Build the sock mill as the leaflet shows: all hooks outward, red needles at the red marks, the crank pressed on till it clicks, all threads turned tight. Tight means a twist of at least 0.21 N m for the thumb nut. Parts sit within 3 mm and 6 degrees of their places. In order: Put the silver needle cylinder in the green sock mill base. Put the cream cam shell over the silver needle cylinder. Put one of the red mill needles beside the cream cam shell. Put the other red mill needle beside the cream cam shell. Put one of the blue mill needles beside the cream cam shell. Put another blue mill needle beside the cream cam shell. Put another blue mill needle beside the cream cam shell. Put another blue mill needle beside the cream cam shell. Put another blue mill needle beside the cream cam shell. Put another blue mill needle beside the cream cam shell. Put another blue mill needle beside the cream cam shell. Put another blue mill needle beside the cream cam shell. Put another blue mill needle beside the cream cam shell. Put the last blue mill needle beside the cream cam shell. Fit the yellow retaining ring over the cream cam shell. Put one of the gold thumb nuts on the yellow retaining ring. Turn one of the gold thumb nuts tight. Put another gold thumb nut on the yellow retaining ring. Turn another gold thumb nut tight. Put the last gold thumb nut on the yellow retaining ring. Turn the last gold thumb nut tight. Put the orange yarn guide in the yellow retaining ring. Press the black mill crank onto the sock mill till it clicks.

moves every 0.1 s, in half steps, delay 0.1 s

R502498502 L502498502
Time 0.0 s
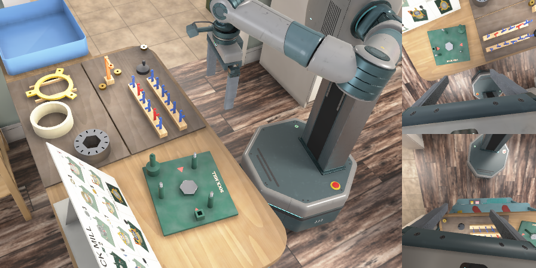C549 R514697576500600500532500405128e515641660 L520694460500600500467500595128e594640421

B503500504
B509499515
B518499530
B527499545
B535499557
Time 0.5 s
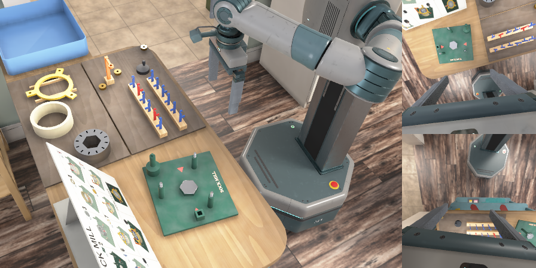C549 R508697565500600500540500408128e502641648 L523693450500600500460500592128e599640416

B541499566
B545499573
B546499576
B546499576
B543500571
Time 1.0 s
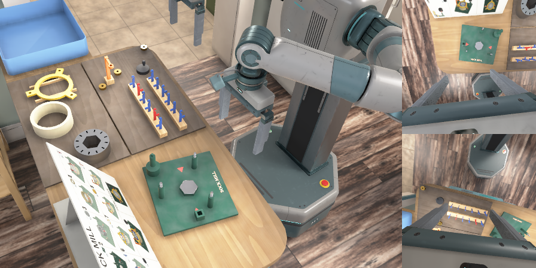C549 R492697521500600500562500421128e466641601 L536694414500600500438500579128e619640401

B539499564
R504498502 L504498502 B532499553
B525499541
B515500526
hold
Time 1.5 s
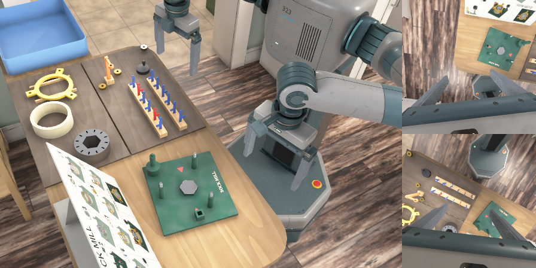C549 R489697490500600501574500433128e449641564 L550694391500600500425500567128e635639394

hold
hold
hold
hold
hold
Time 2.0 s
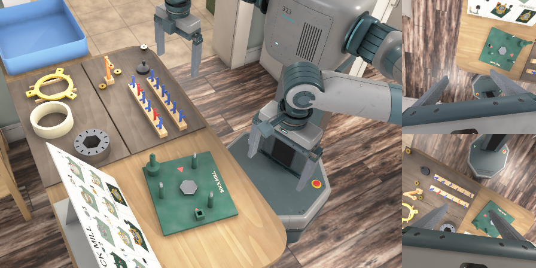C549 R489697490500600500575500433128e449641563 L551694392500600500425500566128e635640394

hold
hold
hold
hold
hold
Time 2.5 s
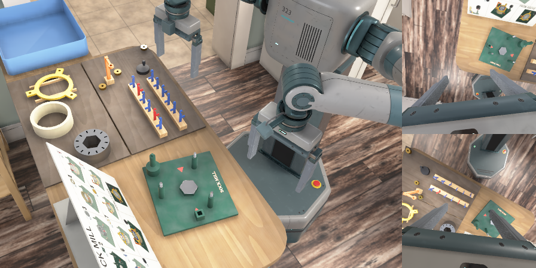C549 R489697490500600500575500433128e449641563 L551694392500600500425500566128e635639394

R483492493 L514486499
R465486485 L530474496
R438482473500502500500 L559468489
R415484465500504500500 L583474483
R396490454e499512484 L607484477
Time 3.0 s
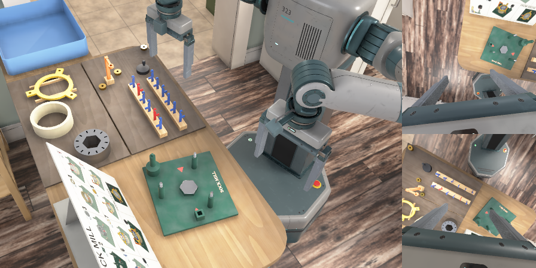C549 R482695487501600500574500433128e448642563 L557690391500600500425500567128e639639394

R384492449500506502500e500510478 L618492475
R379494445498506502500e502508470 L624500474
R377498446498506502500e503508460 L621508476
R377506448498506502500 L599520480
R377518448500506504500 L571530486
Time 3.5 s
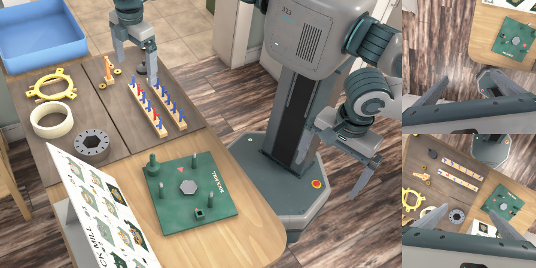C549 R458694475502600500572499430128e448644559 L581690385499600500425500566128e661643395

R382534449498506504500 L540524493
R388554451498506504500
R400576458498508502500 L504502502
R413594465
R430608473498506502500
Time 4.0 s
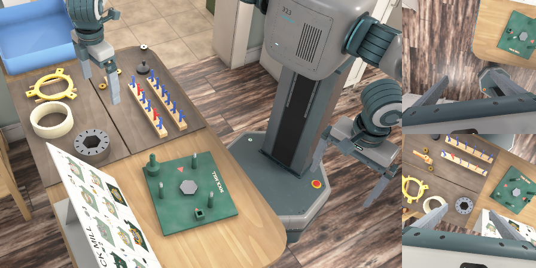C549 R433706464502600500568499426128e449652546 L588694383500600500425500566128e670648396

R444618478498506504500
R459626483498506504500
R471632488498506502500e496566476
R479632492498506502500e499562484
R488628495
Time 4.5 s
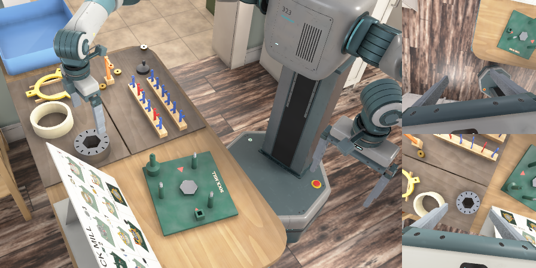C549 R424733460501600500565500424128e448665542 L588694383500600500425500566128e670647396

R492612499500504502500
R498588500
R500554502
R502526502
hold
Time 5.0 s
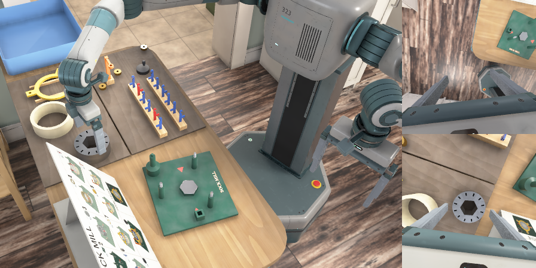C549 R423750460500600501563500423128e448674541 L588694383500600500425500566128e669648396

hold
hold
R500498502
hold
R500496504 L500496504
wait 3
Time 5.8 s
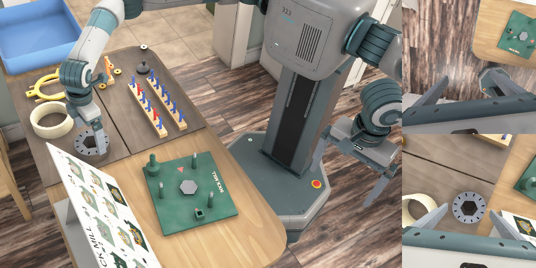C549 R423750460500600500563500423128e448674541 L588694384500600500425500566128e669648396

L502498504
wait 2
R502514502498500500500
R502532502
R502546504
R500544502
R502538502
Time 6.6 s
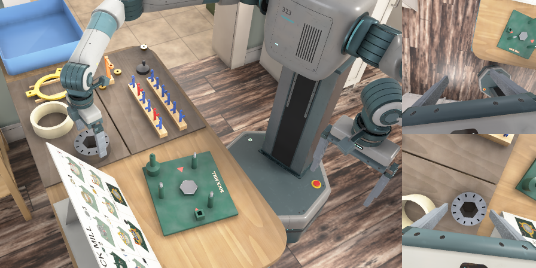C549 R423755460500600500563500423128e448677541 L588694384500600500425500566128e670648396

R502530502
R502518502
R500508502500502500500
hold
R500498502500502500460
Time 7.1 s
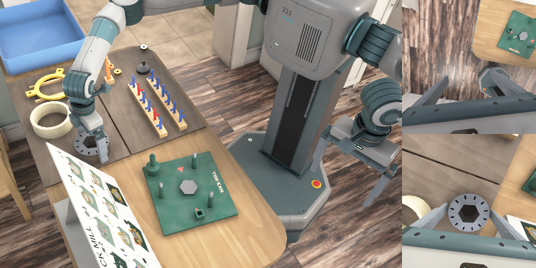C549 R423761460500600500563500422128e448679540 L588694384500600500425500566128e670648396

R502498504500500500460
R502498504498500500460
R502498504498500500490
R502494504500500500490
R502478502500500500490
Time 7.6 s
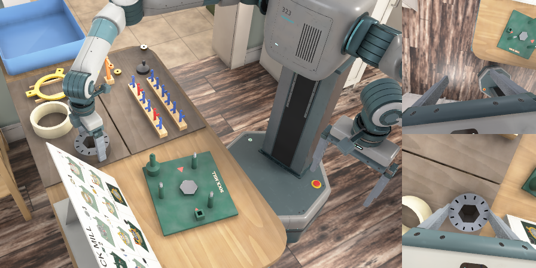C549 R423761460500600500563500422109e448679541 L588694384500600500425500566128e670648396

R502456502
R506424498
R516402495498502500500
R535384487498504500500
R555384480500506500500
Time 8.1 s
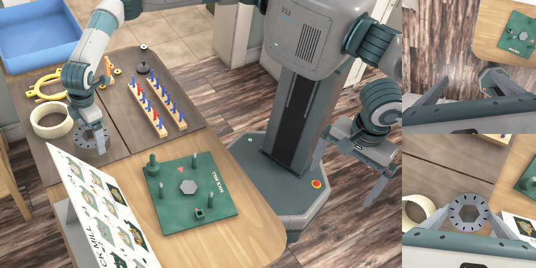C549 R424750459500600500562500422109e448675541 L588694384500600500425500566128e670648396

R578396468500506500500
R595416458500506500500
R610442451500506500500
R618462448500506500500e522478448
R622478446500506500500e525484442
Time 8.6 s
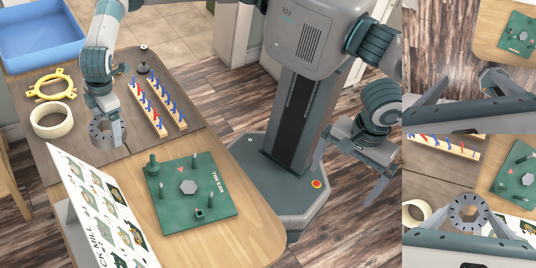C549 R444732450500600500558500419109e451664536 L588694384500600500425500566128e670648396

R622486448500506500500e529486436
R624492448500506498500e533492431
R624494448500506498500e536494429
R624494446500506498500e540496427
R622494446500506500500e544498426
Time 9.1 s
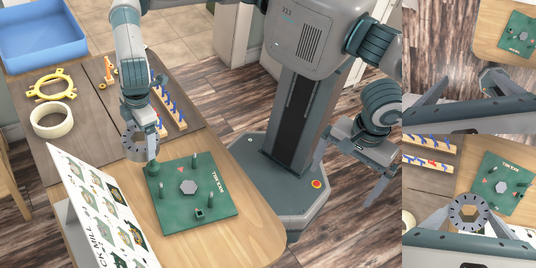C549 R468731439500600500554500416109e455662526 L588694384500600500425500566128e670647396

R622498448500506500500e548500424
R620506448498506500500e552504422
R616522451498506500500e552514426
R607542455e552524428
R578572470500504500500
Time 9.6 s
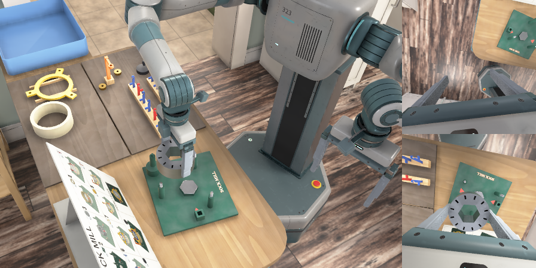C549 R495735427499600500550500414109e467663507 L588694384500600500425500566128e670648396

R547594482
R518594495
R504580502
R498548504
L500496504
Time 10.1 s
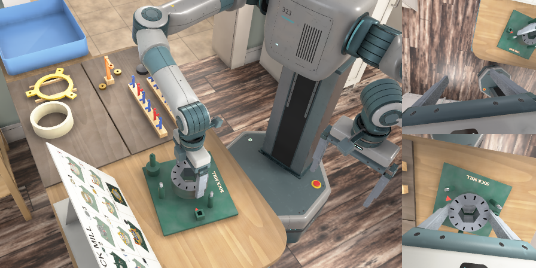C549 R501754424500600500549500413109e471674503 L588694384500600500425500566128e669647396

hold
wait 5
R500492504
hold
hold
hold
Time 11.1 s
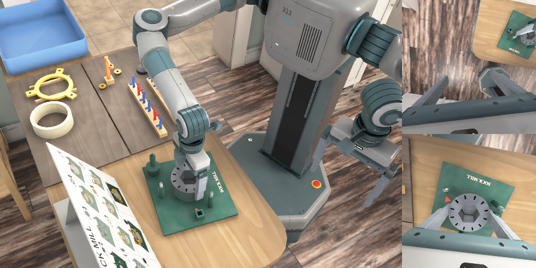C549 R501755424500600500549500413109e470674503 L588694384500600500425500566128e669647396

R498496502498502498500
R498498500
R498504502
R500506502
R502508504
R502506504
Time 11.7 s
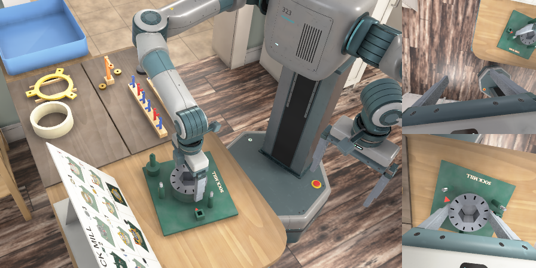C549 R501757424500600499549499413109e470676503 L588694384500600500425500566128e669647396

R500508504
R500506502
R500504502
R500500502
hold
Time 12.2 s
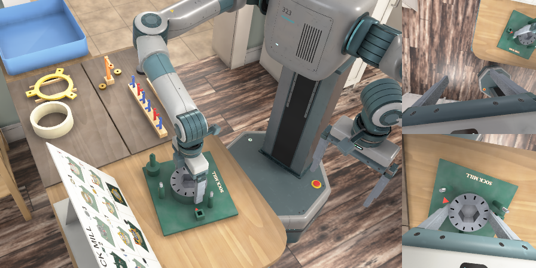C549 R501760424500600500549500413109e470677503 L588694384500600500425500566128e669647396

R500496504
hold
hold
R500500504500500500510
hold
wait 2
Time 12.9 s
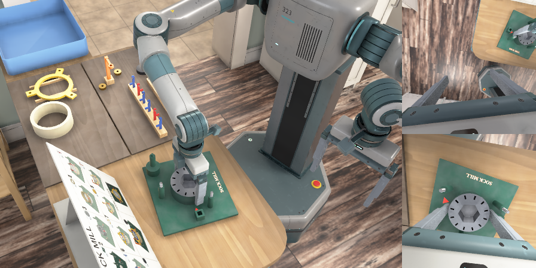C549 R501760424500600500549500413119e471677503 L588694384500600500425500566128e669647396

R500490502
R500470502
R500446502
R498430504
R481426516500504498500
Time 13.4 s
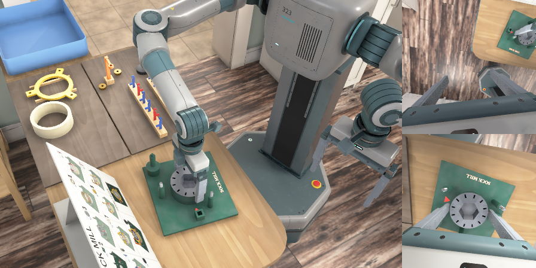C549 R501753424500600500549500413119e470673503 L588694384500600500425500566128e669647396

R454430530500508498500
R424442548500514500509
R400456560500518500500
R389472565500522500500
R385482567500524500500e452490574
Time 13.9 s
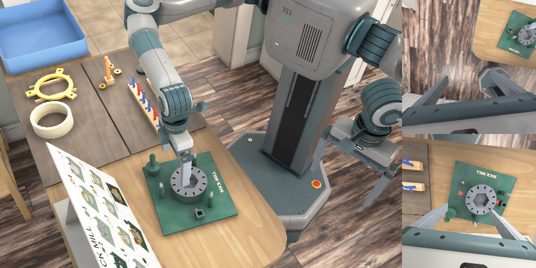C549 R485742433500600499540499408128e461667515 L588694384500600500425500566128e669647396

R385488567500524500500e456494574
R385490569500524500500e460496571
R383494569502526500500e464500573
R383496569502526500500e468504571
R383498569500526500500e471504566
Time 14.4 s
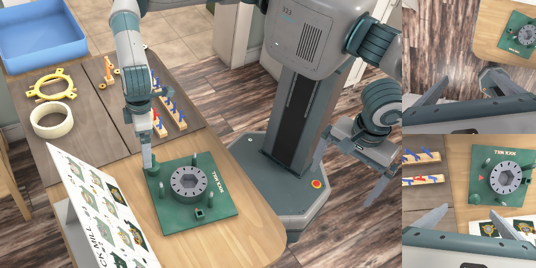C549 R461740446501600500522499402128e452666531 L588694384500600500425500566128e670647396

R383500569500526500500e475502564
R383500569500528502500e479504560
R383498569500528502500
R383498569500528502500
R383498569500526500500
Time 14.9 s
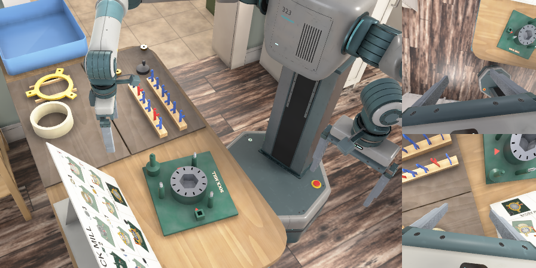C549 R436740460500600499502499400128e447667546 L588694384500600500425500566128e670648396

R383500567500526500500
R385502567500524500500
R385504567500524502500
R385506567500524502500
R385512567500522502500
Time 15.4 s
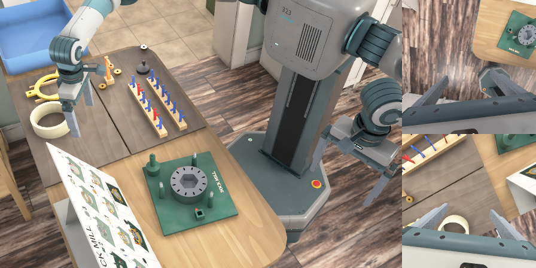C549 R411741474501600499484499401128e445669553 L588693384500600500425500566128e670648396

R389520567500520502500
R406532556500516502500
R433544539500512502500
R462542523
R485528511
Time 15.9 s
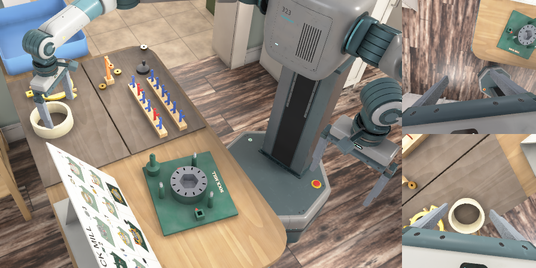C549 R393748485501600499473500404128e445674552 L588693384500600500425500566128e669648396

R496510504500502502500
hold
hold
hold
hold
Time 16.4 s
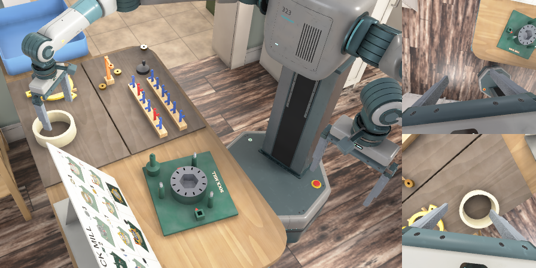C549 R392750485500600500472500404128e445675552 L588693384500600500425500566128e669648396

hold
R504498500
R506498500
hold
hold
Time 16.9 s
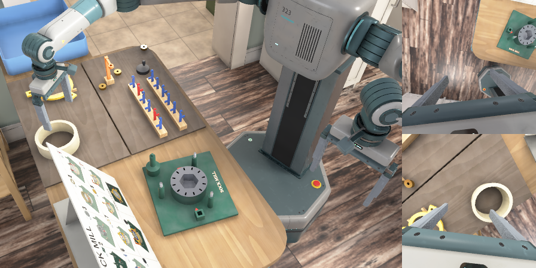C549 R392750485500600500472500404128e445675552 L588693384500600500425500566128e669648396

hold
R506484494
R512472479
R524466454
R535474431
R543488412
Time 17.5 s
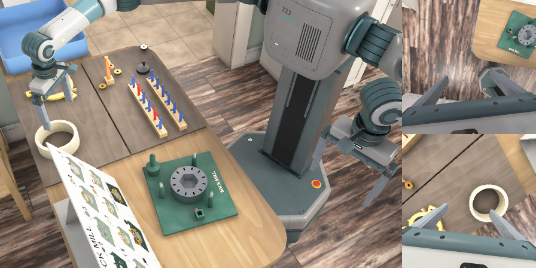C549 R395746480500600499472499404128e446673548 L588693384500600500425500566128e669648396

R545502406
R538518423
R528530448
R514526477
R506514494
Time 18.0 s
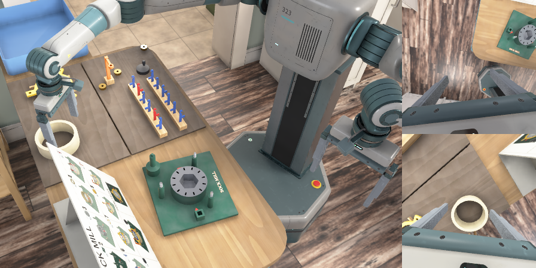C549 R402749464500600500472500404128e450675534 L588694383500600500425500566128e669648396

hold
R502500502
hold
hold
R502516502
R502532502
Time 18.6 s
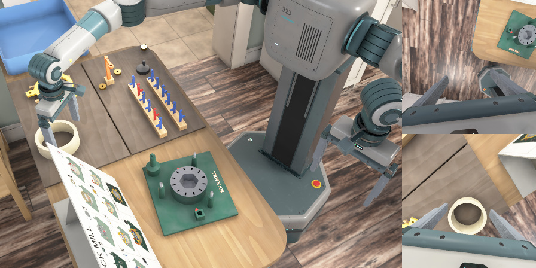C549 R402750463500600500472500404128e451676534 L588694384500600500425500566128e670648396

R500546504
R500546504502500500500
R500538502
R502530502
R502518502
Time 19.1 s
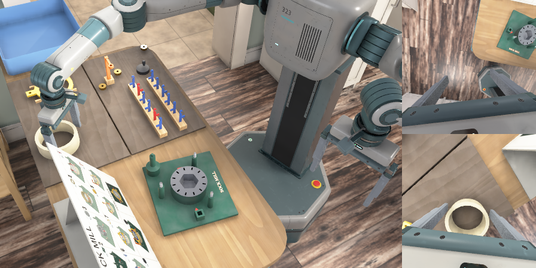C549 R402759463500600501472501404128e452681532 L588694384500600500425500566128e669648396

hold
hold
R500498504500500502460
R502498504500500502460
R502498504500500500460
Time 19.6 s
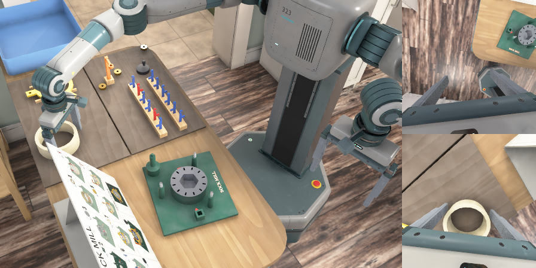C549 R402761463500600501472501404128e452681532 L588694384500600500425500566128e670648396

hold
hold
hold
R500498504500500500490
R500498502500500500490
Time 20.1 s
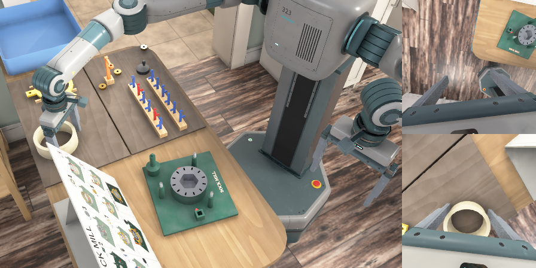C549 R402761463500600500472500404115e452682532 L588694384500600500425500566128e670648396

R500494502500500500490
R502476502e506484494
R504452504
R510420501
R520398496500502502500
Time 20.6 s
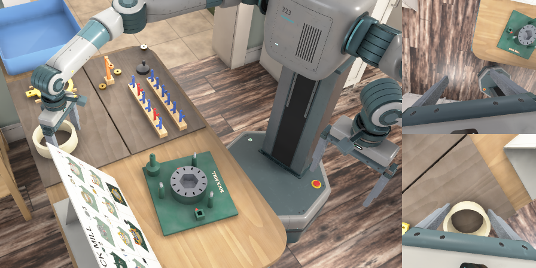C549 R402757463500600500472500404115e451677533 L588694384500600500425500566128e670647396

R539384489500504502500
R559380479500504500500
R582392469500504500500
R599406462500506498500
R617428457
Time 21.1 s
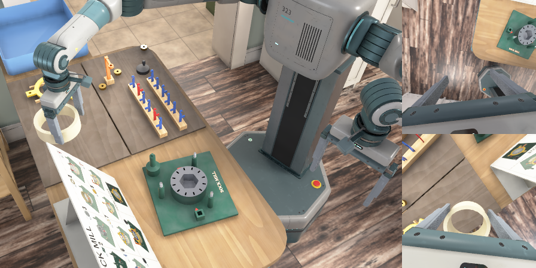C549 R413734459499600500470500405115e450664536 L588693384500600500425500566128e670647396

R625446454500506498500
R633466451500506500500
R634476449500506500500e519476464
R636488447500506500500
R634492447
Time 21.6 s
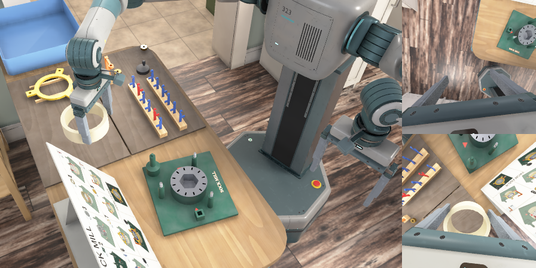C549 R439725448499600500465500406114e453658532 L588694384500600500425500566128e670647396

R636496447500506498500
R634498449
R634498449500506498500
R634498449500506500500
R636498449
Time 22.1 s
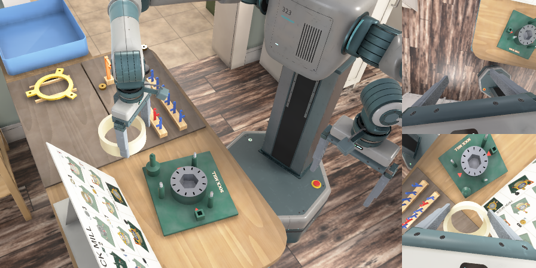C549 R468725437500600500462500408114e459657520 L588694384500600500425500566128e669647396

R634500449498504500500
R634500449498504500500e556496423
R632504449498506498500e560498423
R631510452e566500421
R621526456500504500500
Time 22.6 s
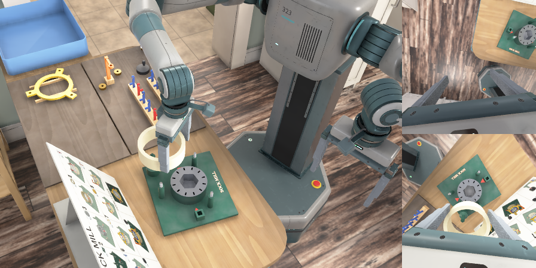C549 R496726425500600500458500409114e471655505 L588694384500600500425500566128e669647396

R584562469
R543598485
R510608499
R498594504
R498558504
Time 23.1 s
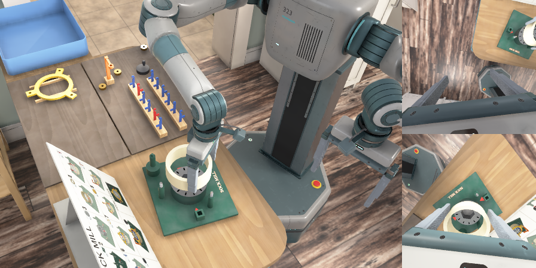C549 R510742420500600501457500410114e476665498 L588694384500600500425500566128e669647396

hold
hold
hold
hold
hold
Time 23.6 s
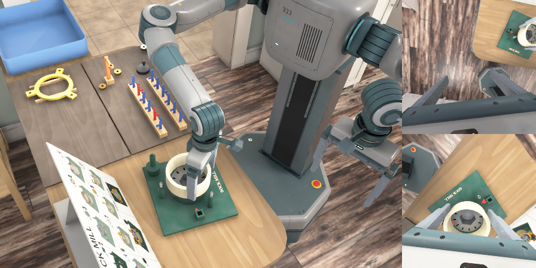C549 R510747420500600500457500410114e476667497 L588694384500600500425500566128e669647396

hold
hold
R498496504
R496496506
hold
R498496504
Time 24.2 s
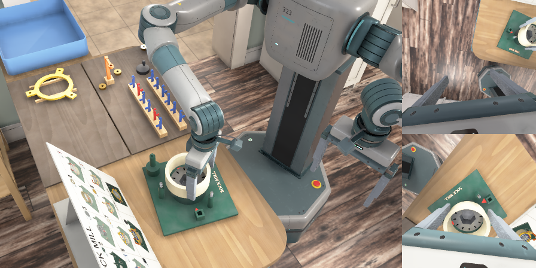C549 R509747420500600500457500410114e476667498 L588694384500600500425500566128e669647396

hold
hold
R502496502
R504496502
R506496500
R506498498
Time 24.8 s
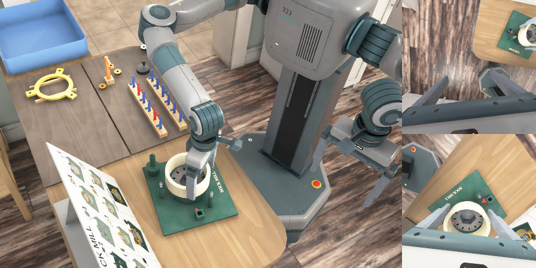C549 R510747420500600500457500410114e476667497 L588694384500600500425500566128e669647396

R506500498
R504504500
R502508502
R500510504
R500512504
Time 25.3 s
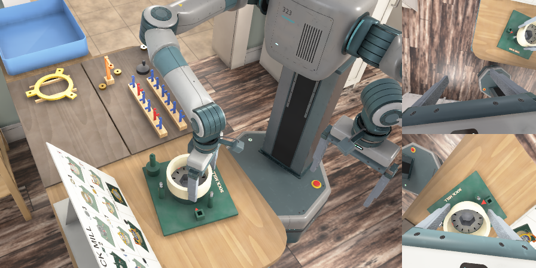C549 R510748419500600500457500410114e477668497 L588694384500600500425500566128e669647396

R500512504
R500512504
R500512504
R500512504
R500512504
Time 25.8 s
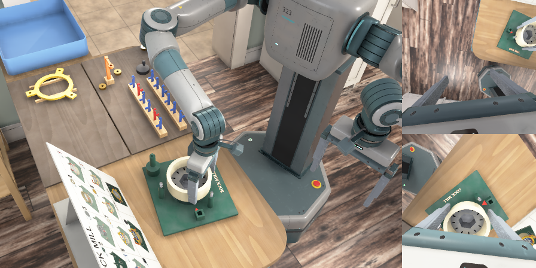C549 R510752419500600500457500410114e477670496 L588694384500600500425500566128e669647396

R500512502
R500510502
R500510502
R500510502
R498512504
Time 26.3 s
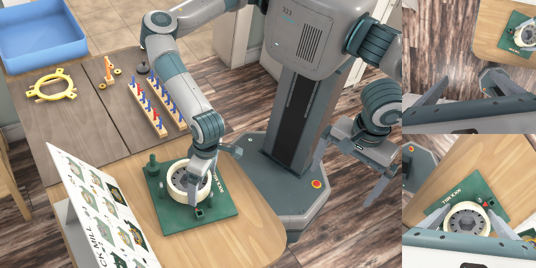C549 R511755419500600500457500410114e477672496 L588694384500600500425500566128e669647396

R498512504
R500512504
R500512504
R500510502
R500510502
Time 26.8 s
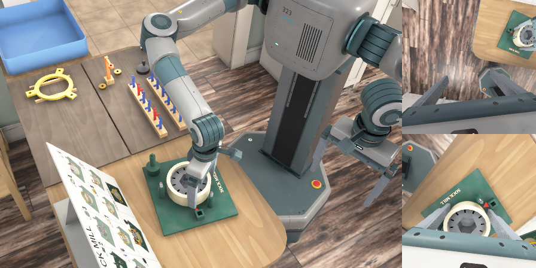C549 R510758419500600500457500410114e477674496 L588694384500600500425500566128e669647396

R500508502
R500506504
R500502504
hold
hold
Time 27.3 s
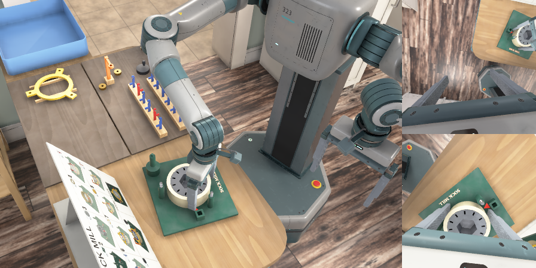C549 R510760419500600500457500410114e477675496 L588694384500600500425500566128e669647396

R500500502500500500513
hold
hold
hold
R500486504
R500466504
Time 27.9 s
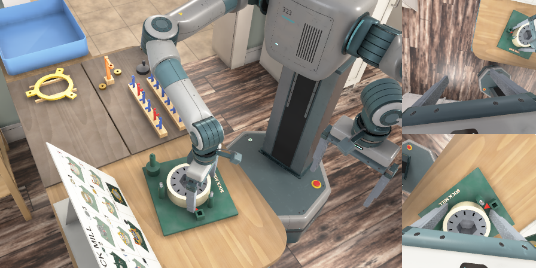C549 R510760419500600500457500410127e477675496 L588694384500600500425500566128e669647396

R500442502
R500426502
R495422512500508500500
R486426527500522500500
R477438544500536498460
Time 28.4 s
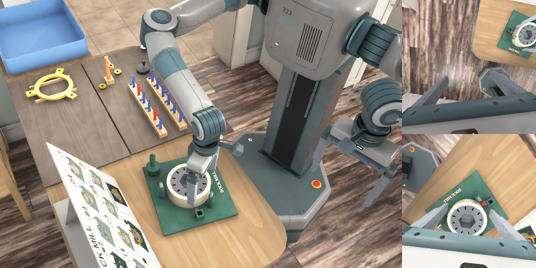C549 R510748420500600500455500411127e475667498 L588694384500600500425500566128e669647396

R470454557500544500460e463464543
R467470563500546500460e460470549
R467480563500548500460
R469486561500548498460
R469488559500548498460
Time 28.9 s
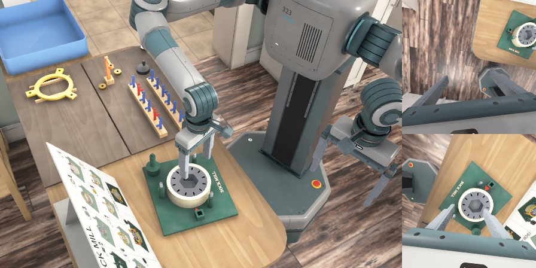C549 R505740430500600500432500427083e468661507 L588694384500600500425500566128e669647396

R471490559500548500472
R471492559502548500500
R472494556502548500500
R472494554502548500500
R472496554500548500500
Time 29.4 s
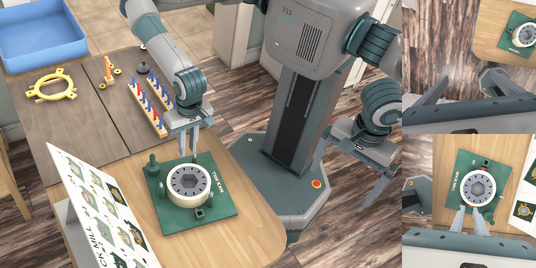C549 R498738443500600500409500459024e459658519 L588694384500600500425500566128e669647396

R472496554500548500500
R472498554500548500500
R472498552500548500500
R472498552500548500500e480492546
R472498552500548500500e482490546
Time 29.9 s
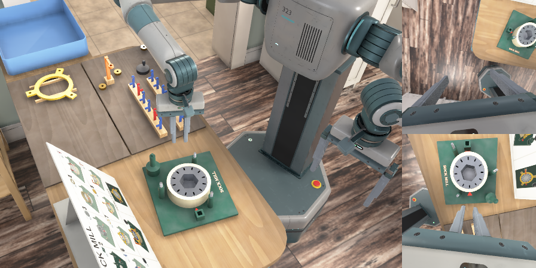C549 R492738453500600499400500493024e454657530 L588694384500600500425500566128e669647396

R474498552502548500500
R474498552502548500500
R472498552500548500500
R472498554500548500500
R470500555500548500500
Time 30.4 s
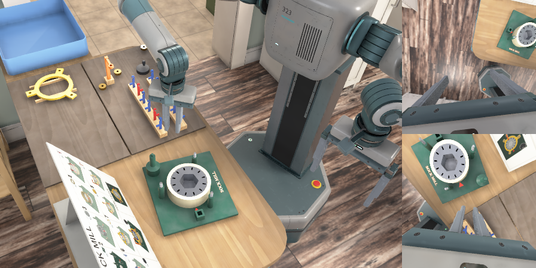C549 R486738464500600500404500529024e450655541 L588694384500600500425500566128e669647396

R470500557500548498500
R470500557500548500500
R471500559500548500500
R471500561502548500500
R469502563502548500500e489498561
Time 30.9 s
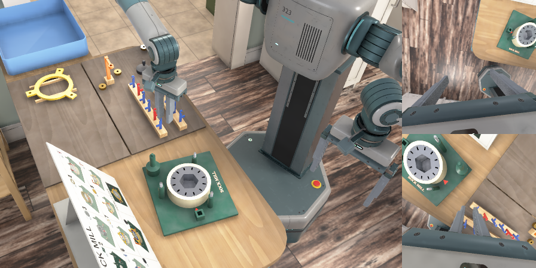C549 R479738475500600499420500560024e446655554 L588694384500600500425500566128e669647396

R467504565500548500500e491498563
R465504567500548500500
R467512563500544500500
R472524556500534500500
R481526540500522500500
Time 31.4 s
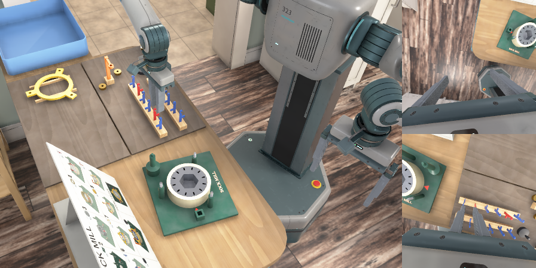C549 R472740488500600500445500584024e444656569 L588693384500600500425500566128e669647396

R490518523
hold
hold
hold
hold
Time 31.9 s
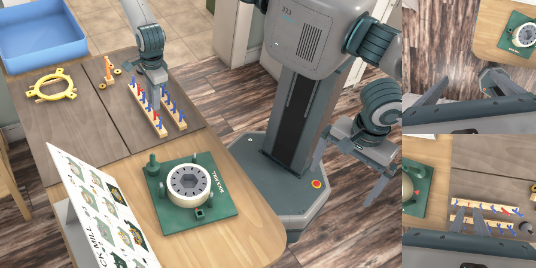C549 R470743492500600500451500587024e444658572 L588694384500600500425500566128e669647396

hold
hold
hold
R502500500
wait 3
R500520502500502500500
R500542502
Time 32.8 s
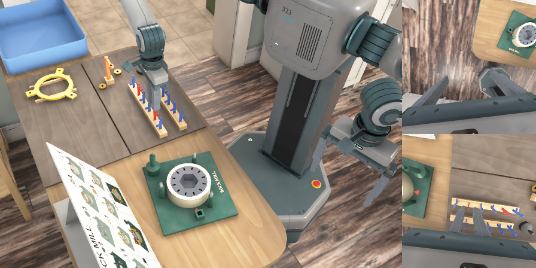C549 R470744492500600500451500587024e444658571 L588693384500600500425500566128e669647396

R500554502
R500548502
R500528500500500500500
hold
hold
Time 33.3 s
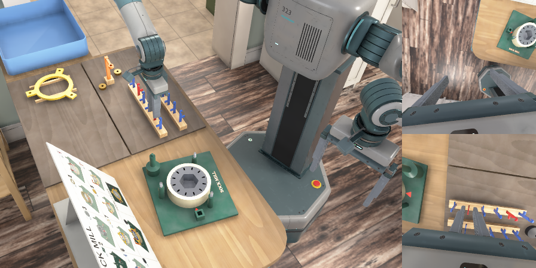C549 R470752492500600500452500588024e443663569 L588694384500600500425500566128e669647396

R502498502500500500476
hold
hold
R500500502
R500496502
R500478502
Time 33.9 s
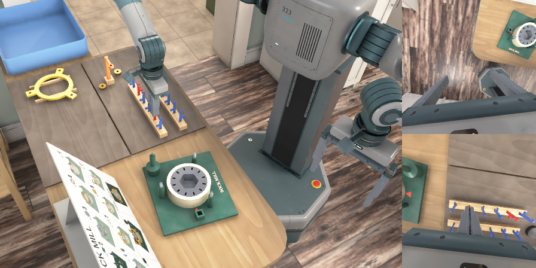C549 R470752492500600500452500588002e443663569 L588693384500600500425500566128e669647396

R500456502e504474500
R500432502
R502418500500498500500
R507408491500490500500
R512404479500480500500
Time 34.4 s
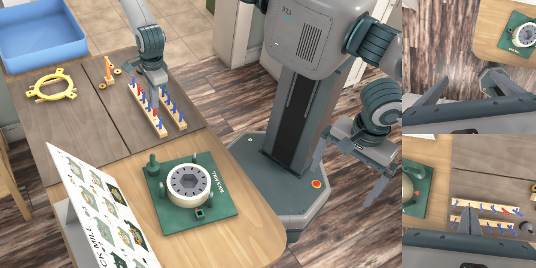C549 R471739491500600500451500587002e444656571 L588693384500600500425500566128e669647396

R521418458500468500500
R529440441500460500500
R535464431500454500500e514476421
R534478429500454500500
R535484431500452500500
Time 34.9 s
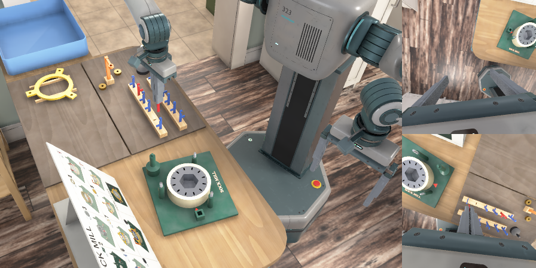C549 R476727480500600500428500570002e447649559 L588694384500600500425500566128e669647396

R533488433500452500500
R533492435498452500500
R531496435498454500500
R533498435498454500500
R531498437498452500500
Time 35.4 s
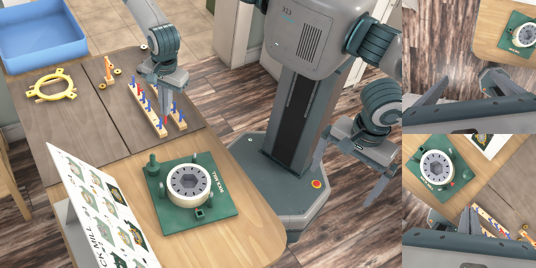C549 R483726465500600501409500541002e451649543 L588694384500600500425500566128e669647396

R531500437498452500500
R531500437498452500500e527506430
R533504435500452500500e529508430
R533506435500452500500e531510429
R533510433498452500500e531516431
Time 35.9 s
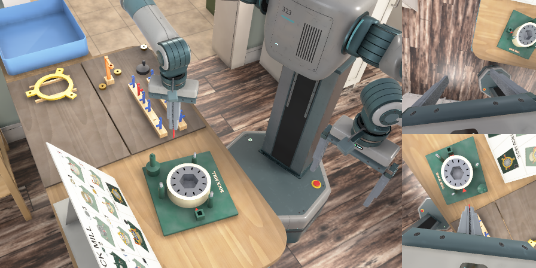C549 R490726451500600501400500507002e456651528 L588694384500600500425500566128e669647396

R533516431498454500500
R533528431498454500500
R533540435498454500500
R524552450498462500500
R516558469498472500500
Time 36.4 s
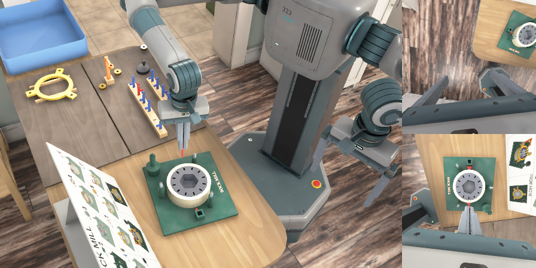C549 R496733437500600501404500473002e463656514 L588694384500600500425500566128e669647396

R507544487
R502524498
R500506502498498500500
hold
hold
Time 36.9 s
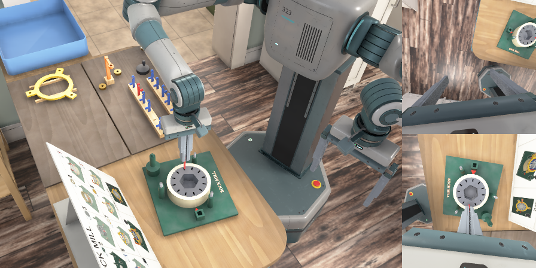C549 R497739435500600500406500467002e464660513 L588693384500600500425500566128e669647396

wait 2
R500502502500500498500
R498504502
R498508502
R500510504
R500512504
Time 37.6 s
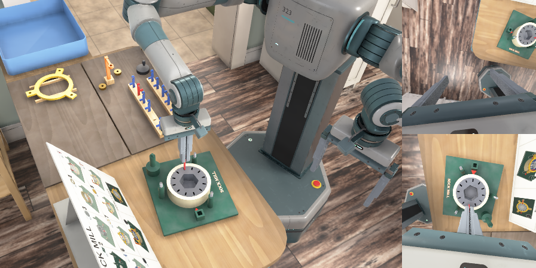C549 R497740434501600500406501467002e464661513 L588694384500600500425500566128e669647396

R500514504
R500514502
R500514502
R500512502
R500514502
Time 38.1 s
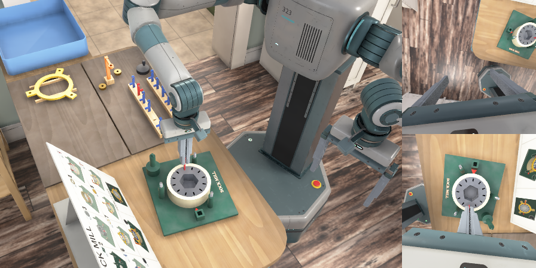C549 R497743435501600500406501467002e463663512 L588694384500600500425500566128e669647396

R500514502
R500514502
R500512504
R500512504
R500512502
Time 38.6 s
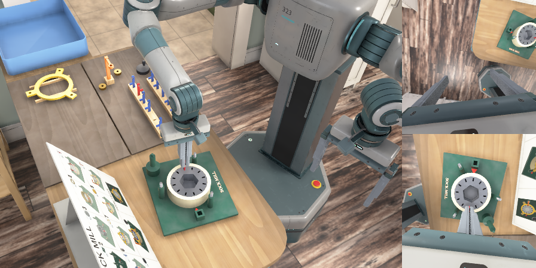C549 R497746435501600500406501467002e463665512 L588694384500600500425500566128e669647396

R500512502
R500508502
R500506502
R500504502
hold
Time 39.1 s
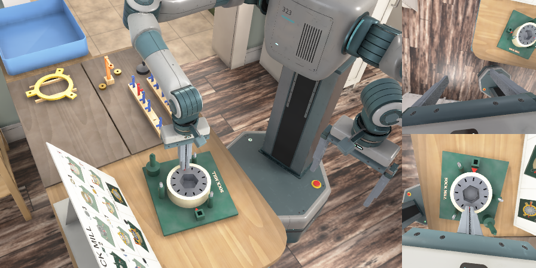C549 R497749435501600500406501467002e463666512 L588694384500600500425500566128e669647396

hold
R500502504500498500511
hold
hold
hold
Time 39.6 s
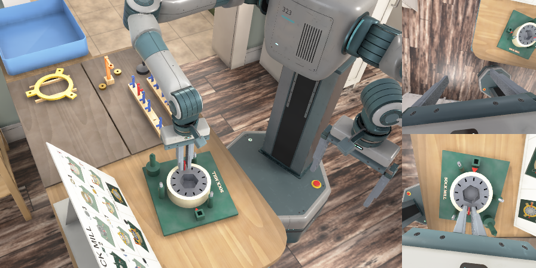C549 R497749435501600500406501466013e463666512 L588694384500600500425500566128e669647396

R500486502
R500466502
R500444504
R498428506
R488432527500492500500
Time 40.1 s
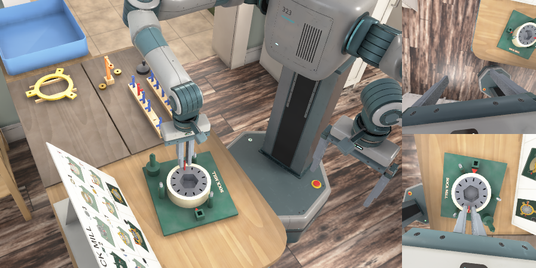C549 R497742435500600500406500466013e463662513 L588694384500600500425500566128e669647396

R473450558500478500500e472468550
R458470584500464500500
R453484596500456500500
R455490594500452500511
R457494590502452500500
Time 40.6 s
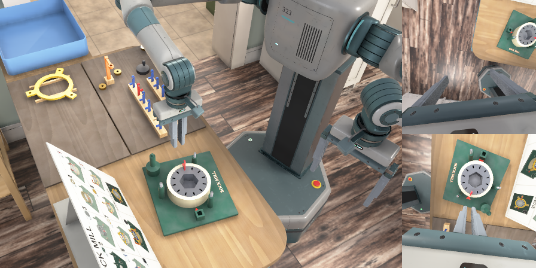C549 R490735450500600499417500445021e455658528 L588693384500600500425500566128e669647396

R461496585502452500500
R460496583502452500500
R462498581500452500500
R462498579500454500500
R464500579502454500500
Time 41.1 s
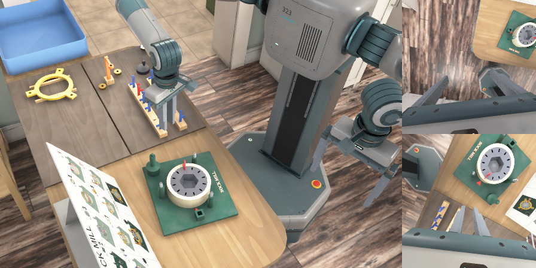C549 R481735467500600499441499419024e448659545 L588694384500600500425500566128e669648396

R464498577502454500500e482504574
R464498575502452500500e484502576
R464498575500452500500
R464500577502452500500
R464500577502452500500
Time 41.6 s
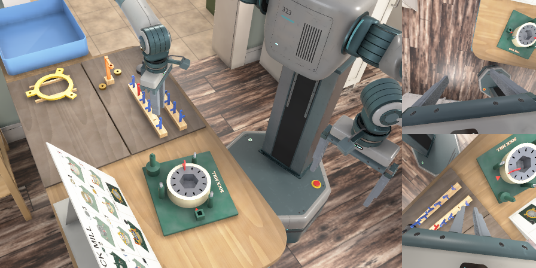C549 R473735482500600500472500404024e444660562 L588694384500600500425500566128e669648396

R464500575502452500500
R464500575500454500500
R462500577500454500500
R462502581500454500500
R460504583500452500500e505510590
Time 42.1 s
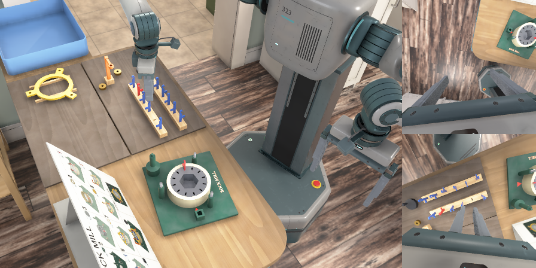C549 R465735498500600500507500400024e443663581 L588694384500600500425500566128e669648396

R461506585500452500500e509510590
R459508590500452500500e513512591
R455514594502452500500
R459524586502458500500
R469538567500468502500
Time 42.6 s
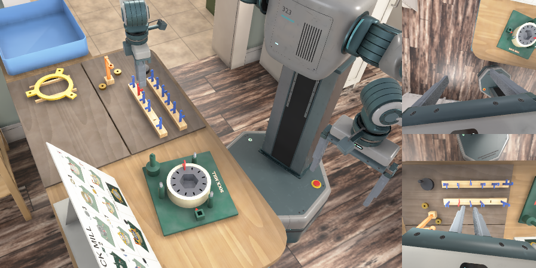C549 R456738517501600500541500409024e446667601 L588693384500600500425500566128e669647396

R481540544500480502500
hold
hold
hold
hold
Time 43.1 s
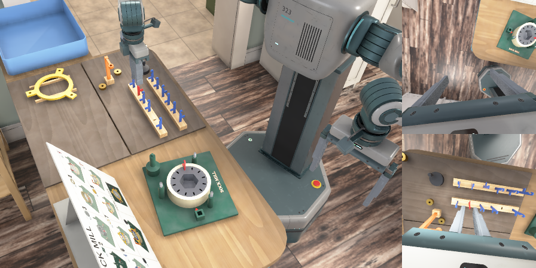C549 R454743522500600500549500413024e448670607 L588694384500600500425500566128e669647396

hold
R502522502
R502542502
R502554502
R502548502500502498500
R500530502
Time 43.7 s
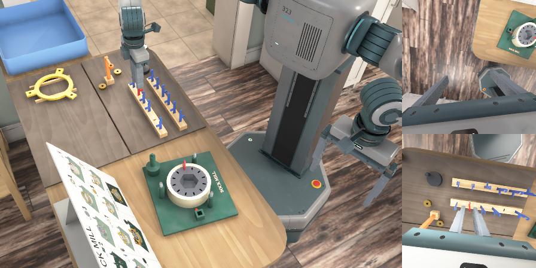C549 R454750522500600500549500413024e447672606 L588693384500600500425500566128e669647396

hold
hold
R502498502500500502476
hold
hold
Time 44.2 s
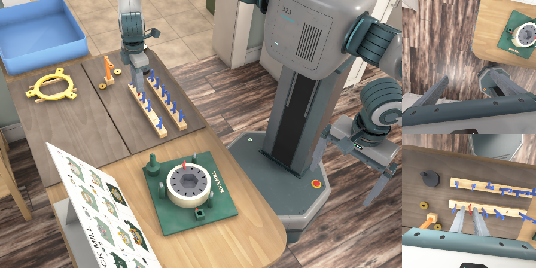C549 R454753522500600500548500412002e447673606 L588693384500600500425500566128e669647396

hold
R502494500
R502476500
R502454500
R500430502e502470500
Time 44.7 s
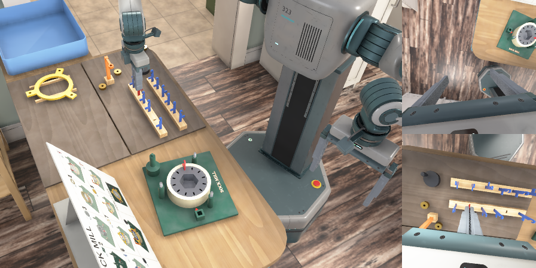C549 R454750522500600500548500412002e447672606 L588693384500600500425500566128e669647396

R502416500500502498500 Le498498500
R511400483500512500500
R521394460500526500500
R536412427500538500500
R548440400500544500500
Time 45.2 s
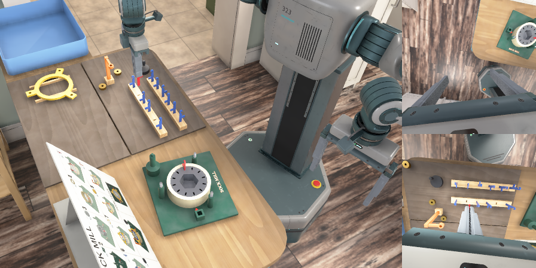C549 R456730517500600500537500407002e446664601 L588693384500600500425500566128e669647396

R555470385500548500500
R557488381500548500500
R555496387500548500500e494476370
R556498391498548500500e502478371
R554498395498550500500e507480381
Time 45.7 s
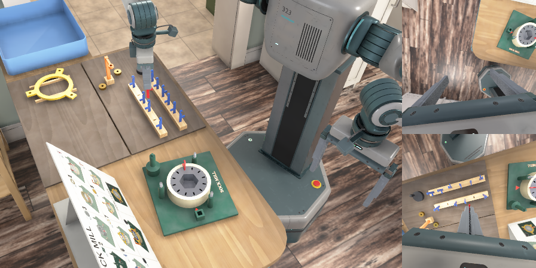C549 R467727492500600501503501400002e444658573 L588694384500600500425500566128e669647396

R552498396498550500500e513486381
R550498398498550500500e517488384
R548498398498548500500e521488390
R548498400498548500500
R548498400498548500500
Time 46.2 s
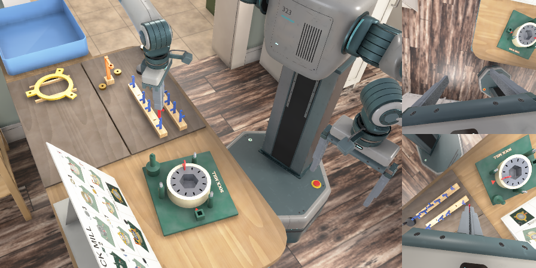C549 R478726470500600501467501406002e448654549 L588694384500600500425500566128e669647396

R550498400498548500500
R550498398498550500500
R550498398498550500500
R550498396498550500500
R550498394498548502500e560492395
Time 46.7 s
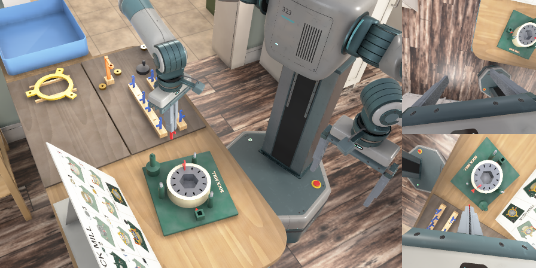C549 R489726448501600501435501424002e457653526 L588694384500600500425500566128e670647396

R552498392498548502500
R555500387498548502500
R557504383498548500500
R555522385498546500500
R550542394496544500500
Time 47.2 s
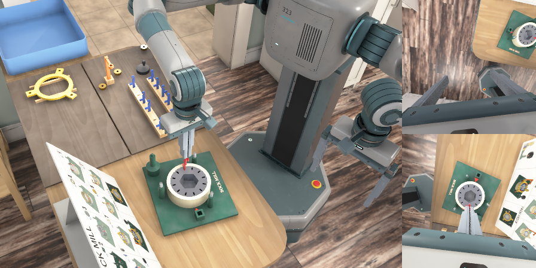C549 R500727423501600502413501451002e473654503 L588694384500600500425500566128e669647396

R536562425496534502500
R521566456496524502500
R507550485
hold
hold
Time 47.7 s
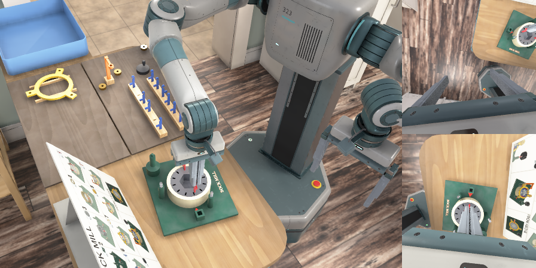C549 R505738413500600500406500467002e481660494 L588694384500600500425500566128e669647396

R500500504
hold
hold
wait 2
R498496504
hold
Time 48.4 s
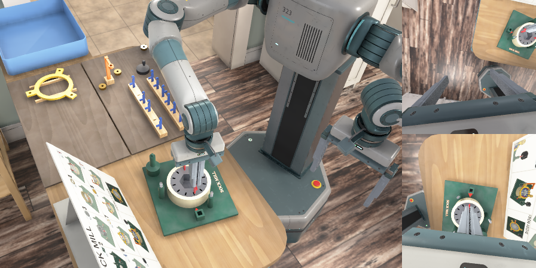C549 R505739413500600500406500467002e480661494 L588694384500600500425500566128e669647396

hold
R500498504
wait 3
R498502502498500498500
R498504502496500498500
R498510502
R500510502
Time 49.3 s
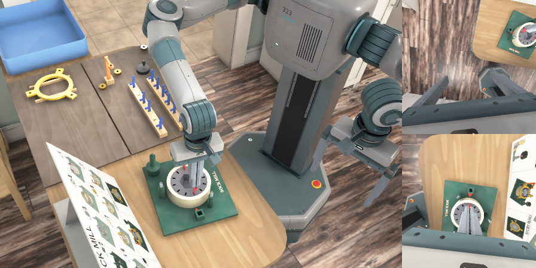C549 R505740413501600499406500467002e479661495 L588694384500600500425500566128e669647396

R500512504
R500512504
R500514504
R500514502
R500514502
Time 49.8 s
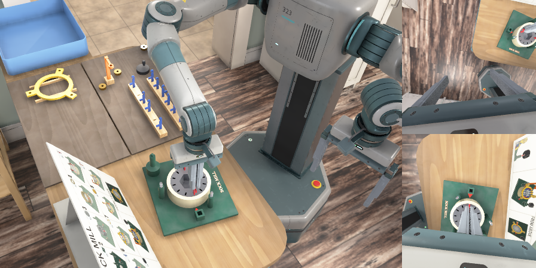C549 R505743413501600498406500467002e479663495 L588694384500600500425500566128e669647396

R500512502
R500512504
R500512504
R500512504
R500512502
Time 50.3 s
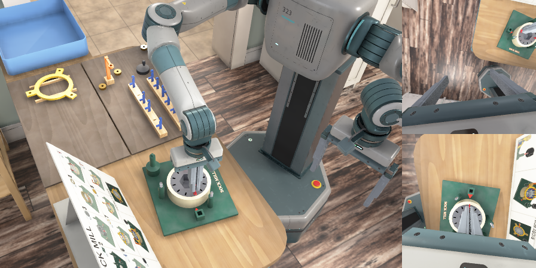C549 R505746413500600498406500467002e479665495 L588694384500600500425500566128e669647396

R500512502
R500512502
R500510504
R500508504
hold
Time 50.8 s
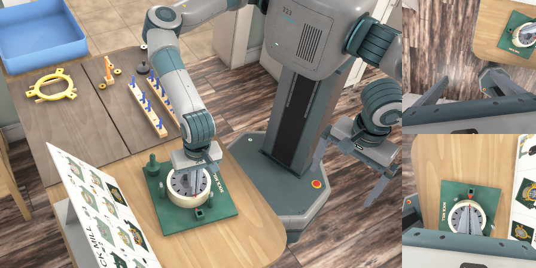C549 R505749413500600498406500467002e479667495 L588694384500600500425500566128e669647396

hold
hold
R500500502500500500511
hold
hold
R500498504
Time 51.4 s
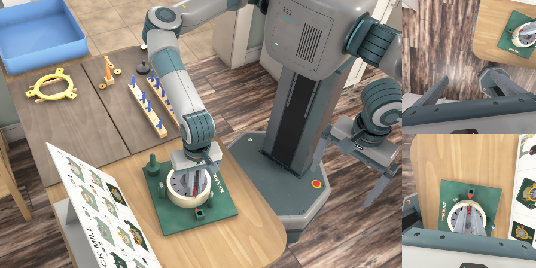C549 R505749413501600499406500467013e479667494 L588694384500600500425500566128e669647396

R500494504
R500476504
R500456504
R498434506
R495428512500498500500
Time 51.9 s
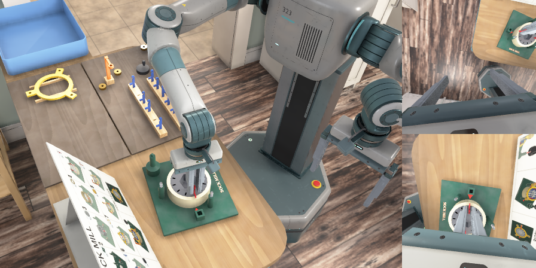C549 R505745413501600499406500467013e479664495 L588694384500600500425500566128e669647396

R487438533500484500500
R477460558500470498500
R470478575500458500500e448482556
R468488577500454500511
R472492574502452500500
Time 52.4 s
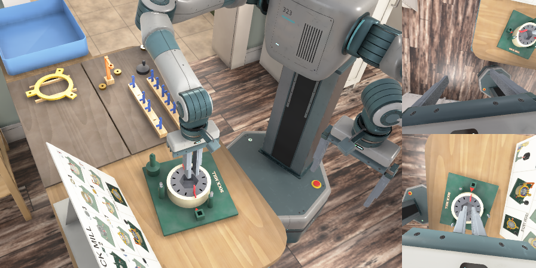C549 R501736422501600498413500451013e471658505 L588694384500600500425500566128e669647396

R473494570502452500500
R475496566502452500500
R475498564502454500500
R475498564502454500500
R475498564502454500500
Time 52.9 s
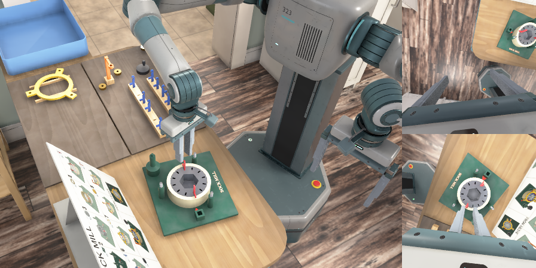C549 R495735436501600499435500424024e462658516 L588694384500600500425500566128e670647396

R475498562500452500500
R477498562500452500500
R477498560500452500500
R477498560502454500500
R475498560502454500500
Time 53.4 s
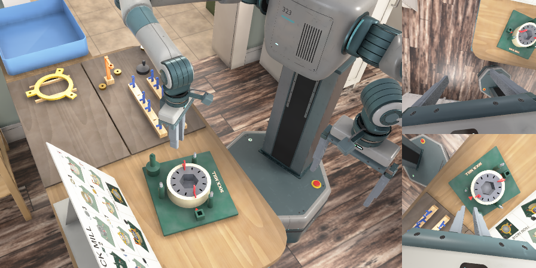C549 R490735448501600499465499406024e455658528 L588694384500600500425500566128e670647396

R475500560502454500500e478498550
R475500562500452500500e478500552
R477500562500452500500
R475502564500452500500
R475504564500454500500
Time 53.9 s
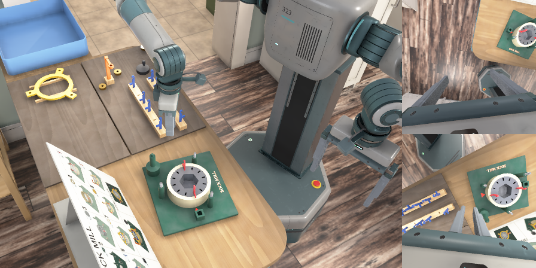C549 R485735461501600500500500400024e450659540 L588694384500600500425500566128e670647396

R473504566500454500500
R473506570500454500500
R472510572502452502500
R472518572502454502500
R475530562500462502500
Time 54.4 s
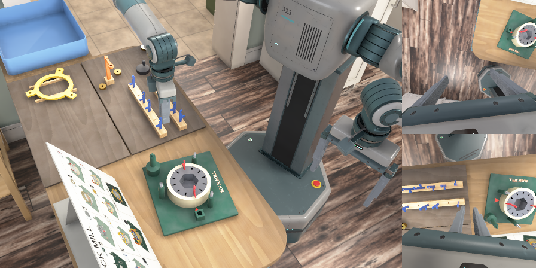C549 R479737475500600500534500406024e445662554 L588694384500600500425500566128e670647396

R482542548500472500500
R490534529
hold
R500504504
hold
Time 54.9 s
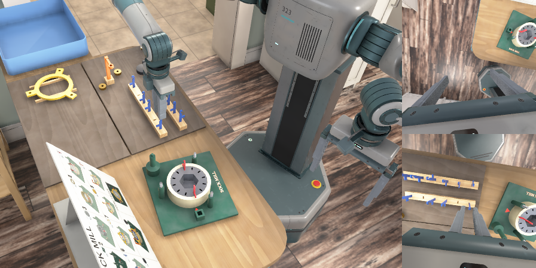C549 R476743482500600500548500412024e444665561 L588693384500600500425500566128e670647396

hold
R500498502
R500510502
R500532500e501514488
R502548500e501522486
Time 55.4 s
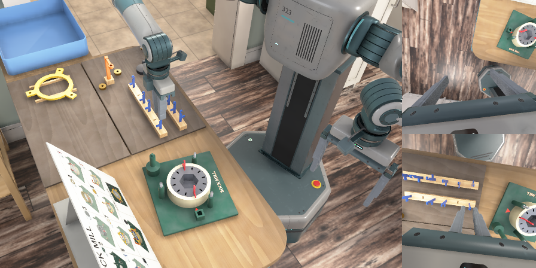C549 R476745482500600500548500412024e444666560 L588693384500600500425500566128e669647396

R502550500e501524486
R500538502e501520490
R500520502
hold
hold
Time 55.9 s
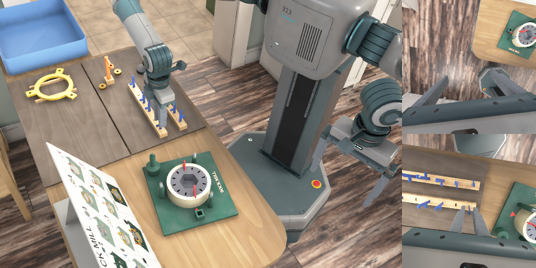C549 R476752482500600500548500412024e444669559 L588694384500600500425500566128e670647396

R500498502500500500476
hold
hold
hold
R500488502
R500466502
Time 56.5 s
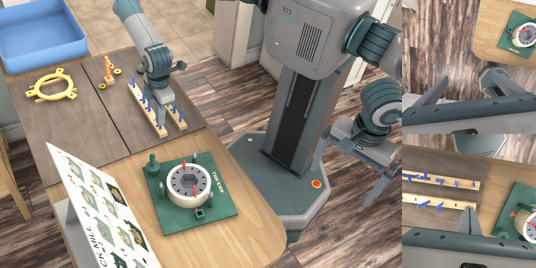C549 R476752482500600500548500412002e444669559 L588694384500600500425500566128e670647396

R502442502500502500500
R502424500500504500500
R507420487500514500500
R513426467500528500500
R520442446500540500500
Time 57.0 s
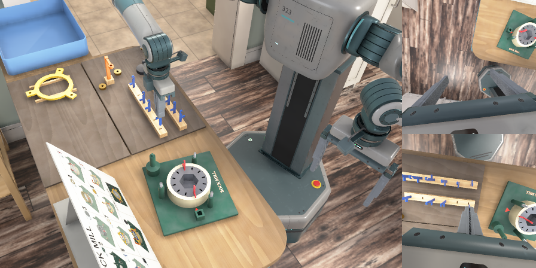C549 R476740481500600500544500410002e445662558 L588693384500600500425500566128e670647396

R521460434500548500500e519468430
R523474432500550500500e520474428
R523482434500550500500e522484426
R523488436500548500500e522492428
R521492436498548500500
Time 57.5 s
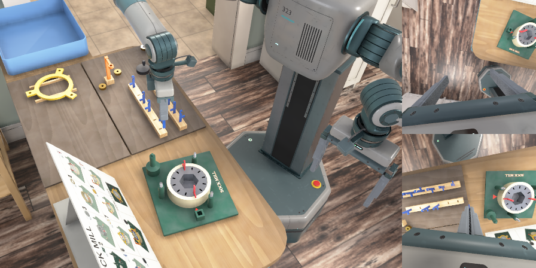C549 R481732467500600501511501401002e449657543 L588694384500600500425500566128e669647396

R521496436498548500500
R521498436498548500500
R523498436498548502500
R523498436498548502500
R523500436498548502500
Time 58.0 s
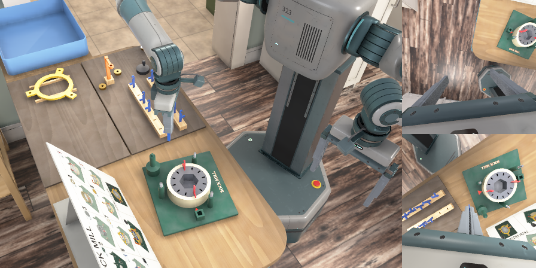C549 R485732453500600501475501403002e454656530 L588694384500600500425500566128e670647396

R523502434498548500500
R522504428498548500500
R524506424498548500500
R523518430498542500500
R518536448498530500500
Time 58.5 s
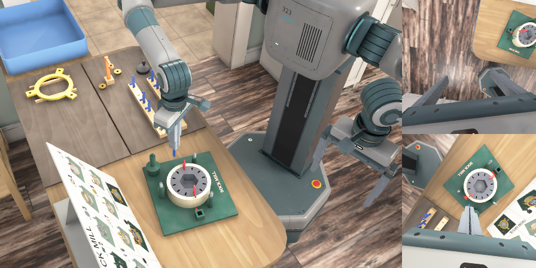C549 R490733437500600501443501418002e462657515 L588694384500600500425500566128e670647396

R512540469498516500500
R505528488
hold
hold
hold
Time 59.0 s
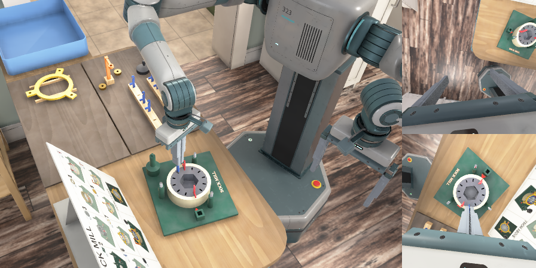C549 R492739431500600500435500424002e464661512 L588694384500600500425500566128e669647396

hold
hold
R498502502500502498500
R498504502
R498508502
R500510502e504500496
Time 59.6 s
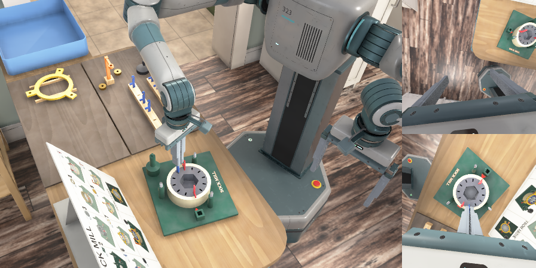C549 R492740431501600500435501424002e464662512 L588694384500600500425500566128e670647396

R500512502e504502496
R500512502e502506498
R500512504
R500514504
R500514504
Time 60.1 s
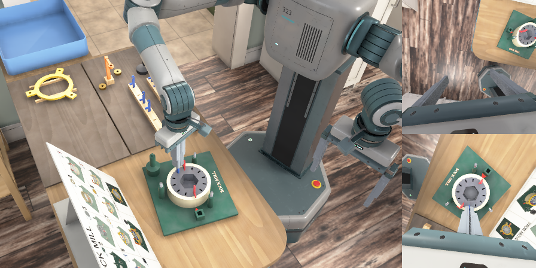C549 R492743431501600500435500424002e464662511 L588694384500600500425500566128e670647396

R500514502
R500512502
R500512502
R500512504
R500514504
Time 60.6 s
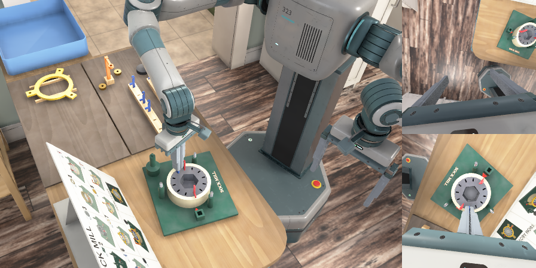C549 R492746431501600500435501424002e464664511 L588694384500600500425500566128e670647396

R500514502
R500512502
R500508502
R500506504
R500504504
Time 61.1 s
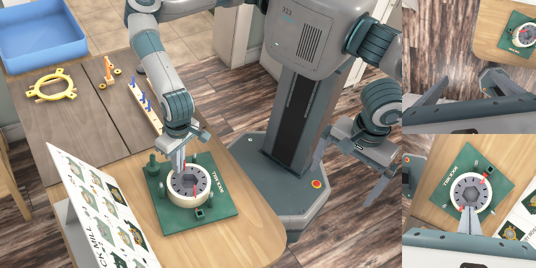C549 R492749431501600500435501424002e464666511 L588694384500600500425500566128e670647396

hold
hold
R500500502500500500511
hold
hold
hold
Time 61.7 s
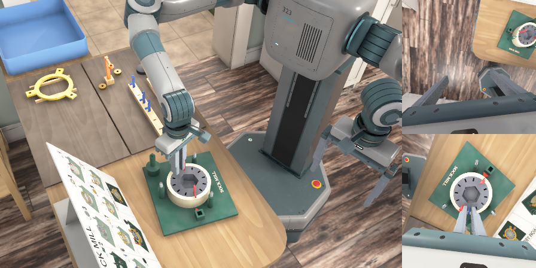C549 R492749431501600500435500424013e464666511 L588694384500600500425500566128e670647396

R500494504
R500476504
R500454504
R500432506
R499422512500496500500
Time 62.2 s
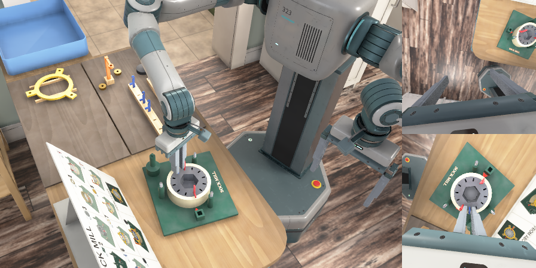C549 R492745431501600500435500424013e464663511 L588694384500600500425500566128e670647396

R501432540500482500500
R499450568500466500511
R499470588500456500500
R499482592500452500500
R501490590500452500500
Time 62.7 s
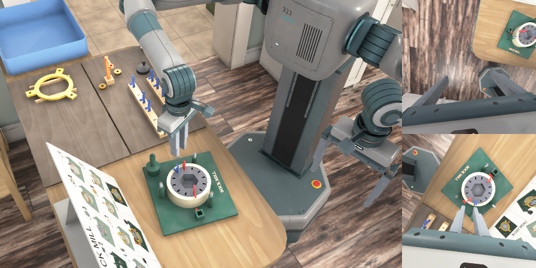C549 R492734442501600499450500414024e458657522 L588694384500600500425500566128e669647396

R501494586502450500500e471494559
R501496582502450500500
R500496580502450500500
R500498580502452500500
R500498580502452500500
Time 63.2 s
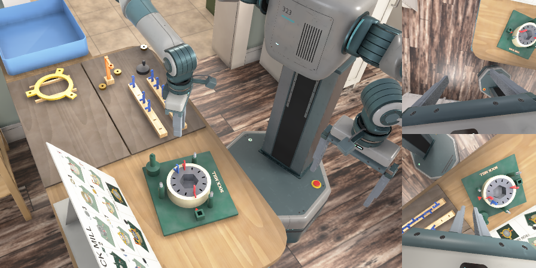C549 R492733459500600500484500401024e452656536 L588694384500600500425500566128e670647396

R500502580502452500500
R500504580500452500500
R501506582500452500500
R501508584500452500500
R501516588502452500500
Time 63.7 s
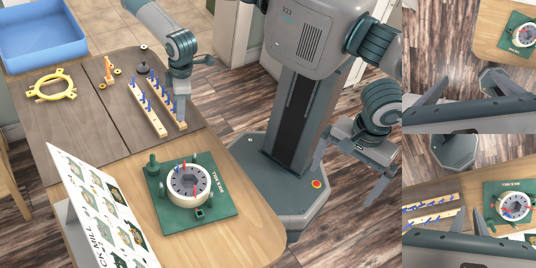C549 R492733476500600499519499402024e447658549 L588694384500600500425500566128e670647396

R501526586502452500500e485518563
R502542570502460500500e488524549
R502552550502472500500e489530535
R502544528502484500500e493528515
Re496516504
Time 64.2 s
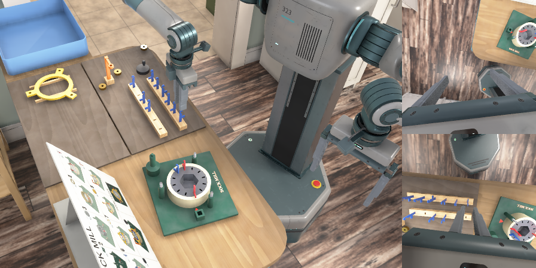C549 R492741490500600500547500412024e444663559 L588693384500600500425500566128e669647396

R500506504500498500500
hold
hold
R500522502
R500542502
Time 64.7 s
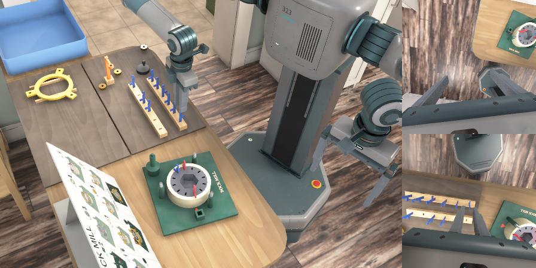C549 R492743491500600500548500413024e444664560 L588694384500600500425500566128e669647396

R500554502
R500546500
R500530502
hold
hold
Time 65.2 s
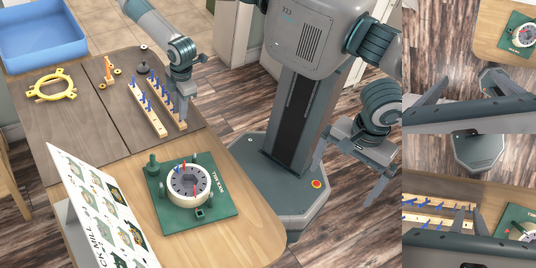C549 R492752491500600500548500412024e444670559 L588694384500600500425500566128e669647396

R500498502500502500476
hold
hold
hold
R500496502
R500478502
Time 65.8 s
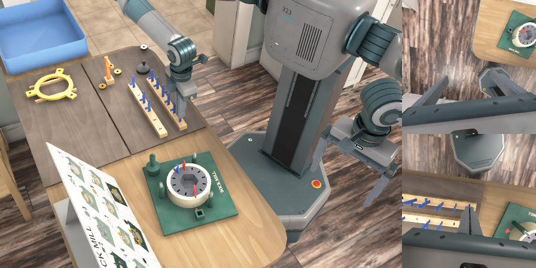C549 R492752491500600500548500412002e444669559 L588694384500600500425500566128e669647396

R502458502
R502434500e500460506
R504422494e506448496
R510410469500502500500
R519410442500506500500
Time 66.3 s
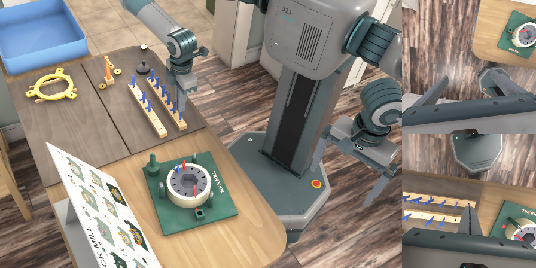C549 R492742490500600500548500412002e445661558 L588694384500600500425500566128e669647396

R529422411500508500500
R535442389500508500500
R540464376500508500500
R542478372498510500500e548482376
R542490370498510500500
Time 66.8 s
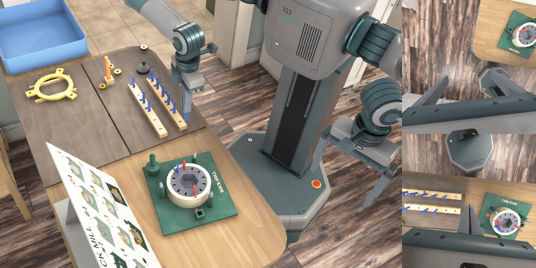C549 R499728469500600501543501410002e452654536 L588694384500600500425500566128e669647396

R540496370498510500500
R540504370498510500500
R540510370496510500500
R538522375496508500500
R535536385496508500500
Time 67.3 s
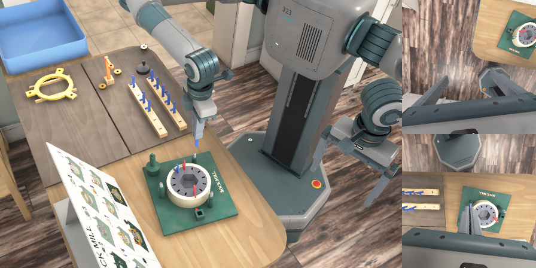C549 R508728442501600501536501407002e465655512 L588694384500600500425500566128e669647396

R526552418
R514560455
R503546484
R498526500
hold
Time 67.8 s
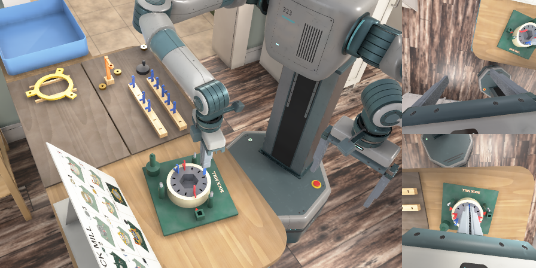C549 R512738428500600501533500406002e472662502 L588694383500600500425500566128e669647396

hold
hold
hold
R500498502
hold
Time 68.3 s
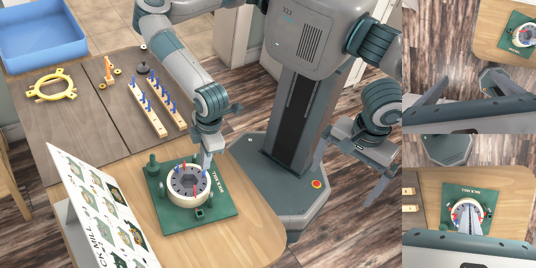C549 R512739428500600500533500406002e472662503 L588694384500600500425500566128e669647396

R500500502
R502502502500502500500
R502506502
R500508502
R500512502
R500512504
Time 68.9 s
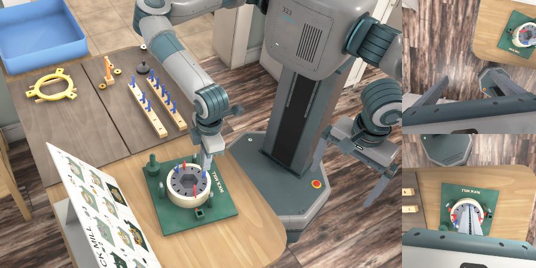C549 R512741427500600500532500405002e472663502 L588694384500600500425500566128e669647396

R500512504
R500512504
R500514504
R500514504e502506498
R500514502
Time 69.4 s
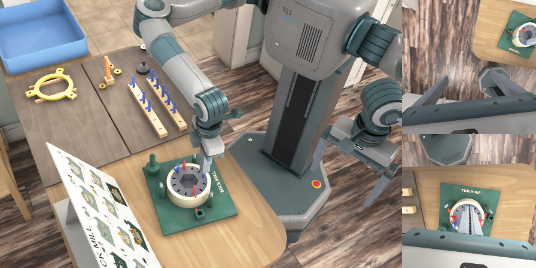C549 R512744428500600500532500405002e472665502 L588694384500600500425500566128e669647396

R500512502
R500512502
R500512504
R500512504
R500512504
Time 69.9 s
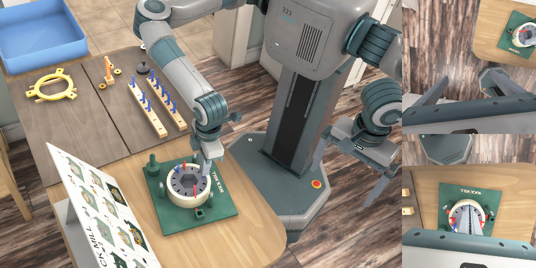C549 R512747428500600500532500405002e472666502 L588694384500600500425500566128e669647396

R500510502
R500510502
hold
R500504504
hold
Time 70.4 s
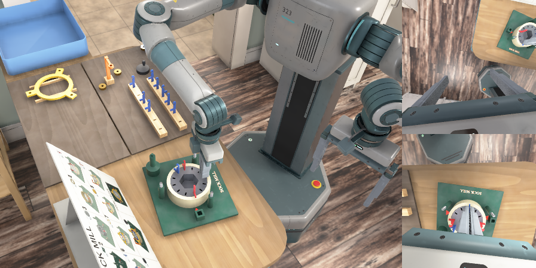C549 R512749427500600500532500405002e472667502 L588694384500600500425500566128e669647396

hold
R500500504500500500511
hold
hold
hold
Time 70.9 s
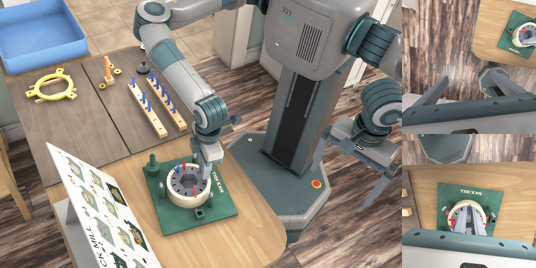C549 R512749428500600500532500405013e472667502 L588694384500600500425500566128e669647396

R500486502
R500468502
R500448502
R500432502
R494434523
R482446556500498500500
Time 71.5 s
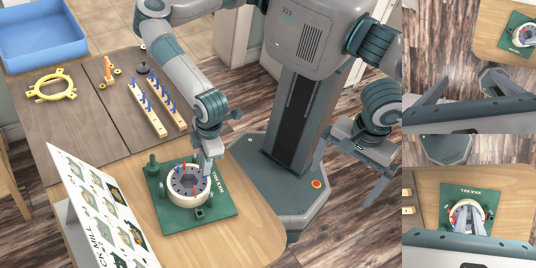C549 R512742428500600500532500405013e472664502 L588694384500600500425500566128e669647396

R469466591500496500500
R461478613500492498500
R458488624502492498511e435490595
R458494626502492500500e440490599
R460496626502492500500e444492603
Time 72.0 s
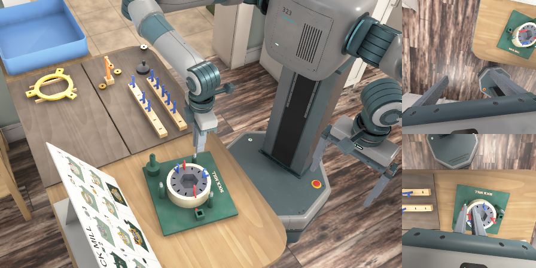C549 R505735447501600500536499407024e459658521 L588693384500600500425500566128e669647396

R460498626502490500500
R458500628502490500500
R458502630502490500500
R458504630502490500500
R458506628502490500500e468506623
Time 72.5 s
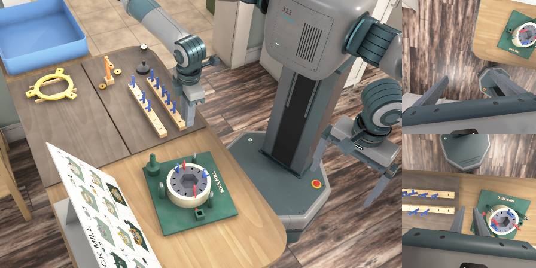C549 R496735473500600499542499409024e448658546 L588694384500600500425500566128e670647396

R458512626502492500500
R460518622502492500500
R466528605
R476540576502496500500
R487540543
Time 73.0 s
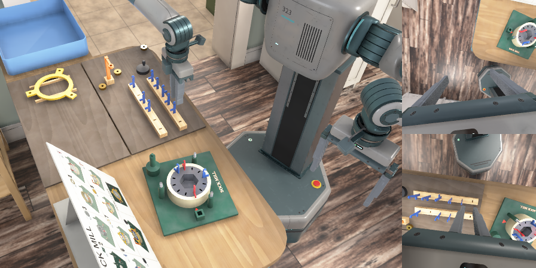C549 R488738498500600500547500412024e443662571 L588693384500600500425500566128e670647396

R496528520
hold
hold
hold
hold
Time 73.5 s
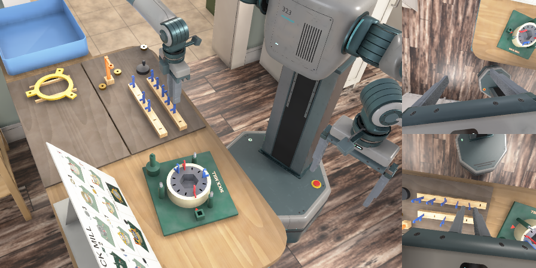C549 R487743501500600500548500412024e443664573 L588694384500600500425500566128e669647396

R500520500
R500542500498500500500
R500554500
R500548502e500522494
R500530502
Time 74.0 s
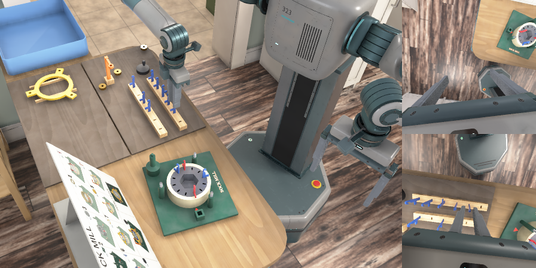C549 R487751501500600500548500412024e443669572 L588694384500600500425500566128e669647396

hold
hold
R502498502500500500476
hold
hold
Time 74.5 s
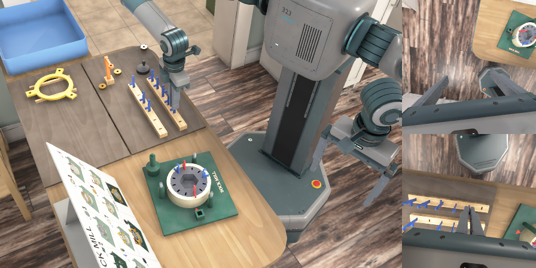C549 R487752501500600500548500412002e443669572 L588693384500600500425500566128e669647396

hold
R500496502
R500478502
R500458502
R502436502
R502422502500502500500
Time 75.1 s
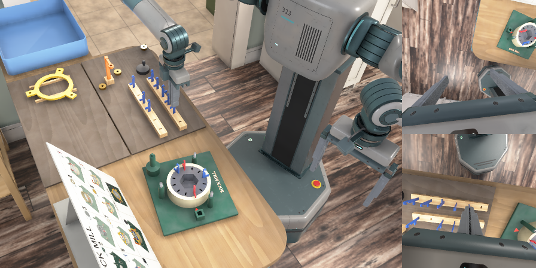C549 R487747501500600500548500412002e443666573 L588694384500600500425500566128e669647396

R502416498500514500500
R503420492500528500500
R505430484500538500500e507456481
R508438475500544500500
R509448465500546500500
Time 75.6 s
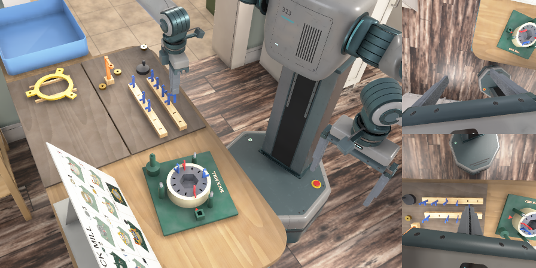C549 R487731498500600500530500405002e444657571 L588693384500600500425500566128e669647396

R511458461500548500500
R513466457500548500500
R513472457500546500500
R512476455500546500500
R512480455498546500500e512478451
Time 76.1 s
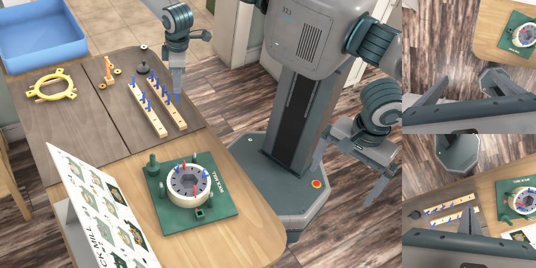C549 R490724489500600500496500400002e446652562 L588694384500600500425500566128e669647396

R512484453498546500500e514478449
R512488455498546500500
R512490455498548500500
R512492455498548500500
R512492455498548500500
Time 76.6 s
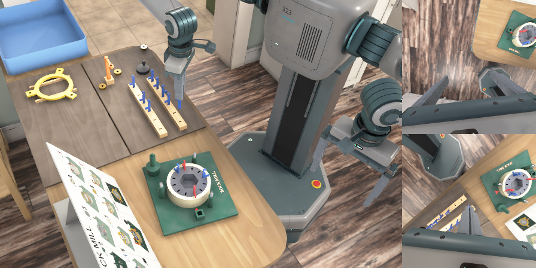C549 R492721479500600500462500407002e449647552 L588694384500600500425500566128e669647396

R512494455500546500500
R512496455500546500500
R512496455500546500500e518486452
R513498457498546500500
R513498457498546500500
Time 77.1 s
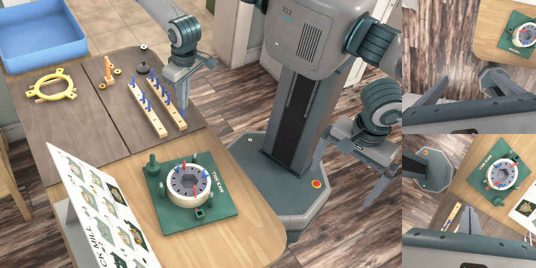C549 R495721469500600500433500426002e452645542 L588694384500600500425500566128e669647396

R513498457498546500500
R510498455498548500500
R510500453498548500500
R512500453498548500500
R512500453500546500500
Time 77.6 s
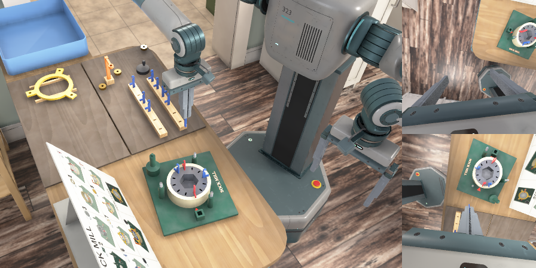C549 R497721459500600500412500453002e456643533 L588694384500600500425500566128e670647396

R512500453500546500500
R514502451498546500500e528492452
R514502449498546500500
R514502447498548500500
R514504445498548500500
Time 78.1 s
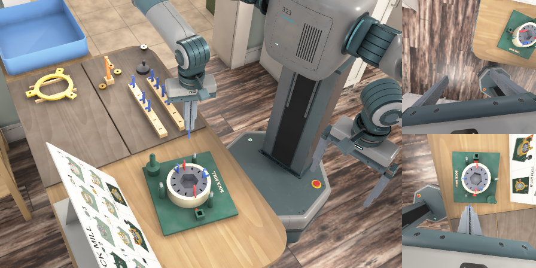C549 R500721448500600500401500486002e462642523 L588694384500600500425500566128e669647396

R516510443498548500500
R516518443498544500500
R512544453498536500500
R509570467498524500500
R505584484498514500500
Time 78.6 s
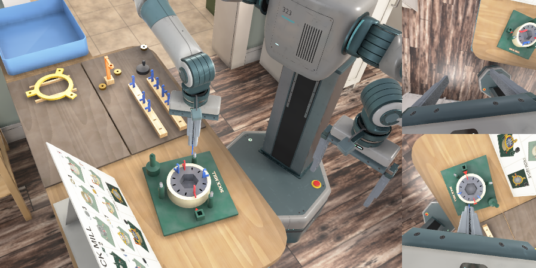C549 R503728436500600500401500516002e468645513 L588694384500600500425500566128e669647396

R500578494
R500552500
hold
hold
hold
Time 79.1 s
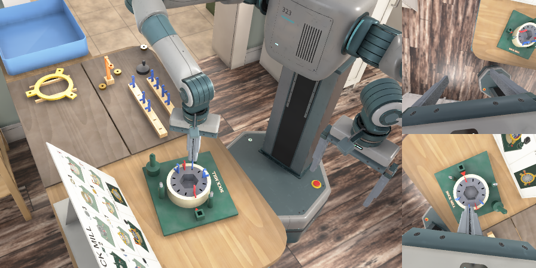C549 R503739435500600499402500518002e467651510 L588694384500600500425500566128e669647396

hold
hold
R498500504502500500500
R498502504
R498506504
R498508502
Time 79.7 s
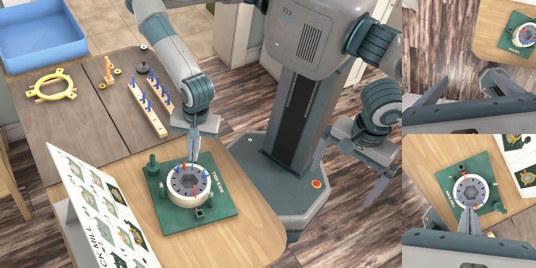C549 R503739435500600500402500518002e468652510 L588694384500600500425500566128e669647396

R498512502
R498512502
R500512504
R500512504
R500512504
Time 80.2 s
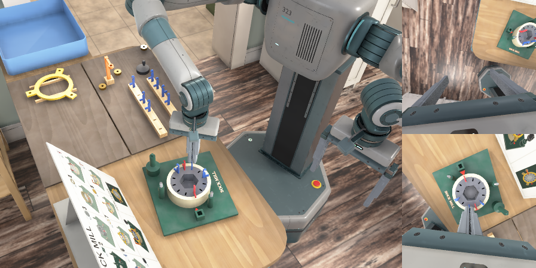C549 R503742435500600500402500518002e467653510 L588694384500600500425500566128e669647396

R500514502
R500514502
R500514502
R500512502
R500512504
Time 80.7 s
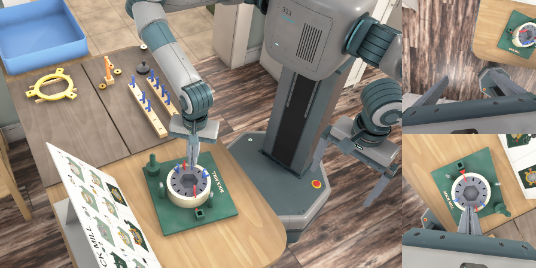C549 R503745435500600500402500518002e467655509 L588694384500600500425500566128e669647396

R500512504e504504494
R500512504
R500510502
R500510502
hold
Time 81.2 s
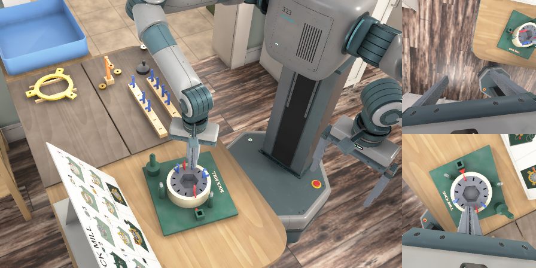C549 R503748435500600500402500518002e468656509 L588694384500600500425500566128e670647396

R498504502
hold
hold
R500502504500500500511
hold
hold
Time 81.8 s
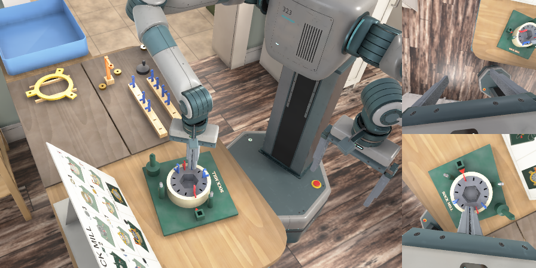C549 R503749435500600500402500518013e467657509 L588694384500600500425500566128e669647396

R500498502
R500486502
R500468502
R498446502
R498432504
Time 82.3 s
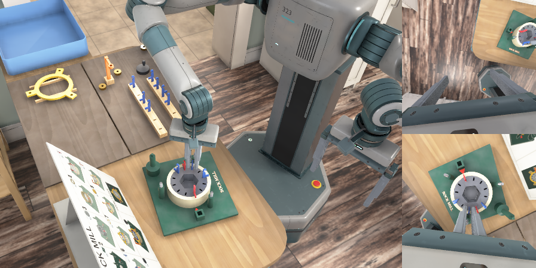C549 R503748435500600500402500518013e468656509 L588694384500600500425500566128e669647396

R490434523500506500500
R472448554500514500500
R453466586500526500511
R440480607500534500500
R437488615502540498500e446482605
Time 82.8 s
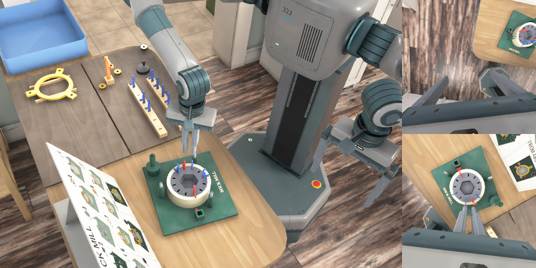C549 R498736444500600500404500527024e461647521 L588694384500600500425500566128e669647396

R437494615502544498500
R439496611502546500500
R440498609502546500500
R438498609500544500500
R439500611500544500500e469500615
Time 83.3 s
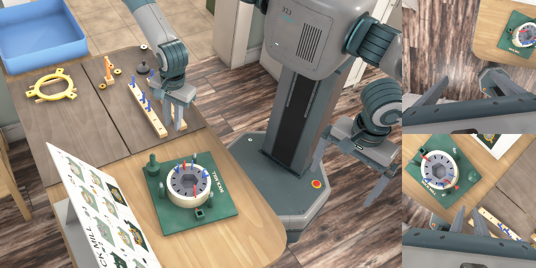C549 R485735467500600500417500557024e451645545 L588694384500600500425500566128e670647396

R439502611500544500500e475500616
R439504613502546500500
R439510613502544500500
R439516613502540500500
R446528599502532500500
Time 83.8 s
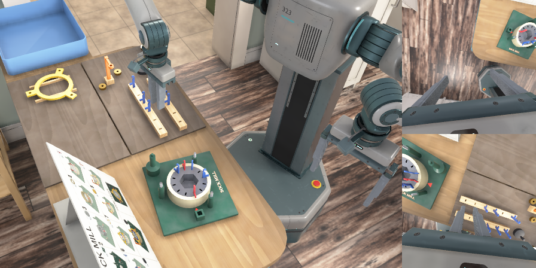C549 R471736490501600499440501580024e446647572 L588694384500600500425500566128e670647396

R462540571502522502500
R479540542502514502500
hold
R498510506500502500500
hold
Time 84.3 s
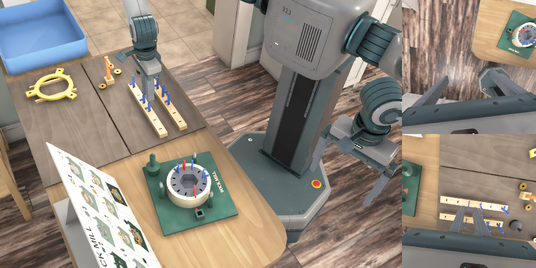C549 R465743502500600500452500588024e445652582 L588694384500600500425500566128e669647396

hold
hold
hold
hold
R502498498
hold
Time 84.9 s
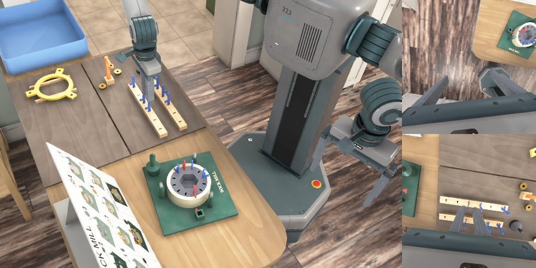C549 R465743502500600500451500587024e445652582 L588694384500600500425500566128e669647396

hold
hold
hold
R500522502e499504486
R502544502
R502556502500502500500
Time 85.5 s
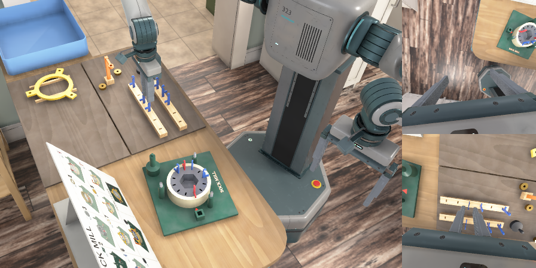C549 R465746502500600500451500587024e445653580 L588693384500600500425500566128e669647396

R502548502
R500530502
hold
hold
R500498502500500502476
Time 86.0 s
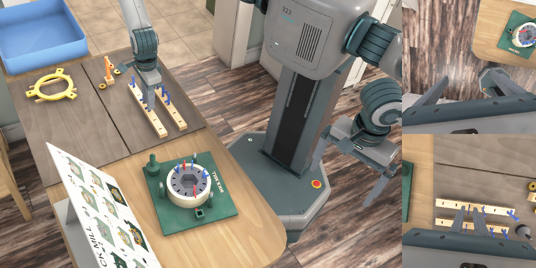C549 R465753502500600500452500588024e444656579 L588693384500600500425500566128e669647396

hold
hold
hold
R502496502
R502480502
R502458502
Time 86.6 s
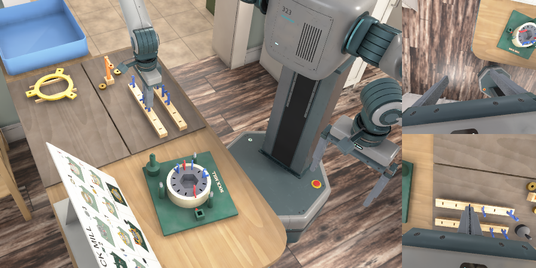C549 R465752502500600500452499588002e444656579 L588693384500600500425500566128e669647396

R502438502
R504424498500498500500e508462505
R509410481500494500500
R515404459500492500500
R525412430500490500500
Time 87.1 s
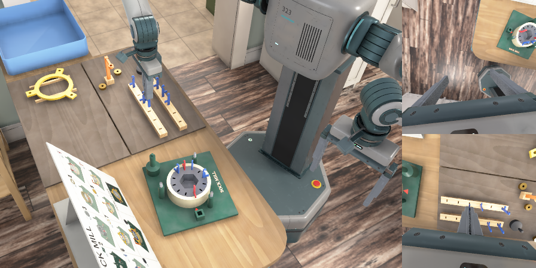C549 R465738500499600500451500587002e446648579 L588693384500600500425500566128e669647396

R533428407500488500500
R539450389500486500500e517464382
R541470380500486500500e522472372
R542484376500486500500e526484368
R542492376498486500500e530494371
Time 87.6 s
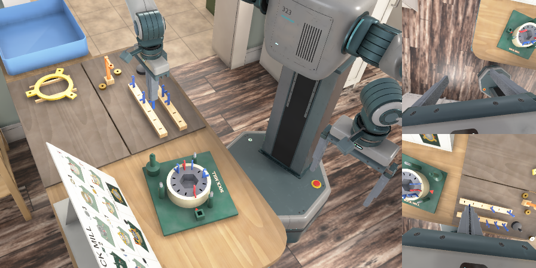C549 R472726479500600501443499582002e450640556 L588694384500600500425500566128e669647396

R542496376498484498500e534502373
R542498378498484500500
R542500376498484500500
R542500376498486500500
R542500376498486500500
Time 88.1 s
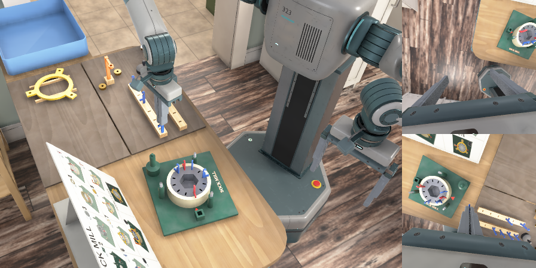C549 R481725452500600501434499575002e459641529 L588694384500600500425500566128e670647396

R540502376498486500500
R540506378496486500500
R541514380498486500500
R537530389496488500500
R532548403498490502500
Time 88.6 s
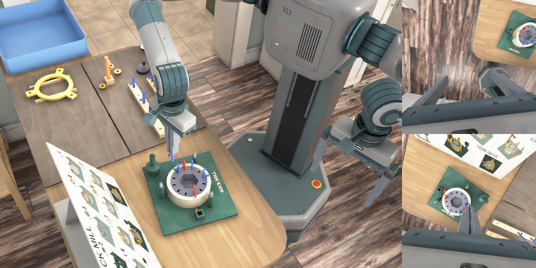C549 R490727426501600501427500568002e473648505 L588694384500600500425500566128e670647396

R519562436
R510564469
R500546494
R498524504
hold
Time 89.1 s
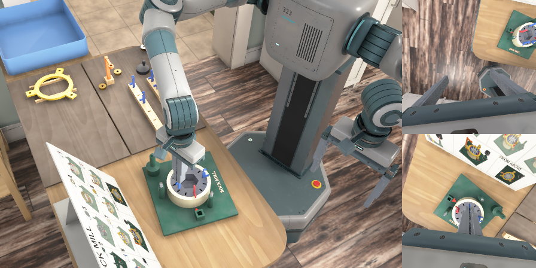C549 R494739415500600501424499565002e478656497 L588694384500600500425500566128e669647396

hold
hold
R500498502
R498498502498498500500
R498500502
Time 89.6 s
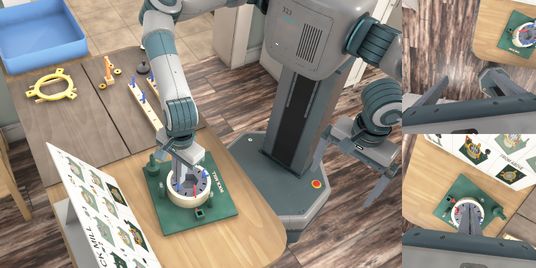C549 R494739415500600501424499565002e478656497 L588694384500600500425500566128e670647396

R498504502
R498508502498498500500
R498512502
R500512504
R500512504
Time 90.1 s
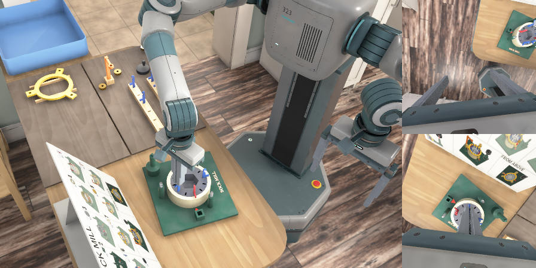C549 R493740415500600499423500564002e478656498 L588694384500600500425500566128e669647396

R500514502
R500516502
R500514502
R500514502
R500512502
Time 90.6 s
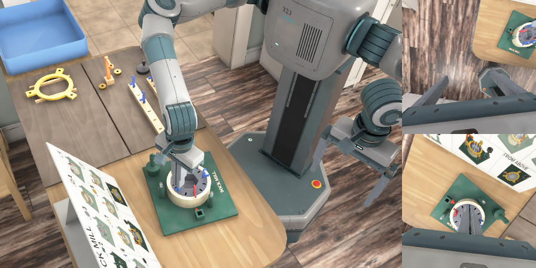C549 R493744415499600500423500564002e477659497 L588694384500600500425500566128e669647396

R500512502
R500512502
R500512504
R500514504
R500512504
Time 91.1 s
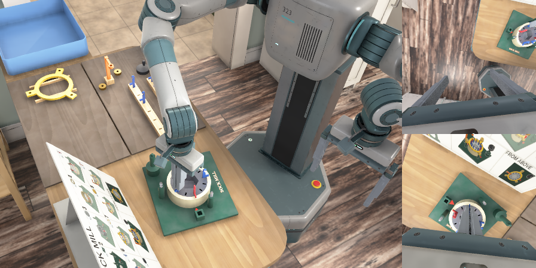C549 R493747415500600499423500564002e477660497 L588694384500600500425500566128e669647396

R500510504
R500506502
R500504502
hold
hold
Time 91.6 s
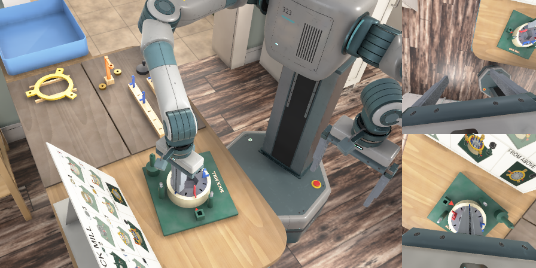C549 R493749415499600499423500564002e477661497 L588694384500600500425500566128e669647396

hold
hold
hold
R500500504e506500494
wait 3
R500500504500500500511
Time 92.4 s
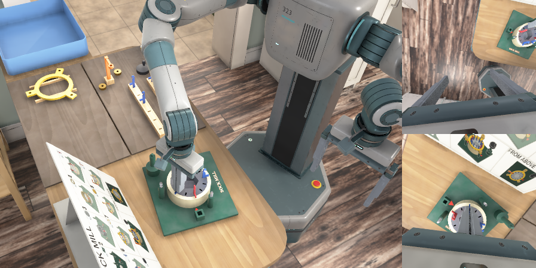C549 R494749415499600499423500564002e477661497 L588694384500600500425500566128e669647396

hold
hold
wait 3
R498494504
R500476504
R500456504
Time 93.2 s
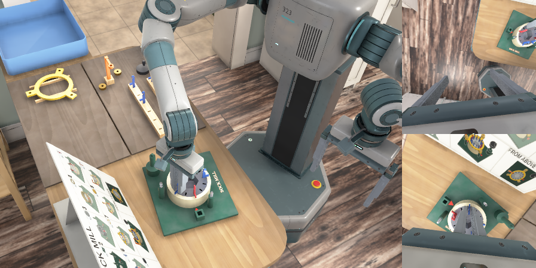C549 R493749415499600499423500564013e477660497 L588694384500600500425500566128e669647396

R500434506
R499426516
R494438551500504500500
R487458589500508500511
R482478624500512500500
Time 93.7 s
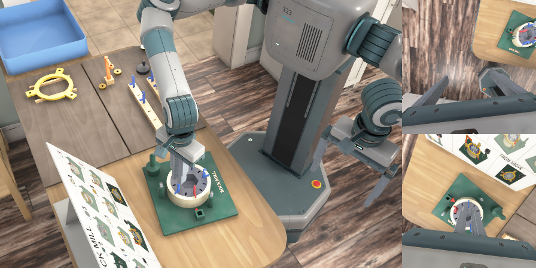C549 R493737419499600499424500565015e473651504 L588694383500600500425500566128e669647396

R481486638500514500500
R483494642502514498500
R485496642502516498500e442474605
R483498642502516498500e448474608
R483498642502518498500e453480610
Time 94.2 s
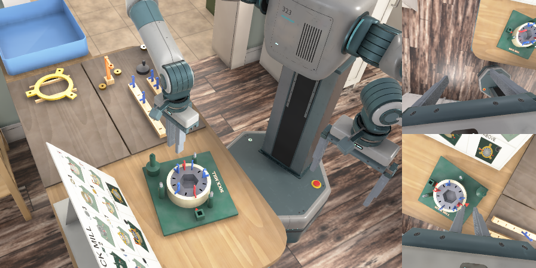C549 R489735447499600499431500572024e459644527 L588694384500600500425500566128e670647396

R483498642502518498500
R483500644504518498500
R481500644502516500500
R483502644502516500500
R483504642502516500500e474504626
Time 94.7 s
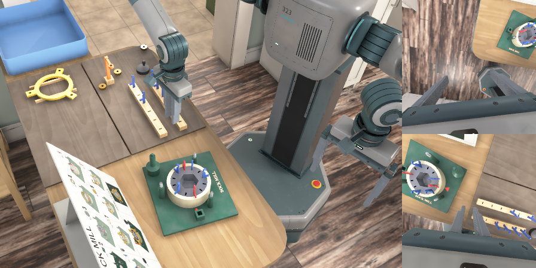C549 R486735476499600499440501580024e450642553 L588694384500600500425500566128e670647396

R483508642502516498500e480510630
R483514640502516498500
R485522634502514498500
R488534605504510500500
R492544571502506500500
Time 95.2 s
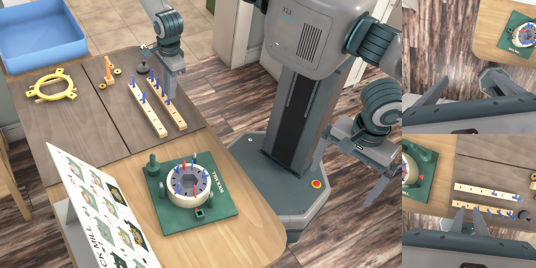C549 R482737505500600499450501586024e447646581 L588693384500600500425500566128e669647396

R497536536
hold
hold
hold
hold
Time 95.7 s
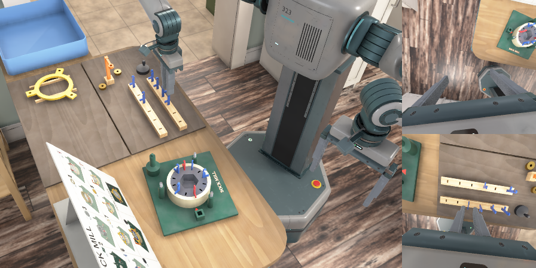C549 R481743511500600500451500587024e446650585 L588694384500600500425500566128e669647396

R502522502502500500500
R502542502
R502554502e494522474
R500546502
R500530500
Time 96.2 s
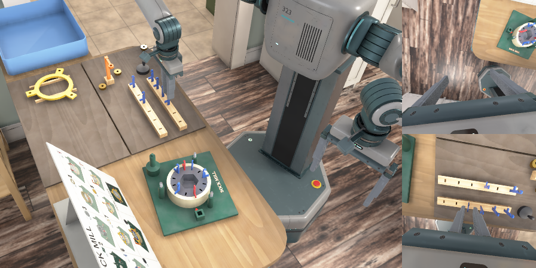C549 R481751511500600501451499587024e445653582 L588694384500600500425500566128e669647396

hold
hold
R502498502500500500476
R502498502
hold
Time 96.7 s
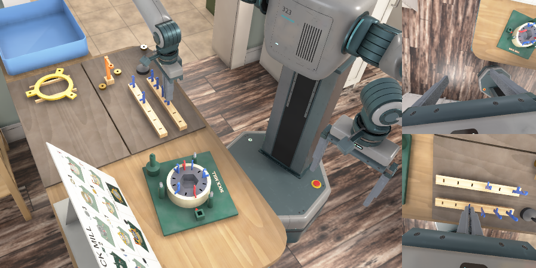C549 R481752511500600501451499587002e445654581 L588693384500600500425500566128e669647396

hold
R502496502
R500478502
R500454502
R502430498500496500500
R504414494500492500500e512454505
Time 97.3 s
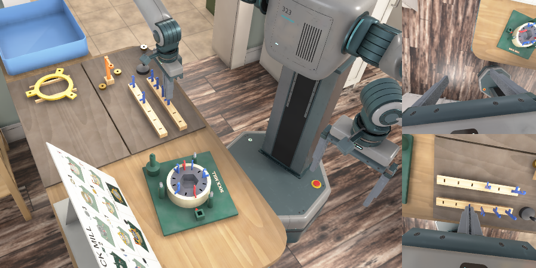C549 R481748511500600501451500587002e445651583 L588694384500600500425500566128e669647396

R506398475500484500500
R508388455500478500500
R514392427500474500500
R518404404500470500500
R523426386500468500500e523448384
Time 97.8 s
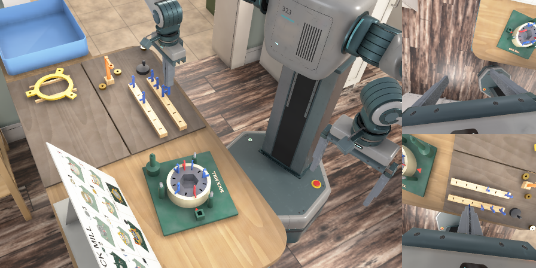C549 R483727502500600500440500580002e449639575 L588693384500600500425500566128e669647396

R524444374500466500500e526458374
R526462368500466500500e528472367
R525476364498464500500e529488365
R527486361498464500500
R525494360496464500500
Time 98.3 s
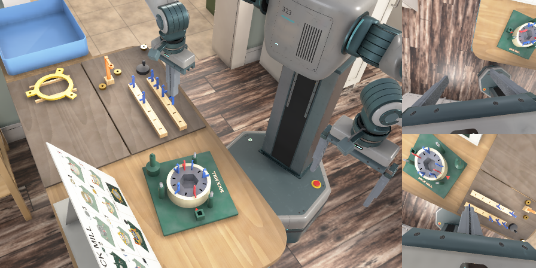C549 R488717475500600502422499562002e455633548 L588693384500600500425500566128e669647396

R525498360496464500500
R525500360496464500500
R525500362498466500500
R525502362498466500500
R525504360498468500500
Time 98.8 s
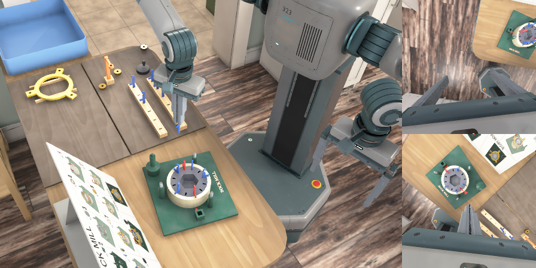C549 R493716445500600502408500540002e465637520 L588694384500600500425500566128e670647396

R523506362496470500500
R523514364496474502500
R520528376496478502500
R513566415498484502500
R505600457e528566454
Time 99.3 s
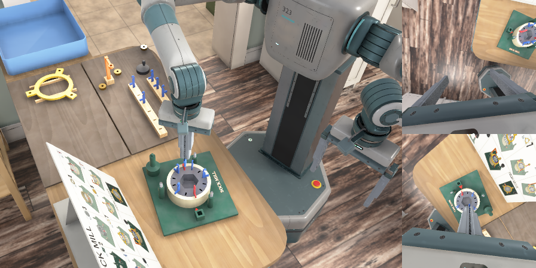C549 R499720416501600502402500521002e481647497 L588694384500600500425500566128e669647396

R497612490e503562482
R494596502496500500500
R496560504
hold
hold
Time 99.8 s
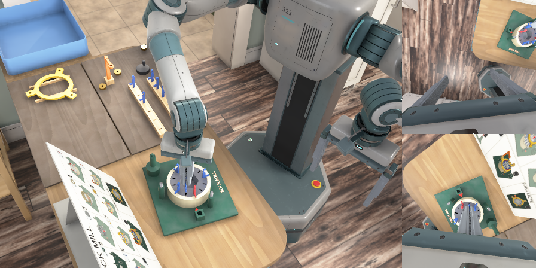C549 R499739413500600500402500518002e481656495 L588693384500600500425500566128e669647396

hold
hold
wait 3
R500500502
R500502502498500500500
R500506502
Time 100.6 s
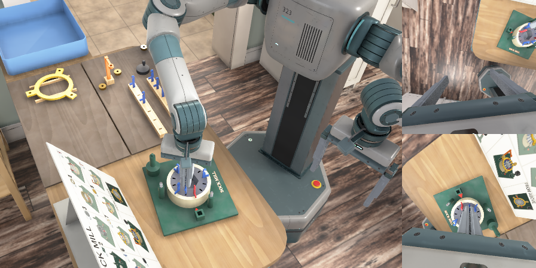C549 R499739412500600500402500518002e481656495 L588694384500600500425500566128e669647396

R500510504
R500512504
R498512504
R498512502
R498512502
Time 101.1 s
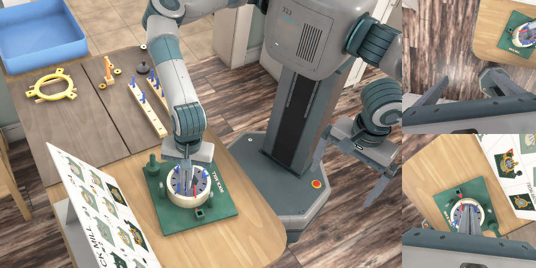C549 R499741412500600500402500518002e480657495 L588694384500600500425500566128e669647396

R500512502
R500512504
R500512504
R500512504
R500512502
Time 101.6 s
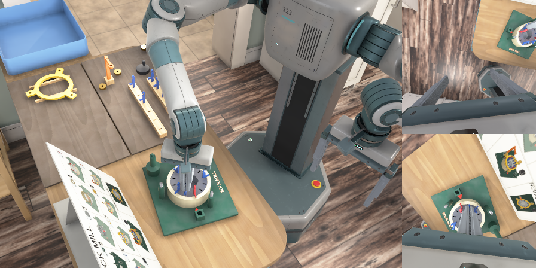C549 R499745412500600500402500518002e480660495 L588694384500600500425500566128e669647396

R500512502
R500514502
R500514504
R500512504
R500508504
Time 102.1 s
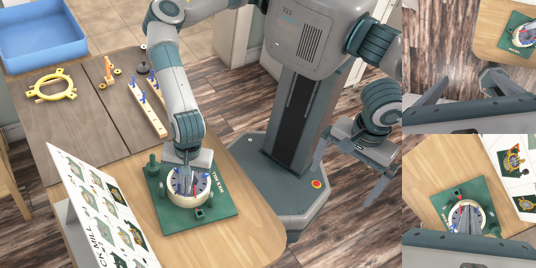C549 R499748412500600500402500518002e480661494 L588694384500600500425500566128e669647396

R500504504
R500502502
hold
hold
R500500502500500500511
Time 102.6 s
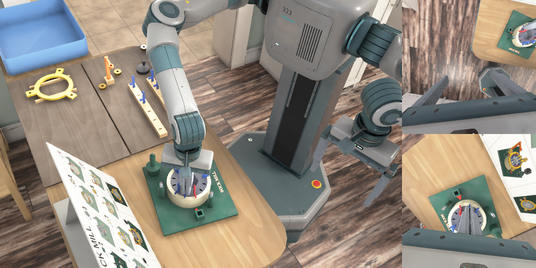C549 R499749412500600500402500518002e480662494 L588693384500600500425500566128e669647396

hold
hold
hold
R500494504
R500476504
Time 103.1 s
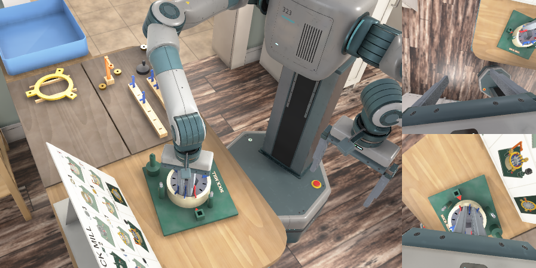C549 R499749412500600500402500518013e481662494 L588694384500600500425500566128e669647396

R498456504
R498436506
R497428514
R484438545500506500500
R468458583500516500511
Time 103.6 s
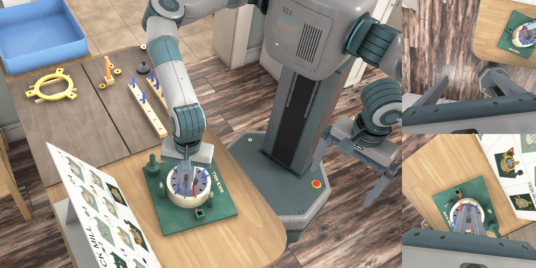C549 R499739413500600500402500518013e479655497 L588694384500600500425500566128e669647396

R455478614500524500500
R450488628500528500500e424462602
R448492631500530500500
R450494630502534498500
R452496632502536498500
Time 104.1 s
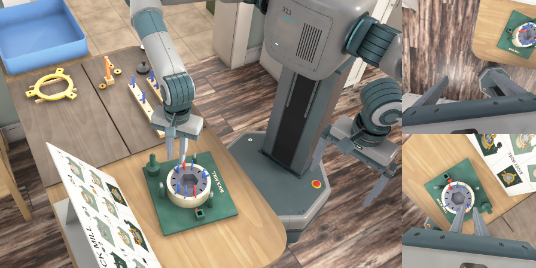C549 R489735436499600499406500535024e463647519 L588693384500600500425500566128e670647396

R450498632502536498500
R448500635502536500500
R448500633502538500500
R450498632502538500500e461492621
R450500630502538500500e468494623
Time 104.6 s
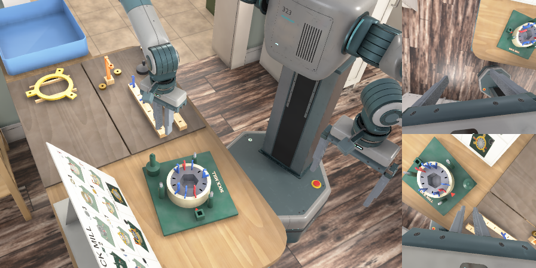C549 R478735463499600499419500559024e452644545 L588694384500600500425500566128e670647396

R450500630502536500500e472500627
R450502630502536498500e478508626
R450504630502534498500e482514632
R450508630502532500500e488520631
R452514628502530500500e494526629
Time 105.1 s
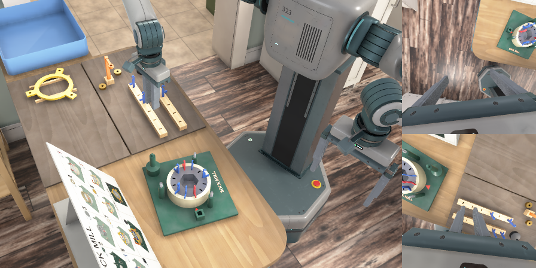C549 R467735490500600499437501578024e447645574 L588694384500600500425500566128e670647396

R454522622502528500500
R463534595502522500500
R477542566502514500500
R489534533
hold
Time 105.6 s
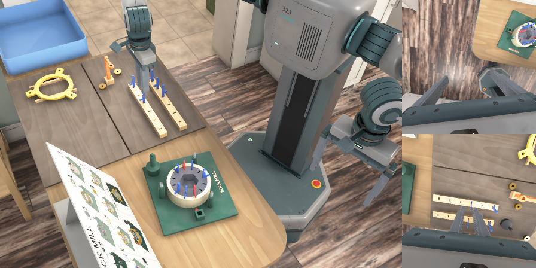C549 R459742511500600500451500587024e446652593 L588693384500600500425500566128e669647396

hold
hold
hold
R502520502
R502542502
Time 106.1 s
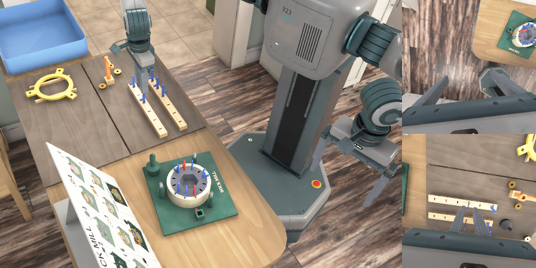C549 R459743512500600500451500587024e446653593 L588693384500600500425500566128e669647396

R504554502498502500500e491542493
R502548502e492542497
R502530502
hold
hold
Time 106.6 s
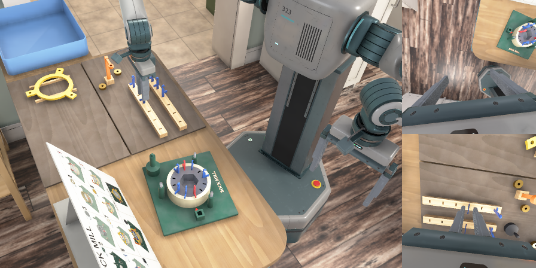C549 R459752512500600500452500588024e445659592 L588693384500600500425500566128e669647396

R502498502500500500476
hold
hold
hold
R502494502
R502478502
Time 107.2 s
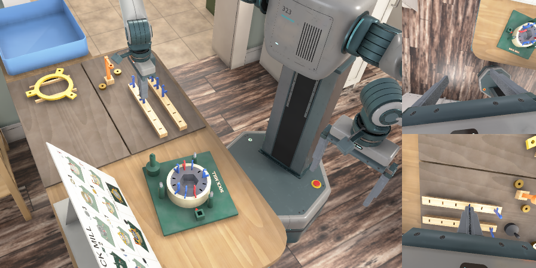C549 R459752512500600500452500588002e445659592 L588693384500600500425500566128e669647396

R502456500
R502434498500502500500
R504420496500506500500
R507402483500512500500e507456489
R514390469500516500500e508444471
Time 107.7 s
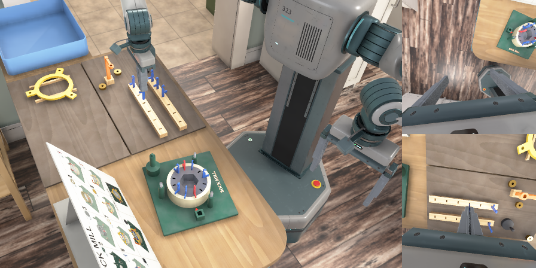C549 R460739511500600499455501589002e446654594 L588693384500600500425500566128e669647396

R522388444502522500500e507432441
R530396423502524500500e507432417
R536416403502526500500e510434393
R541434390500526500500
R543452382500528500500
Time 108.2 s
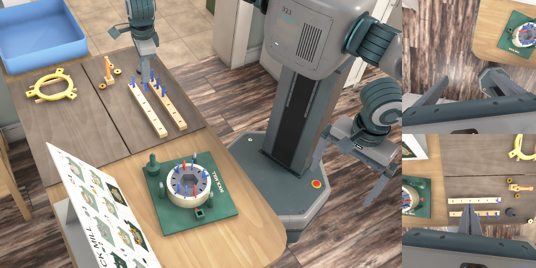C549 R465719495500600500471500596002e448640577 L588694384500600500425500566128e669647396

R544466378498528500500
R546478374498528500500
R546488372498528500500e533476365
R548494372498528500500
R546498372498528500500
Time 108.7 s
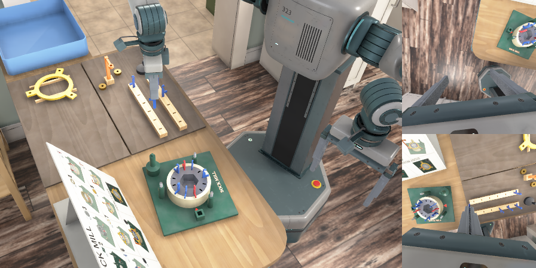C549 R475715468500600501491499600002e454634549 L588694384500600500425500566128e669647396

R546500372498528500500
R546502372498526500500
R546506372498526500500
R546510374498524502500
R541526382498520502500
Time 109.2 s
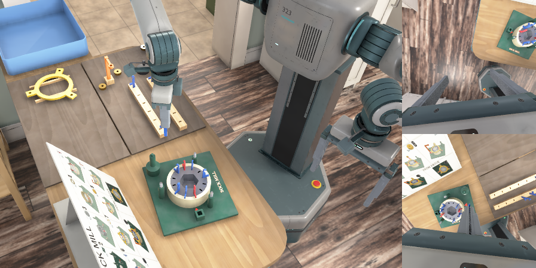C549 R485715440500600501511499599002e466635522 L588694384500600500425500566128e669647396

R536546397498516502500
R523578432496510500500
R509604467496506500500
R500608496
R498592504
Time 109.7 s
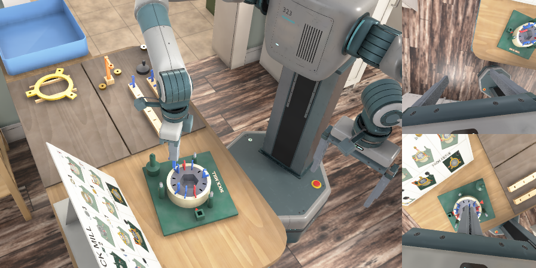C549 R490732426500600500519500598002e472645507 L588694384500600500425500566128e669647396

R498556506
hold
hold
hold
hold
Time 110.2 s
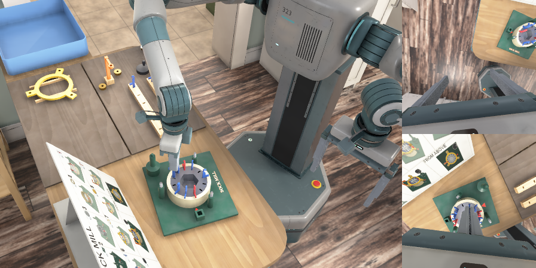C549 R490739426500600500519500598002e471649507 L588694384500600500425500566128e670647396

hold
R500498502
hold
R500500502
R500502500500498502500
R500508502
R500510502
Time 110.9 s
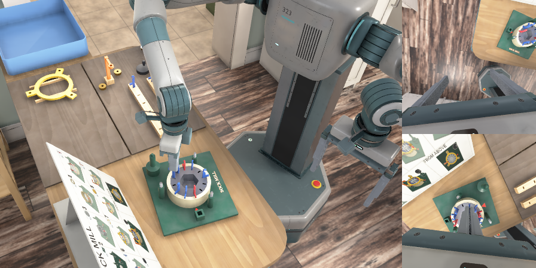C549 R490740426499600500518500598002e472649506 L588694384500600500425500566128e669647396

R500512504e505506490
R500512502
R500512502
R500514502
R498514504
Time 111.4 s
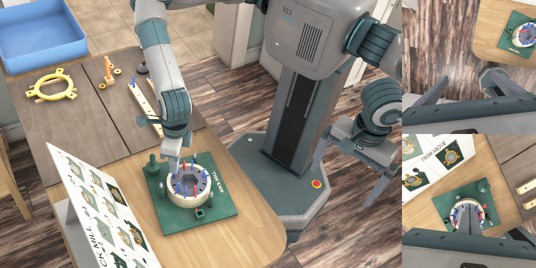C549 R490743426499600500518500598002e472650505 L588694384500600500425500566128e670647396

R498512504500500500500
R498512504
R500512504
R500514502
R500514502
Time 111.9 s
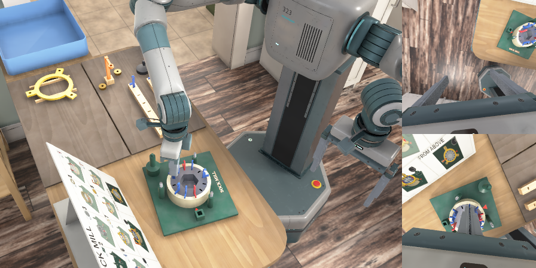C549 R490746426499600500518500598002e472652505 L588694384500600500425500566128e670647396

R500514502
R498512504
R498510504
R498508504
hold
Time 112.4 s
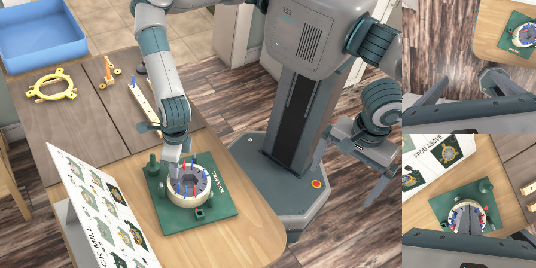C549 R490749426499600500518500598002e471654505 L588694384500600500425500566128e670647396

R498504502
hold
hold
R500500502500500502511
hold
hold
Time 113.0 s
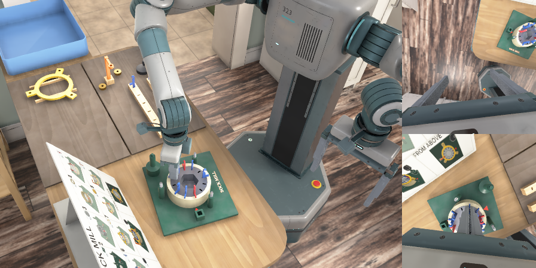C549 R490749426499600501518500598013e472654504 L588694384500600500425500566128e669647396

R500498504
R500494504
R500476504
R500456504
R498436506
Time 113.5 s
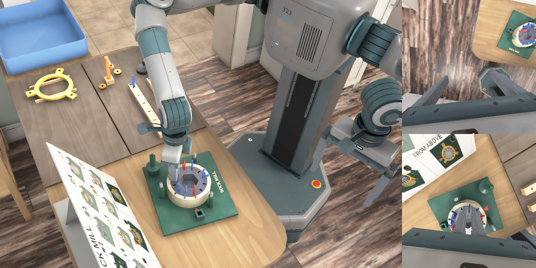C549 R490748426499600501518500598013e472652505 L588694384500600500425500566128e670647396

R499428514
R494438551500492498500
R487458589500486498511
R482478622500478498500
R479488636500476500500
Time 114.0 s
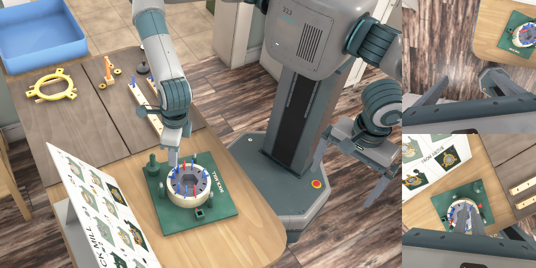C549 R488736434499600500513500599024e465644516 L588694383500600500425500566128e669647396

R481492640500472500500
R481496642502472500500e449484612
R481496640502470498500e453490616
R481498640502468498500
R479498642502468498500
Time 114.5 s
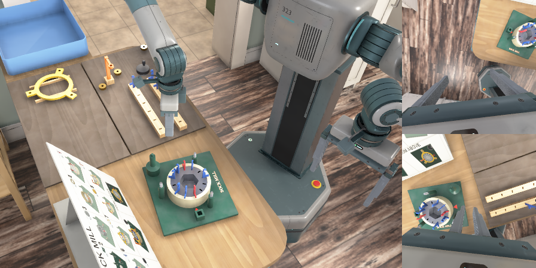C549 R484735463499600499493501600024e454640542 L588694384500600500425500566128e670647396

R481502644502468500500
R479502642502468500500
R481502640502468500500e476516632
R481504640502468498500e485518636
R481508640502470500500
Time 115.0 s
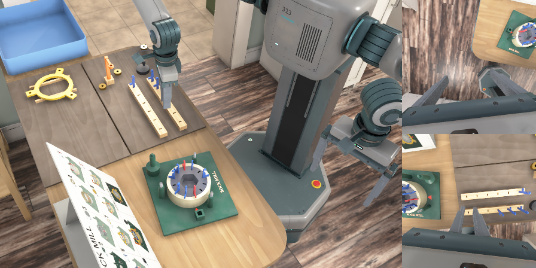C549 R480735492499600499470501595024e448642571 L588693384500600500425500566128e670647396

R481514638502472500500
R482522630502476500500
R486534603502482500500
R492542571502488500500
R497534536
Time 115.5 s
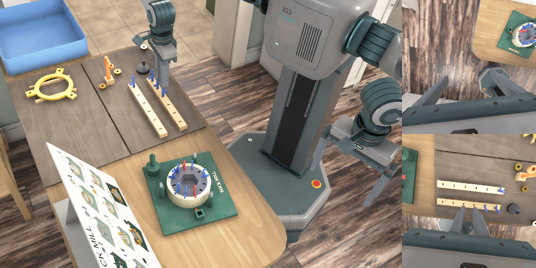C549 R476739519500600499453501588024e448652597 L588693384500600500425500566128e669647396

hold
hold
hold
hold
R502520502
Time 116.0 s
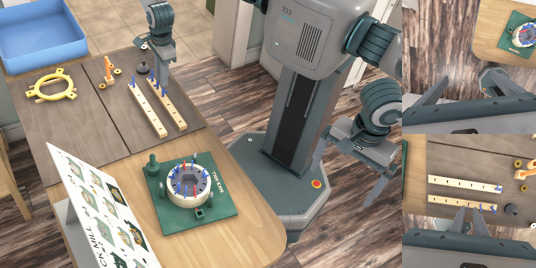C549 R475743521500600500451500587024e447653599 L588694384500600500425500566128e669647396

R504542502
R504554502
R504548502e491536489
R502530502e494530496
hold
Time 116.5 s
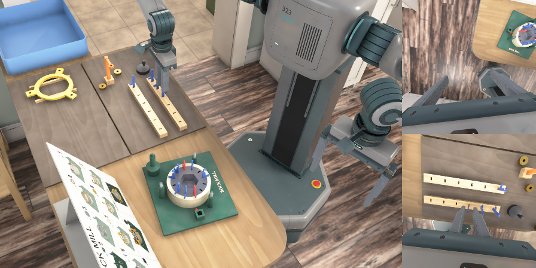C549 R476751521500600500451500587024e446659597 L588694384500600500425500566128e669647396

R502502502500500500500
R502498500500500500476
hold
hold
hold
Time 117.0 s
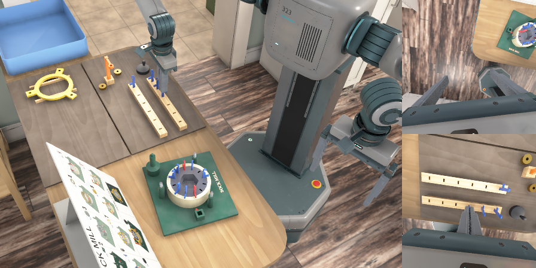C549 R476752521500600500451500587002e446659596 L588693384500600500425500566128e669647396

R500496502
R500478502
R500456502
R502432502500498500500
R504418498
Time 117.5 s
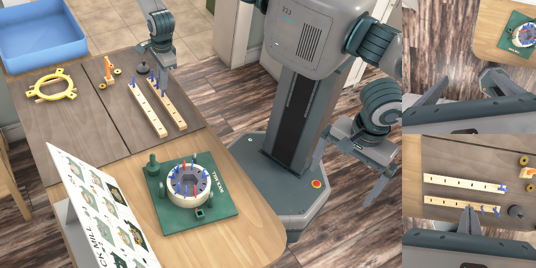C549 R476747521500600500451500587002e447657598 L588693384500600500425500566128e669647396

R507400485500494500500e508452495
R514390469500492500500e508438471
R523390442500490500500e507426435
R534404417502488500500e503426406
R540424397502488500500e504432377
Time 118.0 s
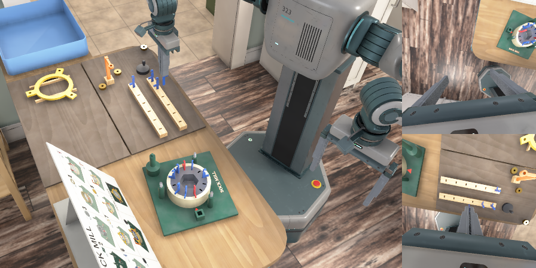C549 R479725513500600500446500584002e448645591 L588693384500600500425500566128e669647396

R545442384500486500500e509442365
R546460376500486500500e513452361
R548474374498486498500e519464360
R550484372498484498500
R550492372498484500500
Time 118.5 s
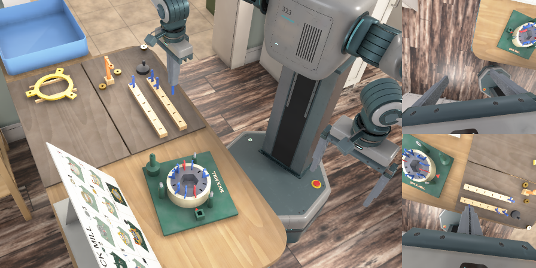C549 R488717487500600501438499578002e451634561 L588694384500600500425500566128e669647396

R550496370498484500500
R548498370498486500500
R548502372498486500500
R548502372496486500500e552506373
R548504372496486500500
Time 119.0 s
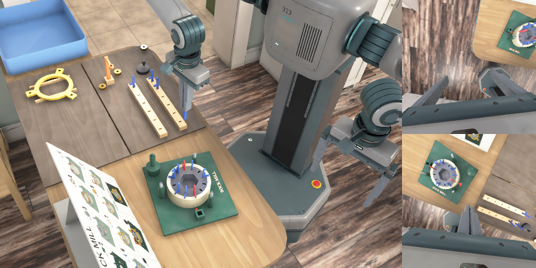C549 R499717459500600501430499571002e460634532 L588694384500600500425500566128e669647396

R546506372496488500500
R544516378498490500500
R539532389498490500500
R526568426
R511598463
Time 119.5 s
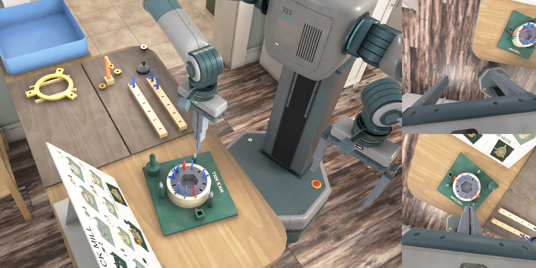C549 R508722434500600501424499565002e473640509 L588694383500600500425500566128e669647396

R500608494
R496592502
R498558504
hold
hold
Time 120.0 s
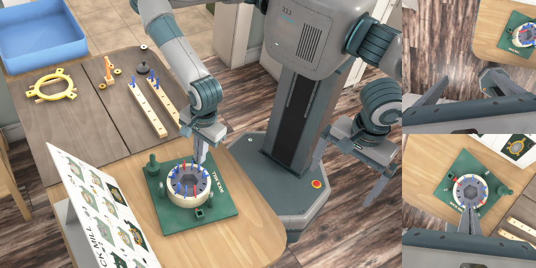C549 R508739433500600500424500565002e472649506 L588693384500600500425500566128e669647396

hold
hold
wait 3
R498500502
R498504502
R498508504
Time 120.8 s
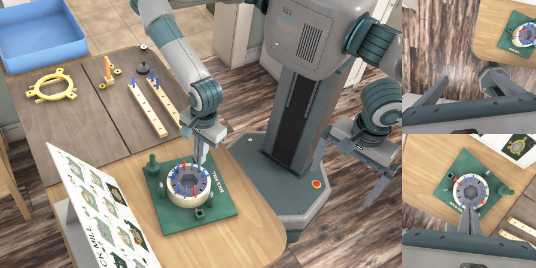C549 R508739432500600500424500565002e471650506 L588694384500600500425500566128e669647396

R500510504
R500512504
R500512502
R500514502
R498514502
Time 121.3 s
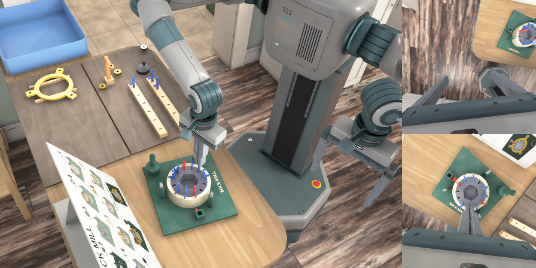C549 R508742433500600500424500565002e471651506 L588694384500600500425500566128e669647396

R498514502
R500514502e504502496
R500514502e504502496
R500512502e504506494
R500512502
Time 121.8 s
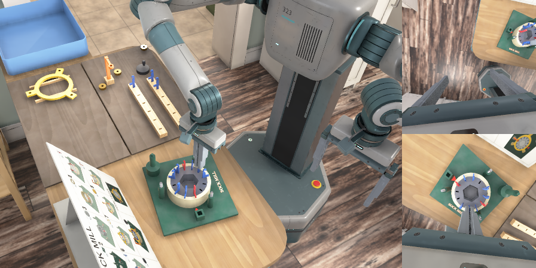C549 R508745433500600501424500565002e472652505 L588694384500600500425500566128e669647396

R498512502
R498512502
R498512502
R498512502
R498510502
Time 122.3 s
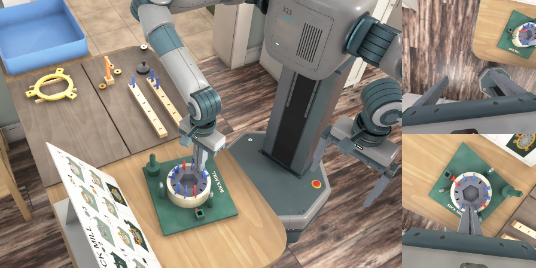C549 R508748433500600501424500565002e471654505 L588694384500600500425500566128e669647396

hold
R498504502
hold
hold
R500502502498500500511
hold
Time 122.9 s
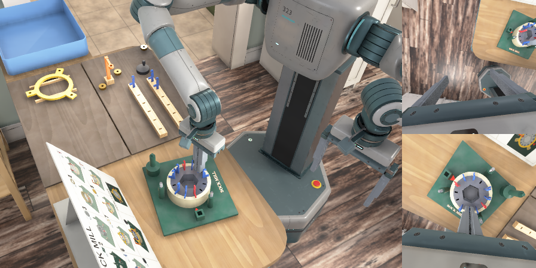C549 R508749433500600500424500565002e471654505 L588694384500600500425500566128e669647396

hold
hold
R500486504
R500466504
R498444504
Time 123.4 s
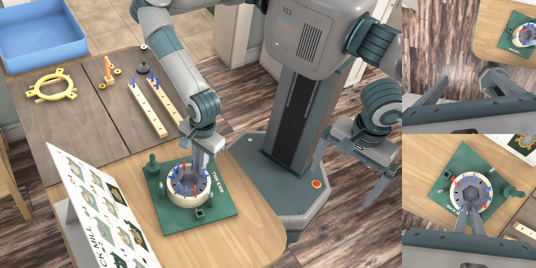C549 R508749433500600500424500565013e471654505 L588694384500600500425500566128e669647396

R498430506
R490432527
R479448562502504500500
R462468597500508500500
R453482620500510500500
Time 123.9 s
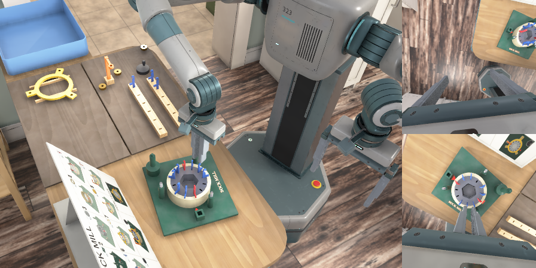C549 R506736438500600500425500566013e467646513 L588694383500600500425500566128e669647396

R450490630500512500511e442476607
R452494630502514500500e446482609
R454496630502514500500e451488612
R452498630502514500500e451498618
R450498630502514500500e456500624
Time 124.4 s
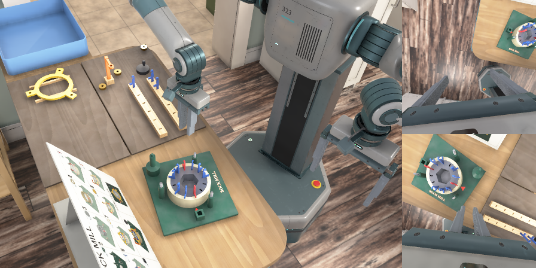C549 R496735464500600499431500572024e455642538 L588694384500600500425500566128e670647396

R450500632502516500500e460504630
R450500632502516500500e468508631
R452500630502516500500e473512637
R452500630502514500500e479520640
R452500628502514500500e485522646
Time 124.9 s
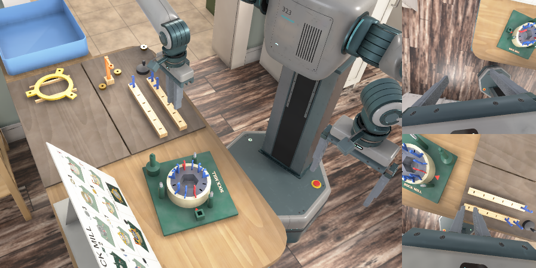C549 R485735491500600499440501580024e448643567 L588694384500600500425500566128e670647396

R452504630502514500500e494530647
R452506630502514500500e502536652
R454510628502512500500e510544652
R454516624502512500500e518554649
R460528607502510500500e522552621
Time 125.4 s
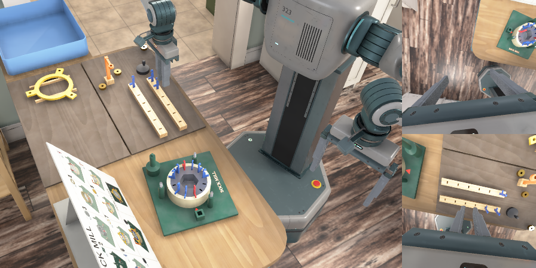C549 R475736518500600499448501585024e448652601 L588693384500600500425500566128e669647396

R470540579e515554589
R484540547502504502500e508542546
R494526523
hold
hold
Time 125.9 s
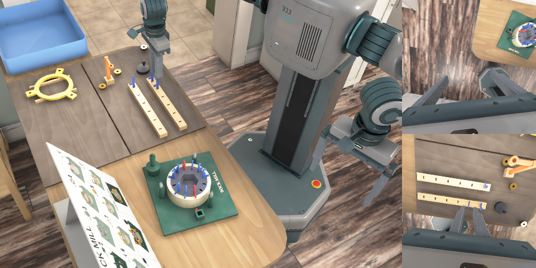C549 R470743532500600500451500587024e451660613 L588694384500600500425500566128e669647396

hold
hold
R502520500
R502542500
R502554500
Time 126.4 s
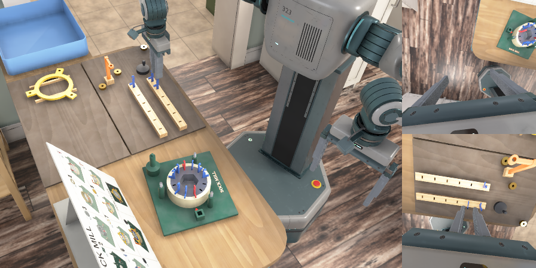C549 R470745531500600500451500587024e450661612 L588693384500600500425500566128e669647396

R502548500498500500500e494532496
R502528500
hold
hold
R500500500500500500476
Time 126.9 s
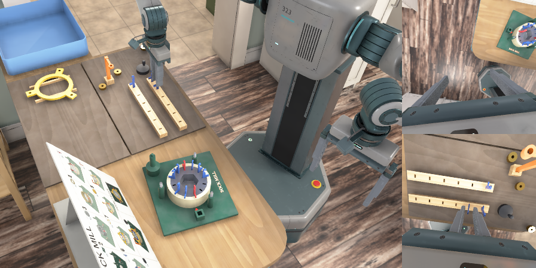C549 R470752531500600500451500587024e449665612 L588693384500600500425500566128e669647396

hold
hold
hold
R502496502
R502478502
R502456502500498500500
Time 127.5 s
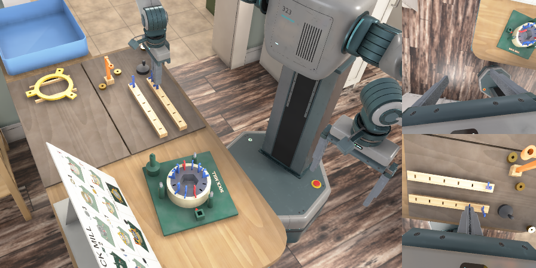C549 R470752531500600500451500587002e449665611 L588694384500600500425500566128e669647396

R502434500500490500500
R504418496500482500500
R507408487500470500500
R512402477500462500500
R517406463500454500500e494446454
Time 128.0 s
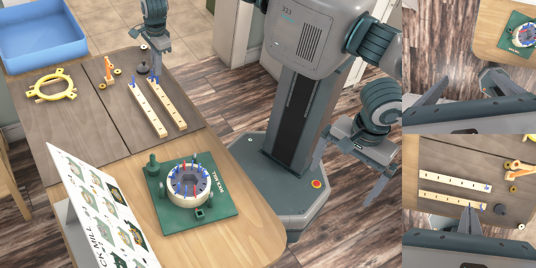C549 R470737530500600499441500581002e450660612 L588693384500600500425500566128e669647396

R522416452502452500500
R525428442502452500500
R527440434500452500500
R529452430500452500500
R528462428500452500500
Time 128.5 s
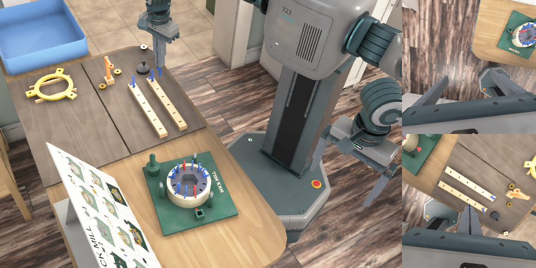C549 R475721518500600500417500556002e448648597 L588694384500600500425500566128e669647396

R530470427500454498500e495462412
R530476425498454498500
R532480425498454500500
R530486425498452500500
R530490427500452500500
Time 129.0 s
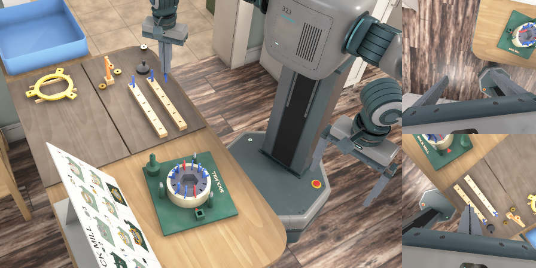C549 R481715502500600500403500524002e448641578 L588693384500600500425500566128e669647396

R530492427500452500500
R531494429498452500500
R531496429498452500500e510494419
R529498430498452500500e512494421
R528498428500452500500
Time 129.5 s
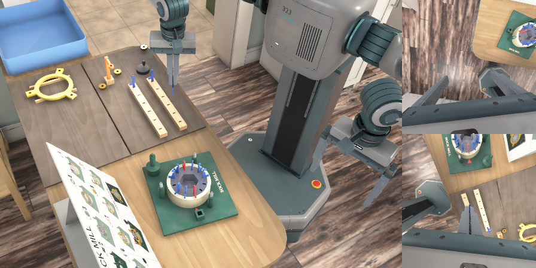C549 R487714487500600500401500489002e450640560 L588694384500600500425500566128e669647396

R528498428500454500500
R530500427498454500500
R528500428498452500500
R528500428498452500500
R528498428498452500500
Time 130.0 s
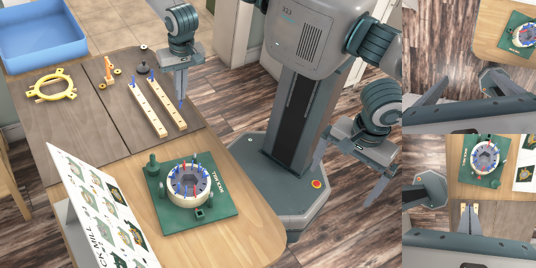C549 R493714471500600500410500456002e453640543 L588694384500600500425500566128e669647396

R530498425498452500500e528506422
R530498425498452500500
R532498423500452500500
R532500421498454500500
R532502419498454500500
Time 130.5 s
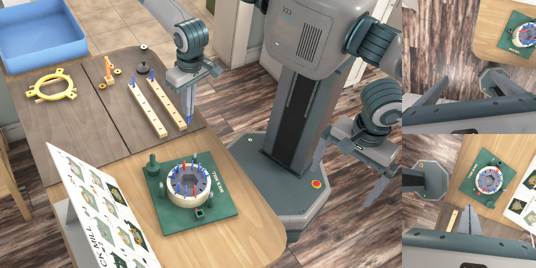C549 R500714454500600501432500427002e460642527 L588694384500600500425500566128e670647396

R532504417498454500500
R533502415498452500500
R535504411498452500500
R537508409498452500500
R537522409498456500500
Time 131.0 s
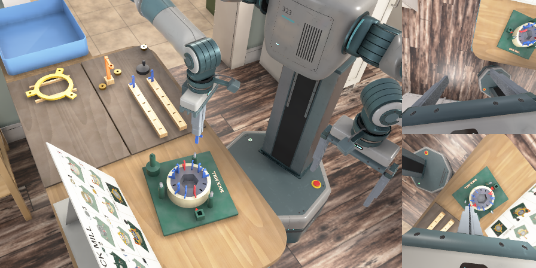C549 R507715436500600500461500408002e470646510 L588694384500600500425500566128e669647396

R535542415498460502500
R523576442498474502500e540550443
R512602471e517556467
R502608494498496500500
R498592502
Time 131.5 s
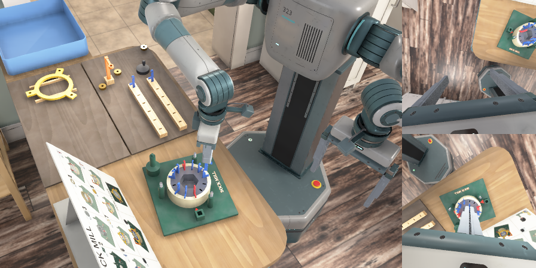C549 R513729422499600501481500402002e477656499 L588694383500600500425500566128e669647396

R498558504
hold
hold
hold
hold
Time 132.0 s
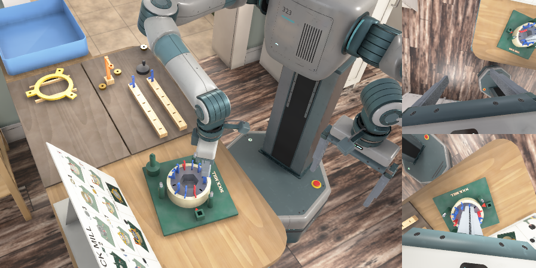C549 R513739422500600500482500402002e476660498 L588694384500600500425500566128e670647396

hold
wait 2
R498500502500502498500
R498502502498502496500
R498506502
R498508502
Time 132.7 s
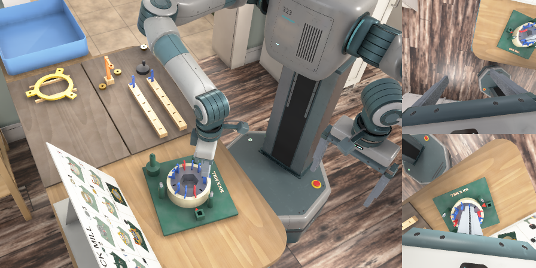C549 R512740422501600499481500402002e475661499 L588694384500600500425500566128e669647396

R500512502
R500512504
R500514504
R500512504
R500514504
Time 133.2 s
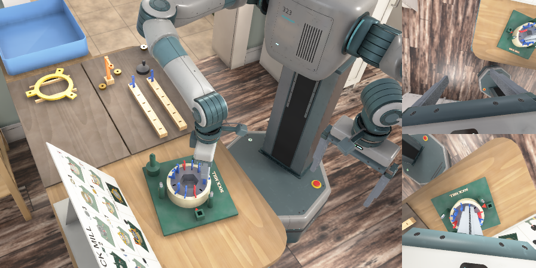C549 R512742422501600499481499402002e475663499 L588694384500600500425500566128e669647396

R500512502
R500514502
R500512502
R500512504
R500512504
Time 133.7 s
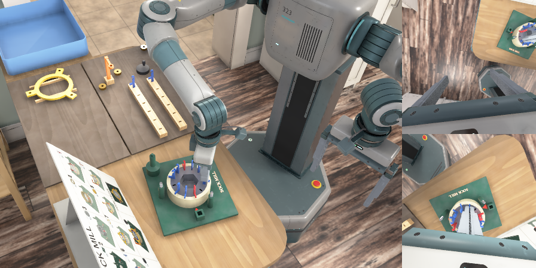C549 R512746422501600499481500402002e475665498 L588694384500600500425500566128e669647396

R500512502
R500512502
R500510502
R500508504
R500506504
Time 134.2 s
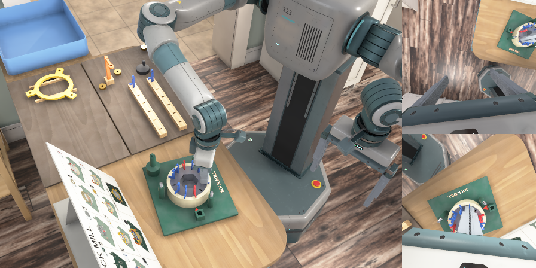C549 R512748422501600499481499402002e475666498 L588694384500600500425500566128e669647396

hold
hold
R500500502
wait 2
R500500502500500500511
hold
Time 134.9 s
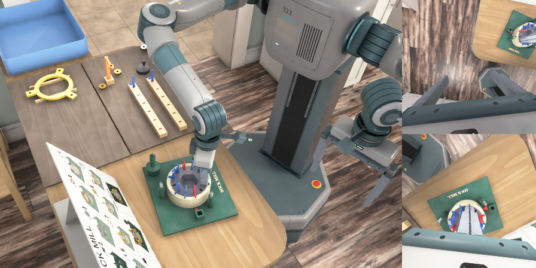C549 R512749422501600499481500402010e475667498 L588694384500600500425500566128e669647396

hold
hold
R500486504
R498466504
R498444504
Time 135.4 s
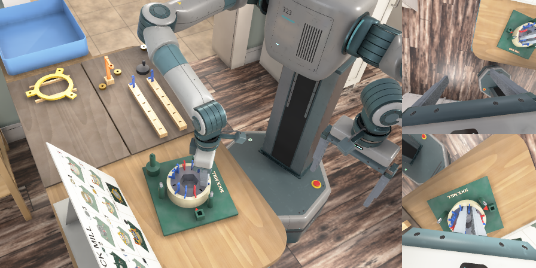C549 R512747422501600499481500402013e475666498 L588694384500600500425500566128e669647396

R496428506
R488432525500508500500
R470448555500524500500
R456470580500538500500
R449484590500546500500
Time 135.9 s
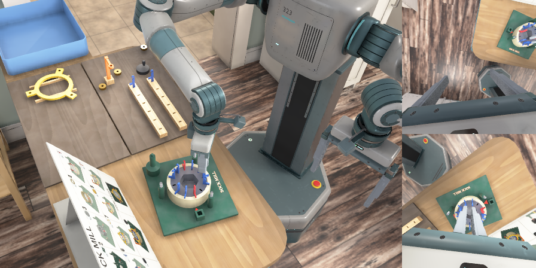C549 R509736426501600499474499404013e473659502 L588694383500600500425500566128e669647396

R449492590500548500511
R453494584502548500500e452482574
R454496582502548498500
R456496580502548498500
R456498578502548500500
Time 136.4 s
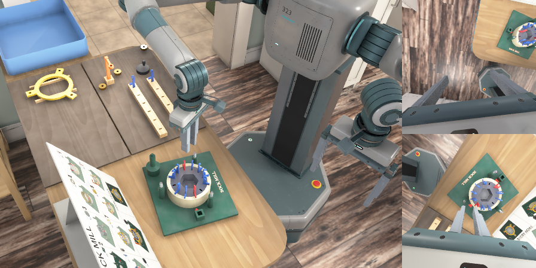C549 R498735446501600499439499421024e459655522 L588694384500600500425500566128e670647396

R458498576502546500500
R460498573502546500500
R462498571500546500500
R462498571500548500500
R462498571500548500500
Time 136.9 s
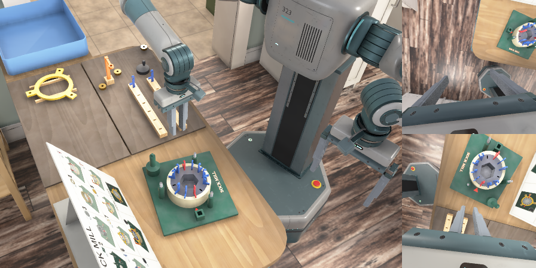C549 R489735461500600498416499446024e452654537 L588694384500600500425500566128e670647396

R462498571502548500500e479494566
R461498569502548500500e481492568
R463500569502548500500
R463498567502548500500
R463498569502546500500
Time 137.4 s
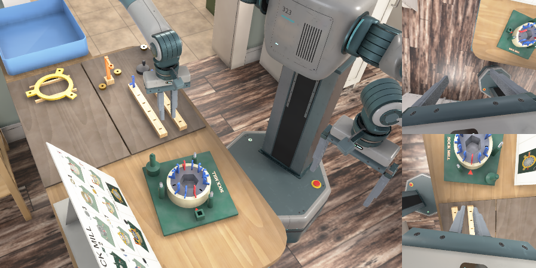C549 R481735475500600499402500479024e447652553 L588694384500600500425500566128e670647396

R461498569500546500500
R461500569500548500500
R463498567500548500500
R463498567502548500500
R463498569502546500500e497502568
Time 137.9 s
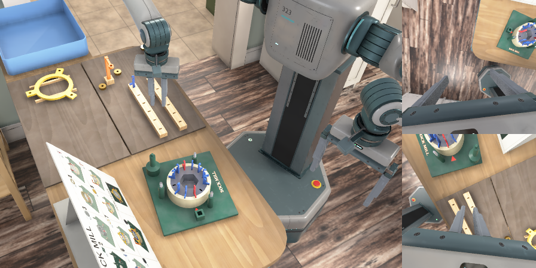C549 R473735489500600499401500514024e445654569 L588693384500600500425500566128e670647396

R461500569502548500500e498502574
R462500571500548500500
R460500571500548500500
R460500573500546500500
R460502575502546500500
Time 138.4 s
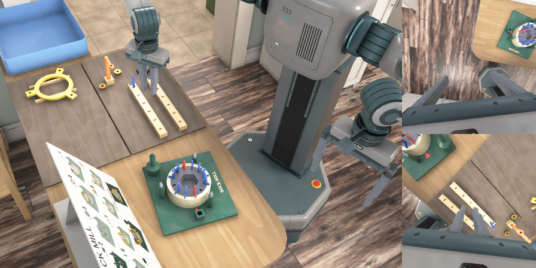C549 R464735504500600499412501547024e445655586 L588693384500600500425500566128e670647396

R460502577502546500500
R458504578502548500500
R454504582500548500500
R453508584500548500500e521520585
R451514588500548500500
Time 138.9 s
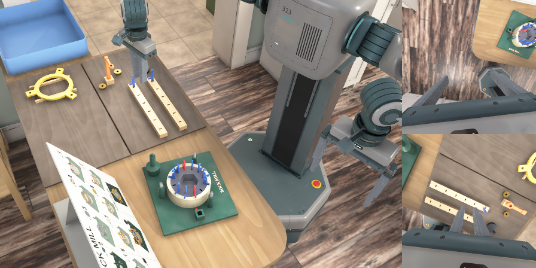C549 R455736520500600499433501574024e448660605 L588694384500600500425500566128e669647396

R456526580502542500500
R467540563502532500500
R479540542502520502500
R490526521
hold
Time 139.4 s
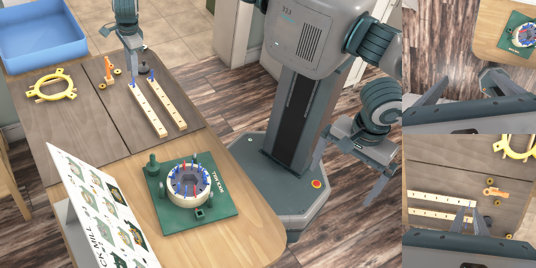C549 R448743532500600500451500587024e451666617 L588693384500600500425500566128e669647396

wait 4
R502498500
hold
R502498498
R502498500
hold
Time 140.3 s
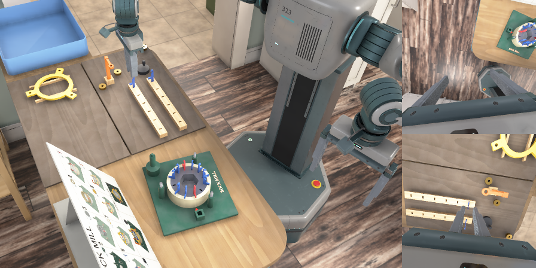C549 R448743532500600500451500587024e451666616 L588693384500600500425500566128e669647396

hold
R502520502
R502542502500502500500
R502554502
R502546502
R502528502
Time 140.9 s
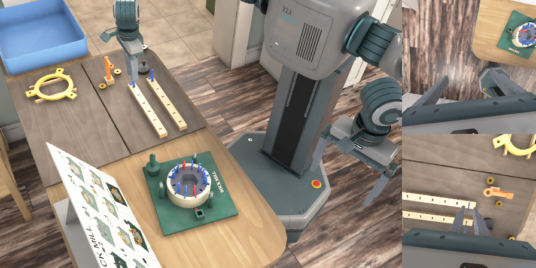C549 R448750532500600500452500588024e451668616 L588693384500600500425500566128e669647396

R502512502498500500500
hold
R502500502500500500476
R502498500500500500500
hold
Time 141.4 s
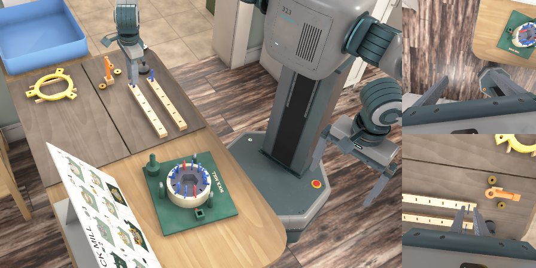C549 R448752532500600500452500588006e451668616 L588693384500600500425500566128e669647396

R502498500
R502496502
R502478502
R502456502
R502434500e502478500
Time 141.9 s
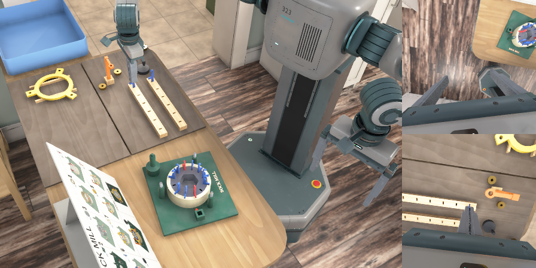C549 R448750532500600500452500588002e451668616 L588693384500600500425500566128e669647396

R502418498e502472500
R505400492500502500500e499466492
R509384483e496460478
R515378465502504500500e491448461
R522382446502504500500e487438439
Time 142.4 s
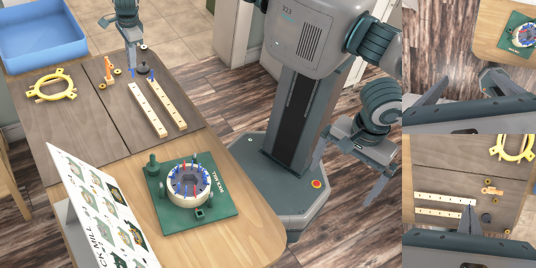C549 R449729529500600499453501588002e451661615 L588693384500600500425500566128e669647396

R532398423502504500500
R538416403500504500500
R545444388500504500500
R547466380500506500500
R548482376
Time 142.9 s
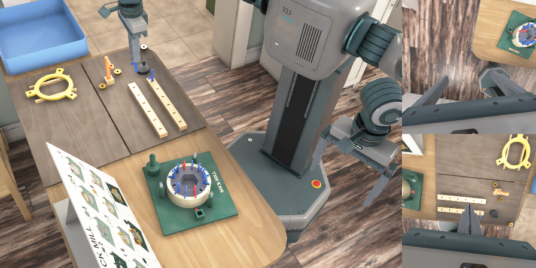C549 R457713509500600501456499590002e448648593 L588693384500600500425500566128e669647396

R550492372498506500500e497460362
R550496372e503466363
R550498372498506500500e509472365
R550498374e515480364
R550500374498506500500e523484364
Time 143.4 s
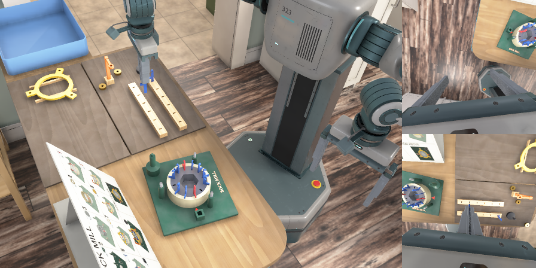C549 R466712485500600501459499591002e448641570 L588694384500600500425500566128e669647396

R550498372
R548498372498506500500
R548498372
R548498374498506500500
R550500374
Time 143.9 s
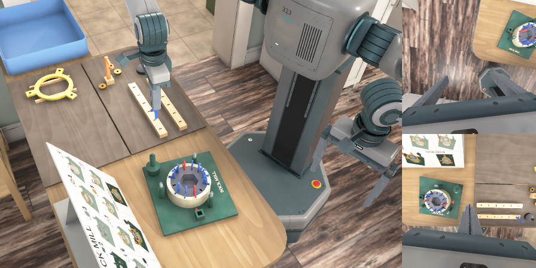C549 R477712454500600501463499593002e457639536 L588694384500600500425500566128e670647396

R550502374498504500500
R548506374498504500500
R546516378
R539536391496504502500
R533562409
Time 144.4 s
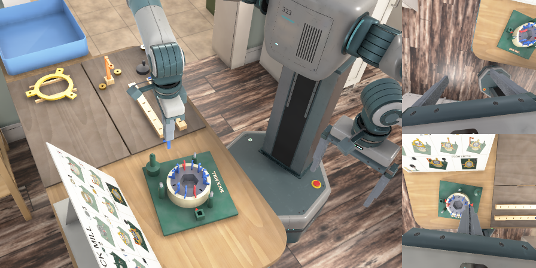C549 R488714427501600501466499594002e470643510 L588694383500600500425500566128e669647396

R519592442e533554439
R508612473
R500610496
R498592504
R498556506
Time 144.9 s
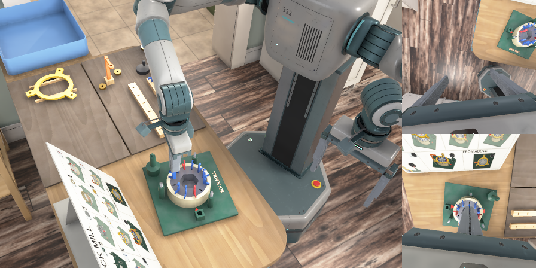C549 R490735420500600500466500594002e474654502 L588694384500600500425500566128e669647396

R500526504
hold
hold
hold
hold
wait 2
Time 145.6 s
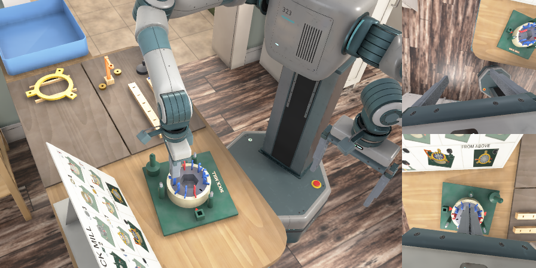C549 R490739420500600500466500594002e473656502 L588694384500600500425500566128e669647396

R498498504
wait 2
R498498504
R498502504
R498504504500500502500
R498510504
R500510504
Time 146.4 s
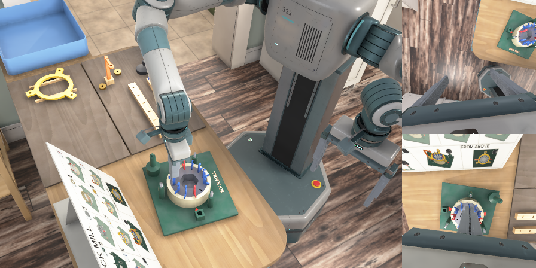C549 R490740420499600500466500594002e473656502 L588694384500600500425500566128e669647396

R500512504
R500512504
R498516504
R498514504
R498514504
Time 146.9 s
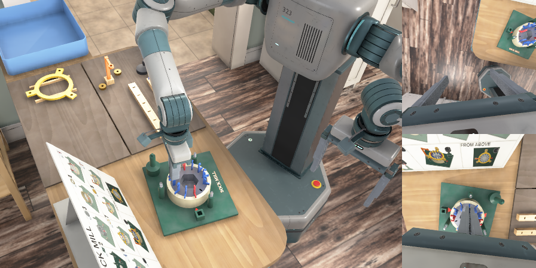C549 R490743420499600500466500594002e473658502 L588694384500600500425500566128e669647396

R498512504
R500514504
R500514504
R500514504
R498512502
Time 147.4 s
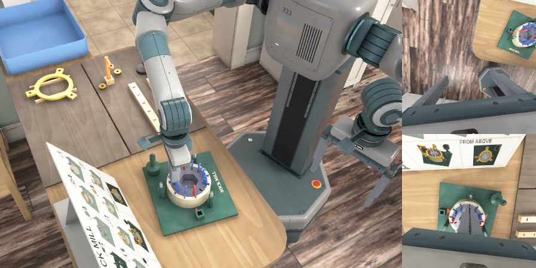C549 R490746420499600500466500594002e473660502 L588694384500600500425500566128e669647396

R498512502
R498512502
R498510504
R498508504
hold
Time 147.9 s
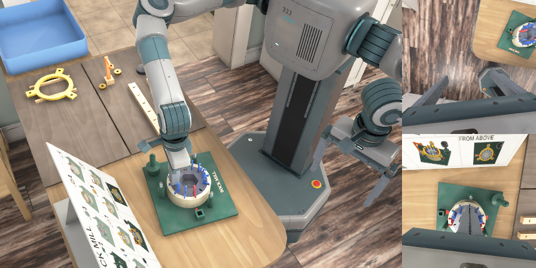C549 R490748420499600500466500594002e473661502 L588694384500600500425500566128e669647396

hold
R500500502
hold
hold
R498500504500500500511
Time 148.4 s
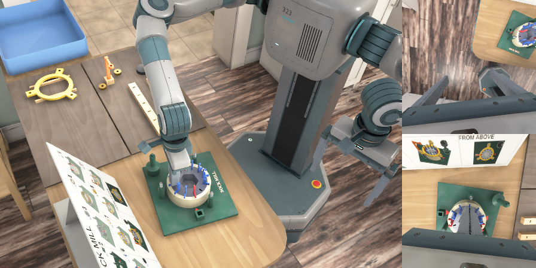C549 R490749420499600500466500594002e473661501 L588694384500600500425500566128e669647396

hold
hold
hold
R502494502
R502476502
R502454502
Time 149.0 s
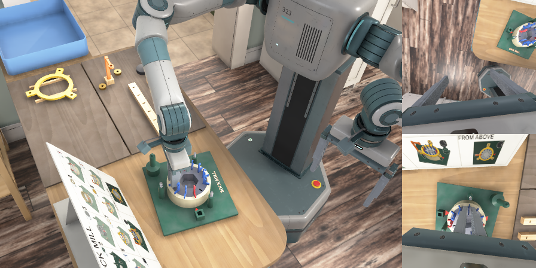C549 R490749420499600500467500594013e473661502 L588694384500600500425500566128e669647396

R500432506
R497422516
R490432553
R479450592500498500511
R474470626500496500500
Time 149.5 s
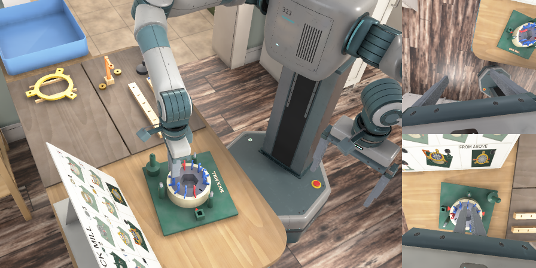C549 R489736424499600500466500594014e469652509 L588694383500600500425500566128e669647396

R471480641500494500500
R471490645500494498500e435478618
R471492645502494498500
R471496645502494498500
R471498645502494498500
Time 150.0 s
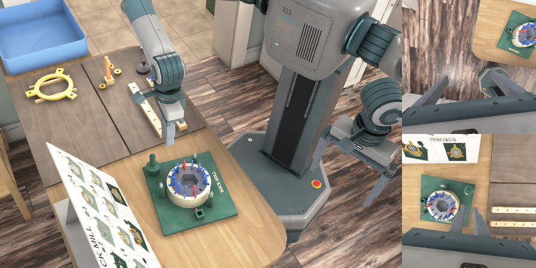C549 R483733453499600499463501593024e455647535 L588694384500600500425500566128e670647396

R471500645502494498500
R471500645502494500500
R471500645502494500500e471508635
R471500645502494500500e479508638
R471500645502494498500e485514644
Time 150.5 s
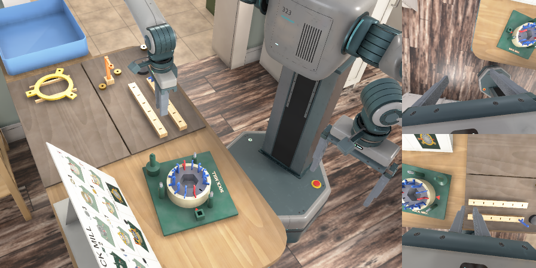C549 R477732482499600499459501591024e447647564 L588693384500600500425500566128e670647396

R471500645502494498500e493520645
R471502645502494500500
R471504645502494500500
R471508645502494500500
R471510643502494500500
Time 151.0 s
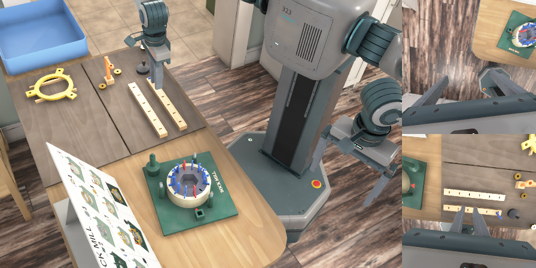C549 R470733512500600499455501589024e447654597 L588693384500600500425500566128e669647396

R473518641
R474528632502496500500
R480542602
R487552569
R495540535502498500500
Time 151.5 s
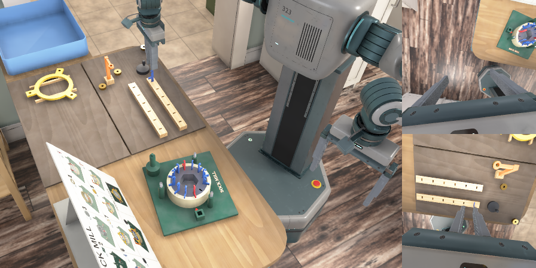C549 R465739539500600499452501588024e455667625 L588693384500600500425500566128e669647396

R499522514
hold
hold
hold
hold
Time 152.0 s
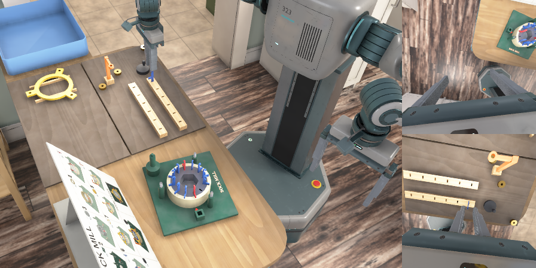C549 R464743542500600500451500587024e456668626 L588693384500600500425500566128e669647396

hold
R502498498
hold
hold
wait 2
R502514502
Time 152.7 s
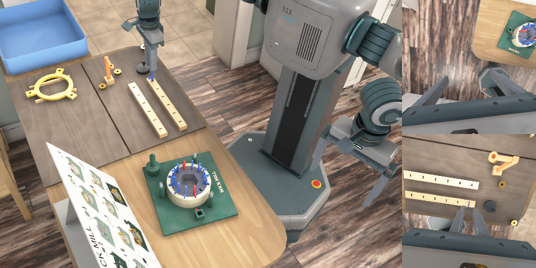C549 R464743541500600500451500587024e456668626 L588693384500600500425500566128e669647396

R502530500
R502542500e495498488
R502542500e493502487
R502534500500502502500e493502489
R502526502e495502490
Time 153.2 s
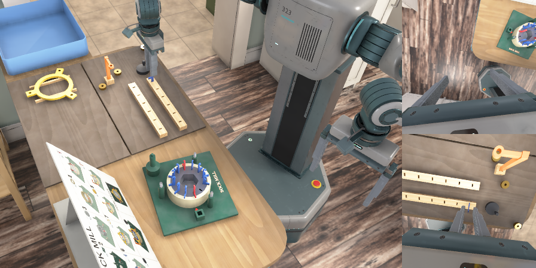C549 R464750541500600500451500587024e455669624 L588693384500600500425500566128e669646396

R502516502
R500506502500500500500
hold
R502498502500500500476
hold
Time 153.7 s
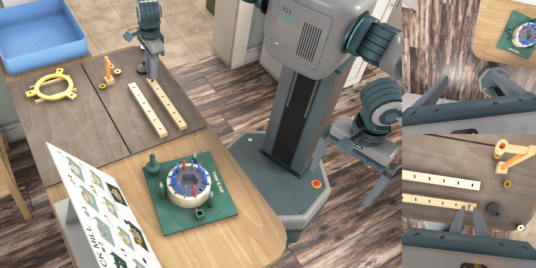C549 R465752541500600500452500588024e455669624 L588693384500600500425500566128e669647396

hold
hold
R500496500
R500478500
R502458500500498500500
R502434500500494500500
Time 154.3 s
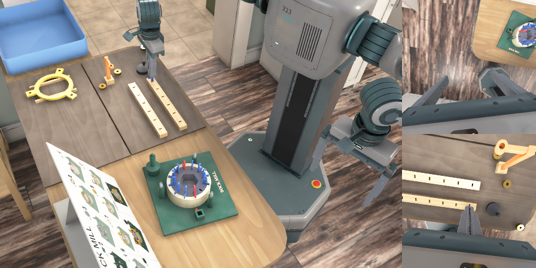C549 R464751541500600500452500588002e455668624 L588693384500600500425500566128e669647396

R504420496500488500500
R509402483500478500500
R514390469500468500500
R522388446502460500500e477436434
R528398426502456500500e473422410
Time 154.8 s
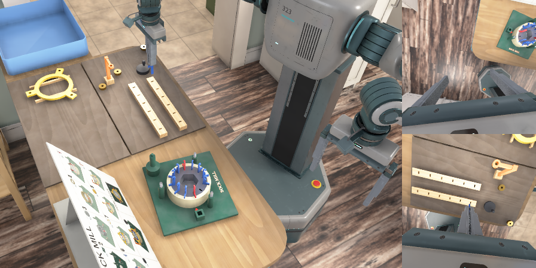C549 R466732538499600500440500580002e454662620 L588693384500600500425500566128e669647396

R535416407502454500500e471416390
R540434399500452500500e476422379
R542452394500452498500
R544466392498452498500
R542478392498452498500
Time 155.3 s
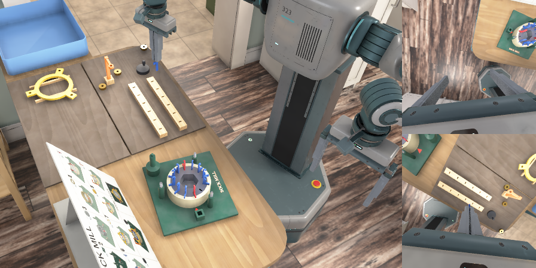C549 R473717518500600501417499555002e449646596 L588694384500600500425500566128e669647396

R540486393498454500500
R540492395498454500500e498472378
R540496397498454500500e504476379
R540498397498452500500e509482381
R540498397498452500500e513490383
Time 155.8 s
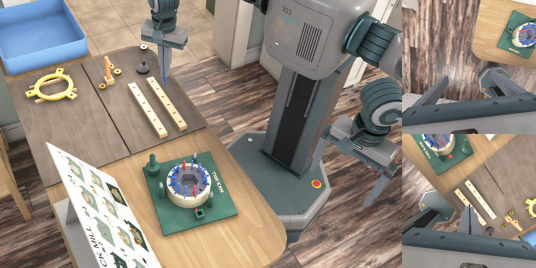C549 R481714495500600501403499523002e449640570 L588693384500600500425500566128e669647396

R538498397498452500500e515496384
R538500397498452498500e519500388
R538498397498454498500
R540500397498454500500
R540498395498454500500
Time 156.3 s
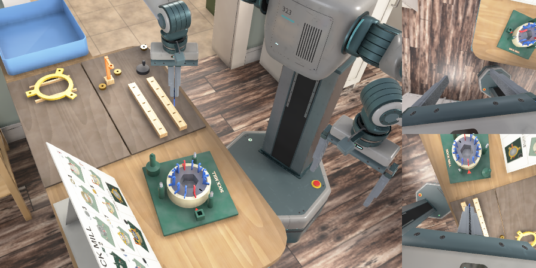C549 R489715472500600501401500488002e453639546 L588694384500600500425500566128e669647396

R540498393498452500500
R539500391498452500500
R541500388498452500500
R543502386498454500500
R545502382498454500500e565516386
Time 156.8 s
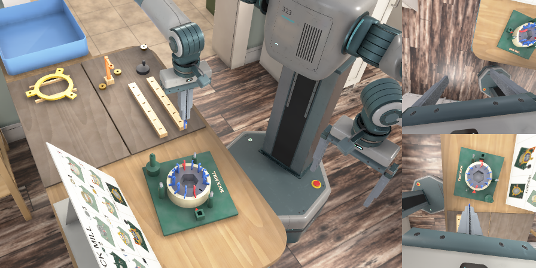C549 R498715449500600501411501455002e462642522 L588694384500600500425500566128e670647396

R546506378498454500500
R544510376498456500500
R543526384498460500500
R536544397498466502500
R525578432496478502500
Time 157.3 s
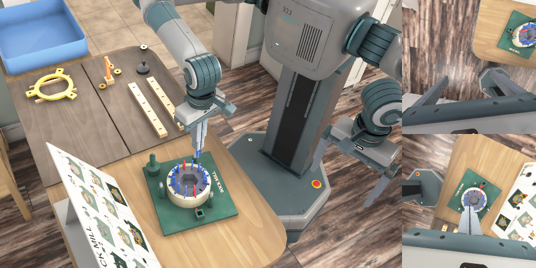C549 R508718423501600502430502429002e478648500 L588694384500600500425500566128e669647396

R511602467
R502606494
R498590504
R498556504
hold
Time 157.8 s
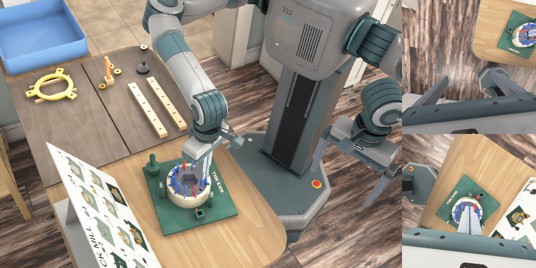C549 R510737416500600500435500424002e480660495 L588693384500600500425500566128e669647396

R500506502500500500500
hold
hold
hold
hold
R500498504
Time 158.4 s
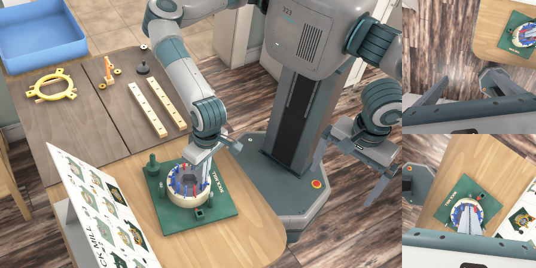C549 R510739416500600500435500424002e480660495 L588694384500600500425500566128e669647396

R498498506
hold
hold
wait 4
R500502502
R500506502
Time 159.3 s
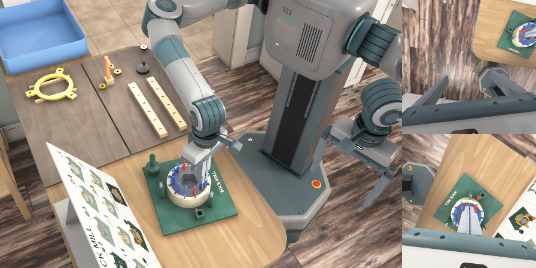C549 R510739416500600500435500424002e479660495 L588694384500600500425500566128e669647396

R500512502
R498512504
R500512504
R500512504
R500512504
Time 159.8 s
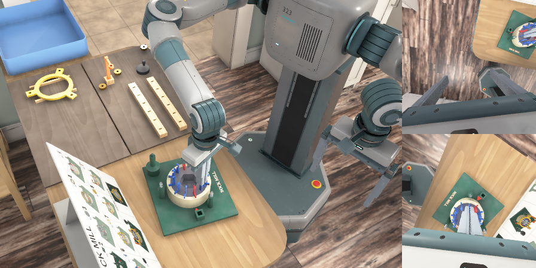C549 R510742416500600500435500424002e479662495 L588694384500600500425500566128e669647396

R500514502
R500514502
R500514502
R498512504
R498512504
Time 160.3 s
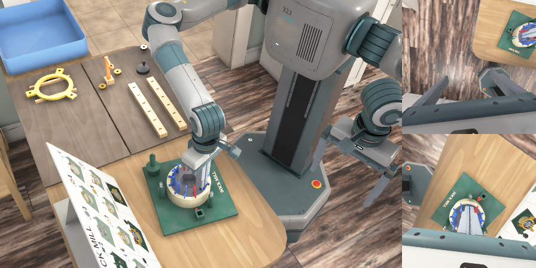C549 R510745416500600500435500424002e479664495 L588694384500600500425500566128e669647396

R500512504
R500512502
R500512502
R500510502
hold
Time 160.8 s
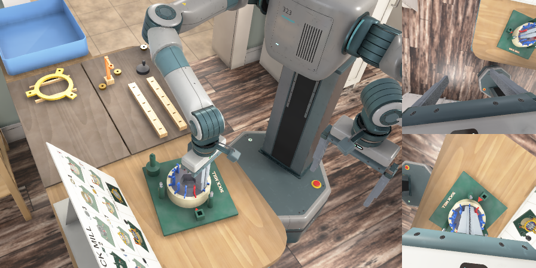C549 R509748416500600500435500424002e479666495 L588694384500600500425500566128e669647396

R500504504
hold
hold
hold
R500498502500500498511
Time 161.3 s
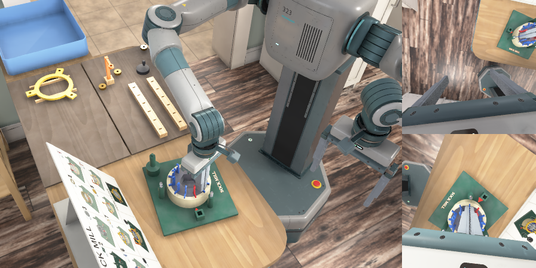C549 R510749416500600500435500424002e479666495 L588694384500600500425500566128e669647396

hold
hold
hold
R500494504
R500478504
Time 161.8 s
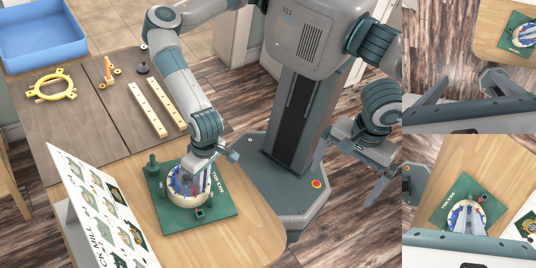C549 R510749416501600500435501424013e479666495 L588694384500600500425500566128e669647396

R500456504
R498436504
R493428511e499458508
R467438535498504502500e474458532
R439458565500508500525e447468560
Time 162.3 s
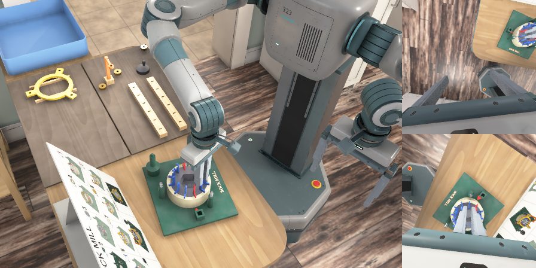C549 R508738418500600500435500424013e478659497 L588694384500600500425500566128e669647396

R417476587500512500500
R405486598500514498500
R406492600500516500500
R406496602500516500500
R406496602502516500500
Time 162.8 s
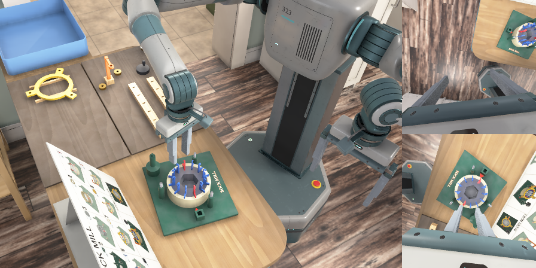C549 R489735437500600499427499431038e461656517 L588694384500600500425500566128e669647396

R404498602502516500500
R404498602502518500500e452496600
R404500600502518500500
R404498600502518500500
R404498600502518500500
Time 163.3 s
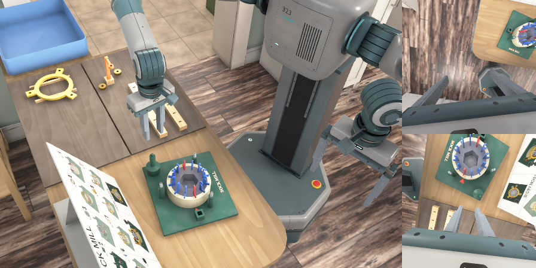C549 R469735457500600500419500441038e450655540 L588694384500600500425500566128e670647396

R404498602500520500500
R404498600500520500500
R406498600500520500500e480510602
R406498600500520500500e486508597
R406498600502520500500e491504591
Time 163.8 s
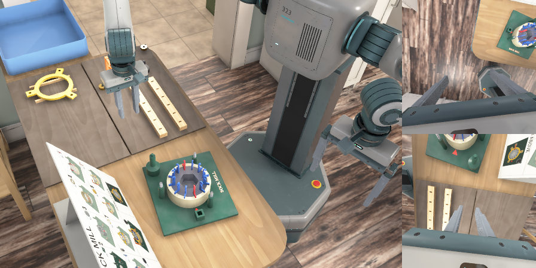C549 R448734478500600499411500453038e445657563 L588693384500600500425500566128e670647396

R406500600502520500500
R406500600502520502500
R404498600500520502500
R404498600500520502500
R406498600500520500500
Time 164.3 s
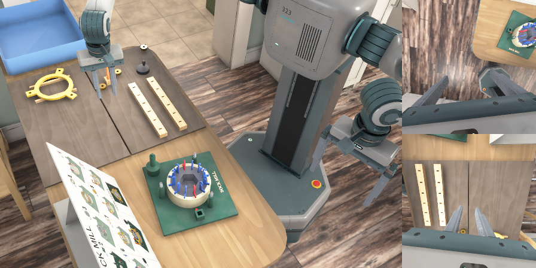C549 R428735499500600500406500467038e444660583 L588693384500600500425500566128e670647396

R406498600500520500500e505512562
R406498600500520500500e506506556
R404498600500520502500
R406500600502520502500
R406502600502518502500
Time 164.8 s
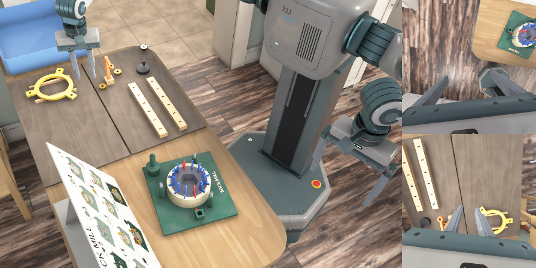C549 R407735520501600499402500481038e445662596 L588693384500600500425500566128e670647396

R405504598502518502500
R405510598500516502500
R407516598500516502500
R409526597500516502500
R413538591500516502500e498516494
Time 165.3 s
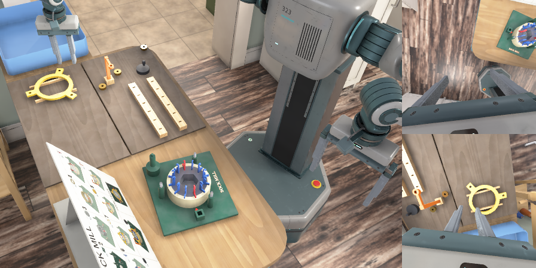C549 R387738540501600500400501493038e446666602 L588693384500600500425500566128e670647396

R424562578500514502500e495524484
R441582561500512502500e492528477
R465588537502508502500e492534475
R483580517
R496552504
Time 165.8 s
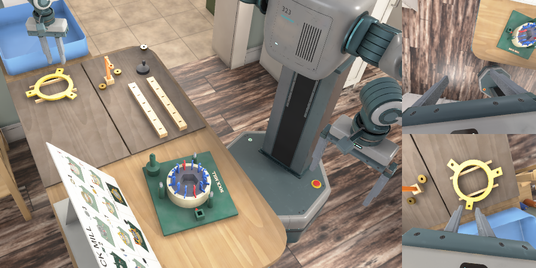C549 R375753552501600500400501502038e445671598 L588693384500600500425500566128e669647396

R502524500
hold
hold
hold
hold
hold
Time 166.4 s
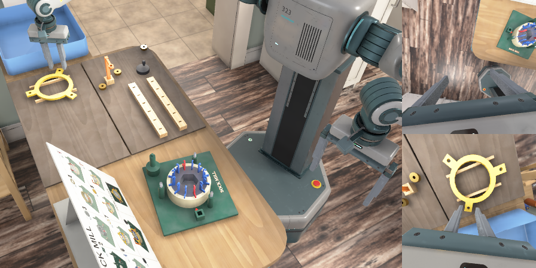C549 R375757552500600500400500502038e445673598 L588693384500600500425500566128e669647396

hold
R504496498
R506496498
hold
R504498500
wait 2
R502510500
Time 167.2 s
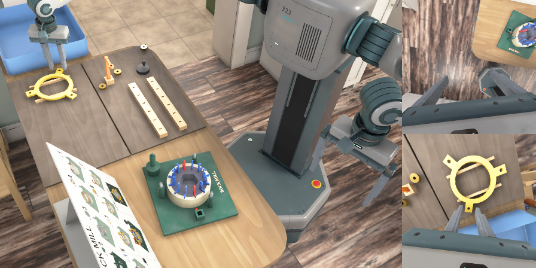C549 R375757552500600500400500502038e445673598 L588693384500600500425500566128e669647396

R504524500498500500500
R504532502
R504528502
R502516502
hold
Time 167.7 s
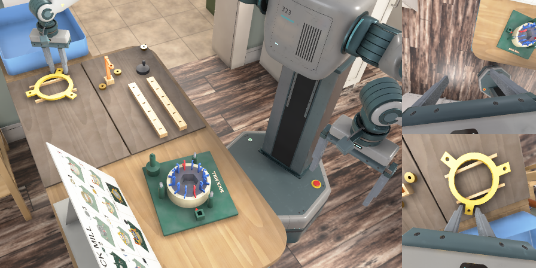C549 R375762552500600500400500502038e445675598 L588693384500600500425500566128e669647396

hold
R502496500500500500462
hold
hold
hold
R502494502
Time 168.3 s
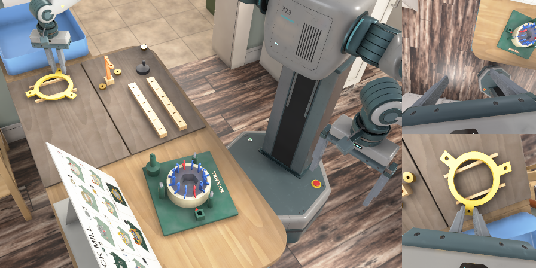C549 R375763552500600500400500502023e445675598 L588693384500600500425500566128e669647396

R504476502
R504454500
R509424493500502500500
R519404486
R538392473500504500500
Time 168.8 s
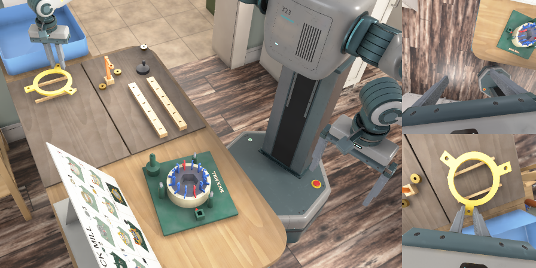C549 R376753551500600500400500502023e446671600 L588693384500600500425500566128e669647396

R557394457
R579410440500504500500
R592432426e504468506
R604456418500504498500
R609476413
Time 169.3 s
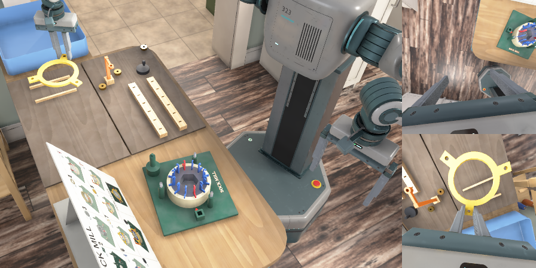C549 R392735539499600500400499505023e447664604 L588693384500600500425500566128e669647396

R611488411500504498500
R613496409498504498500
R613498409498504498500e493486464
R613498409498504498500
R611498409500504498500
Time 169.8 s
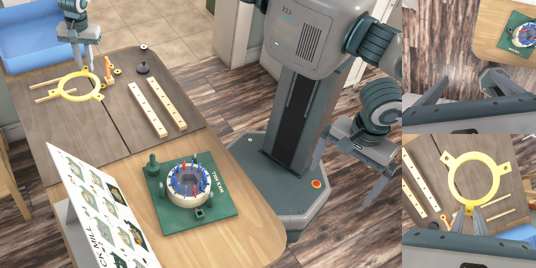C549 R415734520499600500400499508023e446661599 L588693384500600500425500566128e669647396

R613498411500504498500
R613500411500504498500
R611498411498504498500e492482424
R611498411498504498500
R611496411498504498500
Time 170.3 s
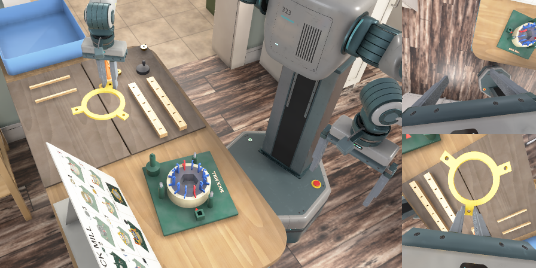C549 R438734500500600500401500511023e444658585 L588693384500600500425500566128e669647396

R611498411498504500500
R609498411498504500500
R609498411500504500500e506486393
R609498413500504498500e511484389
R611498411e517484384
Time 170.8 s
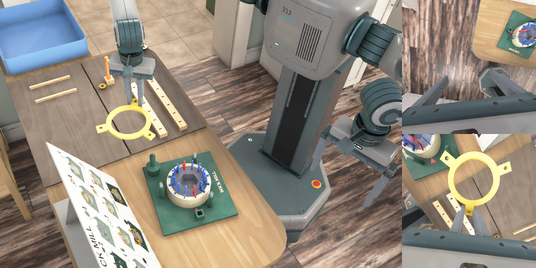C549 R461734481500600500401500514023e445655564 L588693384500600500425500566128e669647396

R611498411498504498500e523486384
R609496411e529486383
R609496413498504500500
R609500413
R609502413498504500500
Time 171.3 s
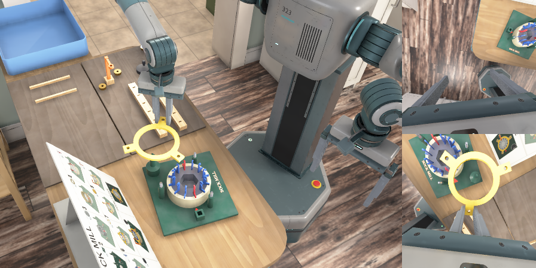C549 R484734462500600500401500517023e451651539 L588694384500600500425500566128e670647396

R607508413
R602514418
R583530435498502500500
R557538457
R528532480
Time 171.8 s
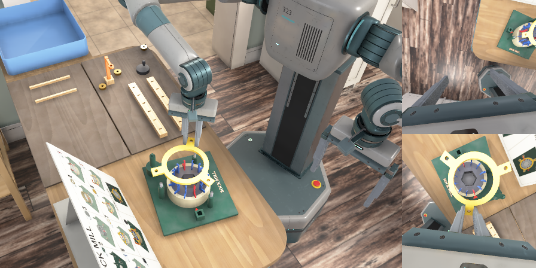C549 R504739446499600500402499518023e461654518 L588694383500600500425500566128e669647396

hold
hold
R500498502
hold
hold
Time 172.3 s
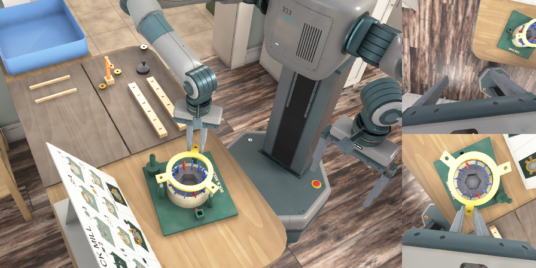C549 R505741445500600500402500519023e462655516 L588693384500600500425500566128e669647396

hold
hold
R496498506e502498498
Re500494502
hold
hold
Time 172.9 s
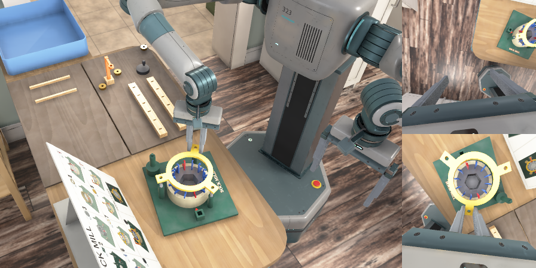C549 R505741445500600500402500518023e462654516 L588694384500600500425500566128e670647396

hold
R500500502
R500502502
R500506500
R500510500
R500512502
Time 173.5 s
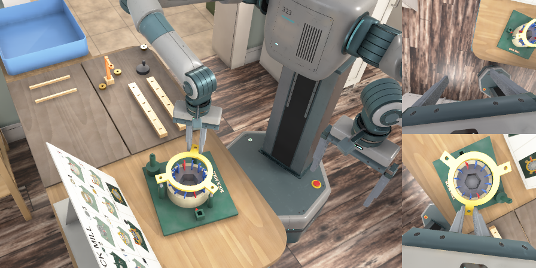C549 R505742445500600500402500518023e462655516 L588694384500600500425500566128e669647396

R500512502
R500512504
R500512504
R500512504
R498512502
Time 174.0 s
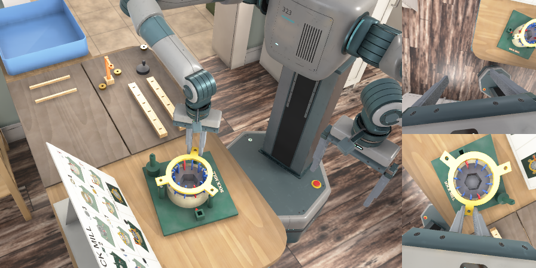C549 R505745445500600500402500519023e462657516 L588694384500600500425500566128e669647396

R498514502
R500514502
R500514502
R500512502
R500510502
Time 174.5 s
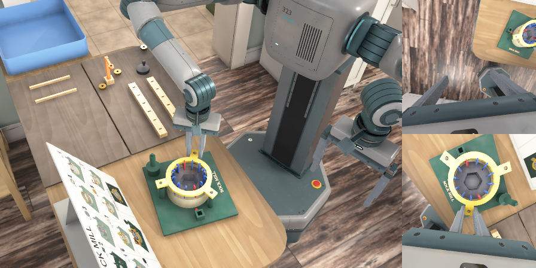C549 R505748445500600500402500519023e462659515 L588694384500600500425500566128e670647396

R500510502
R500508502
R500506502
R500504502
hold
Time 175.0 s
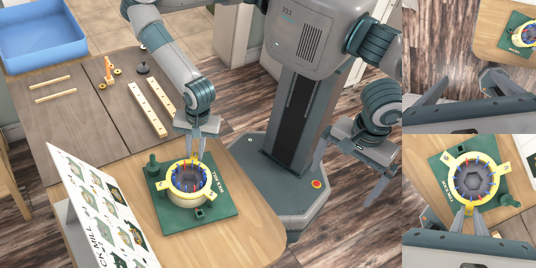C549 R505750445500600499402500518023e462660515 L588694384500600500425500566128e670647396

hold
R500500504502500500511
hold
hold
hold
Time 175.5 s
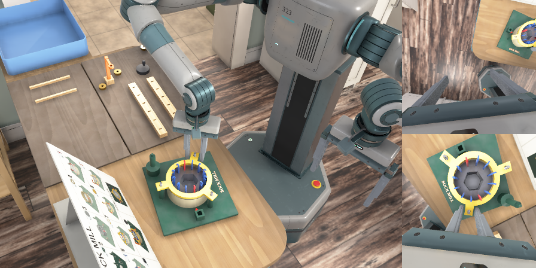C549 R505751445500600500402500518034e462661515 L588694384500600500425500566128e669647396

R500496502
R500480502
R500460502
R500438504
R498422506498502500500
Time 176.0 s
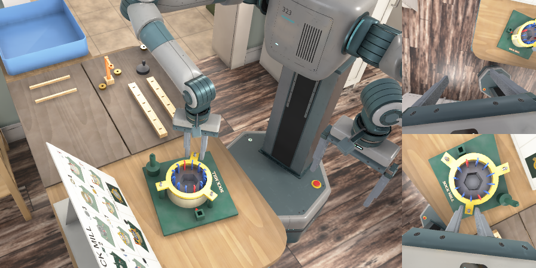C549 R505746445500600500402500518034e462658515 L588694384500600500425500566128e669647396

R491404513500506500500
R481390520500512500507
R463392539500516500500
R446406558500518500500e474446574
R426434580500518500500e461464595
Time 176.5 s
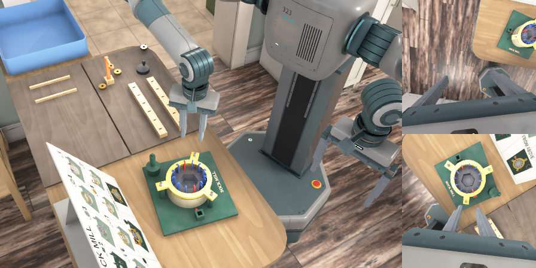C549 R500725450500600499404500526041e460646525 L588694384500600500425500566128e669647396

R413462593502520500500e456482606
R408486600502520500500e455500612
R406496600502522500500e459508612
R408498600500522500500e463512615
R408498600500522500500e469514615
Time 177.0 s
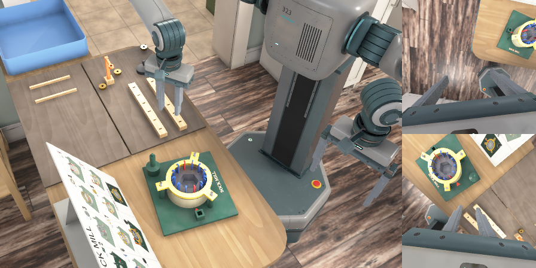C549 R481721469500600499409500541041e450644549 L588694384500600500425500566128e670647396

R406498602500524500500e473518618
R406498602502524500500e481516612
R406498602502524500500
R408500600502522500500
R406500600502522500500
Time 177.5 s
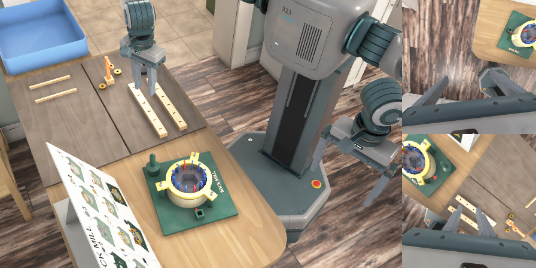C549 R461720490500600500417501556041e446648574 L588693384500600500425500566128e670647396

R406498600500524500500
R406498600500524502500
R408498600500522502500e509520592
R408500600502522502500
R408498600502520500500
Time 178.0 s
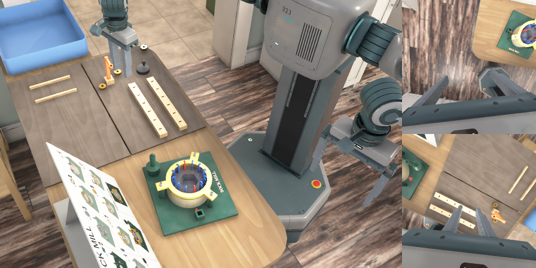C549 R440721511500600499427501569041e447654596 L588693384500600500425500566128e669647396

R408502600502520500500
R410508599500518500500
R417532591500518502500
R428558578500516502500e509532543
R450590552502512502500e504530524
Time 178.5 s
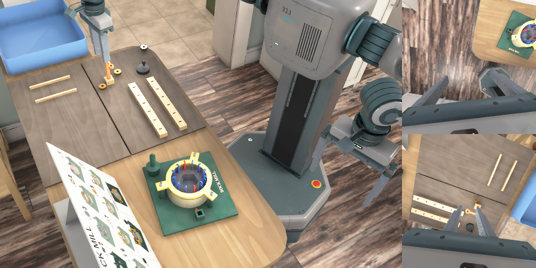C549 R422725531501600499437501578041e450661611 L588693384500600500425500566128e669647396

R474614528e498530506
R493628511e493532493
R500628504500502502500
R502612500
R504592502
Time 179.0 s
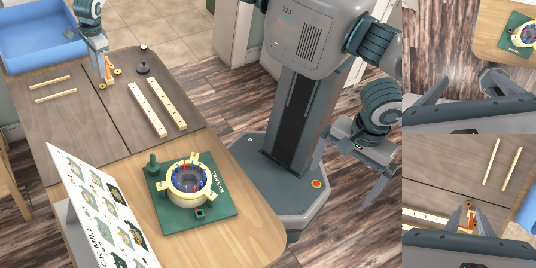C549 R418751534501600501440500580041e449667611 L588693384500600500425500566128e669647396

R504556500
R502526502
R502506500
hold
hold
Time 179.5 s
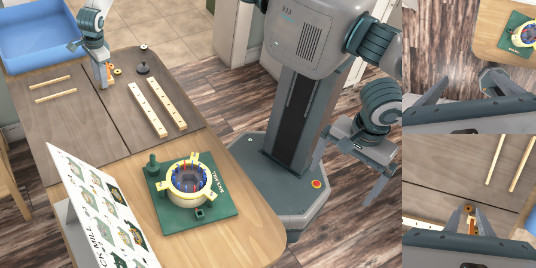C549 R418758534500600500440500580041e449670611 L588693384500600500425500566128e669647396

hold
hold
hold
R504496500
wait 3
R502512500500496500500
R504526500500494500500
R504534500500494500500
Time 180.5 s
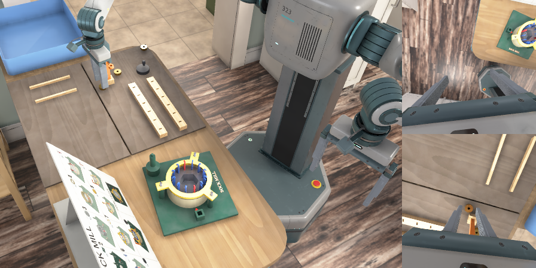C549 R419759534500600500439500580041e449670610 L588693384500600500425500566128e669647396

R502530500500494500500
R502518502
R502508502
hold
R502498502498500500460
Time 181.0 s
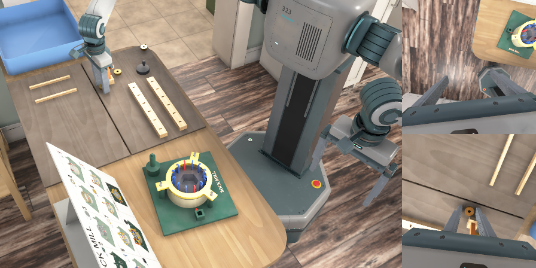C549 R419764534500600500437500577041e448671610 L588693384500600500425500566128e669647396

hold
hold
hold
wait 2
R502478500
R502454500
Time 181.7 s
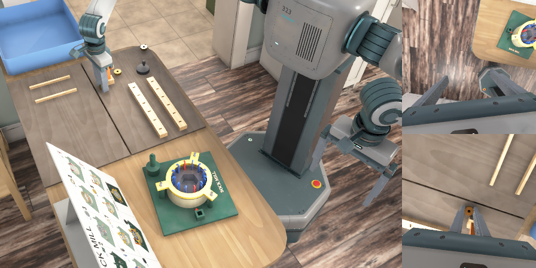C549 R419764534500600500437501577025e449671610 L588693384500600500425500566128e669647396

R500422500e502474502
R502400502
R502380500502500500500
R502368500
R504364498502494500500
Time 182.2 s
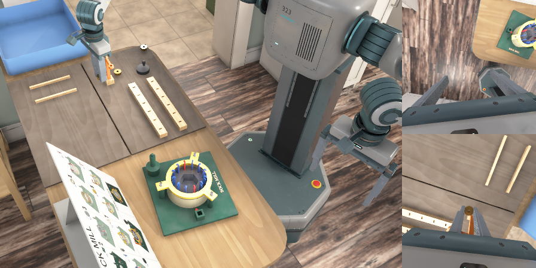C549 R419746534500600499437500577025e450666613 L588693384500600500425500566128e669647396

R507370491502486500500
R516392475500472500500e496460474
R527418456500462500500
R535448439500454500500
R539468431500452500500
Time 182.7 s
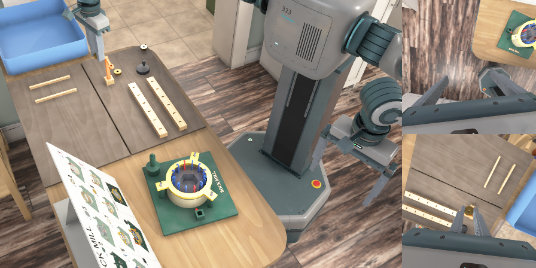C549 R421723529500600500425500566025e449658608 L588693384500600500425500566128e669647396

R540484429500452500500
R540492429500452500500
R539496431500452500500
R539496433500452500500e489484437
R537498435500452500500e491484439
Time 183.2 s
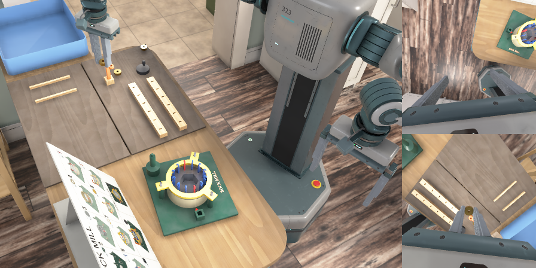C549 R429720514500600500407500536025e446655596 L588693384500600500425500566128e669647396

R537498437498452500500e493484438
R535498439498452500500
R535498439500452500500
R533498439500452500500
R533498439500452498500
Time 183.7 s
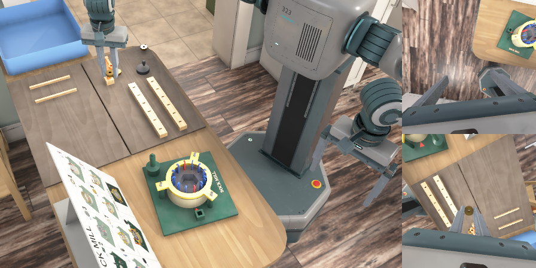C549 R437720500500600500400500501025e445652583 L588693384500600500425500566128e669647396

R533498441498452498500
R534498443498452500500
R534498443498452500500
R532496443498452500500
R532498443500452500500
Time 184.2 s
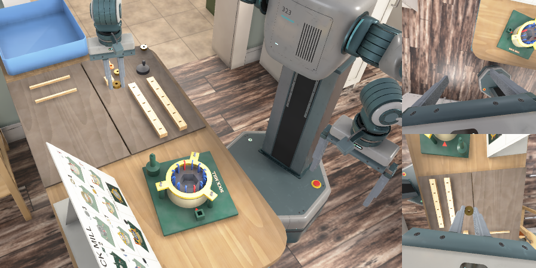C549 R443720487500600500406500466025e445652571 L588693384500600500425500566128e669647396

R532498445500452500500e505496437
R532498445500452500500e507494435
R532498445498452500500e509494435
R532498445498452500500
R532498445498452500500
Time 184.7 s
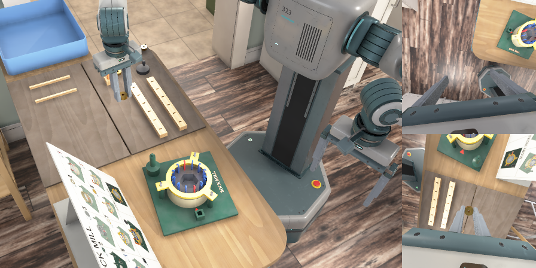C549 R450720475500600500424500435025e447651559 L588694384500600500425500566128e670647396

R532496445498452500500
R530498445500452500500
R530498445500452500500
R532498443500452500500
R532498443498452500500
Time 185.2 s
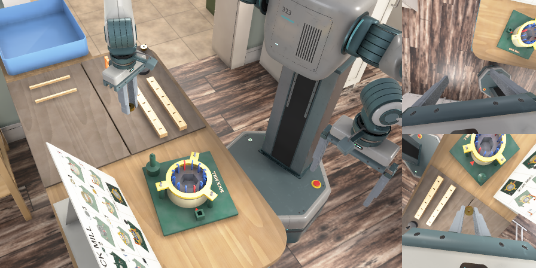C549 R456720463501600500451501413025e449651546 L588694384500600500425500566128e669647396

R532498445498452502500
R532498445498452502500
R532498443498452500500
R532498443500452500500
R532498443500452500500
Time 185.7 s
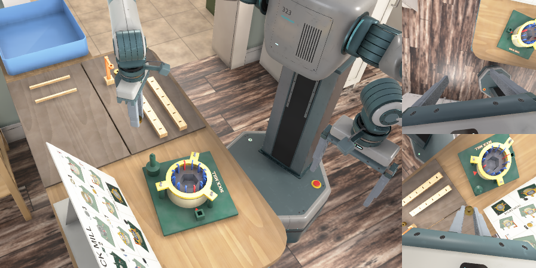C549 R463720450500600500485500401025e453653534 L588694384500600500425500566128e670647396

R534498443500450500500
R533498441498452500500e533502431
R533498439498452500500
R533498439498452500500
R535498439498452500500
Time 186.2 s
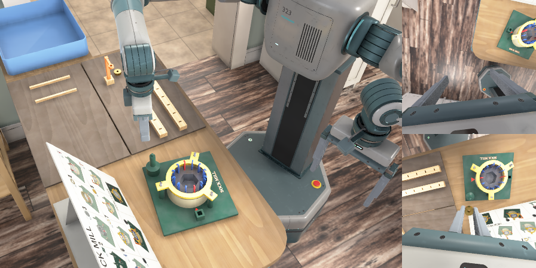C549 R470720437500600500521500402025e460653521 L588694384500600500425500566128e670647396

R535502439498452500500
R535512439498452502500
R533522439498452502500
R530538443498452502500
R526554452500452500500
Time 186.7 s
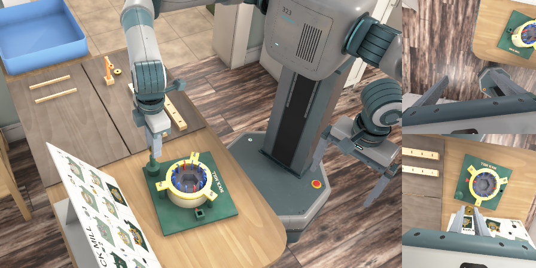C549 R477723424500600500553500415025e468657508 L588694384500600500425500566128e670647396

R521570464500452500500
R516578475498452500500
R509582485498460500500
R504576494498470500500
R502552500
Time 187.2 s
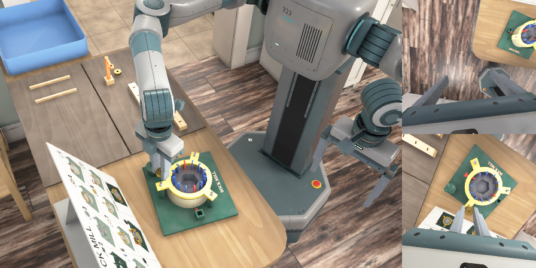C549 R481737417500600500577500436025e472665502 L588694384500600500425500566128e669647396

hold
hold
R500498504500500500500
hold
hold
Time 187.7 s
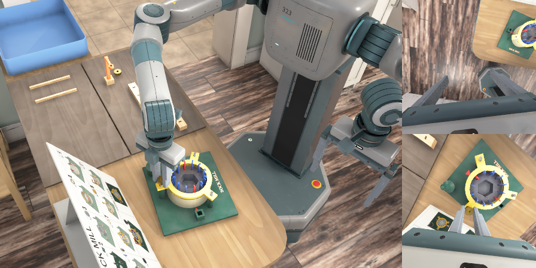C549 R481743416500600500581500442025e472669501 L588694384500600500425500566128e670647396

R498498502
R496500504
R494504504
R496506506
R498508504
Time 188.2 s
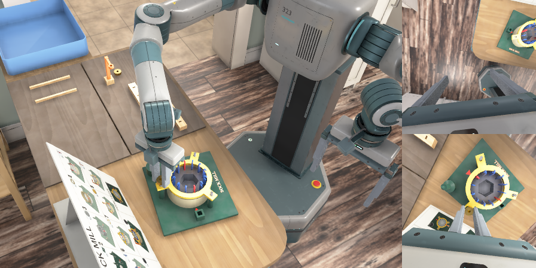C549 R481744416500600500581500442025e472670502 L588694384500600500425500566128e670647396

R500508504
R500508504
R500506504
R500504504
R498502502
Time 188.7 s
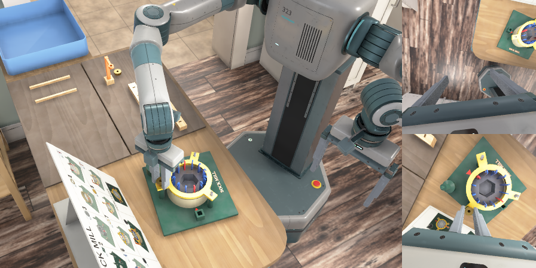C549 R481746417500600500581500442025e471671502 L588694384500600500425500566128e670647396

R500502502502500500500
hold
hold
hold
R498500502500544502500
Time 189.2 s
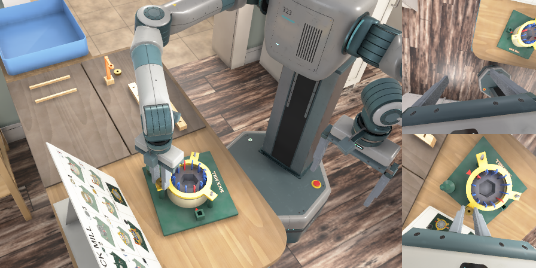C549 R481746417500600501581500442025e472671501 L588694384500600500425500566128e669647396

R498500502500588502500
R498500502500624502500
R498500502500636502500e507492493
R500500502500638502500
R500500502500638502500
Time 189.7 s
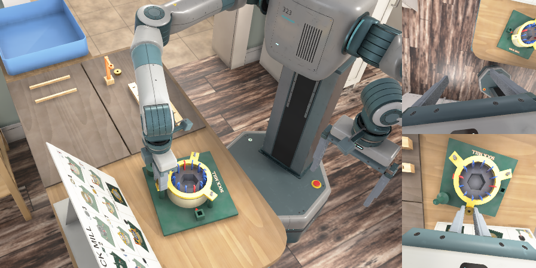C549 R481746417500600501526500403025e472670501 L588694384500600500425500566128e669647396

R500500502500638502500
R500500502500638502500
R500500502500638502500
R500500502500638502500
R500500502500640502500
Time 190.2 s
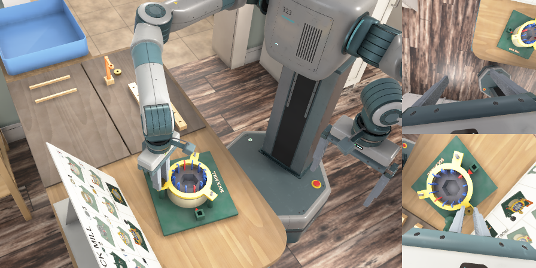C549 R481746417500600501432501426025e472668501 L588694384500600500425500566128e669647396

R498500500500640502500
R498500500500638502500e509490493
R498500500498638502500
R498500500498638502500
R498500500498638502500
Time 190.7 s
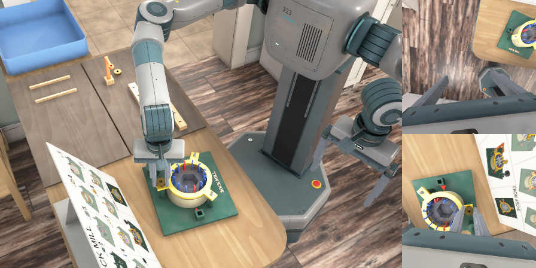C549 R481747417500600501402500518025e473666501 L588693384500600500425500566128e669647396

R498500500500638502500
R498500500500640502500
R498500500500640502500
R498500500500638502500
R496500502500638502500
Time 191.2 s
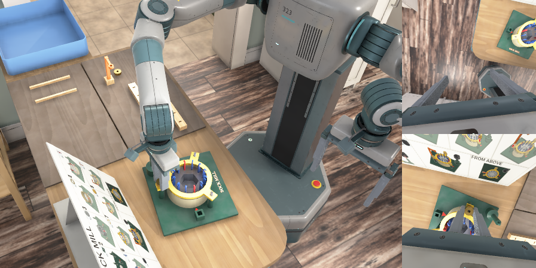C549 R481747417501600500463500593025e473664500 L588694384500600500425500566128e669647396

R496500502500638502500e511484489
R496500502500640502500
R496500502502638502500
R496500502502638502500
R496500502502632502500
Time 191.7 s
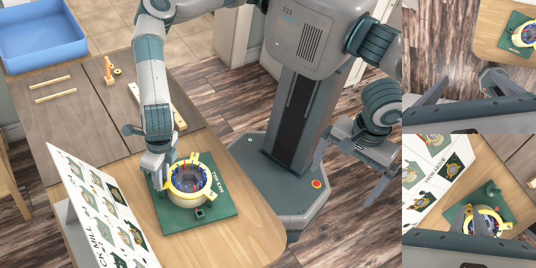C549 R481747417501600500558500581025e474660500 L588694384500600500425500566128e669647396

R498500502502594502500
R498500502500552502500
hold
hold
hold
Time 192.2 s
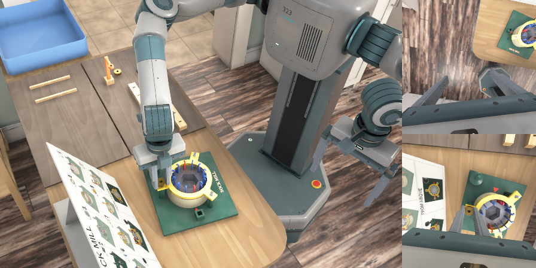C549 R481747417500600500591500542025e475659500 L588694384500600500425500566128e669647396

hold
R500498504500500500500
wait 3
R500498504500500500510
R500498504500500500509
hold
R500498502
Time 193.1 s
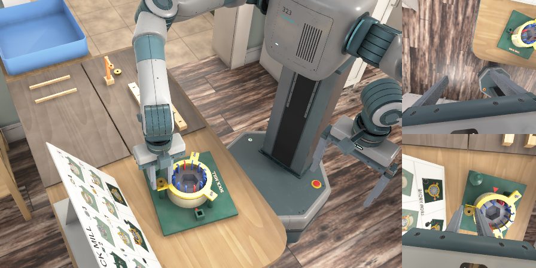C549 R481747417500600500591499542034e475658500 L588694384500600500425500566128e669647396

R500498502500484500500
R498500502500444500500
R498500502500402500500
R498500504500376500500
R500500504500368500500
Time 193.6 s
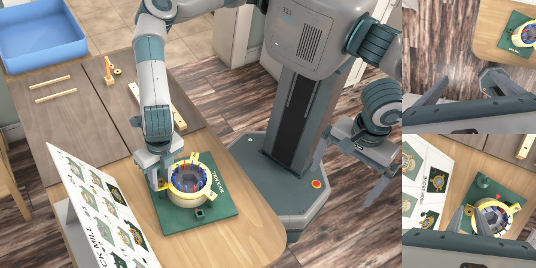C549 R480747417500600501564499577034e475660500 L588694384500600500425500566128e670647396

R500498504498368500500
R500498504500368500500
R498498502500366500500
R500498502500366500500
R500498502500366498500
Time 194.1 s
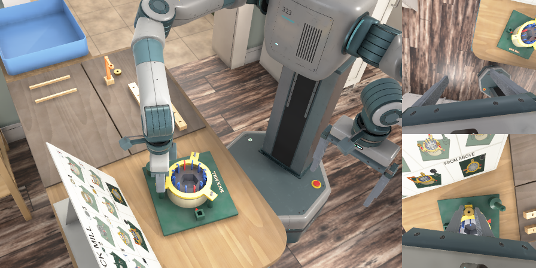C549 R480747416500600501472499596034e474664500 L588694384500600500425500566128e670647396

R500498504500366498500
R500498504500366498500
R500498504498366500500
R500498504498368500500
R500498504500368500500
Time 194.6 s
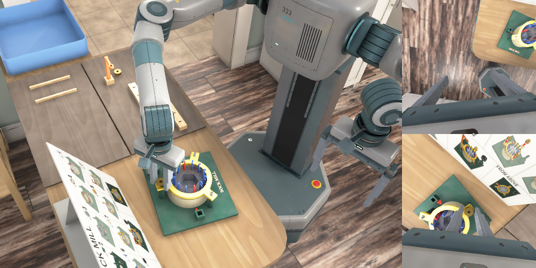C549 R480747417500600500405500530034e473666501 L588694384500600500425500566128e670647396

R500498502500366498500e505512492
R500498502500366498500
R500498502500366498500
R500498504500366500500
R500498504500366500500
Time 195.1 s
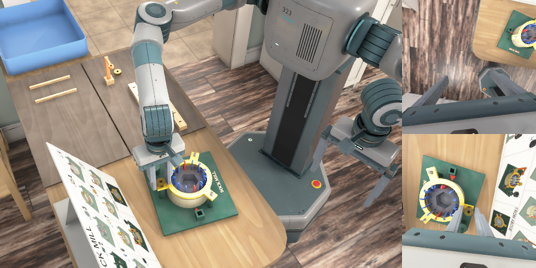C549 R480747417500600501416501446034e472668501 L588694384500600500425500566128e670647396

R500498504500366500500
R500498502500368500500
R500498502500368500500
R500498502500366498500
R500498504500366498500
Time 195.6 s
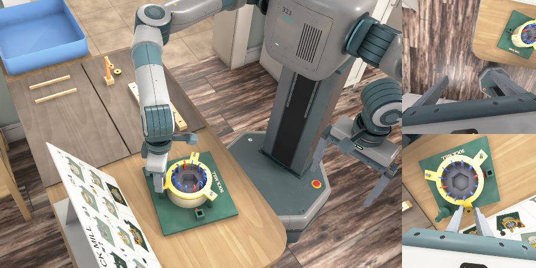C549 R480747416500600501498501400034e472670501 L588694384500600500425500566128e669647396

R500500504500366498500
R500498504500366500500e506504494
R500498502500366500500
R500496502500380500500
R500498502500416500500
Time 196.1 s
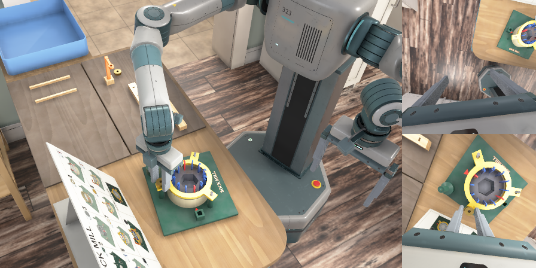C549 R480747416500600501587500450034e472671501 L588694384500600500425500566128e669647396

R500498504500452500500
hold
hold
hold
R500498502500500500483
hold
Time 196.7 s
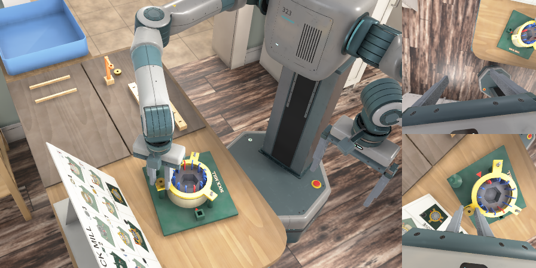C549 R480747417500600501595500469034e472671501 L588694384500600500425500566128e669647396

hold
hold
R498498504498518500500
R498498504498560500500
R498498504500604500500
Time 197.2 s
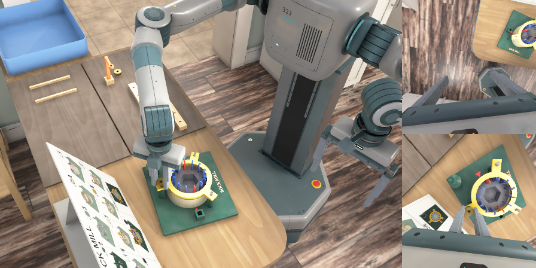C549 R481747416500600500591500460025e472671501 L588694384500600500425500566128e669647396

R498498504500632500500
R500498504500640502500
R500498502500642502500
R500498502500644502500e509490491
R500498502500644500500
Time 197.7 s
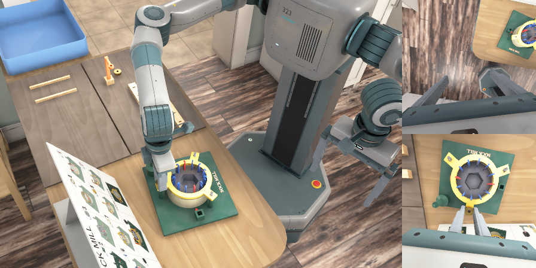C549 R480747417500600501516501401025e472670501 L588694384500600500425500566128e669647396

R500498502500644502500
R500498502500642502500
R500498502500642502500
R500498502500642500500
R500498500500644500500
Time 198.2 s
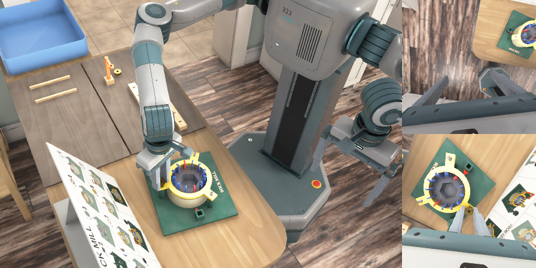C549 R481747417500600501422501437025e472668501 L588694384500600500425500566128e669647396

R500498500500644502500
R500498500500644502500
R498498500498642502500
R498498500498642502500
R498498500498644502500e506488496
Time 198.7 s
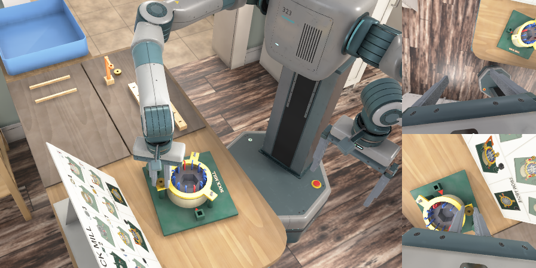C549 R481747417501600501403500526025e473667500 L588694384500600500425500566128e669647396

R498498500498644502500
R498498500500644502500
R496498500500642502500
R496498500500642504500
R496498500500644504500
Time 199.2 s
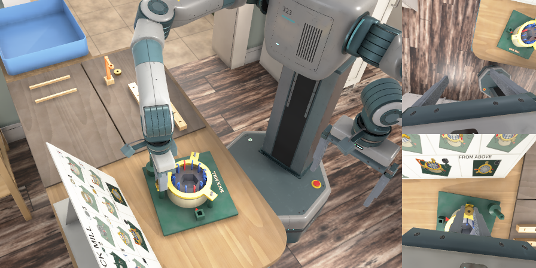C549 R481747417501600500484500599025e473664500 L588694384500600500425500566128e669647396

R496498502500644504500
R496498502500644502500e513484487
R496498502500642502500
R496498502500626502500
R496498502500584502500
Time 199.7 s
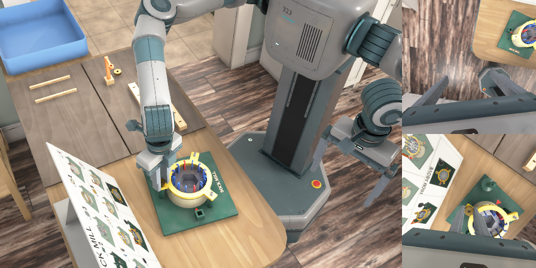C549 R481747416500600500576500564025e475660500 L588694384500600500425500566128e669647396

hold
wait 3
R500498504500500500500
hold
hold
hold
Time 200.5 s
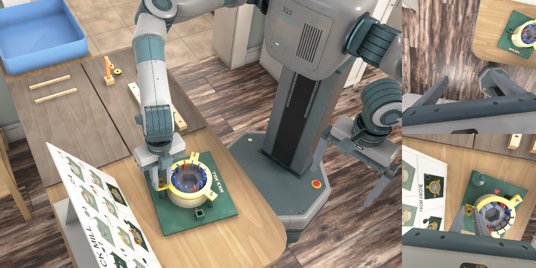C549 R481747416500600500587500549025e475659500 L588694384500600500425500566128e669647396

R500498504500500500510
R500498504500500500509
hold
R500498502
R500498502500488500500
R498498502500448500500
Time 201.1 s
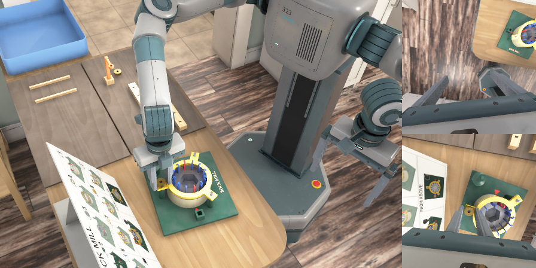C549 R481747416500600500586500550034e475660500 L588694384500600500425500566128e669647396

R498498504500404500500
R498498504500372500500
R498498504500360500500
R500500504500358500500
R500498504500356500500
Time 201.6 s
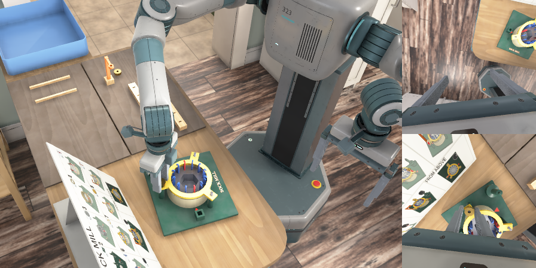C549 R480747417500600501520499598034e474663500 L588694384500600500425500566128e670647396

R500498502500356500500
R500498502500356498500
R500498504500358498500
R498498504500358498500
R498498502498358500500
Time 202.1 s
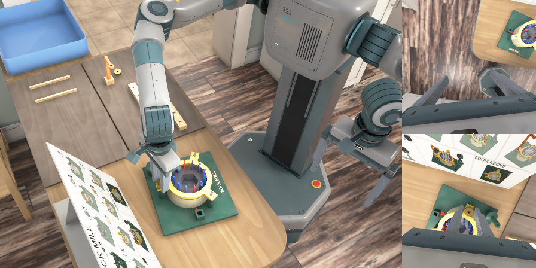C549 R480747417500600501425499566034e473666500 L588694384500600500425500566128e670647396

R500498502498358500500
R500498504500358500500
R502498504500356498500
R500498502500356498500e506508494
R500498502500356498500
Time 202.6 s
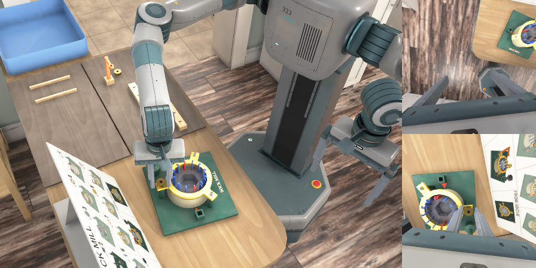C549 R480747417500600501405500468034e472668501 L588694384500600500425500566128e670647396

R500498502500358500500
R500498504500358500500
R500498504500358500500
R500498504500358498500
R500498504500356498500
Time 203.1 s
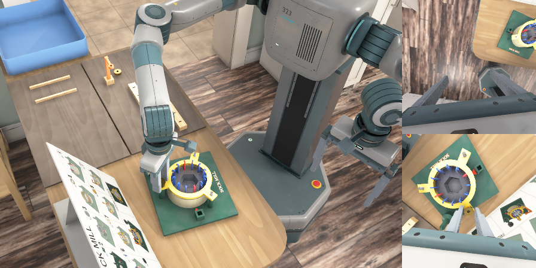C549 R480747417500600501480501402034e472670501 L588694384500600500425500566128e669647396

R500498504500356498500
R500498502500356500500
R500498502500358500500
R500498502500358500500
R500498504500366500500
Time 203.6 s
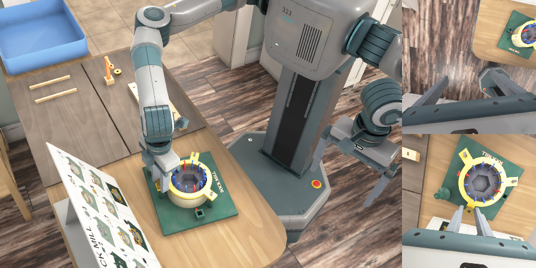C549 R480747416500600501575500434034e472672501 L588694384500600500425500566128e669647396

R500498504500402500500
R500498504500442500500
R500498502500476500500
hold
hold
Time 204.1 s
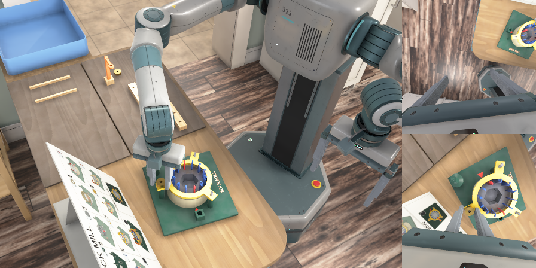C549 R480747416500600501597500474034e472672501 L588694384500600500425500566128e669647396

R500498504500500500483
hold
hold
hold
R498498504500510500500
R498498504500550500500e506494496
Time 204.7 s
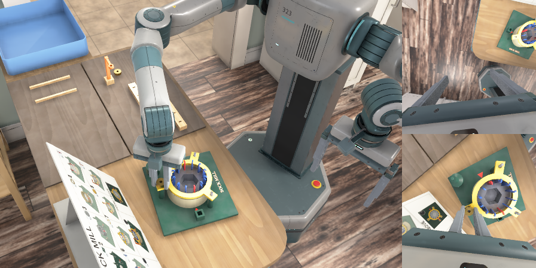C549 R481747416500600501597500474025e472672501 L588694384500600500425500566128e670647396

R498498504500592500500
R500498504500622500500
R500498504500634502500
R500498504500638502500
R500498504500638502500
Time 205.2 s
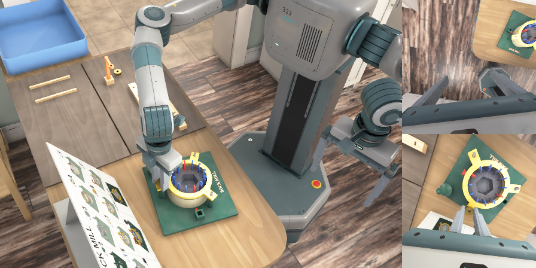C549 R480747417500600501556500417025e472671501 L588694384500600500425500566128e669647396

R500498504500638502500
R500498504500636502500
R500498502500636502500
R500498502500636500500
R500498502500638500500
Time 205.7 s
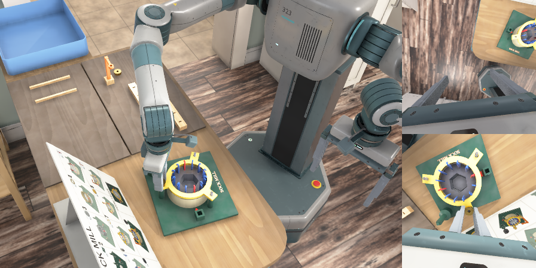C549 R480747417500600501460501408025e472670501 L588694384500600500425500566128e669647396

R500498500500638502500
R500498500500638502500e509492491
R500498500500636502500
R500498500498636502500
R498498500498636502500
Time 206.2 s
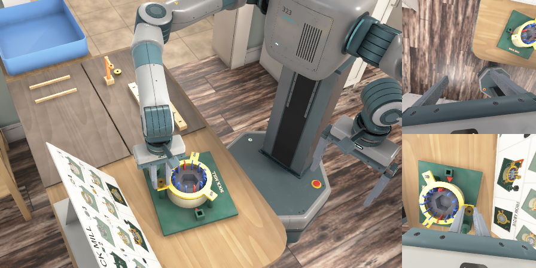C549 R481747417500600501401501484025e473668501 L588693384500600500425500566128e669647396

R498498500498638502500
R498498500498638502500
R498498500500638502500e509490491
R496498500500638502500
R496498500500638502500
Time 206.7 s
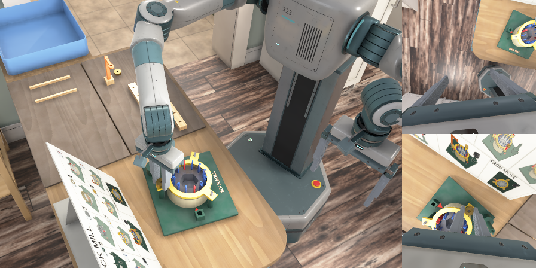C549 R481747417501600501434500575025e473666501 L588694384500600500425500566128e670647396

R496498500500638504500
R496498500500636504500
R496498500500636504500
R496498502500636502500
R496498502500638502500
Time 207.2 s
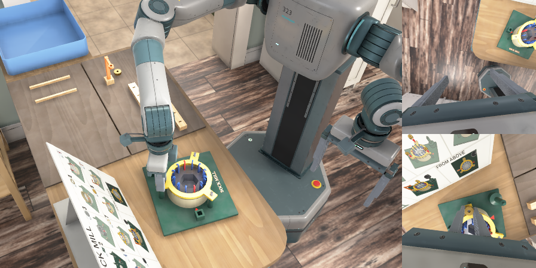C549 R481748417500600500527500596025e474663500 L588694384500600500425500566128e669647396

R496498502500638502500e513484489
R496498504500628502500
R496498504500588502500
R496498504502546502500
hold
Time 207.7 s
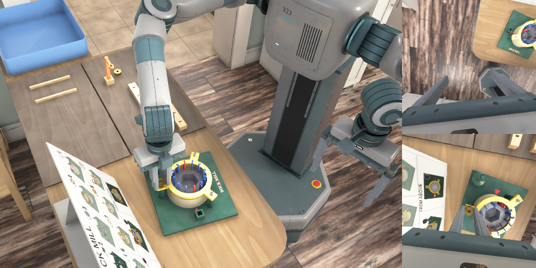C549 R481748416500600500591500542025e475660500 L588694384500600500425500566128e669647396

hold
R496498504500500500500
hold
R500498504
hold
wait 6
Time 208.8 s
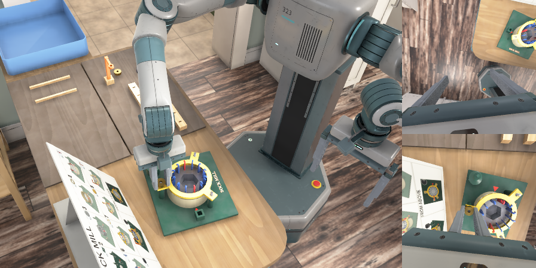C549 R481748416500600500592500539025e475660499 L588694384500600500425500566128e669647396

hold
R500498504500500500510
R500498504500500500509
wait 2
R500498502500488500500
R498498502500448500500
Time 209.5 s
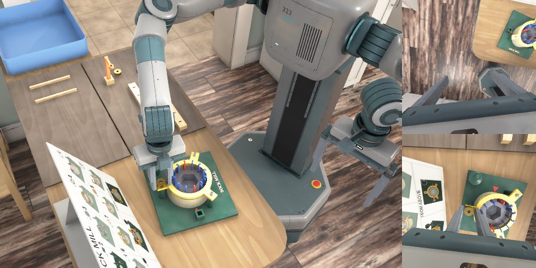C549 R481748417500600501592500539034e475660499 L588694384500600500425500566128e669647396

R498498504500408500500
R498498504500378500500
R498498504500370500500
R500500502500368498500
R500498502500368498500
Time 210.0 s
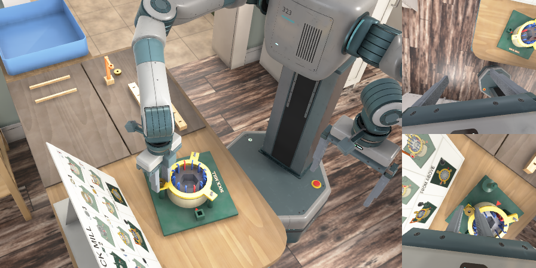C549 R481748417500600501553499585034e474662500 L588694384500600500425500566128e670647396

R500498504500366498500
R498498504498366500500
R498498504498366500500
R500498502498368500500
R500498502500368500500
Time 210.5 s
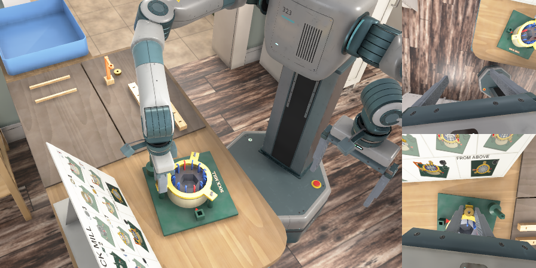C549 R480748417500600501450499587034e473666500 L588694384500600500425500566128e670647396

R502498502500368498500
R500498504500368498500
R500498504500366498500
R500498504500366500500
R500498502500366500500e507506491
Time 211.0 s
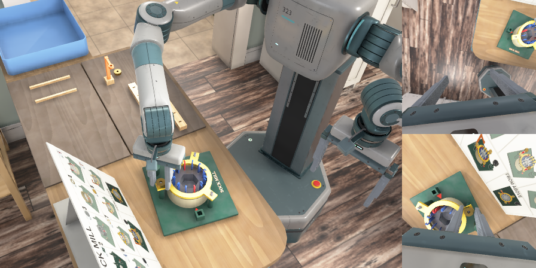C549 R480748417500600501402500518034e473668501 L588694384500600500425500566128e670647396

R500498502500368500500
R500498502500368498500
R500498504500368498500
R500498504500368498500
R500498504500366500500
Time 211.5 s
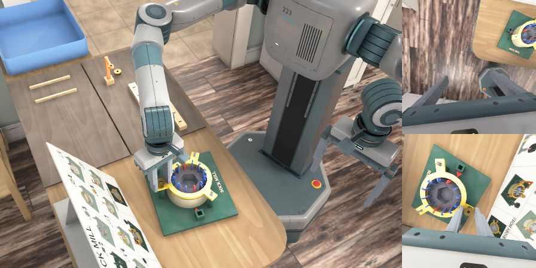C549 R480748416500600501437501422034e472669501 L588694384500600500425500566128e670647396

R500498504500366500500
R500498504500366500500
R500498502500368498500
R500498502500368498500
R500498502500368498500
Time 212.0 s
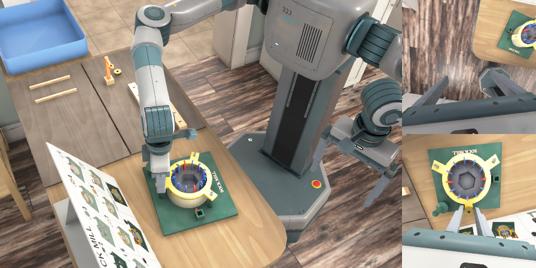C549 R480748417500600501530501404034e472671501 L588694384500600500425500566128e670647396

R500498504500366500500
R500498504500378500500
R500498504500412500500
R500498504500450500500
R500498502500478500500
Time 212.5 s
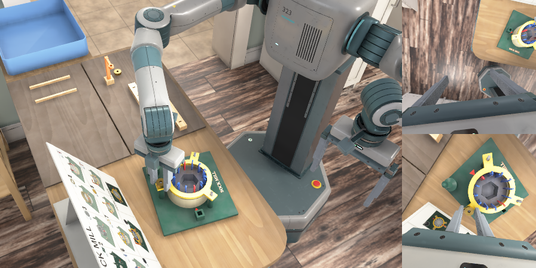C549 R480748417500600501591500458034e472672501 L588694384500600500425500566128e670647396

hold
hold
R500498504498500500483
hold
hold
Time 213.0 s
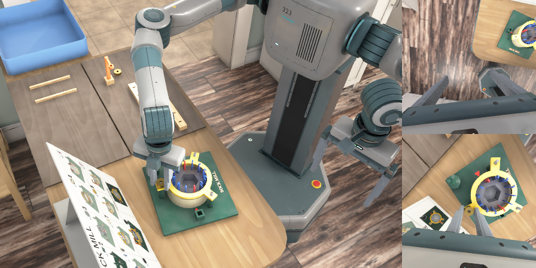C549 R481748416500600501593500464025e472672501 L588694384500600500425500566128e670647396

hold
R500498504500514500500
R500498504500556500500
R500498504500600500500e507492491
R500498504500630500500
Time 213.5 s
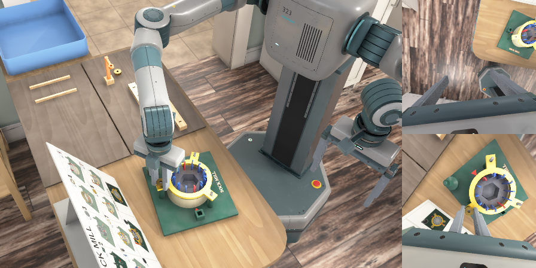C549 R480748416500600500581500441025e472672501 L588694384500600500425500566128e670647396

R500498504500640500500
R500498504500642502500
R500498504500644502500
R500498502500644502500
R500498502500644500500
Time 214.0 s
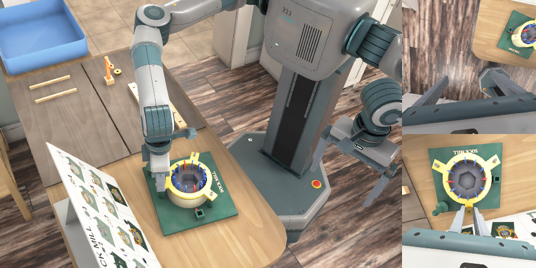C549 R480748417500600500491500400025e472670501 L588694384500600500425500566128e669647396

R500498502500642500500
R500498502500642500500
R500498500500642500500
R500498500500644500500
R500498500500644500500
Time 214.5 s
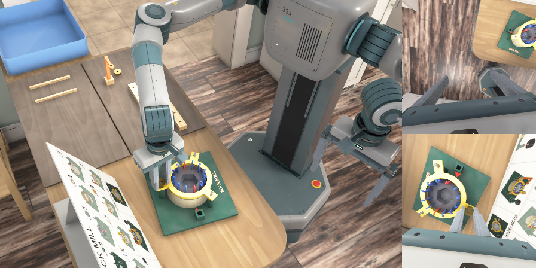C549 R481748417500600501409500458025e472669501 L588693384500600500425500566128e669647396

R500498500500644502500e509492491
R498498500500642502500
R498498500500642502500
R498498500498644502500
R498498500498644502500
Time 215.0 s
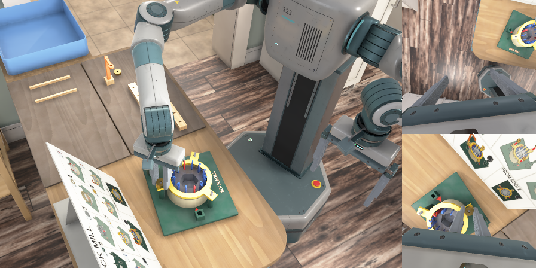C549 R481748417501600501413500548025e473667501 L588694384500600500425500566128e669647396

R496498500500644502500e509488491
R496498500500642502500
R496498500500642502500
R496498500500644504500
R496500502500644504500
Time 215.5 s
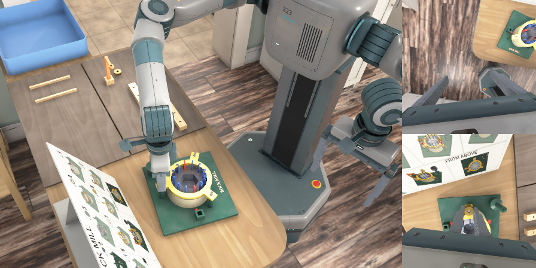C549 R481748417501600500498500600025e473665500 L588694384500600500425500566128e669647396

R496500502502644502500
R496500502500642502500
R496500502500630502500
R496498504500588502500
hold
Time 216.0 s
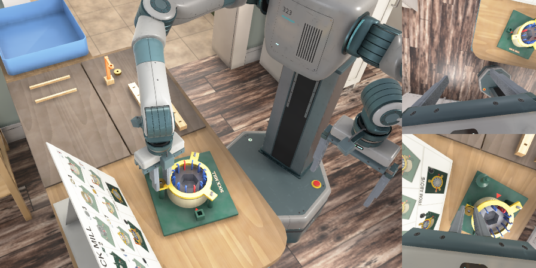C549 R481748416500600500587500550025e474661500 L588694384500600500425500566128e669647396

hold
hold
hold
R496498504502500500510
R496498504502500500509
hold
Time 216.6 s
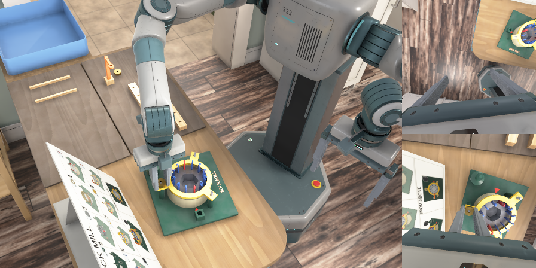C549 R480748417500600500589500545035e474661500 L588694384500600500425500566128e669647396

hold
R502498502498486502500
R502498502498448500500
R500498502498408500500
R500500504500380500500
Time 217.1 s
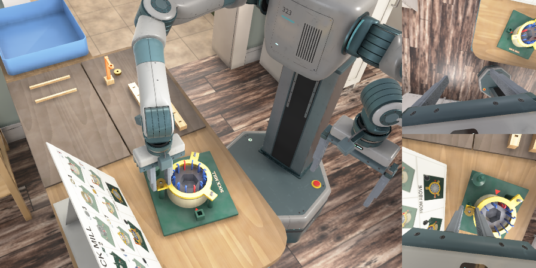C549 R481748416500600500581500558034e474662500 L588694384500600500425500566128e669647396

R498498504500370500500
R500498504500368500500
R500498504500368500500
R500498502500368500500
R500498504500366500500e504510494
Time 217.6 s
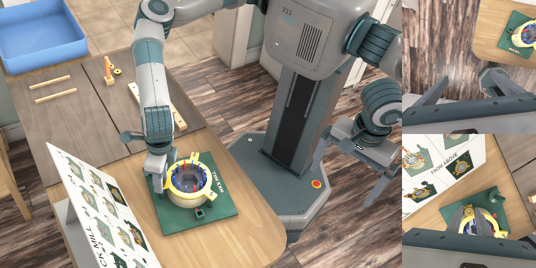C549 R481748417500600501501499600034e473665500 L588694384500600500425500566128e670647396

R500498502500366500500
R500498504500366498500
R500498502500368498500
R498498504500368498500
R500498504500368500500
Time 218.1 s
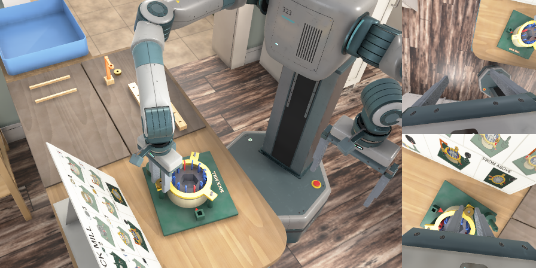C549 R480748416500600501418500557034e473667500 L588694384500600500425500566128e670647396

R500500504500368500500
R502498502500368500500
R500498502500366498500
R500498502500366498500
R500498504500366498500
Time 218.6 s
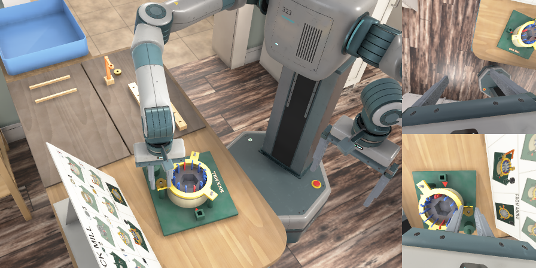C549 R480748416500600501407500464034e473669501 L588694384500600500425500566128e670647396

R500498504500368500500
R500498504500368500500
R500498502500368500500
R500498502500368498500
R500498502500368498500e506502496
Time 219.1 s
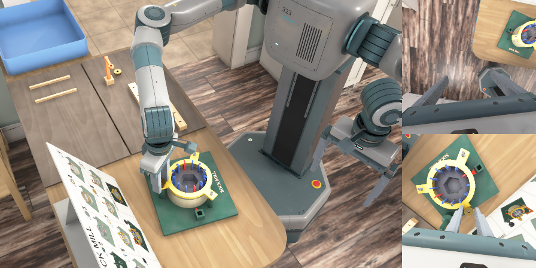C549 R480748417500600501478501403034e472671501 L588694384500600500425500566128e670647396

R500498504500378500500
R500498504500412500500
R500498504500448500500
hold
hold
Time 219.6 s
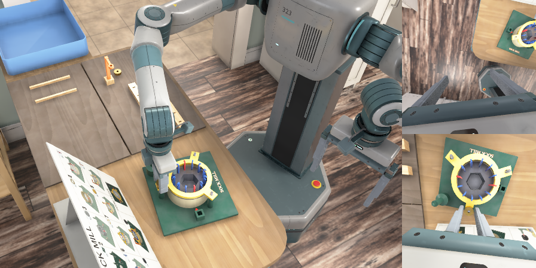C549 R480748417500600501545501411034e472671501 L588694384500600500425500566128e669647396

hold
R500498502500500500483
hold
hold
hold
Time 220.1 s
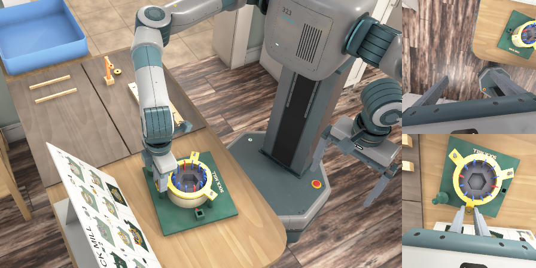C549 R480748417500600501546501411025e472671501 L588694384500600500425500566128e669647396

R502498504498514500500
R502498504498554500500
R502498504500598500500
R502498504500626500500
R502498502500636500500
R502498502500640500500
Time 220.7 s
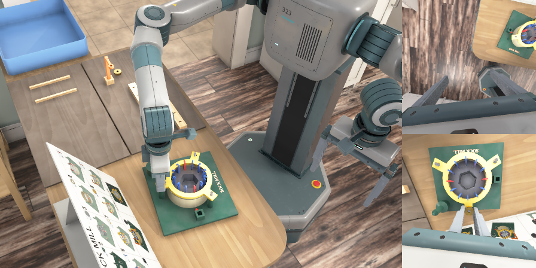C549 R480748417500600501493501400025e472670501 L588694384500600500425500566128e669647396

R502498502500640500500
R500498500500640500500
R500498500500640502500
R500498500500640502500
R500498500500642502500
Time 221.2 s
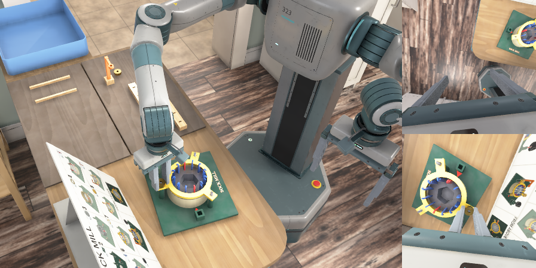C549 R481748417500600501411501454025e473669501 L588693384500600500425500566128e669647396

R500498500498642502500
R498500498498642502500e507488493
R498500498498640502500
R498500498498640502500
R498500498500640502500
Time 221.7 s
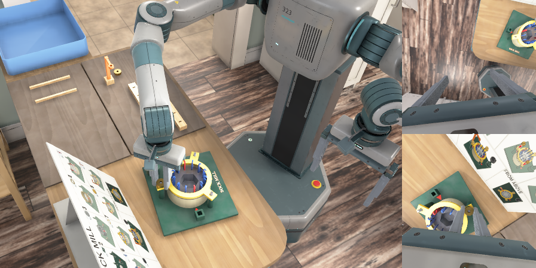C549 R481748417501600501415500552025e473667500 L588693384500600500425500566128e669647396

R496500500500632502500
R496500500500606502500
R496500500500580502500
R496500500500560502500
R496500500500554502500
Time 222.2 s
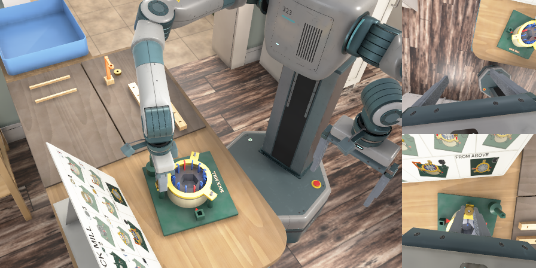C549 R481748417501600501479499598025e473665500 L588694384500600500425500566128e669647396

R496500500500552502500
R496500502500554502500
R496500502500554502500
R496500502500548500500
R496500502500532500500
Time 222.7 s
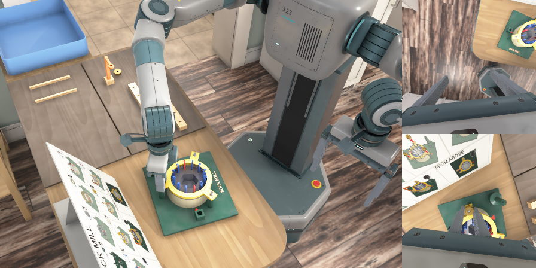C549 R481748417500600501516499599025e474664500 L588694384500600500425500566128e669647396

hold
hold
hold
R496500502500504500511
hold
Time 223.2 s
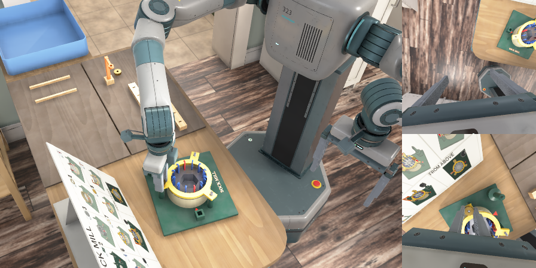C549 R481748417500600501526499597030e474664500 L588694384500600500425500566128e669647396

hold
R498484502
R498464504
R498438506498498502500
R497420512500494502506
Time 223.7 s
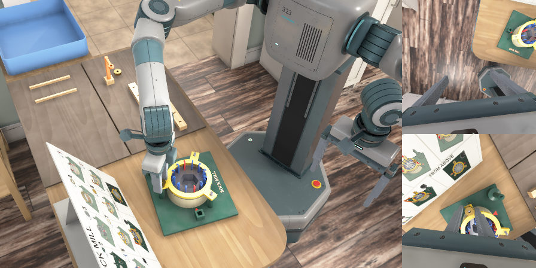C549 R480745416501600501527499596036e474661501 L588694384500600500425500566128e670647396

R489412537500488500500
R479414566500482500500
R466434597500478500500
R457458618500476500500
R454480630502474498500
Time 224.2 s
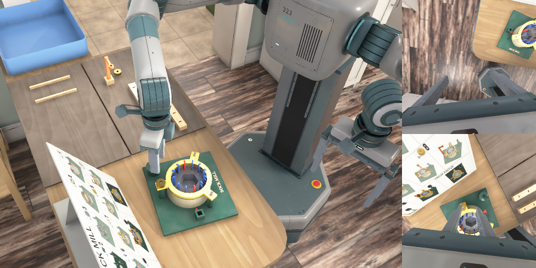C549 R476729427499600500516500599042e465651514 L588694384500600500425500566128e669647396

R452492634502472498500e435486618
R452498634502472498500
R452500634502470500500
R452500634502470500500
R452498634502468500500
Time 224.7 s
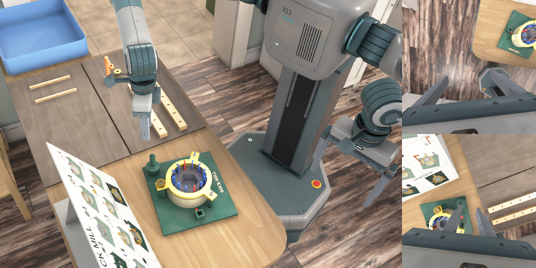C549 R466728455499600500496500600042e452649541 L588694384500600500425500566128e670647396

R452498634500468498500
R452500634500468498500
R452500634502468498500e478516630
R452500634502468500500e486516629
R454498634502468500500e494516627
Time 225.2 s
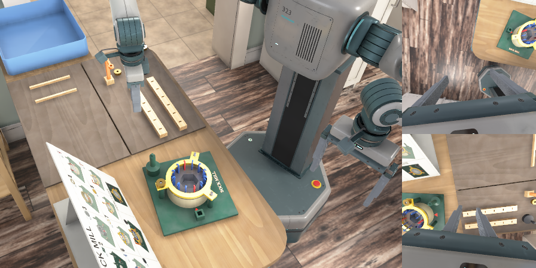C549 R456728482500600500473500596042e445651570 L588693384500600500425500566128e670647396

R454498632502468500500e500518626
R454498632502466500500
R454498632502466500500
R454500632502468500500
R454498632502468500500
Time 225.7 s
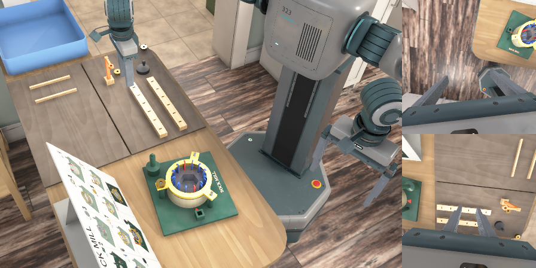C549 R446727510500600500450500587042e447657598 L588693384500600500425500566128e669647396

R454498632500470500500
R454498632500470500500
R454506630500470500500
R456518628502470500500
R461546613502472500500
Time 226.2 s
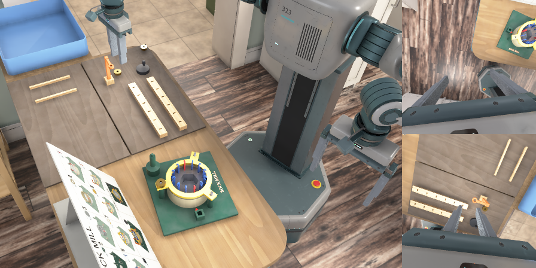C549 R436728538500600499432501573042e455666623 L588693384500600500425500566128e669647396

R467576593502474500500
R477604566502476500500
R485620543502478502500
R494616525500482502500
R499598512500486502500
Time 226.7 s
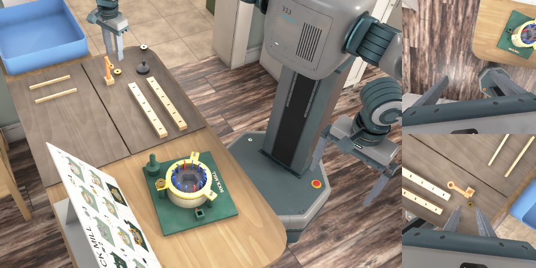C549 R430747554501600501420500559042e460674633 L588693384500600500425500566128e669647396

R500566506
hold
hold
hold
R506502500498510500500
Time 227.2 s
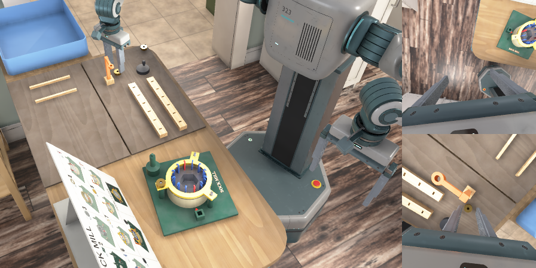C549 R429758555500600501417500556042e460675633 L588693384500600500425500566128e669647396

R506510500498518500500
R506520500498518500500e498496496
R504528500
R502528500
R502526502
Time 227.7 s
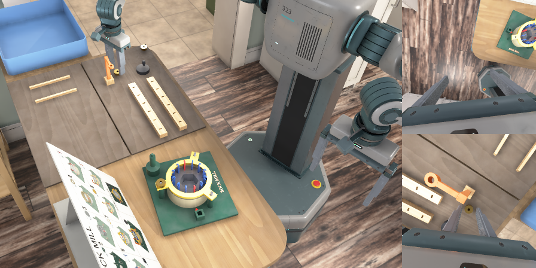C549 R430762555500600500422500563042e459675632 L588693384500600500425500566128e669646396

hold
R502506500
hold
R502498500500500500460
R502498500500500500460
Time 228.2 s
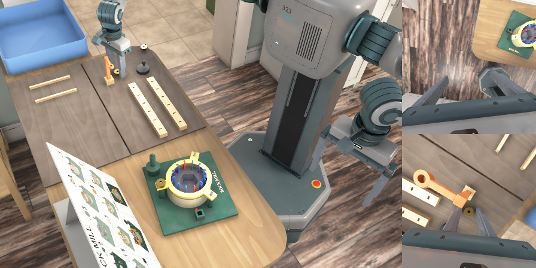C549 R430765555500600500422500563040e459675632 L588693384500600500425500566128e669646396

R502498502500500500474
hold
hold
hold
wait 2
R502478500
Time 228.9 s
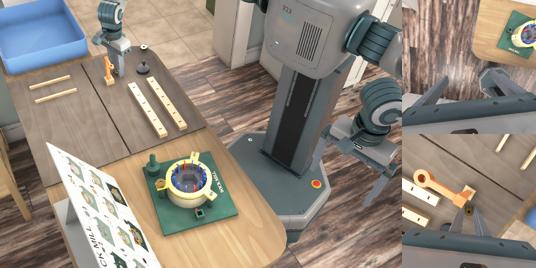C549 R430764555500600500422500563025e459675632 L588693384500600500425500566128e669646396

R502454500
R502424498500494500500
R504406498500484500500
R506396494500472500500
R509392487500462500500
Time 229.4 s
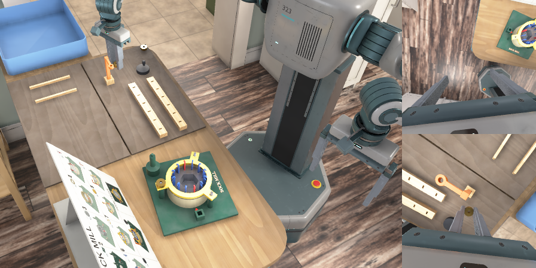C549 R430750555500600499418500557025e460673634 L588693384500600500425500566128e669646396

R516398477502456500500
R525406464502452500500e482472469 Le496500500
R534424449502452500500e477466460
R539440439500452500500
R545460430500452500500
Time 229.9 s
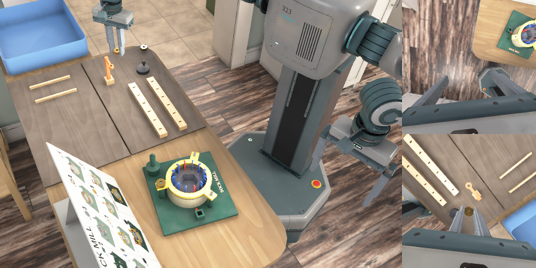C549 R435732546500600500404500526025e457668629 L588693384500600500425500566128e669647396

R546478426500452500500
R548492426500452498500
R546496426500452498500
R546498428500452498500
R546498428498452500500
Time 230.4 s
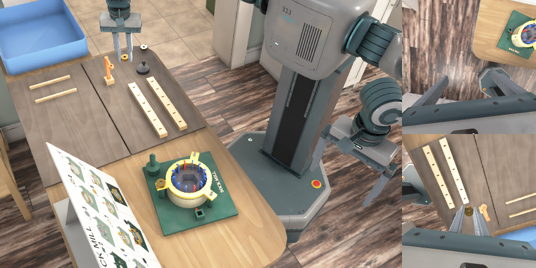C549 R444729531500600500400500491025e451663615 L588693384500600500425500566128e669647396

R547498430498452500500e478474427
R545498430498452500500
R543498432500454500500
R543498432500454500500
R543498432500452500500
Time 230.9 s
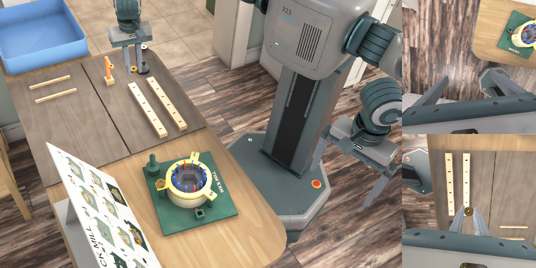C549 R453730516500600500409500457025e447658600 L588693384500600500425500566128e669647396

R543498432500452500500
R543498434498452500500
R541498435498452500500e492484424
R541498437498452498500
R541498437500454498500
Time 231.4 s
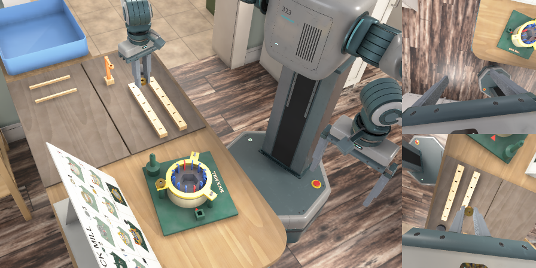C549 R462730501500600500430500428025e445655584 L588693384500600500425500566128e670646396

R541498437500454500500
R541498437500452500500
R539498437500452500500
R539498437498452500500
R539498437498452500500e508492423
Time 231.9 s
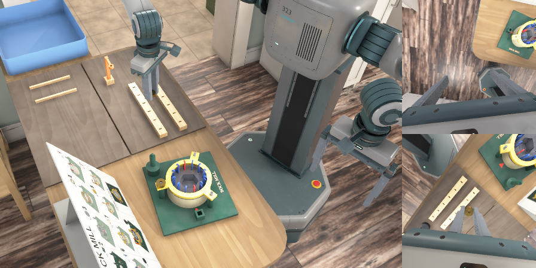C549 R471730487500600501459501409025e445654568 L588694384500600500425500566128e670646396

R541498437498452500500
R541498437500452500500
R541498437500454500500
R541498435500454500500
R541498435498452500500
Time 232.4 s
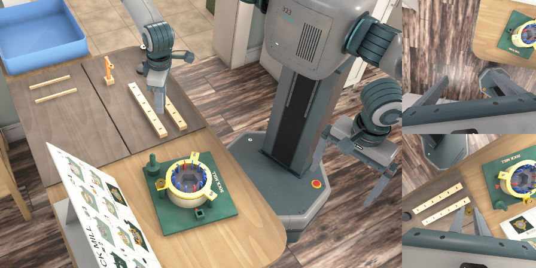C549 R479730473500600501493501400025e447653551 L588694384500600500425500566128e670647396

R541498435498452500500
R541498435498452500500
R543498434500452500500e526502424
R543498434500452500500e530502421
R543498432498452500500e532502423
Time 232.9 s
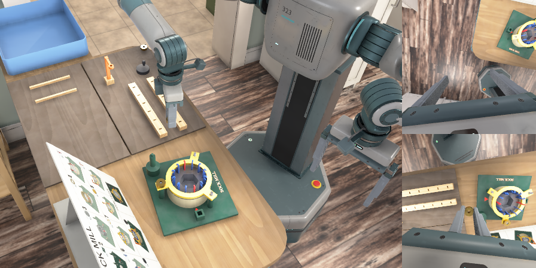C549 R488730459500600501528501404025e452653535 L588694384500600500425500566128e670647396

R543498432498454500500
R543498430498454500500
R543498430498452500500
R544498428498452500500
R546498428500452500500
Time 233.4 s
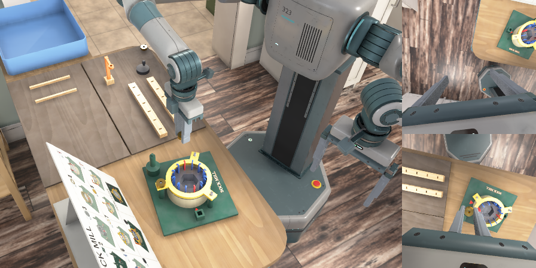C549 R497730444500600501559501420025e460655520 L588694384500600500425500566128e670647396

R546498424500454500500
R548498422498452500500
R550498422498452500500
R550500420498452500500
R551500416498454500500e572514420
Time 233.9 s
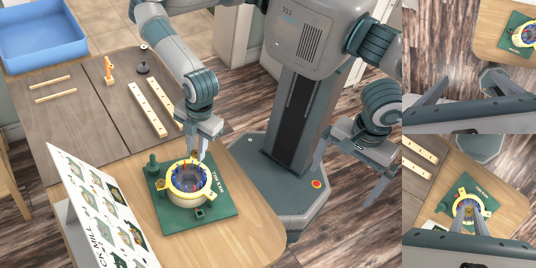C549 R507730427500600501584501445025e472657504 L588694384500600500425500566128e670647396

R553508414498454500500e578514422
R550528420498458500500
R543552432498464500500
R527568458498476500500
R513570481
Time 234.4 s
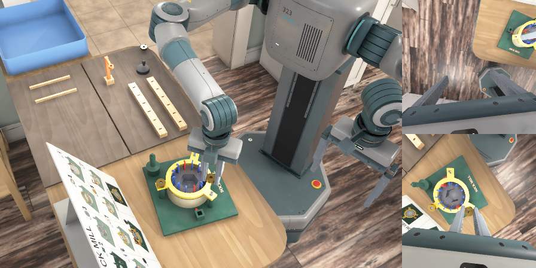C549 R517737410500600501596500471025e486663489 L588694383500600500425500566128e669647396

R502550498
hold
R498506504
hold
hold
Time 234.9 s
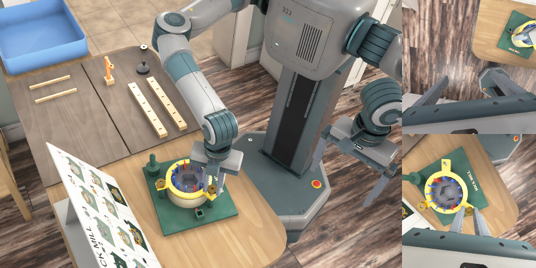C549 R517744410500600500596500473025e486667489 L588693384500600500425500566128e669647396

R500498502
hold
hold
R498498506
hold
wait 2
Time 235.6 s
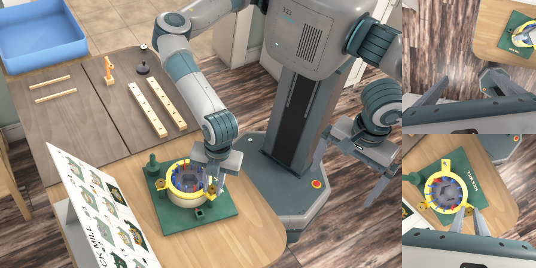C549 R517744410500600500596500473025e486667489 L588694384500600500425500566128e669647396

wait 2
R502500502500500498500
R502502502502500498500
R502504502
R502508504
R500510504
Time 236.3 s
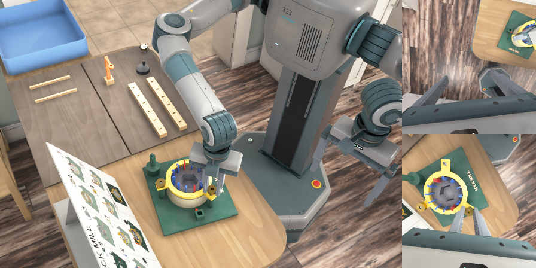C549 R517745410501600501596499473025e486668489 L588694384500600500425500566128e669647396

R500510504
R498508504
hold
R500502504
hold
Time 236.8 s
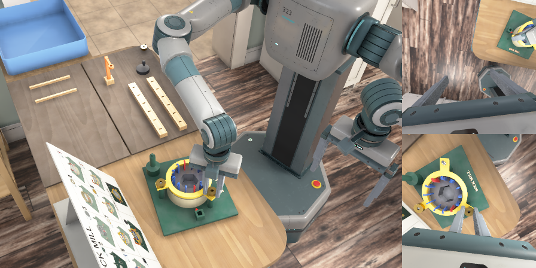C549 R517747410501600501596499473025e486669489 L588694384500600500425500566128e669647396

hold
hold
R500498504500544500500
R500498504500590502500
R500498504500626502500
R500498504502636502500
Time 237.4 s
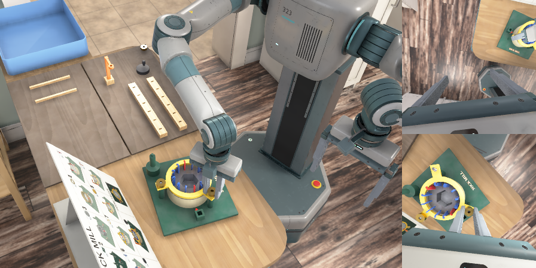C549 R517747410501600501578500438025e486669489 L588694384500600500425500566128e669647396

R500498504502640502500
R498498504502640502500
R498498504502640502500
R498498504502640502500e510486495
R498498504502640502500
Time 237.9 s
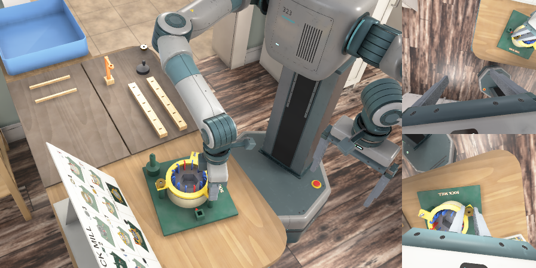C549 R518747410501600500488500401025e486667489 L588694384500600500425500566128e669647396

R498498506502640502500
R498498506504640502500
R498498506504638502500
R498498506504638502500
R500498506502640502500
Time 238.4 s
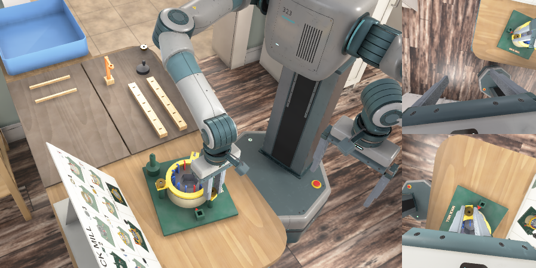C549 R517747410501600501414501449025e487664488 L588694383500600500425500566128e669647396

R500498506502640502500
R500500506502640502500
R500500506502638502500e515484491
R500500506502640502500
R500500506502640502500
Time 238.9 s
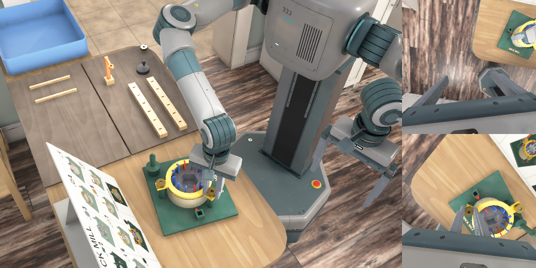C549 R517747410501600500417501556025e488660488 L588693384500600500425500566128e669646396

R500500506504640502500
R500500506504638502500
R500500506504638502500
R500500506502640502500
R500500506502640502500
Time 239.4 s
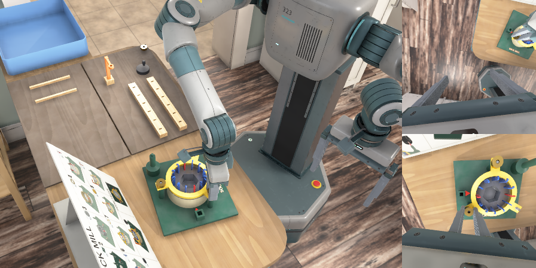C549 R517747410501600500504500600025e490656488 L588694384500600500425500566128e669646396

R500500506504640502500
R500500506504632502500e527478488
R500500504504594500500
R500498504502550500500
hold
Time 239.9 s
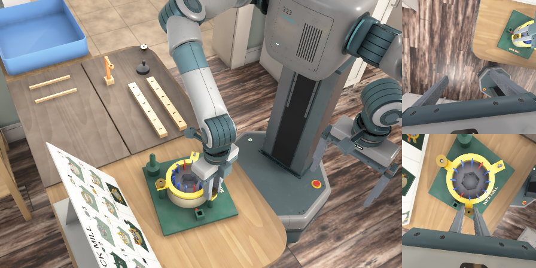C549 R517747410501600501576499566025e493651487 L588694384500600500425500566128e669647396

hold
hold
hold
R500500504502500500510
R500500504500500500509
hold
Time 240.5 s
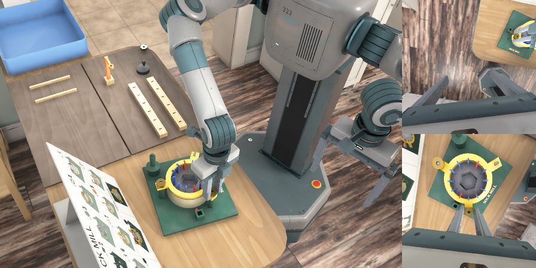C549 R517747410501600501577499564035e494651487 L588694384500600500425500566128e669646396

hold
R500496504500476500500
R500496504500434500500
R500498502500396498500
R500498502500374498500
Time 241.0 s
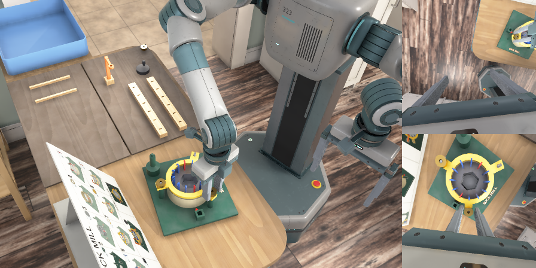C549 R517747410501600501561499579034e493652487 L588694384500600500425500566128e669646396

R500500502498368498500
R500498504498368498500
R500498504498368498500
R500498504498366498500
R500498502498366498500
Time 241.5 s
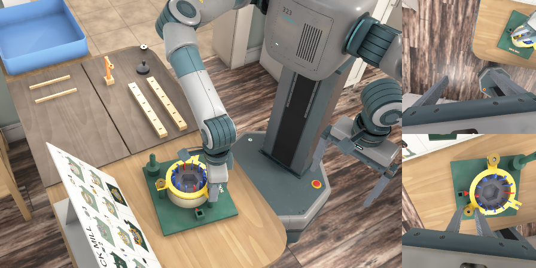C549 R517747410501600501471499596034e490658488 L588694384500600500425500566128e669646396

R500498504498366498500
R500498502498366498500
R500498504498366498500
R500498502498366498500
R500498504498368498500
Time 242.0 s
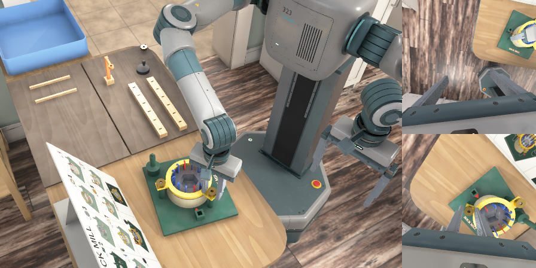C549 R517747410501600501404501529034e488662488 L588694384500600500425500566128e669647396

R500498502498368498500
R500498504498366498500
R500498502498366500500e504514496
R500498504498366500500
R500498502498366498500
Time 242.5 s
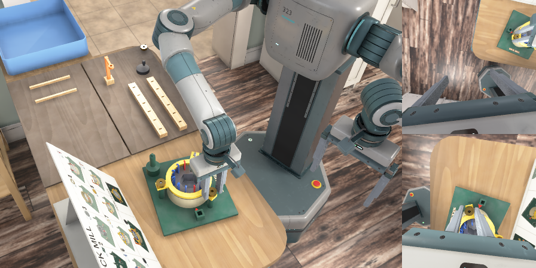C549 R517747410501600501423501437034e487665488 L588694384500600500425500566128e669647396

R500498502500366498500
R498498502500368498500
R500498504500368498500
R500498504498366498500
R500498504498366498500
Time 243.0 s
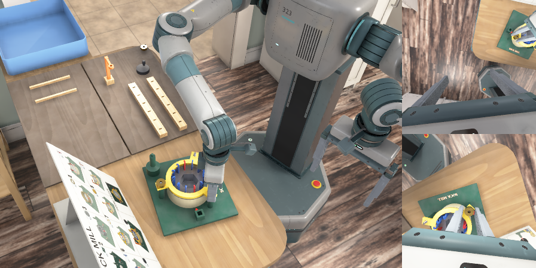C549 R517747410501600501509501400034e487668488 L588694384500600500425500566128e669647396

R500498504498366498500
R500498504498366498500e504508496
R498498502498366500500
R500498502498366500500
R500498502498388500500
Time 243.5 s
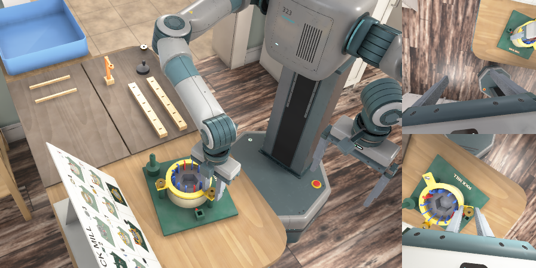C549 R517747410501600501588500453034e486669489 L588694384500600500425500566128e669646396

R500498504500424498500
R500498504500460500500
R500498504500484500500
R500498502
hold
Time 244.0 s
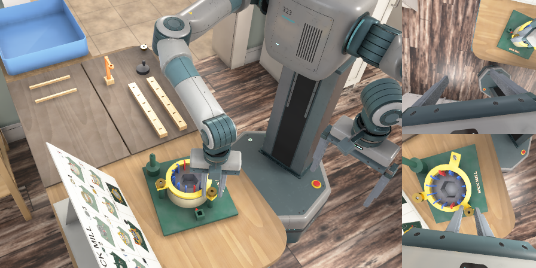C549 R517747410501600501600499496034e486670489 L588694384500600500425500566128e669646396

R500498502500500500483
R500498504
hold
hold
hold
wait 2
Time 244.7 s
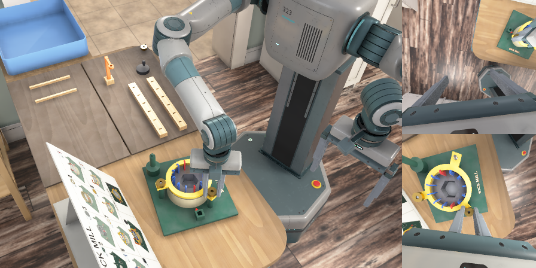C549 R517747410501600501600499496025e486670489 L588694384500600500425500566128e669646396

hold
R500498502500526500500
R500498502500570500500
R500498502500612502500
R500498502500634502500
R500498502500640502500
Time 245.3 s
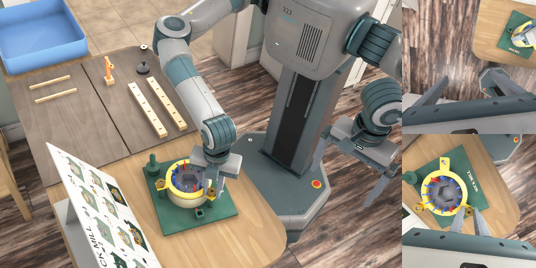C549 R517747410501600501590500456025e486670489 L588694384500600500425500566128e670646396

R498498504500642502500e506488496
R498498504502642502500
R498498504502644502500
R498498504502644502500
R498498504502644502500
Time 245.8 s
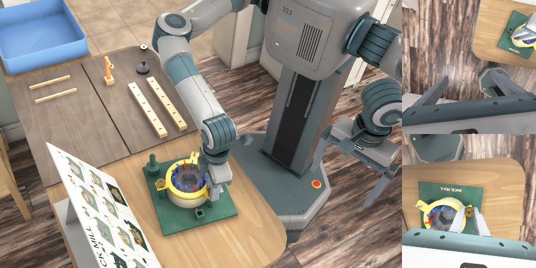C549 R518747410501600500507500400025e486667489 L588694384500600500425500566128e670646396

R498498504504642502500
R498498506504642502500
R498498506504644502500
R498498506502644502500e511484493
R498498506504644502500
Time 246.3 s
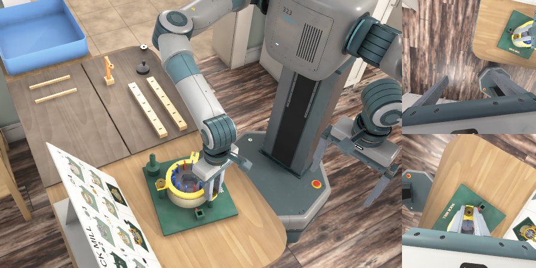C549 R517747410501600500417501444025e487665488 L588694383500600500425500566128e669646396

R500498506504642502500
R500498506504642502500
R500498506502642502500
R501498508502644502500
R501498508502644502500
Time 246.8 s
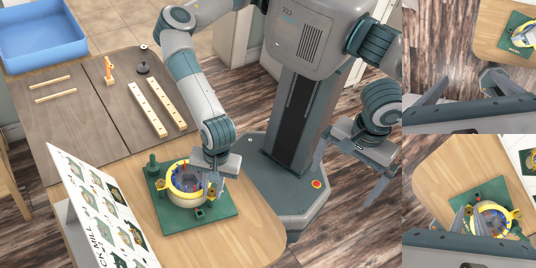C549 R517747410501600501406501534025e488662488 L588694384500600500425500566128e669646396

R501498508504644502500
R500498506504642502500
R502498506504642502500e521480490
R502498506504642502500
R502498506504644502500
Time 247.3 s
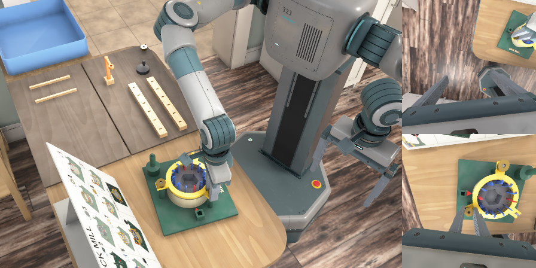C549 R517747410501600500483500598025e489658488 L588694384500600500425500566128e669647396

R502498506504644502500
R502498506504618502500
R502498504502572502500
R500498504502532500500
hold
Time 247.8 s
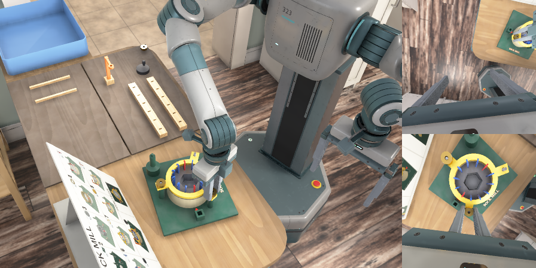C549 R517747410501600501569499572025e493652487 L588694384500600500425500566128e669647396

hold
hold
R502498504500498500510
R502498504500498500509
hold
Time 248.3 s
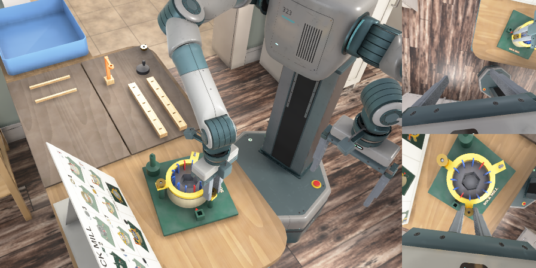C549 R517748410501600501570499571034e493652487 L588694384500600500425500566128e670647396

hold
R498498504500494500500
R498498504500454498500
R498498504500410498500
R500498502500374498500
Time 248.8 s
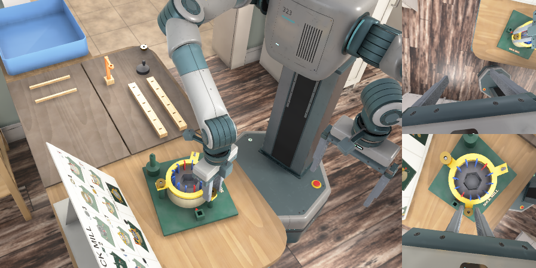C549 R517748410501600501553498585034e492654487 L588694384500600500425500566128e669647396

R500498502498362498500
R502498502498358498500
R500498504498356498500
R500498504498356498500
R500498504498358498500
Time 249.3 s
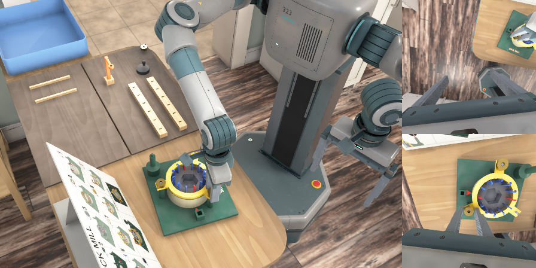C549 R517748410501600502454499589034e489659488 L588694384500600500425500566128e669647396

R500498502498358498500
R500498502498358498500
R500498502498356498500e500518498
R498498504498356498500
R500498504498356498500
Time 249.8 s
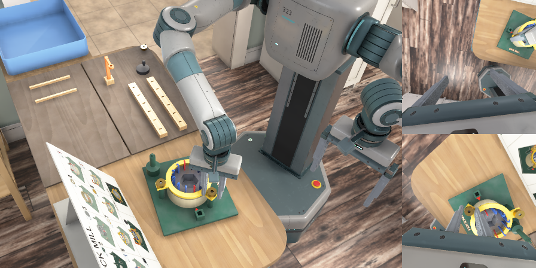C549 R517747410501600501400501505034e488663488 L588694384500600500425500566128e669646396

R500498504498358498500
R500498502498358498500
R500498502498358498500
R500498502498358498500
R500498504498358498500
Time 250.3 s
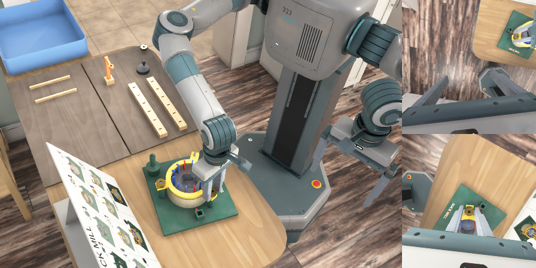C549 R517747410501600501445501416034e487666488 L588694384500600500425500566128e669647396

R500498504498358498500
R500498504498356498500
R500498502498356498500
R500498502498356500500e506506496
R498498502498358500500
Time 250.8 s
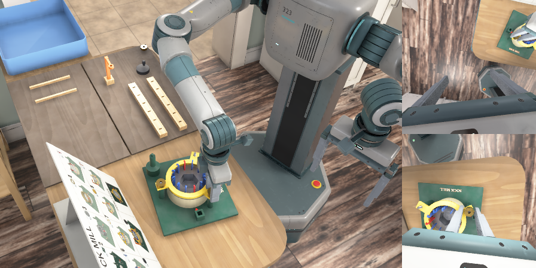C549 R517748410501600501546500411034e486669489 L588694384500600500425500566128e669647396

R498498504500358500500
R500498504500358498500
R500498504500364498500
R500498504498398498500
R500496502498438500500
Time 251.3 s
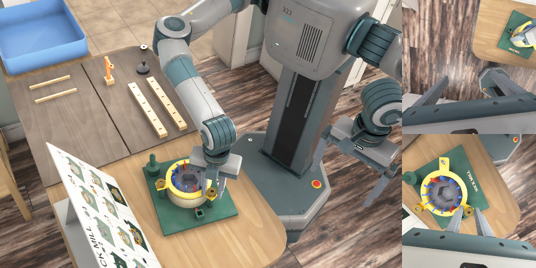C549 R517748410501600501599499489034e486671489 L588694384500600500425500566128e669647396

R500496502498472500500
R500498502
R500498504500498500500
R500498504500500500483
hold
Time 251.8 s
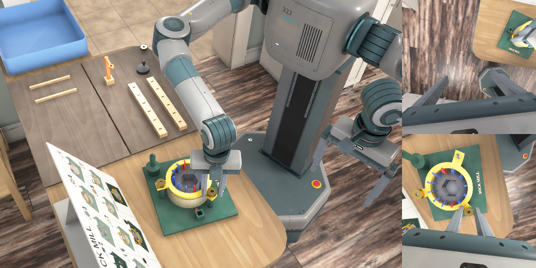C549 R517747410501600501600499501025e486671489 L588694384500600500425500566128e669646396

hold
hold
R500498504500508500500
R500498504500546500500
R500498504500588502500
R500498504502622502500
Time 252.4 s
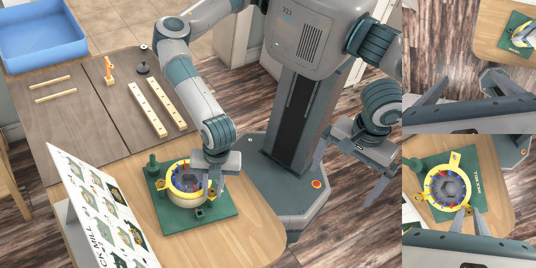C549 R517747410501600501598499480025e486670489 L588694384500600500425500566128e670646396

R500498504502634502500
R500498504502638502500
R500498504502638502500e509490493
R498498504502638502500
R498498504502638502500
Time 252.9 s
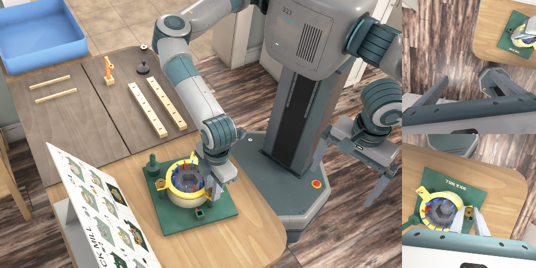C549 R518748410501600501537500407025e486668489 L588694384500600500425500566128e670646396

R498498504502638502500
R498498504502638502500
R498498504504638502500
R498498506504638502500
R498498506504638502500
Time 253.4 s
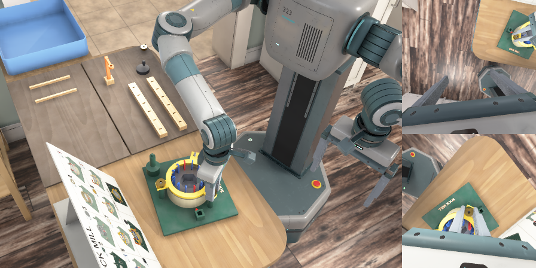C549 R518748410501600500441501420025e487666488 L588694384500600500425500566128e669646396

R498498506502638502500e511484493
R498498506502638502500
R500498506502638502500
R500498506504638502500
R500498506504638502500
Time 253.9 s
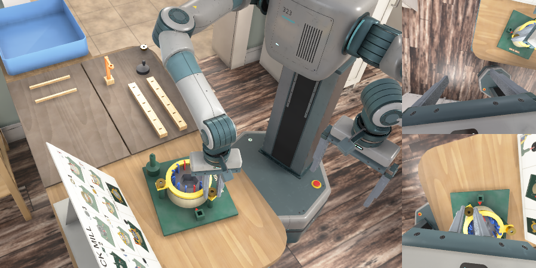C549 R517748410501600500400501508025e488663488 L588694384500600500425500566128e669646396

R501498508504638502500
R500498506502638502500
R500498506502638502500
R500498506502638502500
R500498506504638502500
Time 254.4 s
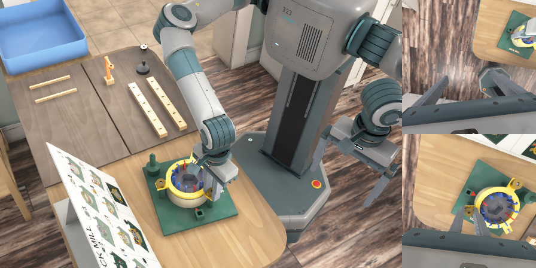C549 R517748410501600500454501589025e489659488 L588694384500600500425500566128e669646396

R502498506504638502500
R502498506504638502500e521480490
R502498506504638502500
R502498506504638502500
R502498506504630502500
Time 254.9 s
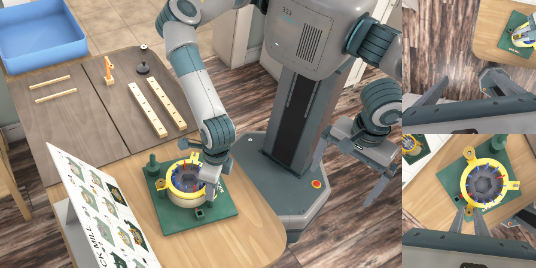C549 R517748410501600500550499586025e491654487 L588694384500600500425500566128e669647396

R500498504502592502500
R500498504502550500500
hold
hold
hold
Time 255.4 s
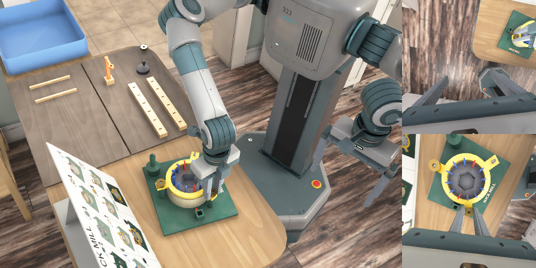C549 R517748410501600501581499559025e493652487 L588694384500600500425500566128e669647396

R500498504500500500510
R500498504500500500509
hold
hold
R500498504500492500500
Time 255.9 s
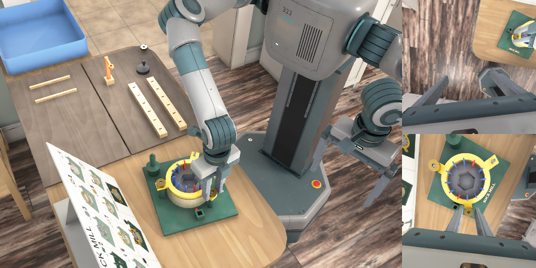C549 R517748410501600501581499559034e493652487 L588694384500600500425500566128e669647396

R500498504500456500500
R500498504500414498500
R500498502500382498500
R500498502498370498500
R500498502498368498500
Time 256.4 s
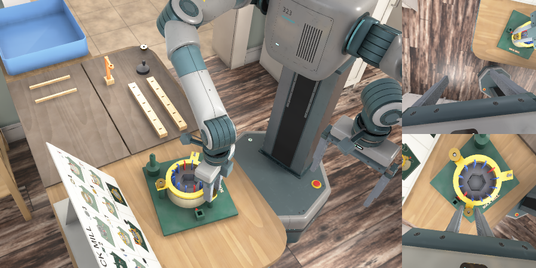C549 R517748410501600501535498594034e491656487 L588694384500600500425500566128e669647396

R500498504498368498500
R500498504498368498500
R500498502498368498500
R500500504498366498500
R500498502498366498500
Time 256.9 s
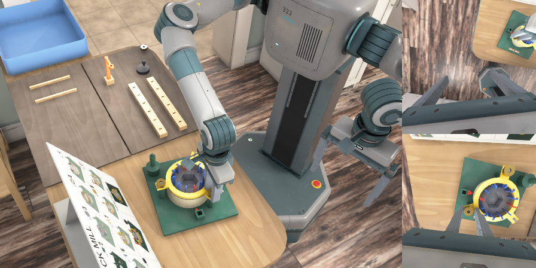C549 R517748410501600501443500582034e489660488 L588694384500600500425500566128e669647396

R500498504498366500500
R500498502498368498500
R500498502498368498500e502516496
R500498502498368498500
R500498504498368498500
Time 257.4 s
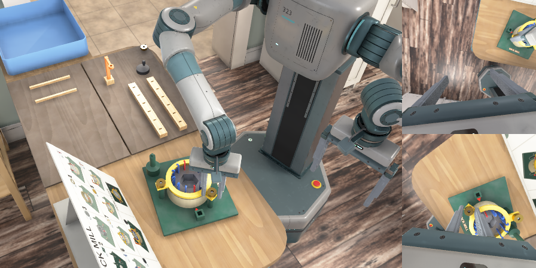C549 R517748410501600501400501498034e488664488 L588694384500600500425500566128e669646396

R500498504498366498500
R500498504498366498500
R500498502498366498500
R500498502498368498500
R500498504498368500500
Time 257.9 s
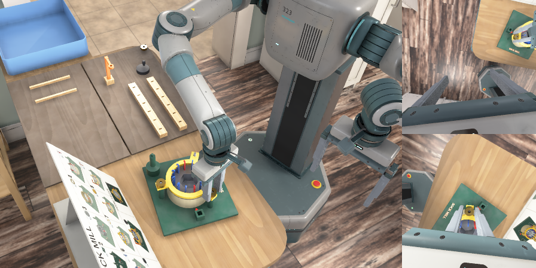C549 R517748410501600501446502416034e487667488 L588694384500600500425500566128e669646396

R500498504498368500500
R500498504498368500500
R498498502500368498500
R498498502500368498500
R500498502500366498500
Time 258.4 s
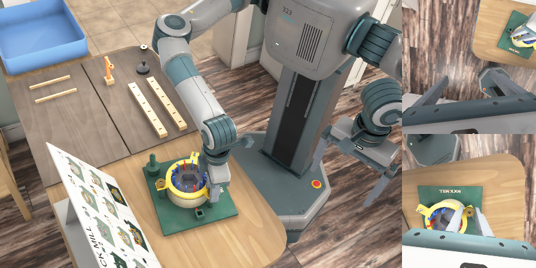C549 R517748410501600501538500408034e486669489 L588694384500600500425500566128e670646396

R500498504498366498500e506504494
R500498504498366498500
R500498502498374500500
R500498504498404500500
R500498504500442500500
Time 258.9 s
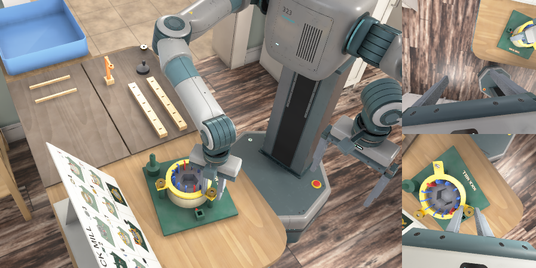C549 R517748410501600501597499475034e486670489 L588694384500600500425500566128e669646396

R500498502500474500500
R500498502
hold
R500498504500500500483
hold
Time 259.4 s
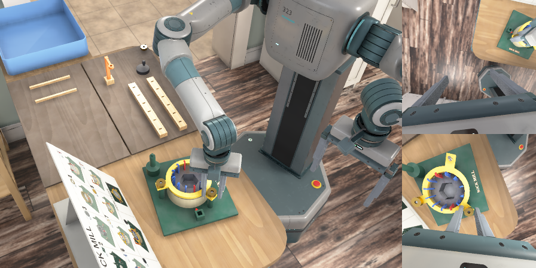C549 R517748410501600501599499486029e486670488 L588694384500600500425500566128e669646396

hold
hold
R500498504500508500500
R500498504500548500500
R500498504500592500500
R500498504500626502500
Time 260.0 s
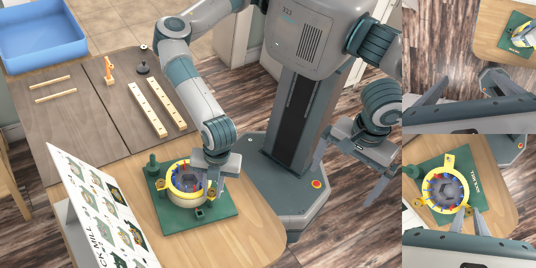C549 R517748410501600501596499473025e486670489 L588694384500600500425500566128e669646396

R500498504500638502500
R500498504502642502500
R500498504502642502500
R498498504502644502500
R498498504502644502500
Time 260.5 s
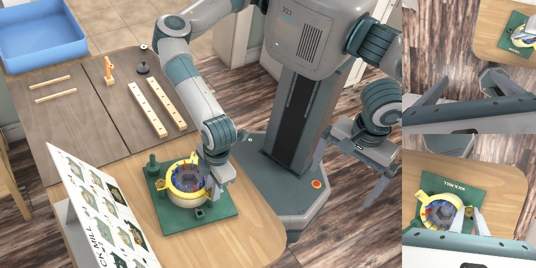C549 R518748410501600501539500408025e486669489 L588694384500600500425500566128e670646396

R498498504502644502500
R498498504502642502500e511490491
R498498506504642502500
R498498506504644502500
R498498506504644502500
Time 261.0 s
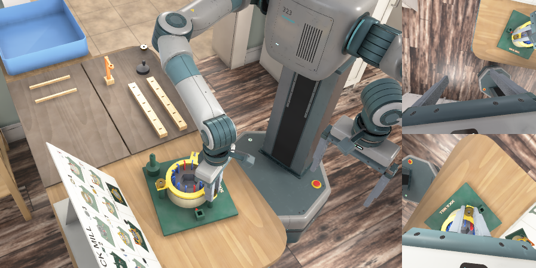C549 R517748410501600500432501427025e487666488 L588694384500600500425500566128e669647396

R498498506502644502500
R500498506502644502500e511488493
R500498506502642502500
R501498508502644500500
R501498508502642502500
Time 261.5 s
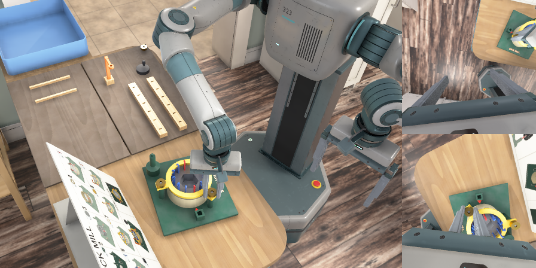C549 R517748410501600500403501523025e488663488 L588694384500600500425500566128e669646396

R501500508504644502500e515484493
R501500508504642500500
R502500506504644500500
R502500506504642502500
R502500506504644502500
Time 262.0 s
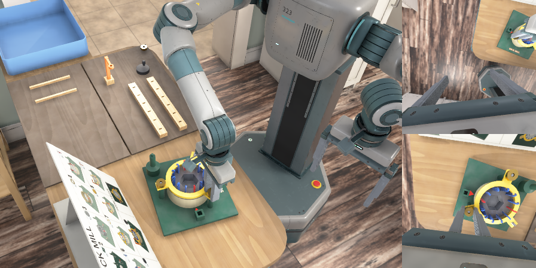C549 R517748410501600500472500596025e489658488 L588694384500600500425500566128e669646396

R502500506504642502500
R502500506504644502500
R502500506504634502500
R502500504502596502500
R502500504502552500500
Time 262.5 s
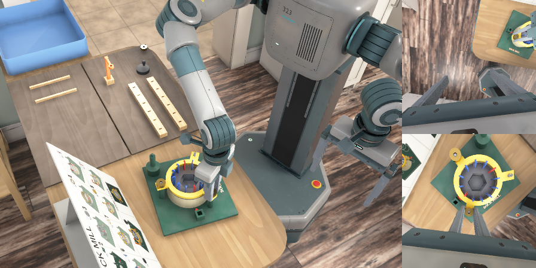C549 R517748410501600501567499574025e492654487 L588694384500600500425500566128e669646396

hold
hold
hold
R500498502500500500500
hold
hold
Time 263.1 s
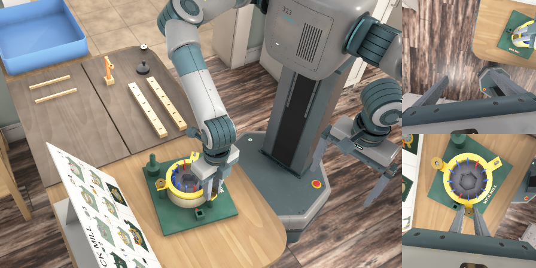C549 R517748410501600501577499563025e492654487 L588694384500600500425500566128e669646396

hold
hold
R500498502500500500500
hold
hold
R500498502500500500510
R500498502500500500509
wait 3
R500498506500470500500e496520498
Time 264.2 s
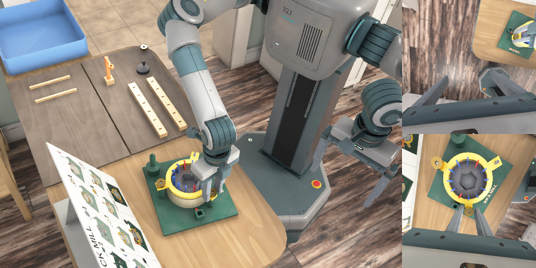C549 R517748410501600501577499563034e492654487 L588694384500600500425500566128e670646396

R500498506500428498500
R500500504500392498500e486544501
R500500502500374498500
R500498502498370498500
R500498504498368498500
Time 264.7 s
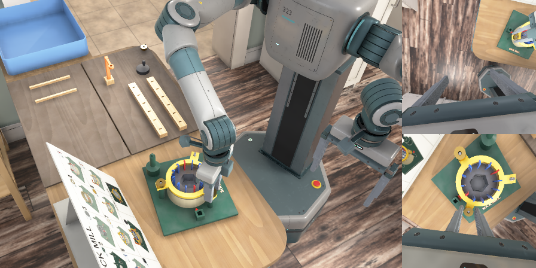C549 R517748410501600502527498596035e489660487 L588694384500600500425500566128e669646396

R498498504498368498500
R490498503498366500500
R498500502498366498500
R502500502498366498500
R502500502498366498500
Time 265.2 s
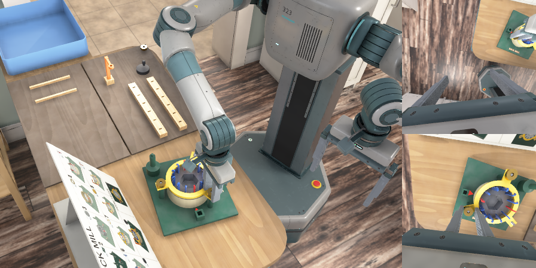C549 R517748410501600502436500577034e488664488 L588694384500600500425500566128e669646396

R502500502498366498500
R500500502498368498500
R498500502498368498500
R498500500498368498500
R500500502498366498500
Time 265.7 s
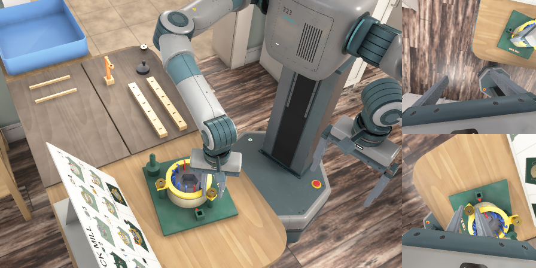C549 R517748410501600502400501490034e487667488 L588694384500600500425500566128e669647396

R500500502498366498500
R502500502498366496500
R500500502498368496500
R500498504498368498500
R500496504498368498500
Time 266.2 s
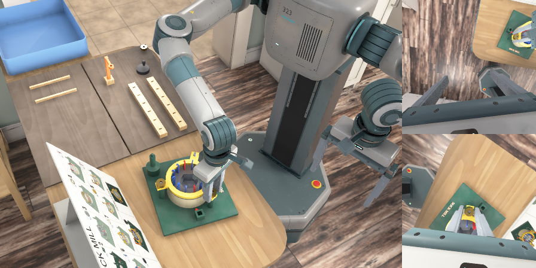C549 R517748410501600501452502412034e486670489 L588694383500600500425500566128e669647396

R500496504498366498500
R498498504500366500500e507506493
R490498503498368500500
R482498499498392502500
R484502497498426500500
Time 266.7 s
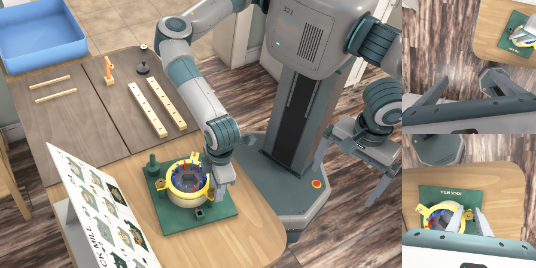C549 R518748410501600501545501411034e486671489 L589693384500600500425500566128e669646396

R498500500498462500500
R500500500498484500483
hold
hold
hold
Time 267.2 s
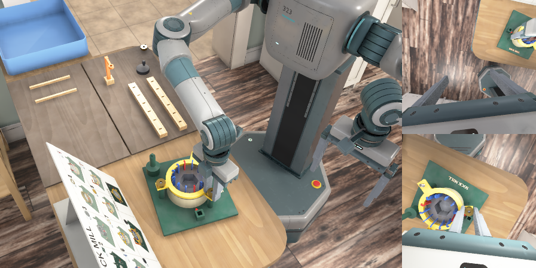C549 R517748410501600501566500424025e486671489 L588694384500600500425500566128e670646396

hold
R500500504500528502500
R500500504502572502500
R500500504502610502500
R500500504502630502500
R500500504502636502500
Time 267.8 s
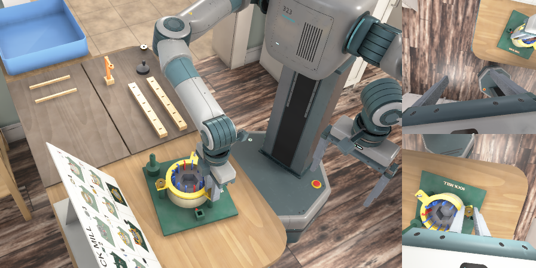C549 R517748410501600501530500405025e486670489 L588694384500600500425500566128e670646396

R500500504502638502500
R500500504502638502500e508488497
R500500506502638502500
R500500506502636502500
R500500506502636502500
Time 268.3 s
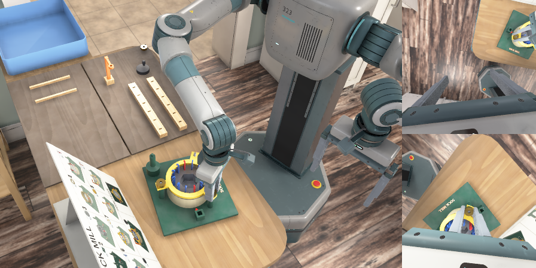C549 R517748410501600500437501423025e486668489 L588694384500600500425500566128e669647396

R500500506502636500500
R500500506502636500500
R500500506502636500500
R500502506504636500500
R500502506504636500500
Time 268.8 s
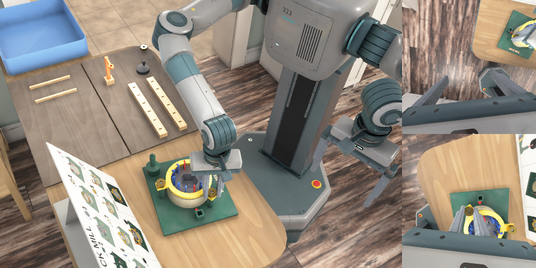C549 R517748410501600500401501510025e487665489 L588694384500600500425500566128e669647396

R500502506504636500500
R500502506502620500500
R500502506502594500500
R500502506502570500500
R500502506502556500500
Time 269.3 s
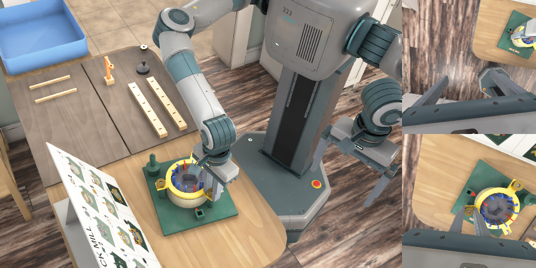C549 R517748410501600500443500582025e487663488 L588694384500600500425500566128e669647396

R500502506502554500500
R500502506502554500500
R500502506502554502500
R500502506502554502500
R500502506502542500500
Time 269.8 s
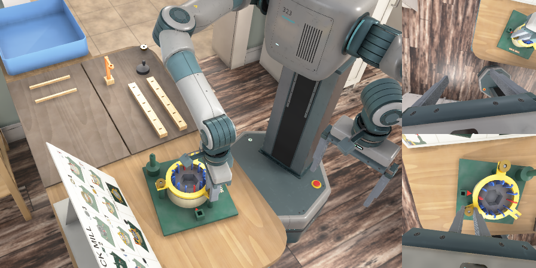C549 R517748410501600500478500597025e488662488 L588694384500600500425500566128e669647396

R500502506502526500500
hold
hold
hold
R500502506502512500500
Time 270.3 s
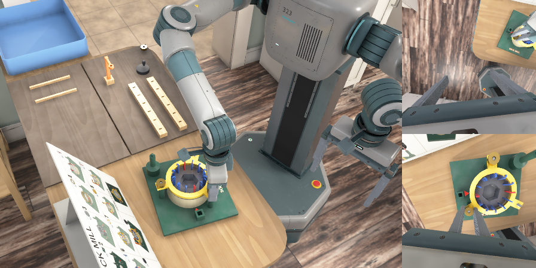C549 R517748410501600501492500600025e488662488 L588694384500600500425500566128e669647396

R500502506502522500500
R500500506502530500500
R500500506502532500500
R500500504500524500500
hold
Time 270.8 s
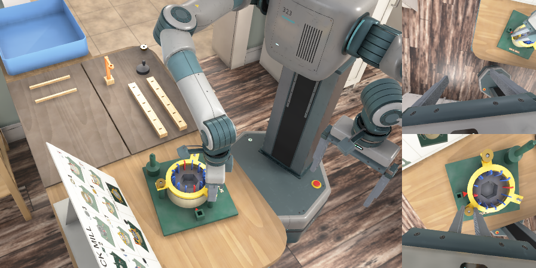C549 R517748410501600501508499600026e488661488 L588694384500600500425500566128e669647396

hold
hold
R500500506502512502500
R498500506502522502500
R498500506502532500500e508496495
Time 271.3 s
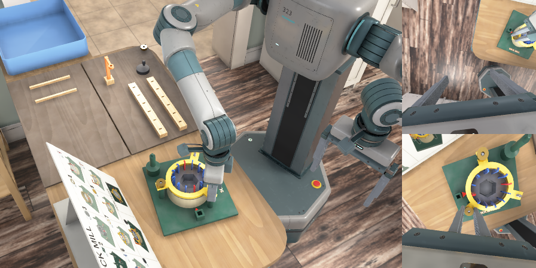C549 R517748410501600501514499599026e489661488 L588694384500600500425500566128e669647396

R498500506500534500500
R498500506502524500500
hold
hold
hold
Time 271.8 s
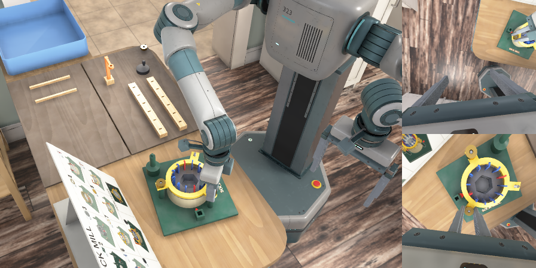C549 R518748410501600500530499595026e489660488 L588694384500600500425500566128e669646396

R498500506502512500500
R498500506502524500500
R498500506502532502500
R498500506502532502500
R498500506502522500500
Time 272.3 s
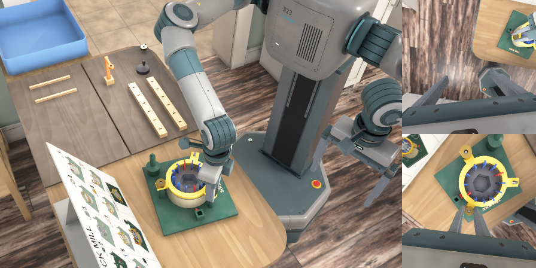C549 R518748410501600500542499591026e489659488 L588694384500600500425500566128e669646396

R498500506502512500500
hold
hold
R498500506502516500500
R498500506502526500500
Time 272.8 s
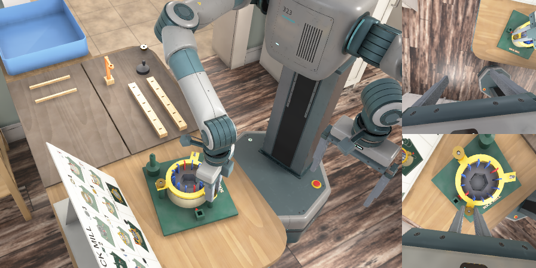C549 R518748410501600500548499588026e489659488 L588694384500600500425500566128e669646396

R498500506502526500500
hold
hold
hold
hold
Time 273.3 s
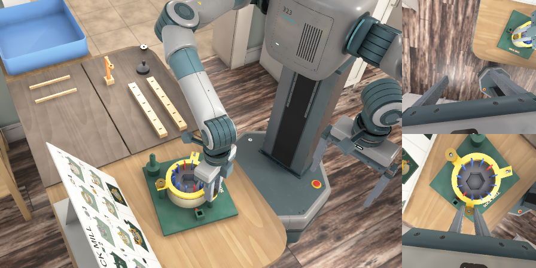C549 R518748410501600500558499581026e489658488 L588694384500600500425500566128e669646396

R498500506502512500500
R498500506502522500500
R498500506502530500500
R498500506502532500500
R498500506502524500500
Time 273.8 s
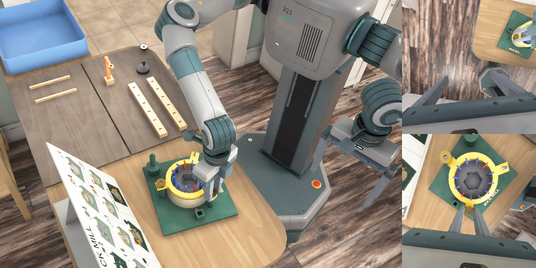C549 R517748410501600501569499573027e490658488 L588694384500600500425500566128e669646396

hold
hold
hold
R500498504500500500500
hold
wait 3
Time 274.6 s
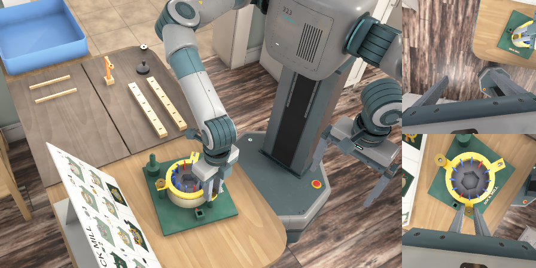C549 R517748410501600500573499569027e490657488 L588694384500600500425500566128e669646396

hold
hold
hold
R500498504500500500510
R500498504500500500509
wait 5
R500486502
R500466504502502500500
R497446514500500500500
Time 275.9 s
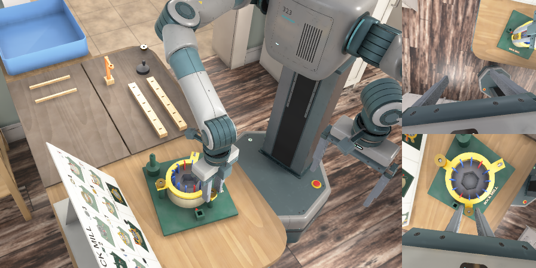C549 R517747410501600501573499569036e490656488 L588694384500600500425500566128e669646396

R492436527500498500506
R480442556500492500500
R469456589500486500500
R459472616500482500500
R454482630500480500500
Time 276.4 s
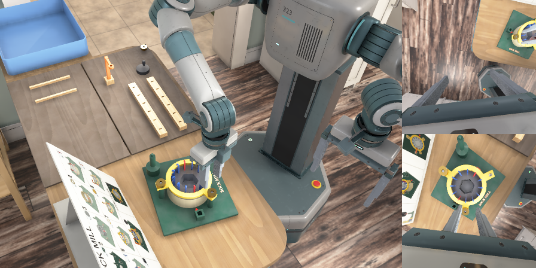C549 R514737419500600501569499572042e480647498 L588694384500600500425500566128e669646396

R454490634502478500500
R454492634502476498500
R454496634502474498500
R452498634502474500500
R453498636502472500500
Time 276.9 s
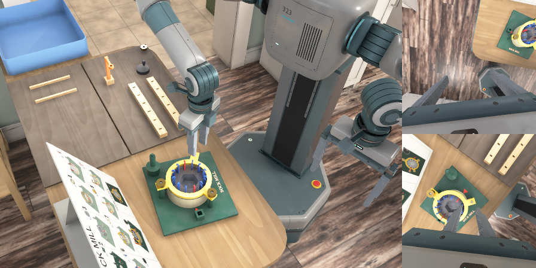C549 R504735447501600500556500583042e463642521 L588694384500600500425500566128e670646396

R455500636502472500500
R454498634502470500500
R454500634502470500500e453502620
R454500634502470500500e460504624
R454500634502470500500e464508631
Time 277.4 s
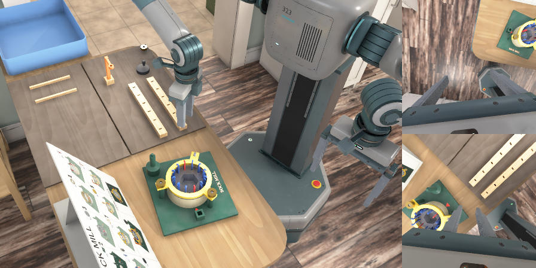C549 R494735474500600500538500593042e452641547 L588694384500600500425500566128e670647396

R454498634502470500500e469516637
R452498634502470500500e475520642
R454498634502470500500
R454498632502470500500
R456500632502470500500
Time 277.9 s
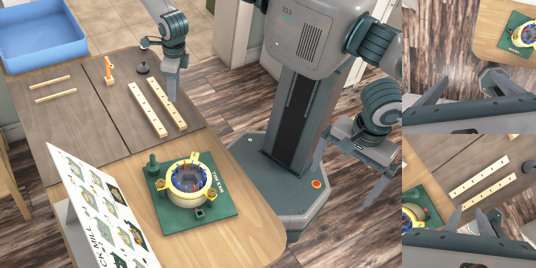C549 R485734502500600500516500599042e447646578 L588693384500600500425500566128e670646396

R454500632500470500500
R454500632500470500500e523548661
R454498634500470500500
R456498632502470502500
R456498632502470502500
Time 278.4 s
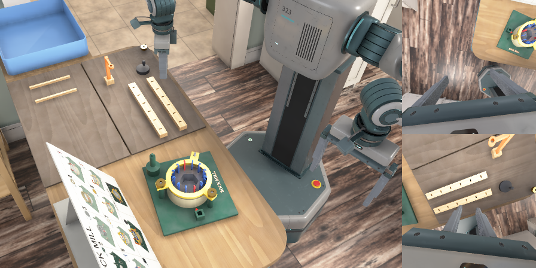C549 R475734530501600500494500600042e452658614 L588693384500600500425500566128e670647396

R454498632502470502500
R454498632502472500500
R454500632502472500500
R454504632502472500500
R454510632502474502500e594600599
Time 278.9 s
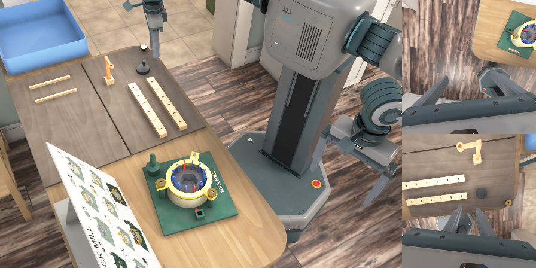C549 R465735557501600500473501596042e468678644 L588693384500600500425500566128e669647396

R454516630502474502500e595586587
R456528626502476502500e597564579
R458540624502476500500e596524575
R461558613502478502500e589504565
R466578599502478502500e576506550
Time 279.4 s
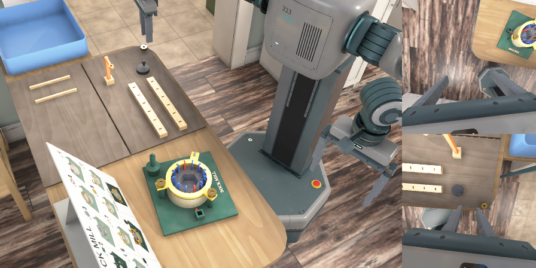C549 R456740584501600499455501589042e489690662 L588693384500600500425500566128e669646396

R473588570502482502500
R483586541502488502500
R493564519
R499536508500496502500
hold
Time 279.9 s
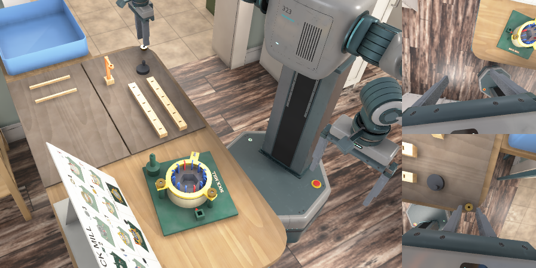C549 R451757595501600501446500584042e497691667 L588693384500600500425500566128e669647396

hold
hold
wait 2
R502498500
R502498498
R504498498
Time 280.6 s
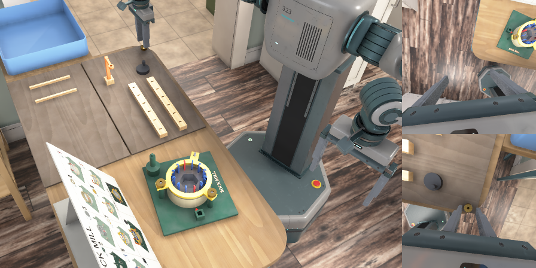C549 R451758596500600500446500584042e497691667 L588693384500600500425500566128e669647396

hold
hold
R502498500
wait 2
R502512500500502500500
R502528500e498506498
R502536500
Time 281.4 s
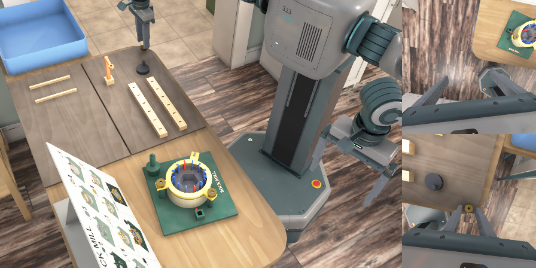C549 R452759595500600500446500584042e497691667 L588693384500600500425500566128e669647396

R500530500500502502500
R500518500
hold
hold
R502498502500500500460
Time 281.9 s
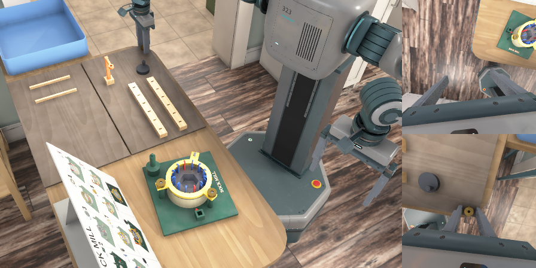C549 R451764595500600500447500585042e496692667 L588693384500600500425500566128e669647396

R502498502500500500460
R502498502500500500460
hold
hold
hold
R502478500498496500500
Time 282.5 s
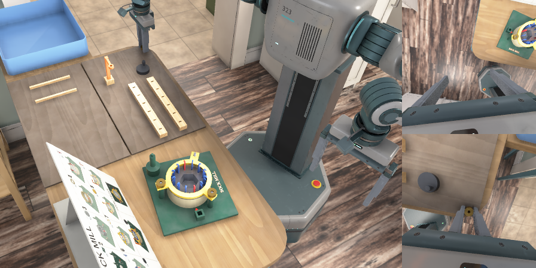C549 R451764595500600501447500585025e497692667 L588693384500600500425500566128e669647396

R504456498498490500500
R505434490500476500500e492498497
R510424479500464500500
R513424465500456500500
R518432454500454500500
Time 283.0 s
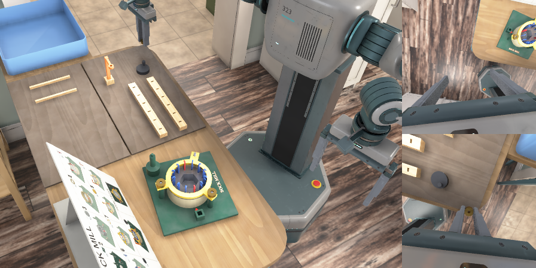C549 R453752592499600500433500574025e495691666 L588693384500600500425500566128e669647396

R520442446502452500500
R523452442502452500500
R525462438500452498500
R525468436500452498500
R525476436498452498500
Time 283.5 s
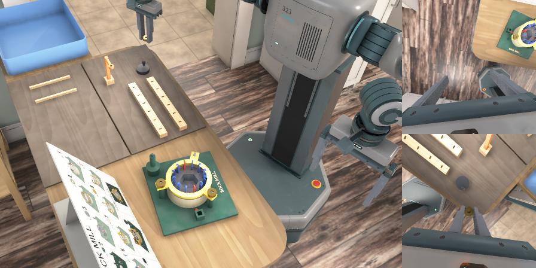C549 R456743581500600500413499549025e486686661 L588693384500600500425500566128e669647396

R525480436500452500500
R525484436498454500500
R525486436500452500500
R525488436498452500500
R523490438500452500500
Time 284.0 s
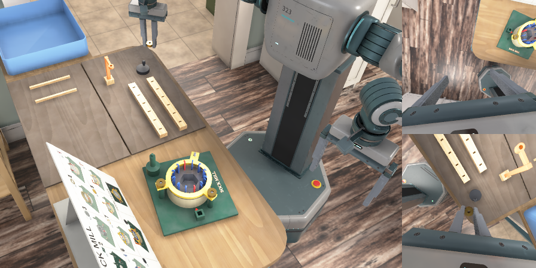C549 R462739566500600500401500513025e473679649 L588693384500600500425500566128e669647396

R523492440500452500500
R523494440500452498500
R523496440498452498500
R523498440498454500500
R523498442498454500500
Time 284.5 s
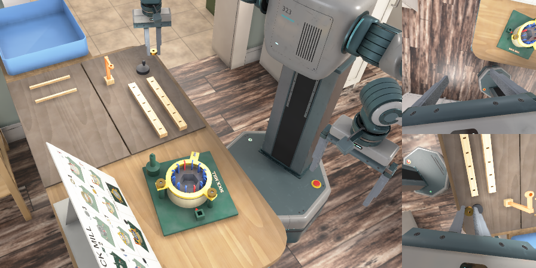C549 R466738553500600500403500477025e463673638 L588693384500600500425500566128e669647396

R523498442500454500500e459468435
R524498444500452500500
R521498442500452500500
R522498444500452500500
R522498444500452500500
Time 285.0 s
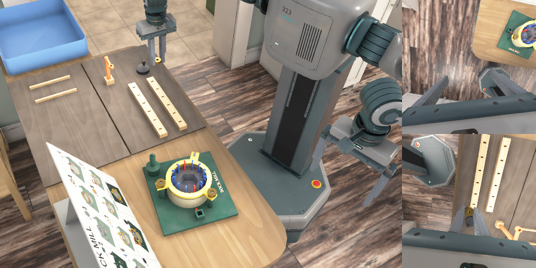C549 R471738540500600501416500445025e454667623 L588693384500600500425500566128e669647396

R522498444498452500500
R524498444498452498500
R522498444498452498500
R522498444500452500500
R522498444500454500500e478478424
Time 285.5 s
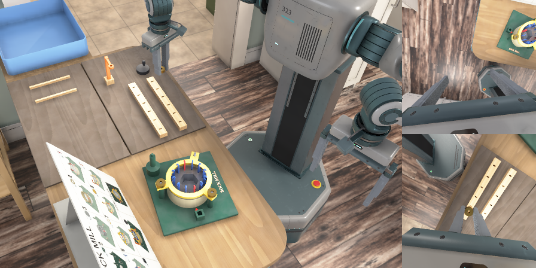C549 R475738528500600500441500420025e449663608 L588693384500600500425500566128e669647396

R522498444500454500500e480478425
R522498444500452500500e482480427
R522498444498452500500e486484427
R522498444498452500500
R522498444498452500500
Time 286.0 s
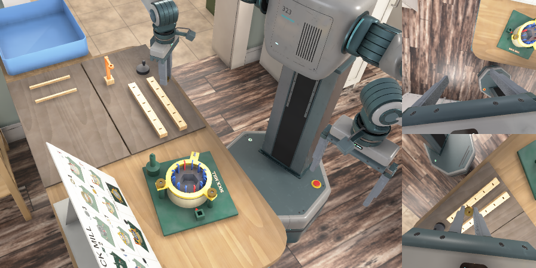C549 R479738516500600500472500404025e445659593 L588693384500600500425500566128e670646396

R522498444500452500500
R522498444500452500500
R522498444500454500500
R521498442498454500500
R521498442498452500500e500492430
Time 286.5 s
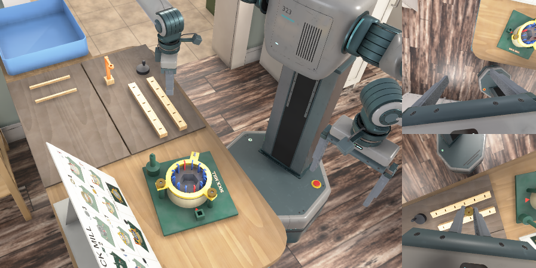C549 R483738505500600501503501400025e444658580 L588694384500600500425500566128e670646396

R521498442498452500500e504488427
R521498442500452500500
R523498442500452500500
R523498440500452500500
R523498440498452500500
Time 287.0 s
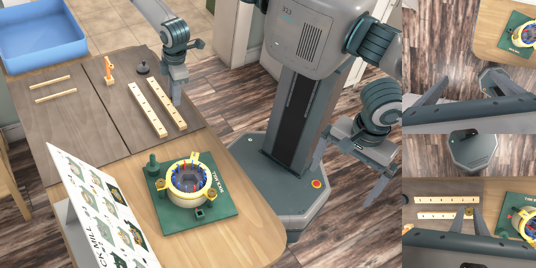C549 R488738491500600501541501409025e445656562 L588694384500600500425500566128e670646396

R523498440498454500500
R523498438498454500500
R523498438500454500500
R523498436500452500500
R523498436498452500500e521500430
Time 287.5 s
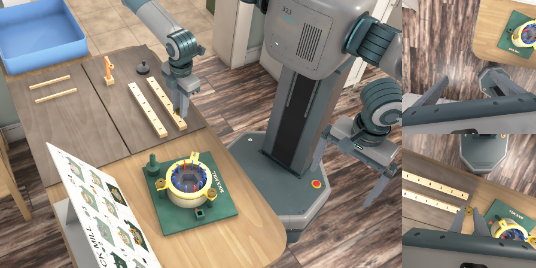C549 R493738477500600501570501428025e448656547 L588694384500600500425500566128e670646396

R525500434498452500500
R525500432498452500500
R527500430498452500500
R526502428498452500500
R526502426498452500500
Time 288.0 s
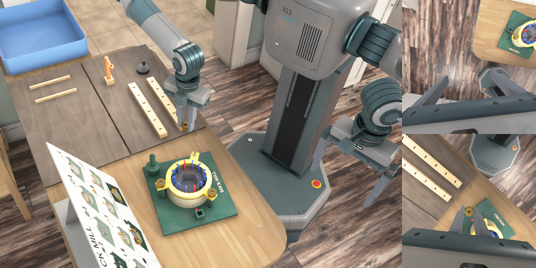C549 R498739464500600500589500454025e452657535 L588694384500600500425500566128e670647396

R528504424500452500500
R528506424500454500500
R525518434498462500500
R520526446498472500500e530518445
R512522469498484500500
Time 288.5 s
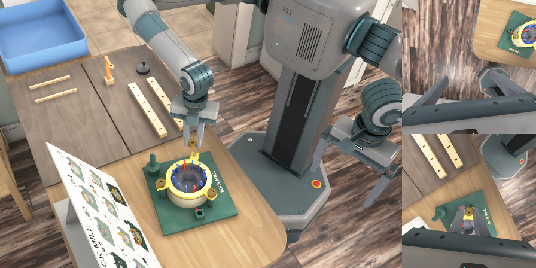C549 R504741448500600501599500485025e459660520 L588694383500600500425500566128e670647396

R505512488
hold
hold
hold
hold
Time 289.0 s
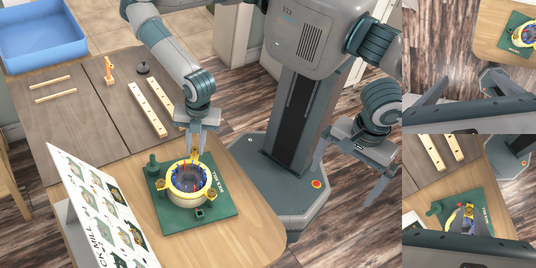C549 R505744445500600500599500490025e461661516 L588694384500600500425500566128e670646396

hold
hold
R498496504
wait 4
R500500504
R502502504
R502504504
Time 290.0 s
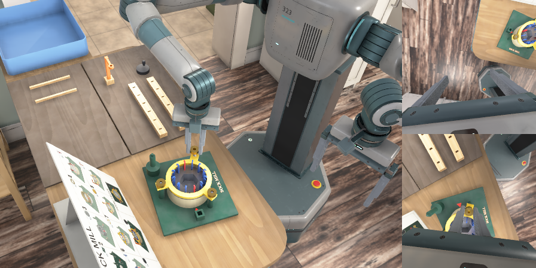C549 R504743445500600500599500490025e461661517 L588694384500600500425500566128e670646396

R502506504
R502508504
R500510504
R500510504
R500508504
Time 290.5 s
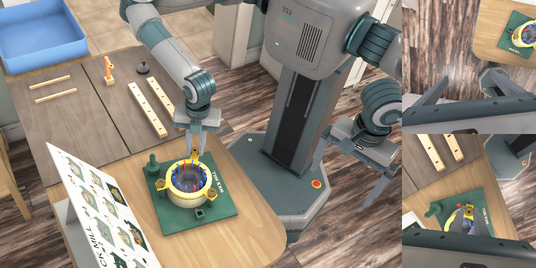C549 R505745445500600500599500490025e461662516 L588694384500600500425500566128e670646396

R500506502
hold
hold
R498500504500546500500
R498500504500590500500
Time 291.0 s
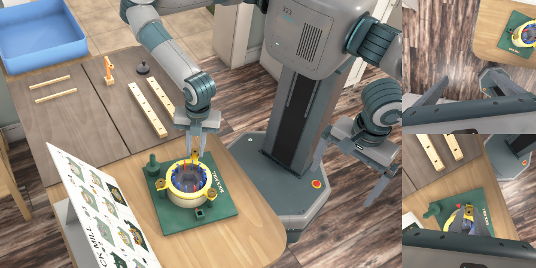C549 R505746445500600500599500489025e461663516 L588693384500600500425500566128e670646396

R498500504500626500500
R498500504502636500500e506492494
R498500504502640500500
R498500504502640500500
R496500504500640502500
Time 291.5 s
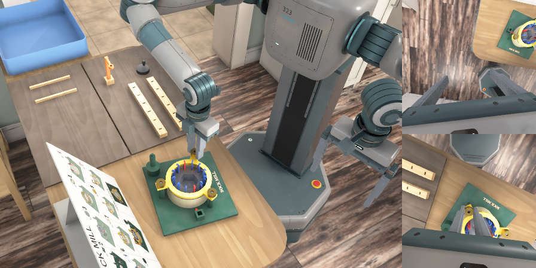C549 R505746445501600501554500416025e461661516 L588694384500600500425500566128e670646396

R496500504500640502500e506484496
R496500504500640502500
R496500506502640502500
R496500506502640502500
R496500506502640502500
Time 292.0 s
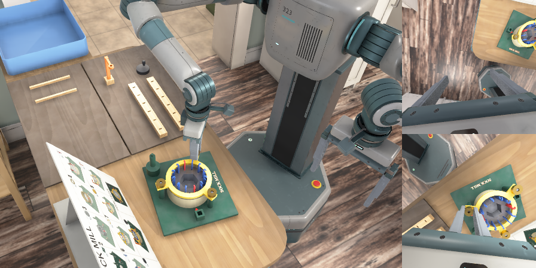C549 R505746445501600500457500410025e462658516 L588694384500600500425500566128e670646396

R497500508502640502500e507484493
R497500508502640502500e507484493
R497500508502640502500e509484491
R499500508502640502500e509486491
R499500508502640500500e509480493
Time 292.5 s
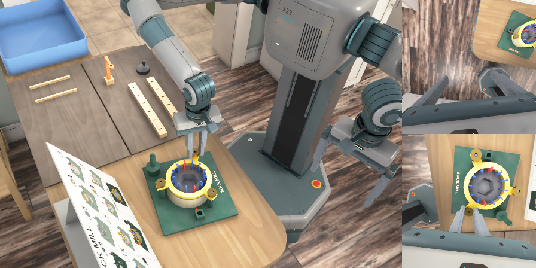C549 R505746445500600500401500490025e463655515 L588694383500600500425500566128e670646396

R499500508502640500500
R499500508502640500500
R501500508502640500500
R501500508502640500500
R501500508502640500500e513482489
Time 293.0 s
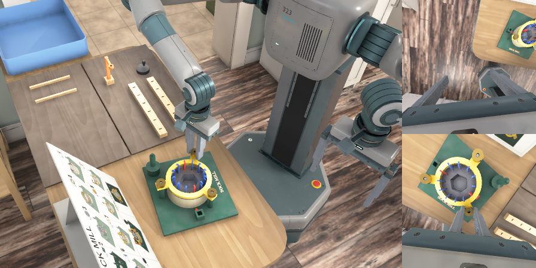C549 R505746445500600499439501579025e464650515 L588694384500600500425500566128e670646396

R501500508502638500500e515478489
R501500508502638500500e515476489
R501500508502640500500e517474489
R500500506502632500500
R500500506502596500500
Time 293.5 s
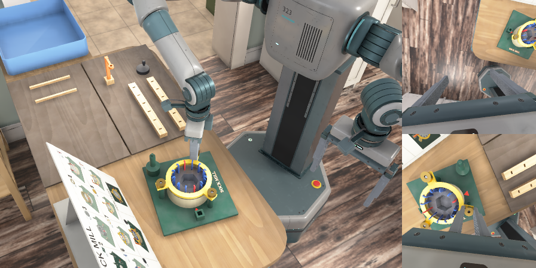C549 R505747445500600500535500594025e467644514 L588694384500600500425500566128e670646396

hold
hold
hold
hold
R500502506502500500510
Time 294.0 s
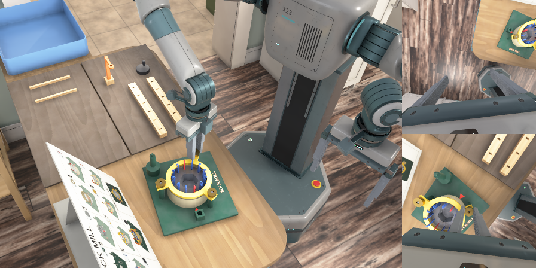C549 R505747445500600500562500578025e468643513 L588694384500600500425500566128e670646396

R500502506502500500509
hold
hold
R502496502500494500500
R500496502500456498500
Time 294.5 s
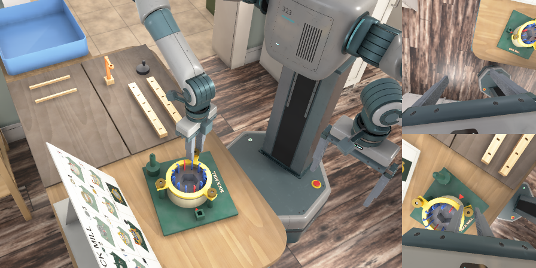C549 R505747445500600501562499578034e468643513 L588694384500600500425500566128e670646396

R500498502500414498500
R498500502500382498500
R498498502498370500500
R500498502498368500500
R502498502498366500500e492524501
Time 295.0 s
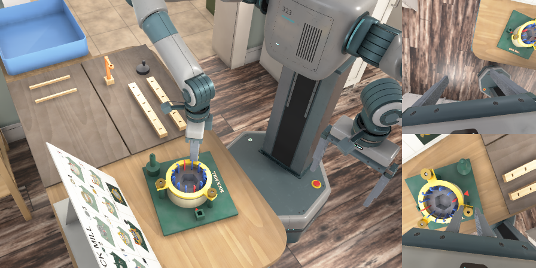C549 R505747445500600501490499599034e465648514 L588694384500600500425500566128e670646396

R500500504500366500500
R500498502500366498500
R498498502500368498500
R498498502500368498500e494522500
R500500504500366498500
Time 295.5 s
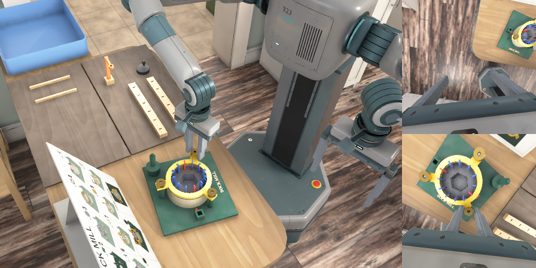C549 R505747445500600501412500547034e464653515 L588694384500600500425500566128e670646396

R500498504498366500500
R500498504498366500500
R500498502498366500500
R500498502500366498500e498516498
R500498502500366498500
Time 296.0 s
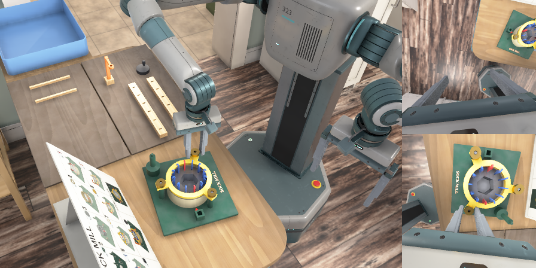C549 R505747445500600500412500453034e462657516 L588694384500600500425500566128e670647396

R500498502500368498500
R500498502500368500500
R500498502500366500500
R500498504500366500500e500516496
R500498504500366498500
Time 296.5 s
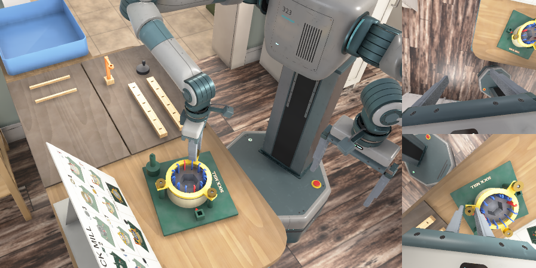C549 R505747445500600501490501401034e461660516 L588694384500600500425500566128e670646396

R500500504500366498500
R500500504500366500500e498514500
R500498502498366500500
R500496502498368500500
R500498502500368498500e500510498
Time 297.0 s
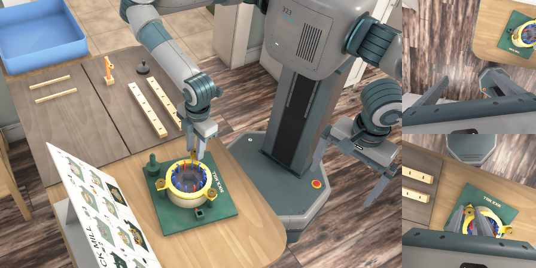C549 R505747445500600500577500436034e461663516 L588694384500600500425500566128e670647396

R500500504500366500500
R500500502500372500500
R500498502500404500500
R500498502500442500500
R500498502500474500500
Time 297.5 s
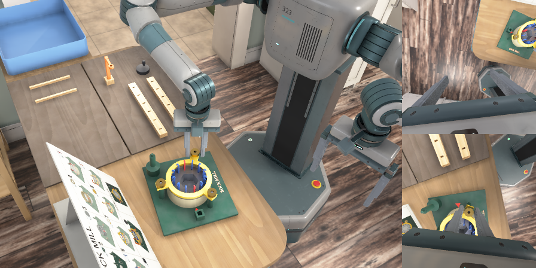C549 R505747445500600501599500511034e461664516 L588694384500600500425500566128e670646396

hold
hold
R498498502500500500483
hold
hold
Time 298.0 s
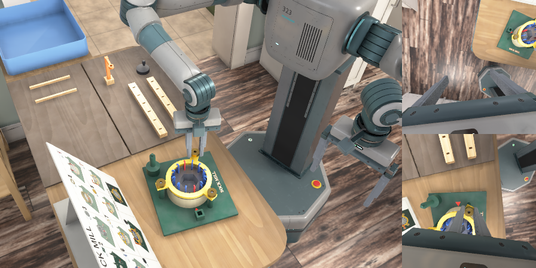C549 R505747445500600501599500515025e461664516 L588694384500600500425500566128e670646396

hold
R500498504500508500500
R500498504500548500500
R500498504500592500500e504492496
R500498504500626500500
R498498504500638502500
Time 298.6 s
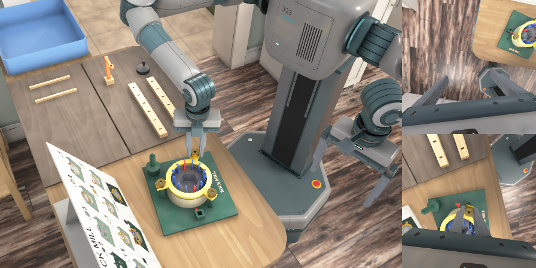C549 R505747445501600501599500484025e461663516 L588694384500600500425500566128e670646396

R498498504500642502500
R498498504500642502500e506490494
R498498504500644502500
R496498504500644502500
R496498504502644502500e506486496
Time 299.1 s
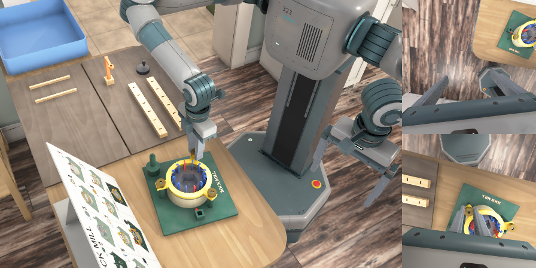C549 R505747445501600500546500411025e461662516 L588694384500600500425500566128e670646396

R496498504502642502500
R496498506502644502500
R496498506502644502500
R496498506502644502500e507484493
R497498508502642502500
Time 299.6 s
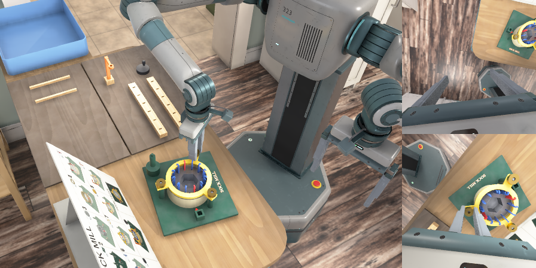C549 R505747445501600500437500422025e462658516 L588694383500600500425500566128e670646396

R497498508502642502500
R497498508502642500500e507484493
R499498508502644500500e509484491
R499498508502644500500e509478493
R499498508502644500500
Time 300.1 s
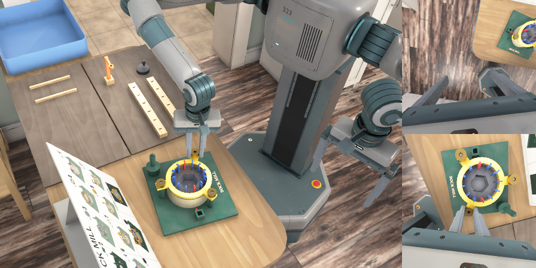C549 R505747444500600499401500515025e463654515 L588694383500600500425500566128e670646396

R501498510502642500500
R501498508502642500500
R501498508502642500500
R501498508502644500500e513478491
R501498508502644500500e515476489
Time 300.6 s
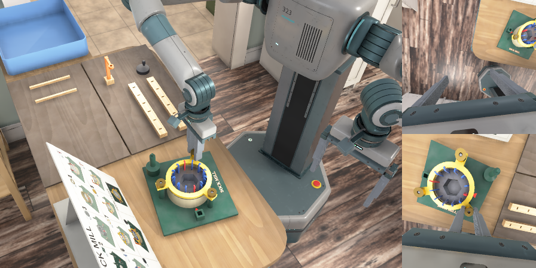C549 R505747445500600500464500593025e465650514 L588694384500600500425500566128e670646396

R501498508502644500500e515474491
R500498506502636500500e513478491
R500498506502596500500
hold
hold
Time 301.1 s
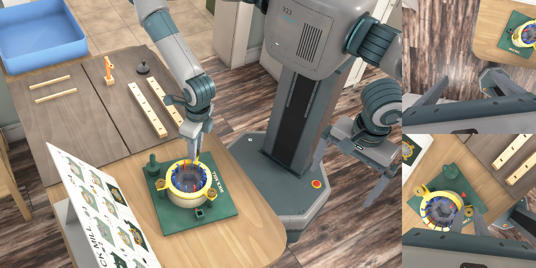C549 R505747445500600500552500585025e467645513 L588694384500600500425500566128e670646396

R500498506502504498500
hold
hold
R500498506500500500510
R500498504500500500509
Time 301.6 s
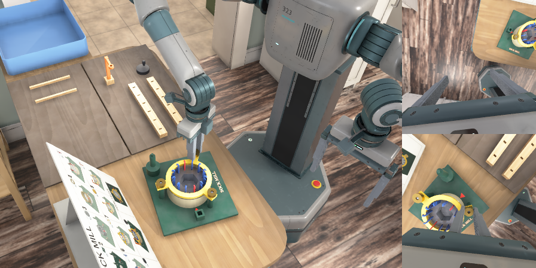C549 R505747445500600500555500583025e467645513 L588694384500600500425500566128e670646396

R500498504
hold
R502500502502474500500
R500498502500430500500
R500498502500388498500
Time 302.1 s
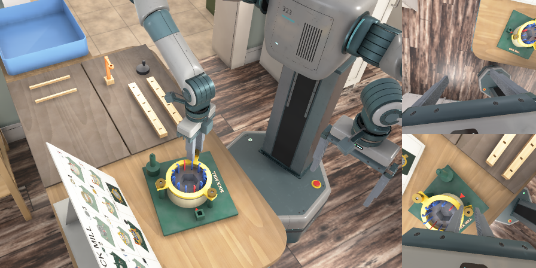C549 R505747445500600501549499587034e467646513 L588694384500600500425500566128e670646396

R500498504500366498500
R500498504500360498500e490528503
R500498502498358500500
R500498502498358500500
R500498502500356500500
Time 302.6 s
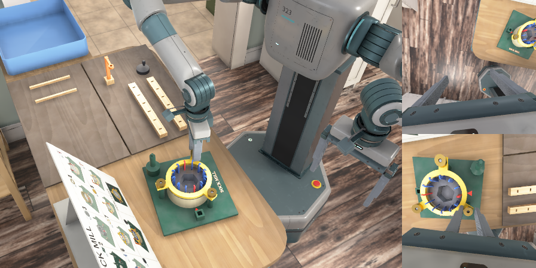C549 R505747445500600501456500590034e464651515 L588694384500600500425500566128e670647396

R500500504500356498500e494526498
R500500504500356498500
R500498502500358498500
R500498502498358500500
R500498502498358500500e496518500
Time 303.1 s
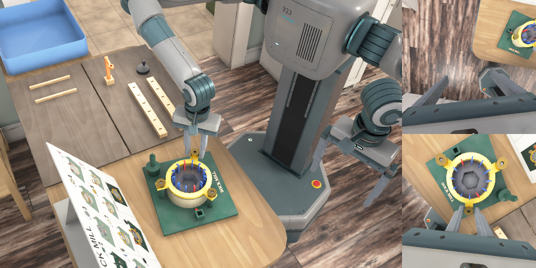C549 R505747445500600501400500507034e463656515 L588694384500600500425500566128e670646396

R500498502500356498500
R500498504500356498500
R500500504500358498500
R500498502500358500500e498518498
R498498502500358500500
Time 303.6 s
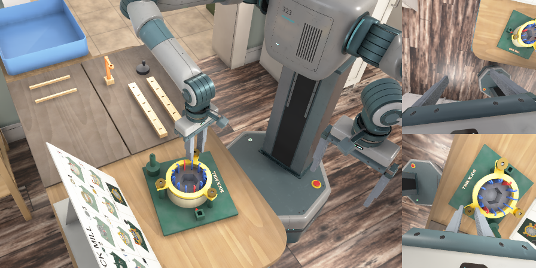C549 R505747445501600501444501417034e462660516 L588694384500600500425500566128e670647396

R500498502500356500500
R500498502500356498500e496514502
R500500504500358498500
R498498502500358498500
R500498504500358500500
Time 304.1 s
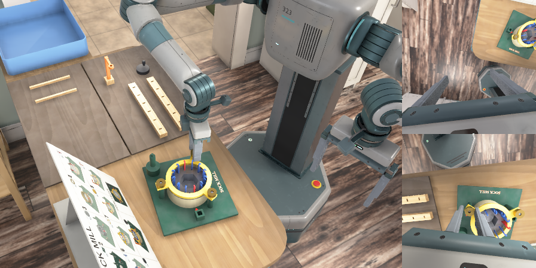C549 R505747445500600501544501410034e461662516 L588694384500600500425500566128e670646396

R500498502498356500500e500510498
R500498504498356500500
R500498504500358498500
R500498504500380500500
R500498502500418500500
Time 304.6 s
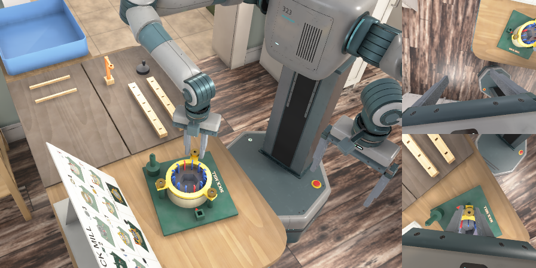C549 R505747445500600501600500493034e460664516 L588694384500600500425500566128e670646396

R500498502500458500500
R500498502500484500500
hold
hold
R500498502500500500483
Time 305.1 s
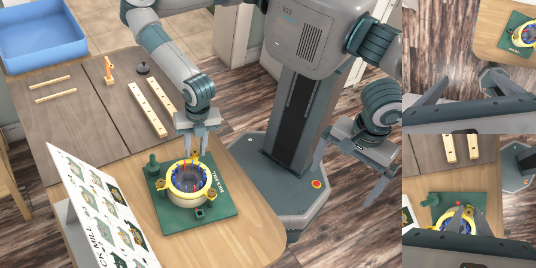C549 R505747445500600501598500520034e460665516 L588694384500600500425500566128e670646396

hold
hold
hold
R500498502500524500500
R500498502500566500500e504494496
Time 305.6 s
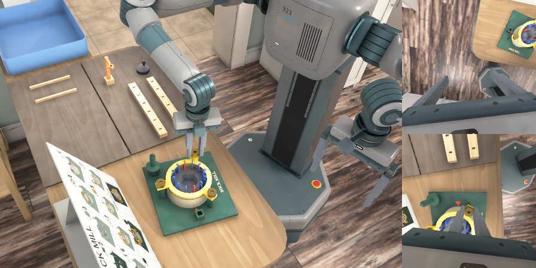C549 R505747445500600501598500520025e461665516 L588694384500600500425500566128e670646396

R500500502500606500500
R500500502500630502500
R498500502500636502500
R498500502500638502500e504492496
R498500502500638502500
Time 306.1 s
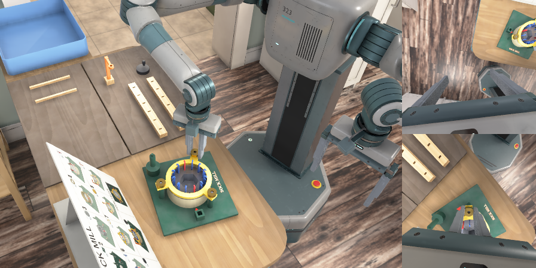C549 R505747445501600501583500444025e461663516 L588694384500600500425500566128e670646396

R496500504500638502500
R496500504500638502500e504486498
R496500504502638502500
R496500504502638502500
R496500506502638502500
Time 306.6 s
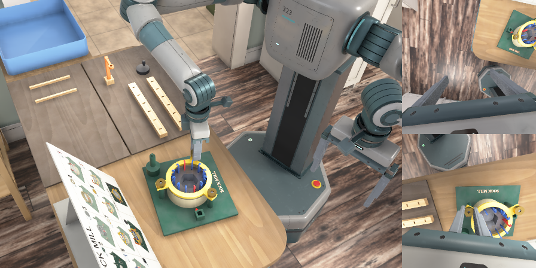C549 R505747445501600500497500400025e461660516 L588694384500600500425500566128e670647396

R496500506502638502500e506486496
R496500506502638502500
R497500508502638502500
R497500508502638500500
R497500508502636500500e507484493
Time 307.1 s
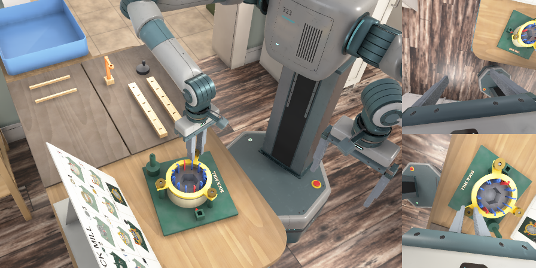C549 R505747444500600500414500449025e462657516 L588694383500600500425500566128e670647396

R497500510502636500500
R499500510502638500500
R499500510502638500500
R499500510504638500500
R501500510504638500500e511480491
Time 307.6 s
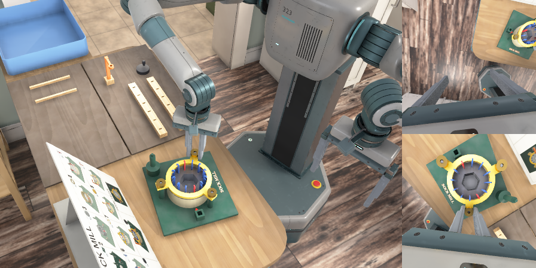C549 R505747444500600499411500546025e463654515 L588694383500600500425500566128e670646396

R501500510502638500500e511480491
R501500508502638500500e511480491
R501500508502636500500e511482491
R503500508502636500500
R503500508502638500500
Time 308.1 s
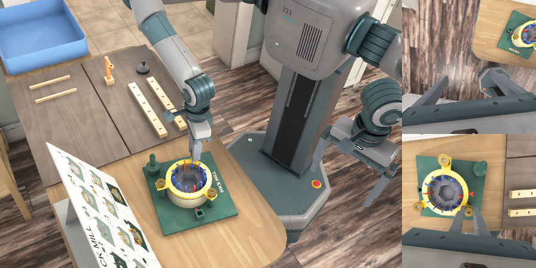C549 R505747445500600500491500600025e465648514 L588694384500600500425500566128e670646396

R502500506502638500500
R502500506502614500500
R502500506502570500500
hold
hold
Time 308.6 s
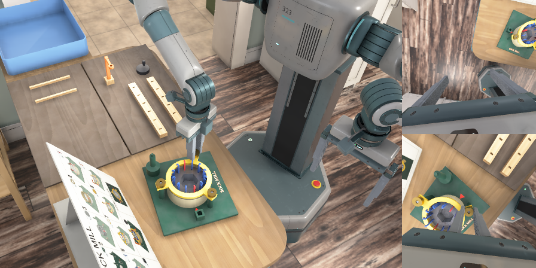C549 R505747445500600500565500576025e467645513 L588694384500600500425500566128e670646396

hold
hold
R502500504502500498510
R502500504502500498509
hold
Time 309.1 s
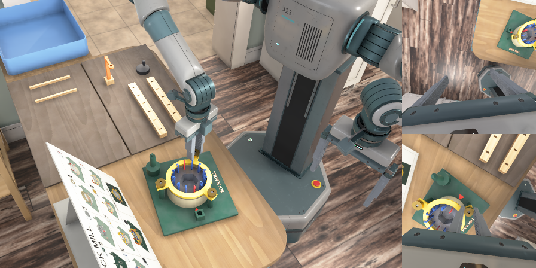C549 R505748445500600500567500575035e467645513 L588694384500600500425500566128e670646396

hold
R498498504500476500500
R498498504498434500500
R500498502498396500500
R500498502498376500500e492524501
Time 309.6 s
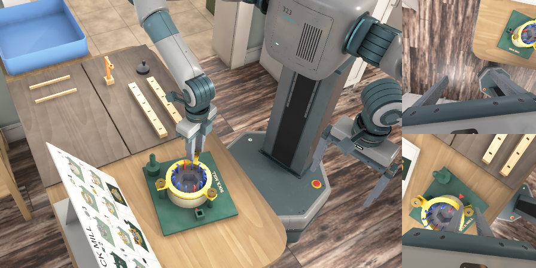C549 R505748445500600501550499587034e466647514 L588694384500600500425500566128e670646396

R500498502500368500500
R500498502500366500500
R500498504500366498500
R500498504500368498500e494520500
R498498502500368498500
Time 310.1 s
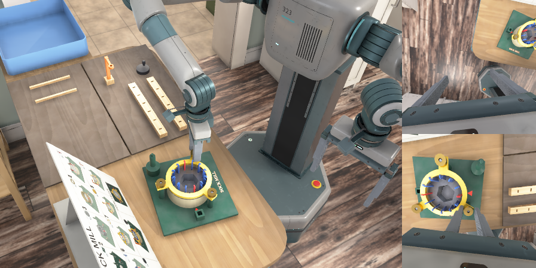C549 R505747445500600501457499590034e464652515 L588694384500600500425500566128e670647396

R500498502498368500500
R500498502498368500500
R500498504498368500500
R500498502500366498500
R500500504500366498500e496518500
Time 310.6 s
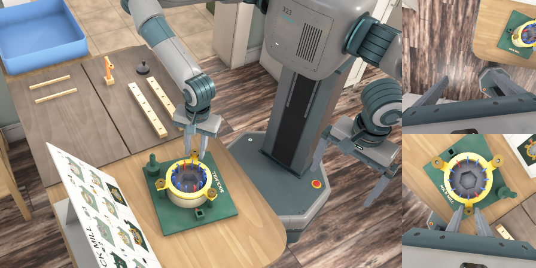C549 R505747445500600500401500516034e463656515 L588694384500600500425500566128e670647396

R500500502500366498500
R500498502500368500500
R500498502500368500500
R500498502500368500500
R500498504500366498500e498516498
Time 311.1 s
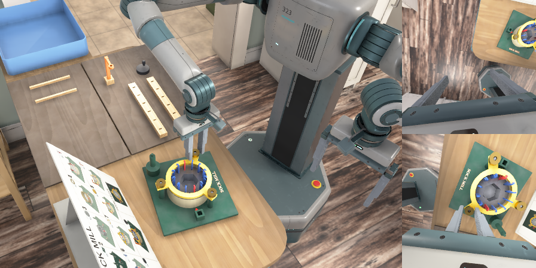C549 R505747445500600501431501427034e462659515 L588694384500600500425500566128e670647396

R500498504500366498500
R500498502500368498500
R500500502498368498500
R498500502498368500500e498514500
R498498504500366500500
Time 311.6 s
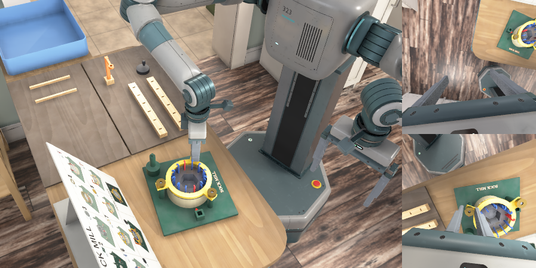C549 R505748445501600501512501401034e461661516 L588694384500600500425500566128e670646396

R500498504500366500500
R502498502500368500500
R500498502500368498500e500512498
R500498504500368500500
R498498504500386500500
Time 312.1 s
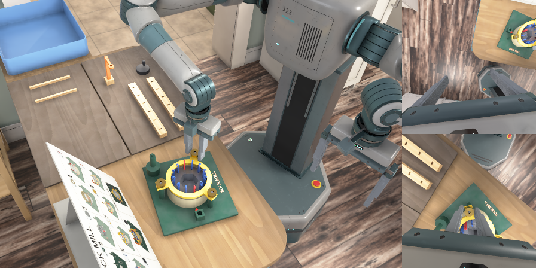C549 R505748445500600501593500463034e461664516 L588694384500600500425500566128e670646396

R500498504500422500500
R500498502500460500500
hold
hold
hold
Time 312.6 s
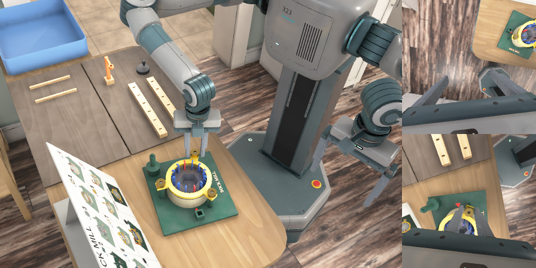C549 R505748445500600501600500507034e461665516 L588694384500600500425500566128e670646396

R500498502500500500483
hold
hold
hold
R500498502498524500500
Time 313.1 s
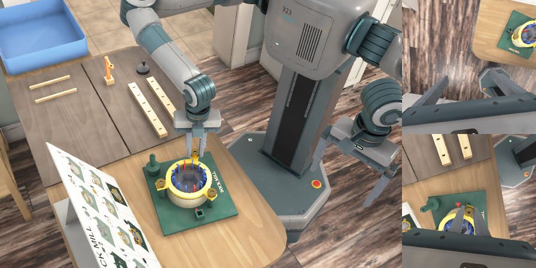C549 R505748445500600501600500507025e461665516 L588694384500600500425500566128e670646396

R500498502498570500500e502496498
R500498502500612500500
R498498502500634500500
R498498502500640500500e504492496
R498498502500642502500
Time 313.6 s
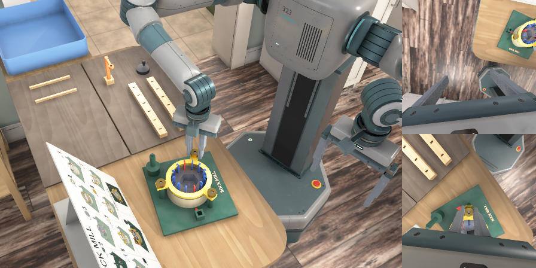C549 R505748445501600501586500448025e461664516 L588694384500600500425500566128e670646396

R496498504500644502500
R496498504500644502500e504486498
R496498504500644502500
R496498504502642502500
R496498506502642502500
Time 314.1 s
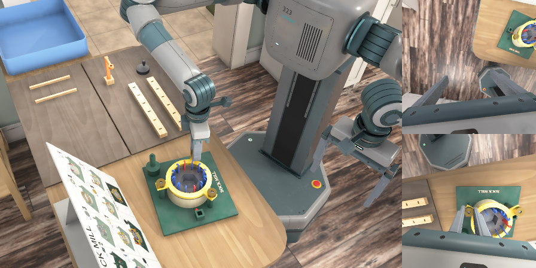C549 R505748445501600500498500400025e461661516 L588694383500600500425500566128e670647396

R496498506502644502500e506484496
R496498506502644502500
R497498508502644502500
R497498508502644502500
R497500508502644502500e507484493
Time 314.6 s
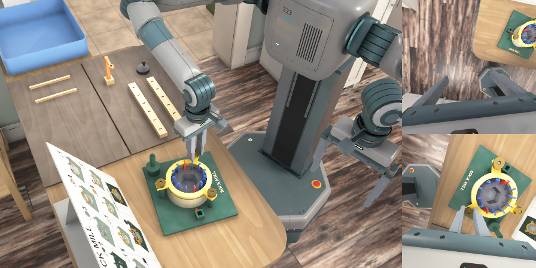C549 R505748444501600499412500452025e462658516 L588694383500600500425500566128e670646396

R499500508502642500500e509482491
R499500510504642500500
R499500510504642500500
R499500510504644500500
R501500510502644500500
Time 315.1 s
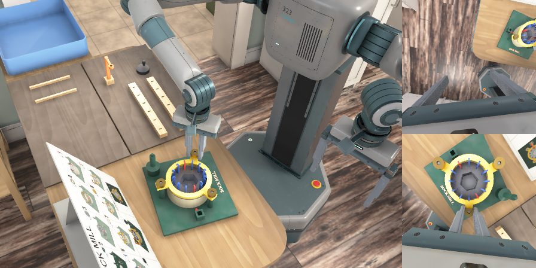C549 R505748445500600500414500552025e463654515 L588694383500600500425500566128e670646396

R501500510502644500500e511480491
R501500508502642500500
R501500508502642500500
R503500508502642500500
R503500508502644500500
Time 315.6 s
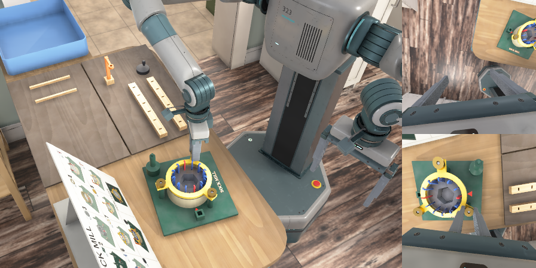C549 R505748445500600500502500600025e465649514 L588694384500600500425500566128e670646396

R502500506502618500500
R502500506502574500500
hold
hold
hold
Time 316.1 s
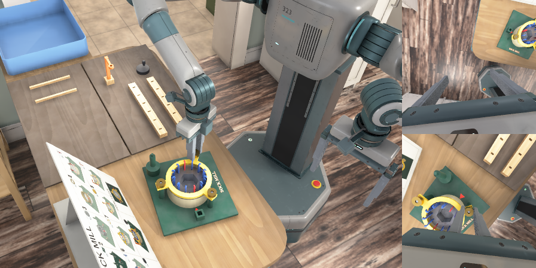C549 R505748445500600500561500579025e466646514 L588694384500600500425500566128e670646396

hold
R500498504502500500510
R500498504502498500509
R500498504
hold
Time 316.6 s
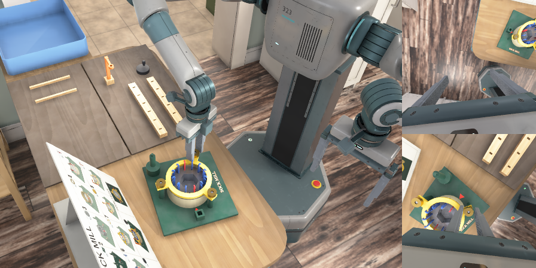C549 R505748445500600501561500579034e467646513 L588694384500600500425500566128e670646396

R500500504500476498500
R500500504500436498500e496512500
R500498504500398498500
R500498502500376500500
R500498502498368500500
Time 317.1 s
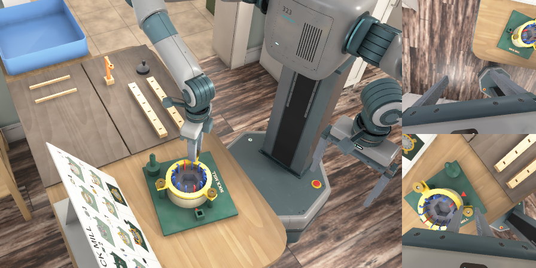C549 R505748445500600501518499598034e465649514 L588694384500600500425500566128e670646396

R500500502498366500500
R500498504500366498500
R500498502500368498500e494522500
R500498502500368498500
R500498502498368500500
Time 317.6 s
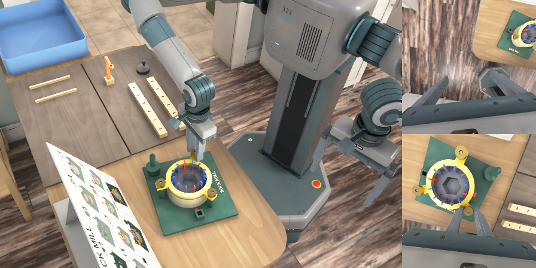C549 R505748445501600501429500570034e464653515 L588694384500600500425500566128e670646396

R500500502498368500500
R500498504500368500500
R500500504500368498500e496518500
R500498502500366498500
R500498502500366498500
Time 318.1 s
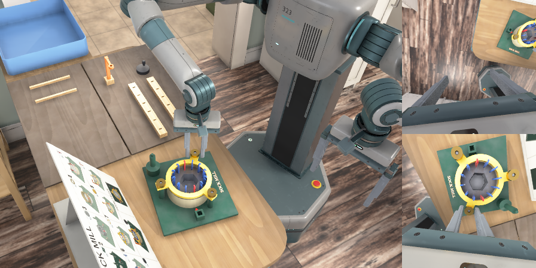C549 R505748445500600501402501481034e462657515 L588694384500600500425500566128e670646396

R500498502500366500500
R500498502498368500500
R500498502498368498500e496514502
R500498504500368498500
R500498504500368500500
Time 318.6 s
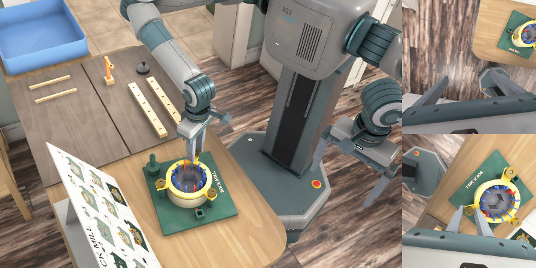C549 R505748445500600500461501408034e461660516 L588694384500600500425500566128e670647396

R500498504500368500500
R500500502500368500500
R498500502500366500500e500510498
R498498502500366498500
R500498502500386498500
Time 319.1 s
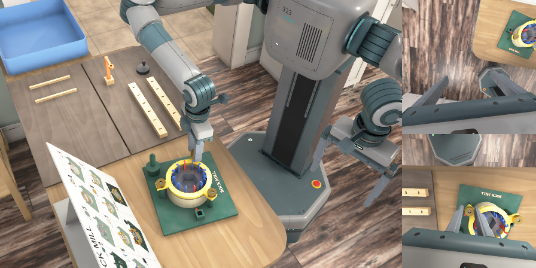C549 R505748445500600501546500411034e461663516 L588694384500600500425500566128e670647396

R500498502500424500500
R500498502500460500500
hold
hold
hold
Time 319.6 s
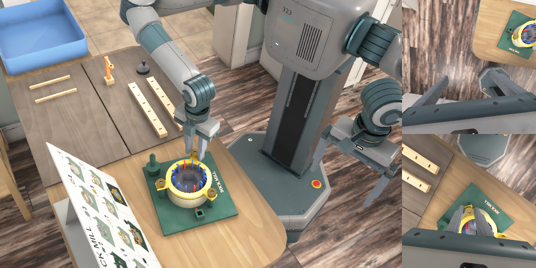C549 R505748445500600501580500440034e461663516 L588694384500600500425500566128e670647396

R500500504500500500483
hold
hold
hold
R498500504500524500500
R498500504500568502500
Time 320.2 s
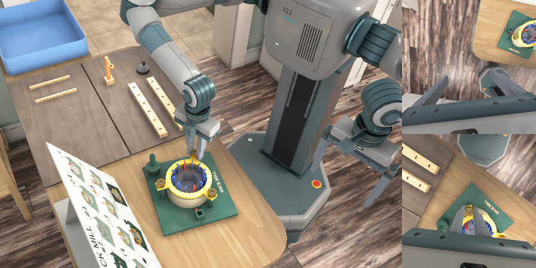C549 R505748445501600501580500440025e461664516 L588694384500600500425500566128e670647396

R498500504500608502500e504492496
R498500504500630502500
R498500504500636502500
R498500506500638502500
R498500506502638502500e506484496
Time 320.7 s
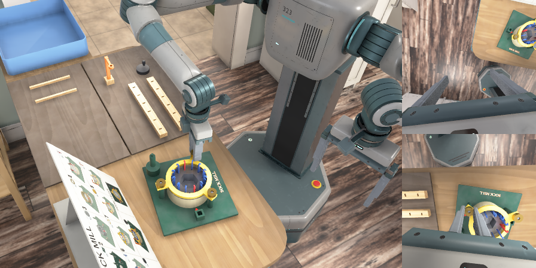C549 R505748445501600500513500401025e461662516 L588694384500600500425500566128e670646396

R498500506502638502500
R498500506502638502500
R498500506502638502500
R498500506502638500500
R498500506502638500500e506486496
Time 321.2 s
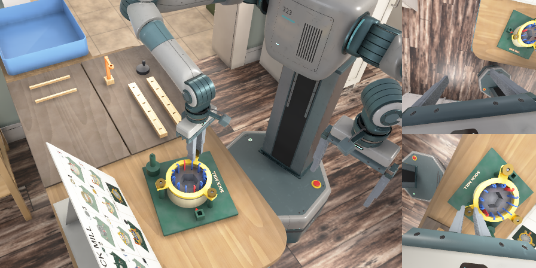C549 R505748445500600500424500435025e462659516 L588694384500600500425500566128e670646396

R499500508502638500500
R499500508502638500500
R499500508502638502500
R499500508502638500500
R499500508502624500500
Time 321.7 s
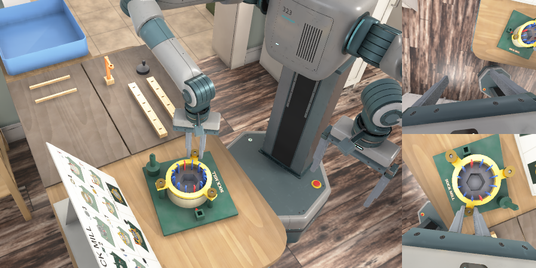C549 R505748445500600500404501530025e463655515 L588694383500600500425500566128e670646396

R501500508502598500500e509486491
R501500508502572500500
R501500508502558500500
R501500508502554500500
R501500508502554500500
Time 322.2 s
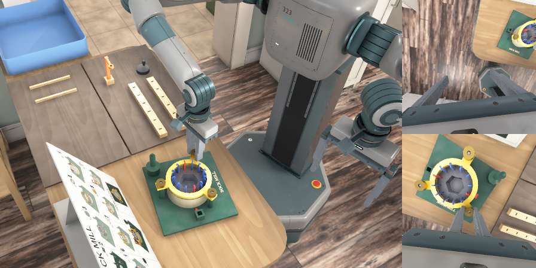C549 R505748445500600499438501578025e464653515 L588694384500600500425500566128e670646396

R501500508502554500500
R501500508502554500500
R500500506502544500500
R500500506502528500500
hold
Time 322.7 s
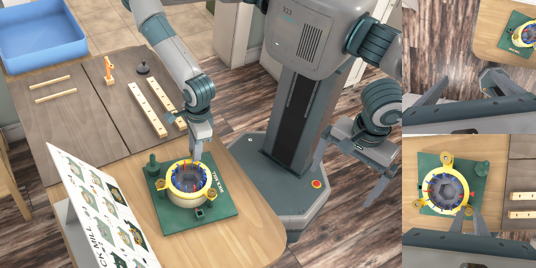C549 R505748445500600499472501596025e464651515 L588694384500600500425500566128e670646396

hold
hold
R498500506502504500511
hold
hold
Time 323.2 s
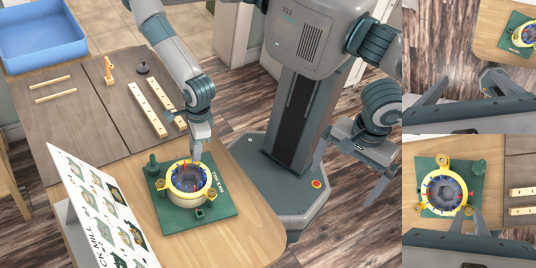C549 R505748445500600500475500597036e464651515 L588694384500600500425500566128e670646396

hold
R500496502
R500482502
R500462502
R502438500
R504424494500498500500
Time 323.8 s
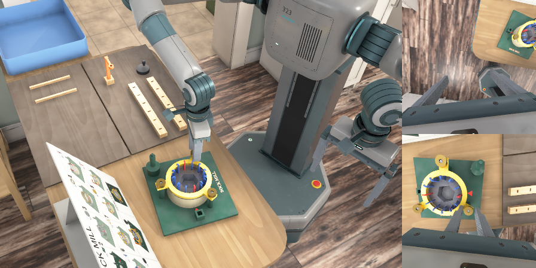C549 R505745445500600500476500597036e464649515 L588694384500600500425500566128e670647396

R510414475
R516412453
R528424424500498500500
R536448403500496500500
R541474388
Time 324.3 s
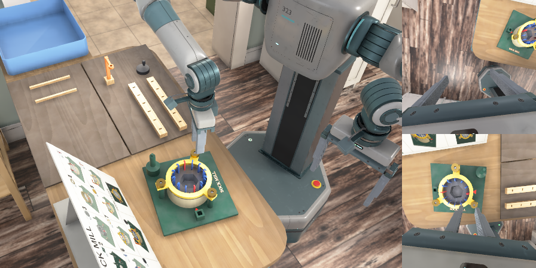C549 R508728436500600501475499597036e472642508 L588693384500600500425500566128e670647396

R541496384
R539520391498498500500
R536546403
R525576434
R513598467
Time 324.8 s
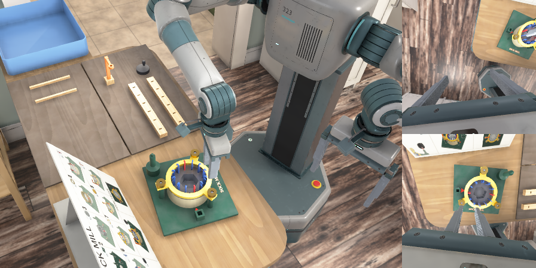C549 R516730413501600502473499596036e488651490 L588694384500600500425500566128e669646396

R501598492e510558477
R500582502
R498550504
hold
R500506502
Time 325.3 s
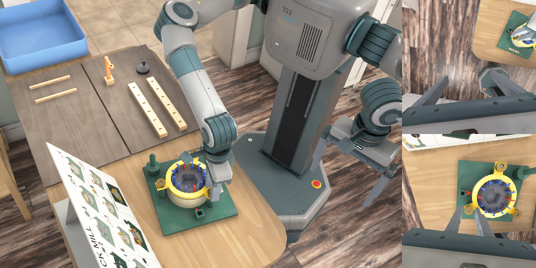C549 R517747410501600501473499596036e489659488 L588693384500600500425500566128e669646396

hold
hold
hold
R498496502
R498494502498498500481
hold
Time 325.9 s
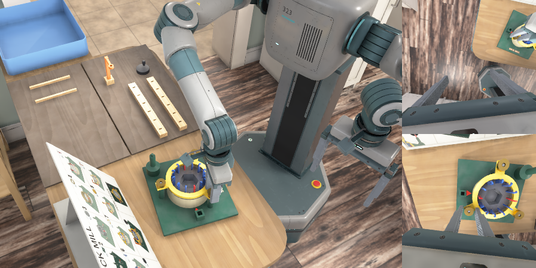C549 R517748410500600500473500596035e489659488 L588694384500600500425500566128e670646396

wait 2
R498496504500500500500
R498496504500502500500
R498496504500504500500
R498496504500506500500
R498496504500508500500
R498496504500508502500
R498496504500508502500
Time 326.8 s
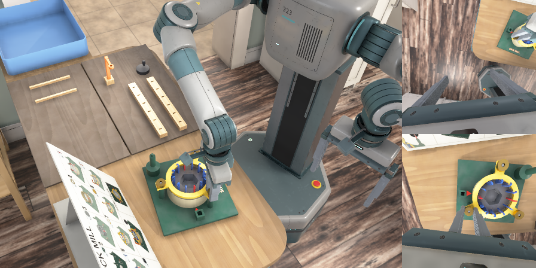C549 R517748410500600500474500597025e489659488 L588694384500600500425500566128e670646396

R500496504500512502500
R500496504500516500500
R500496504500520500500
R498496504500522500500
R498496504500522500500
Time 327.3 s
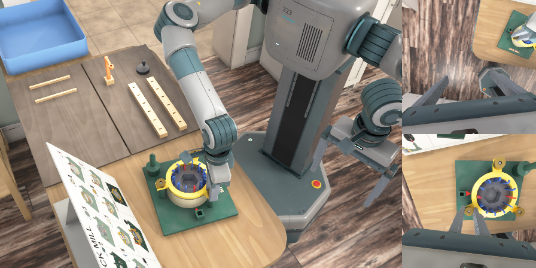C549 R517748410500600500481500598026e489659488 L588694384500600500425500566128e669646396

R500498504500520500500
R500498504500520500500
R500498504500520500500
R500498504500520500500
R500498504500520500500
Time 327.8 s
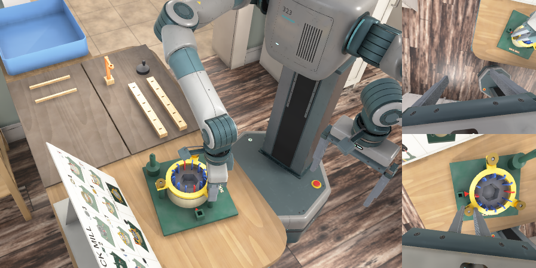C549 R517748410500600500496500600026e489658488 L588694384500600500425500566128e669646396

R500498504500520500500
R500498504500520500500
R500498504500520500500
R498498504500520500500
R498498504500520500500
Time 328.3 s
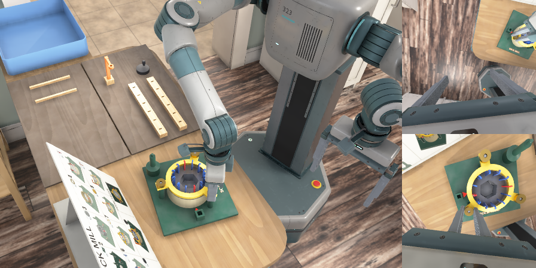C549 R517748410500600500509500600027e489657488 L588694384500600500425500566128e669646396

R498498504500520500500
R500498504500518500500
R500498502500518500500
R500498502500518500500
R500498502500518500500
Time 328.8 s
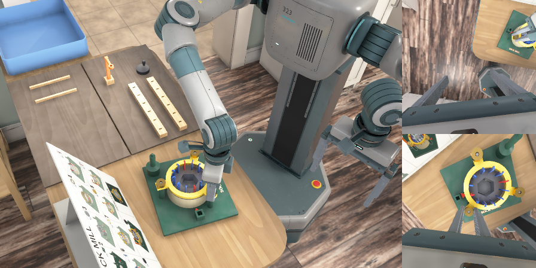C549 R517748410500600500521500598027e490657488 L588694384500600500425500566128e669646396

R500498502500518500500
R500498502500518500500
R500498502500518500500
R500498502498518500500
R500498502498518500500
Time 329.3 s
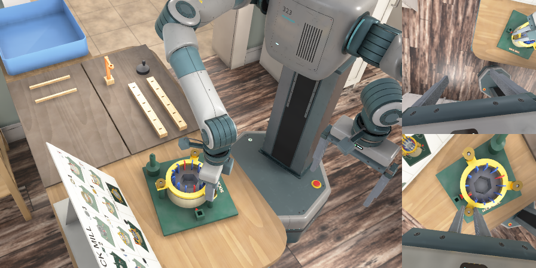C549 R517748410500600501535500594026e490657488 L588694384500600500425500566128e669646396

R500496502498518500500
R500496502500518500500
R500496502500516500500
R500496502500512500500
hold
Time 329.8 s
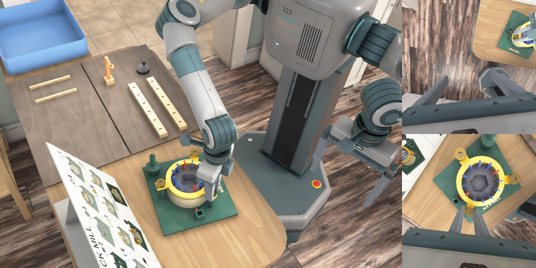C549 R517748410500600500547500588025e490656487 L588694384500600500425500566128e669646396

hold
hold
R500498502498518500500
R500498502500532500500
R498498502500532500500
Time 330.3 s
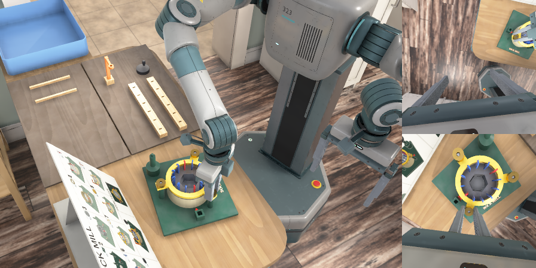C549 R517748410500600500551500586025e490656487 L588694384500600500425500566128e669646396

R498498502500522500500
hold
hold
hold
R500498502498502500510
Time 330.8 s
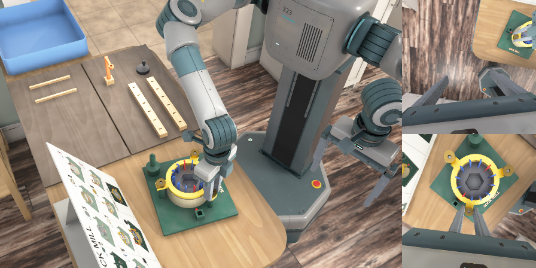C549 R517748410500600500561500580026e491655487 L588694384500600500425500566128e669646396

hold
hold
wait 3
R500494504500502500500
R500476504
R498454506
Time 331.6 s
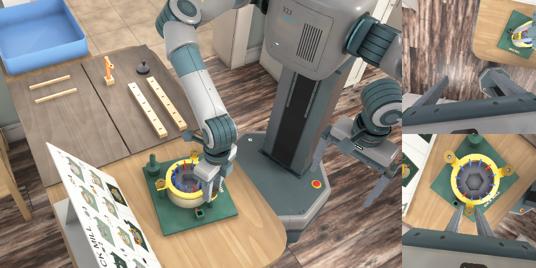C549 R517747410500600500561500579036e491655488 L588694384500600500425500566128e669646396

R493434513500502500500
R482422528500504500497
R464420553500506502500
R446426581502506502500
R432440602502508500500
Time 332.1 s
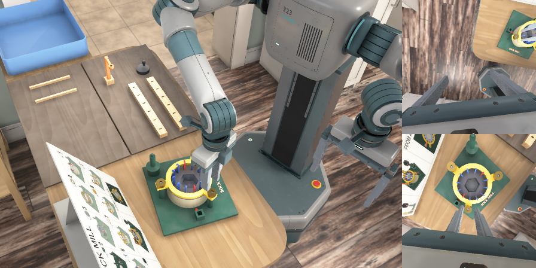C549 R515735413500600500563501578033e488647492 L588694384500600500425500566128e669646396

R424456610502508500500
R421470615502510500500e426462598
R419480617502510500500e432468600
R419488619504510500500
R419494621502510500500
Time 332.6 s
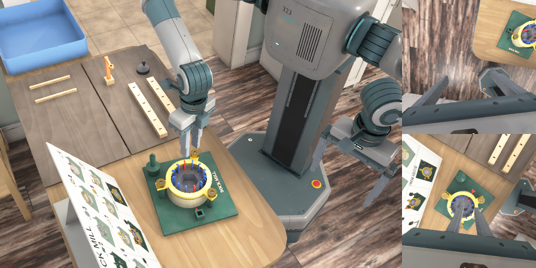C549 R497726437499600500568501573033e469634517 L588694384500600500425500566128e670647396

R419498621504510502500
R419498621502510502500
R419498619504510502500
R419498619502512500500
R419500619502512502500
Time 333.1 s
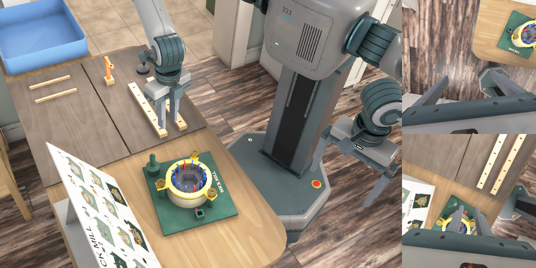C549 R480725462498600501573501568033e457633542 L588694384500600500425500566128e670647396

R419500619502512502500
R421500619504510502500e471510617
R419498619504510502500e477512616
R421498619502510500500e483516618
R419498619502512500500
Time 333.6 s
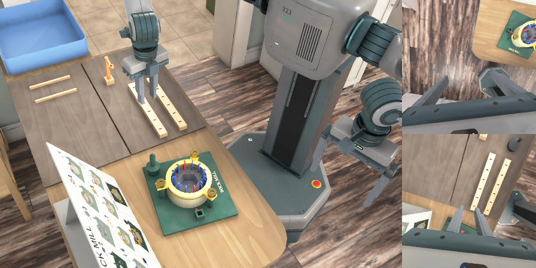C549 R465725484497600502578500562033e451635563 L588693384500600500425500566128e670647396

R419498619502512502500
R421498617502510502500e491548617
R421500617502510502500e495556613
R421500617504510502500
R419502617504510502500e506558604
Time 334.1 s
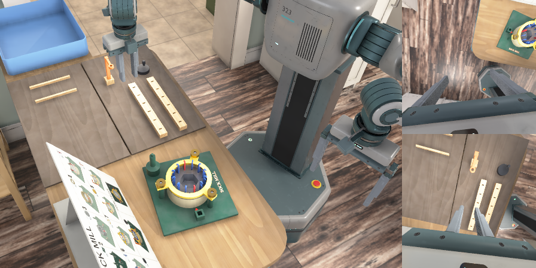C549 R446725511498600503583500555033e449645595 L588693384500600500425500566128e670647396

R421502617502508502500e510564598
R421504617502508502500e516560595
R425508612502508502500
R439518591
R457528566502504502500
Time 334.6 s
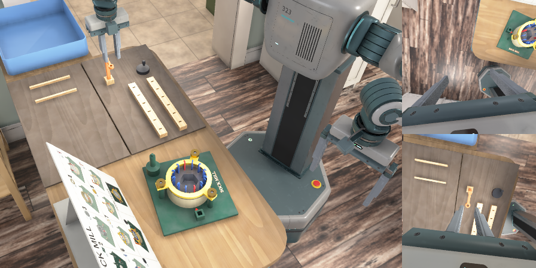C549 R429727535497600505587500550033e452657616 L588693384500600500425500566128e670647396

R477524536
hold
hold
hold
hold
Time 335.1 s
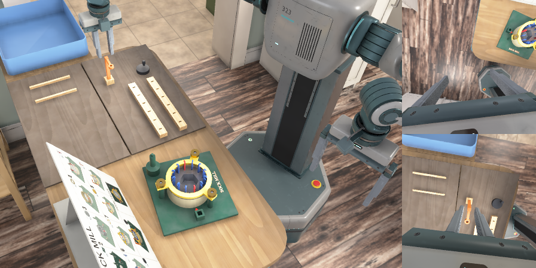C549 R424730541497600506587500549033e453659619 L588693384500600500425500566128e669647396

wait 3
R504498500
hold
R504498500
hold
hold
R502516502
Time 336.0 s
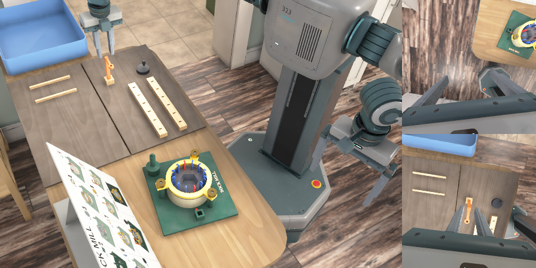C549 R424730541497600506587500549033e453659618 L588693384500600500425500566128e669647396

R502534502
R502548502500502500500
R502550502
R500542502e496522498
R502534502e498516502
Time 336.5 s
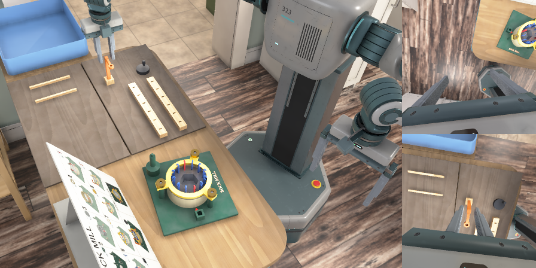C549 R424737541497600506588500548033e453661618 L588693384500600500425500566128e669647396

Re498512500
R502508502
hold
R502498502498500500467
hold
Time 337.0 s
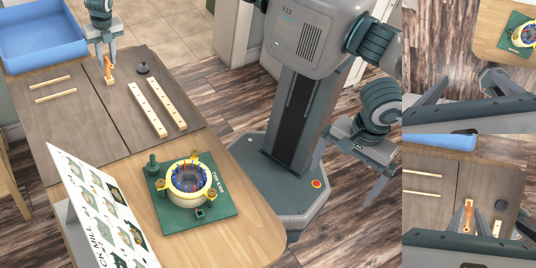C549 R425742541497600506588500548033e452664618 L588693384500600500425500566128e670646396

hold
R502498500
R502494500
R502478500
R502456500
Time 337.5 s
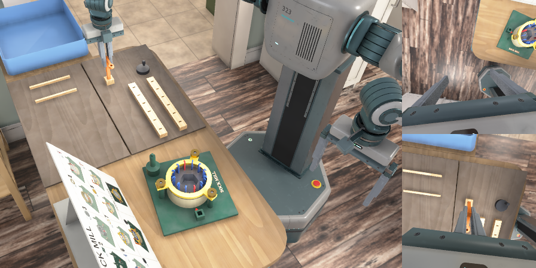C549 R424741542497600505588500548011e453664619 L588693384500600500425500566128e670646396

R502434500
R502418500500498500500
R506402496502486500500
R511388485500470500500e499460482
R520386470500458500500
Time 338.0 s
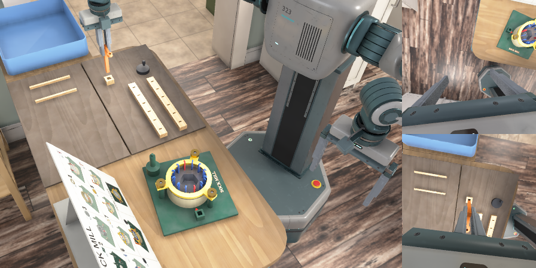C549 R425724540496600504584501554011e453660619 L588693384500600500425500566128e670647396

R529392456500454500500
R537408441500454500500
R545424430500452500500
R548442422500452498500
R552454420500452498500e488452429
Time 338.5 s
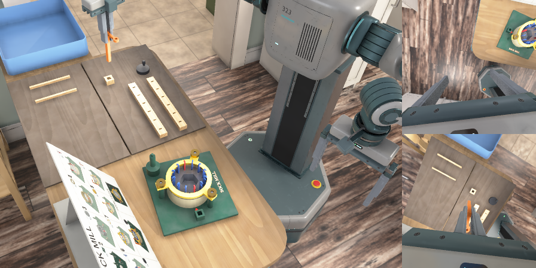C549 R432705528495600503561501579011e451650609 L588693384500600500425500566128e669647396

R552466418500452498500e490456429
R552474418498452498500
R552482418498452498500
R550488420498452498500
R550490420500454498500
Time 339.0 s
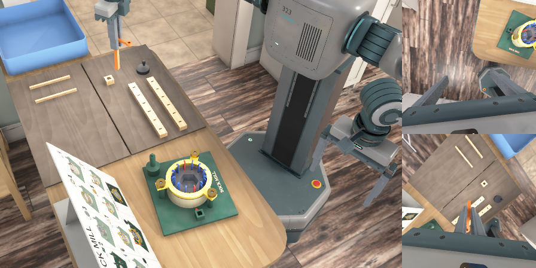C549 R443700510496600501529500596011e449642594 L588693384500600500425500566128e669647396

R550494422500454498500
R550496422500452500500e498480424
R548498424498452500500e500482426
R548498424498452498500e502484424
R548498424498454498500
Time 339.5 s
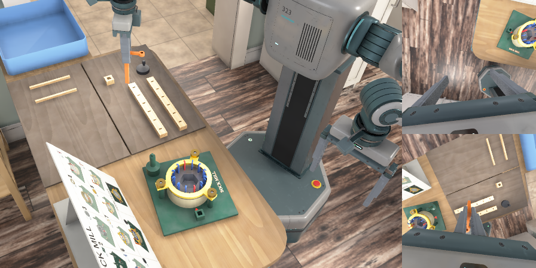C549 R453700494496600500495500600011e449638578 L588693384500600500425500566128e670647396

R546498424498452498500
R546500426500452500500
R546500428500452498500
R546498428500452498500
R546498426500454498500
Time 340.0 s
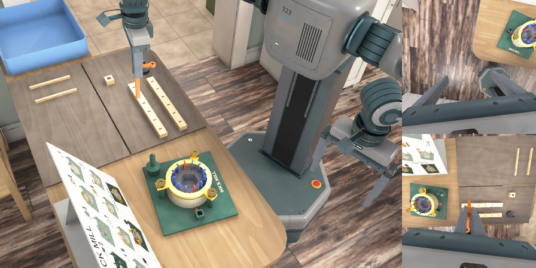C549 R463700477498600499461500592011e450637562 L588694384500600500425500566128e670647396

R546498426498454500500
R548498426498452500500e520494418
R548498426498452500500
R546496426500452498500
R546498426500452498500
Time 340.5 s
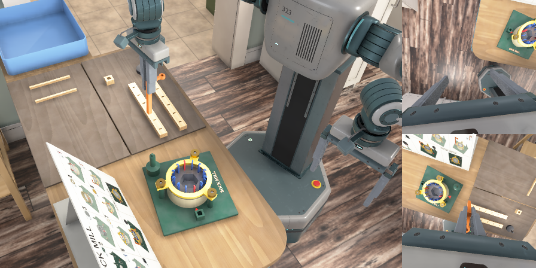C549 R472699461499600499431500573011e454636545 L588693384500600500425500566128e670647396

R546500426500452500500
R548500424500454500500
R548498424500454500500
R550498424500454500500
R550498422498452500500
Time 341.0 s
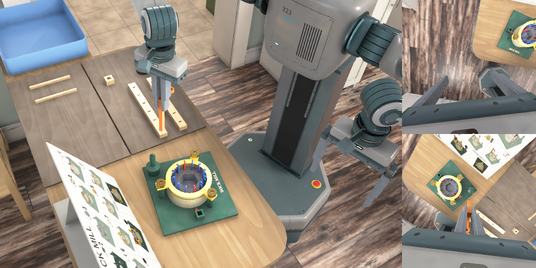C549 R481700446500600499412500548011e460637531 L588694384500600500425500566128e670647396

R550498420498452500500
R550500420500452500500
R552500418500452500500
R553502415500452500500
R555504413500452500500
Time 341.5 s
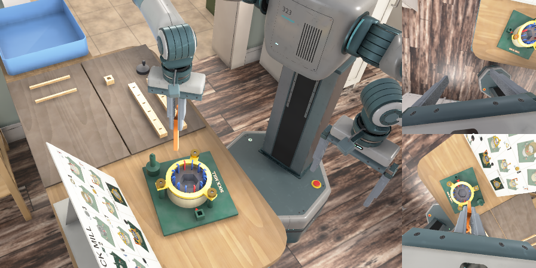C549 R493700427500600500401500511011e472640509 L588694384500600500425500566128e670646396

R557506409498454500500
R559508405498454500500
R561518403498454500500
R559534405498454500500
R544566428498464502500
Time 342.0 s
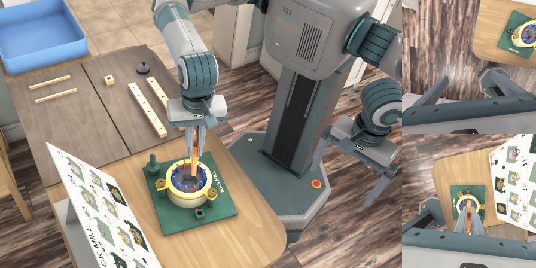C549 R506703406501600501403501477011e492646490 L588694384500600500425500566128e670646396

R529598456498478502500
R511622483
R502628498
R498616504
R500592504
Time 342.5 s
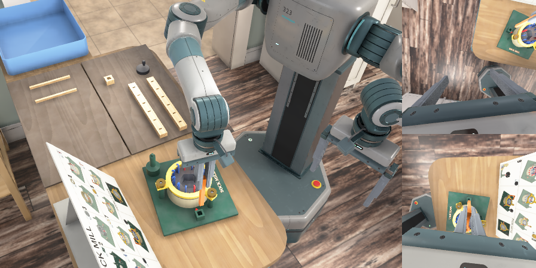C549 R509727400500600500405500467011e495659484 L588694384500600500425500566128e669646396

R502556504
hold
R500506504
hold
R498498504
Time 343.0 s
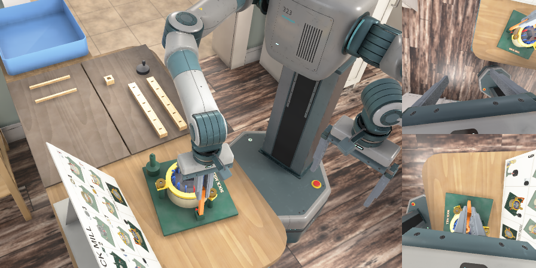C549 R509734400500600500405500467011e494663484 L588694384500600500425500566128e670646396

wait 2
R498500506502498502500
R496504506
R498508506
R498510506
R500512504
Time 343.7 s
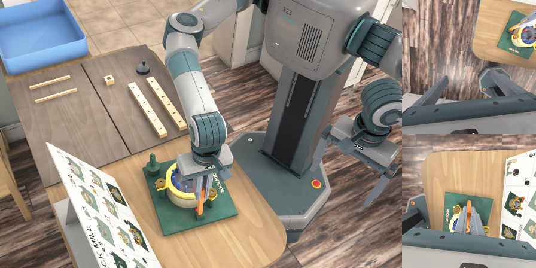C549 R509735400499600501406500467011e494664484 L588694384500600500425500566128e669646396

R498512504
R498512504
R498512504
R498512504
R500512504
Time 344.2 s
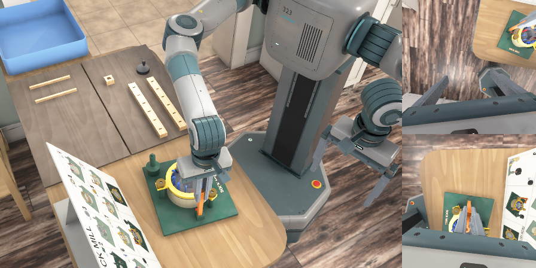C549 R509738401500600501406500467011e494666484 L588694384500600500425500566128e669646396

R500512504
R500510504
R500506504
R500502504
hold
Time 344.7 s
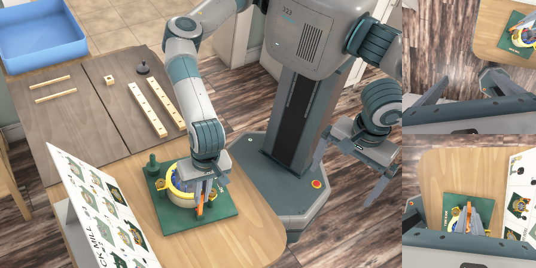C549 R509741401499600501406500467011e493667484 L588694384500600500425500566128e669646396

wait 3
R498500506
hold
hold
R498500506
hold
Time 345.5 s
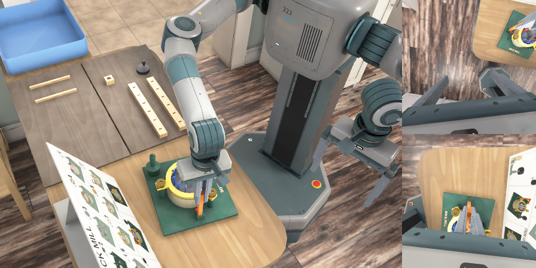C549 R509741401500600501406500467011e493667484 L588694384500600500425500566128e669646396

hold
R500498504500500500500
hold
hold
hold
R500498504500500500519
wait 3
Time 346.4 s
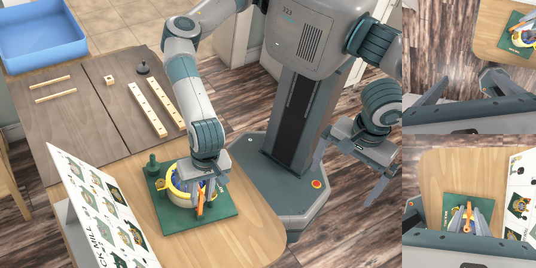C549 R509741401500600500406500467030e492667484 L588694384500600500425500566128e669646396

R500490504
R498472504502500500500
R498450506
R498430506
R495422516500502502500
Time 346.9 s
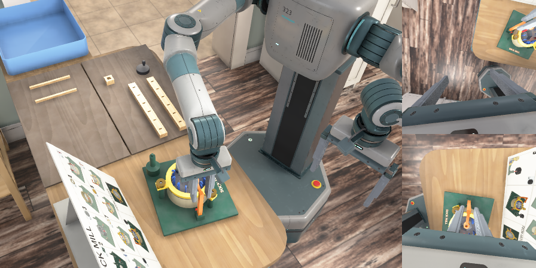C549 R509735401500600501406500467030e493664484 L588694384500600500425500566128e670646396

R485422543500504502500
R474434576500506500540
R462454607500508498540
R456474626500508498528
R455490636500510498500
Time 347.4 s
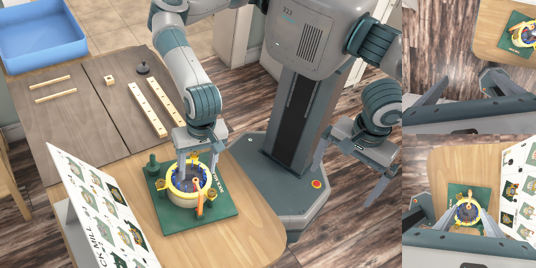C549 R503722416499600500404499471072e478654497 L588694384500600500425500566128e669646396

R455496638502510500500
R457498638502512500500
R457498636502512500500
R455500636502512498500
R455500638502512498500e437496615
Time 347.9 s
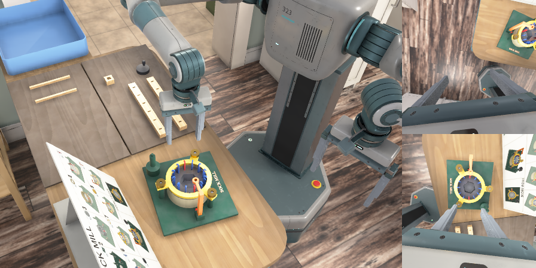C549 R495722441499600500403499478072e463652516 L588694384500600500425500566128e670647396

R455500638502512498500e443494621
R455500638502512500500e450498622
R455500636502512498500e454506628
R455500636502512498500
R455500638502514498500
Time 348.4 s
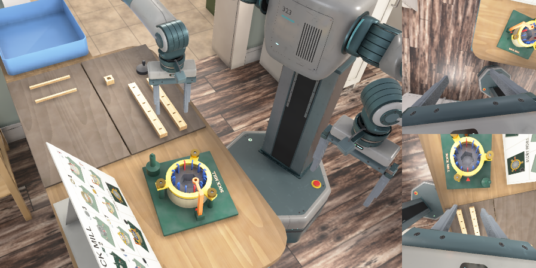C549 R484722472500600500401500487072e448652549 L588694384500600500425500566128e670647396

R455500638502514500500
R455500638502514500500
R455500636502512500500e491514639
R455500636502512500500
R455500636502512500500
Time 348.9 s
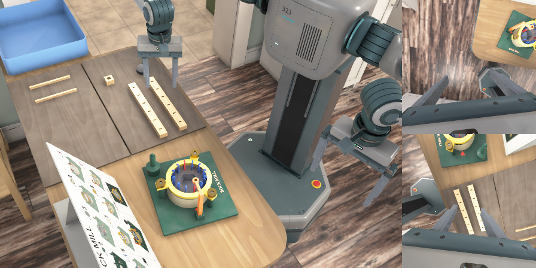C549 R475722500500600500400500496072e445655580 L588693384500600500425500566128e670647396

R457500636502514500500
R456500634502514500500
R456500634500512500500
R456498634500512500500
R456498634502512500500
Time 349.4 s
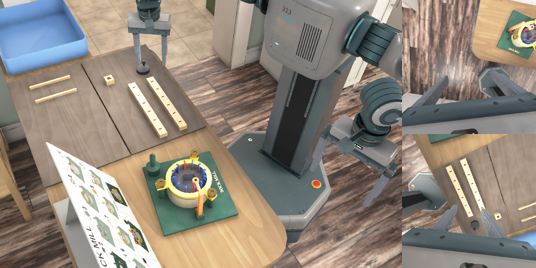C549 R465722528500600500400500506072e450663612 L588693384500600500425500566128e670647396

R456502632502512500500
R458512630502510500500
R460532622502510500500
R468564605502510500500
R474594582502510500500
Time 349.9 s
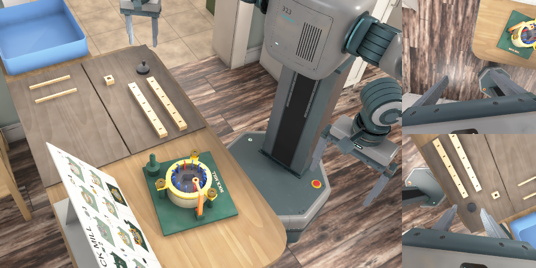C549 R456727554501600500401501514072e463672638 L588693384500600500425500566128e669647396

R484616555500510502500
R491618533500508502500
R497606516500506502500
R499580508
R500546502
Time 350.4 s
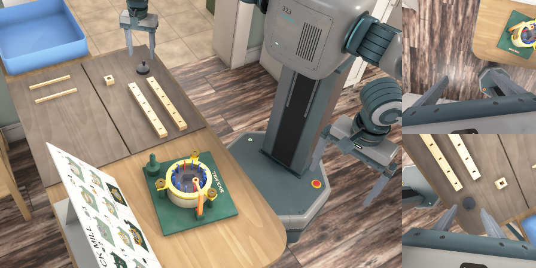C549 R453750562501600501402501519072e469676645 L588693384500600500425500566128e669647396

hold
hold
hold
R502498502
hold
R502498500
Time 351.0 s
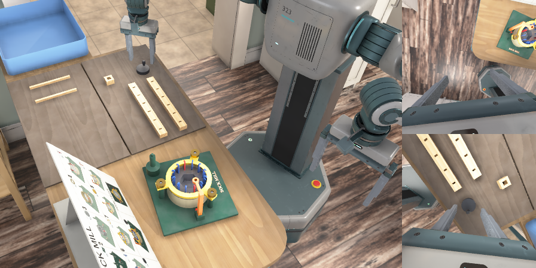C549 R453753562500600500402500519072e469677645 L588693384500600500425500566128e669647396

R504498498
hold
hold
hold
R502518500
R502536500
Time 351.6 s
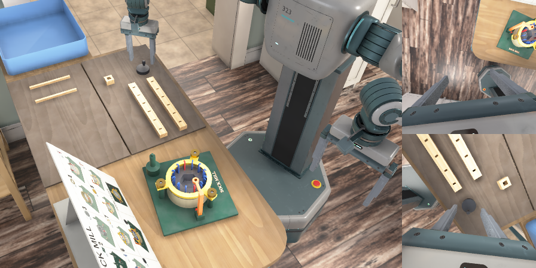C549 R453753562500600500402500519072e468677645 L588693384500600500425500566128e669647396

R502550500500498500500
R502548500
R502542500
R504532500
R502520500498498500500
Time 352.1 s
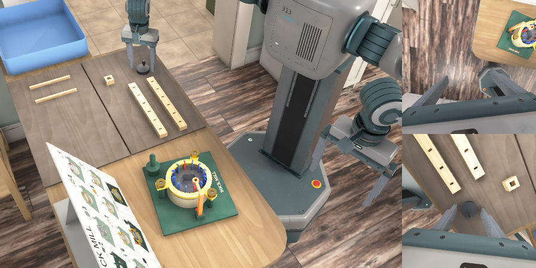C549 R453762561500600500402500518072e467677643 L588693384500600500425500566128e669647396

hold
hold
R502498502500500502460
R502498502500500502460
R502498500500500500460
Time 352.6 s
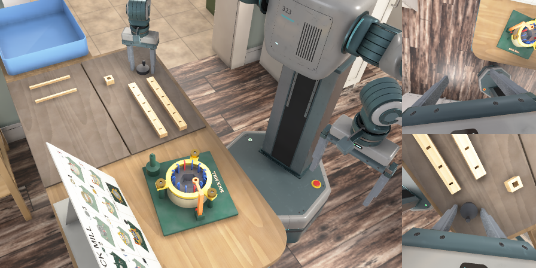C549 R454764561500600500402500518051e467677643 L588693384500600500425500566128e669647396

R502498500500500500490
R502494500500500500490
R502478500500500500490
R502454498500498500500
R503428488500496500500
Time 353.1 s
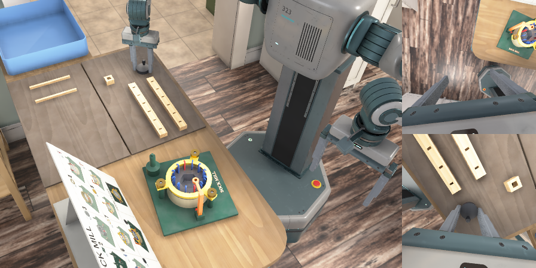C549 R454761561500600500402500517051e467677644 L588693384500600500425500566128e669647396

R506408475500492500500
R510400449500490500500
R514402423500488500500e446474428 Le498500500
R518416396502486500500
R519430380502484500500
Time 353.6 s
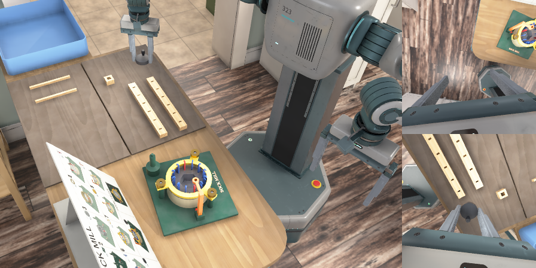C549 R455743550500600500401500511051e461674635 L588693384500600500425500566128e669647396

R521446366500484500500
R523466366500484500500
R525480364498484500500e446456354
R525486362498482500500e454462351
R523492362498482500500e464468348
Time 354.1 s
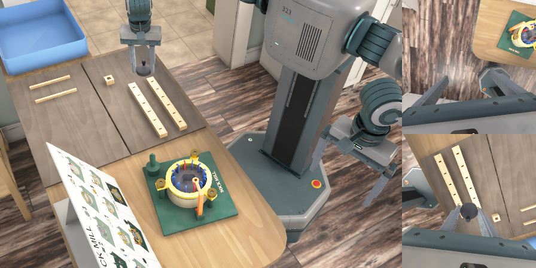C549 R460735521500600501400500498051e447664605 L588693384500600500425500566128e669647396

R523496362498482500500e472478352
R523498362498482500500e482482349
R523498362498482500500
R523498362498482500500
R523498362498484500500
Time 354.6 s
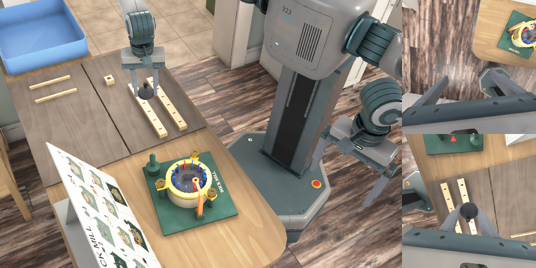C549 R464735491500600501401501485051e444660573 L588694384500600500425500566128e670646396

R523498362498484500500
R523500362498484500500
R523500362498484502500e529500363
R523502364498486502500e537500365
R521504364498486502500e544504368
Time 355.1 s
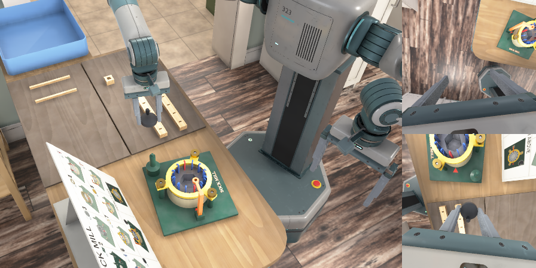C549 R469735462501600501404501474051e448659543 L588694384500600500425500566128e670646396

R520508370498488500500e548512374
R516518394498490500500
R510528425
R505524461496496502500
hold
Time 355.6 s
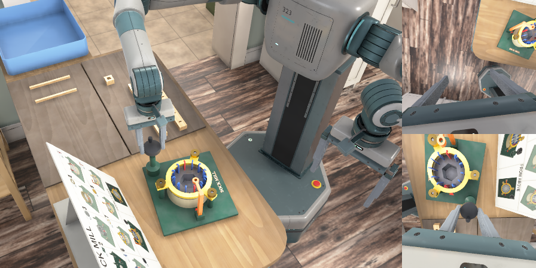C549 R473740440501600501405501467051e457662523 L588694383500600500425500566128e670646396

hold
hold
hold
hold
hold
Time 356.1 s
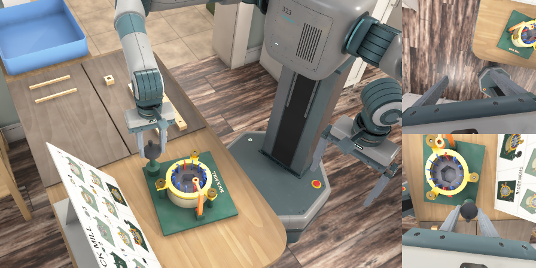C549 R473740440500600500406500467051e456663523 L588694384500600500425500566128e670646396

hold
R498498504
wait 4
R500500504
R500504504
R500508504
R498510502
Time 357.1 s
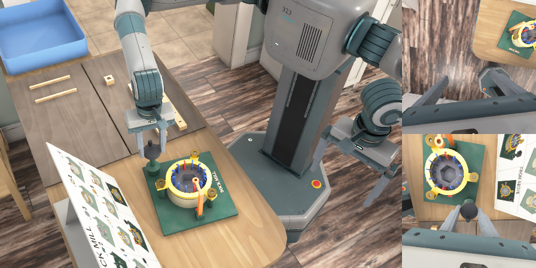C549 R473741440500600500406500467051e456663524 L588694384500600500425500566128e670646396

R500512502
R500512502
R498514504502500500500
R498510504
hold
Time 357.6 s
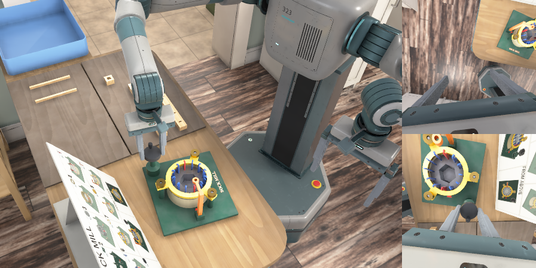C549 R473743440500600500406500467051e456665523 L588694384500600500425500566128e670646396

hold
R498506504
R498510504
R498512504500500500500
R498516504
R498520504
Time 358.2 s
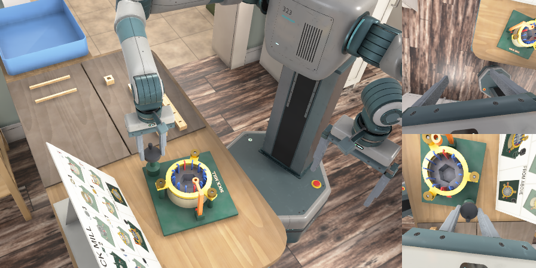C549 R473743440500600500406500467051e456665523 L588693384500600500425500566128e670646396

R498522504
R498524504
R498526504
hold
R498528504
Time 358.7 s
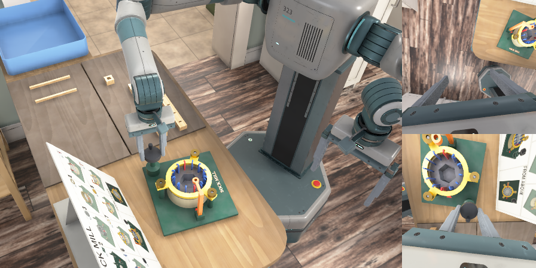C549 R473744440500600500406500467051e456665523 L588693384500600500425500566128e669646396

hold
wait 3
R498518504
R498512504
R498508504
R498502504
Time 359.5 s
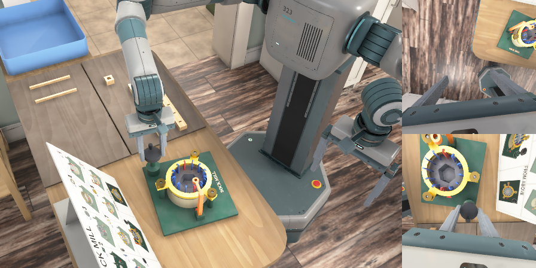C549 R473744440500600500406500467051e456666523 L588694384500600500425500566128e669647396

R498496504
R498492504
R498490504
hold
hold
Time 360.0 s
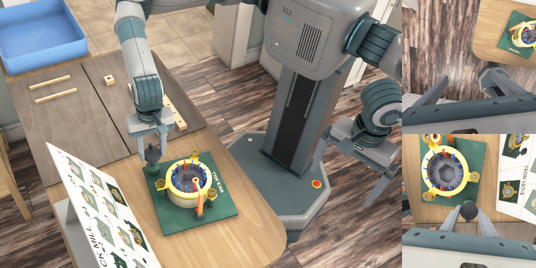C549 R473744440500600500406500467051e456665523 L588694383500600500425500566128e670646396

R500496504
hold
hold
hold
R500498504
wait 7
R500498504500500500515
hold
hold
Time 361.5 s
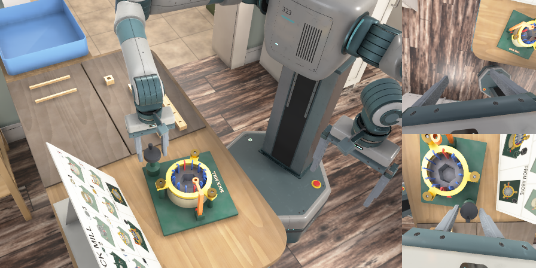C549 R473744440500600500406500467066e456665523 L588694384500600500425500566128e670646396

hold
R500496502
R500480502
R498458502
R498434502
R498418504
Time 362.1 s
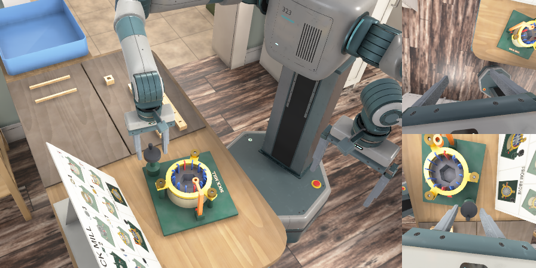C549 R473739440500600500406500467066e456663523 L588694384500600500425500566128e670646396

R503404508
R505392514500500500540
R514388529500500500540
R524388544500500500540
R535404565500500500529
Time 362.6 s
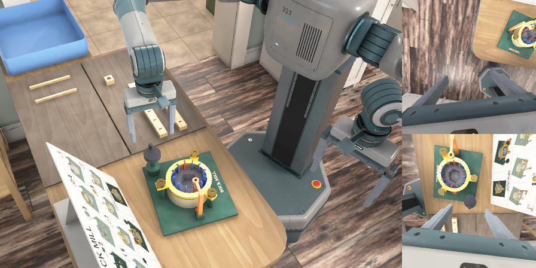C549 R474717443500600500406500467107e457651527 L588694384500600500425500566128e670646396

R544424579e490452551
R547448585
R547468583
R540482573
R533492560
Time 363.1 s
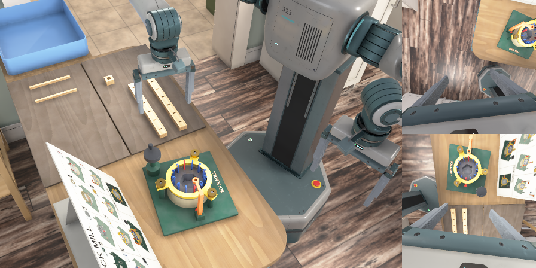C549 R484706459500600499406499467127e454643539 L588693384500600500425500566128e670647396

R521496538
R510500521
hold
hold
hold
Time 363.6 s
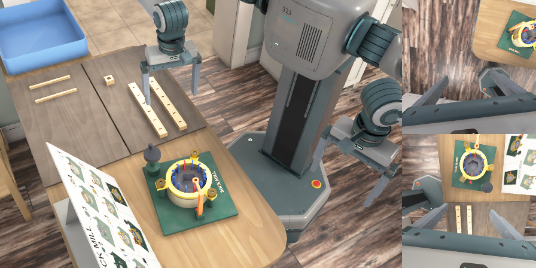C549 R486706464500600500406500467127e453643542 L588694384500600500425500566128e670647396

hold
hold
hold
hold
hold
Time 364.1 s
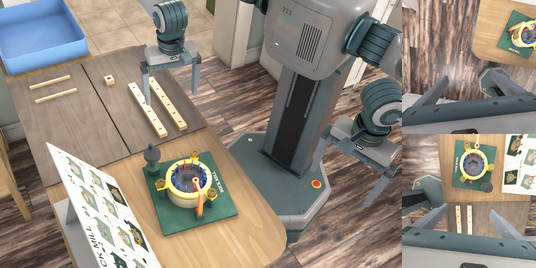C549 R486706464500600500406500467127e453643542 L588694384500600500425500566128e670647396

hold
hold
hold
hold
hold
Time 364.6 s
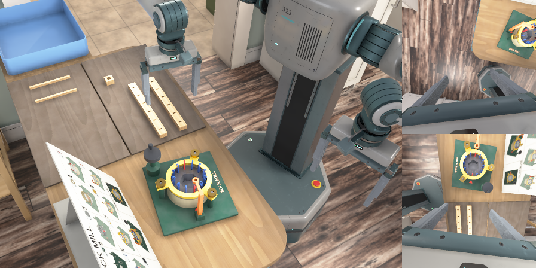C549 R486706464500600500406500467127e453643542 L588694384500600500425500566128e670647396

done
